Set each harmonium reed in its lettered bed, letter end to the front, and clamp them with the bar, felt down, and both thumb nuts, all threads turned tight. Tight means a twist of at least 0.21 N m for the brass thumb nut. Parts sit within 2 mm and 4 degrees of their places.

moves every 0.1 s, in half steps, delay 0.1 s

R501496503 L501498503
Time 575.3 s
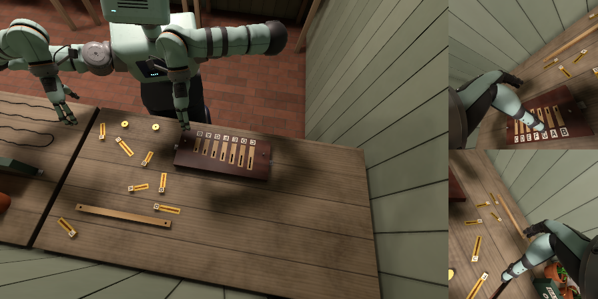C566 R384639344500600500517500401081t513490603i518589604m503590605e314625386 L471639339501600500483500599081t513510603i518411604m503410605e538604385

R500488504e499492502 L500488504e499486508
R499472506498500499500e498472510 L501470507498500499500e493456525
R501456509e498456510 L501454509e491434535
R501450509e501452503 L499450508e491432531
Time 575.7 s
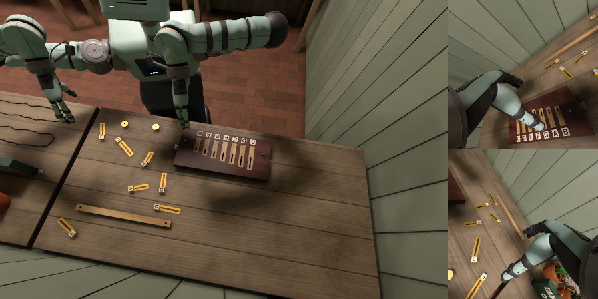C566 R384635344501600500517500401081t513490603i518589604m503590605e314622387 L471634339501600499483501598081t513510603i518411604m503410605e538600388

R501454503e503454499 L501456503e492442523
R503470497e502458501 L503470497e494452515
R503488493502500501500e500476500 L503490493502500501500e495474507
L502502494e497494501
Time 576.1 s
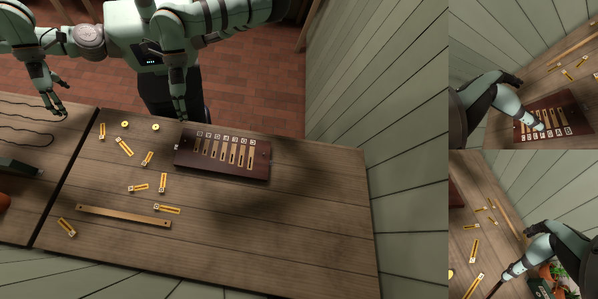C566 R384627344500600500517500401081t513490603i518589604m503590605e314611389 L471626340501600499483501599081t513510603i518411604m503410605e536586394

L503502499
R501496503
hold
hold
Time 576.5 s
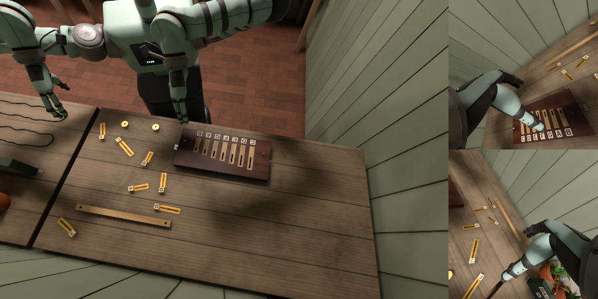C566 R384628343500600501517501401081t513490603i518589604m503590605e314611389 L471627338501600500483500599081t513510603i518411604m503410605e535585394

hold
Ri501500500
R502496501m501500500
Ri502500500m502500500
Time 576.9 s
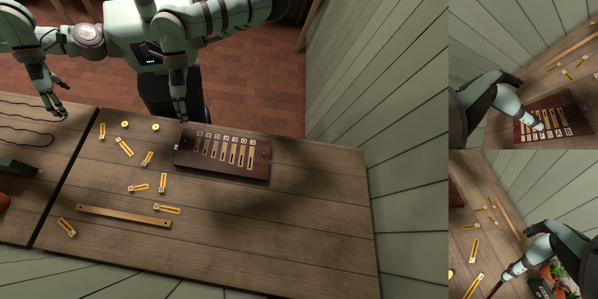C566 R384628344500600501517500401081t513490603i518589604m503590605e314610389 L471627339501600500483500599081t513510603i518411604m503410605e535585394

hold
hold
hold
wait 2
B499501505
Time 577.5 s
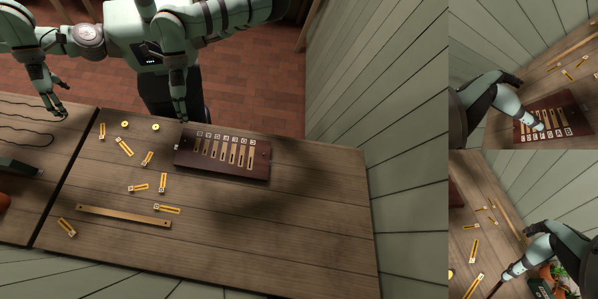C566 R384628344500600500517500401081t513490603i520589604m505590605e314610389 L471627339501600500483500599081t513510603i518411604m503410605e535585394

B496502518
B492503534
B488504548
B486505559
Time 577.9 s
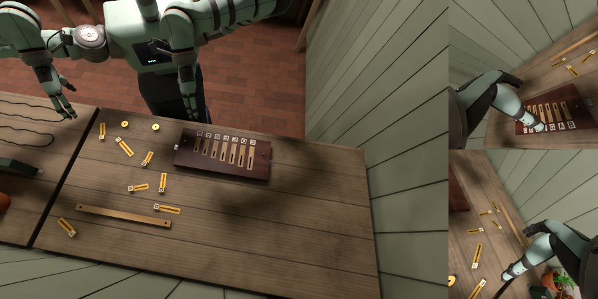C566 R392628342500600501524501403081t513490603i520589604m505590605e318610385 L480627344501600500476500597081t513510603i518411604m503410605e539585402

B484505566
B484505569
B484505567
B485505562
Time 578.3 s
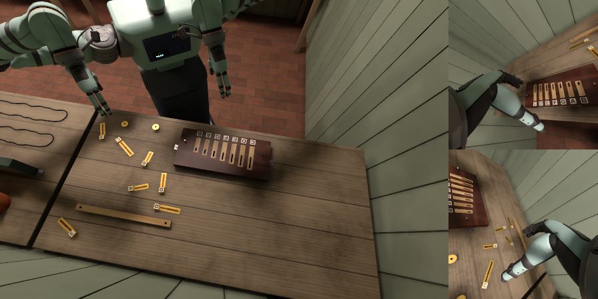C566 R415627344500600501543500410081t513490603i520589604m505590605e333610370 L501627363501600500457500590081t513510603i518411604m503410605e546585430

B487504553
B491503540
B494502525
hold
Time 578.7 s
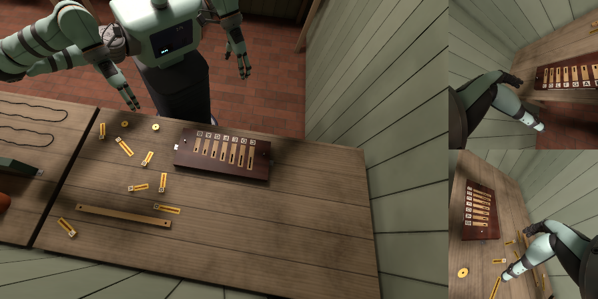C566 R432627348500600500556500417081t513490603i520589604m505590605e348610361 L513627380501600500444500583081t513510603i518411604m503410605e549585455

hold
hold
hold
hold
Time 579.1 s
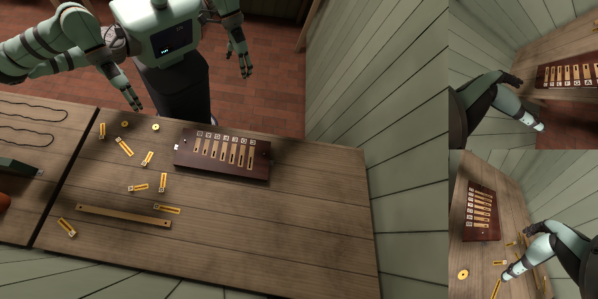C566 R432628348500600501557501418081t513490603i520589604m505590605e350611360 L514627380501600500443500582081t513510603i518411604m503410605e549585457

hold
hold
hold
R498498499i500499500
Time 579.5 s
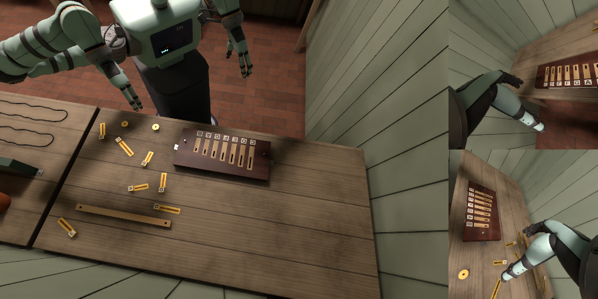C566 R432627348500600501557500418081t513490603i520589604m505590605e349610360 L514627380501600500443500582081t513510603i518411604m503410605e549585457

R493502491500504500500t500506501i500491501m500494500
R485510478500510500500t500511501i500486501m500488500
R472520460500516500500t500512501i500487501m500488500
R460528442498522499500t500512500i500488500m500488500
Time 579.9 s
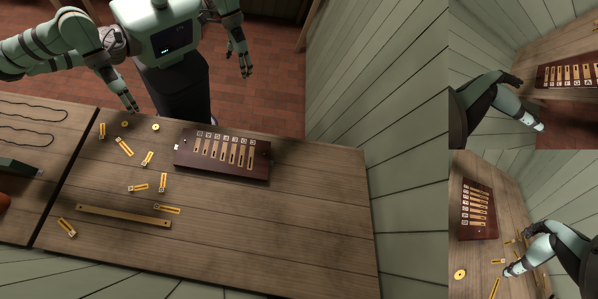C566 R430630344500600501552501415070t513498605i520578605m505581605e348610362 L514627380501600500443500582081t513510603i518411604m503410605e549585457

R452534429498528499500t500511500i500489500m500488500
R450538424500530500500t500512500i500490500m500488500
R448540419499530502500t500512500i500495500m500488500
R448540419497532501500t500509500i500494500m500495500
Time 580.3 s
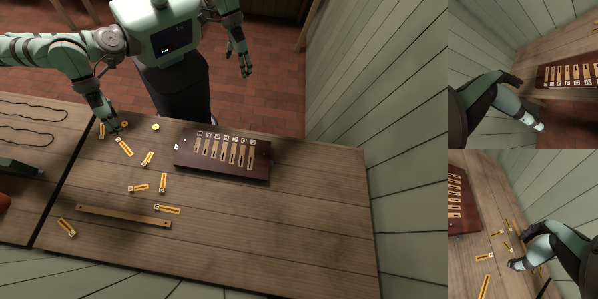C566 R419638328500600501534501406042t513511605i520565606m505567605e341607372 L514627380501600500443500582081t513510603i518411604m503410605e549585457

R448540419497532501500t500503500m500495500
R447540421498530499500t500499500i500499500m500499500
R447540421498530499500t500506499i500496499m500495499
R448540419499532502500t500502500i500499500m500499500
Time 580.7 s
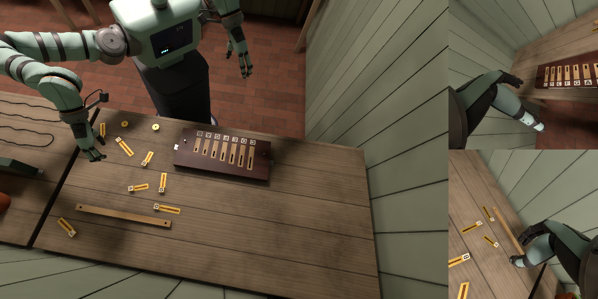C566 R407648309501600501511501401032t513516605i520561606m505561605e341607373 L514627380501600500443500582081t513510603i518411604m503410605e549585457

R449540420499532502500t500505499i500497499m500497499
R449540420497532501500t500499500i500501500m500501500
R449540420497532501500
R449540420497532501500
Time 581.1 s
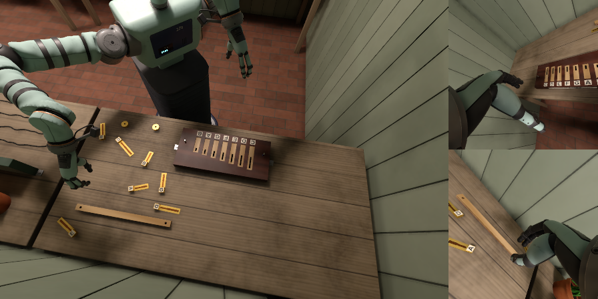C566 R397656293500600501490501400026t513520604i520558605m505559605e343611367 L514627380501600500443500582081t513510603i518411604m503410605e549585457

R449540420498530499500
R449542420498530499500
R449542420497532501500e537546455
R449542420497532501500
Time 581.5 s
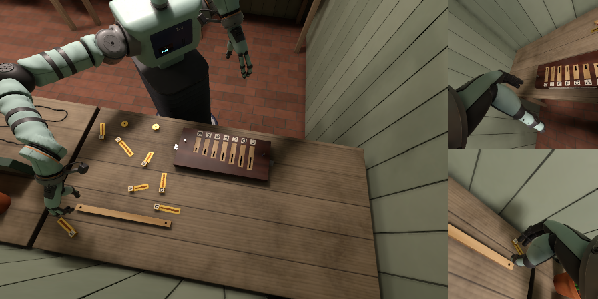C566 R384667273501600501465501406029t513519604i520560605m505560605e348621358 L514627380501600500443500582081t513510603i518411604m503410605e549585457

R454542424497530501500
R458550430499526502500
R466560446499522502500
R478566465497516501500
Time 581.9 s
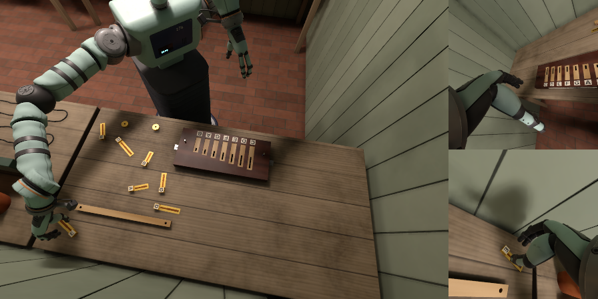C566 R373678256501600502446502416029t513519604i520560605m505560605e359631348 L514627380501600500443500582081t513510603i518411604m503410605e549584457

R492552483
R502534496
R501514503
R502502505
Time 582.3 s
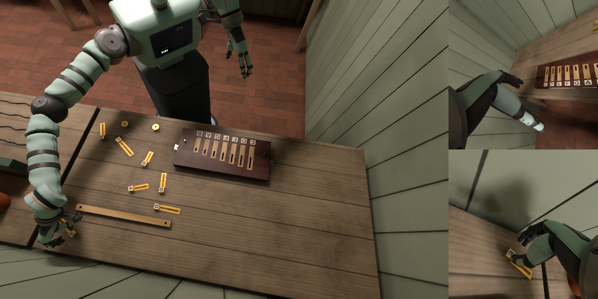C566 R371688252500600501442501419029t513519604i520560605m505560605e365638344 L514627380501600500443500582081t513510603i518411604m503410605e549584457

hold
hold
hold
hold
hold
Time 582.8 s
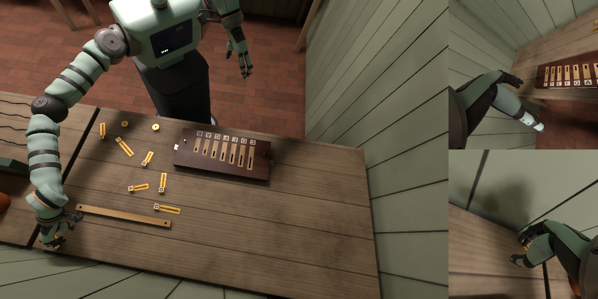C566 R371689252500600500442500419029t513519604i520560605m505560605e364639344 L514627380501600500443500582081t513510603i518411604m503410605e549584457

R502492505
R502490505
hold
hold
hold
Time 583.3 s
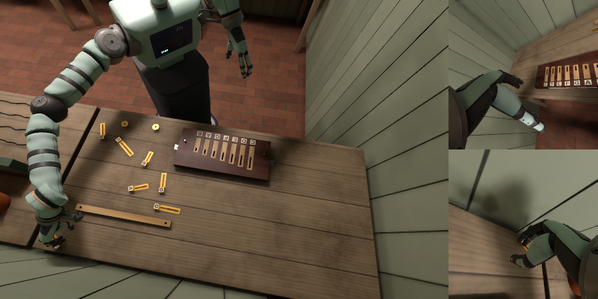C566 R371688253500600500442500419029t513519604i520560605m505560605e364638344 L514627380501600500443500582081t513510603i518411604m503410605e549584457

R500484504
R502470505
R507448509
R515432515
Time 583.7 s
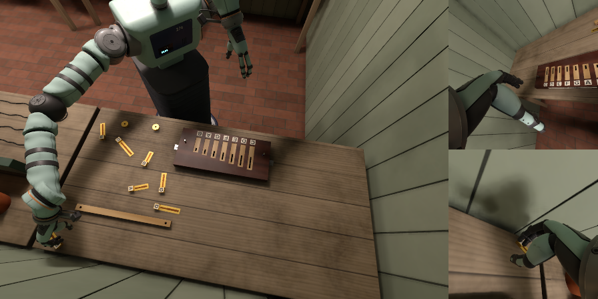C566 R372684253500600500442500419029t513519604i520560605m505560605e364637345 L514627380501600500443500582081t513510603i518411604m503410605e549584457

R534432528
R553442540
R568458549
R575476554
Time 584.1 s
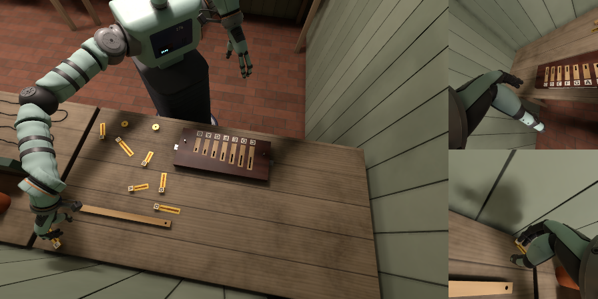C566 R381671259500600500442500419029t513519604i520560605m505560605e361631346 L514627380501600500443500582081t513510603i518411604m503410605e549584457

R573488553500500500500e502486501
R566494550
R549496538
R531496524
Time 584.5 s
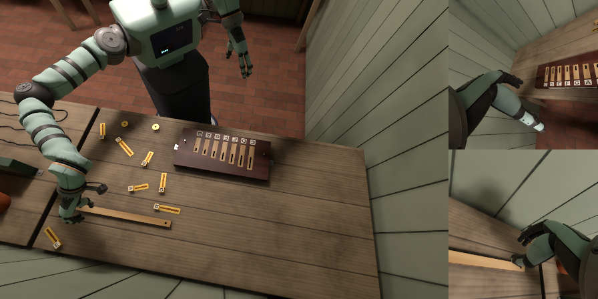C566 R395669269500600499442499419029t513519604i520560605m505560605e360628347 L514627380501600500443500582081t513510603i518411604m503410605e549584457

R514498513
hold
hold
hold
B498497502
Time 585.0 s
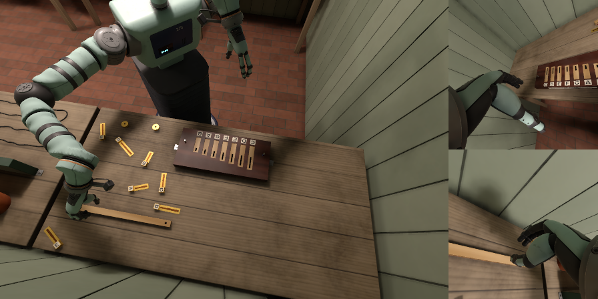C566 R398670271500600500442500419029t513519604i520560605m505560605e361628347 L514627380501600500443500582081t513510603i518411604m503410605e549584457

B493487509
B486475518
B480463526
B476454531
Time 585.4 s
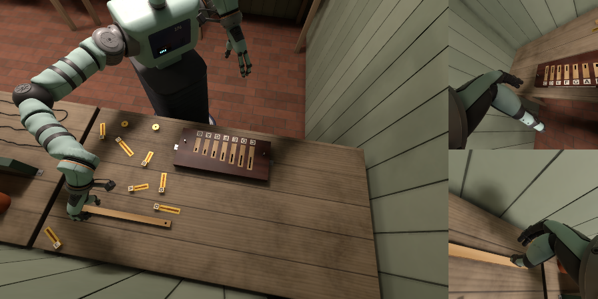C566 R399669270499600500444499417029t513519604i520560605m505560605e358628344 L512627382500600500441500581081t513510603i518411604m503410605e543584460

B474450534
B474451534
R506498501 B477456531
B481464525
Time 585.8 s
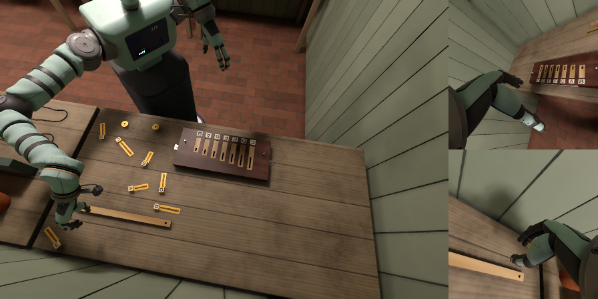C566 R392670264501600500453500412029t513519604i520560605m505560605e347628334 L493626387501600500433501575081t513510603i518411604m503410605e519584468

B487475517
B494488508
hold
hold
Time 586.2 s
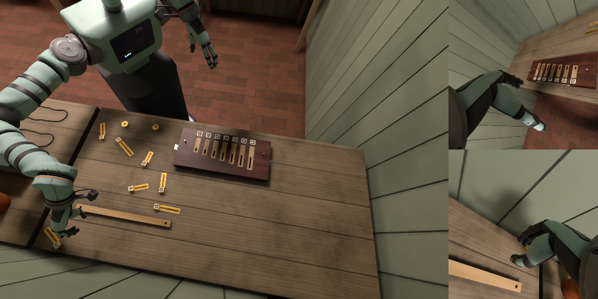C566 R391670260500600500458500409029t513519604i520560605m505560605e342628327 L485627388501600501429500571081t513510603i518411604m503410605e506585471

hold
hold
hold
hold
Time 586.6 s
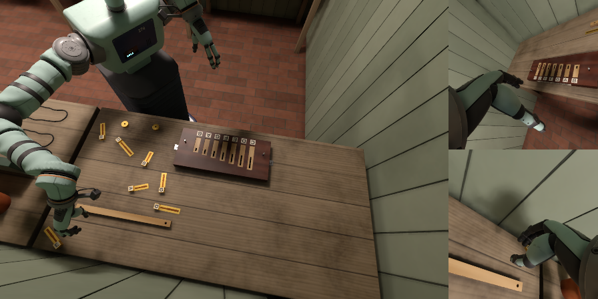C566 R393669260500600500458500409029t513519604i520560605m505560605e342628328 L486627388501600500429500571081t513510603i518411604m503410605e506584471

hold
hold
hold
R495496502500496500500
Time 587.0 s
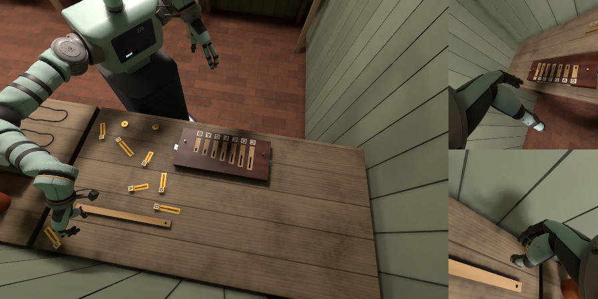C566 R392670260500600500458500409029t513519604i520560605m505560605e342628328 L486627388501600500429500571081t513510603i518411604m503410605e506584471

R489498500500490500500
R484500496500480500500
R477500492500474500500
R473502493500468500500
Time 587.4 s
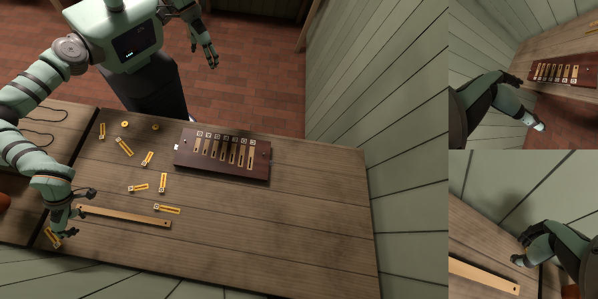C566 R390670259500600500465500406029t513519604i520560605m505560605e339627329 L486627388501600500429500571081t513510603i518411604m503410605e506584471

R471502492498464499500
R472502490498464499500
R472502490500464500500
R471502492500464500500
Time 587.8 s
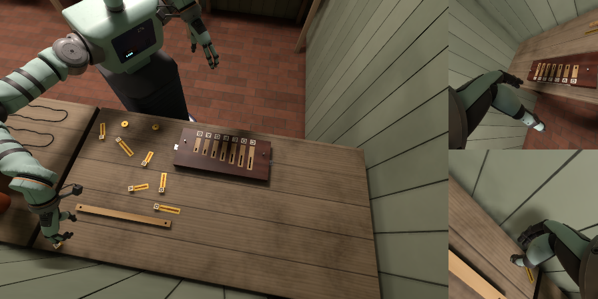C566 R384672257500600500491500400029t513519604i520560605m505560605e331625332 L486627388501600500429500571081t513510603i518411604m503410605e506584471

R471502492500464500500
R472502490500464500500
R470502489500464500500
R471504492500464500500
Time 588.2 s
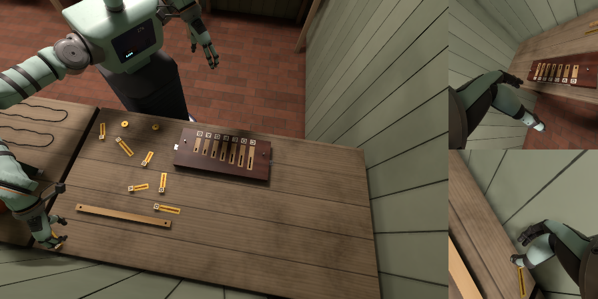C566 R378673254500600500518500402029t513519604i520560605m505560605e327623336 L486627388501600500429500571081t513510603i518411604m503410605e506584471

R471504492500464500500
R472502490500464500500
R470502489500464500500
R470502489500462500500
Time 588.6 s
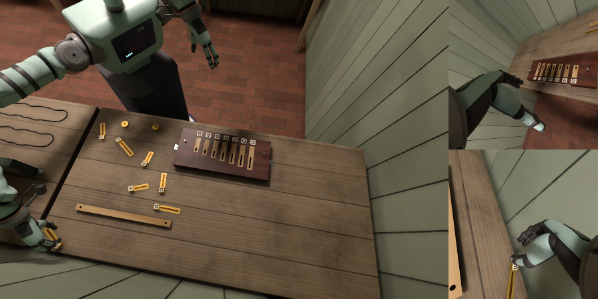C566 R371675251500600501544500410029t513519604i520560605m505560605e325624336 L486627388501600500429500571081t513510603i518411604m503410605e506584471

R472504490498462499500
R471508492497464501500
R473516493499464502500
R476536494500468500500
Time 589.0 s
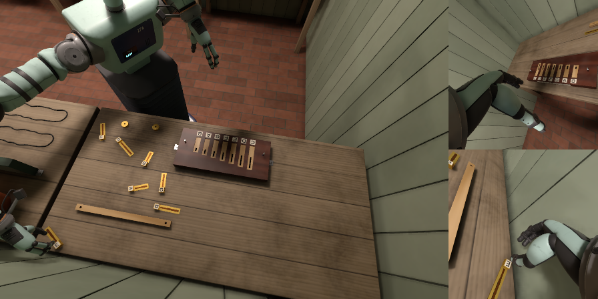C566 R365676249500600500567500426029t513519604i520560605m505560605e327629335 L486627388501600500429500571081t513510603i518411604m503410605e506585471

R482552497500476500500
R489546500499488502500
R497530501
R500512504
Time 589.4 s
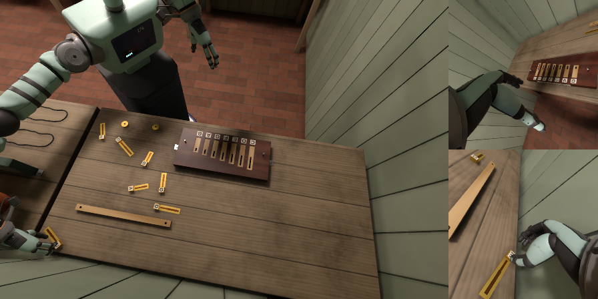C566 R361686247500600501579500439029t513519604i520560605m505560605e332638331 L486627388501600500429500571081t513510603i518411604m503410605e506585471

hold
hold
hold
R499504497
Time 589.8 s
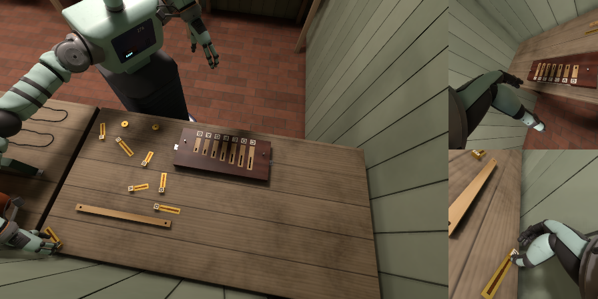C566 R361688247500600500579500439029t513519604i520560605m505560605e332639331 L486627388501600500429500571081t513510603i518411604m503410605e506584471

R497514492
R497522492500498500500
R498528495t500502500i500498500m500498500
R501526498t500505500i500496500m500496500
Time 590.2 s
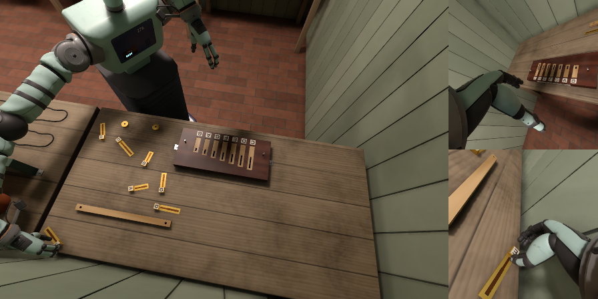C566 R360692245500600500580500439029t513519604i520560605m505560605e336642329 L486627388501600500429500571081t513510603i518411604m503410605e506585471

R499518502i500496500m500496500
R498506504t500504500i500496500m500496500
Rt500504500i500496500m500496500
Ri500497500m500496500
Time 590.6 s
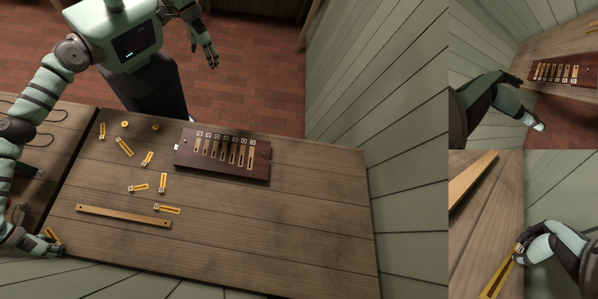C566 R360697244500600500580500440020t513523604i520556605m505556605e339645328 L486627388501600500429500571081t513510603i518411604m503410605e506584471

Rt500504500i500501500m500498500
R500498504t500504499i500498499
Rt501509497i499495498m500497498
R500496504t501513496i499492498m500494497
R500484504
R501466507
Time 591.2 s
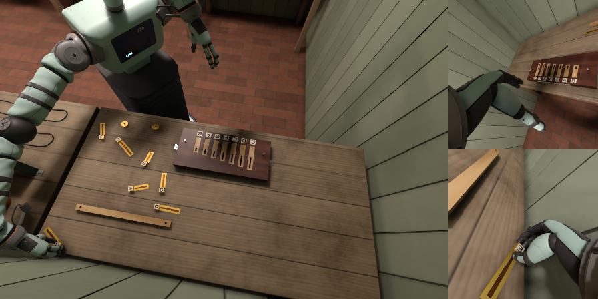C566 R360697244500600500580501440016t513525604i520554605m505554605e339645328 L486627388501600500429500571081t513510603i518411604m503410605e506585471

R503446514498500499500
R501430522e463452515
R503422529
R505424535
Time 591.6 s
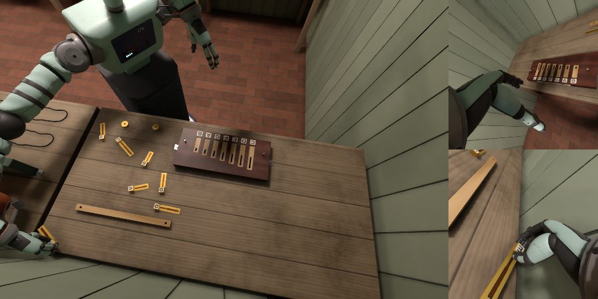C566 R360687246500600500580500440016t513525604i520554605m506553604e333638331 L486627388501600501429500571081t513510603i518411604m503410605e506584471

R505442530501500498500
R502460520
R502478512
hold
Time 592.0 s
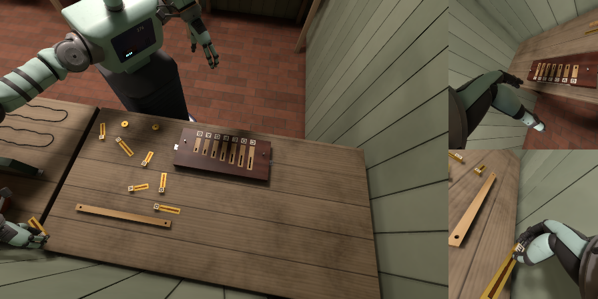C566 R361676251500600500580500439016t513525604i520554605m506553604e326628335 L486627388501600500429500571081t513510603i518411604m503410605e506584471

hold
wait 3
R498496504
hold
hold
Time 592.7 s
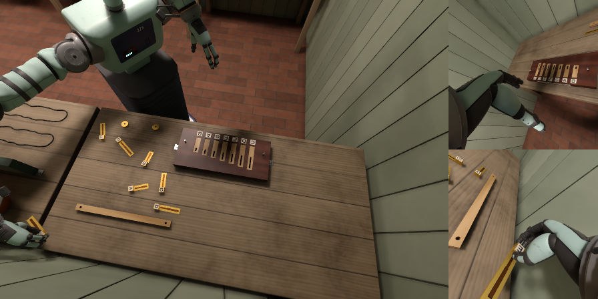C566 R361674252501600500580499440016t513525604i520554605m506553604e326628335 L486627388501600500429500571081t513510603i518411604m503410605e506584471

hold
B504505495
B512515487
B522525479
B529533472
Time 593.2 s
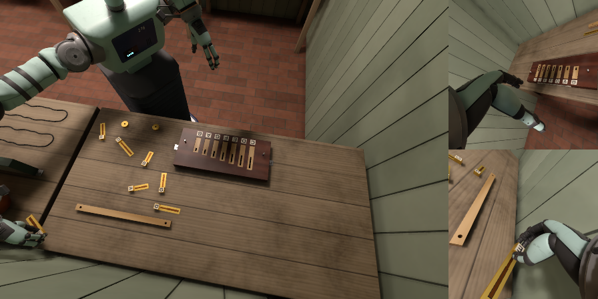C566 R360675253501600500578499438016t513525604i520554605m506553604e327628337 L486626387501600500431501572081t513510603i518411604m503410605e510584469

B535539466
B539543462
B541545461
B540545461
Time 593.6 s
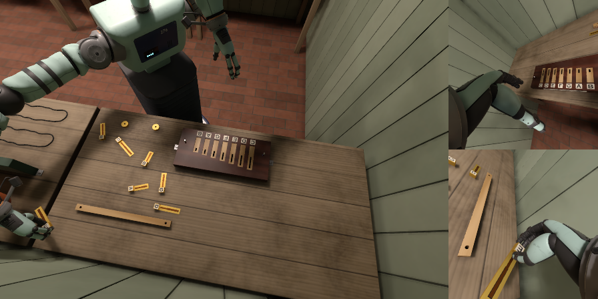C566 R364674258500600500571500430016t513525604i520554605m506553604e338628344 L506627377501600500439500579081t513510603i518411604m503410605e533585458

B537542463
B533537468
Rt502513496 B527530474
B519522481
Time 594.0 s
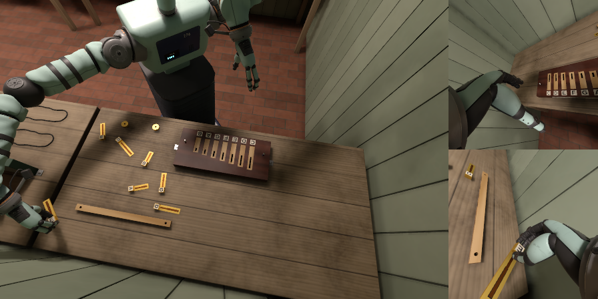C566 R366674263500600500564500423016t513525604i520554605m506553604e350628352 L519627367501600500447500585081t513510603i518411604m503410605e557584443

B510512490
hold
hold
hold
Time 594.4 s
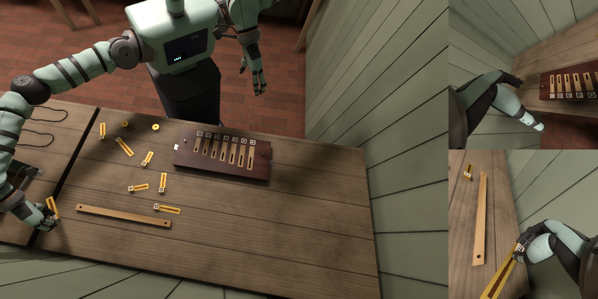C566 R367674264500600500561499421016t513525604i520554605m506553604e354628355 L523627363501600500450500587081t513510603i518411604m503410605e564584437

hold
hold
hold
hold
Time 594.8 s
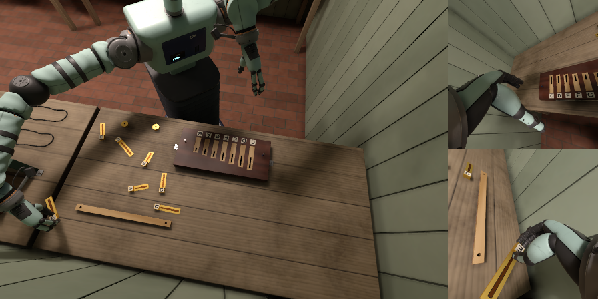C566 R367675264501600500561500421016t513525604i520554605m506553604e354628354 L523627363501600500450500587081t513510603i518411604m503410605e564584437

hold
hold
hold
R517496512500494500500
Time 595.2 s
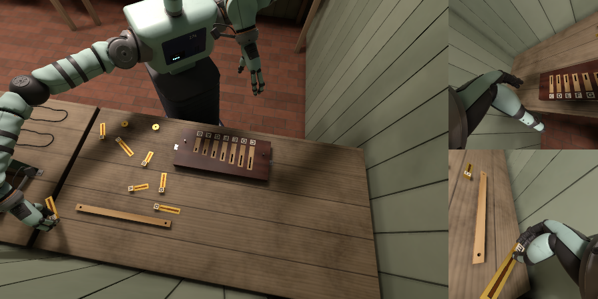C566 R367674264501600500561499421016t513525604i520554605m506553604e354628354 L522627363501600500450500587081t513510603i518411604m503410605e564584437

R533496519500486500500
R544494525500480500500
R552494531500476500500
R563496536500472500500
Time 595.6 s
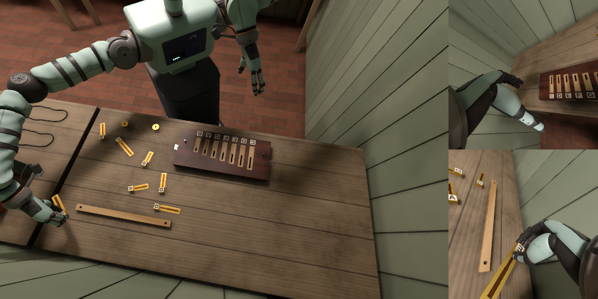C566 R373674267501600500568499427016t513525604i520554605m506553604e354627355 L523627363501600500450500587081t513510603i518411604m503410605e564584437

R574496540500468500500
R580498543500464500500
R579498545501464498500
R579496545501464498500
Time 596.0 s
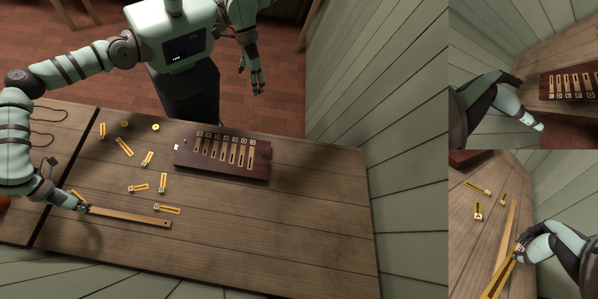C566 R388675275500600500584500445016t513525604i520554605m506553604e353625357 L523627363501600500450500587081t513510603i518411604m503410605e564584437

R580496543500464500500
R580498543500464500500
R580496543501464498500
R580496543501464498500e518524477
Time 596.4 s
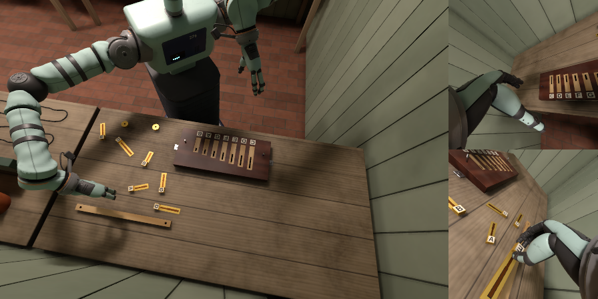C566 R406675283500600500595500469016t513525604i520554605m506553604e354627355 L523627363501600500450500587081t513510603i518411604m503410605e564584437

R580496543500464500500e522522474
R580496543500464500500e528526471
R580498543501464498500e530530469
R580496543501464498500
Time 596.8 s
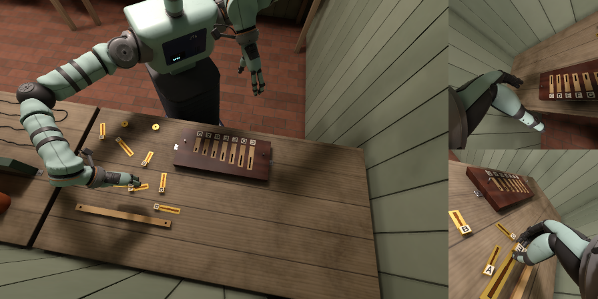C566 R423676292500600500600500497016t513525604i520554605m506553604e358631350 L523627363501600500450500587081t513510603i518411604m503410605e564585437

R579498545500464500500
R580496543500464500500
R580498543500466500500
R578498542500466500500
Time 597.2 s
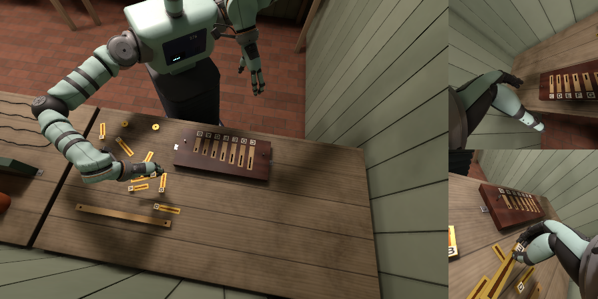C566 R443676302500600500596500528016t513525604i520554605m506553604e367637343 L523627363501600500450500587081t513510603i518411604m503410605e564584437

R578496542500464500500
R580496543501464498500
R580498543501464498500
R578498542500466500500
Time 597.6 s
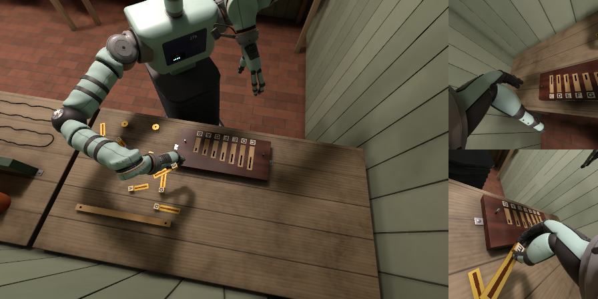C566 R461676311500600500585500553016t513525604i520554605m506553604e380642336 L523627363501600500450500587081t513510603i518411604m503410605e564584437

R580496543500466500500
R580498543500464500500
R578498542498464499500
R577496544499466497500
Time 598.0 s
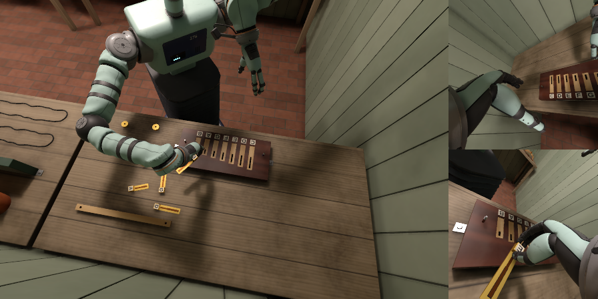C566 R476676318500600501570500571016t513525604i520554605m506553604e398645331 L523627363501600500450500587081t513510603i518411604m503410605e564584437

R579496545501466498500
R578498542500464500500
R578498542498464499500
R578500542498466499500
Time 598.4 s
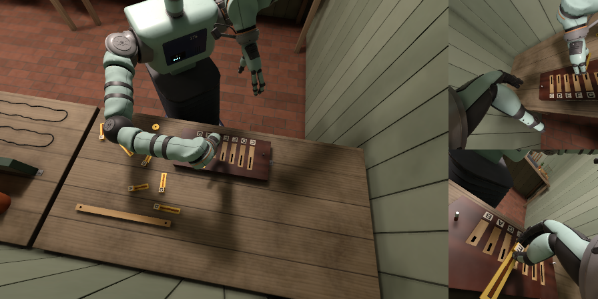C566 R496677328500600501545499589016t513525604i520554605m506553604e418645330 L523627363501600500450500587081t513510603i518411604m503410605e564584437

R576502541498466499500
R569516538498468499500
R556530532498474499500
R531532520499486497500
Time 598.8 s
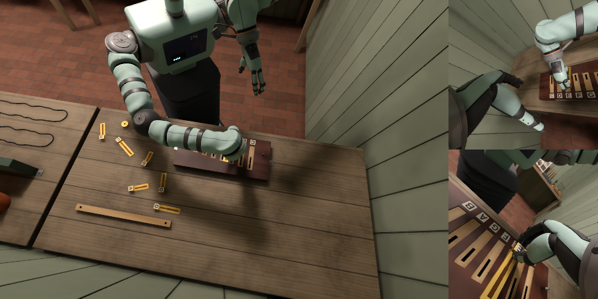C566 R512680336500600501521500598016t513525604i520554605m506553604e440644336 L523627363501600500450500587081t513510603i518411604m503410605e564584437

R509526508
R497512501t502513496m499495499
R496502500500500500500
hold
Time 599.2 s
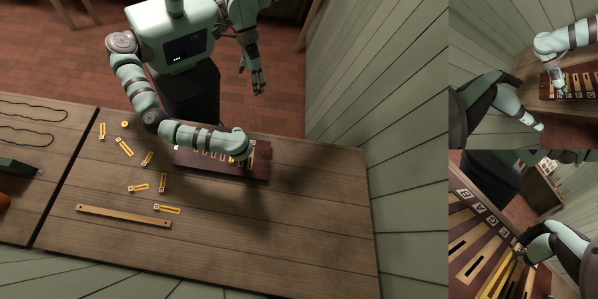C566 R515685338500600500517499598016t513525604i520554605m505553605e446647339 L523627363501600500450500587081t513510603i518411604m503410605e564584437

hold
hold
hold
R496496500
hold
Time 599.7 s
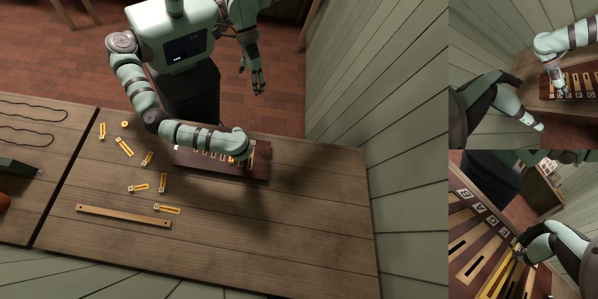C566 R515685338500600501517499599016t513525604i520554605m505553605e446647339 L523627363501600500450500587081t513510603i518411604m503410605e564584437

R496496500
hold
hold
R497502503498496499500
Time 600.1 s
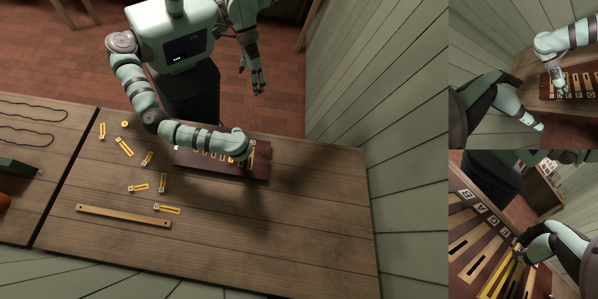C566 R515685337500600501517499599016t513525604i520554605m505553605e446647339 L523627363501600500450500587081t513510603i518411604m503410605e564584437

R497508503498494499500
R498512504500494500500
R498514504499494502500
R497512503
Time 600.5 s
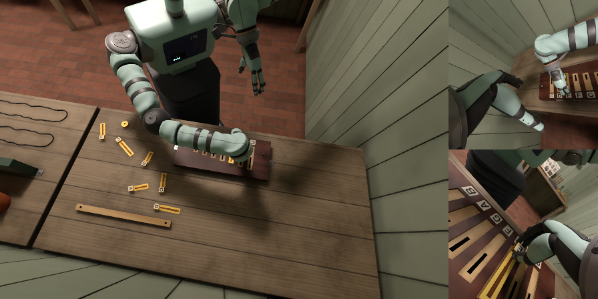C566 R515688338500600500513500599016t513525604i520554605m505553605e447648339 L523627363501600500450500587081t513510603i518411604m503410605e564584437

R497510503t501510497i499495499m500497499
Rt500503499i500498499m500499499
Rt500499500i500501500m500501500
Rt500499500m500501500
Rt500498500i500502500m500502500
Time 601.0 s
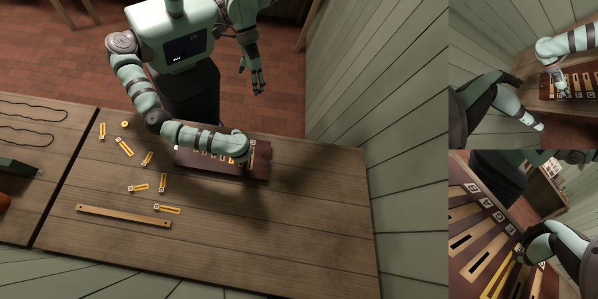C566 R515690338500600500512500599017t513525604i520554605m505554605e447649340 L523627363501600500450500587081t513510603i518411604m503410605e564584437

Rt500498500i500502500m500502500
Ri500502500m500502500
R497496501t500498500i500501500 L499498502
R497486501 L509500508500498500500
R496470500m500501500 L524502515500496500500
R487450495500506500500 L544506525500494500500
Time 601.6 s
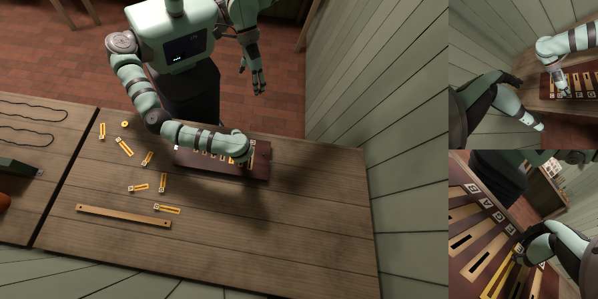C566 R514690338500600500512500599022t513522604i520557605m505557605e447649340 L523627364501600500450500587081t513510603i518411604m503410605e565585438

R476438485500514500500t500497500i500503500m500503500 L563510536500492500500
R460450472501524498500e448474474 L577514544500492500500
R448470458501532498500e434488472 L584516547500490500500
R443486454500536500500 L585516545501488498500
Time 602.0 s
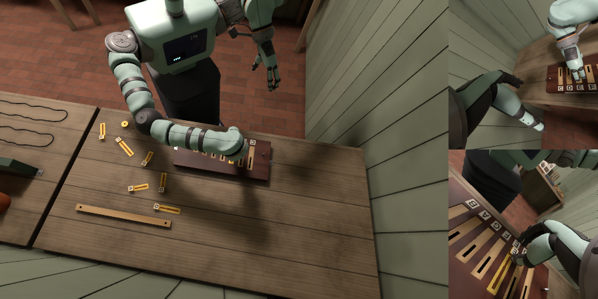C566 R510679334500600499523501597027t513520604i520559605m505559605e440643335 L538630371500600500445500584081t513510603i518411604m503410605e572589449

R441496455500536500500 L585518545501488498500
R442498453500536500500 L587516546500488500500
R443496454502536501500 L586516548500490500500
R445496457502534501500 L588516548501490498500
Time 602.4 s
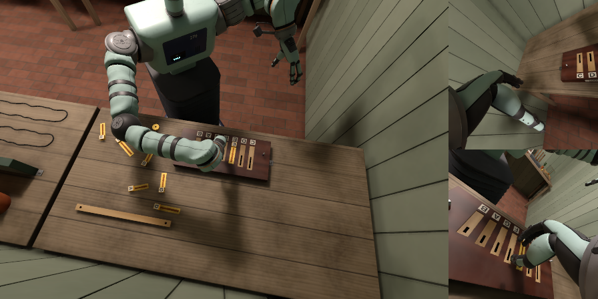C566 R497677323500600499548501588029t513519604i520560605m505560605e423644331 L557635381500600500438500579081t513510603i518411604m503410605e579598465

R443498456500534500500 L589516547501488498500
R443498456500536500500 L587516546501488498500
R443498454500536500500 L585518545501488498500
R443498454500534500500 L587518546500488500500
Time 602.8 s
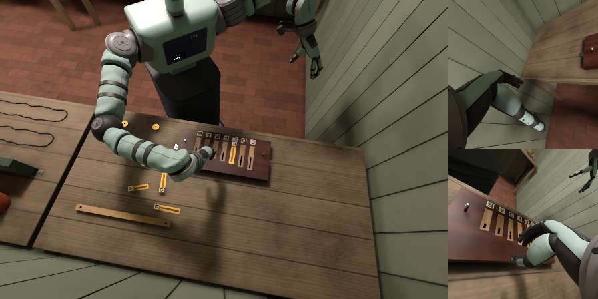C566 R485677313500600500570500571029t513519604i520560605m505560605e408645330 L577639391500600500432500573081t513510603i518411604m503410605e580605480

R443498456500534500500 L586516548500490500500
R443496456500536500500 L579514545501490498500
R443496454499536502500 L569512538501490498500
R443498454500536500500 L551508528501492498500
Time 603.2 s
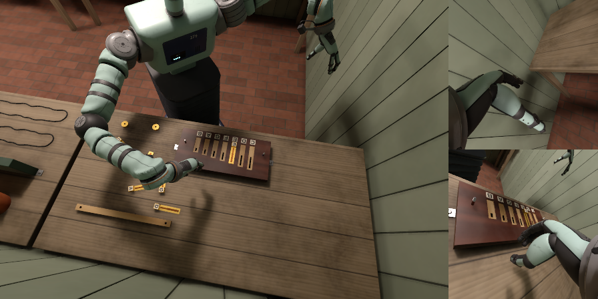C566 R473677303500600500587500550029t513519604i520560605m505560605e396644331 L596643400500600500426500568081t513510603i518411604m503410605e578610491

R443498454500536500500 L532504518
R443496456500534500500 L514500508
R443498456500534500500
R443498454497536501500
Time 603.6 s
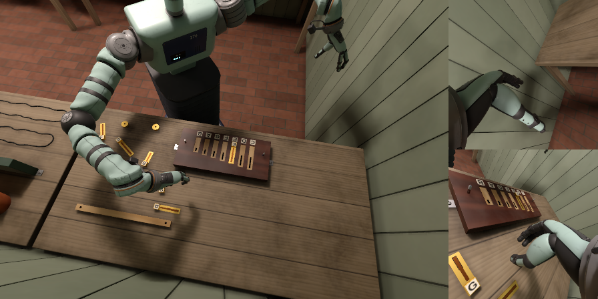C566 R461677293500600500597500524029t513519604i520560605m505560605e386643333 L605645404500600500424500565081t513510603i518411604m503410605e577611494

R445498455497536501500
R445502457500534500500e473490512
R446510458500534500500
R454530465500530500500
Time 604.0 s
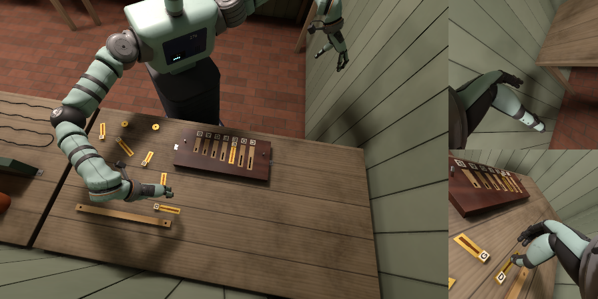C566 R448678282500600500600500497029t513519604i520560605m505560605e379641336 L604645404500600500424500565081t513510603i518411604m503410605e577611494

R465548474500522500500
R480544485
R494530498
R501514503
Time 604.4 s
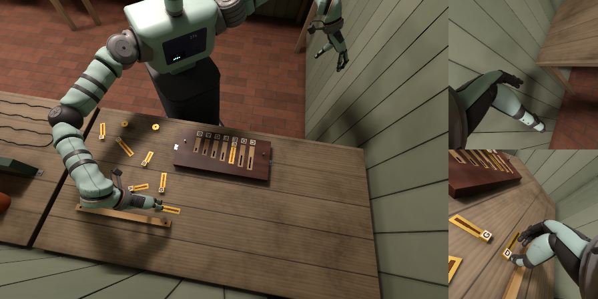C566 R441685276500600501598500481029t513519604i520560605m505560605e376644338 L604645404500600500424500565081t513510603i518411604m503410605e577611494

R501502503
hold
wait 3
L498496504
R501496503 L498494504
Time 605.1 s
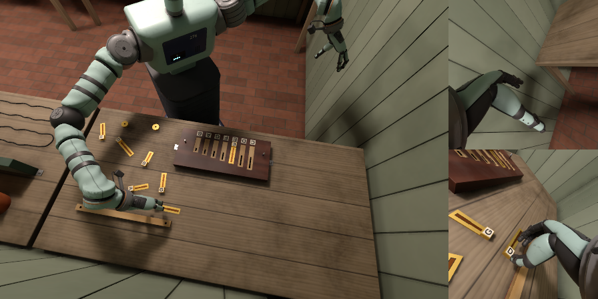C566 R441689276500600500598500481029t513519604i520560605m505560605e376645338 L604645404500600500424500565081t513510603i518411604m503410605e577611494

hold
hold
hold
R498506504500502500500
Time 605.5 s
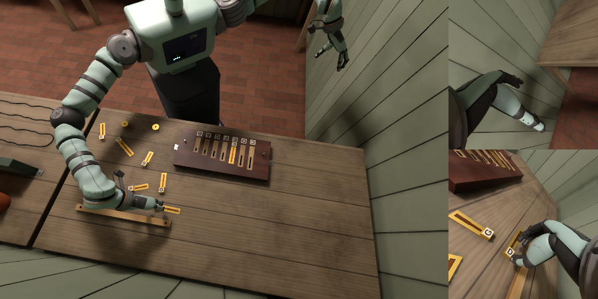C566 R441689276500600500598500481029t513519604i520560605m505560605e376645338 L604645405500600500424500565081t513510603i518411604m503410605e577611494

R498518504
R498524504498502499500
R499526502t500502500i500497500m500497500
R499524502t500504500i500495500m500495500
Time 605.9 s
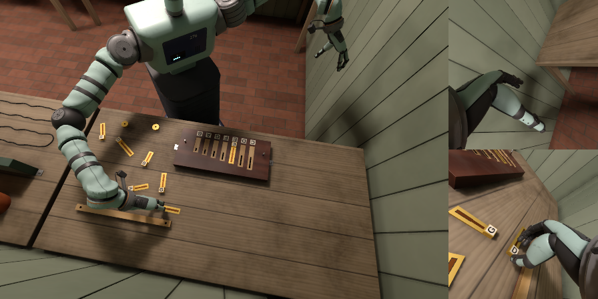C566 R441693276500600500598500480029t513519604i520560605m505560605e376646338 L604645404500600500424500565081t513510603i518411604m503410605e577611494

R499518502
R499508502t500504500i500495500m500495500
Ri500495500m500495500
Rt500503500i500495500m500495500
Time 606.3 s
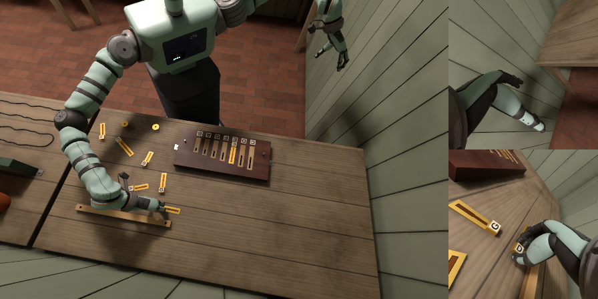C566 R441697276500600499598500480019t513523604i520555605m505554605e376649338 L604645405500600500424500565081t513510603i518411604m503410605e577611494

Rt500499500i500498500m500499500
Rt500505499i499498499m500498499
Rt501510497i499496498m500496497
R499498502t501514496i499494498m500494497
R499486502
R499468502
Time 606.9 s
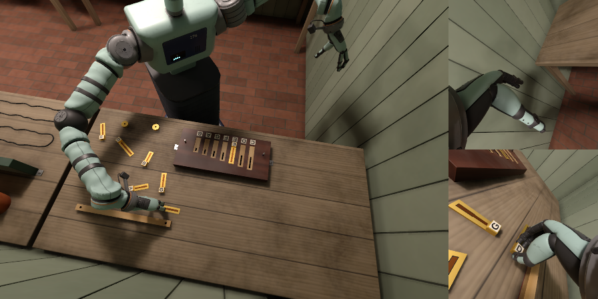C566 R441697276500600500598500480016t513524604i520552605m505552605e376649338 L604645404500600500424500565081t513510603i518411604m503410605e577611494

R502440505500502500500i499494498m500494498
R511420511500506500500
R530424526500518500500
R548438540500528500500
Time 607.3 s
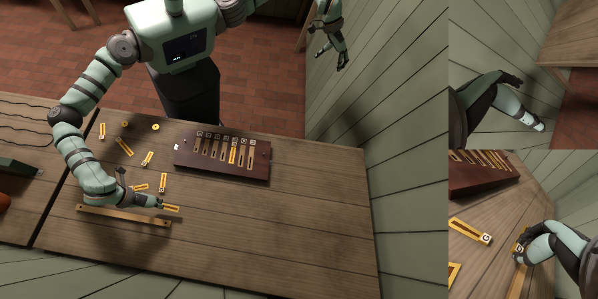C566 R442686277500600499598500478016t513524604i520552605m505553605e375643338 L604645404500600500424500565081t513510603i518411604m503410605e577611494

R560462547501532498500
R566482550501536498500
R568492551501538498500
R569496551501538498500
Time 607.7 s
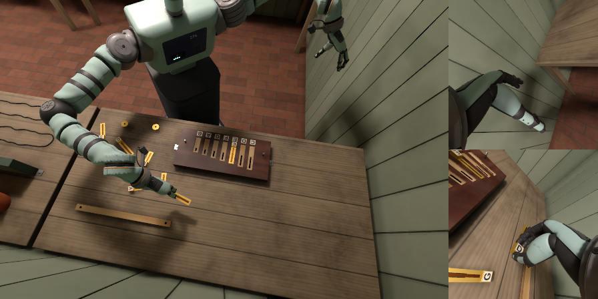C566 R457678288499600499588500452016t513524604i520552605m505553605e374637338 L604645405500600500424500565081t513510603i518411604m503410605e577611494

R569496553501536498500
R569496553501536498500
R567496552501538498500
R567496552501538498500
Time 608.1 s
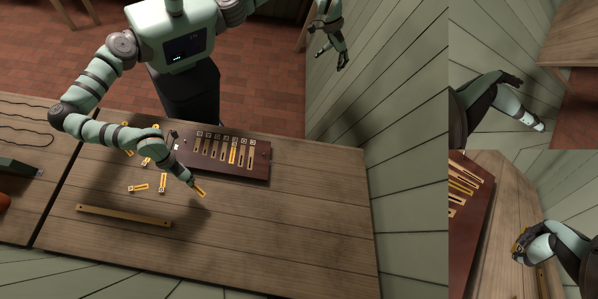C566 R472678299500600500571500430016t513524604i520552605m506553605e382636335 L604645405500600500424500565081t513510603i518411604m503410605e577611494

R568496551500538500500e581492478
R568496551500538500500
R569494553501538498500
R567494552501538498500
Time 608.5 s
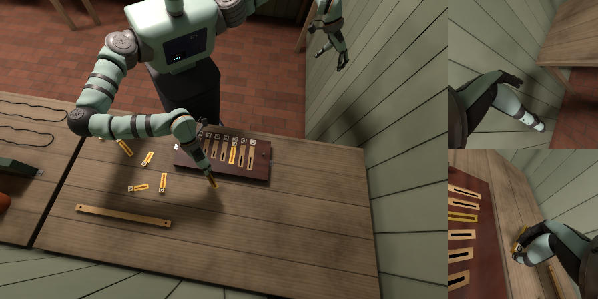C566 R488678310500600500548500412016t513524604i520552605m506553605e398635330 L605645404500600500424500565081t513510603i518411604m503410605e577611494

R567496552501538498500
R567496552501538498500
R567496552500536500500
R567496552500536500500
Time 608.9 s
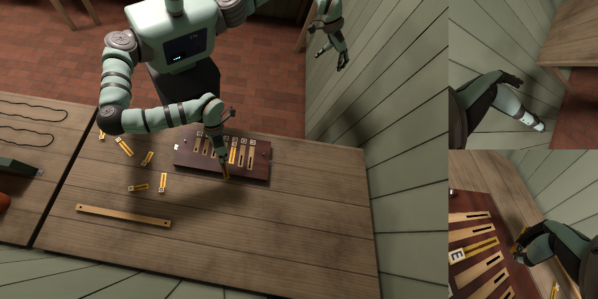C566 R501677320500600500525500403016t513524604i520552605m506553605e421631330 L605645405500600500424500565081t513510603i518411604m503410605e577611494

R565498552501538498500
R565502552499538497500
R560514547498534499500
R550526541500528500500
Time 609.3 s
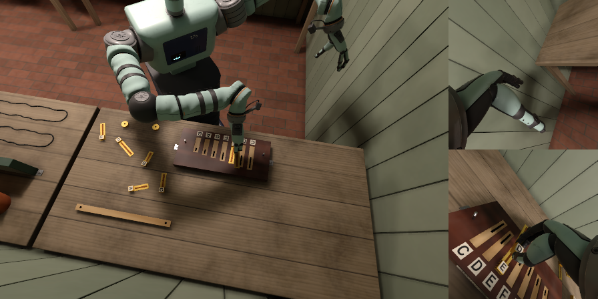C566 R519679332500600500493500400016t513524604i520552605m506553605e444626338 L605645405500600500424500565081t513510603i518411604m503410605e577611494

R527530524501516498500 L496496500
R508528508499506497500
R497516501
hold
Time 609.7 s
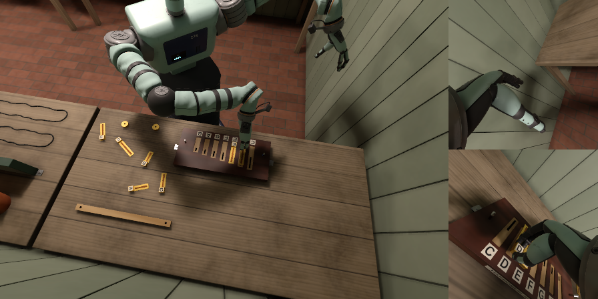C566 R524685336500600500482500402016t513524604i520552605m506553605e456628344 L605645405500600500424500565081t513510603i518411604m503410605e577611494

hold
hold
hold
hold
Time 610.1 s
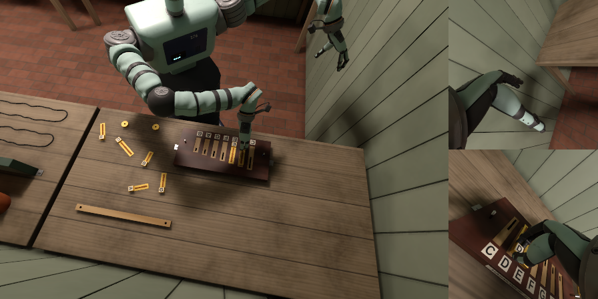C566 R524686336500600500483500402016t513524604i520552605m506553605e456628344 L605645405500600500424500565081t513510603i518411604m503410605e577611494

R494496499
hold
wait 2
R498502499500502500500
R498508499
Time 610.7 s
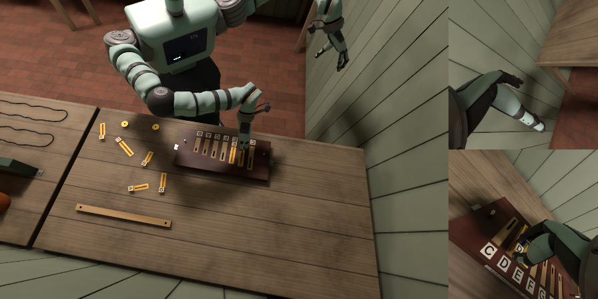C566 R524686336500600500483500402016t513524604i520552605m506553605e455628344 L604645405500600500424500565081t513510603i518411604m503410605e577611494

R498512499
R496512500
R496508500
R497506501500500500500t502509498i500496499m499495498
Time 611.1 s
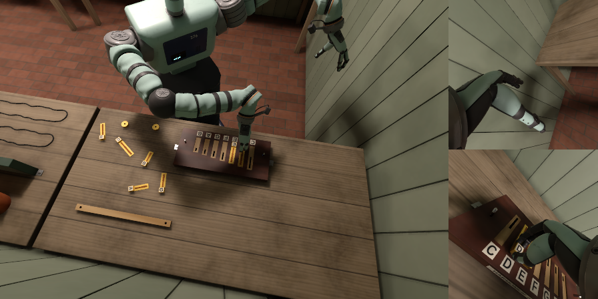C566 R524689336500600500482500402016t513524604i520552605m506553605e456630344 L605645405500600500424500565081t513510603i518411604m503410605e577611494

Rt501503499i500499499m500498499
R497498501t500499500i500501500m500501500
Ri500501500m500502500
Rt500499500i500502500m500502500
Rt500498500i500502500m500502500
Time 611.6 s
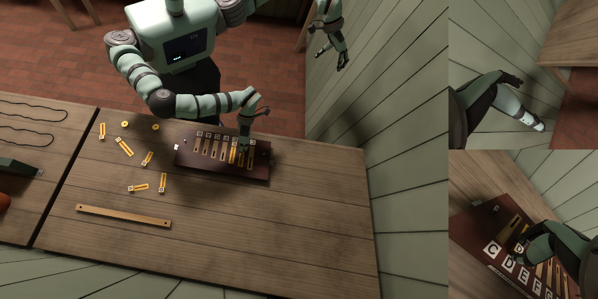C566 R524690336500600500482500402018t513523604i520553605m505553605e456631344 L604645405500600500424500565081t513510603i518411604m503410605e577611494

Rm500502500
R497494501t500499500
R497484501t500501500
R494470499t500501500i500502500m500502500
R478452491
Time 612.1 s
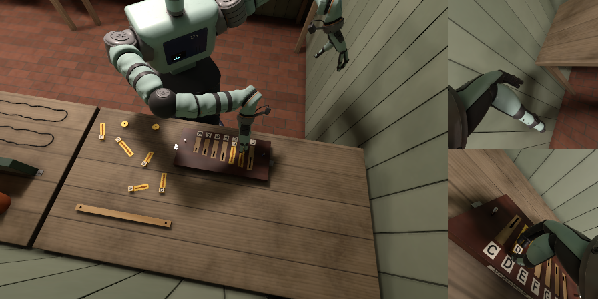C566 R524689336500600500482500402022t513521604i520555605m505556605e456630344 L605645405500600500424500565081t513510603i518411604m503410605e577611494

R458442480502498501500t500497500i500504500m500504500e462472477
R436452466502496501500e439480465
R419470457500494500500e420486459
R409484453500494500500e412496460
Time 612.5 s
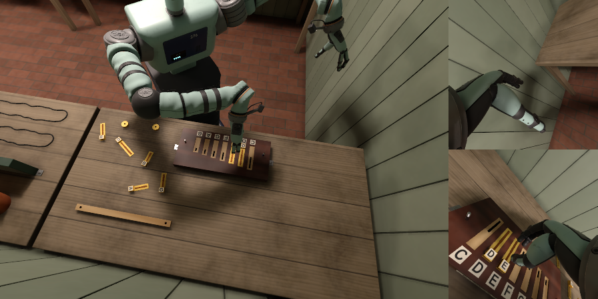C566 R514678330500600500484500401028t513520604i520559605m505560605e447624339 L605645405500600500424500565081t513510603i518411604m503410605e577611494

R406494449499496502500e406506464
R406498449499496502500
R406496451501494503500
R406496451502494501500
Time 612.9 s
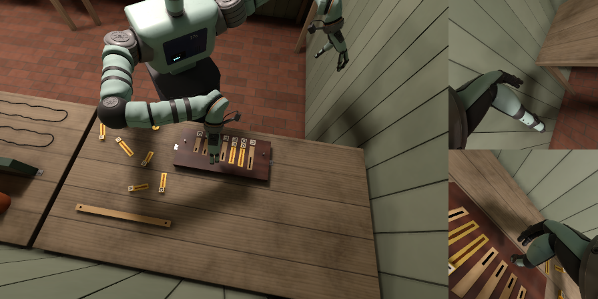C566 R494677319500600500488500401029t513519604i520560605m505560605e425624331 L605645404500600500424500565081t513510603i518411604m503410605e577611494

R405498448500494500500
R405498448499494502500
R406498449499494502500
R406498449500496500500
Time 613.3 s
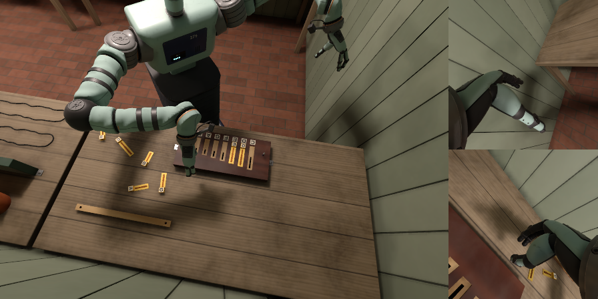C566 R473677308500600500493500400029t513519604i520560605m505560605e402625330 L604645405500600500424500565081t513510603i518411604m503410605e577611494

R407500452500496500500
R409504453500494500500
R413512454500494500500
R427530462
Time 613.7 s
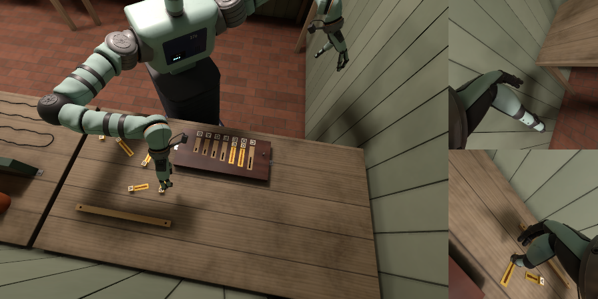C566 R453678297500600500498500400029t513519604i520560605m505560605e382626335 L604645405500600500424500565081t513510603i518411604m503410605e577611494

R446544473499498502500
R471542486
R493532497
R499516502
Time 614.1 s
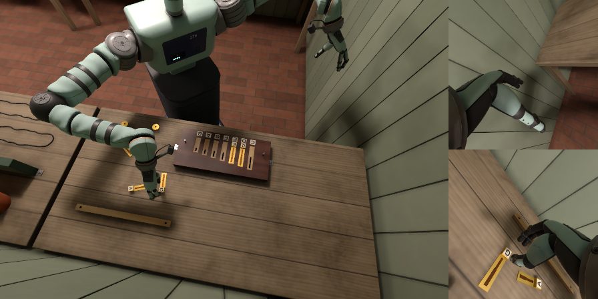C566 R443687292499600500499500400029t513519604i520560605m505560605e374629339 L604645404500600500424500565081t513510603i518411604m503410605e577611494

hold
hold
hold
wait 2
R502498501
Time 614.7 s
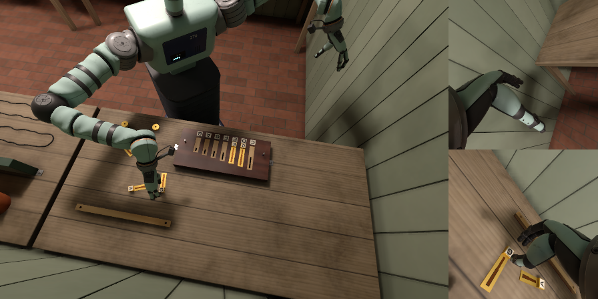C566 R443689292499600500499500400029t513519604i520560605m505560605e374630339 L604645405500600500424500565081t513510603i518411604m503410605e577611494

hold
hold
hold
R498506504499498497500
R498516504
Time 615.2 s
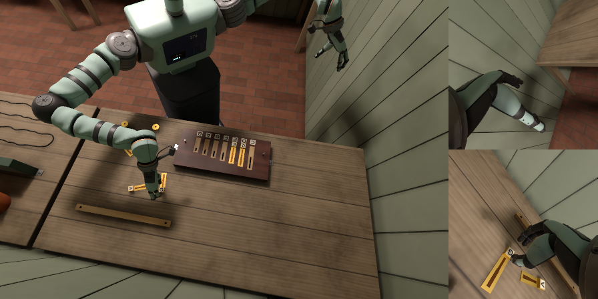C566 R444689292499600500499500400029t513519604i520560605m505560605e374630339 L604645404500600500424500565081t513510603i518411604m503410605e577611494

R497524503
R499526502t500502500i500498500m500497500
R499524502t500504500i500496500m500495500
R497518501i500496500
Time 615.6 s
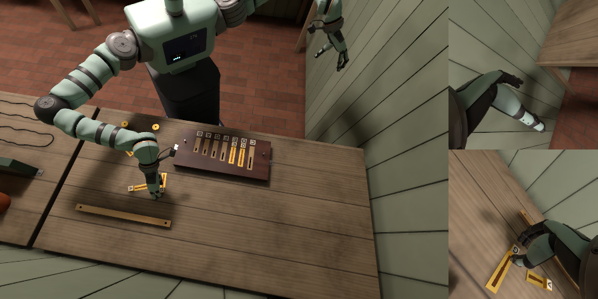C566 R444694292500600500500500400028t513519604i520559605m505560605e374633338 L604645405500600500424500565081t513510603i518411604m503410605e577611494

R497508501t500503500i500496500m500495500
R499500502501500498500t500503500i500496500m500495500
Ri500496500m500495500
Rt500498500i500495500m500501500
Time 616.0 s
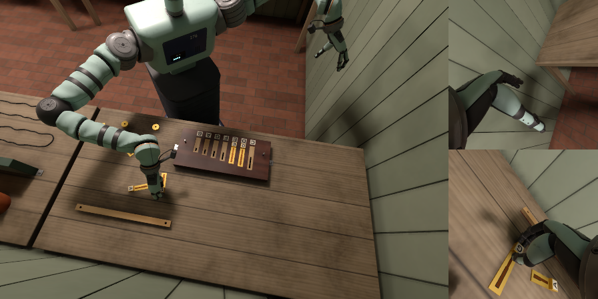C566 R444697292500600500500500400019t513523604i520554605m505554605e374634338 L604645405500600500424500565081t513510603i518411604m503410605e577611494

Rt500501500i499500500m500499499
Rt501507498i499498499m500497498
R499496502t501513497i499497499m500494498
R499484502t501514496i499495498m500493498
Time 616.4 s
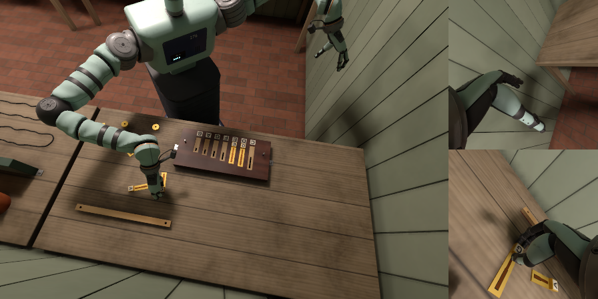C566 R444697292501600500500500400018t513523604i520553605m505553605e374634338 L604645405500600500424500565081t513510603i518411604m503410605e577611494

R499468502i499494498
R500442504500496500500
R501422507500492500500
R508426512500482500500m499493497
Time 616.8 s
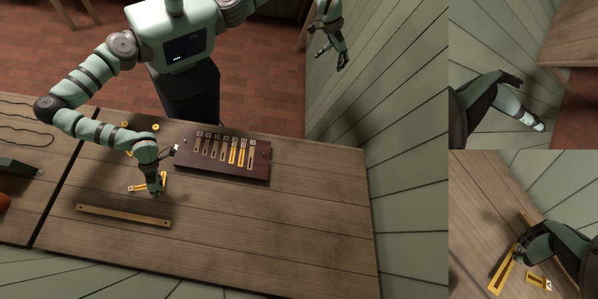C566 R444690292501600500501500400016t513524604i520552605m506552605e373631339 L604645404500600500424500565081t513510603i518411604m503410605e577611494

R516438518500470500500
R522462520500464500500
R521482522500464500500
R521492522500464500500
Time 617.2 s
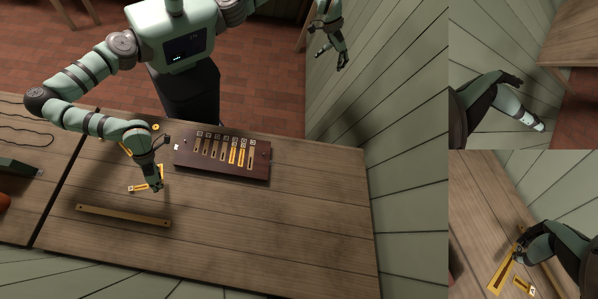C566 R447678295500600500521500402016t513524604i520552605m505552605e371626341 L604645405500600500424500565081t513510603i518411604m503410605e577611494

R521496522500464500500
R520498524500464500500
R520496524501464498500
R521496522501462498500
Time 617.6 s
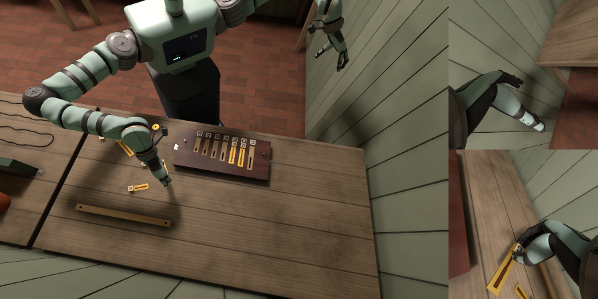C566 R452677300500600500547500412016t513524604i520552605m505552605e370626342 L604645404500600500424500565081t513510603i518411604m503410605e577611494

R519498521500462500500
R521498522500464500500
R521496522500464500500
R520496524500464500500
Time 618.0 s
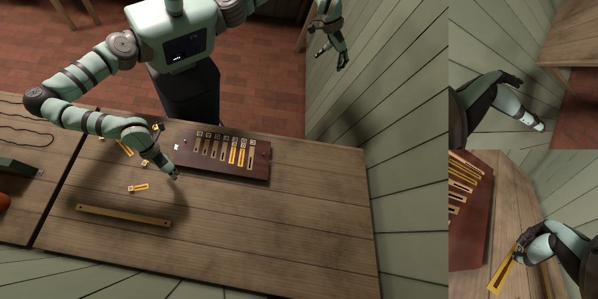C566 R457677305500600500570500428016t513524604i520552605m505552605e369627342 L604645404500600500424500565081t513510603i518411604m503410605e577611494

R520496524501464498500
R521498522501462498500
R521498522500462500500t499512497
R520496524500464500500
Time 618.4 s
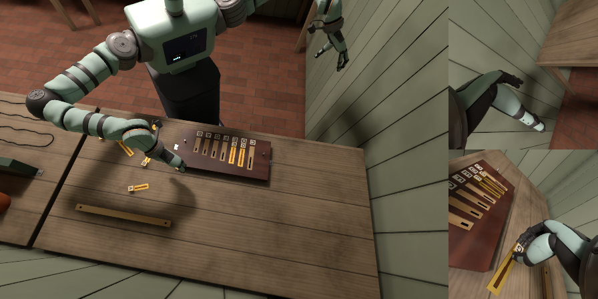C566 R462677309501600500587500451016t513524604i520552605m505552605e371629341 L604645405500600500424500565081t513510603i518411604m503410605e577611494

R521496522500464500500e520504489
R521496522500462500500
R520496524500462500500
R520498524500464500500
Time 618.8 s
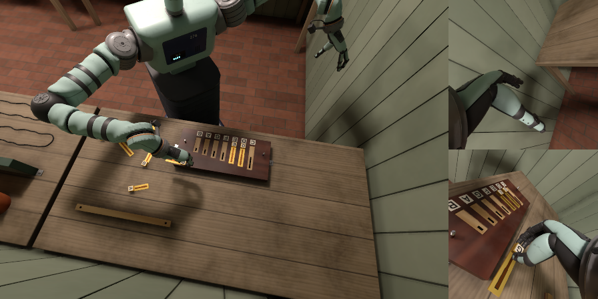C566 R467677314500600500597500477016t512524604i520552605m505552605e374630339 L604645404500600500424500565081t513510603i518411604m503410605e577611494

R521498522500464500500
R519496521500464500500
R521496522500464500500
R520498524500464500500
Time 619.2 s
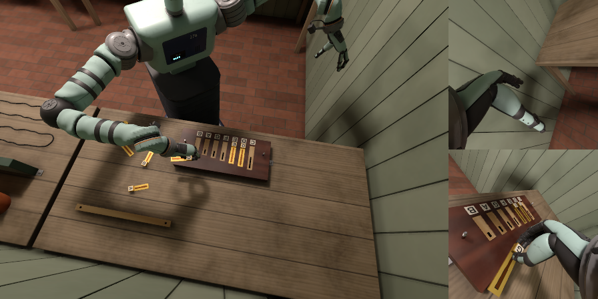C566 R472677319500600500600500505016t512524604i520552605m505552605e379633336 L604645404500600500424500565081t513510603i518411604m503410605e577611494

R520496524500464500500
R521496522500462500500t501513496i500496499
R521496522500462500500
R521496522500464500500
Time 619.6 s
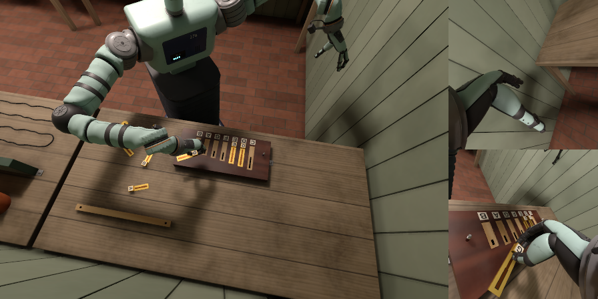C566 R477677323500600500594500533016t512524604i520552605m505552605e386637333 L604645405500600500424500565081t513510603i518411604m503410605e577611494

R519496521500464500500
R520498524500464500500
R520498524500464500500
R519496521500464500500
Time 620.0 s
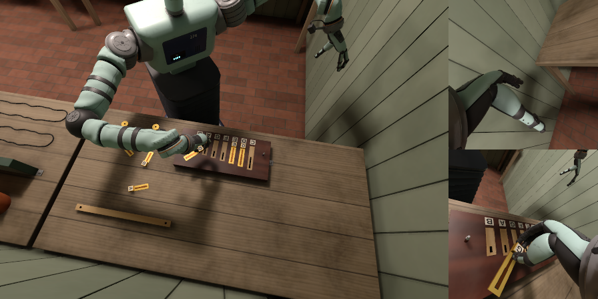C566 R482677328500600500581500558016t512524604i520552605m505552605e395639331 L604645405500600500424500565081t513510603i518411604m503410605e577611494

R521496522500464500500
R520496524498464499500
R518496523500464500500
R519496521500464500500
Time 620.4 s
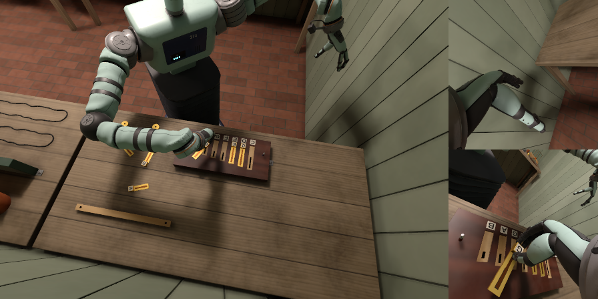C566 R487677332500600500565500576016t512524604i520552605m505552605e405641330 L604645405500600500424500565081t513510603i518411604m503410605e577611494

R521498522500464500500
R520500524500464500500
R520502524498464499500
R517514520498466499500
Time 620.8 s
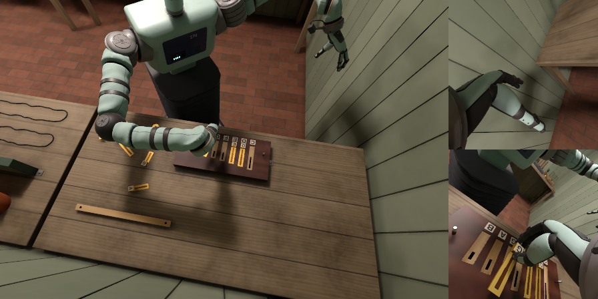C566 R492677337500600501541500591016t512524604i520552605m505552605e416641330 L604645405500600500424500565081t513510603i518411604m503410605e577611494

R514528517500470500500t502513496
R508532512500482500500
R502526505
R497514501
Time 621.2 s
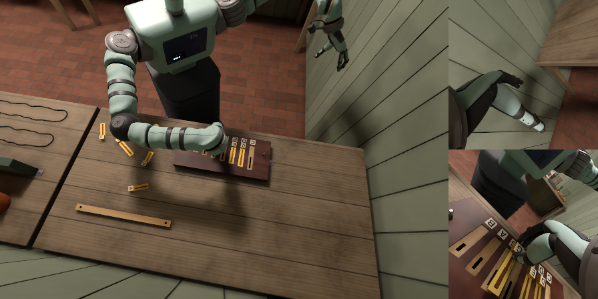C566 R496683341500600500517500599016t513524604i520552605m505552605e424644331 L605645405500600500424500565081t513510603i518411604m503410605e577611494

hold
hold
hold
hold
hold
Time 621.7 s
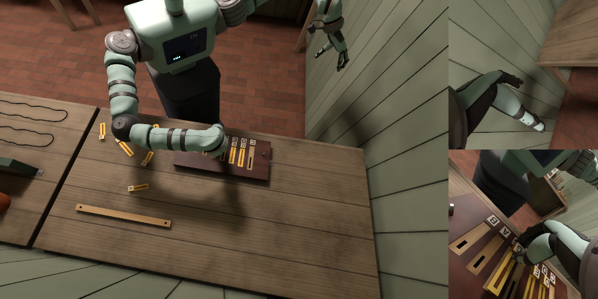C566 R496685341500600500517500599016t513524604i520552605m505552605e424645331 L604645405500600500424500565081t513510603i518411604m503410605e577611494

R496496500
hold
hold
hold
R497504503500498500500
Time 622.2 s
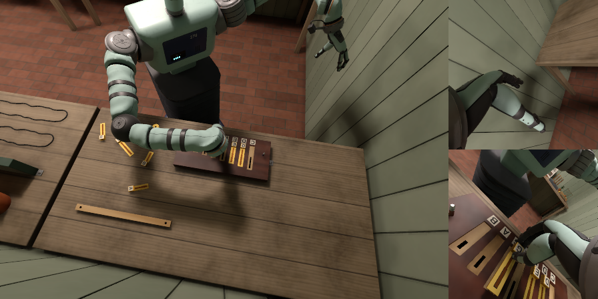C566 R496685341500600500517500599016t513524604i520552605m505552605e424645331 L604645405500600500424500565081t513510603i518411604m503410605e577611494

R497510503
R497512503501498498500
R499512502501498498500
R497510501500498500500
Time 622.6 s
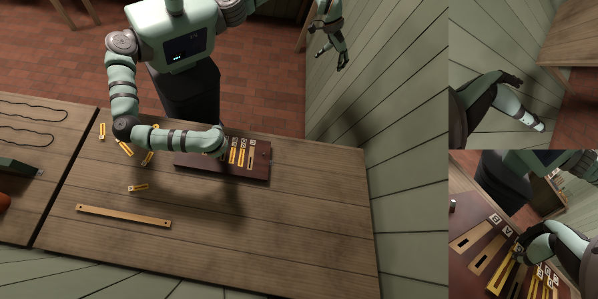C566 R496688341500600500516499599016t513524604i520552605m505552605e424647331 L605645405500600500424500565081t513510603i518411604m503410605e577611494

R497508501t500509498i499496499m500495498
R497504501t500503499i500499499m500498499
Rt500499500i500501500m500501500
Rt500499500i500501500m500501500
Rt500498500i500502500m500502500
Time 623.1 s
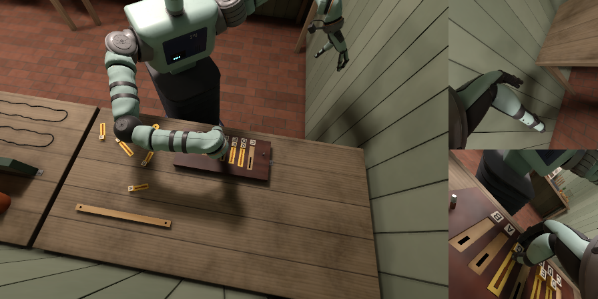C566 R496690341500600500515500599018t513523604i520554605m505553605e425648332 L604645405500600500424500565081t513510603i518411604m503410605e577611494

Rt500498500i500502500m500502500
Rt500498500i500502500m500502500
Rt500498500
Rt500498500
Rt500498500
hold
Rt500498500
hold
R497496501t501495501i500503500m500504500
R497484501i500504500
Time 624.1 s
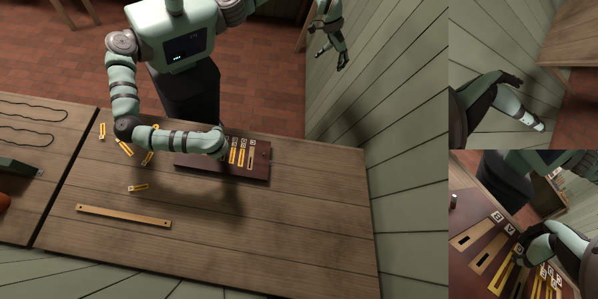C566 R496690341500600500515500599023t513520604i520556605m505556605e425648332 L604645405500600500424500565081t513510603i518411604m503410605e577611494

R497466501t500497501
R497444501t499501500
R497430503m500501500
R497440503
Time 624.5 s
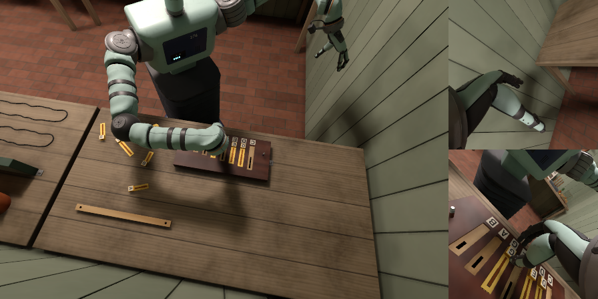C566 R496681341500600500515500599031t513517605i520560605m505560605e424644331 L605645405500600500424500565081t513510603i518411604m503410605e577611494

R497458501t500501500
R498478499
hold
R497496501
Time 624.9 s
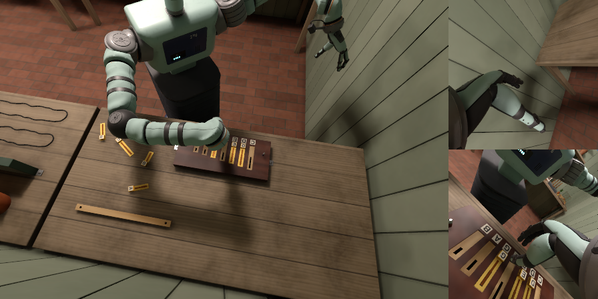C566 R496674341500600500515500599030t513518605i520560605m505560605e425639331 L605645405500600500424500565081t513510603i518411604m503410605e577611494

hold
B499499499
B492494490
B480486474
R488496503499500497500 B469479460
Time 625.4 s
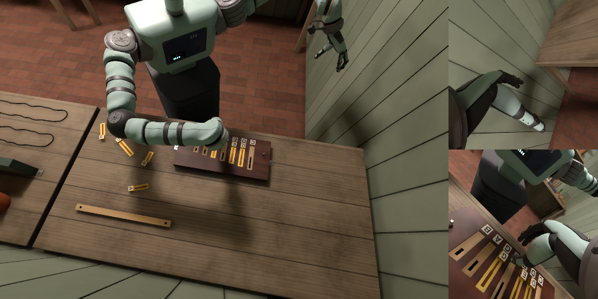C566 R495674341500600500515500599030t513518605i520560605m505560605e422638332 L604645404500600500424500565081t513510603i518411604m503410605e576611493

B464476454
B465477457
B474482468
B488491484
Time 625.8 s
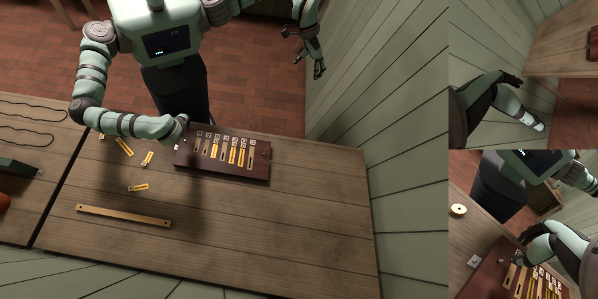C566 R461674345501600500529500596030t513518605i520560605m505560605e390639344 L577643393501600500434501575081t513510603i518411604m503410605e564611485

R516502494
hold
hold
L488488508498500499500
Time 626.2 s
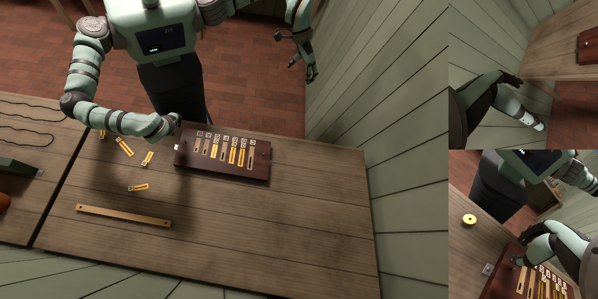C566 R457675345500600500531500595030t513518605i520560605m505560605e385639348 L575646390500600501436499577081t513510603i518411604m503410605e562611482

hold
hold
hold
hold
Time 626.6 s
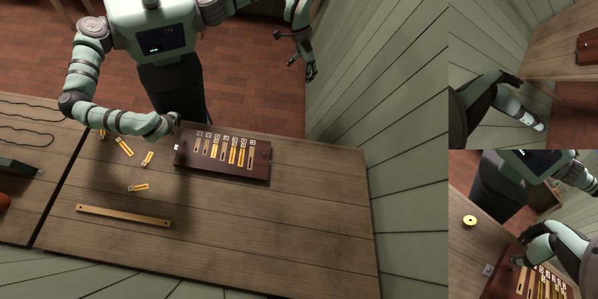C566 R456674346501600500531500595030t513518605i520560605m505560605e384639347 L573644391500600500436500577081t513510603i518411604m503410605e562611483

hold
R490498493500504500500
R480496485500510500500
R469498470500518500500
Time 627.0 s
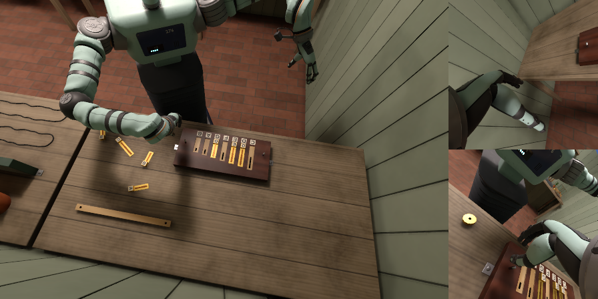C566 R457674345500600500532500595030t513518605i520560605m505560605e384639347 L574645390500600500436500577081t513510603i518411604m503410605e562611483

R461500455500526500500
R454502445500532500500
R450502439500536500500
R448500439498536499500
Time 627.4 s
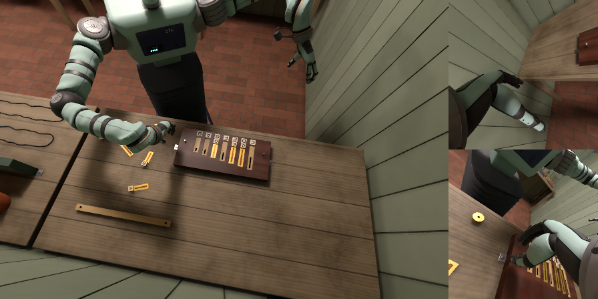C566 R450675337500600500546500589030t513518605i520560605m505560605e376639348 L574645390500600500436500577081t513510603i518411604m503410605e562611483

R447500440498536499500
R447500440500536500500
R448502439500536500500
R448502439499536502500
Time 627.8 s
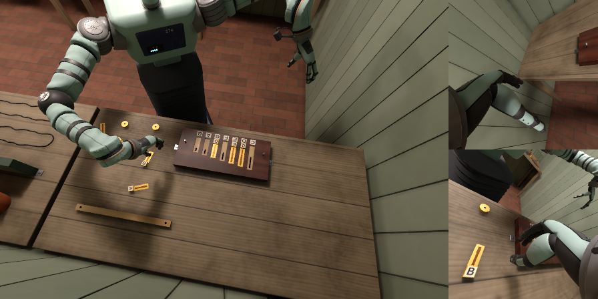C566 R437675322501600500571500570030t513518605i520560605m505560605e367639349 L574645390500600500436500577081t513510603i518411604m503410605e562611483

R448502439499536502500
R450500439498536499500
R450500439498534499500
R448506439500534500500
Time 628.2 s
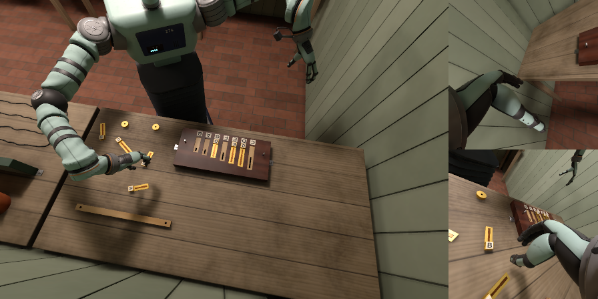C566 R426676308500600500588500548030t513518605i520560605m505560605e361639351 L574645390500600500436500577081t513510603i518411604m503410605e562611483

R451514442499534502500
R459534452497530501500
R471550466498522499500
R486546483
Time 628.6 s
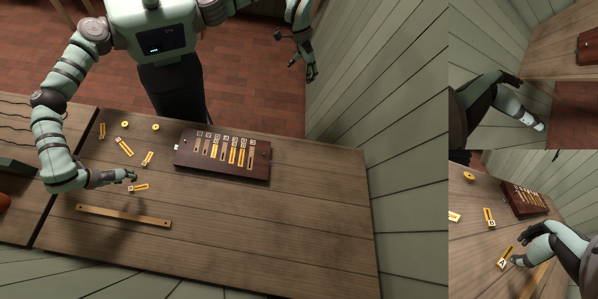C566 R417679296500600500596500527030t513518605i520560605m505560605e360641351 L574645390500600500436500577081t513510603i518411604m503410605e562611483

R494530498499502502500e510510498
R498514504e505502498
Re504500500
hold
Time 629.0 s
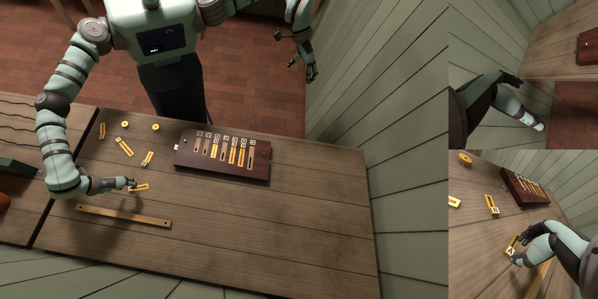C566 R414688293500600500598500520030t513518605i520560605m505560605e361643351 L574645390500600500436500577081t513510603i518411604m503410605e562611483

hold
hold
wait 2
R500498504
hold
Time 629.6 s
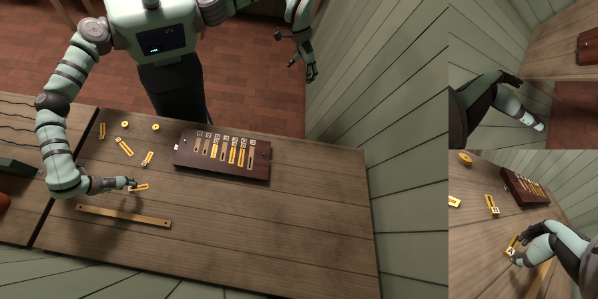C566 R414689293499600500598500520030t513518605i520560605m505560605e361643351 L574645390500600500436500577081t513510603i518411604m503410605e562611483

hold
hold
R499506502
R499516502
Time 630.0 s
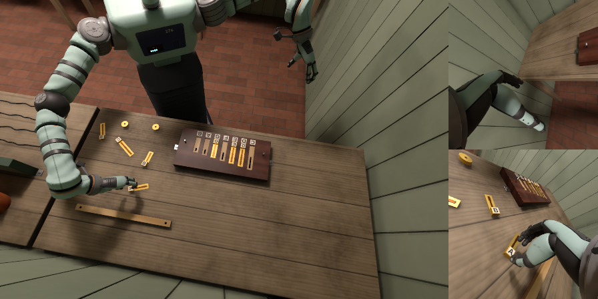C566 R414689293500600500598500520030t513518605i520560605m505560605e361643351 L574645390500600500436500577081t513510603i518411604m503410605e562611483

R501522503
R501526503499502497500t500503500i500498500m500497500
R499524502t500505500i500496500m500495500
R498518504t500505500i500496500m500495500
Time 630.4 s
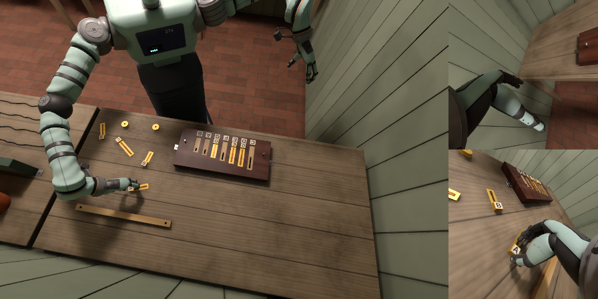C566 R414695293500600500598500519027t513520605i520559605m505559605e361646351 L574645390500600500436500577081t513510603i518411604m503410605e562611483

Rt500505500i500496500m500495500
R499500502t500504500i500496500m500495500
Rt500502500i500496500m500495500
Rt500499500i500495500m500500499
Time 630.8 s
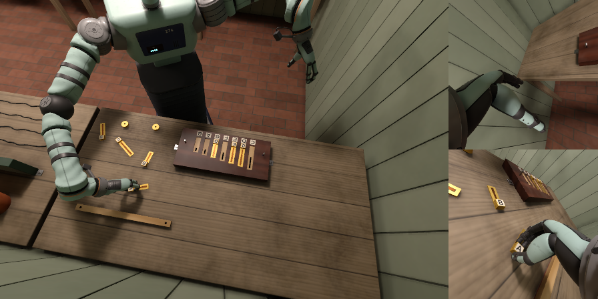C566 R414697293501600500598499519018t513524605i520554605m506554606e361648352 L574645390500600500436500577081t513510603i518411604m503410605e562611483

Rt500504499i500499500m500498499
Rt501511497i499498499m500496498
R497496503t501516495i499496498m500494498
R497484503i499494498m499493498
R499468502
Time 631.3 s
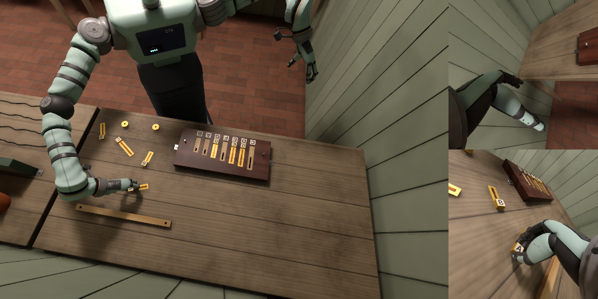C566 R414697293501600500598499519016t513525604i520553605m506553605e361648352 L574645390500600500436500577081t513510603i518411604m503410605e562611483

R502444505500502500500t501513496m499492497
R507424509500506500500
R521424518500516500500
R534436528500526500500
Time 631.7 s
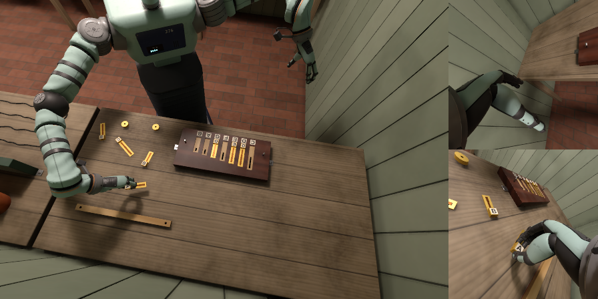C566 R415686293500600500599500517016t513526604i520554605m505553606e359643352 L574645390500600500436500577081t513510603i518411604m503410605e562611483

R542460533500532500500e475474509
R546482535501536498500e476480509
R546494535501538498500
R544496534501536498500
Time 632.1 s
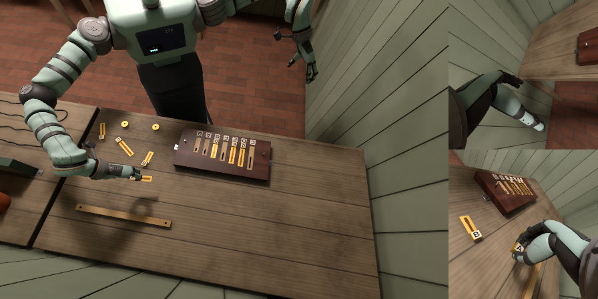C566 R423677299500600499600500497016t513526604i520554605m505553606e353637354 L574645390500600500436500577081t513510603i518411604m503410605e562611483

R544496534501536498500
R544496534500536500500
R546496535500536500500
R546496535501536498500
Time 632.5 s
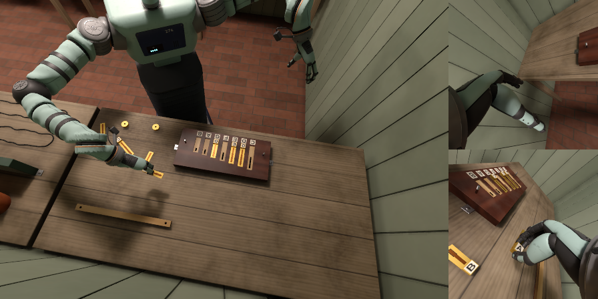C566 R433677306500600500595500469016t513526604i520554605m505553606e351633354 L574645390500600500436500577081t513510603i518411604m503410605e562611483

R546496535501536498500
R546496535500538500500
R545496532500538500500
R547496533501536498500
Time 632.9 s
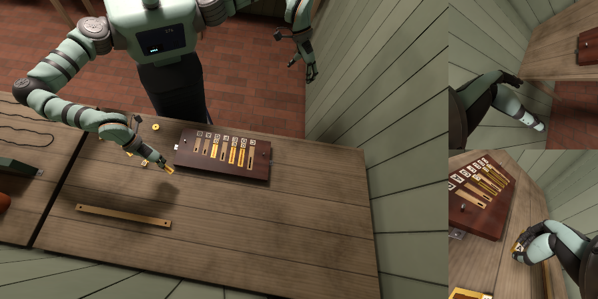C566 R445677314499600500581500442016t513526604i520554605m505553606e356629352 L574645390500600500436500577081t513510603i518411604m503410605e562611483

R546496535501536498500
R544496534500538500500
R544496534500538500500
R544496534501536498500
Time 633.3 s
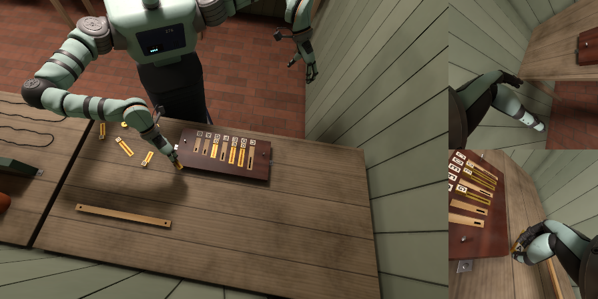C566 R455677321500600500562500422016t513526604i520554605m505553606e367627349 L574645390500600500436500577081t513510603i518411604m503410605e562611483

R546496535501536498500
R546496535500538500500
R544496534500538500500t500512497i499493498
R544496534500536500500
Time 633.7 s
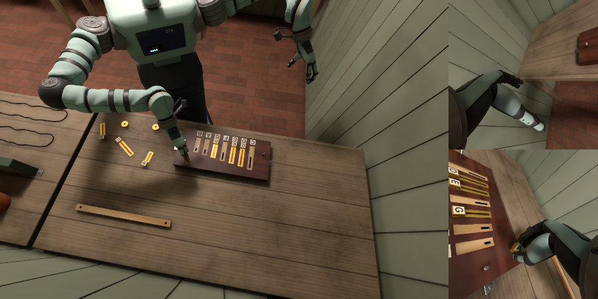C566 R466677328500600500538500407016t513526604i520554605m505553606e382623348 L574645390500600500436500577081t513510603i518411604m503410605e562611483

R544496534500536500500
R543496536499536497500
R543498536499536497500
R542502533500536500500
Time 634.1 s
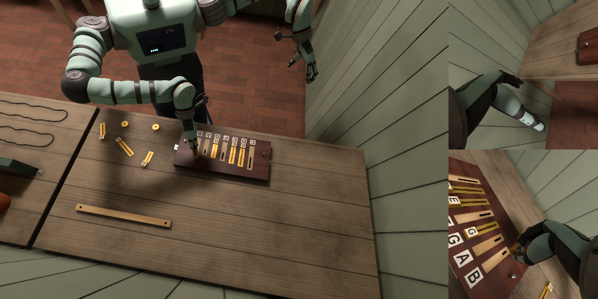C566 R476677335500600500511500401016t512525605i520553605m505553605e400619351 L574645390500600500436500577081t513510603i518411604m503410605e562611483

R541516531500534500500
R534528528500528500500
R519530517500516500500
R504526506499506497500
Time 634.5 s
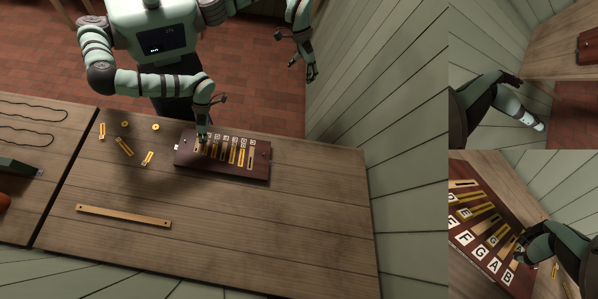C566 R486681342500600500486500401016t512525605i520553605m505553605e417618357 L574645390500600500436500577081t513510603i518411604m503410605e562611483

R497514501
hold
hold
hold
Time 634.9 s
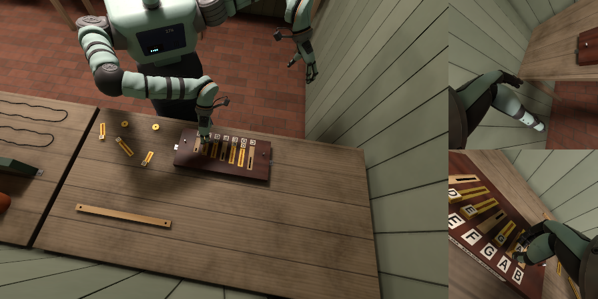C566 R487685342500600500483500401016t512525605i520553605m505553605e419620358 L574645390500600500436500577081t513510603i518411604m503410605e562611483

R497504501
R497510501
R497512501
R496510500
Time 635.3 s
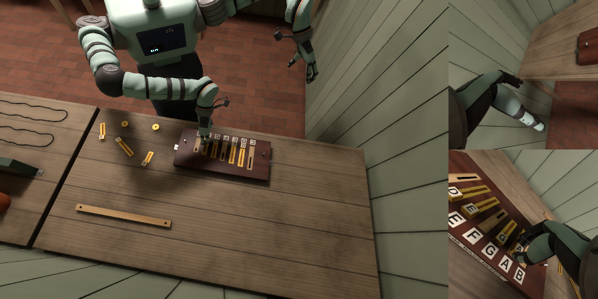C566 R487687342501600500483500401016t512525605i520553605m505553605e419621357 L574645390500600500436500577081t513510603i518411604m503410605e562611483

R496510500499500502500
R497508501t500510497i499496499m500495498
Rt500504499i500499499m500498499
Rt500499500i500501500m500501500
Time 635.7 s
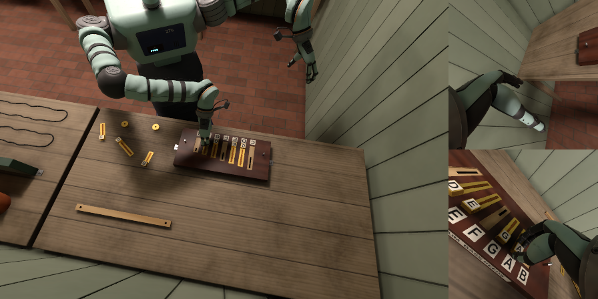C566 R487690342500600500483500401016t512525605i520553605m505553605e419623357 L574645390500600500436500577081t513510603i518411604m503410605e562611483

Rt500499500i500501500m500501500
Rt500498500i500502500m500502500
Rt500498500i500503500m500503500
Rt500497500m500503500
Rt500498500m500503500
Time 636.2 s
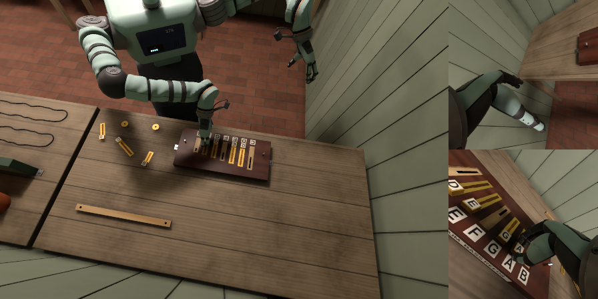C566 R487690342500600500483500401021t512522605i520556605m505555605e419623358 L574645390500600500436500577081t513510603i518411604m503410605e562611483

hold
R496498500m500502500
Rm500501500
Rm500500501
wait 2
R497484503
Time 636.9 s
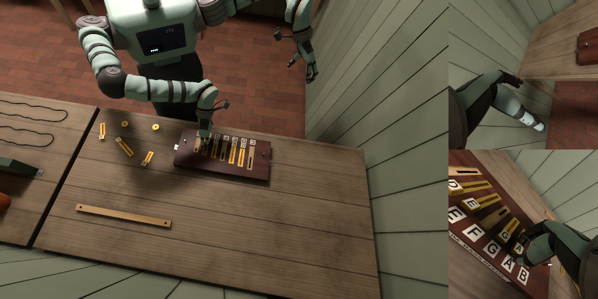C566 R486690342500600500483500401025t512520605i520557605m505558606e419623357 L574645390500600500436500577081t513510603i518411604m503410605e562611483

R493470501
R478452495m500500499
R458442486500502500500t500498500i500503500m500502499
R434452476502506501500
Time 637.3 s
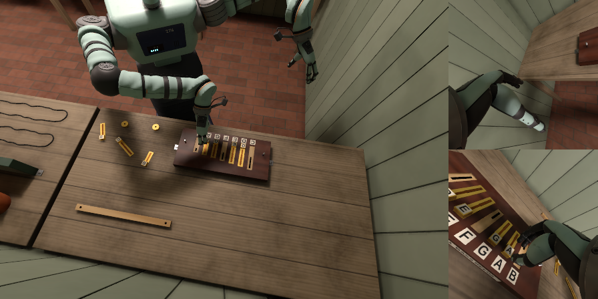C566 R483683341500600500483500401025t512520605i520557605m505558605e417619357 L574645390500600500436500577081t513510603i518411604m503410605e562611483

R415468470502508501500m500502500
R404484465500508500500
R400494464500508500500
R400496464500508500500
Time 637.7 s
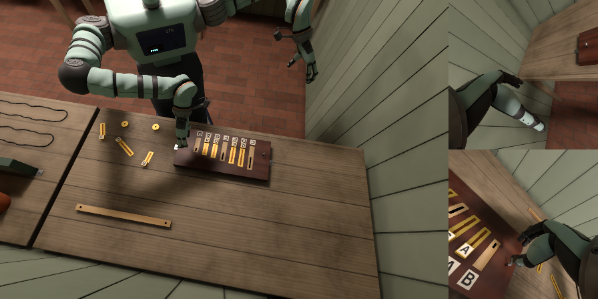C566 R465677334500600500478500403029t512519605i520560605m505560605e401612353 L574645390500600500436500577081t513510603i518411604m503410605e562611483

R400498464502508501500
R400498464501506503500
R400500464499508502500
R402504465500508500500
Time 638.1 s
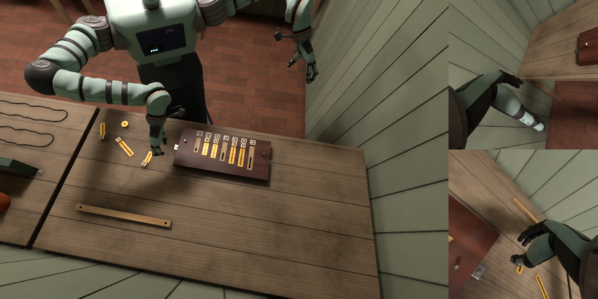C566 R443677326500600500473500404029t512519605i520560605m505560605e380611351 L574645390500600500436500577081t513510603i518411604m503410605e562611483

R408512467500508500500
R425532472
R445546481499504502500
R470542489
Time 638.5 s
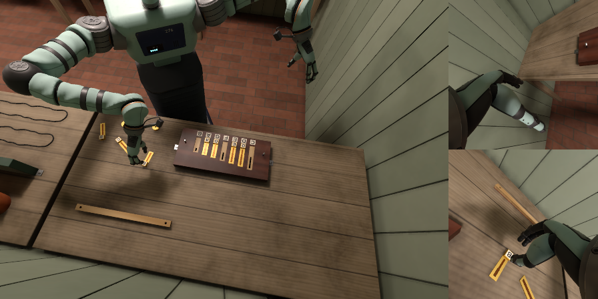C566 R425683320500600500468500405029t512519605i520560605m505560605e363614353 L574645390500600500436500577081t513510603i518411604m503410605e562611483

R490530498500502500500
R499514502
hold
hold
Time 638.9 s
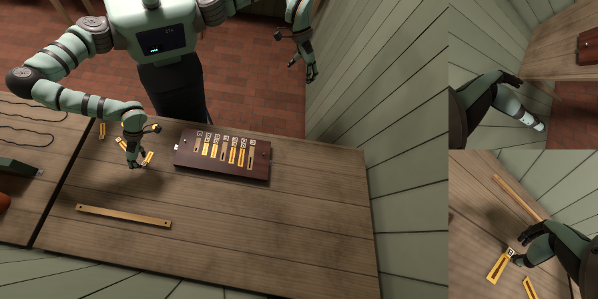C566 R423689319500600500467500406029t512519605i520560605m505560605e361618352 L574645390500600500436500577081t513510603i518411604m503410605e562611483

hold
R497506501
R499518502
R499524502
R499528502t501504500i500498500m500497500
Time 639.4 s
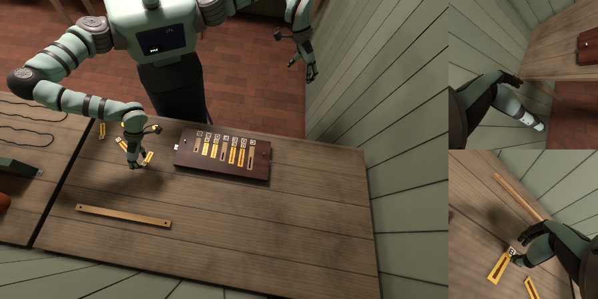C566 R423690319500600500467500406029t512519605i520560605m505560605e362619352 L574645390500600500436500577081t513510603i518411604m503410605e562611483

R497524501t501506500i500496500m500495500
R497518501t500506500i500496500m500495500
Rt500505500i500496500m500495500
R499500502t500505500i500496500m500495500
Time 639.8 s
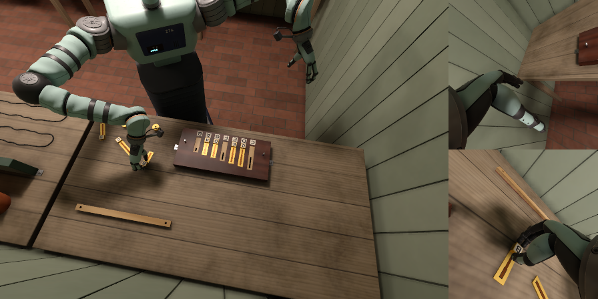C566 R423697319500600500467500406021t513523605i520557605m505556605e362623351 L574645390500600500436500577081t513510603i518411604m503410605e562611483

Rt500500499i500496500m500500499
Rt500502499i499500500m500498499
Rt501508498i499498499m500496498
Rt501513497i499496499m500493498
R498496504t502515496i500494498m500493498
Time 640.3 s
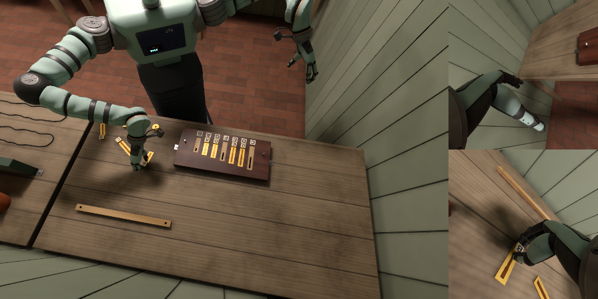C566 R423697319500600500467500406017t513525604i520555605m505554605e363623351 L574645390500600500436500577081t513510603i518411604m503410605e562611483

R497484501
R497468501t501513496i499494498m499492497
R499442502498496499500
R502422505498492499500
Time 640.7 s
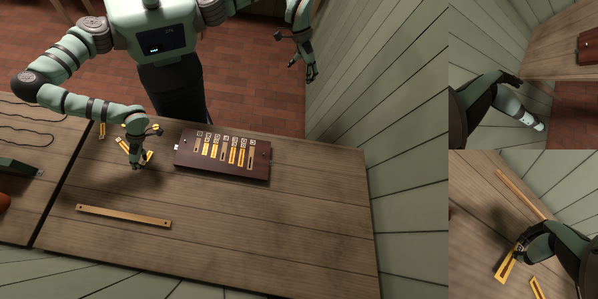C566 R423692319500600500467500406016t513526604i520554605m505554605e362621351 L574645390500600500436500577081t513510603i518411604m503410605e562611483

R509424508500482500500
R516440509500470500500
R518464510500464500500
R519484510500462500500
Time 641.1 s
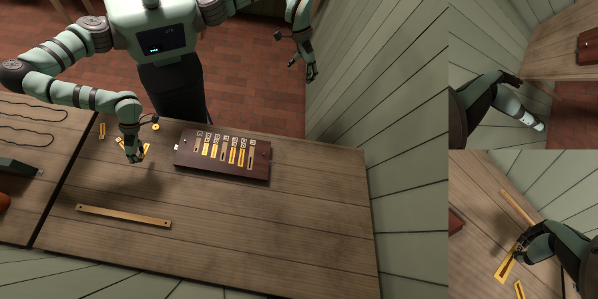C566 R426678320500600500484500401016t513526604i519554605m505554605e358615354 L574645390500600500436500577081t513510603i518411604m503410605e562611483

R519494510500462500500
R519496512500464500500
R519498512500464500500
R519496512500462500500
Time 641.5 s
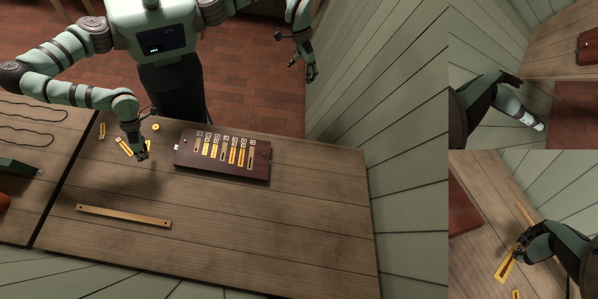C566 R431677322500600500512500401016t513526604i519554605m505554605e355616355 L574645390500600500436500577081t513510603i518411604m503410605e562611483

R519496512501462498500
R519496510501462498500
R519498510500464500500
R519498512500464500500
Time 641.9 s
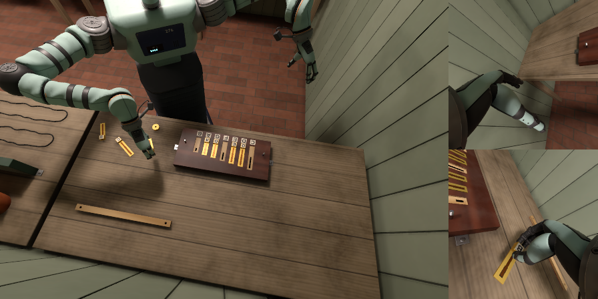C566 R436677325500600500540500409016t513526604i519554605m505554605e353618355 L574645390500600500436500577081t513510603i518411604m503410605e562611483

R519498512501462498500
R519496510501462498500
R519496510500464500500t499513496
R519496512500464500500
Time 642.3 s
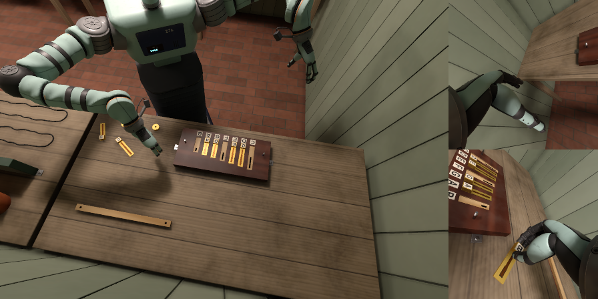C566 R440677326500600500562500421016t513526604i519554605m505554605e352621355 L574645390500600500436500577081t513510603i518411604m503410605e562611483

R519498512500462500500
R519498512501462498500
R519496510501462498500
R519496512500462500500
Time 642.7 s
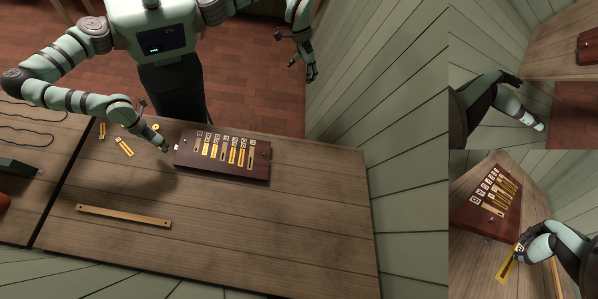C566 R444677329500600500581500442016t512526604i519554605m505554605e353622355 L574645390500600500436500577081t513510603i518411604m503410605e562611483

R519498512500462500500
R519496510500464500500
R519496512500464500500
R519498512500462500500
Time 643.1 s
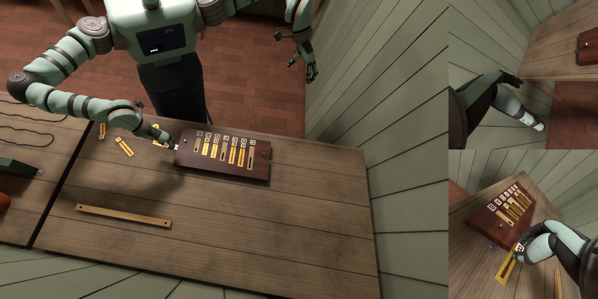C566 R450677331500600501596500471016t512526604i519554605m505554605e355625353 L574645390500600500436500577081t513510603i518411604m503410605e562611483

R519498512498462499500
R519496512499462497500
R519496510501462498500
R519496510500464500500
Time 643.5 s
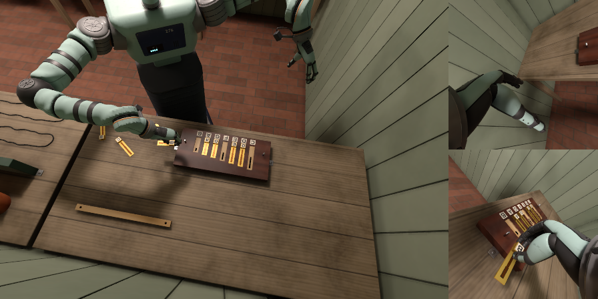C566 R454677333501600500600500499016t512526604i519554605m505554605e360629351 L574645390500600500436500577081t513510603i518411604m503410605e562611483

R519496512500464500500
R519496512500462500500
R519498512500462500500
R519498512500464500500
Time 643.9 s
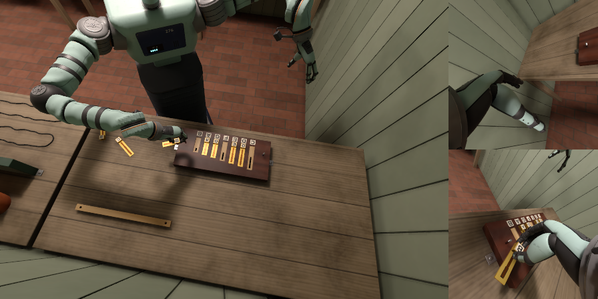C566 R459677336500600501596500528016t512526604i519554605m505554605e367633349 L574645390500600500436500577081t513510603i518411604m503410605e562611483

R519498512500464500500
R519496510498462499500
R519496510498462499500e549504497
R519496512500464500500e551502498
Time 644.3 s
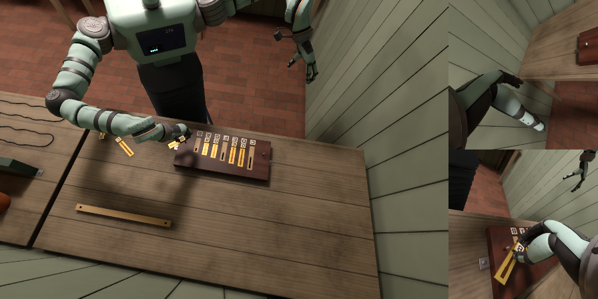C566 R463677337500600500586500551016t512526604i519554605m505554605e376636348 L574645390500600500436500577081t513510603i518411604m503410605e562611483

R519496512500464500500e553504499
R519498512500464500500
R519498512500464500500
R519496512498462499500
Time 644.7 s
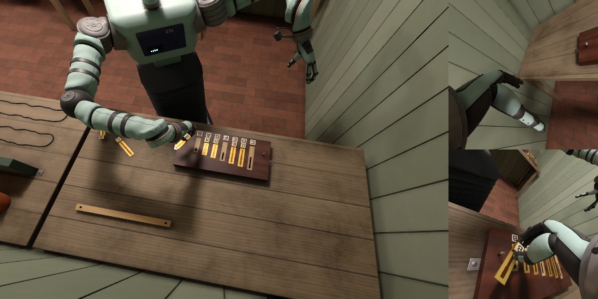C566 R469678340500600501566499575016t512526604i519554605m505554605e387636347 L574645390500600500436500577081t513510603i518411604m503410605e562611483

R519496512498462499500e561510511
R517496512500464500500e562514513
R517498512500464500500e565518515
R519504512497464501500e564516519
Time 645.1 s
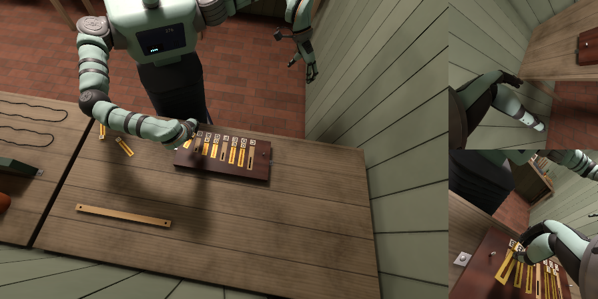C566 R473677342500600501545499589016t512526604i519554605m505554605e399638349 L574645390500600500436500577081t513510603i518411604m503410605e562610483

R517516512497466501500e563518520
R513526510500470500500e555520524
R508532508500482500500e538522518
R501528503e518518510
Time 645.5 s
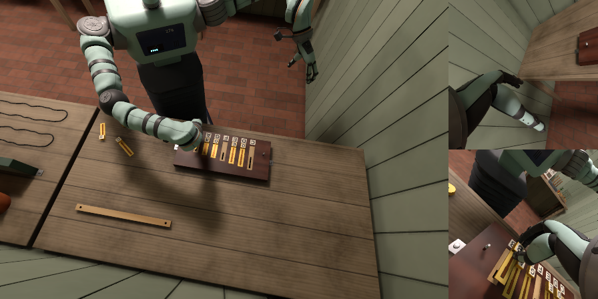C566 R477682344499600501519499598016t512526604i519554605m505554605e411642353 L574645390500600500436500577081t513510603i518411604m503410605e562610483

R497514501
hold
hold
R497496503
R497498503500498500500t502513496
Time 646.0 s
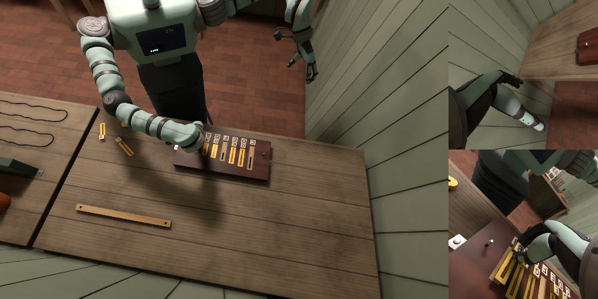C566 R478685344499600500518500598016t512526604i519554605m505554605e413645354 L574645390500600500436500577081t513510603i518411604m503410605e562611483

R495504502
R495508502
R497512501499500497500
R497512501
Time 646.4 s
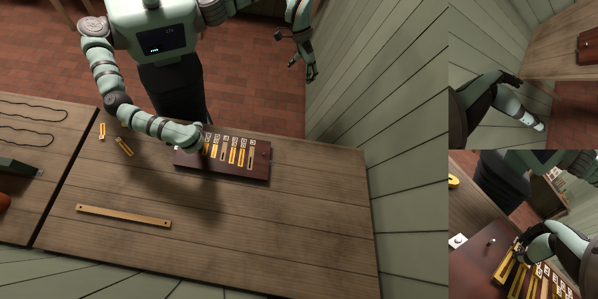C566 R477687344499600501517500599016t513526604i519554605m505554605e413646354 L574645390500600500436500577081t513510603i518411604m503410605e562611483

R497510503
R497508503500498500500t500510497i500496499m500495498
Rt500503499i500499499m500498499
Rt500499500i500501500m500501500
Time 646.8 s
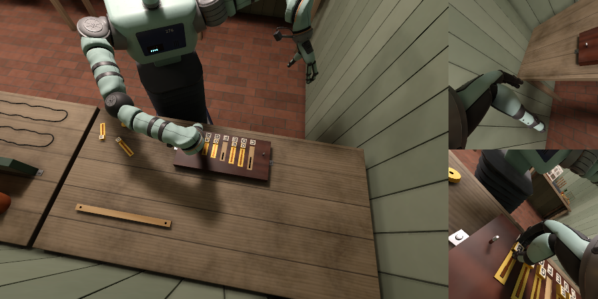C566 R477690344500600500516500599016t513526604i520554605m505554605e413647355 L574645390500600500436500577081t513510603i518411604m503410605e562611483

Rt500499500i500501500
Rt500498500i500502500m500502500
Rt500498500i500503500m500503500
Rt500497500
R497496503t500496500m500503500
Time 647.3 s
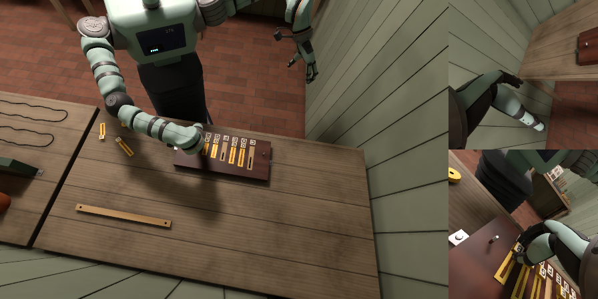C566 R477690344500600500516500599021t513524604i520557605m505557605e413647355 L574645390500600500436500577081t513510603i518411604m503410605e562611483

R497484503t500493500i500502500m500503500
R496468500t500495500
R497446501t500498500
R497430503
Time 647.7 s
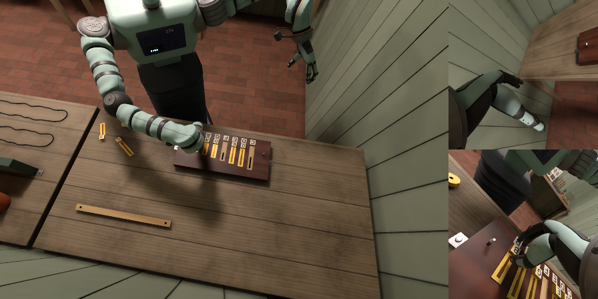C566 R477686344500600500516500599029t513518604i520559605m505560605e413646354 L574645390500600500436500577081t513510603i518411604m503410605e562611483

R497438503
R497458503
R497478501
hold
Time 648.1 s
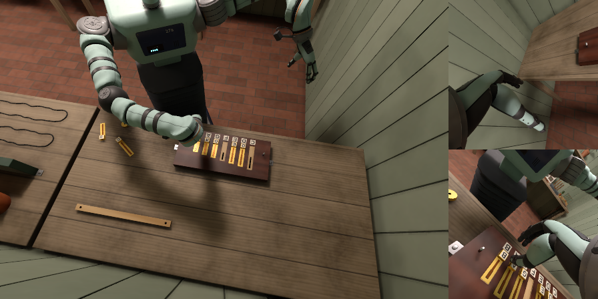C566 R477674344500600500516500599030t513518604i520560605m505560605e413639353 L574645390500600500436500577081t513510603i518411604m503410605e562611483

hold
hold
hold
B501506497
B503517492
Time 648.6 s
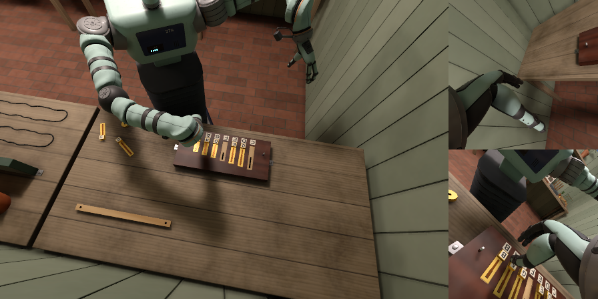C566 R477674344500600500516500599030t513518604i520560605m505560605e413638354 L574645390500600500436500577081t513510603i518411604m503410605e562611483

B505528486
B507538481
B508548476
B510555473
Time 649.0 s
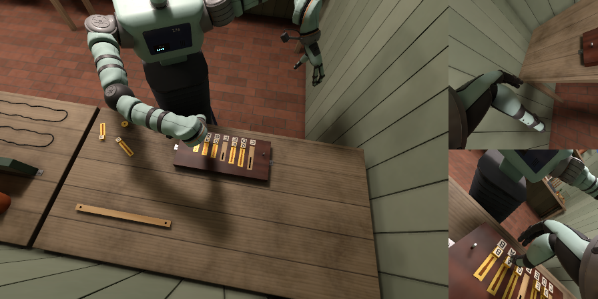C566 R481674344501600500519500598030t513518604i520560605m505560605e420638356 L579644387501600500438500579081t513510603i518411604m503410605e574611480

B511560470
B512562469
B512563469
B512561470
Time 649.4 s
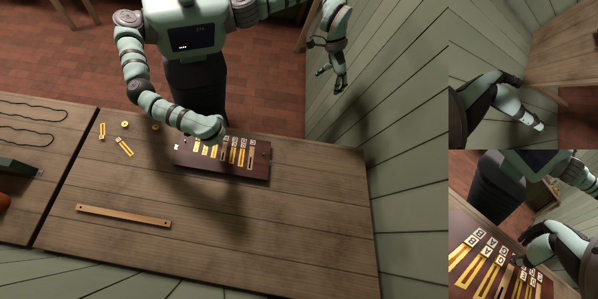C566 R497674344500600500527500596030t513518604i520560605m505560605e436638362 L598645379500600500445500584081t513510603i518411604m503410605e600611471

B511557472
B509550475
B508542479
B506532484
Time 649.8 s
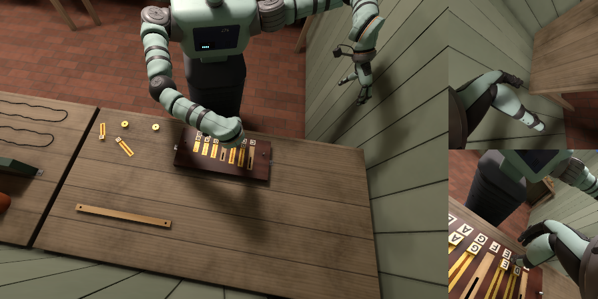C566 R512674342500600500536500593030t513518604i520560605m505560605e452638365 L617645368500600500453500588081t513510603i518411604m503410605e625611460

B504521489
B501510495
hold
R493496506498500499500
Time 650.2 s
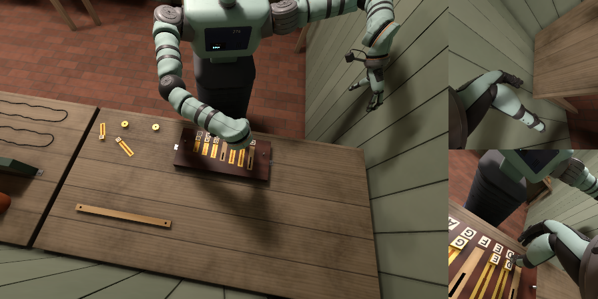C566 R519674341500600500540500592030t513518604i520560605m505560605e458638366 L625645361500600500457500590081t513510603i518411604m503410605e635610454

hold
hold
hold
hold
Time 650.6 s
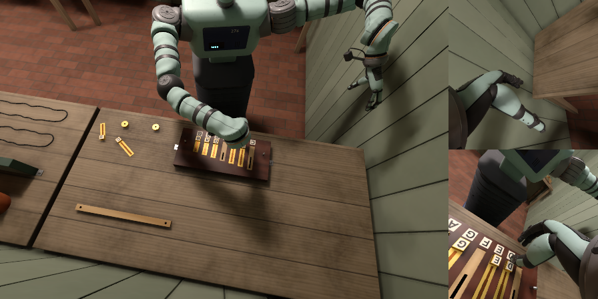C566 R518674341500600500540500592030t513518604i520560605m505560605e458638366 L623644362500600500457500590081t513510603i518411604m503410605e635611455

hold
hold
R483498504500506500500
R468498504500514500500
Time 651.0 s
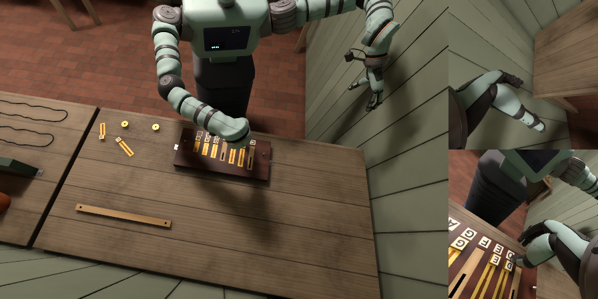C566 R519674341500600500540500592030t513518604i520560605m505560605e458638366 L624645362500600500457500590081t513510603i518411604m503410605e635611455

R451498503500520500500
R438498504500526500500
R424498505501532498500
R417500506501534498500
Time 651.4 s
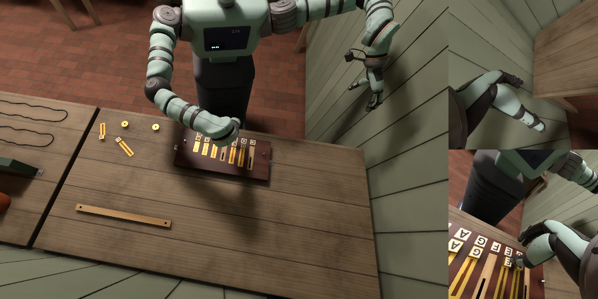C566 R509674341500600499553501585030t513518604i520560605m505560605e444641366 L624645362500600500457500590081t513510603i518411604m503410605e635611455

R413500504502536501500
R413498504502536501500
R413498504500536500500
R414500502500538500500
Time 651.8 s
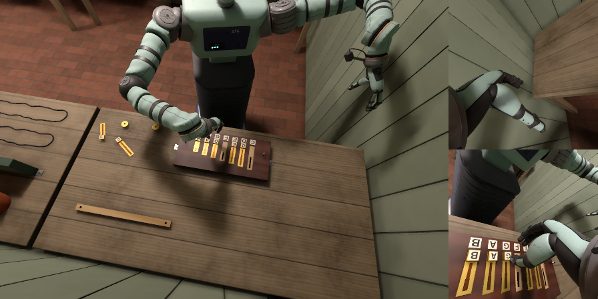C566 R491675342500600499574501567030t513518604i520560605m505560605e421644370 L624645362500600500457500590081t513510603i518411604m503410605e635611455

R414500502502538501500
R415500505502536501500
R415500505501536498500
R413500504501536498500
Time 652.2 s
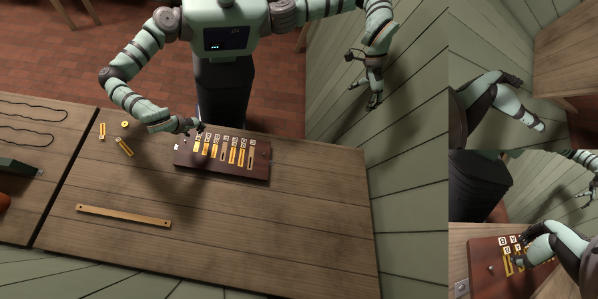C566 R472675343500600499590501543030t513518604i520560605m505560605e402644381 L624645362500600500457500590081t513510603i518411604m503410605e635611455

R413500504502536501500
R416500503502536501500
R416498503500536500500
R416498503500536500500
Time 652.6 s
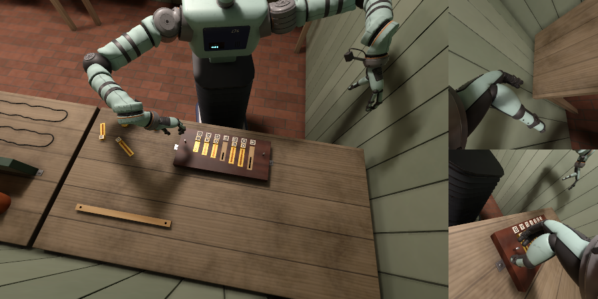C566 R453676343500600500599500516030t513518604i520560605m505560605e387641394 L624645362500600500457500590081t513510603i518411604m503410605e635611455

R416500503500536500500
R415500505499536502500
R415498505501538503500
R415498505502538501500
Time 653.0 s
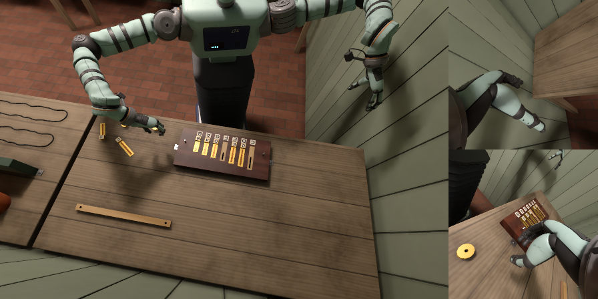C566 R435676344500600499599500488030t513518604i520560605m505560605e378634409 L624645362500600500457500590081t513510603i518411604m503410605e635611455

R416500503500536500500
R416500503500536500500
R415500505500536500500
R415500505500536500500
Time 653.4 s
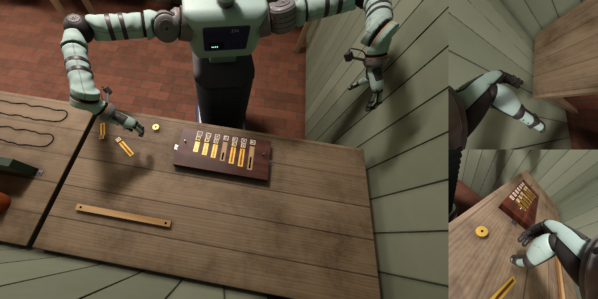C566 R416677344500600500592500461030t513518604i520560605m505560605e375624421 L624645362500600500457500590081t513510603i518411604m503410605e635611455

R416502503499538502500
R420510505499536502500
R430532505500530500500
R448550504500522500500
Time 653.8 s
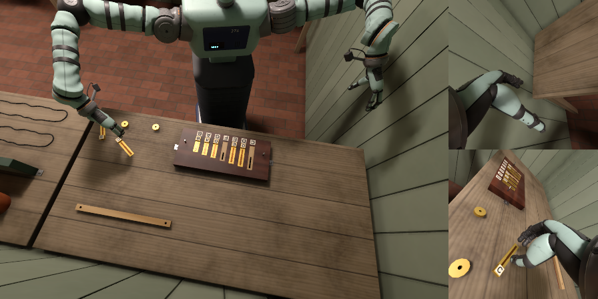C566 R397678345500600500577500437030t513518604i520560605m505560605e376613427 L624645362500600500457500590081t513510603i518411604m503410605e635611454

R472546503499512502500
R492532503499504502500
R500516504
hold
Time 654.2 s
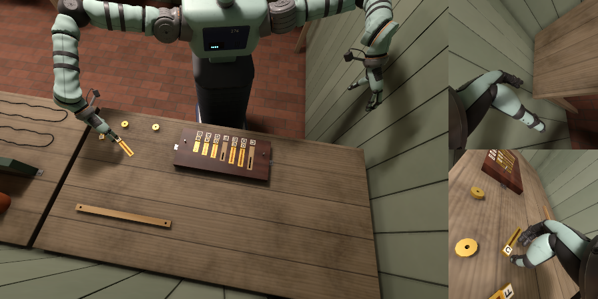C566 R390687345500600500570500429030t513518604i520560605m505560605e375616427 L624645362500600500457500590081t513510603i518411604m503410605e635611454

hold
L501498503
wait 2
R501496503
R504496502
hold
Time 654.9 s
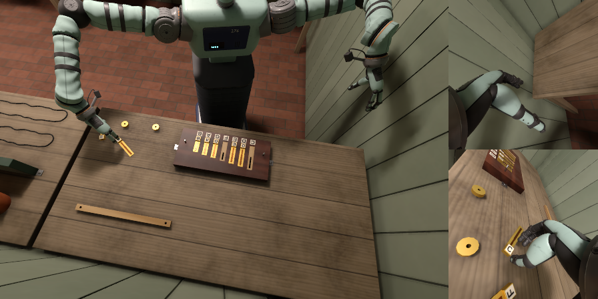C566 R390689345500600500570500429030t513518604i520560605m505560605e375616427 L624645362500600500457500590081t513510603i518411604m503410605e635611454

hold
hold
R503506503
R507516505
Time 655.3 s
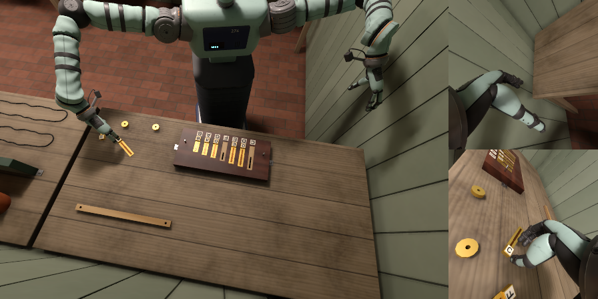C566 R391689345500600500570500429030t513518604i520560605m505560605e375616427 L624645362500600500457500590081t513510603i518411604m503410605e635611454

R507524505
R505528504t500503500i500499501m500497500
R503524503t500505500i500497501m500495500
R501518503501502498500t500505500i500496500m500495500
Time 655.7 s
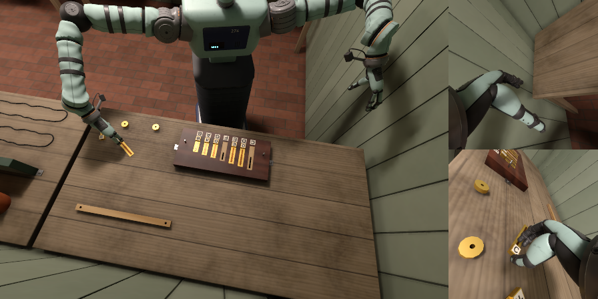C566 R392694346500600500570500429029t513519604i520560605m505559605e374619426 L624645362500600500457500590081t513510603i518411604m503410605e635611454

R498508504t500504500i500494500m500495500
R498500504500500500500t500504500i500494500m500495500
Rt500504500i500494500m500497500
Rt500499500i500497500m500499500
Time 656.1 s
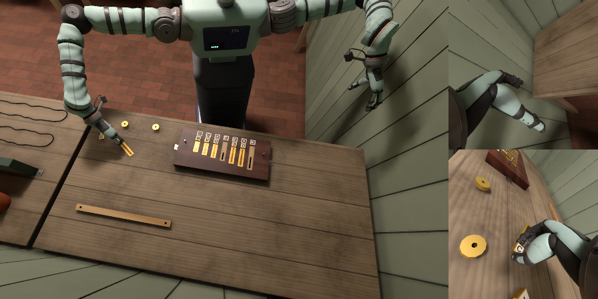C566 R392697346500600500570500428018t513523605i520553606m505553606e374621426 L624645362500600500457500590081t513510603i518411604m503410605e635611454

R499500502t500505499i500497499m500497499
Rt501511497i499495498m500495498
R498498504t501515496i499494498m500494497
R498486504i499494498m500494497
R501468503t501514496i499492498m500493497
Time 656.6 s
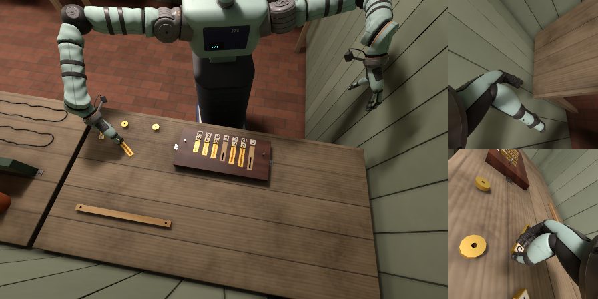C566 R392697346500600500570500428016t513524604i520552606m505553605e374621426 L624645362500600500457500590081t513510603i518411604m503410605e635611454

R507442499
R518422494500502500500
R541426485500508500500
R564442473500514500500
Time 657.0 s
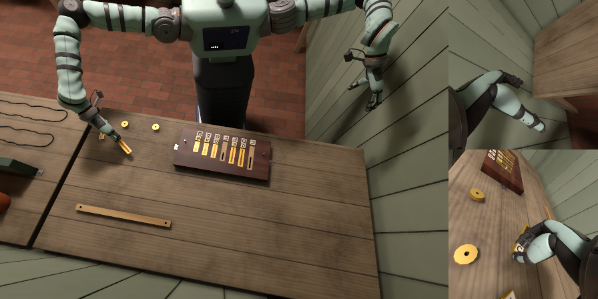C566 R393686345500600500569500428016t513525604i520552606m506553605e375615427 L624645362500600500457500590081t513510603i518411604m503410605e635611454

R580464465500516500500
R590480458500518500500e495556461
R593490455498520499500
R596494454498520499500
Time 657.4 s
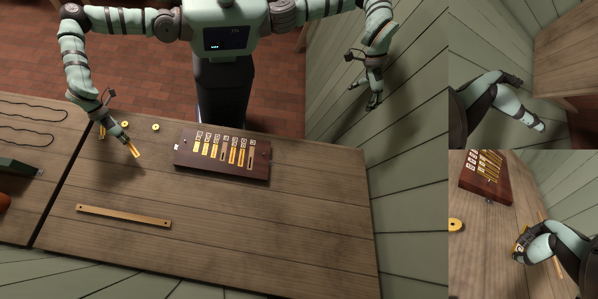C566 R407678338500600501562501421016t513525604i520552606m506553605e375621423 L624645362500600500457500590081t513510603i518411604m503410605e635611454

R597496457498520499500
R598494459498520499500
R598496464498520499500
R601498467500520500500
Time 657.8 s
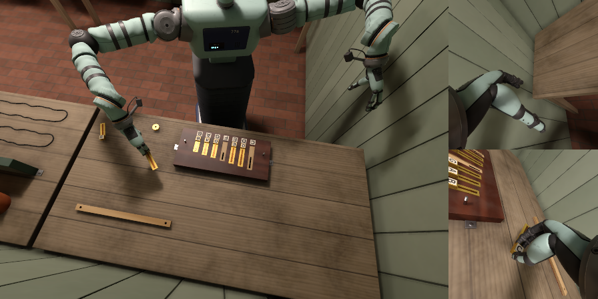C566 R431677326500600500548500412016t513525604i520552606m506553605e379633408 L624645362500600500457500590081t513510603i518411604m503410605e635611454

R604498475500520500500
R604498481498522499500
R605496488499522497500
R606496495499520497500
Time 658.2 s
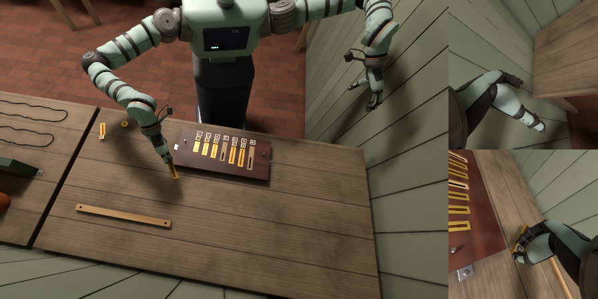C566 R454678320499600500534501406016t513525604i520552606m506553605e390640391 L624645362500600500457500590081t513510603i518411604m503410605e635611455

R605498504498520499500t503514495
R605496510500520500500
R604496516500520500500
R604496521498520499500
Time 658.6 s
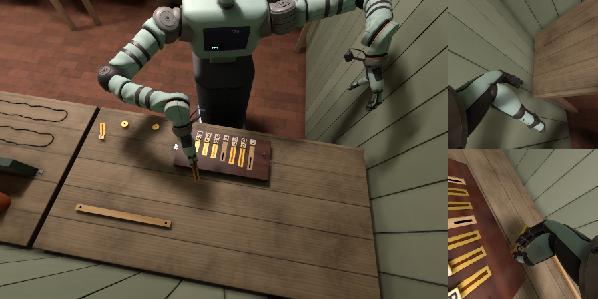C566 R475678319500600500521500402015t513525604i520552606m506553605e407642377 L624645362500600500457500590081t513510603i518411604m503410605e635611455

R604496527499520497500
R600496532501520498500
R601496534500520500500t501513496i499492497
R600496536500518500500
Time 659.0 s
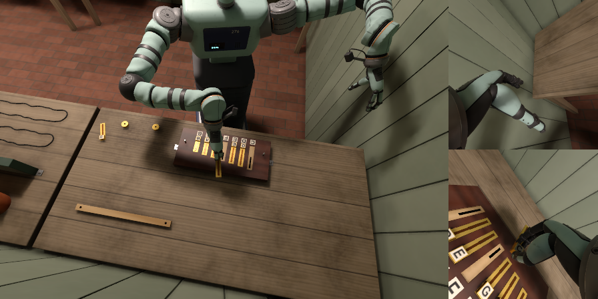C566 R501678324500600500504501400015t514525604i520553606m506553605e428640368 L624645362500600500457500590081t513510603i518411604m503410605e635611455

R598500535499518497500
R594504534499518497500
R585514530500516500500
R570526525500514500500
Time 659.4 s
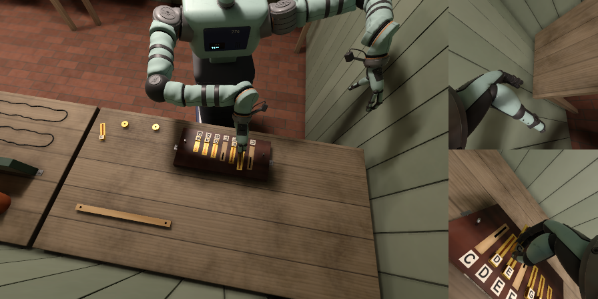C566 R521678330500600500491500400015t514525604i520552606m506553605e451637365 L624645362500600500457500590081t513510603i518411604m503410605e635611455

R539530516
R512526507499502497500
R498514504
hold
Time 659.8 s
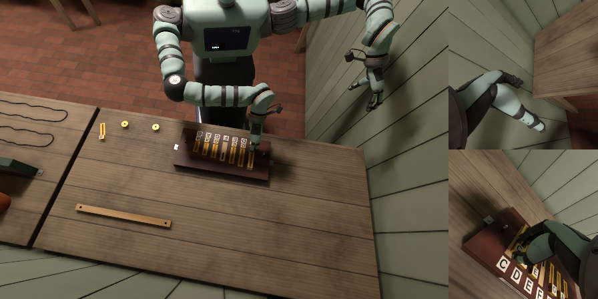C566 R534685334499600501483501402015t514525604i521552606m506553605e463639367 L624645362500600500457500590081t513510603i518411604m503410605e635611455

hold
hold
hold
R497496501
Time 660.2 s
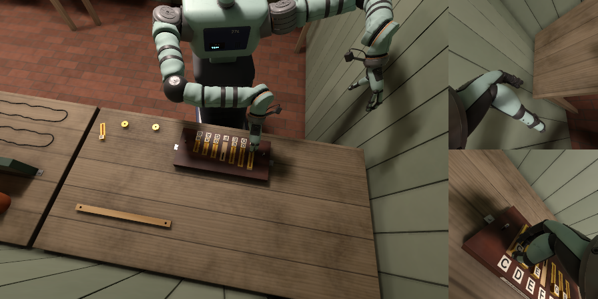C566 R534686334500600501483501401015t514525604i521552606m506553605e463640367 L624645362500600500457500590081t513510603i518411604m503410605e635611455

R496496500
hold
R495496502
hold
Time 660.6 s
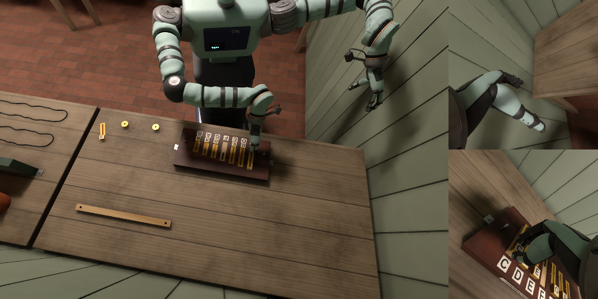C566 R533686334500600501483501401015t514525604i521552606m506553605e462640367 L624645362500600500457500590081t513510603i518411604m503410605e635611455

hold
R499496502
R499500502
R499504502
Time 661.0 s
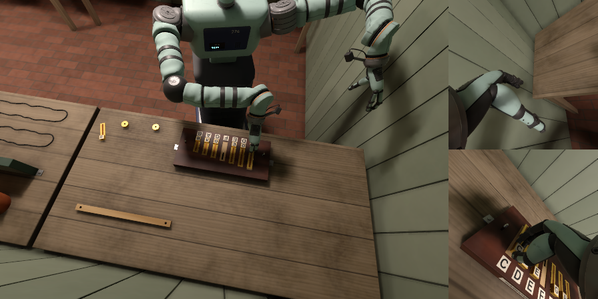C566 R533686334500600501483501401015t514525604i521552606m506553605e462640367 L624645362500600500457500590081t513510603i518411604m503410605e635611455

R499508502498498499500
R497510501
R497510501
R497508503
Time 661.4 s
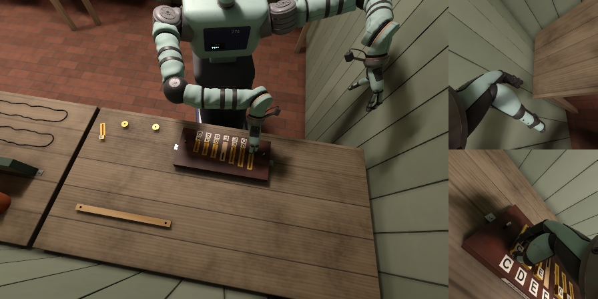C566 R533689334500600500484500401015t514525604i521552606m506553605e462642367 L624645362500600500457500590081t513510603i518411604m503410605e635611455

R497506503t500507499i499496499m500497499
Rt500501500i500501500m500501500
Rt500499500
Ri500502500m500502500
Rt500498500i500503500m500502500
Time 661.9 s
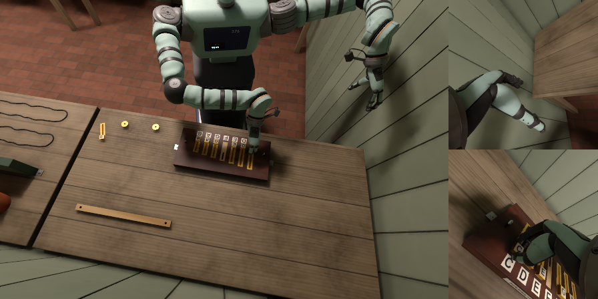C566 R533690334500600500484500401018t513523604i520553606m506554605e462643367 L624645362500600500457500590081t513510603i518411604m503410605e635611455

R499498502m500503500
Rt500498499i500504500m500503500
R497490501t500500499m500503500
R497478501
R488460503500502500500t500501500i500502500
R469442506500506500500t500500501i500501500
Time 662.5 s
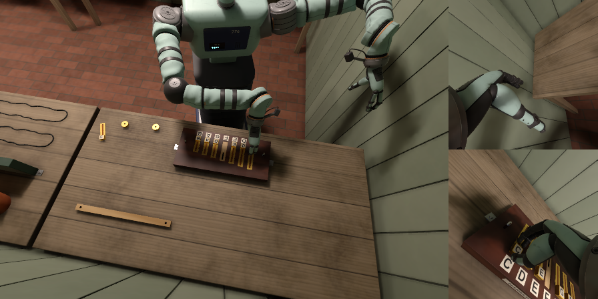C566 R533689334500600500484500401024t513521604i520557605m506557605e462642367 L624645362500600500457500590081t513510603i518411604m503410605e635611455

R442444508500512500500t499497501i500503500m500502500
R418460509499516502500i500502500
R403478509502520501500
R396490510502522501500e419482500
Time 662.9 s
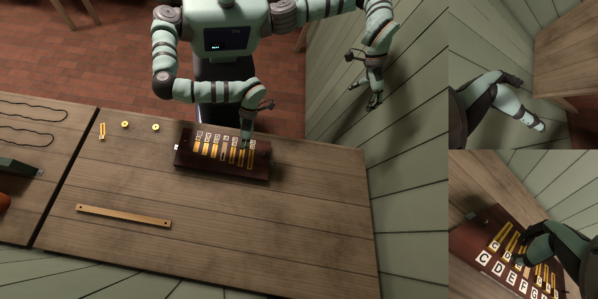C566 R525679335500600499478499403027t513520604i520560605m506559605e452634365 L624645362500600500457500590081t513510603i518411604m503410605e635611455

R393496511502522501500e420484505
R393498511501524503500e417482510
R391498510501524503500
R391498510502522501500
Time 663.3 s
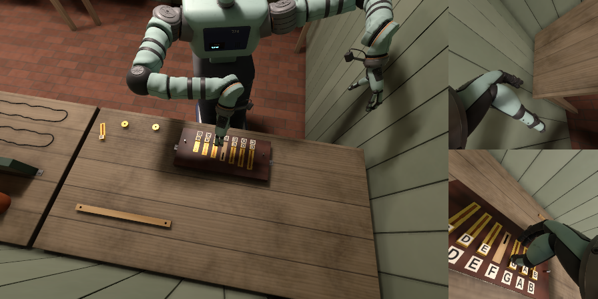C566 R499677337500600500460500408029t513519605i520560605m506560605e434629367 L624645362500600500457500590081t513510603i518411604m503410605e635611455

R391500512502522501500
R391498510499524502500e424490531
R391498510499524502500e426494536
R391498510502524501500e425490542
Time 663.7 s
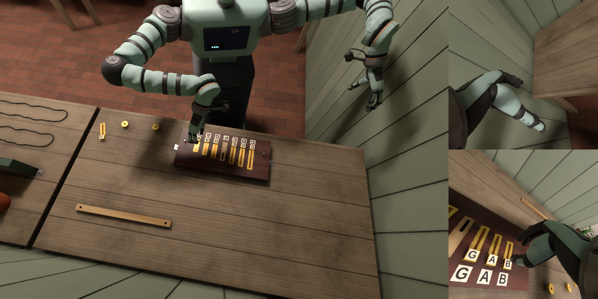C566 R476677339500600499445499416029t513519605i520560605m506560605e416625373 L624645362500600500457500590081t513510603i518411604m503410605e635611455

R393498511502522501500e428490547
R393498511502522501500e430498551
R393498511502522501500
R393498511499522502500
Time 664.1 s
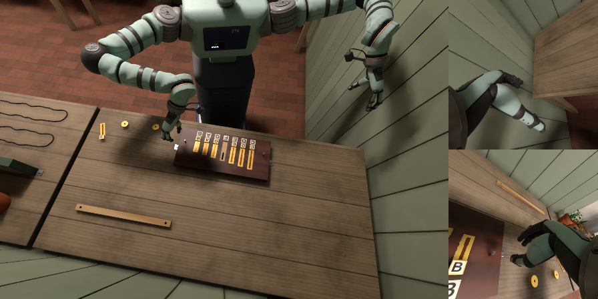C566 R453677341500600500432500427029t513519605i520560605m506560605e399623384 L624645362500600500457500590081t513510603i518411604m503410605e635611455

R393496511499522502500
R393498511502524501500
R395498512502524501500
R396498510499522502500
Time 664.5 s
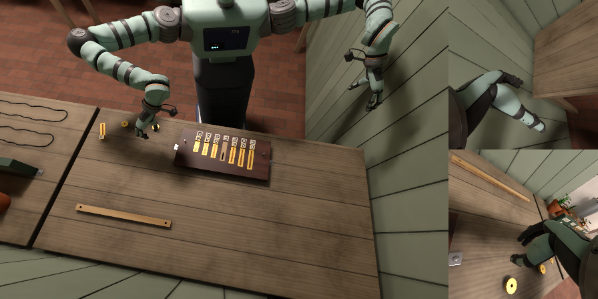C566 R429677343500600500420500440029t513519605i520560605m506560605e386621398 L624645362500600500457500590081t513510603i518411604m503410605e635611455

R394496509499522502500
R396496510500522500500
R396498510500522500500
R396498510499522502500
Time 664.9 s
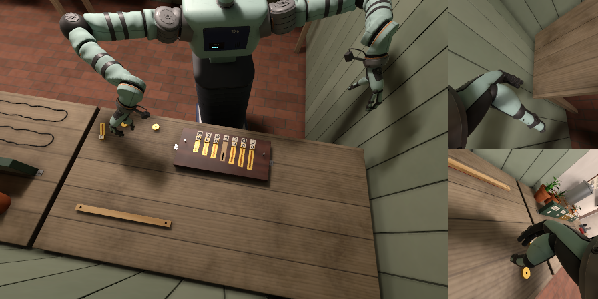C566 R406677345500600500411501454029t513519605i520560605m506560605e379618412 L624645362500600500457500590081t513510603i518411604m503410605e635611455

R398502511499522502500
R400506510499520502500
R413520511500518500500
R431540508500514500500
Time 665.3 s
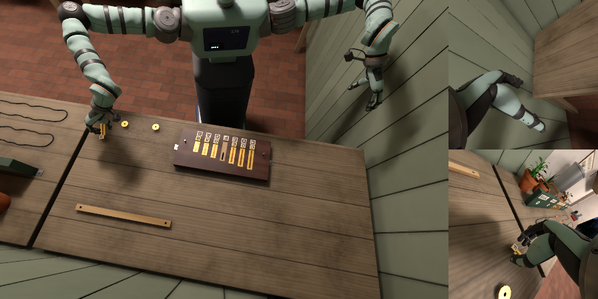C566 R384678347500600500405500469029t513519605i520560605m506560605e376616422 L624645362500600500457500590081t513510603i518411604m503410605e635611454

R456546505499510502500
R483538504
R497522501
hold
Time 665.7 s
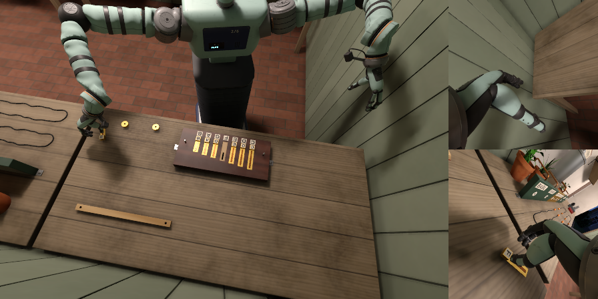C566 R373687348500600500403500476029t513519605i520560605m506560605e376617422 L624645362500600500457500590081t513510603i518411604m503410605e635611454

R503498503
hold
hold
hold
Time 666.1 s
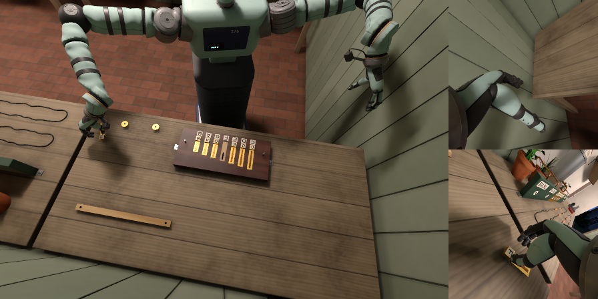C566 R373689349500600500403500476029t513519605i520560605m506560605e376618422 L624645362500600500457500590081t513510603i518411604m503410605e635611454

hold
R502498501
R504498502
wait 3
R499504502
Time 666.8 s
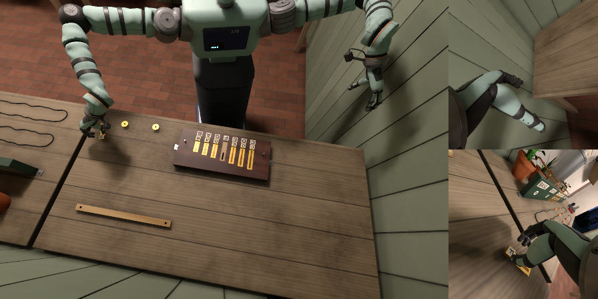C566 R374689348500600500403500476029t513519605i520560605m506560605e376618421 L624645362500600500457500590081t513510603i518411604m503410605e635611454

R497514501
R497524501
R498528504t500503500i500497500m500497500
R499522502t500506500i500495500m500495500
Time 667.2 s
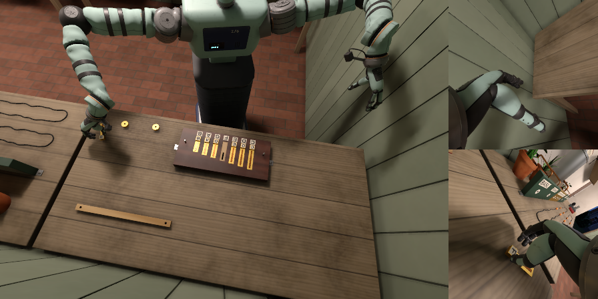C566 R373692348500600500403500476029t513519605i520560605m506560605e376619420 L624645362500600500457500590081t513510603i518411604m503410605e635611454

R501516503i500495500m500495500
Rt500505500i500495500m500495500
R499500502t500504500i500495500m500495500
Rt500499500i500494500m499500500
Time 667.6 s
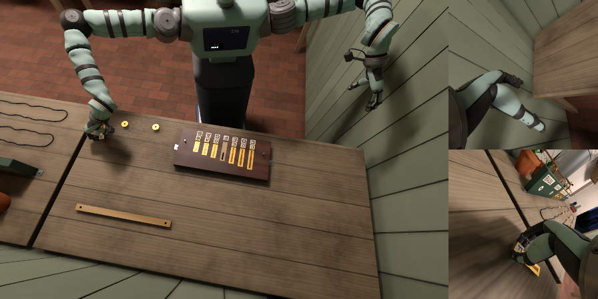C566 R374697348500600500403500476019t513524605i520556605m506555605e376620419 L624645362500600500457500590081t513510603i518411604m503410605e635611454

Rt500505498i499498499m499498499
Rt501511497i499497499m500496498
Rt502516495i499496498m500494497
R501494503i499494498
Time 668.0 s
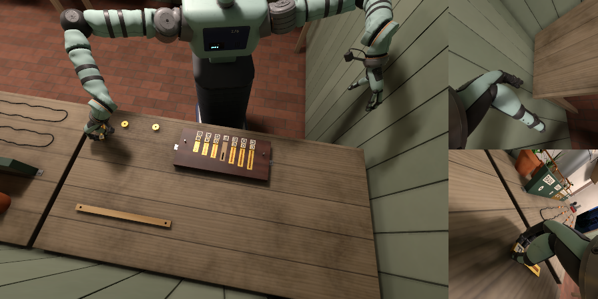C566 R373697348500600500403500476017t513524604i520553606m505554605e376621419 L624645362500600500457500590081t513510603i518411604m503410605e635611454

R501482503t501514496m500494498
R499466502i499493498
R504442502498498499500
R513424501501492498500
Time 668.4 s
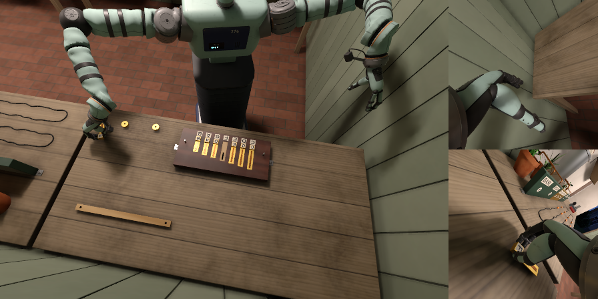C566 R373694348500600500403500476016t513526604i520554605m506554605e376619420 L624645362500600500457500590081t513510603i518411604m503410605e635611454

R532424501500482500500
R550438500500472500500t502513496m499492497
R559464499500466500500
R562484496500462500500
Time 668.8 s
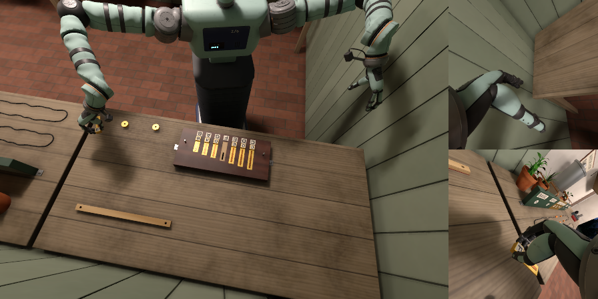C566 R380679348500600500407500464016t513526604i520553605m506554605e376615425 L624645362500600500457500590081t513510603i518411604m503410605e635611454

R562494496501462498500
R562496498501462498500
R562498498500462500500
R562498498500464500500
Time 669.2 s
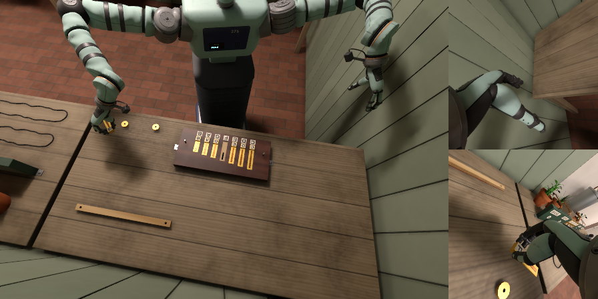C566 R392677347500600500419500442016t513526604i520553605m505553605e376614425 L624645362500600500457500590081t513510603i518411604m503410605e635611454

R564496499501464498500
R564496499501462498500
R562498498500462500500
R562496498498464499500
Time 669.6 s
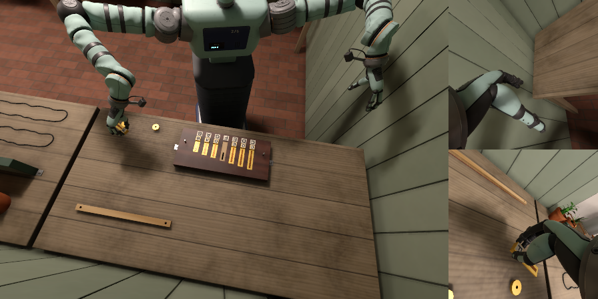C566 R406677346500600501438500421016t513526604i520553605m505553605e376615423 L624645362500600500457500590081t513510603i518411604m503410605e635611454

R562496498499464497500
R562498498501462498500e505504478
R562496498500462500500e507504475
R562496496500462500500e508508471
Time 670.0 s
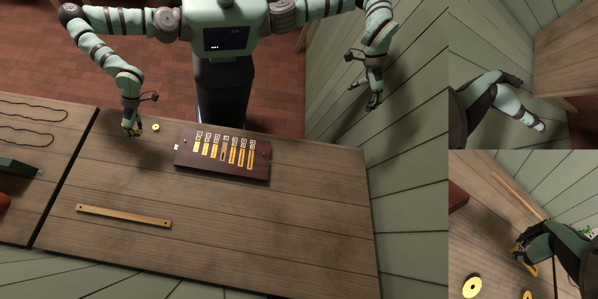C566 R422677345500600500467501406016t513526604i520553605m505553605e377616419 L624645362500600500457500590081t513510603i518411604m503410605e635611454

R562498498500464500500
R562498498501464498500
R562496498499462497500
R562496498498462499500
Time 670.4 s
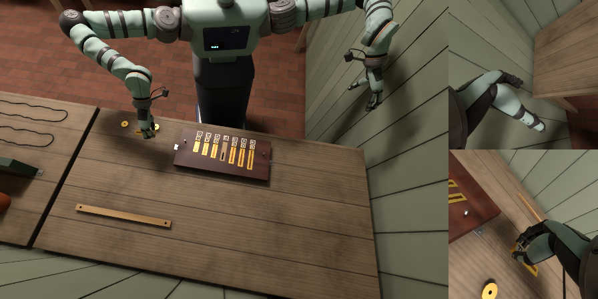C566 R436677344500600501495501400016t513526604i520553605m505553605e379618413 L624645362500600500457500590081t513510603i518411604m503410605e635611454

R562496498500462500500
R562496498500462500500
R562496498501464498500
R562496498501464498500
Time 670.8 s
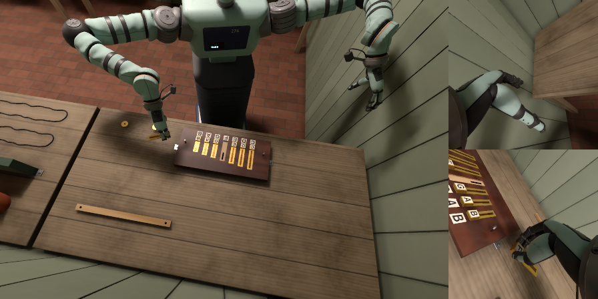C566 R449677343500600500524501403016t513526604i520553605m505553605e381621405 L624645362500600500457500590081t513510603i518411604m503410605e635611455

R562496498500462500500
R562496498498462499500
R562496498499464497500
R562496498501464498500e533512458
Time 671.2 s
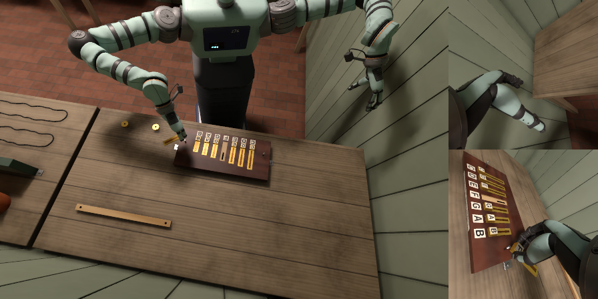C566 R462677342500600501547501412016t513526604i520553605m505553605e386625397 L624645362500600500457500590081t513510603i518411604m503410605e635611455

R562498498500462500500e532510460
R562498498498462499500
R561496500498464499500
R561496500500464500500
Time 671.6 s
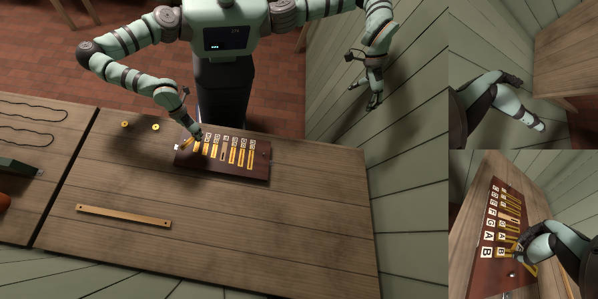C566 R477677341500600501573501431016t513526604i520553605m505553605e393628388 L624645362500600500457500590081t513510603i518411604m503410605e635610455

R562496498500462500500
R562496498501462498500
R562498498501464498500
R560500497498464499500
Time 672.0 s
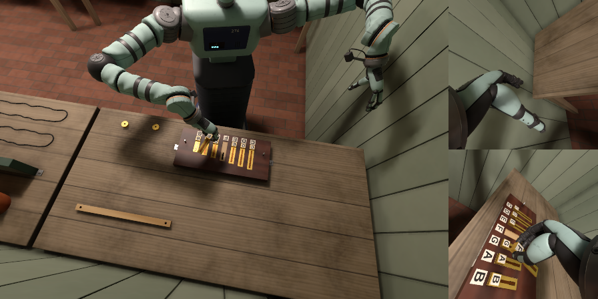C566 R491677340500600501589501455016t513526604i520553605m505553605e403631379 L624645362500600500457500590081t513510603i518411604m503410605e635610455

R557510498498464499500
R550520500498468499500
R529524499498482499500
R508524501
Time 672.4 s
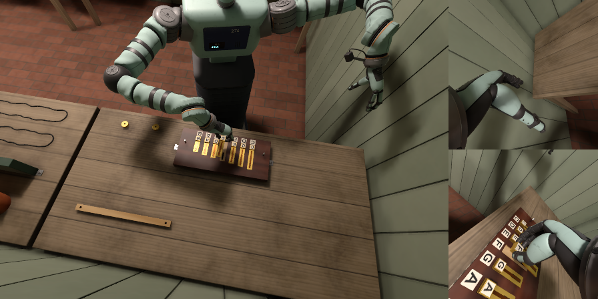C566 R504680339499600501598501480016t513526604i520553605m505553605e415637372 L624645362500600500457500590081t513510603i518411604m503410605e635610455

R498514504t500513496
R498502504500500500500
hold
hold
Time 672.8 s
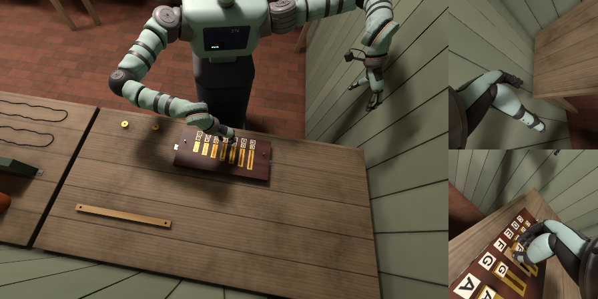C566 R506684339500600501598500482015t513526604i520553605m505553605e417640372 L624645362500600500457500590081t513510603i518411604m503410605e635610455

hold
hold
R495496502
hold
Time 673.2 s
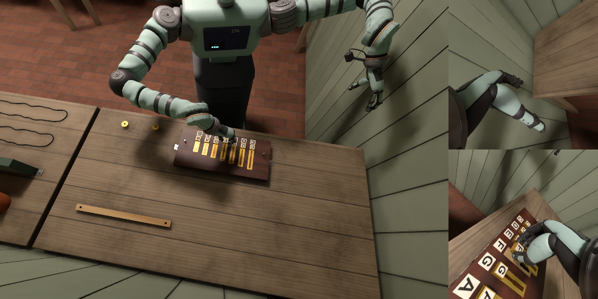C566 R506684339499600501598501482015t512526604i520553605m505553605e417639372 L624645362500600500457500590081t513510603i518411604m503410605e635610455

R497496503
hold
hold
R497506503
R497514503
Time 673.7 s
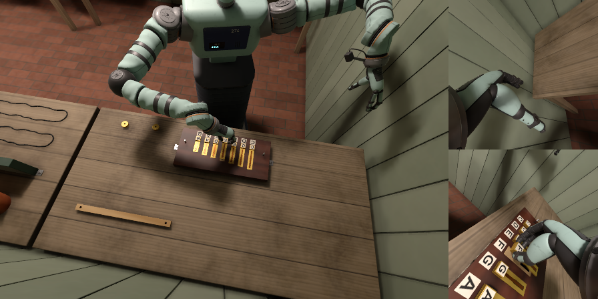C566 R505684339499600501598501482015t512526604i520553605m505553605e416639372 L624645362500600500457500590081t513510603i518411604m503410605e635610455

R497518503
R497516501498500499500
R499514502
R498512504t501509498i499495499m499494498
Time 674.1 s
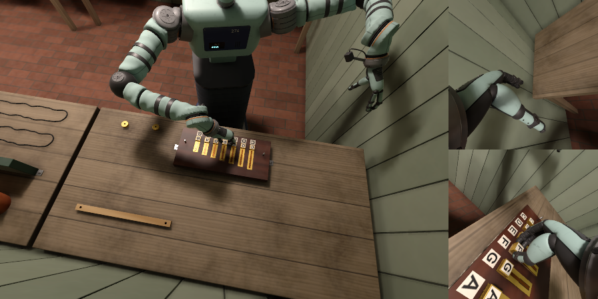C566 R505688339500600500598500482015t512526604i520553605m505553605e416642372 L624645362500600500457500590081t513510603i518411604m503410605e635610455

Rt500503499i500498499m500498499
Rt500499500i500501500m500501500
Rt500499500m500502500
Rt500499500i500502500m500502500
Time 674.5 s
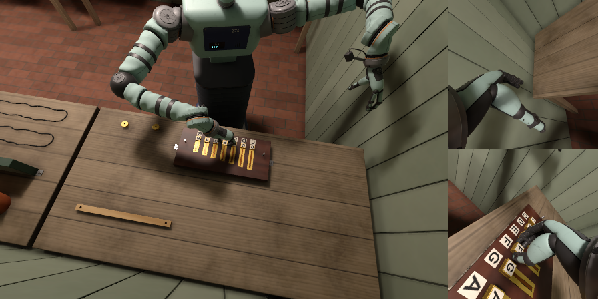C566 R505690339500600500598500482018t512524604i521555605m505554605e416643372 L624645362500600500457500590081t513510603i518411604m503410605e635610455

Rt500498500i500503500m500503500
Rt500498500m500504500
R499496502
R499486502t500495500i500505500m500508501
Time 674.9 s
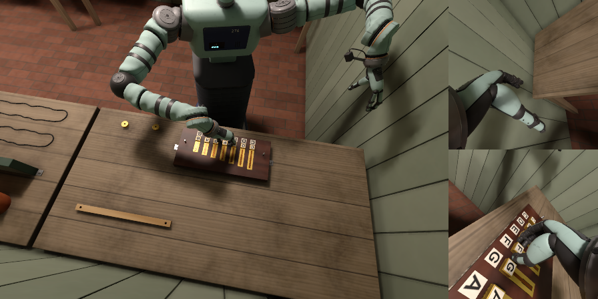C566 R505690339500600500598500482022t512522604i521557605m505556605e416643373 L624645362500600500457500590081t513510603i518411604m503410605e635610455

R499470502m500508500
R497446501m500504500
R497430501499500497500m500500499
R498440504m500498500
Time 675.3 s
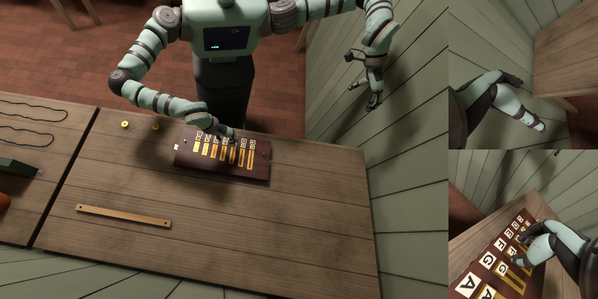C566 R505682339500600500598500482032t512518604i521562605m505563605e416639372 L624645362500600500457500590081t513510603i518411604m503410605e635610455

R498458504i499500500
R497478501t501499500
hold
hold
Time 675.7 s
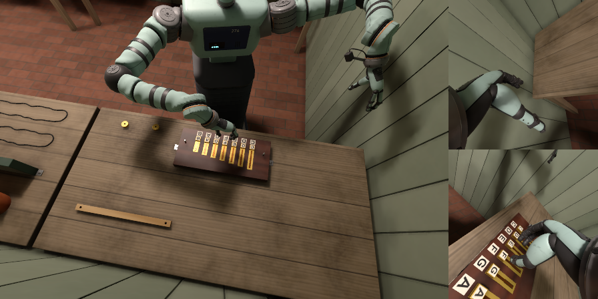C566 R505674339501600500598499482032t512517604i520562605m505562605e415635372 L624645362500600500457500590081t513510603i518411604m503410605e635610455

hold
B500499500
B501492500
B504478499
B507464498
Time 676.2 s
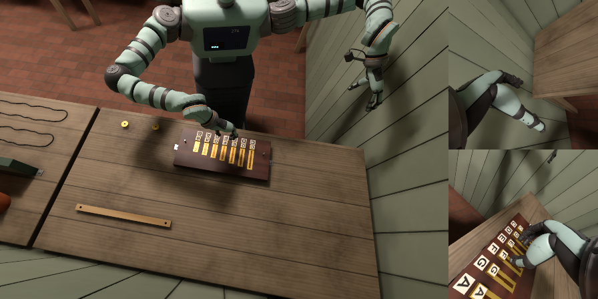C566 R505674339500600500598500482033t513517604i520562605m505562605e414635372 L624645362500600500457500590081t513510603i518411604m503410605e634610454

B508453497
B509447496
B510446496
B509450497
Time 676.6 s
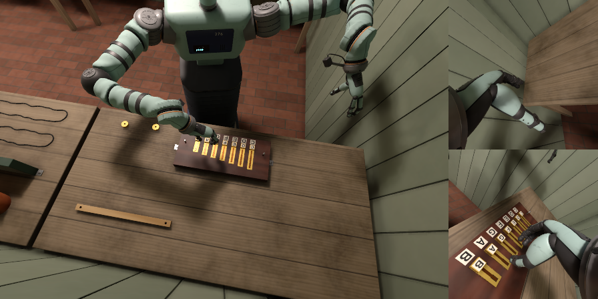C566 R487675334501600500598499482033t513517604i520562605m505562605e394635368 L606645356500600500458500591081t513510603i518411604m503410605e615610447

B507459497
B505472498
B503487499
hold
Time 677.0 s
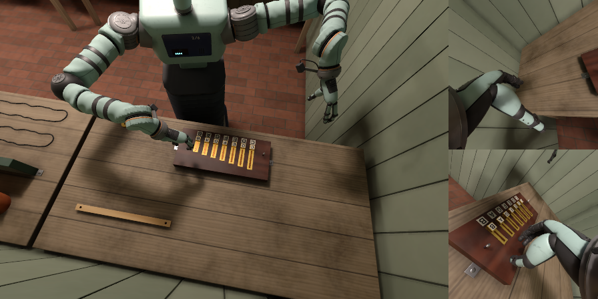C566 R464675328501600500598499481033t513517604i520562605m505562605e376635363 L583644349501600500459500591081t513510603i518411604m503410605e597611442

hold
hold
hold
hold
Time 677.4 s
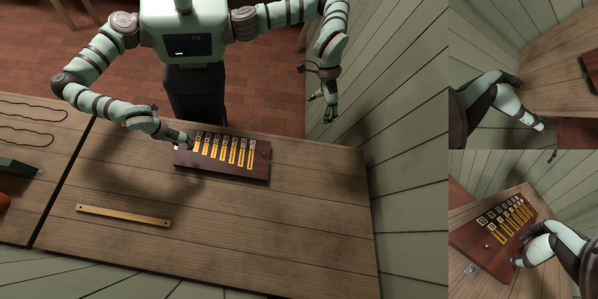C566 R465674329500600500598500481033t513517604i520562605m505562605e375635363 L585645349500600500458500591081t513510603i518411604m503410605e596610442

hold
R499496502
hold
hold
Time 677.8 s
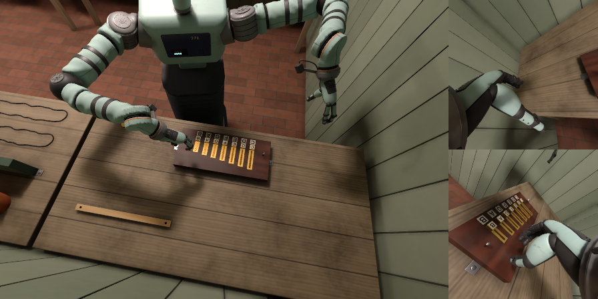C566 R464674328501600500598499481033t513517604i520562605m505562605e375635363 L583645349500600500459500591081t513510603i518411604m503410605e596610442

R492498494500506500500
R482498486500512500500
R469498476500520500500
R460498466500528500500
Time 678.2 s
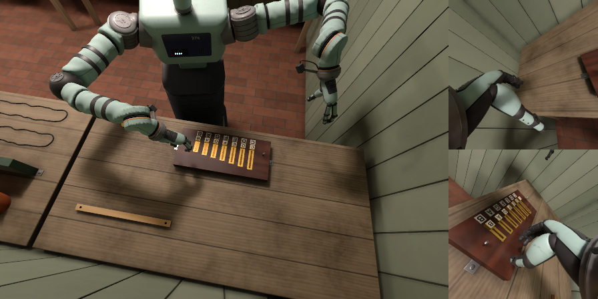C566 R463674327501600500597499476033t513517604i520562605m505562605e374634363 L584645349500600500459500591081t513510603i518411604m503410605e596610442

R457500458500532500500
R452500454500536500500
R451500453500538500500
R451498453497538501500
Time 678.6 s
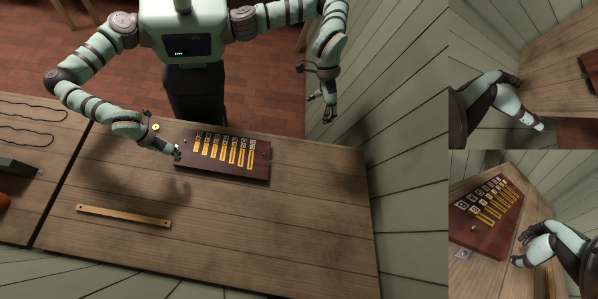C566 R454675317501600500589499454033t513517604i520562605m505562605e370633366 L584645349500600500459500591081t513510603i518411604m503410605e596610442

R451498453497538501500
R451500453500538500500
R451500453500536500500
R451498453499536502500
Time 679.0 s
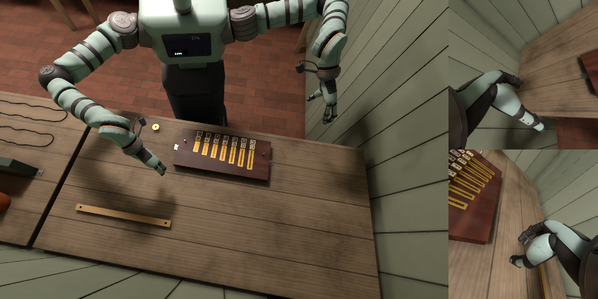C566 R443675307501600500572500430033t513517604i520562605m505562605e367632367 L584645349500600500459500591081t513510603i518411604m503410605e596610442

R451498453499538502500
R452500454498538499500
R452500454498538499500
R451500453499538502500
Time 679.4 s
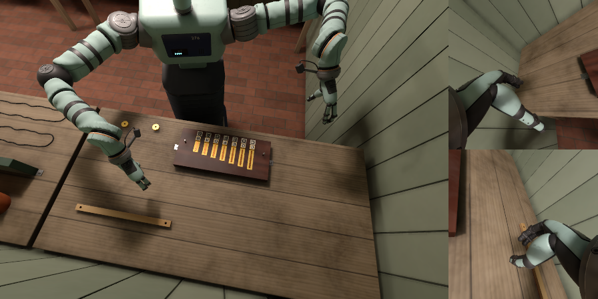C566 R434676297500600500552500415033t513517604i520562605m505562605e367631368 L584645349500600500459500591081t513510603i518411604m503410605e596610442

R451498453499536502500
R452498454500536500500
R452500454500538500500
R452500454497538501500
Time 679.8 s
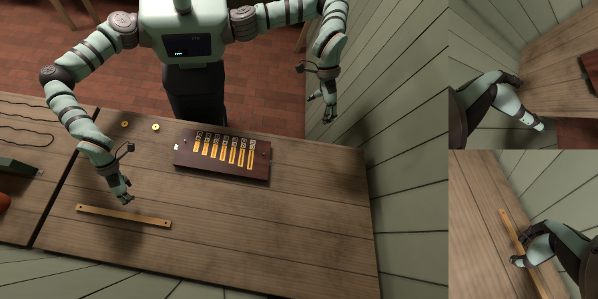C566 R422676285500600501523500403033t513517604i520562605m505562605e370630366 L584645349500600500459500591081t513510603i518411604m503410605e596610442

R452504454497536501500
R454510454500536500500
R460532461500532500500
R469550471499526502500
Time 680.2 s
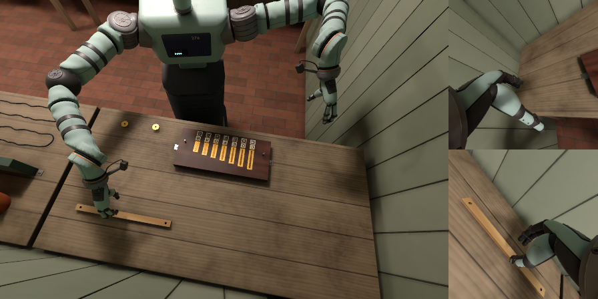C566 R411678274501600501495501400033t513517604i520562605m505562605e376631363 L584645349500600500459500591081t513510603i518411604m503410605e596610442

R482548486499514502500
R494534498
R498516504
hold
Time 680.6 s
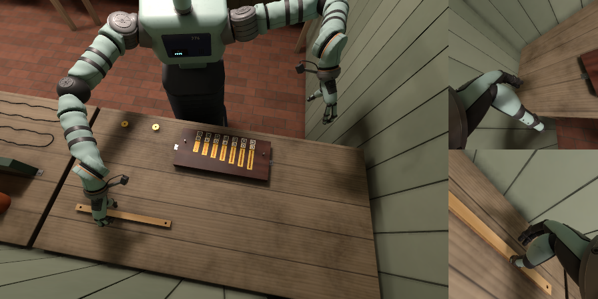C566 R407687269500600501482501402033t513517604i520562605m505562605e380636361 L584645349500600500459500591081t513510603i518411604m503410605e596610442

hold
hold
R500508500
R500518500e512506497
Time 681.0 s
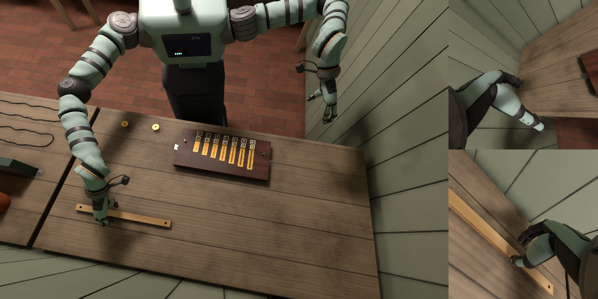C566 R407689270500600500483500402033t513517604i520562605m505562605e380637361 L584645349500600500459500591081t513510603i518411604m503410605e596610442

R497526501
R497528501498500499500t500503500i500497500m500497500
R499526502t500505500i500495500m500495500
R498520504i500495500m500495500
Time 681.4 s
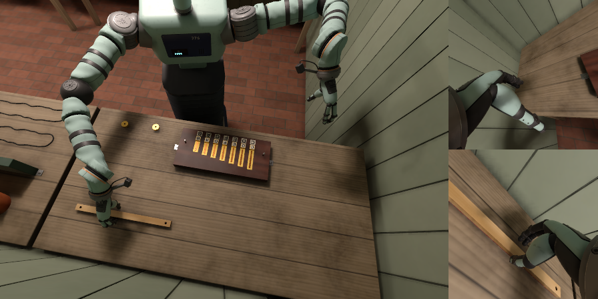C566 R407694269500600500483500402033t513517604i520562605m505561605e381639360 L584645349500600500459500591081t513510603i518411604m503410605e596610442

R498510504t500504500i500495500m500495500
Rt500504500i500495500m500495500
Rt500504500i500494500m500495500
Rt500499500i500494500m500499500
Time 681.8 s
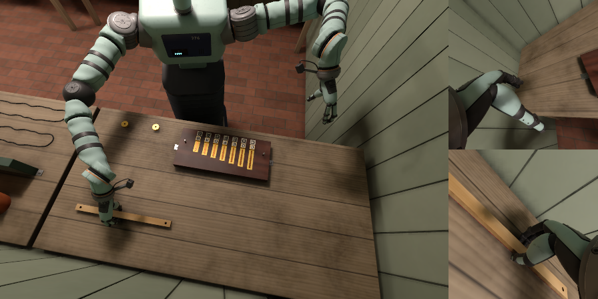C566 R407698269500600500483500402021t513522605i520555606m505555605e382641360 L584645349500600500459500591081t513510603i518411604m503410605e596610442

Rt500505499i500498499m500498499
Rt501511497i499497498m500496498
R498494504t501516496i499496498m500494498
R498484504i499494498
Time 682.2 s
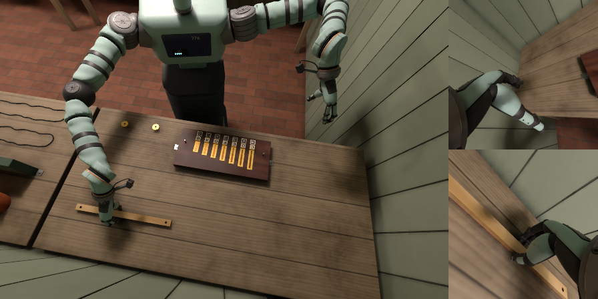C566 R407698269500600500483500402019t513522605i520553606m505553605e382641360 L584645349500600500459500591081t513510603i518411604m503410605e596610442

R500466504i499493498m500493497
R504442506
R511424511
R527420523
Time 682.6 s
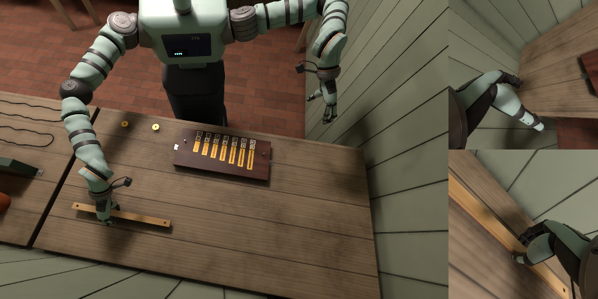C566 R407691269500600500483500402018t513523604i520553605m506553605e380637361 L584645349500600500459500591081t513510603i518411604m503410605e596611442

R547430537
R564450549
R575468558e504472502
R583484561e515476496
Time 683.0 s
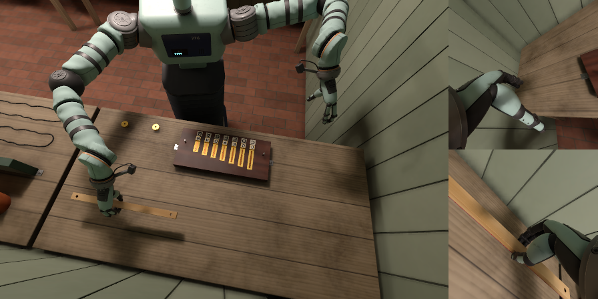C566 R415678275500600499483499402018t513523605i520553605m506553605e378630362 L584645349500600500459500591081t513510603i518411604m503410605e596610442

R585494565
R587498566
R586496563
R585498565
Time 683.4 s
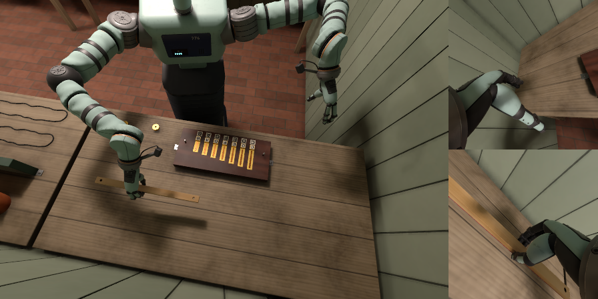C566 R436675289500600499483499402018t513523605i520553605m506553605e381625361 L584645349500600500459500591081t513510603i518411604m503410605e596611442

R585498565
R585498565
R586496563
R584496562
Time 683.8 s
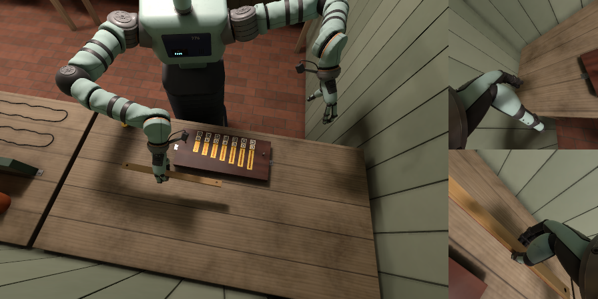C566 R455675303500600499482499402018t513523605i520553605m506553605e391623358 L584645349500600500459500591081t513510603i518411604m503410605e596611442

R584496564
R584496564
R584496564
R584498564
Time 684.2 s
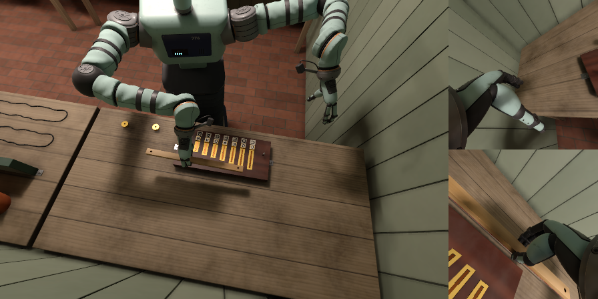C566 R475675317500600499482499402018t513523605i520553605m506553605e406620357 L584645349500600500459500591081t513510603i518411604m503410605e596611442

R581498561
R576498556
R567500552500498500500
R543508536
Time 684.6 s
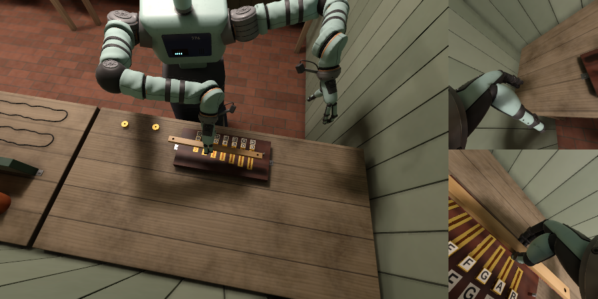C566 R493675329500600500482499402018t513523605i520553605m506553605e423617359 L584645349500600500459500591081t513510603i518411604m503410605e596611441

R520512519
R506508507501500498500
R499500502
hold
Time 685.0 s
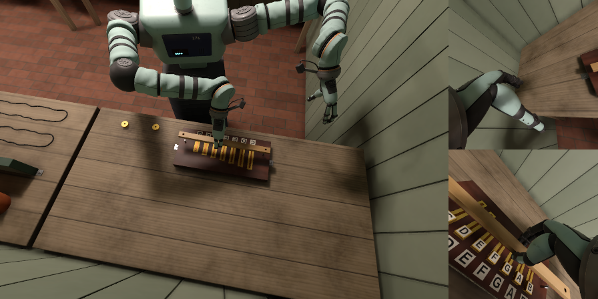C566 R500678334500600500483500401018t513523605i520553605m506553605e430618360 L584645349500600500459500591081t513510603i518411604m503410605e596610441

hold
hold
R497500501499500497500
R496506500499500493500
R496508500499500493500
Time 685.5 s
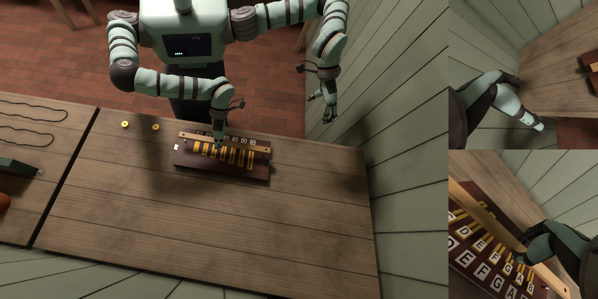C566 R500678334501600500483500401018t513523605i520553605m506553605e430618360 L584645349500600500459500591081t513510603i518411604m503410605e596610441

R496506498
R497506501501500498500
R499508502
R497506501
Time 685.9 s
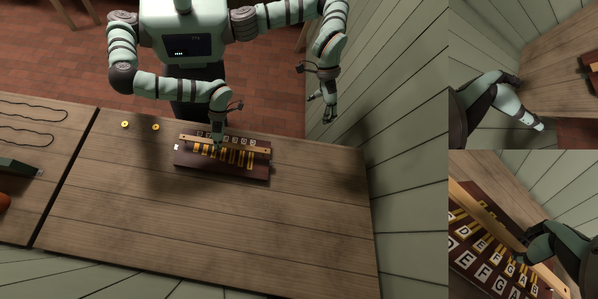C566 R500680334504600499483500401018t513523605i520553605m506553605e428620359 L584645349500600500459500591081t513510603i518411604m503410605e596610441

R497506503
R497506503
R497506501
R497506501
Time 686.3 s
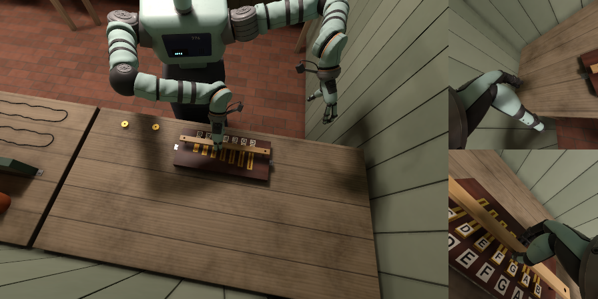C566 R500683334504600500483500401018t513523605i520553605m506553605e428622359 L584645349500600500459500591081t513510603i518411604m503410605e596610441

R498508504
R498508504
R497506501
R497506501
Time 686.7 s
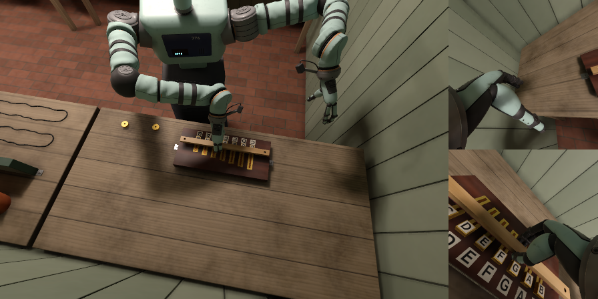C566 R500685334504600500483500401018t513523605i520553605m506553605e429623359 L584645349500600500459500591081t513510603i518411604m503410605e596610441

R498508504
R498506504
R497506501
R497506501
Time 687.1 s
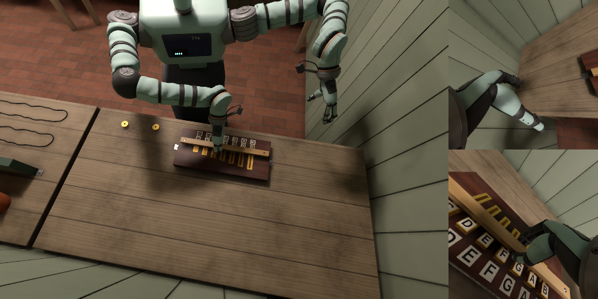C566 R500688334504600500483500401018t513523605i520553605m506553605e429625359 L584645349500600500459500591081t513510603i518411604m503410605e596610441

R497506501
R497504501
hold
R497498503
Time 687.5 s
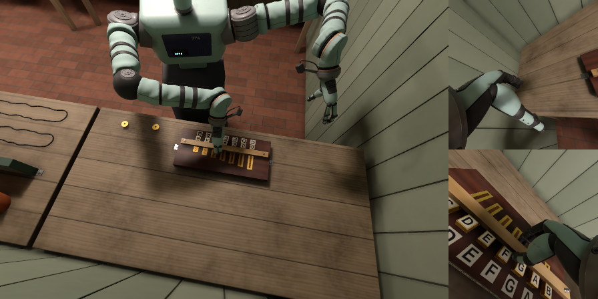C566 R500690334504600500483500401018t513523605i520553605m506553605e429626359 L584645349500600500459500591081t513510603i518411604m503410605e596610441

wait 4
Li501500500
Ri500494498m499494498 Lm501500500
Rt502514495 Li502500500m502500500
hold
R499496502
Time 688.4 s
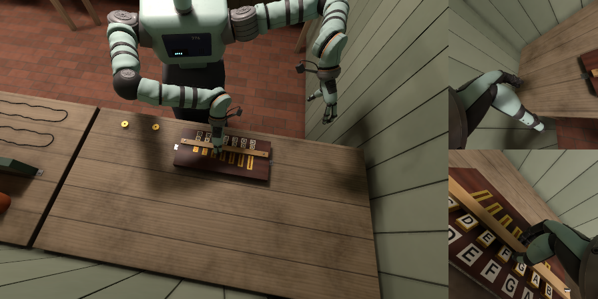C566 R500690334504600500483500401017t514524604i520553605m505553605e429626359 L584645349500600500459500591081t513510603i519411604m505410605e596610441

hold
hold
Rt501512497 L481500503500504500500t500499500i500503501m500501500
Rt500506499i500497499m500497499 L461504505500508500500t500494501i500509501m500507500
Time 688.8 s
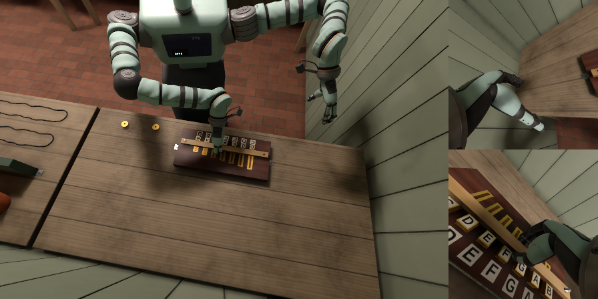C566 R500690334504600500483500401017t514524604i520554605m505553605e429626359 L584645349500600500459500591081t513510603i520411604m505410605e596610441

Rt500499500i500501500m500501500 L443508506500512500500t500489501i500514501m500512500
R497494503 L428510506500516500500t500485501i500512500m500512500
R497484503499500502500t500499500i500502500m500502500 L412514508500520500500t500487500i500510500m500512500
R495472502499498502500t500498500i500502500m500502500 L400516510500522500500t500489500i500511500m500512500
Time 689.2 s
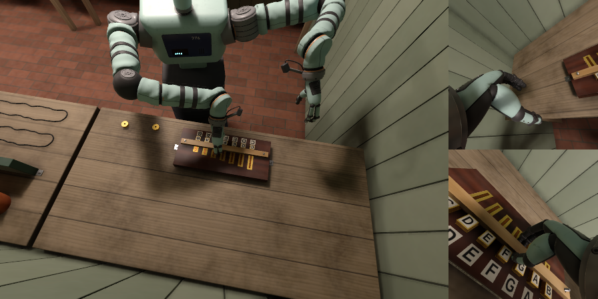C566 R500689334504600499483500401021t513522604i521555605m505555605e429626359 L570648350500600500469500595061t513497605i520426605m505423605e596610440

R482452506500494500500i500502500m500502500 L397518508500522500500t500495500i500504500m500511500
R467440512500486500500t500498500i500503500m500503500 L394518509499524502500t500495500i500504500m500505500
R441452516500476500500t500493500i500508500m500508500 L394518509501524503500t500496500i500503500m500503500
R422470521500470500500t500494500 L396518510502524501500t500501500i500501500m500501500e485486439
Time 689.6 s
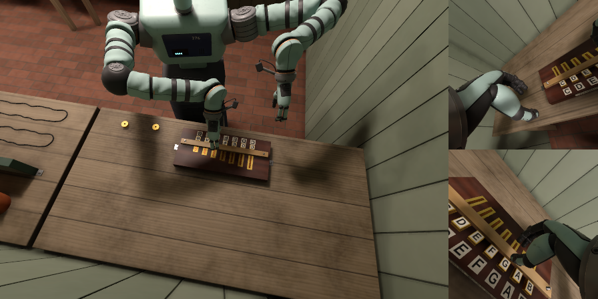C566 R495680335503600499491500400026t513520604i521558605m505558605e424620358 L548653352501600499486501599043t513489605i520433606m505434605e595609432

R409486524501466503500i499505500 L395518507500524500500t500493499i500504499m500505499e479486432
R408494526501464503500 L397516508499524502500t500498500i500501500m500501500e473488430
R409498524502464501500 L398518509499522502500t500493499i500504499m500503499
R411498525502466501500 L398518509500522500500t500501500i500499500m500498500
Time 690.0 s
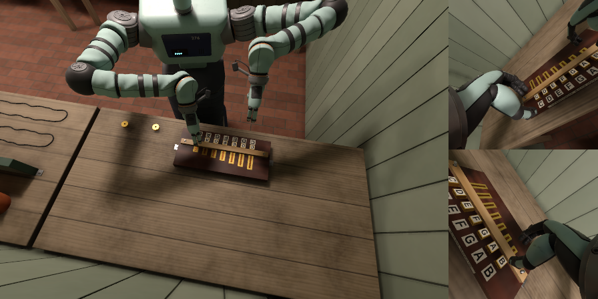C566 R476677340503600500517499401037t513514604i520564605m505564605e400619357 L525657353500600500504500600036t513485604i520436605m505437605e591606417

R408500526501466503500 L396518510500524500500
R409500524499464502500 L396518510499524502500
R409498524500464500500 L396518510499524502500
R411498525502464501500t499500500 L398518509500524500500
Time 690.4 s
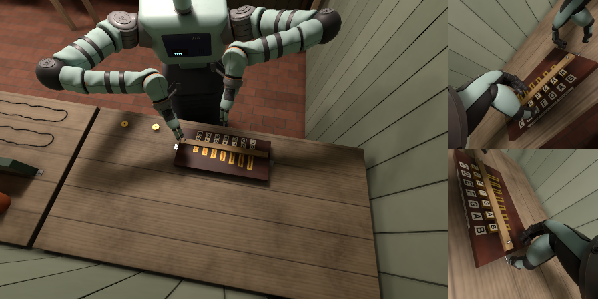C566 R456677345502600500543499410038t513514604i520564605m505564605e374622365 L502662355500600500521500598038t513486604i520436605m505435605e580604399

R411500525501464503500 L398518509500522500500
R411498525501464503500 L398518509501522503500
R413498526500464500500 L400518510499524502500
R413498526500464500500 L400518510499524502500
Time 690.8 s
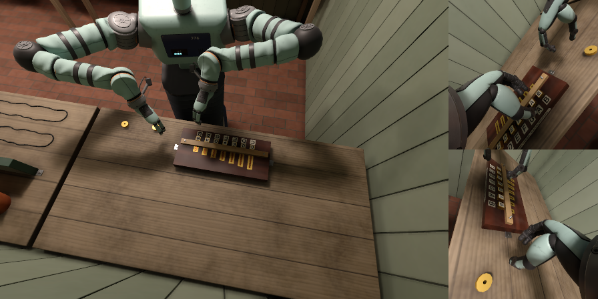C566 R436677351501600501566500425038t512514604i520564605m505564605e351622383 L480667356501600500538500593038t513486604i520435605m505435605e564605383

R411498525501466503500 L399518507499524502500
R413498526501466503500 L401518508499524502500e414518461
R414498524502464501500 L401518508499522502500e414520468
R414498524502464501500 L401520508499522502500
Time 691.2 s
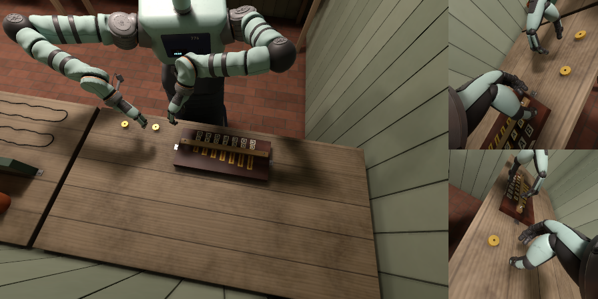C566 R417677356500600500583500445038t512514604i520564605m505564605e339617406 L457672358501600500554499584038t513486604i520435605m505435605e544609372

R414502524500464500500 L406522506499522502500
R416508523500466500500 L413528506499522502500
R430526520500472500500 L429542504499518502500
R450544516502478501500 L449552502499512502500
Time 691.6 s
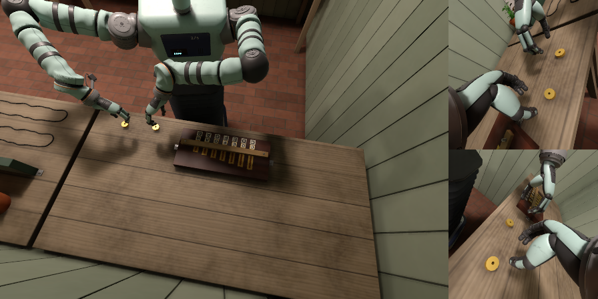C566 R398679361501600500595499468038t512514604i520564605m505564605e337611422 L436678360501600500567499574038t513486604i520435605m505435605e526615367

R475542509501488503500 L476546501498506504500
R494528504 L496530500
R503512503 L504514502
R503502503500500500500 L504502502500500500500
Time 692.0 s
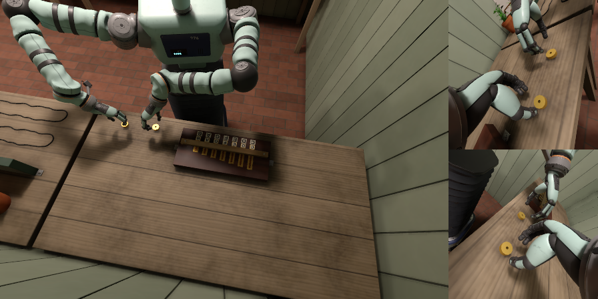C566 R393687363500600500597500475038t512514604i520564605m505564605e336612423 L431687360500600500570500571038t513486604i520435605m505435605e519624366

hold
hold
hold
R502496501
R504496502 L506498502
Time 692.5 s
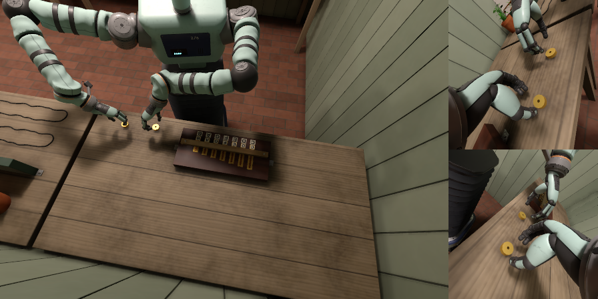C566 R393688363500600500597500475038t512514604i520564605m505564605e336612422 L431687360500600500570500571038t513486604i520435605m505435605e519624366

R504496500
hold
L502496501
R503496503
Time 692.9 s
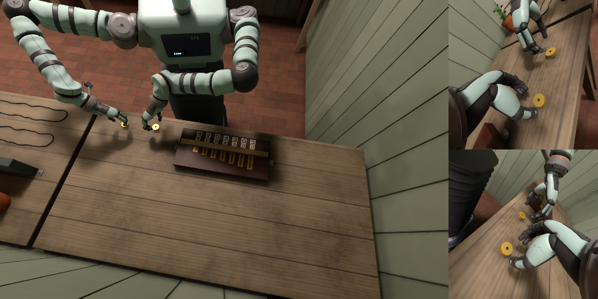C566 R393688362500600500597500475038t512514604i520564605m505564605e336612422 L431688360500600500570500571038t513486604i520435605m505435605e520625366

hold
R504502506 L500502504
R507510509 L497512507
R508520512 L494522508
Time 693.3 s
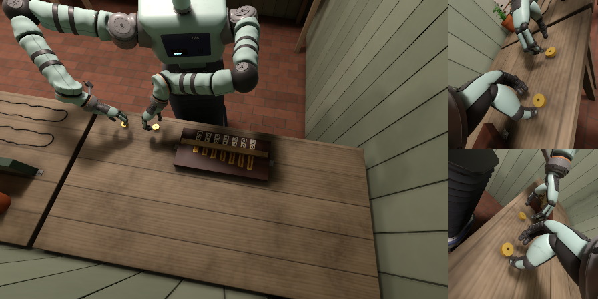C566 R394689363500600500597500475038t512514604i520564605m505564605e336612422 L431688360500600500570500571038t513486604i520435605m505435605e519625366

R507530514 L493530506
R506532511t500505500i500495500m500495500 L496532505t500495500i500504500m500504500
R504524506499500502500 L498526504
R501514503i500495500m500495500 L501514503i500505500m500504500
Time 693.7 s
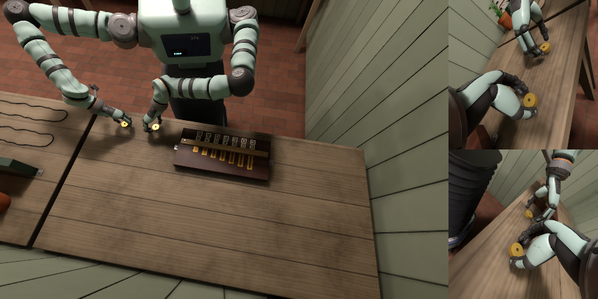C566 R395695365500600500597500475033t512516604i520562605m505562605e336614420 L429695361500600500570500571034t513484604i520437605m505437605e517630366

Rt500504500i500495500m500495500 L503504503t500496500i500504500m500504500
Ri500495500m500495500 Li500504500m500504500
Rt500504500i500495500m500494500 Lt500497500i500504500m500504500
R502498501t501500500i500499500m500499499 Lt500496500i500504500m500504500
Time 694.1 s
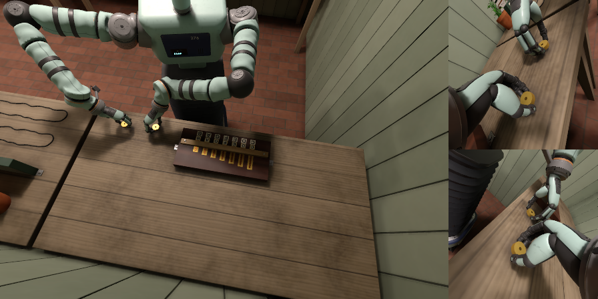C566 R395697365500600500597500475025t512519604i520556606m505557606e336615419 L430697361500600500570500571026t513480604i520442605m505442605e517632366

Rt501506499i500498499m500498498 Lt500499500i500501500m500499500
Rt501511498i500497499m500496498 Lt500495499i500501500m500501500
Rt501513497i499495499m500494498 Lt501490498i499503499m500503499
R503494503i499495499 L502494501t501488497i499505498m500505498
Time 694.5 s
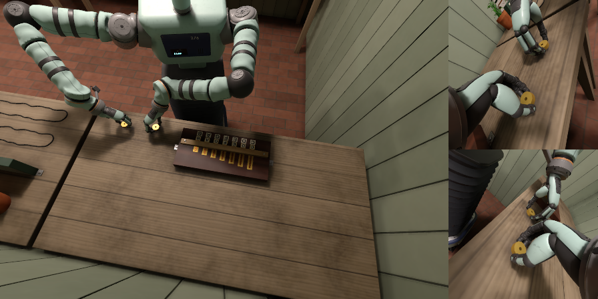C566 R395697365500600500597500475023t513521604i520556605m505556605e336615419 L430697361500600500570500571024t513479604i520443606m505442605e517632366

R503484503t500512497i499494498m500493498 L502484501m500505498
R502468501 L501468503t501489497i499507498m500507498
R504444502500498500500 L506446502
R511424500500496500500 L511426500499496502500
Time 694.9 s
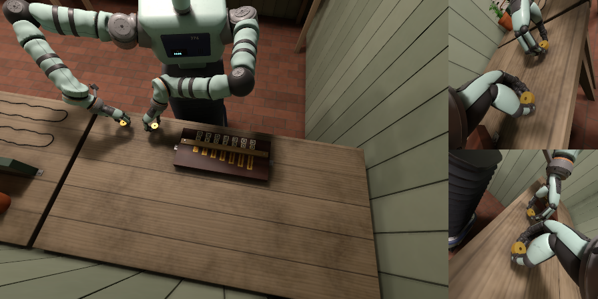C566 R395692365500600500597500475022t513521604i520555605m506556605e336614420 L430692361500600500570500571022t513478604i520443605m505443605e517629366

R528418495500486500500 L528420497500488500500
R544426488500476500500 L546426489500478500500
R555452482500470500500 L562450483500472500500
R563476479501466498500 L574474479500466500500
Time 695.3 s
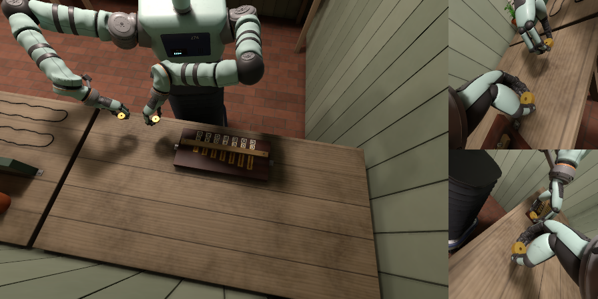C566 R402677363499600500599501488022t512521604i520555605m506556605e337612420 L437677359499600499561501579022t513478604i520444605m505443605e523617367

R566490478501464498500e521524409 L579488477500464500500
R566494478500464500500 L578496479501464498500
R567496481497464501500 L578498481501464498500
R566498483498464499500 L578498481500462500500
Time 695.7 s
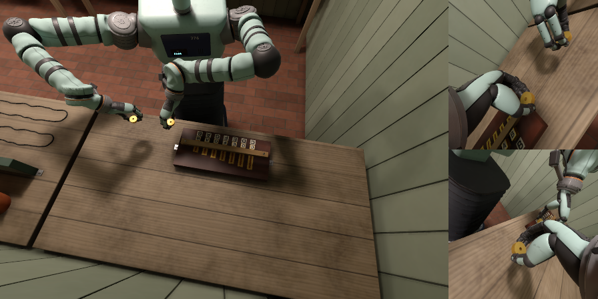C566 R414675358500600501599500512022t512521604i520555605m506556605e340617402 L451675354499600500542501591022t513478604i520444605m505443605e534611369

R564496482498464499500 L578498479500462500500
R565496480500464500500 L579498477501464498500
R565496480500464500500 L578498479501464498500
R567496481498464499500 L578498479501464498500
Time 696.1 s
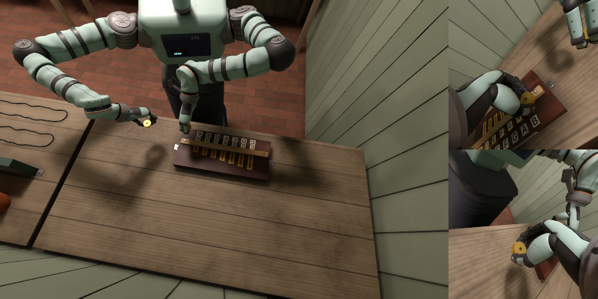C566 R428675353500600500592500539022t512521604i520555605m506556605e350622384 L468675349499600500515500599022t513478604i520444605m505443605e543607372

R567496481498464499500 L578498479501464498500
R565496480500464500500e579510438 L578498481498464499500
R565498480500464500500e583510444 L578496481498464499500
R565496480498464499500e584510451 L578496481501464498500
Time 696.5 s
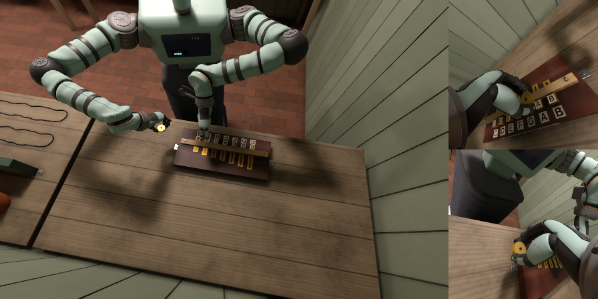C566 R444675347500600501575500566022t512521604i520555605m506556605e366625369 L487675344499600499484500599022t513478604i520444605m505443605e552605377

R564496482498464499500e591508456 L576498480501464498500
R564500482498466499500t502512497i499495499m499493498 L576498480500464500500
R560506482498468499500 L576496480500464500500
R552514485498470499500e581536478 L576496480501464498500t500488497i500505499
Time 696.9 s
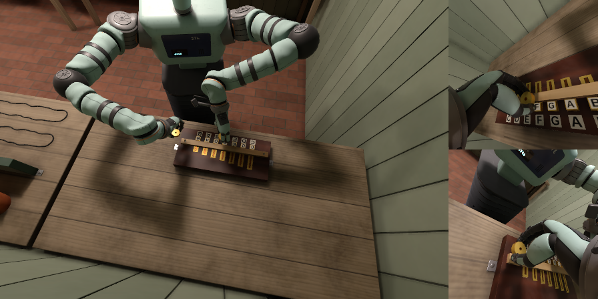C566 R459676342500600501554500584022t513521604i520555605m505556605e385627360 L504675338499600500458500591022t513478604i520444605m505443605e560604381

R532520492498482499500e553540488 L574496479499464497500
R512522498500494500500 L574496479498464499500
R499514502 L572496479498464499500
R497504503498500499500 L574498479501464498500
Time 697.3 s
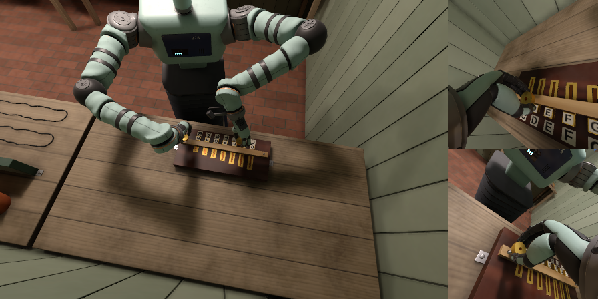C566 R465680340500600501544499590022t513521604i520555605m505556606e396633357 L519675334499600500437500578022t513478604i520444605m505443605e566603385

L574498479501464498500
R499496502 L573500481498464499500
L569506482498466499500
L561514485501472498500
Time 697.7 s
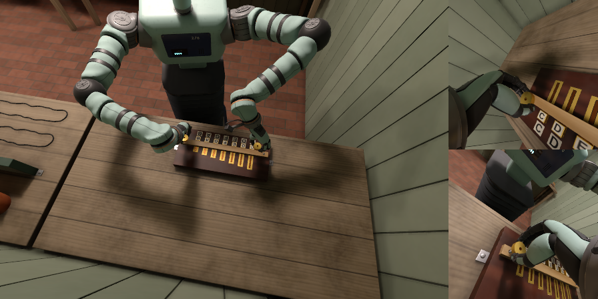C566 R465681340500600500544500590022t513521604i520555605m505556606e396634357 L538676328499600499416500555022t513478604i520444605m505443605e570604388

L536520492501484498500
L512520497498494499500
Rt500512497 L502512501498498499500
hold
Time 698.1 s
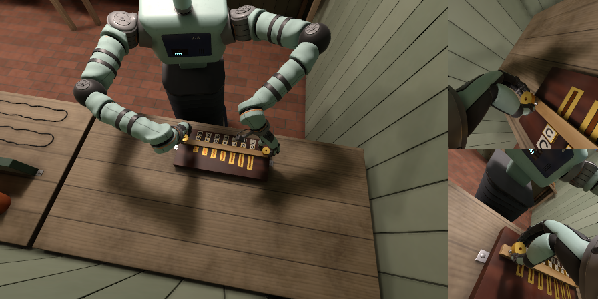C566 R465681340500600500544500590022t513521604i520555605m505556606e396634357 L545681326500600500411500545022t513478604i520444605m505443605e571607388

hold
Lt502488497
hold
hold
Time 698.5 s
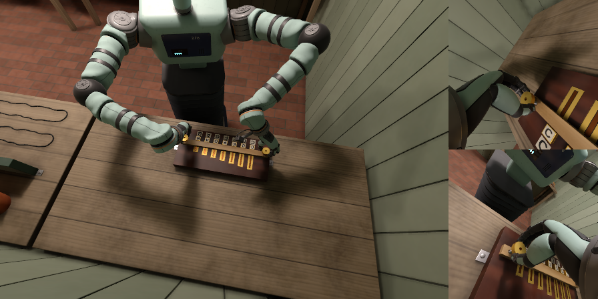C566 R465681340500600500544500590022t513521604i520555605m505556606e396634357 L545681326500600499411500545022t513478604i520444605m505443605e571607387

R498498504 L495496502
R496498505 L494494504
hold
hold
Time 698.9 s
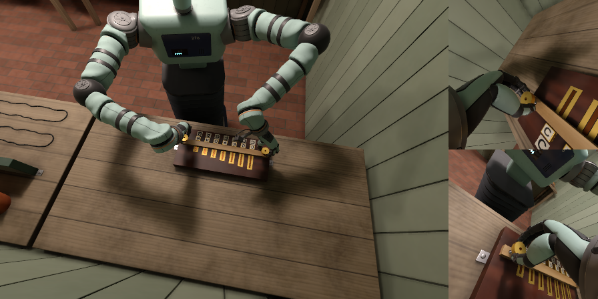C566 R464681340500600500544500590022t513521604i520555605m505556606e396634357 L544681326500600499411500545022t513478604i520444605m505443605e571607387

hold
R499504502 L499504502
R498510504 L499512502
R498512504 L499512502
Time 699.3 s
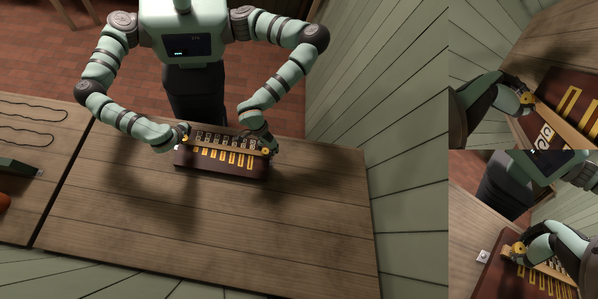C566 R464681340500600500544500590022t513521604i520555605m505556606e395634357 L544681326500600499411500545022t513478604i520444605m505443605e570607387

R499510502 L499510502
R499508502 L501508503
R498506504t499512497 L501506503
R498502504 L498502504502500501500
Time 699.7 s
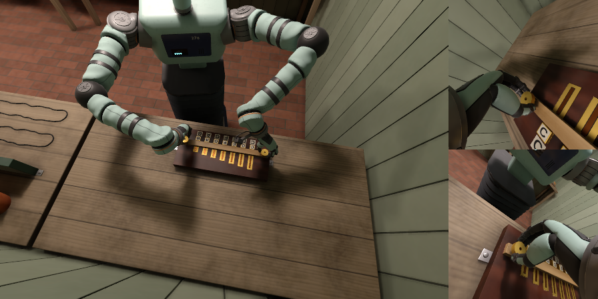C566 R464685340500600500544500590022t513521604i520555605m505556606e396636357 L544685326500600500411500545022t513478604i520444605m505443605e570609386

hold
hold
R500498500500516500500 L499498502498516499500
R500498500500536500500 L499498502498536499500
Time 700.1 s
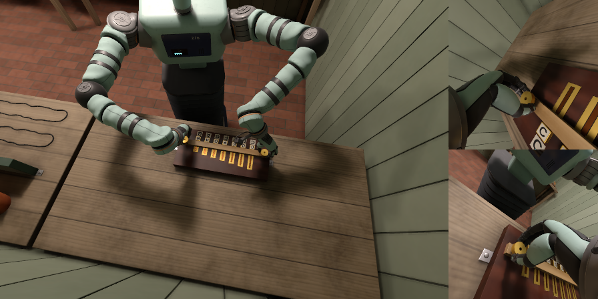C566 R464685340500600500545500589022t512521604i520555605m505556605e395637357 L544685326500600500412500547022t514478604i520444605m505443605e570609386

R500498500500564500500 L499498502499560502500
R500500500500590500500 L500498500501582503500
R500498500500602500500e428482521 L500498500500594500500e554518556
R500498500500604500500 L499498502498596499500
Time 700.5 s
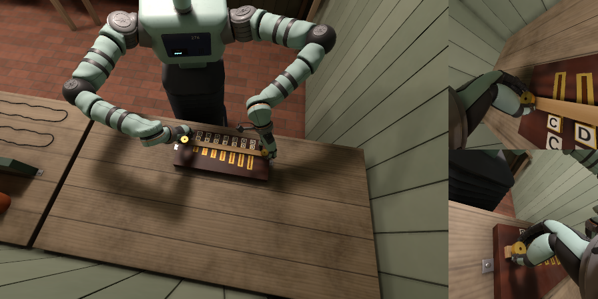C566 R464685340500600500580500561022t512521604i520555605m505556606e385637359 L544685326499600501438499579022t514478604i520444605m505443605e580612394

R498500499500604500500 L499498502499596502500
R498500499498604499500 L500498500499596502500
R498500499498600499500 L499498502500592500500
R497500501501596498500 L500498500500588500500
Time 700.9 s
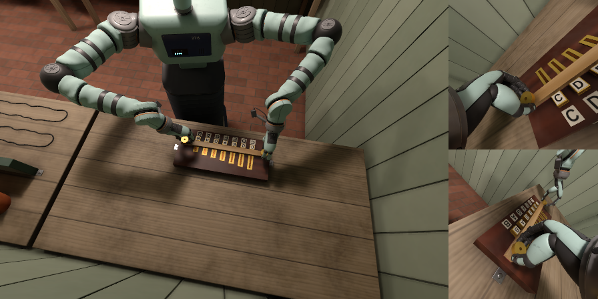C566 R465685341499600500597501477022t512521604i520555605m505556606e374627364 L544685327500600501515499599022t515478604i520444605m505443605e588615405

R497498501501596498500 L501498498499588502500t499489497i499506499m500507497
R498498499500598500500 L500498500499590502500
R498498499498600499500 L500498500499592502500
R498498499498604499500 L498498499499596502500
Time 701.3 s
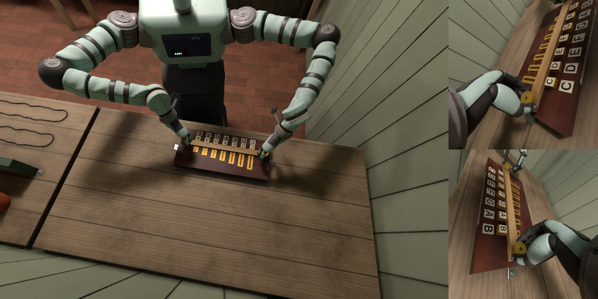C566 R465685340500600501557501418022t511521604i520555605m505557606e378620363 L545685326501600500573499568022t516478604i521443605m505444605e590620406

R497498501500606500500 L497498501499596502500t496489497
R497498501500604500500t502512497e609452490 L497496501502596501500e460554435
R497498501499604502500 L496496500502598501500e448566428
R498500504501602503500t502511498e618440513 L497498503500596500500t497490497m500506498e439564428
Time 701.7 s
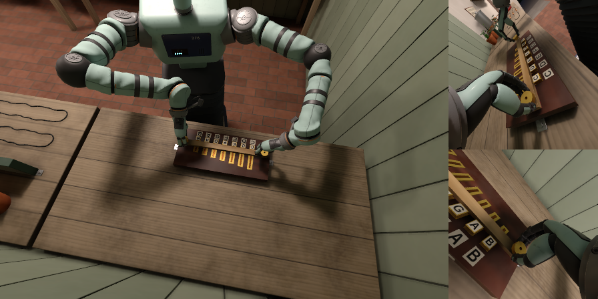C566 R465685340501600500482500402022t512521604i520555605m505556606e397613359 L545685326500600500600500501022t515478604i521443606m506443605e585630396

R498500506502582501500t500505499i500498499m500497499e617418537 L497498501500578500500t499496499i499503499m500503499
R498500506500556500500t499500500i500501500m500501500e603418548 L496498500501554498500t501500500i500499500m500501500e452526455
R498498504498520499500t499499500m500501500e558454533 L497498503501520498500t500502500m500499500
R499498502498484499500t499498500i499501500m500501500 L497498503501484498500t500502500i500499500m500499500
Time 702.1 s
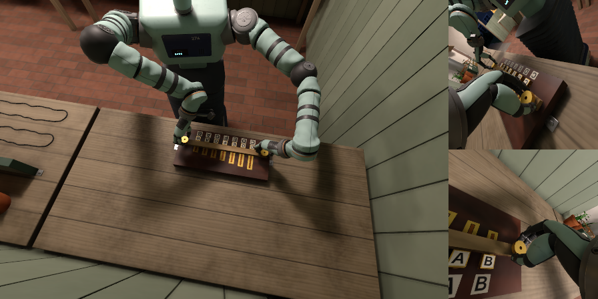C566 R465685340499600500435500424024t512521604i521557605m505558606e421596366 L545685326500600500589500453024t516479604i521442606m506442605e575640385

R497498501501450498500t500497500i500502500m500502500 L497498503501450498500t499503500i500498500m500498500
R497498503503422499500t500496500i500504500m500504500 L497496503500422500500t500504500i500496500m500497500
R498498504500408500500t500495500i500505500m500504500 L497496503500408500500t500503500
R499498502500406500500t501498500 L498496504502404501500
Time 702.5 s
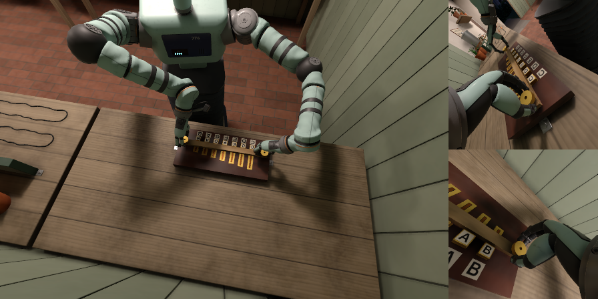C566 R464685340499600500473500404031t512517604i520560605m505561606e414595366 L545686326501600500600499495030t515482604i521439606m506439605e581641391

R497496501501406498500m500501499 L498496504501402503500t499501500
R497496501501404498500 L497496501499402502500t498501500i499500500
R497498501501404498500e412530508 L495496502500402500500m500499500
R497498501501404498500 L497496503500404500500
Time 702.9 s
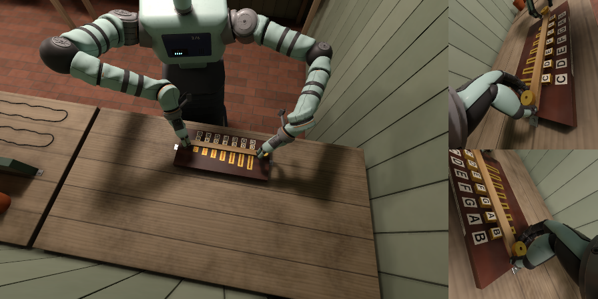C566 R465685340499600501543501410035t513516604i520563605m505563605e392603364 L545686326501600501577499564033t514483604i520437606m506438605e591636405

R497498501501412498500 L497494503497414501500
R497496501501424498500 L497496501497426501500
R500496500501432498500 L499498502499432502500
R501496498499432497500e477544492 L499498502500430500500
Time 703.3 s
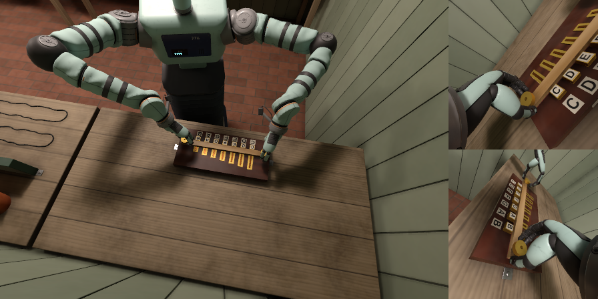C566 R464686341498600501585502447035t513516604i520563605m505563605e382604366 L544685326500600500531500595033t513483604i520437606m506437605e593630409

R500496500499430497500e463588484 L499496502500426500500
R495498502501424498500 L497496501500422500500
R497498503501414498500 L496496500500414500500
R500498504501406498500 L497498501502406501500
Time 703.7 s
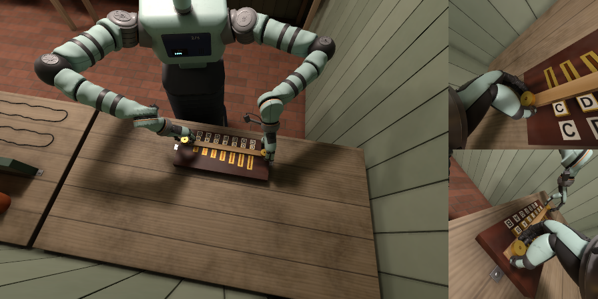C566 R464686340499600500600501505035t513516604i520563605m505563605e377617364 L544685326500600500469500595033t513483604i520437606m506437605e590630404

R500496504501404498500 L499498502502402501500
R500496504500410500500 L499498502501410498500
R501498503500428500500e555534482 L498496504501428498500
R499498502500446500500 L498496504503444499500
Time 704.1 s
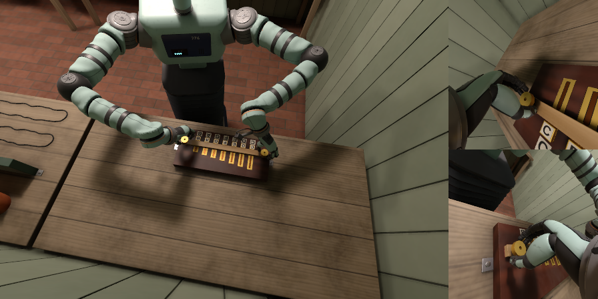C566 R465685340500600500574499567035t513516604i520563605m505563605e385630359 L544686326499600499416500554033t513483604i520437606m506437605e581629391

R498498504499454502500e543526490 L497496503503452499500
R498496504497456501500t500504500i500497500m500497500 L494498504503456499500t499497500i500505500m500503500e447436466
R498498504497458501500t500505500i500495500m500496500 L494500504502458501500t499496500i500506500m500505500e425390468
R497496503499466502500t500505500i500495500m500496500e528500497 L499492502498464499500i500506499m500505500e419396476
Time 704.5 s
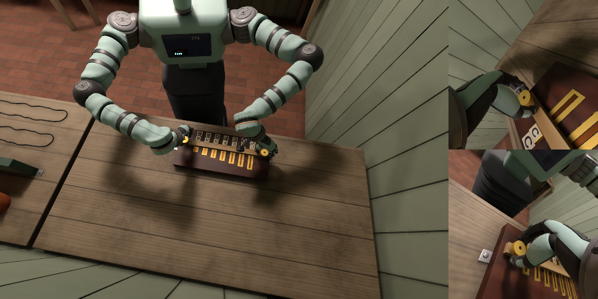C566 R465685340501600500546500589032t513517604i520561605m505561605e394635357 L544686326499600501402499521030t513482604i520440606m506439605e571621383

R497498503500480500500t500504500i500495500m500496500 L504490502498478499500t500497500i500501499m499500500e449444487
R499498502t500499500i500495500m500496500 Lt500497501m500499500
Rt500501500i500499500m501500500 Lt500501500i500501500m500501500
Rt500505499i499497499m500498499 Lt500497499i500503500m500504499
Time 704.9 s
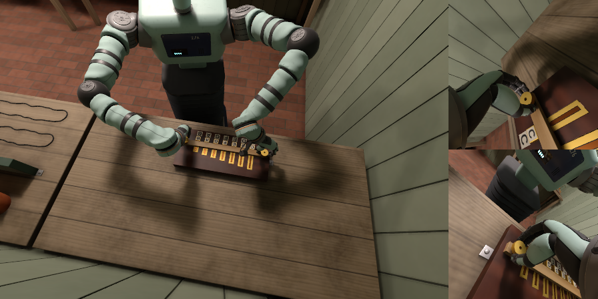C566 R464685340501600500534499594025t513520605i520558606m505558605e399634356 L544685326500600499400500507026t513480604i520441605m505440605e561605381

Rt501511498i499496499m500497499 Lt501493498i499505499m500506498
Rt501513497i499495499m500496499 Lt500496499i499503499m500503499
L499498502t501495499i499503499
Rt501512497i499492498m500494498 Lt501494499i500504500m500503500
L499498502t501492498m500504499
Li500504499
Lt501491498i499505499m500504499
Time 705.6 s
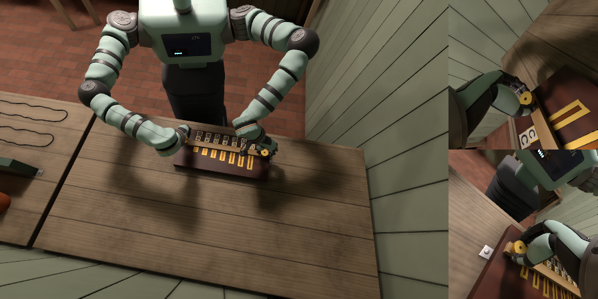C566 R464685340500600500534500594023t512522604i520557605m506557605e399635356 L545685326500600500400500507024t512479604i520443605m505442605e561606381

Lt501490498m500505499
R499496502500510500500 L497498501500510500500t501489498i499506499
R499496502500526500500 L497496501500526500500
R498496504500552500500 L499496502500552500500
R497496503500582500500 L501498503500582500500t501491498i499505499
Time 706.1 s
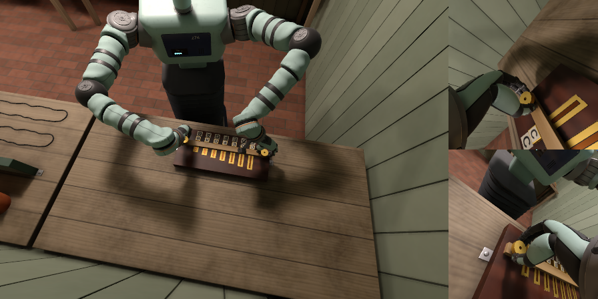C566 R464685340500600500547500588022t512522604i520556605m506556605e397635357 L544685326500600500402500522022t513478604i520444605m505442605e563606382

R497496503500598500500 L501498503498600499500t500493498i500503499m500504498
R499496502500604500500 L501496503497606501500t499491498i500504499m500504498
R499496502500604500500 L501496503499606502500t499489497m500504498
R497496501500604500500e454446522 L501496503500606500500i499504499m500505499e558520562
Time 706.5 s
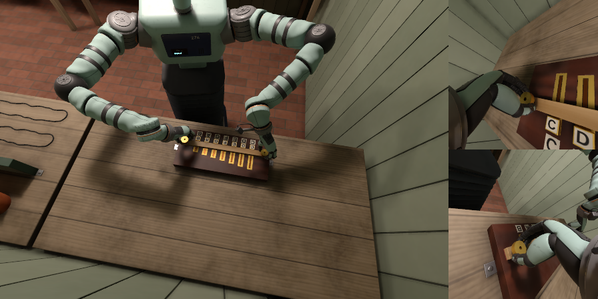C566 R464685340499600500591501542022t511522604i520556605m506557605e380633361 L544685326500600500435499576022t514478604i520445605m505443605e578611393

R497498501498600499500 L501496503498602499500
R497496501498594499500t504512497i499493498 L501496503499596502500
R498496504500590500500 L502496501499592502500t498490497m500505498
R498498504500586500500 L503496499497588501500
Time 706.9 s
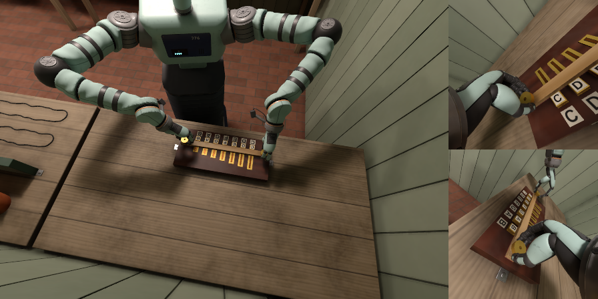C566 R464685340499600500595501469022t512522604i520557605m506557605e374620365 L544686326500600502506498600022t514478604i520444605m505443605e588614405

R499496502498586499500 L503496499497584501500e513538501
R499496502498592499500 L503496499500590500500
R501496503500598500500 L503496499499600502500
R502496501499602502500 L501496498498606504500
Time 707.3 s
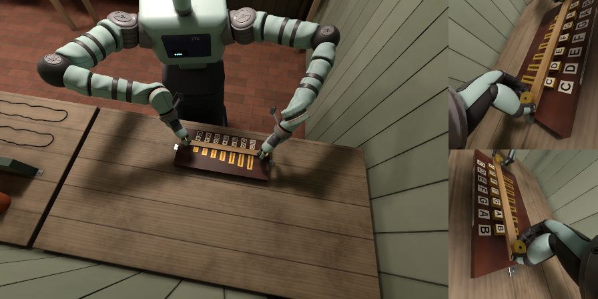C566 R464686340501600501547501412022t513522604i520557605m506557605e380617363 L544686326502600501573498568022t515478604i520444605m506443605e590621406

R500496500499604502500 L501494498498606504500t495490498
R500496500499606502500 L498494499499606502500e453562428
R499496502498602504500t502510498i499494499m499496499 L498494499500604500500t496492498m500504499e440570422
R499496502498580504500t501505499i500498499m500498499 L498496499502582501500t499496499i500502499m500502499
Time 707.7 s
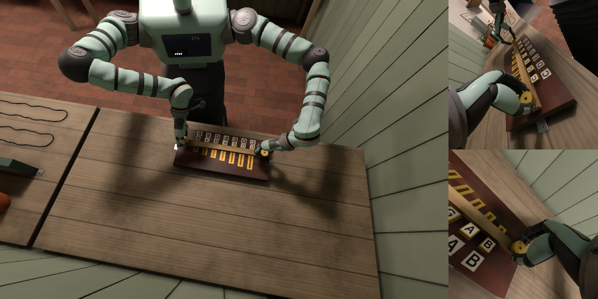C566 R464685340501600501471501404022t512522604i520556605m506556605e401608360 L545685326500600500600500494022t514478604i520443605m506443605e584633395

R499496502499552502500t501500500i500501500m500501500e574458521 L496498498500554500500t501501500i500501500m500501500e454528454
R499496502499516502500t501499500i500501500e542466518 L496498500500516500500t501502500i500499500m500500499
R499496502499482502500t501499500i500502500m500502500 L497498503500480500500t500502500m500499500e508516508
R497496501502448501500t501498500i500503500m500502500 L498496504501446498500t499502500i499498500m500497500
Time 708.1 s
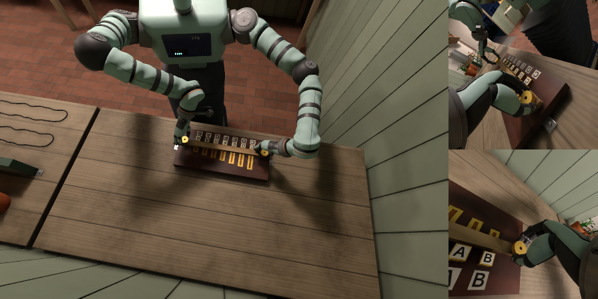C566 R465685340500600500446500416026t512520604i520558605m505558605e416600364 L545686326500600500594500466025t516479604i521442606m506442605e577639386

R497498501500422500500t501496500i500504500m500504500 L499496502501420498500t500503500i499497500m500496500
R497498503500410500500 L497496501500406500500i500497500
R497496503500406500500 L497496503499402502500
R497496503500406500500t500499500e403542504 L498496504499404502500t499501500i500498500
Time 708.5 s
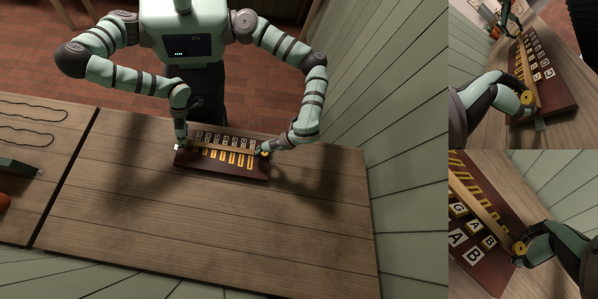C566 R465685340500600501501501400033t513517604i520562605m505562605e401605361 L545686326501600501596499526031t516482604i520438606m506438605e586640397

R496498500500406500500 L499496502499404502500t498501500i500499500
R497498501501406498500 L499496502499404502500t498502500
R497500501501406498500e445518516 L497496503500404500500
R497500501501408498500 L497498503500408500500t499501500
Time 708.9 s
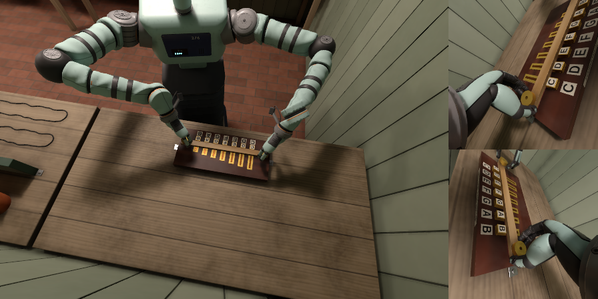C566 R464686341499600501566501425034t513516604i520562605m505562605e382613363 L545686326500600501554499584033t514483604i520437606m506437605e593632408

R498496499501414498500 L497496501499412502500
R499496497501416498500e484544496 L500496500499412502500
R501496498501412498500 L500498500500408500500
R499498502501406498500 L498498499501404498500
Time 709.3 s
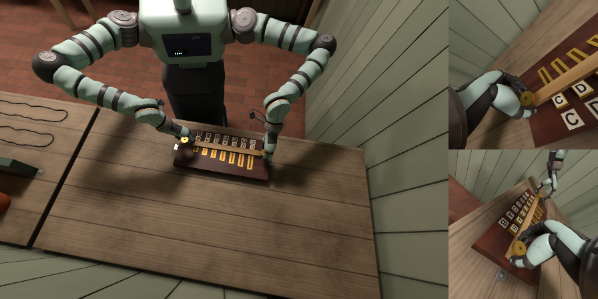C566 R464686340499600500598501481034t513516604i520562605m505562605e376616365 L545686326499600501489499599034t513484604i520437606m506437605e592629406

R499496502499404497500 L497494501501402498500e457492434
R498496504501406498500 L498496504501402498500
R500496504500406500500 L499496502501402498500
R500498504500418500500 L499496502501416498500
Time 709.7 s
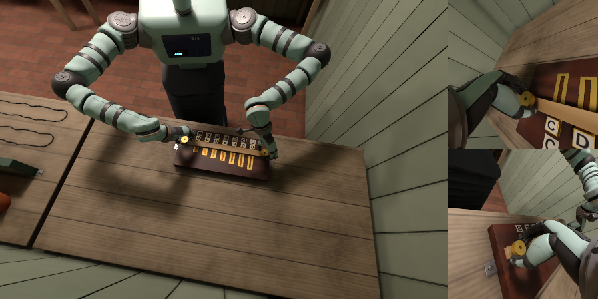C566 R464685340500600500586500551034t513516604i520562605m505562605e381630361 L544686326499600500425499567034t513484604i520437606m506437605e584628394

R500498504500440500500 L499496502501438498500
R500496504500456500500 L498496504501454498500
R498496504499462502500e540514493 L494498504502460501500e452450471
R499498502497462501500t500501500i500498500m500499500 L494500504502460501500t499499500i500502500m500501500e426402469
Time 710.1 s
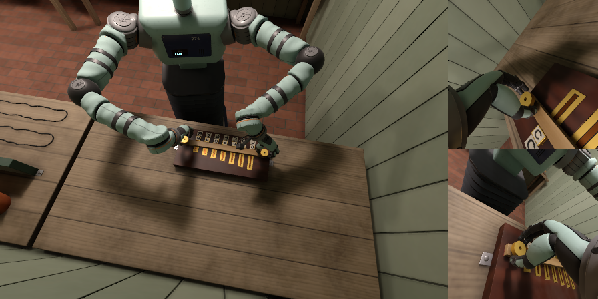C566 R464685340500600501556499583034t513516604i520562605m505562605e391634357 L544686326500600500404500527034t513484604i520437606m506437605e574624385

R499498502498462499500t500505500i500495500m500495500 L498494504500462500500t499495500i500506500m500505500
R497498503500464500500i500495500 L502492501501462498500i500506500e411418479
R499498502499476502500t500505500i500494500m500495500 L502494501501474498500t500496500m500505500e430444485
R499498502499490502500t500504500i500497500m500501500 L502492501t500496500i500501499m500499500
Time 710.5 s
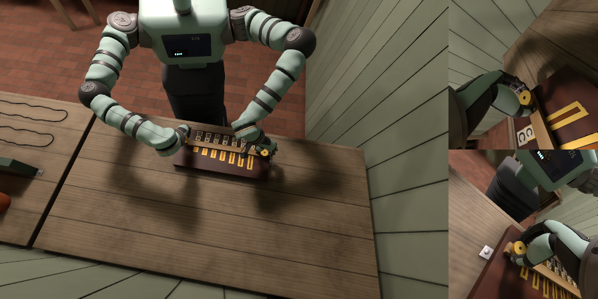C566 R464685340501600500534499594027t513520604i520559606m505559605e398636356 L544686326500600500400500502028t512480604i520440606m506440605e558604380

Rt500502499i499498499m500499499 L501496503500498500500t500499500
Rt500506499i499496499m500496499 L498498504t501497499i499504499m499503499
Lt501492498i499507499m499506498
R499496502500512500500t500505499m500497499 L499498502500512500500t501488497i499508499m499507498
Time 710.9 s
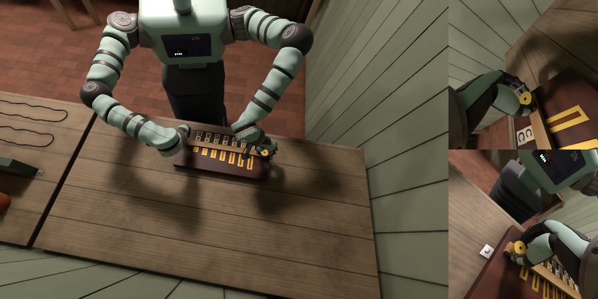C566 R464685340500600500529500596024t513521604i520558605m505558605e400635356 L544685326500600500400500497025t513479604i520442605m505441605e554602379

R499496502500528500500t500506499i499495499m500497499 L499498502500528500500
R498498504500554500500t500507498m500496499 L500496504500556500500m500505499
R498498504498584499500t501507498 L500496504500586500500t500490498
R498496504498600499500t503510498i499494499m500495499 L500496504500602500500
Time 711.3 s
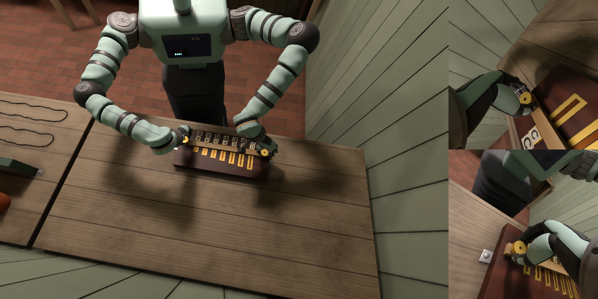C566 R464686340499600500557500582023t511522604i520557605m505557605e394636357 L544686326500600500404500528022t514478604i520445605m505443605e559602382

R497496501500604500500t503511498i499493499 L501496503500608500500t498489497
R497498501501606498500t503512497i499492498m500494498 L501496503499608502500e581528565
R499498502498606499500 L503496503497608501500
R499498502500602500500t503511497 L503496503497606501500
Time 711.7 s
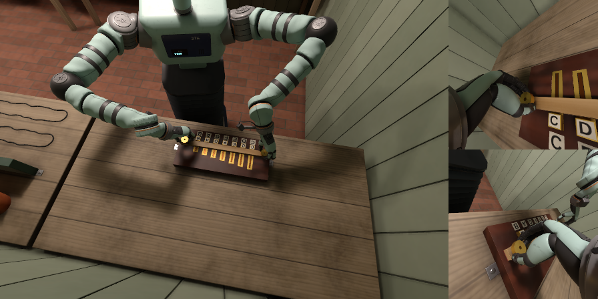C566 R464686340499600500599501517022t512523604i520557606m506557605e377633362 L544686326500600501454499589022t514478604i520445605m505443605e577606394

R498498504501598498500 L503498503500602500500e537514546
R498498504501590498500 L504498502500596500500
R498496504498582499500 L504496500499586502500t497490497
R499496502498580499500 L504496500497580501500e518540508
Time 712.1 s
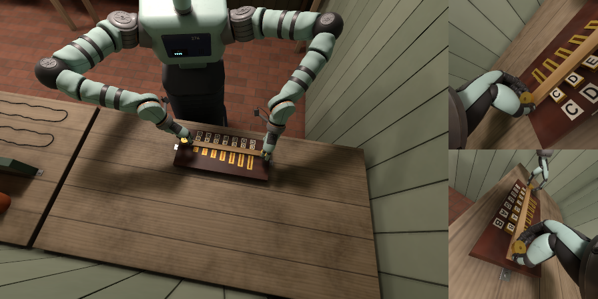C566 R464686340500600501589501455022t512522604i520557606m506557605e374622365 L544686327501600502519498598021t514478604i520445605m505443605e586610404

R499496502500586500500 L504496500497586501500
R501496503500596500500 L505496498499596502500
R501496503497600501500 L503496497499604502500t495490497i499506498
R501496503499602502500t504511498 L501496498499608502500
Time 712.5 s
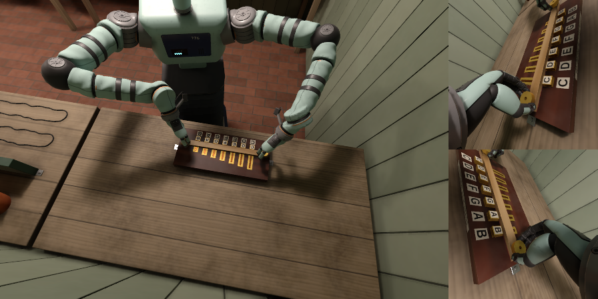C566 R464686340501600501543501410022t512522604i521557606m506557605e382618362 L544686326501600501575498566022t515478604i520444606m505443605e589619404

R502496501499604502500 L498494499499608502500e462572432
R500496500499604502500t504510498i499493498m499495499 L498494499499608502500t496491498e449582426
R499496502498584504500t502505499i499497500m500498500 L500496500501586503500t498496499i500503499m500502499e447564436
R499498502499556502500t500501499i500501500m500501500e577456518 L498496499500556500500t501500500i500499500m500500499
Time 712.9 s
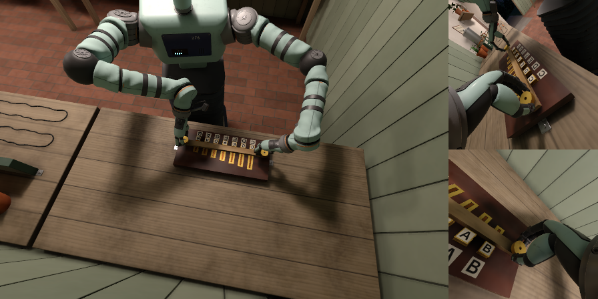C566 R464686340501600501460501408022t512522605i520556605m505556605e404609359 L545686326500600500598500482022t513478604i521444605m505442605e582634392

R499496502499520502500t500499500i500502500m501502500 L498496499500520500500t501501500m500499500e478524480
R499496502499486502500t501499500i500502500m500502500 L497496501500486500500t500502500i499499500m500499500
R497498501500452500500t501498500i500503500m500502500 L499498502501450498500t500503500i500499500m500498500e529516534
R497496501500422500500t501497500i500504500m500504500 L499496502501420498500t500504500i500497500m500497500
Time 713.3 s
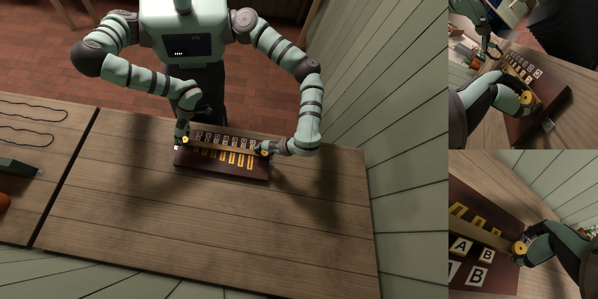C566 R465686340500600500456500410027t511520604i520559606m505559605e412604361 L545686326500600500597500477026t514479604i521441606m505440605e579639388

R497498503500410500500t501496500i500504500m500505500e407544493 L497496501500404500500t500503500m500497500
R497498503500406500500m500503500 L497496503499400502500i499498500m500498500
R497498503500406500500 L498496504499402502500
R497496501499406497500 L498496504499402502500t499501500
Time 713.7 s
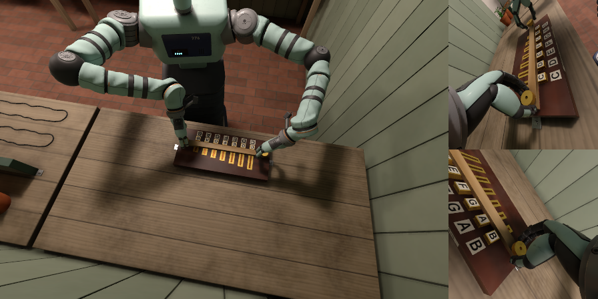C566 R465686340499600501522501402035t512516604i520563606m505563605e393612360 L545686326501600501589499546032t514482604i520438606m505437605e589637401

R497498501501406498500e429522520 L498498504500402500500
R497498501501406498500 L497498503500402500500
R497498501501406498500 L497496501499402502500
R498496499501408498500 L500496500499404502500
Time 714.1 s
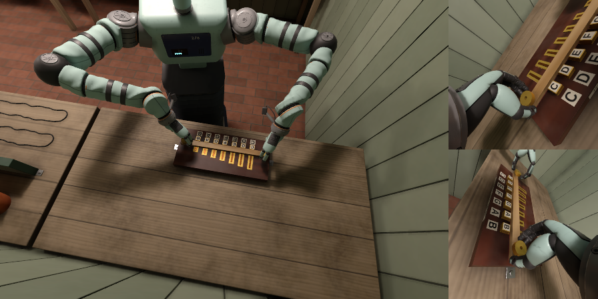C566 R464686341499600500575501433035t513516604i520563606m505563605e377617364 L545686326501600501542499591033t513483604i520438606m505437605e593630409

R501496498501408498500 L500496500500404500500
R501496498501408498500 L500496500501402498500t500501501
R500496500501406498500 L498496499499400497500
R498496504501404498500 L497498501499400497500
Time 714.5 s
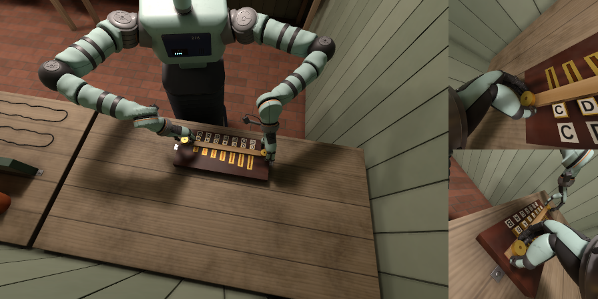C566 R464686340499600500600501497035t513516604i520563606m505563605e375623364 L545686326499600501471499596033t513483604i520438606m505437605e589629402

R500496504501404498500 L499498502501400498500e442482427
R500498504501406498500 L499496502503402499500
R501498503500420500500 L499494502501414498500
R501496503498438499500 L497496503503434499500e441456455
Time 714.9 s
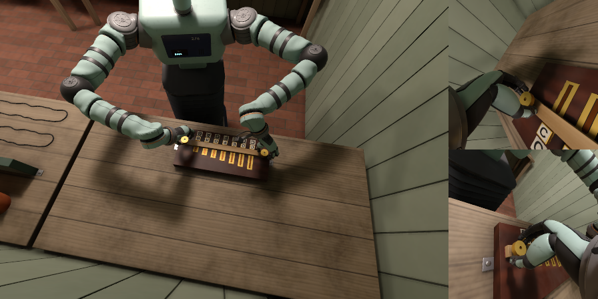C566 R464686340500600501572499569035t513516604i520563606m505563605e385634359 L544686326499600499410499543034t513484605i520438606m505437605e578626388

R500496504497450501500 L493500506504450500500e421410460
R498496506499454502500e532500496 L496496505503452499500e398384465
R497498503499458502500t500506500i500493500m500495500e544516493 L501494503501454498500t500494500i500506500m500505500e394406472
R498500499499462502500e541526496 L503494499499458497500e409442479
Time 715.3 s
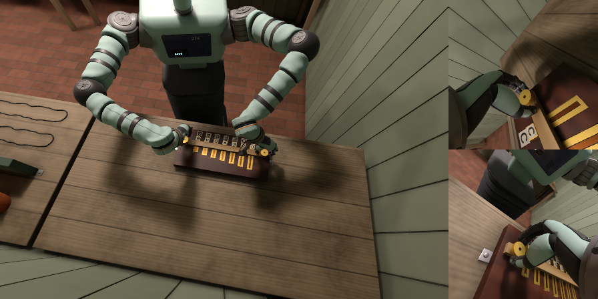C566 R464686341500600500540500591035t513516604i520563606m505563605e395634356 L544686327499600501400499504033t513483605i520438606m505437605e562608380

R500498500499472502500i500493500m500495500e530520500 L503494499498470499500i500506500m500505500e435470483
R501498503500486500500t500504500i500497500m500495500 L502496501500486500500t500495500i500501500m501500500
Rt500499500i499497499m500499500 Lt501495499i500503499m500501499
Rt500504499i499495499m500498499 Lt502490497i499505498m500504498
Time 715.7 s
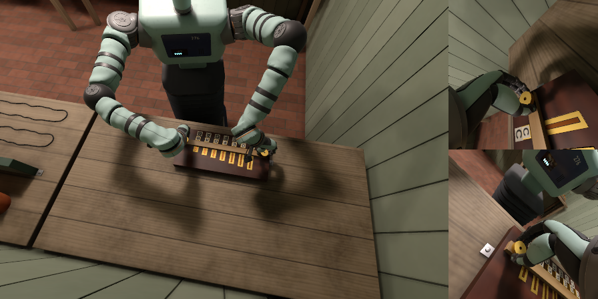C566 R464686340500600501524499597025t513521605i521557606m505558606e401638356 L544686326500600500401500486025t512479605i520442606m505441605e549599378

Rt500510497i499493498m500496498 Lt502486496i499507498m500506498
R499498502499510502500t501513497i499492498m500495498 L501496503500510500500
R499496502499524502500 L501496503500524500500
R499496502500546500500i498492498m499494498 L501496503500546500500
R499496502498572499500 L501496503498574499500
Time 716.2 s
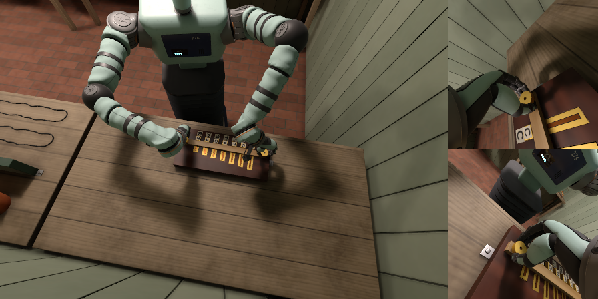C566 R464686340499600500532500595022t513522604i521556606m506558605e399639356 L544686326500600500400500495023t512478605i520443605m505443605e550599379

R499496502498588499500 L499496502500592500500e578512537
R499496502500594500500 L501496503500598500500e595530547
R500498500501594498500 L502496501497598501500
R500498500501594498500 L502496501497598501500
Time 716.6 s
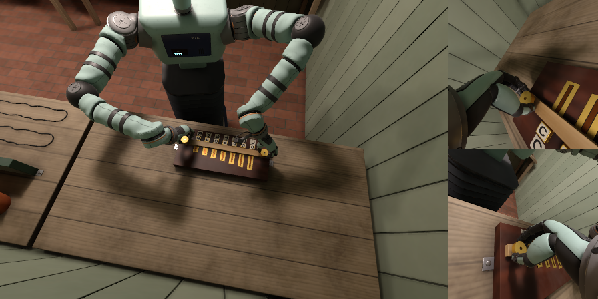C566 R464686340499600500581501558022t513522604i520556606m505558605e384640360 L544686326500600501417500555023t513478605i520443605m505443605e566601387

R498496499500594500500 L502496501500598500500
R498496499500594500500 L500496500500598500500
R498498499498592499500 L500496500499596502500e541518546
R497498501498584499500 L500496500499588502500
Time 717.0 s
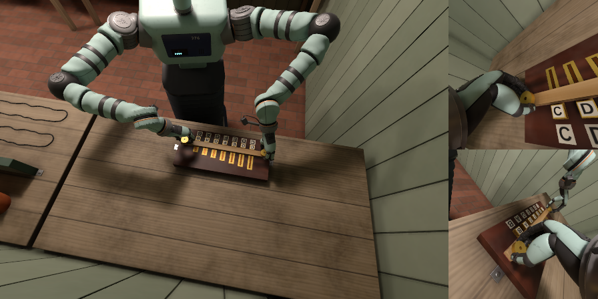C566 R464686340499600500600501491022t514522604i520556606m505557605e373633364 L544686326501600501476499597023t513478605i520443605m506443605e582607399

R497496501499578497500t499512497i499492498 L500496500499582502500
R497496501501576498500 L500496500499578502500e515522511
R497496501500574500500 L500494500499576502500e521548507
R498498499500578500500 L500496500499580502500
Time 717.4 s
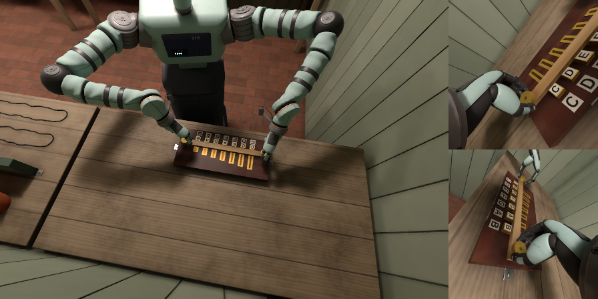C566 R464686340500600500581500441022t513522604i520556606m505557605e374627364 L545686326501600501532499595023t514478605i520443605m506443605e587610405

R498496499500586500500 L500496500499590502500
R497496501500592500500t499510497i499493498m501496498 L498494499499596502500
R497498501500594500500t499508498i499494498m501496499 L496494500499598502500
R497496501499596502500t499509498 L496494500501600503500t498489497i499509498e467570440
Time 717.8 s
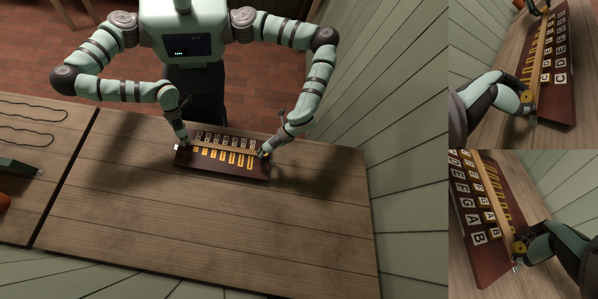C566 R465686340500600501532501405022t513522604i521556606m505557605e386623360 L545686326501600500582499557022t515477604i520442606m506443605e588622402

R497496503499594502500 L495494502501598503500e456582431
R497496503498580499500t500505499i499497499m500498499 L497496503501584503500t499494499i499505499m500502500e451566442
R498498506500558500500t501500500i500500501m500500499e577436518 L497496503500560500500t501500500i499500500m500501500e457542453
R497498503500526500500t501499500i500501500m500501500e558430522 Lt501501500i500499500m500500499
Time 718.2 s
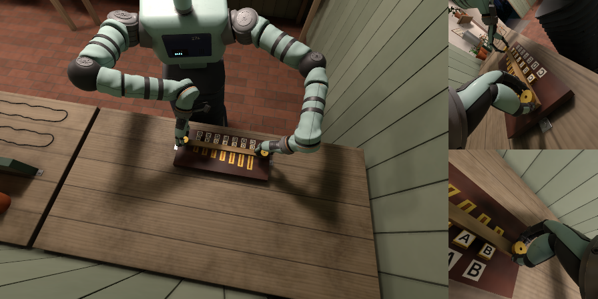C566 R465686340500600500457500410023t511521604i521555605m506557605e405613358 L545686326500600500598500480022t514476604i521441606m506442605e580636390

R497494503498492499500t500498500i500501500m500501500 L498496506500492500500t500502500i500499500m500499500e498522499
R498496504500458500500t500498500i500502499m500502500 L498498506500456500500t500502500i500498500m500498500e525522528
R499500502502426501500t500498500i500503500m500503500 L497498503503422499500t500503500i500498500m500497500
R497496501500410500500t500497500i499506500m500505500e401542493 L497496501502404501500t500504500i500497500m500496500
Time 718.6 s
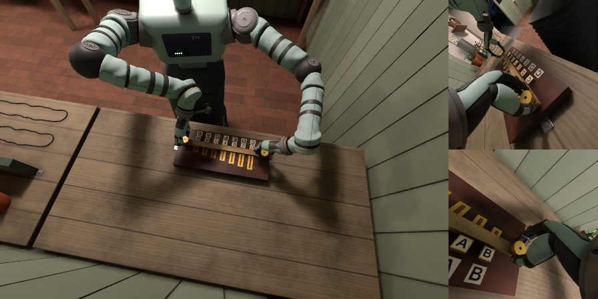C566 R464686340500600500455500411027t512519604i521557606m506559605e409606361 L545686326500600500597500477026t515479605i521439606m505441605e581640391

R497496503499406497500i499505500m499502500 L497496503500398500500t500504500m500497500
R497496503499404497500t501498500i499503500 L497496503500398500500t499503500i500499500m500499500
R497498501500404500500 L497496503499398502500i499500499
R498498499500404500500e427526519 L497496503499400502500t499501500i499501499
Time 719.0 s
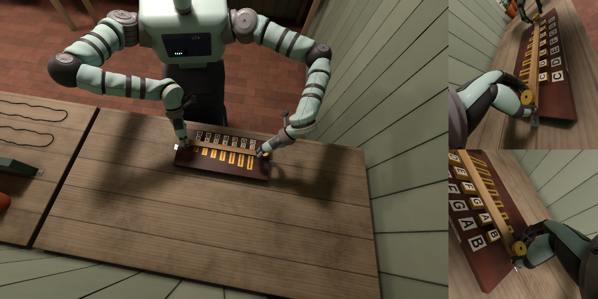C566 R464686341500600500528501404034t512516604i520563605m505563605e387615361 L545686326502600501584498555034t514483605i521436606m506437605e591635404

R498498499501404498500 L497496503499400502500t499501500
R497498501501404498500 L497496501499400502500
R498494499499406497500 L497496501498402499500
R498494499500408496500e488548497 L500496500498402499500
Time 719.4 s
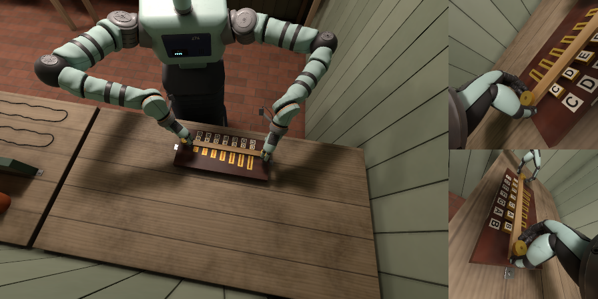C566 R464686341498600501580502440035t513516604i520563606m505562605e376618365 L545686326500600501532499595034t513484605i520437605m506437605e593629408

R500496500502406496500 L500496500500400500500
R500498500501404498500 L498498499501398498500
R499496502501404498500 L499498502501398498500
R500496504501404498500 L498498504501398498500e439476428
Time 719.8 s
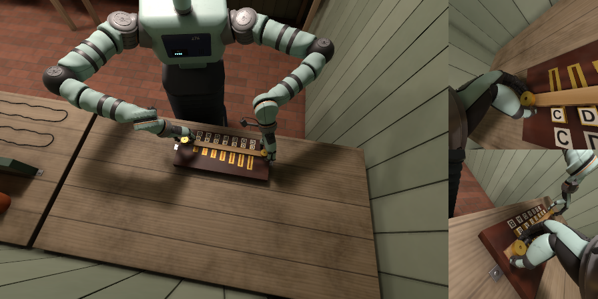C566 R464686340499600500600501506035t513516604i520563606m505562605e376629363 L545686326499600501458499591034t513484605i520437605m506437605e587629398

R500496504500404500500 L498496504501398498500
R500496504500416500500 L499494502503410499500e432462440
R501498503500438500500 L495498502504434500500e425428453
R499496502497454501500 L494498504503452499500e408394461
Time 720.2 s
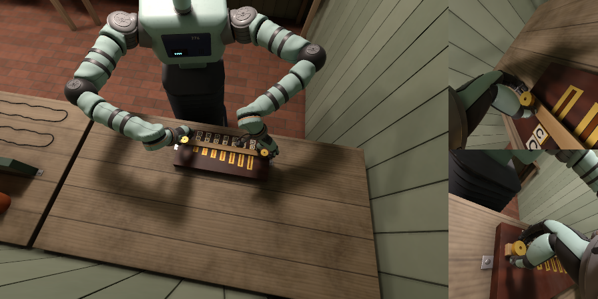C566 R464686340501600501566499575035t513516604i520563606m505562605e389636358 L545686326499600500405499531034t513484605i520437605m506437605e574622385

R497496503497460501500 L498496504501456498500e398402469
R497498503499460502500t500501500i500499500 L502494501501456498500t501500500e404430476
R499498502499462502500t500506500i500494500m500496500e539512495 L503494499501460498500t501495500i500504500m500505500e411458479
R501498503500464500500e534538497 L502496501501462498500t500495500e425476483
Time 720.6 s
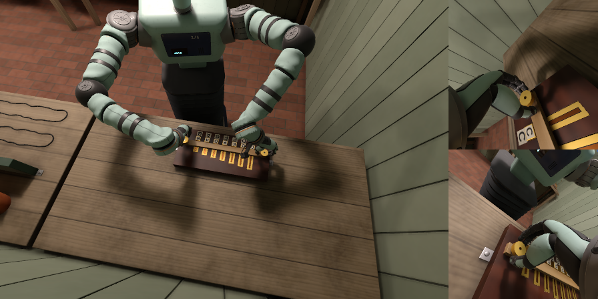C566 R464685340501600500541500591035t513516604i520563606m505562605e398635356 L544686326499600500400499500034t512484604i520437605m506437605e554602379

R501496503500474500500t500505500i500494500m500496500e528540501 L499494502500472500500t500495500i500504500m500505500e449490487
Rt500499500i500494500m500496500 Lt500496500i500504500m500505500
R498496504497498501500i500499500m500496501 Lt500496500i500504500m499500500
Rt500502499i500498499m501500500 Lt500499500i500499500m500501500
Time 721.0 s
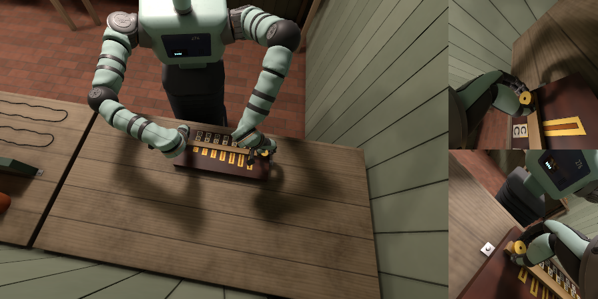C566 R464686340500600501520499598025t513520605i520557606m505558605e402641356 L544686326499600500403499476025t513479605i520442605m506441606e544597377

R499498502500500500500t500508499i499496499m500500499 Lt500495499i500501500m500503499
R498498499500510500500t500512497i499494498m500498498 L499498502501510498500t500491497i500503499m500505498
R499496502500524500500t500510498i499495499 L499496502498526499500
R498496504500550500500i499494499m500496499 L501496503498550499500t500491498i499504499m500505499
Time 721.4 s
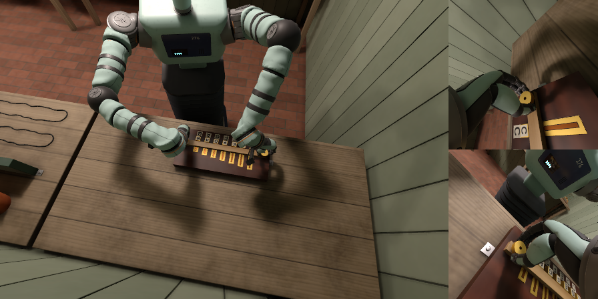C566 R464686340500600500522500598024t513521604i520557606m505558605e402641356 L544686326500600500402500479023t513478605i520442605m505442605e544597377

R500498504500576500500 L501496503500578500500e565502526
R499496502500588500500 L500496504500594500500t500490498m500506499e602524537
R499496502500592500500t502509498i499494498 L503496503499598502500t500489497i500504499m500506498
R500498500500594500500t502510498i499493498m500495498 L504496502499600502500t499488497i500505499m500507498
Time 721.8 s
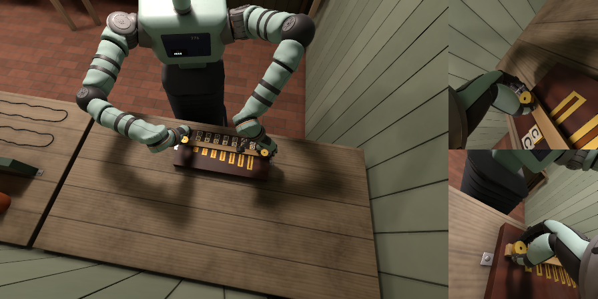C566 R464686340499600500567500574023t512522604i520556606m505558605e389644359 L544686326500600500405500532022t514477604i520443605m505442606e557598383

R500498500500594500500t502511497m500494498 L502496501498600499500
R500498500498594499500 L502496501498600499500
R498498499499594497500 L502496501499600502500
R499498502501590498500 L502496501499596502500
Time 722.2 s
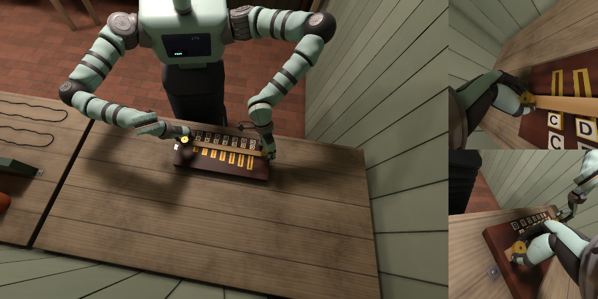C566 R464686340499600500599501512023t513522604i520556606m506557605e375642363 L544686326500600500453500588022t514478605i520444605m505443606e576603395

R497498501500586500500 L502496501499594502500e530510537
R498496499500582500500e505486498 L502496501500590500500
R498496499500578500500 L502496501497582501500e520526515
R497498501498576499500 L503496499497576501500t497488496e531562513
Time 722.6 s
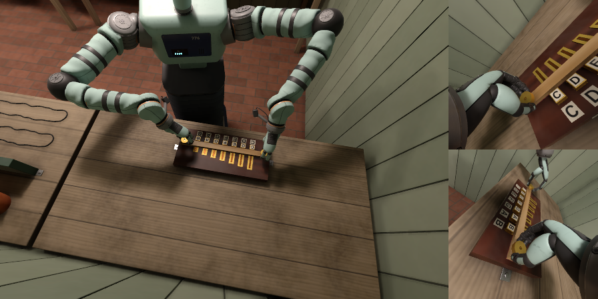C566 R464686340500600500586501449022t513522604i520556606m506557605e372637365 L544686327501600501522498598022t514478605i520444605m505443606e584606404

R498498499500580500500 L503496499500582500500
R498496499500588500500 L503496499500594500500
R497496501500594500500 L501496498499600502500
R499498502500594500500 L499494497500600504500e480564450
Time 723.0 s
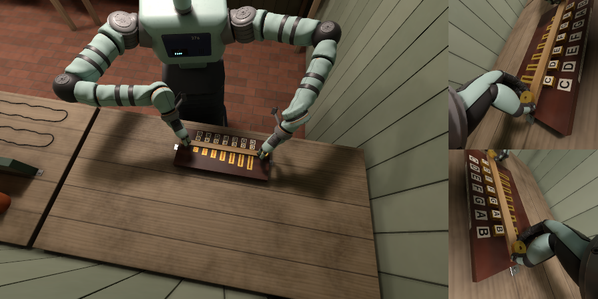C566 R464686340500600501549501413023t514522604i520556606m506557605e380634361 L545686327502600501569498572022t515477604i521443605m505443606e589619404

R499496502500594500500 L498494499501600503500e468574438
R497496501500592500500t501510498i499494498m499496498 L498494499499598502500t496490498i499504499m500506498e456578431
R497496501499574502500t501504499i500498499m500498499e579442499 L498496499499578502500t499496499i499502500m500502499e455560442
R498498504499550502500t501500500i500501500m500501500e571420511 L497496501500552500500t500501500i500500499m500500499e462538458
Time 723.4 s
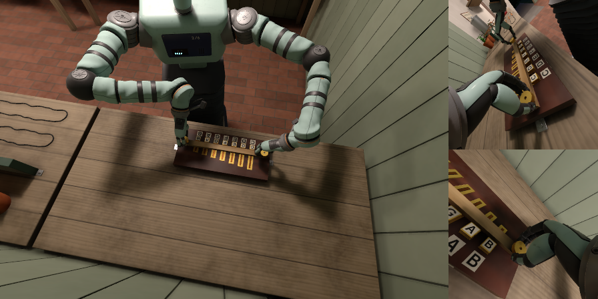C566 R465686340500600500472501404022t513522604i520556605m506557605e399623357 L545686326500600500600500496022t515477604i521443605m506443606e583633393

R497496503500516500500t501499500i500502500e538436514 L497496501500516500500t500502500i500499500m500499500
R497496501500482500500t500498500i500502500m500502500 L497496503500482500500t499502500i500499500m500499500e506520507
R497496501501448498500t500498500i500503500m500502500 L497496503501444498500t499502500i500499500m500498500
R497498501501422498500t500497500i500504500m500504500 L499498502501416498500t500504500i500497500m500496500
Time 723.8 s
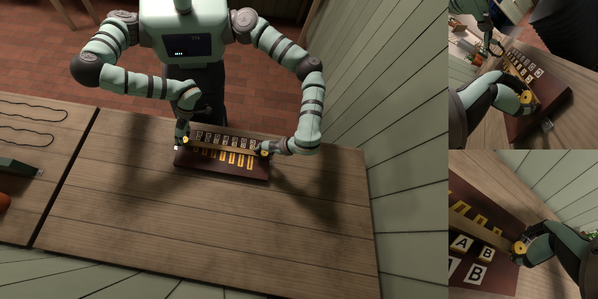C566 R464686340499600500458500409026t514520604i521558605m506558605e406612359 L545686326500600500598500481026t515479604i521441605m506441606e580639390

R497498503500410500500t500497500 L499496502500402500500i500497500m500497500
R497496503498406499500i500503500 L498496504499398502500
R497496501499406497500t499499500 L498496504499398502500t499502500m500499500
R497498501501406498500e423532523 L497496503499400502500i499500500
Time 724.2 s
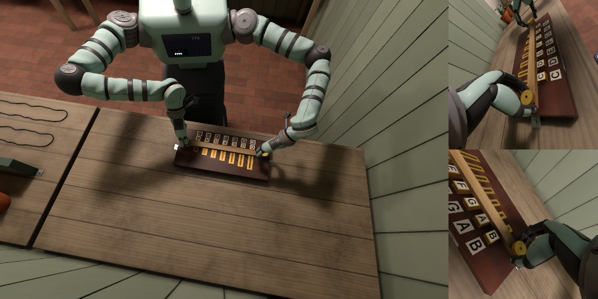C566 R464686340499600501512501401032t514517604i521561605m506562605e387622359 L545686326501600501592498540032t515482604i521438605m506437606e590635403

R497498501501406498500i499500500 L497496503499400502500t498501500m500500499
R497496501499406497500 L497496501499400502500
R498496499499406497500 L497496501500400500500
R498496499501408498500 L500496500500398500500
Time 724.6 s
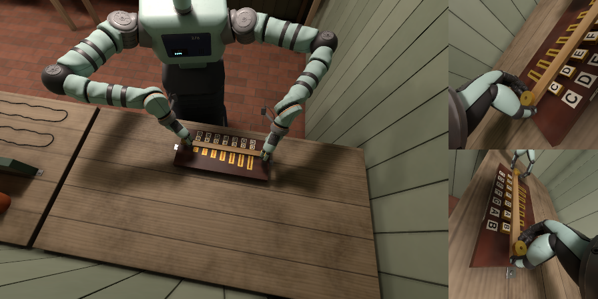C566 R464686341499600501579501439034t513516604i520562605m506562605e374627364 L545686326500600501530499595034t513484604i520437605m506437605e593628408

R498496499501408498500 L500498500498398499500
R500496500499408497500 L500498500499398497500
R499496502499406497500 L500496500501398498500e450490429
R499498502501406498500 L499496502503398499500
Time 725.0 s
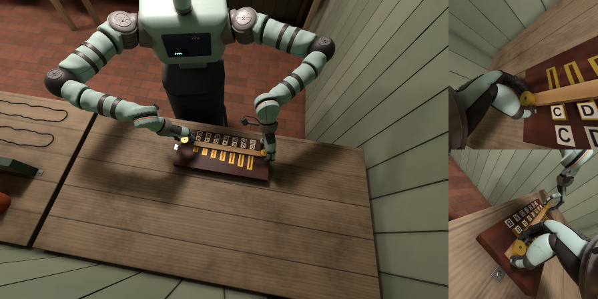C566 R464686340499600500600501504034t513516604i520562605m506562605e374632364 L545686326499600500456500590034t513484604i520437605m506437605e587628399

R501498503500408500500 L499496502501398498500e433474428
R500496504500408500500 L497498503501400498500
R500494504500426500500 L494498504503420497500e413426443
R500496504500448500500e535500493 L496498505505442498500e397388456
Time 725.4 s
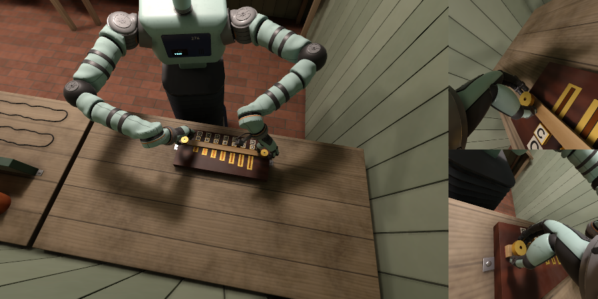C566 R464686340500600500579500561034t513516604i520562605m506562605e387638359 L544686326499600499409499542034t513484604i520438605m506437605e574622385

R498498504499458502500 L501496503501452498500e393396470
R498498499499460502500 L503494499501454498500t502502501e402432475
R501496498500462500500t500503500i500497500m500498500 L503494497501456498500t502498501i500503500m500503500e409456479
R501500503500464500500t500505500i500495500m500496500 L500496500500460500500t500495500i500505500m500505500e422478480
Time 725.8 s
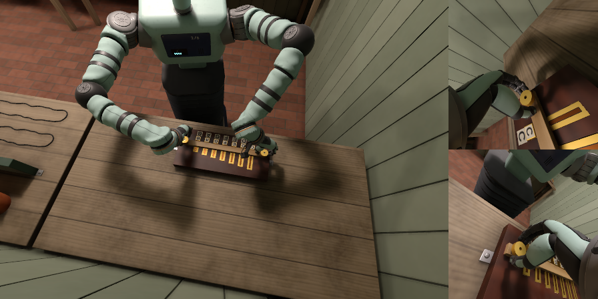C566 R464686340500600500544500590034t513516604i520562605m506562605e396638357 L544686326500600500400500495034t512484604i520438605m506437605e554601379

R501498503497468501500i500495500e532512496 L499496502500466500500i500505500e440490483
R499496502497480501500t500504500i500495500m500496500 L499494502500480500500t500495500i500505500m500505500
Rt500504500i500499500m500496500 Lt500495500i500505500m499500500
Rt499500500i500499500m500501500 Lt501498500i500501500m500501500
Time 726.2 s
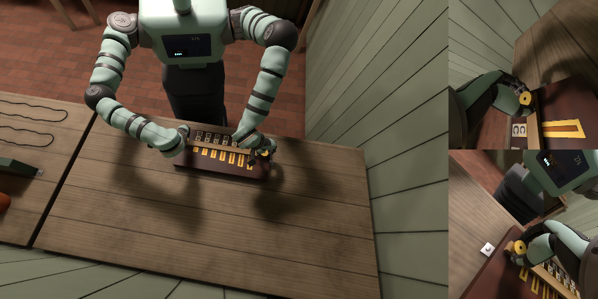C566 R464686340500600500523500597026t513520604i520558606m506559605e401639356 L544686326499600500404499471026t512480605i520442605m506441605e542597376

Rt500504499i500496499m500499499 Lt501494498i499502499m500503499
Rt501509498i499494499m500497499 Lt501491498i499504499m500504499
Rt501508498i499495499 Lt501492498
Rt501508498i499494498m500496499 Lt501491498i500506499m500505499
hold
Ri500494499
Lt501490498
hold
Li499506498m500505498
R498496504500510500500t502514496i499492497m499494498 L499496502500510500500t502483495i498509497m500508497
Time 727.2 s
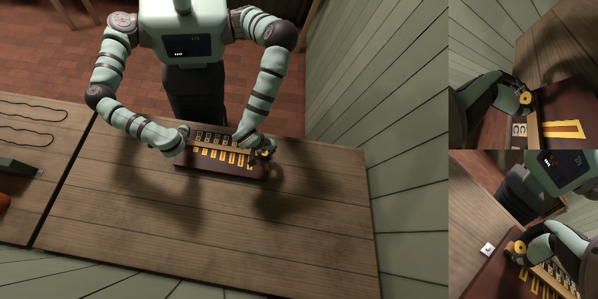C566 R464686340500600500523500597023t513522604i520557606m506557605e401639356 L545686326499600500404499471023t512479605i521443606m505443605e542597376

R498496504500526500500t502518495i498489497m499491497 L499496502500526500500t503477492i498512496m499511496
R498496504500550500500t503519494 L500496504498552499500t503476492e542500514
R498496504500578500500 L500496504498582499500t504474490i498513496m499512495e571502526
R498496504500596500500t504522493i498488496m500491497 L501496503500598500500t503473490i498514496e597516537
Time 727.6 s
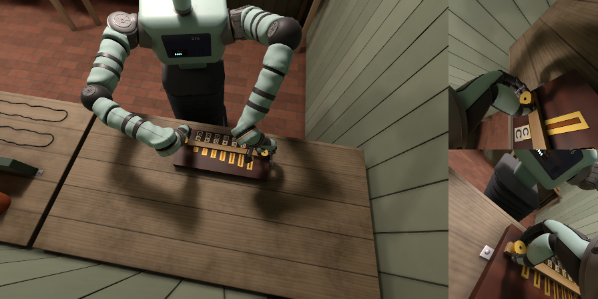C566 R464686340500600500536500593022t512522604i520556605m505556604e396640357 L545686326500600500401500485022t512478604i520444605m505444605e546596378

R498496504500602500500t504524492i498487496m500490497 L501496503500604500500e611534545
R499496502500600500500t504526490i498486495m500489496 L501494503497604501500
R499498502499600497500 L501494503497604501500
R497498501499602497500 L501496503500604500500
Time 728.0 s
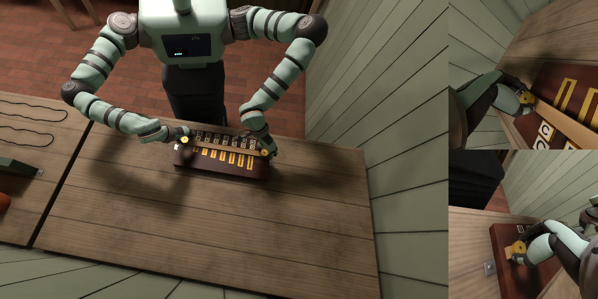C566 R464686340499600500588501547021t512522604i520556605m505556605e379639361 L544686326500600501417500556021t513478604i520444605m504445605e568601389

R497496501500600500500 L502494501500604500500
R499496502500594500500 L502494501499600502500
R499496502499588497500e502480501 L501496503499592502500t501474490m501510496
R499496502499584497500 L499496502499588502500
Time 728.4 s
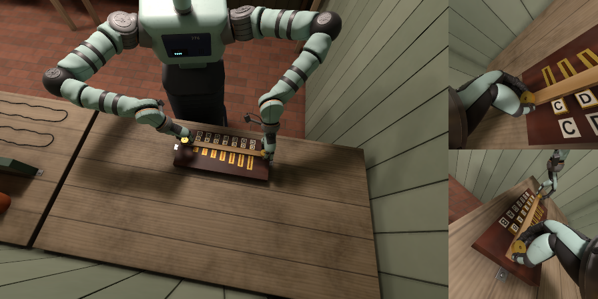C566 R464686340499600500594501466021t512523604i520556605m505556605e372630365 L544686326500600501489499599021t514478605i520444606m504445605e583607401

R499496502500580500500 L500494500499582502500e515522511
R500496500500578500500t507525491 L500494500497578501500e523552508
R500496500500582500500 L500494500498582499500
R498496499500592500500 L499494502500594500500
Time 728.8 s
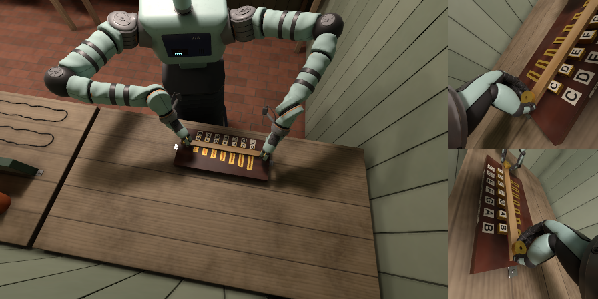C566 R464686340500600500563500423021t508523604i520556605m506557605e377628362 L545686326501600501543499590021t515477604i520443606m505445605e588613406

R497496501500592500500t512526490m499488495 L497494503500594504500t497475490i498517494m500509496
R496496500499582502500 L494494504500584504500
R491496501499570502500t512527490i498490497 L493494506499570502500t493477491i498520494e481552457
R490496502500560500500 L493494506500560500500e480552461
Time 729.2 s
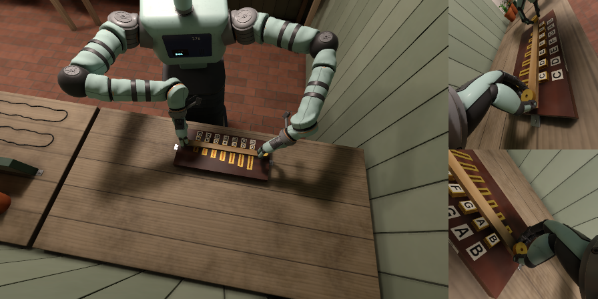C566 R465686340500600500497500400021t508522604i520552604m506558605e393621358 L545686326500600500593500538020t519475604i520440606m504445605e587624400

R490496502500552500500 L495494507500550500500e478542465
R493496501500544500500t514527489i496489496 L495494507500540500500t490478491e478534469
R499498502500530500500t505514496i498494498m500495498 L496496505500528500500t498488496i498509497m500505498e482526477
R499498502t496501500i501499500m500502501 Lt505499500i499498500m500501500
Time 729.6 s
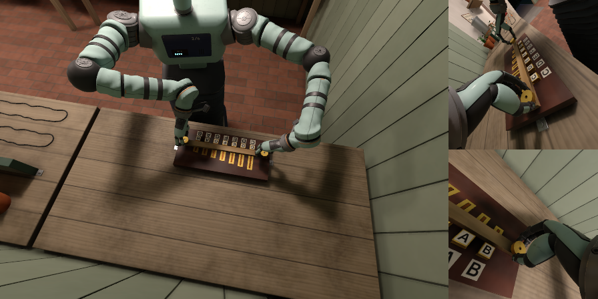C566 R464686340500600500460500408021t511522604i521555605m505555604e404614358 L545686326500600500600500501020t514476604i522442606m504444605e584632394

Rt497500500i501500500m500503501 Lt506500500i499497500m500500499
Rt498499499m500503500 Lt504500500i500497501m500499500
Rt499499500i500502500m500503500 Lt502500500i500497500m500498500
Rt500498500i500502500m500504500 Lt501501500i500497500m500498500
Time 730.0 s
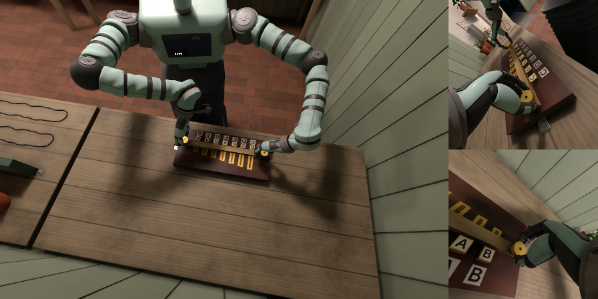C566 R464686340500600500455500411025t508520604i522556605m505558605e406613358 L545686326500600500600500495024t518478605i521439606m504443605e583634393

Rt502495500i500507500m500505500 L498496504501500498500t498506500i499497499m501494500
Rt504496500i499506500m500503500 Lt496507500i499499500m501494500
Rt504498500 Lt495505500i499500499m502495500
Ri499501500 Lt496502500i500501500m501500500
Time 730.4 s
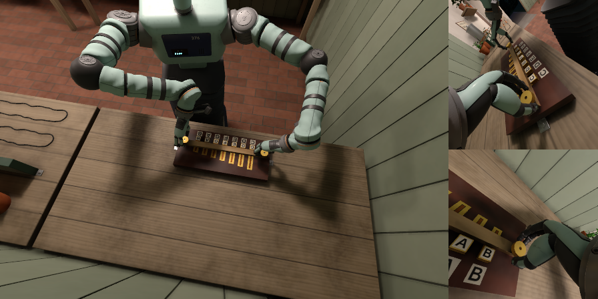C566 R464686340500600500455500411034t509516604i521561605m505563605e406613358 L545686326500600500600500495033t517482605i520436606m504438605e583633393

R499496502500496500500 L497496503500496500500e500514500
R498496504500486500500t501501500 L497496503500486500500e506516507
R497498503500462500500 L499496502500460500500
R497498501500428500500 L499496502500428500500
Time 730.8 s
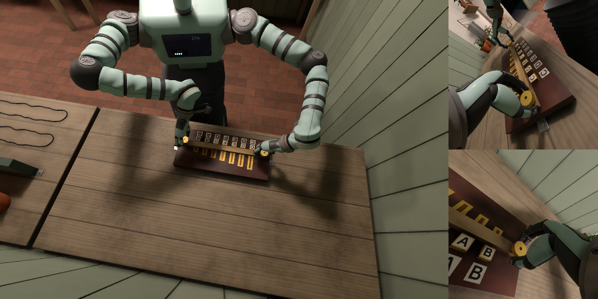C566 R465686340500600500459500409035t512516604i520562605m505563605e405614358 L545686326500600500600500500035t513484605i520437606m505437605e584635394

R497496503500422500500t501505500i500495500m500495500 L497494503500422500500t500494500i500507500m500505500
R495496502498440499500 L496494505499442502500
R497498501498466499500i500495500m500495500 L497496503499466502500i500507499m500505500
R500498500500486500500t500504500i499494500m500495500 Li500507499m500505500
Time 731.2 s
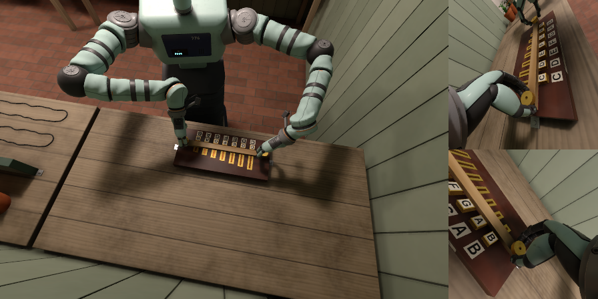C566 R464686340499600500504500400030t512518604i520560605m505560605e390623358 L545686326500600501590499544029t513482605i520440606m505440605e590631403

Rt500499500m500495500 Lt499500500i499502500m500505500
Rt500501500i500499500m501500500 Lt500495499i499503499m500501499
Rt501512497i499495498m500497498 Lt501484496i498508498m500505498
R498498504501506498500t502523493i499490496m499492496 L501498503498504499500t502473491i498513496m499510496
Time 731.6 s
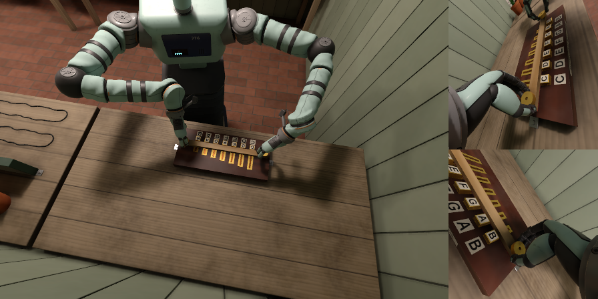C566 R464686340500600500514500401025t513518605i520556606m505556605e388624359 L544686326500600500585500553024t513481605i520444606m505444605e591631404

R499498502501514498500t503532487i498485494m499486494 L498498504498514499500t503468487i497517494m499514494
R497496501500522500500t503530488i498485495 L497498503500522500500t502470487
R497496501499528502500t503530488i497485495m500485494 L497498501500528500500t502470487i497519493m500515493
R497496501500530500500i497485495m499485494 L497498501501530498500m500515494e486508477
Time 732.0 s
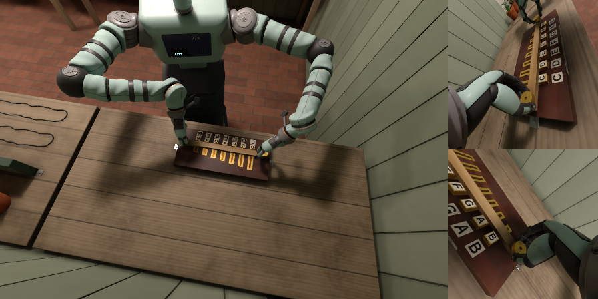C566 R464686340500600500505500400021t512522604i521555605m505556605e391623358 L544686326500600500589500545020t515477604i520444605m504444605e590632403

R497496501500528500500t505530487 L497496503501528498500t499470487
R495496502500526500500 L498496504500526500500
R495496502500526500500t508530487 L498498504500526500500
R495496502500524500500 L498498504501524498500t496470487m501513494
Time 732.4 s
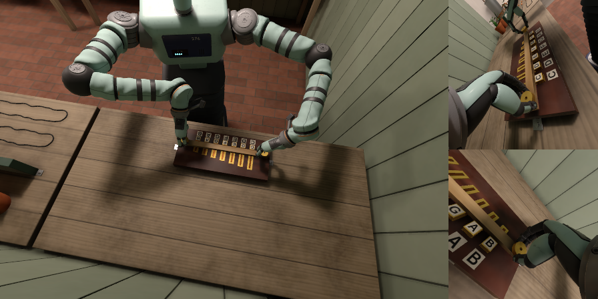C566 R465686340500600500484500401021t509522604i520554605m505556605e397619358 L545686326499600500597500525020t518477604i519444606m504446605e588634399

R495496502500522500500 L497498503499522497500
R495496502500522500500t509530487m499484493 L498498504498522499500
R495496502500520500500 L498496504500520500500t494470487
R495496502500520500500 L498498504500520500500
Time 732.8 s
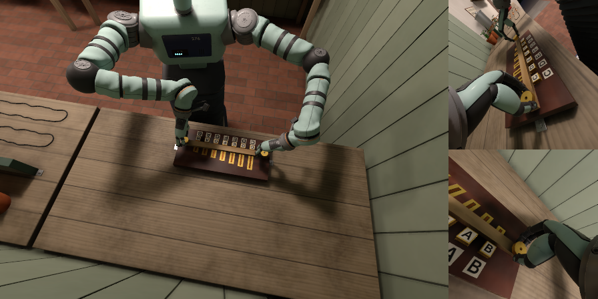C566 R465686340500600500467500405020t509522604i521554605m505556605e402616358 L545686326500600500600500509020t518477604i519444606m504445605e586635396

R495496502500520500500 L498498504500520500500
R494496504500516500500t510530487 L498498506501516498500
R494496504 L497496507
hold
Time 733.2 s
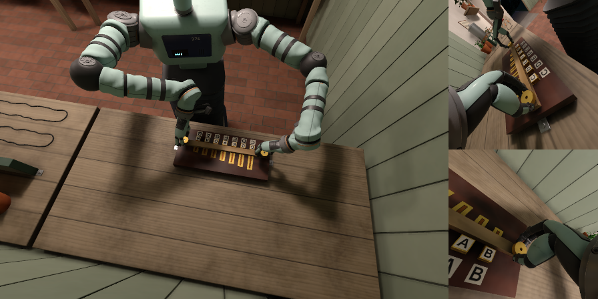C566 R465686340500600500456500410020t510522604i520553605m505556605e406614358 L545686326499600500600501496019t512476604i519443606m505446604e583636393

hold
R497496503500500500500 L496494505500500500500
hold
L498496506
Lt499471487i499520493m500511495
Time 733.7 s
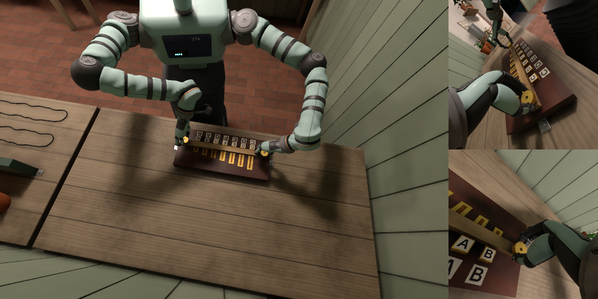C566 R465686340500600500455500410020t511522604i520553605m504556605e406614358 L544686326499600500600501496019t512477604i519443606m505447604e583636393

R496496505t506519494i498492497m500490496 Lt499482494i499512497m500507498
Rt501503500i500499500m500498500 L497496507t500497500i499502500m500501500
R494496504500502500500t500499500i500501500m500501500 Lt500501500i499499500m500499500
Rt500499500i500501500m500501500 Lt500501500i500499500m500499500
Rt500499500i500502500m500502500 Lt500501499i500498499m500498499
Rt500498500i499502500m500502500 L498498506t500502500i500498500m500498500
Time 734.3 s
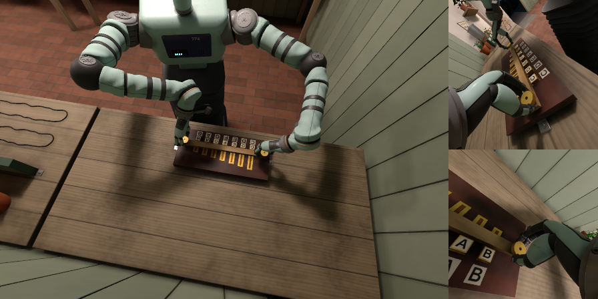C566 R465686340500600500455500411024t511520604i521555605m505558605e406613358 L544686326499600500600501495023t512479605i519442606m504445605e583636393

Rt501495500i499506500m500505500 Lt501506500i500494500m501494500
Ri499506500m500504500 Li501496500m501493500
Rt501498500m500502500 Lt501503500i501498500m501494500
Ri500501500 Lm501498500
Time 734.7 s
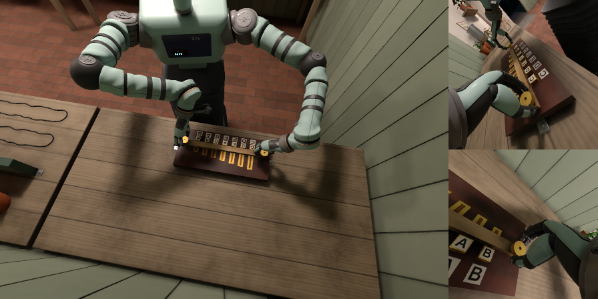C566 R464686340500600500455500411032t511517604i520560605m505562605e406613358 L544686327500600500600500495031t512483604i519438606m505440605e583636393

R499498502500496500500 L497496501500498500500
R499498502500488500500m501500500 L497496501500488500500m500501500
R497496503500468500500t501500500 L499496502501468498500
R497496503500434500500 L498496504501434498500
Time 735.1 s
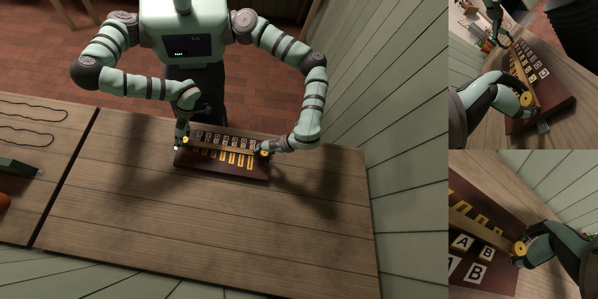C566 R465686340500600500458500409035t512516604i520563605m505563605e405614358 L544686326500600500600500499035t513485604i520437606m506437605e584636394

R497498503498420499500t501505500i500495500m500495500 L497496503498420499500t500495500i500506499m500504500
R495498502498436499500t500505500 L497494503497436501500
R497498501498460499500i500495500m500494500 L498494504499460502500t500495500i500506500m500504501
R500498500501482498500t500504500i500495500m500494500 Lt500496500i500504500m500504500
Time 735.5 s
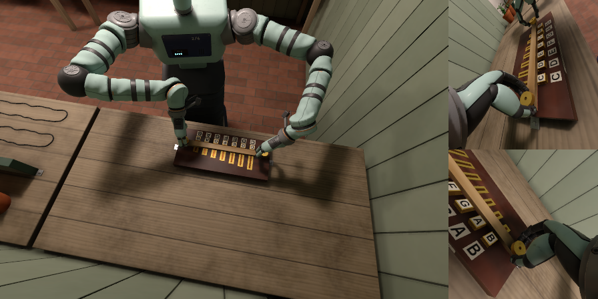C566 R464686340499600500506500400028t513519604i520559605m506559605e390623358 L544686327500600500589500547028t513481604i520441605m505440605e590632403

Rt500501500i500499500m500494500 L500498500t500496500i500499500m500505500
R499498502500500500500t500503499i500498499m500498499 L500498500500500500500t500498500i500502500m500502500
Rt501516496i499493498m499494497 L499498502t501486496i499508498m500506498
Rt503528490i498487496m499488494 Lt502475491i498515496m499512495
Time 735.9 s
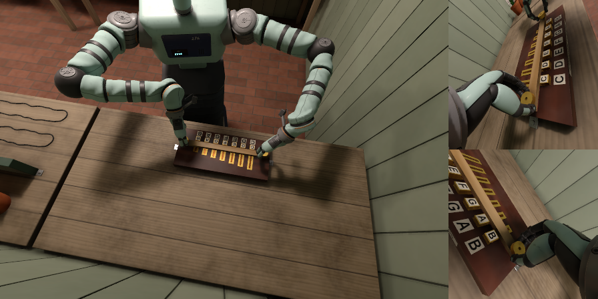C566 R464686340500600500514500401024t513519605i520557605m506555606e388624359 L544686326500600500585500553025t513479605i520442605m506442606e591632404

R499498502500504500500t504531487i498485495m499486493 L499498502500504500500t503471488i498516495m499514494
R499496502500512500500i498484494m500485493 L499498502500512500500t502478492i498512496m499511495
R499496502500522500500 L499498502500520500500t502476491i498513496m500512495
R499496502500528500500i497483495 L500498500500526500500t501479493i498511497m500511496e489508480
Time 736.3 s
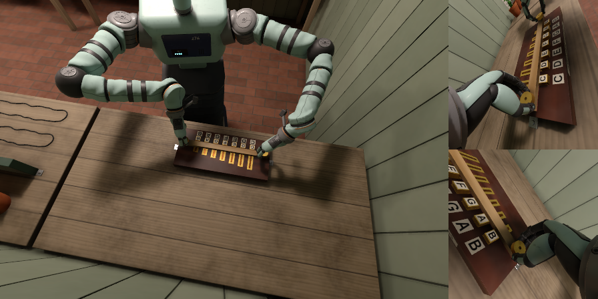C566 R464686340500600500512500401020t512523604i520556605m505555605e389624359 L544686327500600500586500551021t513477604i520444605m505443605e591632404

R499496502500528500500i497484495 L499498502498528499500t501479492i498511496m500510496
R499496502500528500500 L497496501498528499500t499477492i498513496m500511496
R499496502500528500500 L497496501500528500500t499475490i498514495m500512495
R499496502500526500500t510530487 L497498503500526500500t498472488i498516494m500513494
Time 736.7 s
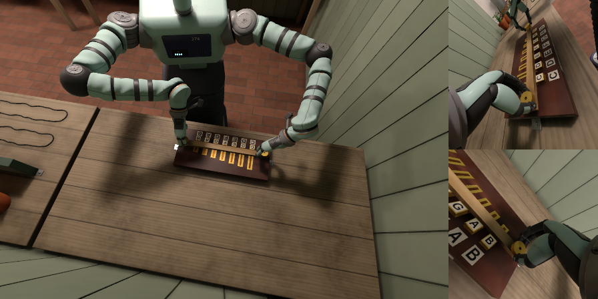C566 R464686340500600500489500401020t508523604i521554605m506555605e395620358 L545686326500600500595500531020t517477604i520444605m505444605e589634400

R497496503500524500500 L498498504501524498500m500512495
R497496503500522500500 L498496504501522498500t495472488
R497496503500520500500t514530487m498484493 L498496504498522499500t494473488
R497496503500520500500 L497496503498520499500
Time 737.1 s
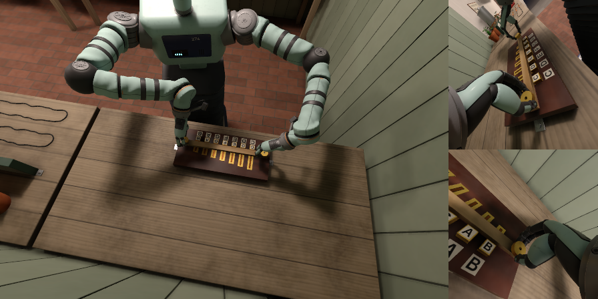C566 R464686340500600500472500404019t506523603i522553605m507555605e401617358 L545686326500600501599500514019t519476604i519444605m505445604e586635397

R498496504500520500500 L497496503500520500500
R499496502500520500500t516530487m498483493 L498496504500520500500t492473488
R497496503500516500500 L498496504500516500500
R497496503500510500500t518531486 Lt490473488
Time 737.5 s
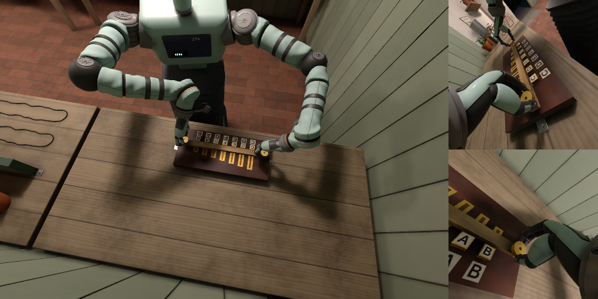C566 R464686340500600500459500409019t506523603i522553605m507555605e405614358 L544686326500600500600500499019t520476604i519444605m505445604e584637394

L497496503500504500500
R499496502
Rt518531486i496485494m497483492 Lt488473488
hold
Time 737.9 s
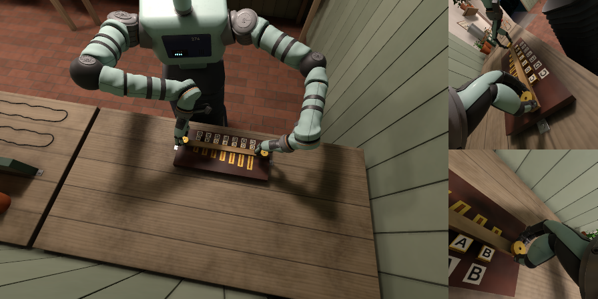C566 R464686340500600500455500410019t507523604i522554605m507555605e406613358 L544686326500600500600500496019t519476604i519444605m505445604e584637393

hold
hold
Rt518532485i495484494m501485493 Lt487473487
hold
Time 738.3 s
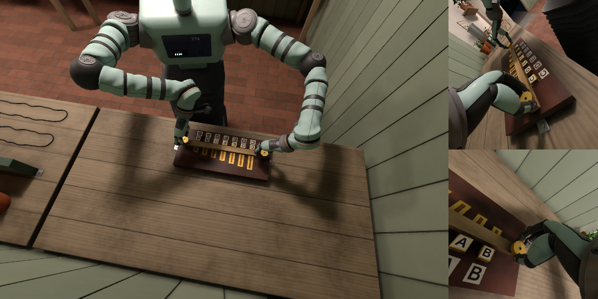C566 R464686340500600500456500410019t508523604i522554605m503554605e406613358 L544686326500600500600500496019t519476604i519444605m505445604e584637393

hold
R499498502500500500500
Lt488472487i499515495
hold
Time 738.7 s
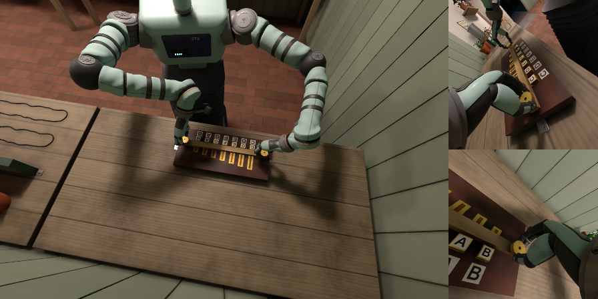C566 R464686340500600500456500410020t510522604i519555605m505554605e406614358 L544686327500600500600500496019t517477604i519444605m505445604e584637393

hold
Rt511524492i499487496m499489496 Lt495480493i499510497m500508497
Rt504507499i500496499m500497499 Lt497494498i499503499m500503499
R502496501500504500500t500499500i500501500m500501500 Lt500501500i500499500m500499500
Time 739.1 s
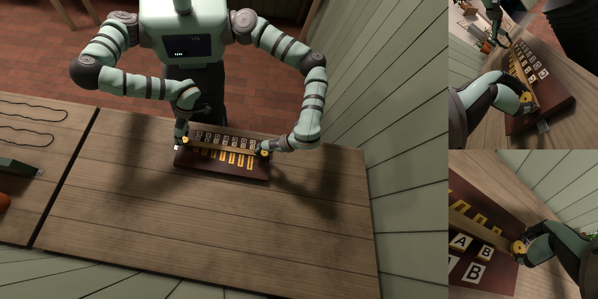C566 R464686340500600500456500410021t510522604i520555605m505555605e406614358 L544686327500600500600500496020t517477604i520445605m504444605e584637393

Rt501499500i499502500m500501500 Lt499501500i500499500
Rt502498500i499502500m500502500 Lt498501500i500498500m500498500
Rt502498500i499502500m500502500 Lt498502500i500498500m500497500
Rt502494500i500506500m500506500 Lt497505500i500495500m500495500
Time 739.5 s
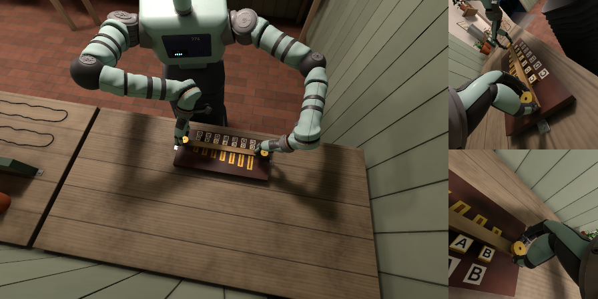C566 R464686340500600500455500411026t509519604i519558606m505557605e406613358 L544686326500600500600500495024t518479604i520442605m504442605e583637393

Rt503495500m500506500 Lt496506500i500495500m501495500
Rt502497500i501503500m500504500 Lt496504500i500497500m501497500
Rt501500500 Lt497501500
R497498503500498500500t501501500 L497496503500498500500
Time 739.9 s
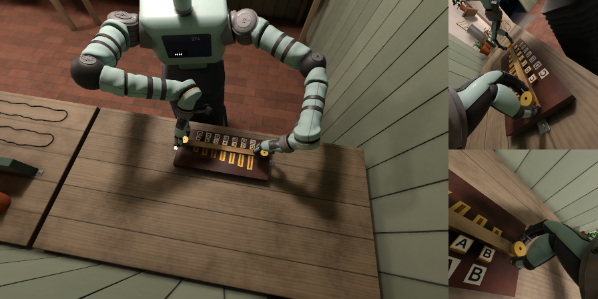C566 R464686340500600500455500411036t512515604i520563606m505563606e406613358 L544686326500600500600500495034t514484604i520438605m505437605e583637393

R497498501500490500500 L497496503500490500500
R497498501501474498500 L498498504501474498500
R498496504501442498500 L499498502501440498500
R498498504500420500500t500503501i500496500m500496500 L497496501500418500500t500497500i500502500m500502500
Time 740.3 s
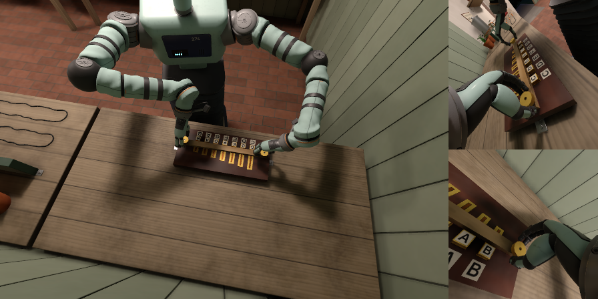C566 R465686340500600501470501405035t513515604i520563606m505563606e403615358 L544686326500600501599500511034t513484604i520438605m505437605e585636395

R495496502498432499500t500504501i500494500m500494500 L497494503497432501500t500496500i500504500m500504500
R496496500498456499500t500505500i500494500 L497494503497456501500t500496500
R498498499498478499500t500506500i500494500m500494500 L499496502500480500500t500496500i500504500m500504500
Rt500506500i500499500m500494500 Lt500502500i500504500m500504500
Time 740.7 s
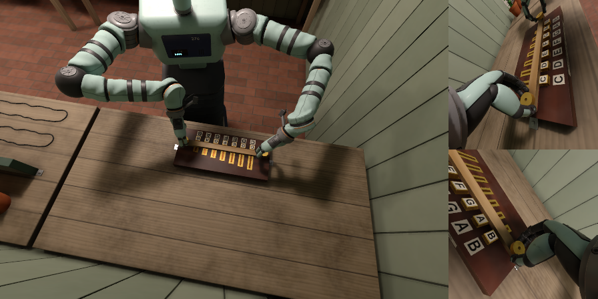C566 R464686340500600500513500401026t513519605i520558606m505558606e389623359 L544686327500600500585500552027t513481604i520441605m505441605e591633404

Rt500502499i500497499m500499499 Li500504500m500502500
R498498504t501515496i499492498m500495497 Lt500494499i499502499
R498498504500502500500t502526491i498486496m499489495 Lt501481495i499507498m500507497
R499498502500510500500t503532486i497483494m499485493 L499498502500510500500t503471490i498512496m499513495
R499498502500520500500 L499496502500520500500t503475491m499512495
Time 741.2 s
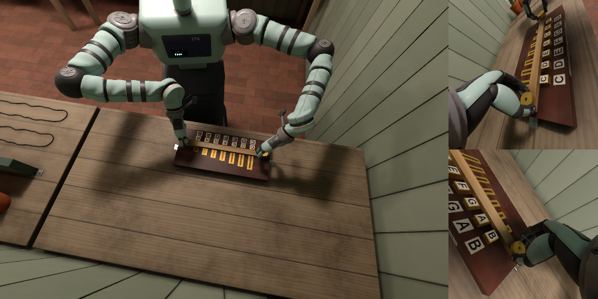C566 R464686340500600499513499401022t513521604i520556606m505556605e388624359 L544686326500600500585500553023t513479604i520443605m505443605e591632404

R499496502500526500500t504531487i497483494m500484493 L497496501500526500500t502475491i498513496m500512495
R499496502500528500500 L497496501500528500500i498514496
R497496501500528500500 L497496503498528499500t500480493i498512496m500510496e487506479
R497496501500528500500 L497496503498528499500t499477492m499511496
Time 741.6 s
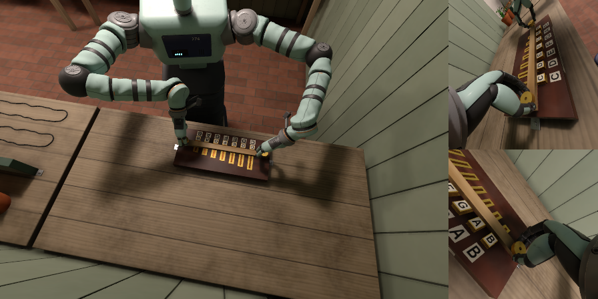C566 R465686340500600500496500400021t510522604i520555605m505555605e394621358 L544686326500600501593500537021t515477604i520444605m505444604e589635401

R499498502500526500500t508528489i498485495m500487495 L497496501500526500500t498479493i499511497m500510497
R499498502500524500500t510530487i498484494m499486494 L497496501500524500500t498476491i499512497m500511496
R498496504500522500500t511531487i498483494 L497496501500522500500t497474490i499513496m500512495
R498496504501522498500t512531487i497484494m499485493 L497498501500520500500t497472488i498514495m500513494
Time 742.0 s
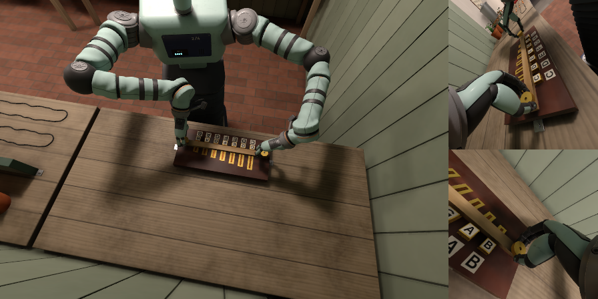C566 R464686340500600500476500403020t507523604i521554605m505555605e399618358 L544686326500600500598500518020t517477604i520445605m505445604e587636398

R499496502500520500500 L497498501500520500500t496472488
R499496502500518500500 L497496501501520498500t494472488m501512495
R499496502500518500500t514530487i496483494 L497496503501518498500
R499496502500518500500 L497496503498516499500
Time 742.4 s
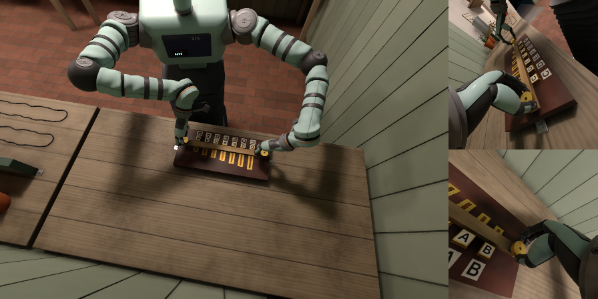C566 R464686340500600500462500407018t506524603i521554605m505555605e404615358 L544686326500600500600500503019t519476604i520445605m505446604e584637395

Rt516531487 L499496502498512499500
Lt491473488m500511495
Rt518531486 L497496501500502500500
Lt489473488
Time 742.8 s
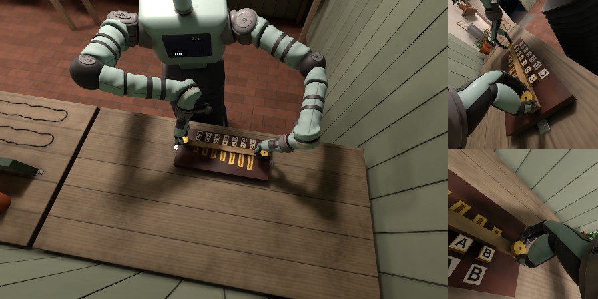C566 R464686340500600500455499410018t506524603i522554605m505555605e406613358 L544686326500600500600500495018t520476604i520445605m505445604e583637393

Rt513522493i497488496m500489496 Lt492480493i499509497m500508497
Rt504507499i499496499m500497499 Lt497494498i500503499m500502499
Rt500499500i500501500m500501500 Lt500501500i500499500m500499500
Rt500499500 Li500499500m500499500
Rt501498500i500502500m500501500 Lt499502500i500498500m500498500
Rt501498500i500502500m500502500 L498498504t499502500i500498500m500498500
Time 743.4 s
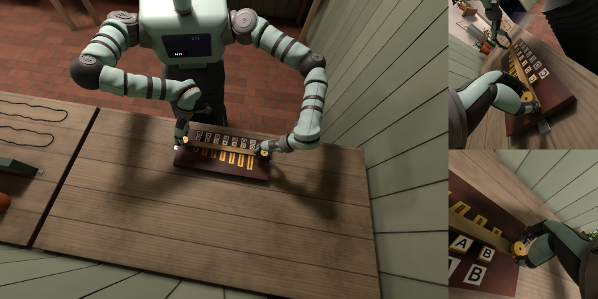C566 R464686340500600500455500411022t504522604i522555606m505557605e406613358 L544686326500600500600500495022t521478604i520443605m505444604e583637393

Rt503494500i500507500m500506500 Lt497505500i500495500m500495500
Rt505494501i499507500m500508500 Lt494505500m500495500
Rt506496501i498505500m500505500 Lt494504501m500496501
Rm500501500 Lt495502501
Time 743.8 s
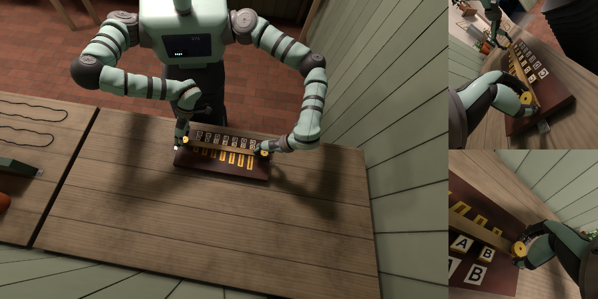C566 R465686340500600500455500411034t508516604i522562606m505563605e406613358 L544686326500600500600500495032t517483604i520438605m505439604e583637393

R497498501500498500500t503500500i499500500 L497496501500498500500
R497498501500490500500t502501500 L497496501500490500500
R498498504500474500500m500499500 L498496504500474500500
R498496504501442498500e435548494 L498496504501440498500e527482538
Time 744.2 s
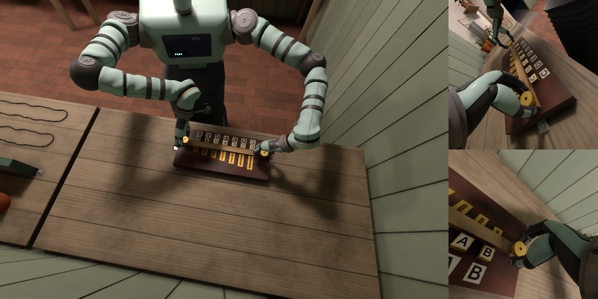C566 R465686340500600500461500408035t512516605i520563606m505563605e405614358 L544686326500600500600500501034t513484605i520438605m505437605e584637394

R497496503501420498500t500503500i500496500m500497500 L498496504500418500500t499495500i500502501m500504500
R495496502498432499500t500505500i500494500m500495500 L497494503499432502500t499494500i500504501m500505500
R496498500498456499500t500505500i500494500m500495500 L497494503499456502500t499494500i500505500m500505500
R498498499500478500500t500505500i500494500m500495500 L499498502500478500500t500497500i500507500m500505500
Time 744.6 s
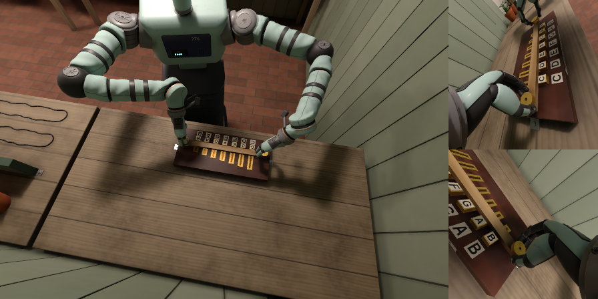C566 R464686340500600500508500400028t512519605i520559606m505559605e391623358 L544686327500600500588500548027t512481605i520440606m505441605e590633403

Rt500499500i500499500m500495500 L500498500500494500500t501499500i500506500m500505500
R499498502t500501500i499497500m500499500 L499498502t501498500i500501500m500501500
Rt501514497i499492498m500495498 Lt501485496i499506498m500506497
R498498504500502500500t503526492i498487496m500490496 L498498504500502500500t502473491i498512496m500511495
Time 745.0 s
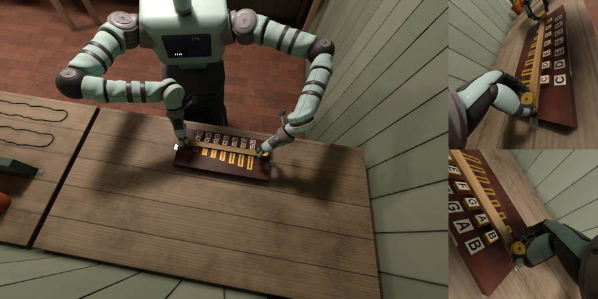C566 R464686340500600500514500401025t512519605i520557606m505557606e388625359 L544686326500600500585500553025t512481605i520444606m505443606e591632404

R498498504500510500500t503529489i498485495m499488495 L499498502500510500500t504466486i498516494m499515493
R499496502500520500500t503529489i497484495m499486494 L499496502500520500500t504468486
R497496501500526500500m499485494 L497496503500526500500i497517494m500515493
R497498501500528500500t505531487i497483494m500484493 L497496501498528499500
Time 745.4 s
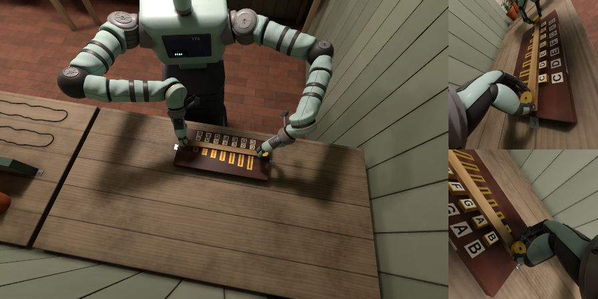C566 R465686340500600500504500400021t511522604i520555606m505556605e390624358 L544686327500600500590500544020t513477604i521445605m504444605e590633403

R497498503498530499500t507532486 L497496503498530499500t502469487
R497496503498528499500 L497496503501528498500
R497496501500526500500m499484493 L497496501501526498500t499472489i498515495m499514495
R497496503500524500500 L497496503500524500500t498469486i498516494m499515494
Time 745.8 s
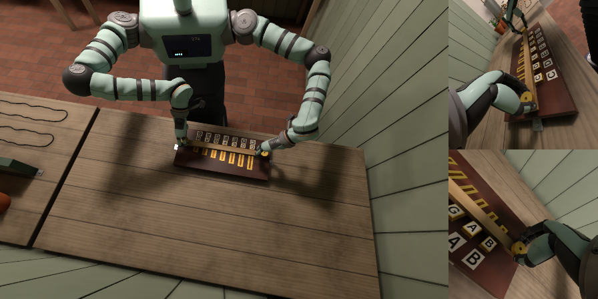C566 R465686340500600500485500401020t508523604i522554606m506556605e396620358 L544686326500600500596500527020t516477605i520445605m506444605e588635400

R497496503500522500500t511532486 L497496503500522500500
R499498502500520500500 L497496503500520500500t496469486
R499496502500520500500 L497496501498520499500
R499496502500520500500t514531486i496483493 L497496501498520499500
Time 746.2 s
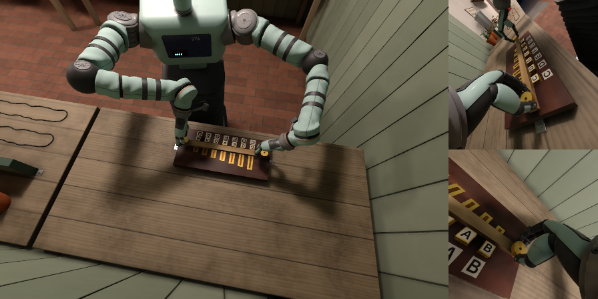C566 R465686340500600499467500405019t506524604i521554606m505555605e401617358 L544686327500600500600500508019t518477604i520445605m505445605e586637396

R497496501500520500500 L497496501500518500500t494470486e484500480
R499496502500518500500 L497496501500516500500
L497496503500512500500t491470486
Rt517531486
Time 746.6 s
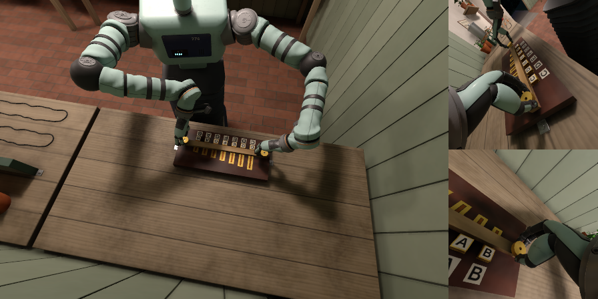C566 R464686340500600499455499410018t505524603i521554605m505555605e406614358 L544686326500600500600500496018t520476604i520445605m505446605e584637394

hold
Rt518531486 Lt489470486
Rt513523492i497488496m499489495 Lt494477491i499511496m500509496
Rt504507499i499496499m500497499 Lt497493498i500503499m500503499
Rt500499500i500501500m500501500 Lt500501500i500499500m500499500
Rt501499500i500501500m500501500 Lt500501500i499499500m500499500
Rt501498500i500502500m500502500 Lt499502500i500498500m500498500
Rt501498500i500502500m500502500 Lt499502500i500498500m500498500
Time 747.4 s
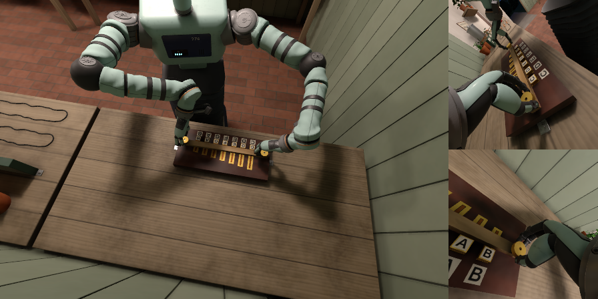C566 R465686340500600500455500411022t504522604i521556606m505557605e406614358 L544686326500600500600500495022t521478604i520444605m504444605e583637393

Rt503494500i500506500m500506500 Lt497506500i500494500m500493500
Rt505493501i499506500m500506500 Lt494506500m501493500
Rt506496501m500504500 Lt494504500m501496500
Rm500501500 Lt495501500
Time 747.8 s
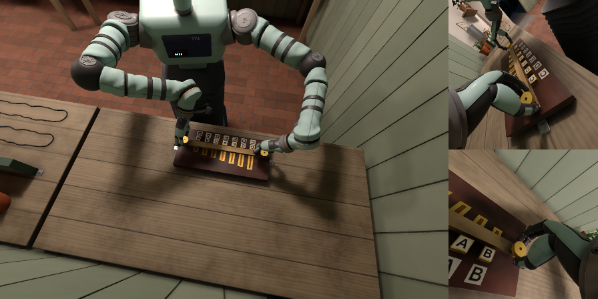C566 R465686340500600500455500411032t507517604i521561606m505562605e406614358 L544686326500600500600500495032t518483604i520439605m504439605e583637393

R497498503500498500500t503501500m500499500 L499496502500498500500
R497498503500490500500t502501500 L499496502500488500500
R497496501500474500500 L498498504501472498500
R497496501500442500500 L498496504501442498500
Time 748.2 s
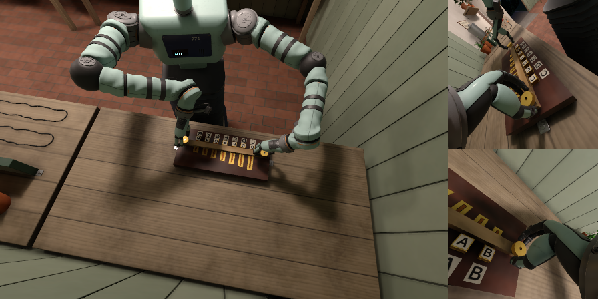C566 R464686340500600500456500410035t511516604i520563606m505563605e405614358 L544686326500600500600500497034t514484604i520437605m505437605e584637394

R498498504500420500500t501503500i500496500m500496500 L497496501500420500500t499496500i500503500m500503500
R497498503500430500500t501505500i500494500m500495500e427558504 L497494503497432501500t499495500i500504500m500504500
R496496500498454499500i500494500m500495500 L497494503497456501500t500495500i500504500m500504500
R498498499499478497500t500505500i500494500m500495500 L499496502500478500500t500496500i500504500m500504500
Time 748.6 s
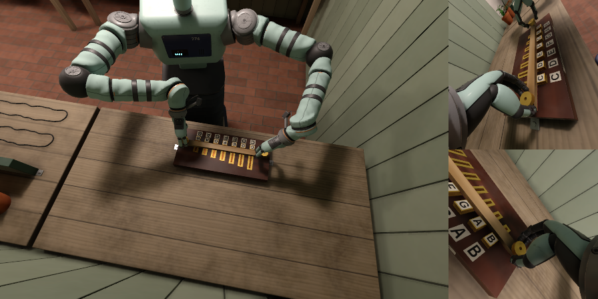C566 R464686340499600500505500400029t513518605i520560606m505560605e391624358 L544686327500600500589500545029t513481604i520440605m505440605e590633403

R499498502t500499500i500499500m500495500 L500498500t500501500i500504500m500504500
Rt500501499i500498499m500499499 Li500504500m500499500
Rt501514496i499492497m500494497 Lt501492498i499502499m500502499
R498498504500504500500t503526491i498486496m500489495 L498496504500502500500t502480495i499508498m500508497
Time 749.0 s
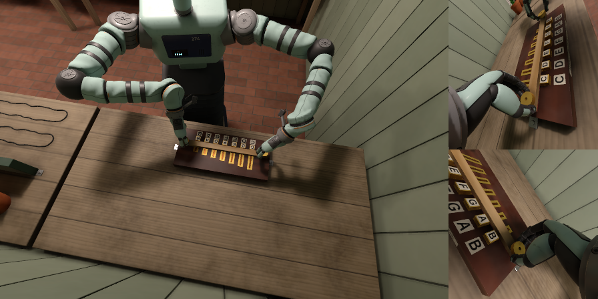C566 R464686340500600500514500401026t513519605i521557606m505556606e387626359 L544686326500600500585500553026t512481605i520443605m505442605e591632404

R498496504500512500500t503532488i497484495m499485494 L498496504500510500500t503472490i498512496m500513495e494502489
R499496502500520500500 L497496503500520500500t502479493i499511497m500510496e491502485
R497496501500526500500t504530488 L497496503500526500500t502478492i498512496m500510496
R497496503500528500500m500485493 L497496503500530500500t501477492i498513496m500511496
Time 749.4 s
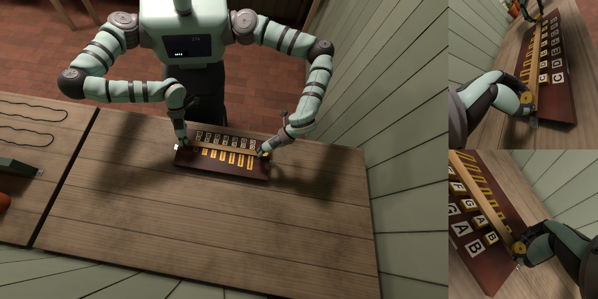C566 R465686340500600500506500400021t511522604i520554605m504556605e390625358 L544686326500600500588500547021t513477604i520443605m505444605e590632403

R497496503500528500500t507530487 L497496503498530499500t501474490i498515495m500513495
R497498503500528500500 L497496503498528499500t500471488i498516495m500514494
R495498502500526500500 L497496503500524500500
R495496502500524500500 L497496503500524500500
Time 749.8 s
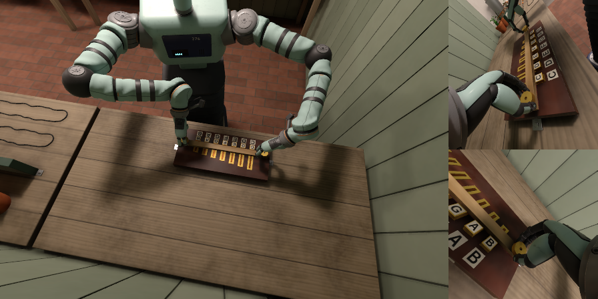C566 R465686340500600500486500401020t508523604i521555605m504556605e396621357 L544686326500600500596500527020t516477604i520444605m505444604e588635400

R497496501500524500500t511529488i497484494 L497496503501522498500t498471488
R499496502500522500500 L497496501501520498500
R499496502500520500500 L497496501500520500500
R499496502500520500500 L497496503498520499500t495471487
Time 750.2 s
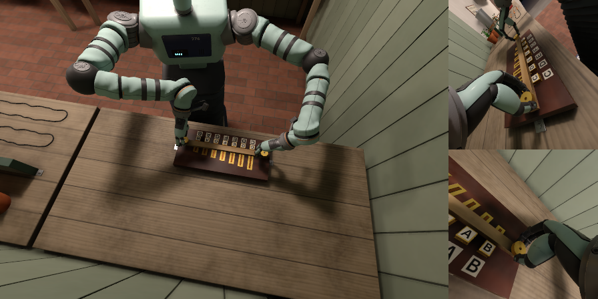C566 R464686340500600500470500404019t507523604i520555605m505555604e401618357 L544686326500600500599500512019t518477604i520445605m505445604e586636396

R499496502500520500500t513529487i497484494m500486494 L497496503498520499500
R499496502500516500500 L497496503500518500500t493471487m500512495
R499496502500510500500t515529487
L497496501500504500500t491472487
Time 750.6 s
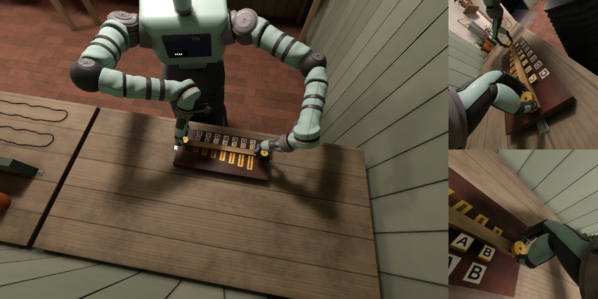C566 R464686340500600500456500410019t506524603i520554605m506555605e405615358 L544686326500600500600500497018t519476604i520445605m505445604e584637394

Rt517529487i497484494
hold
R499496502t512521493i498488496m499489496 Lt493479492i499510497m500509497
Rt504506499i499497499m500497499 Lt497494498i500503499m500503499
Rt500499500i500501500m500501500 Lt500501500i500499500m500499500
Rt500499500i499502500m500501500 Li500499500
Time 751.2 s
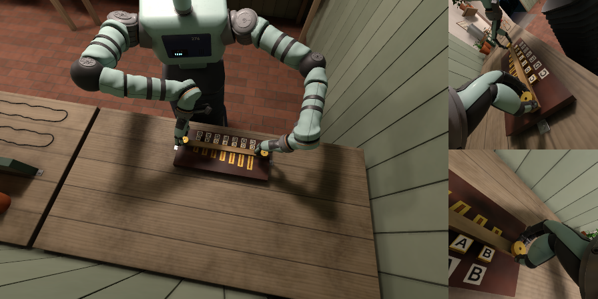C566 R464686340500600500455500411020t505523603i521555605m506556605e406615358 L544686326500600500600500495020t520477604i520444605m505445604e583637393

Rt501499500i500502500m500501500 Lt499501500i500498500m500498500
Rt501498500i500502500m500502500 Lt499502500i500498500m500497500
Rt503493500i500506500m500506500 Lt497506500i500495500m500494500
Rt506493501m499507500 Lt494507500m500494500
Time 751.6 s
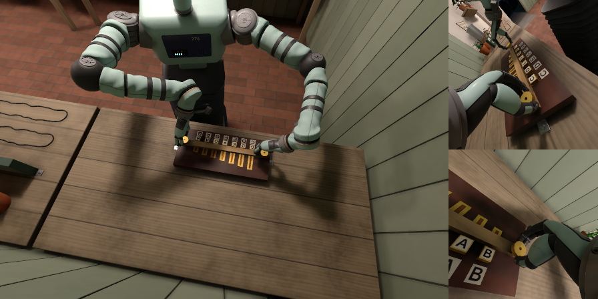C566 R465686340500600500455500411025t505521603i521557605m506558605e406614358 L544686326500600500600500495024t521479604i520442605m505443604e583637393

Rt506496501i499504500m499504500 Lt494504500m501497500
Rm499500500
R497498503500498500500t502501500 L498496504500498500500t497500500
R497498503500490500500m500499500 L498496504500490500500
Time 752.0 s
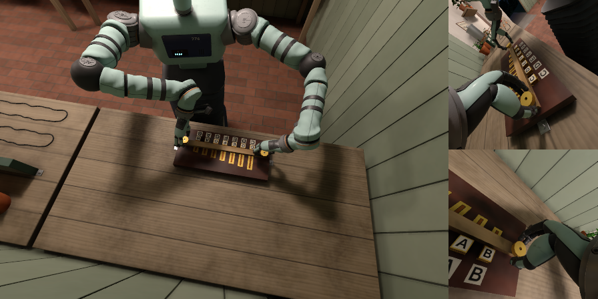C566 R465686340500600500455500411036t511515604i520563605m505563605e406615358 L544686326500600500600500495034t514485604i520438605m506438604e583637393

R499496502500474500500t501501500 L497496503500474500500m500500501
R499496502500442500500 L497496501501440498500
R497498503500418500500t501503500i500497500m500497500 L499496502500418500500t500497500i500503500m500502500e533474549
R495498502498430499500t501504500i500495500m500495500 L498496504499432502500t500495500i500504500m500505500
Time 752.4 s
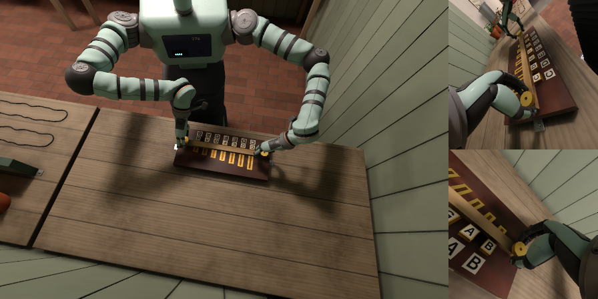C566 R465686340499600500485500401034t512516604i520563605m505563605e399619357 L544686326501600501596499527034t513484604i520438605m506438605e587636398

R496496500499456497500t500504500i500495500m500495500 L497494503497456501500i500504500m500505500
R499498502501480498500t500504500i500495500m500495500 L499496502500478500500t500496500i500504500m500505500
R499498502500494500500t500504500i500495500m500495500 Lt500502500i500504500m500505500
Rt501500500i500499500m500499500 Li500504500m499500500
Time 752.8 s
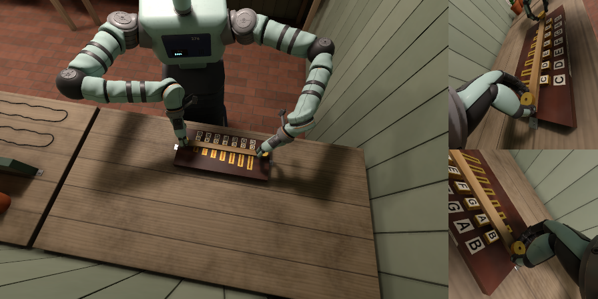C566 R464686340500600500514500401025t513520604i520558606m505557605e388626359 L544686326500600500585500553026t513481604i520443605m506442606e591632404

Rt501513497i499494498m500495498 Lt500494499i500502499m500504498
R498498504500502500500t502525492i498489496m500490495 L498498504498502499500t501480495i499508497m499509496
R499498502500510500500t503531488i498485495m499486494 L499498502498510499500t503470490i498513496m499514494
R499498502500520500500m499486494 L499496502500520500500t503471489i498515496m499515494
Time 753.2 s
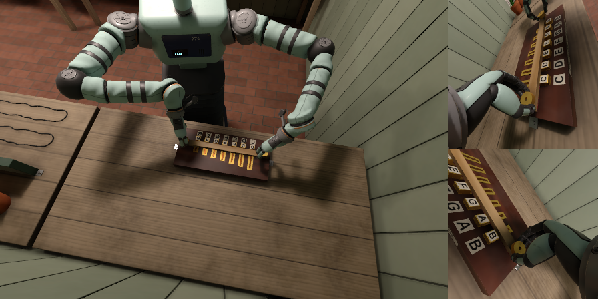C566 R464686340500600500514500401022t513521604i520556605m505556605e388626359 L544686326500600500585500553023t513479604i520444605m505443605e591632404

R499496502500526500500t504530488i498484495m499485494 L497496501500526500500t503471489i498516495m500515494
R497496501500528500500 L497496501500528500500i498517494
R497496501500530500500 L497496503500528500500t500479493i498512496m501511496
R499496502500528500500e526494496 L498498504500528500500t499477491i497512496m501512495
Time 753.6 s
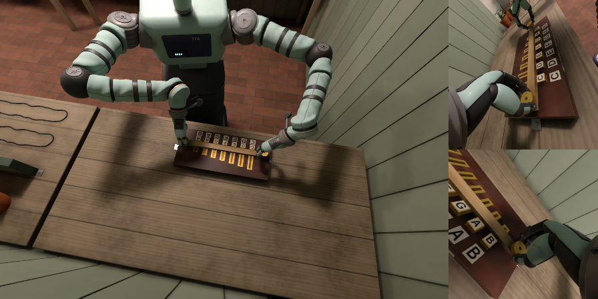C566 R464686340500600500496500400020t510522604i521555605m504555605e393623358 L544686326500600500593500537020t515478604i521445605m504445605e589634401

R497498503498526499500t508530487 L498498504500526500500t498474489i497513495m500514494
R497498503498524499500 L497496503501524498500t498471488i498515495m500515493
R499496502500522500500 L497496501499522497500t497472488i498515495
R499496502502522501500t511529487i496484494 L497498501498522499500
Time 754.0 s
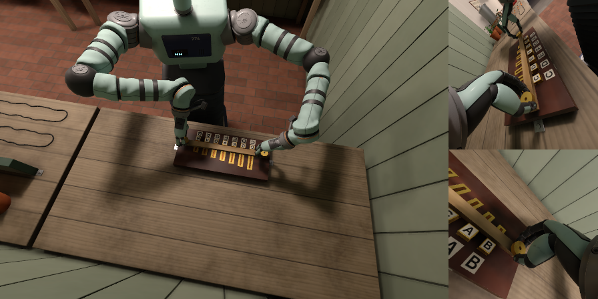C566 R464686340500600499474499403019t508523604i522555605m504554605e399620357 L544686326500600500599500516019t517477604i520446605m505445605e587636398

R499496502500520500500 L497498503500520500500
R499496502500518500500 L499496502500518500500
R499496502500518500500t513529487 L499496502500520500500t494472488m499514494
R499496502500518500500 L499496502500518500500
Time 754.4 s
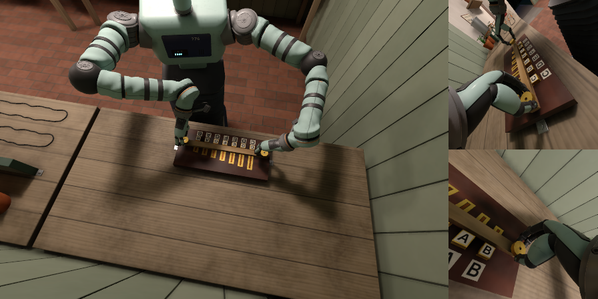C566 R464686340500600500461500408019t506524603i521554605m504555605e403617357 L544686326500600500600500502019t520477604i519445605m506446604e585637395

R499496502500512500500t515529487 L498496504500510500500t491472488
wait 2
Rt517530487 Lt490472488
hold
Lt489472488i499514495
Rt518530487i496484494 L499498502
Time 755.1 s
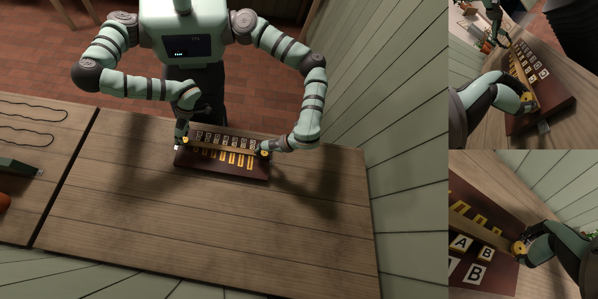C566 R464686340500600500455500411018t506524603i521554605m504555605e406615358 L544686326500600500600500496018t519477604i519445605m505446604e584637393

Lt488472487
Rt519530486m500486493
Lt487472487
R499498502500500500500
hold
Rt519531486m499486494
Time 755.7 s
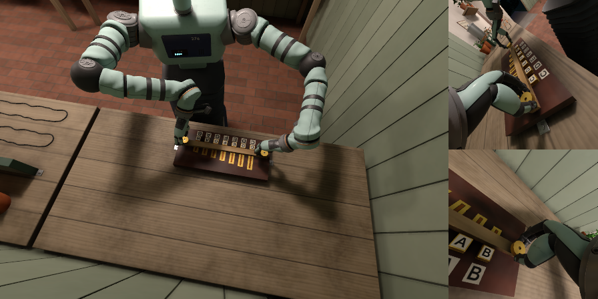C566 R464686340499600500456499410019t508523603i519555605m505554604e405616358 L544686327500600500600500496018t518477604i520446605m505445605e584637393

Lt487472487i498513495
hold
Rt511518494i499490497m500492497 Lt496485495i499507498m500508497
R502496501501504498500t500502500i500499500m501499500 L500496500t499498500i500501500m500501500
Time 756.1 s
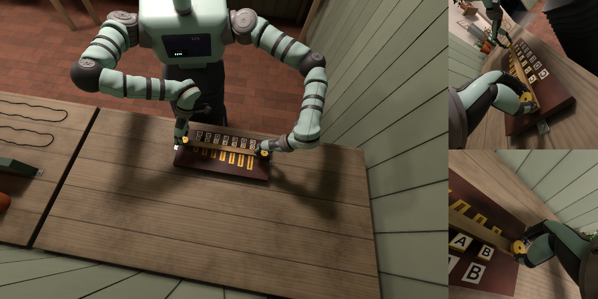C566 R464686340499600500456499410019t509523604i519555605m504554604e405616358 L544686327500600500600500496019t518477604i520446605m505445605e584638393

Rt499499500i500501500m501501500 Lt500501500i500499500m500499500
Rt500499500i499502500m500501500 Lt499502500i500499500m500499500
Rt501499500i499502500m500502500 Lt498502500i500498500m500498500
Rt502498500i500502500m500502500 Lt498502500i500498500m500498500
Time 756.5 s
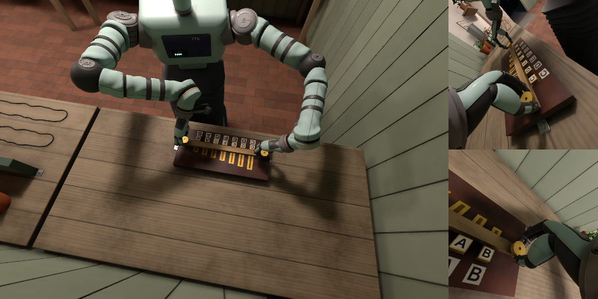C566 R464686340500600500455500411023t506521604i520557605m505556605e405616358 L544686326500600500600500496023t520479604i521443605m505444605e583637393

Rt503492500i500507500m500508500 Lt497507500i500493500m500493500
Rt505492500m501510500 Lt496506500m501492500
Rt504495500i500504500m501506500 Lt496504500m501494500
Rt503499501i501501500m501501500 Lt497502500m500498500
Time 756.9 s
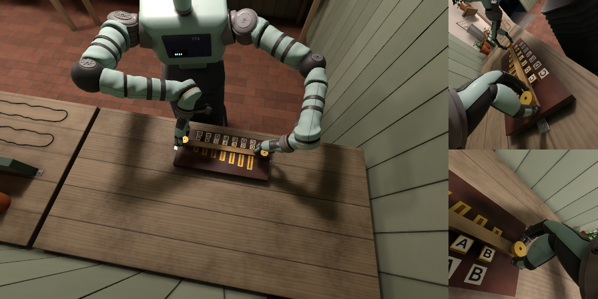C566 R465686340500600500455500411036t510515604i519563606m505563605e405615358 L545686326500600500600500495034t517484604i521437605m505437605e583637393

Rt501501501 Lt498501500i499500500
Rm500499500 Lm500501500
R497492501 L498492504t499500500
R499482502 L498482504
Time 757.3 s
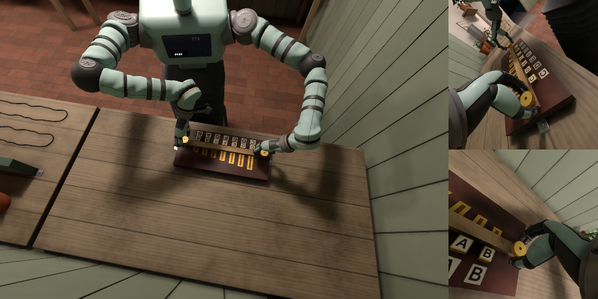C566 R464686340500600500455500411038t512514605i520564606m506564605e405615358 L544686326500600500600500495037t514486604i520436605m505435605e583637393

R498466504 L497466503
R497446503 L497444503
R497430503t500496500i500505500m500505500 L498428506t499505500i500494500m500495500
R497422507t500494500i500507500m500506500 L499422508t499506500i500493500m500493500
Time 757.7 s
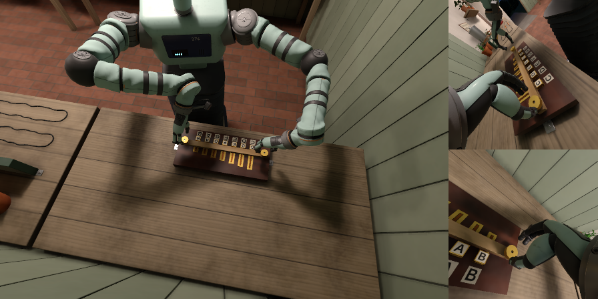C566 R464679340500600500455500411038t512514605i520564606m505564605e404610359 L544679326500600500600500495037t513486604i520436605m505436605e584634393

R498420521e494454519 L497422518
R494426539e494450524 L494426539
R494440554e501436533 L492440555
R493460567e509428541 L491460566
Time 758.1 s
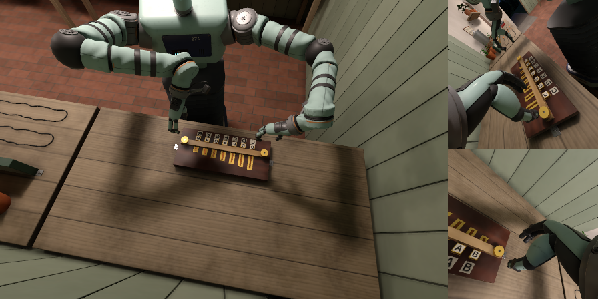C566 R464661346500600500455500411049t512509605i520571606m506570605e403598364 L544661332500600500600500495049t512491604i520429605m505429605e586627397

R493478562e511438540 L493476562500502500500
R494490545e510460528 L496488546
R494496524e504480515 L495496526
hold
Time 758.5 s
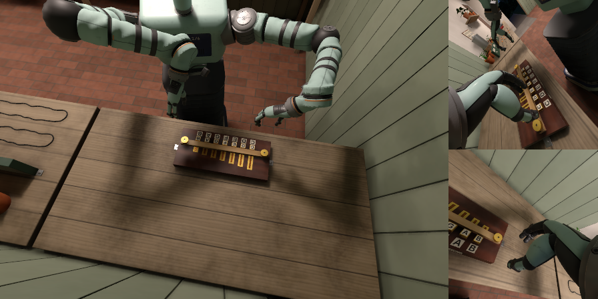C566 R463657357500600499455500411050t512508605i520571606m506570605e405585372 L543657344500600499600500495050t512491604i520429605m505429605e591623406

R497498503
hold
hold
hold
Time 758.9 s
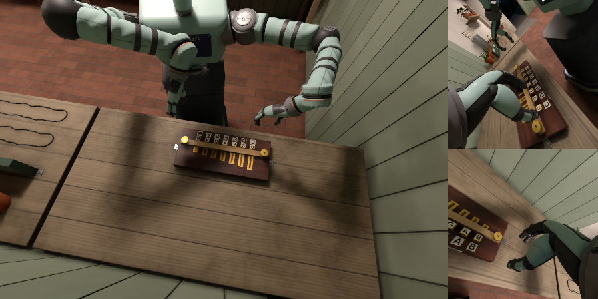C566 R463657358500600500455500411050t512508605i520571606m506570605e405584374 L543657344500600500600500495050t512491604i520429605m505429605e591623407

hold
hold
hold
hold
hold
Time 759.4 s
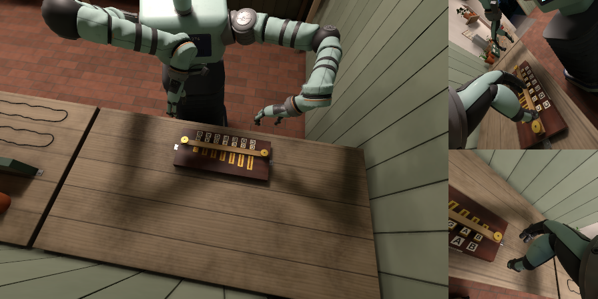C566 R463657358500600500455500411050t512508605i520571606m506570605e405584374 L543657344500600500600500495050t512491604i520429605m505429605e591623407

hold
hold
hold
hold
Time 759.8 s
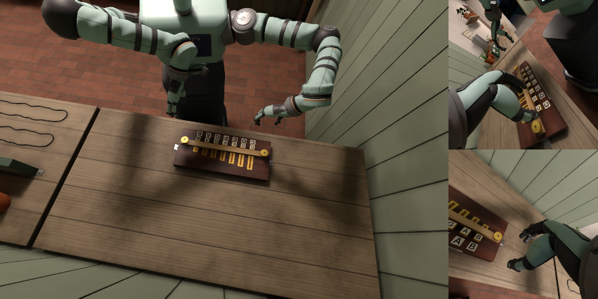C566 R463657358500600500455500411050t512508605i520571606m506570605e405584374 L543657344500600500600500495050t512491604i520429605m505429605e591623407

hold
hold
hold
hold
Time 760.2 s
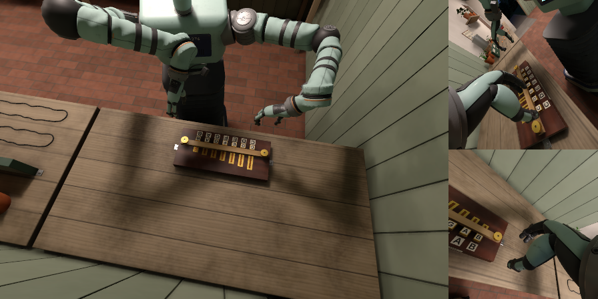C566 R463657358500600500455500411050t512508605i520571606m506570605e405584374 L543657344500600500600500495050t512491604i520429605m505429605e591623407

done
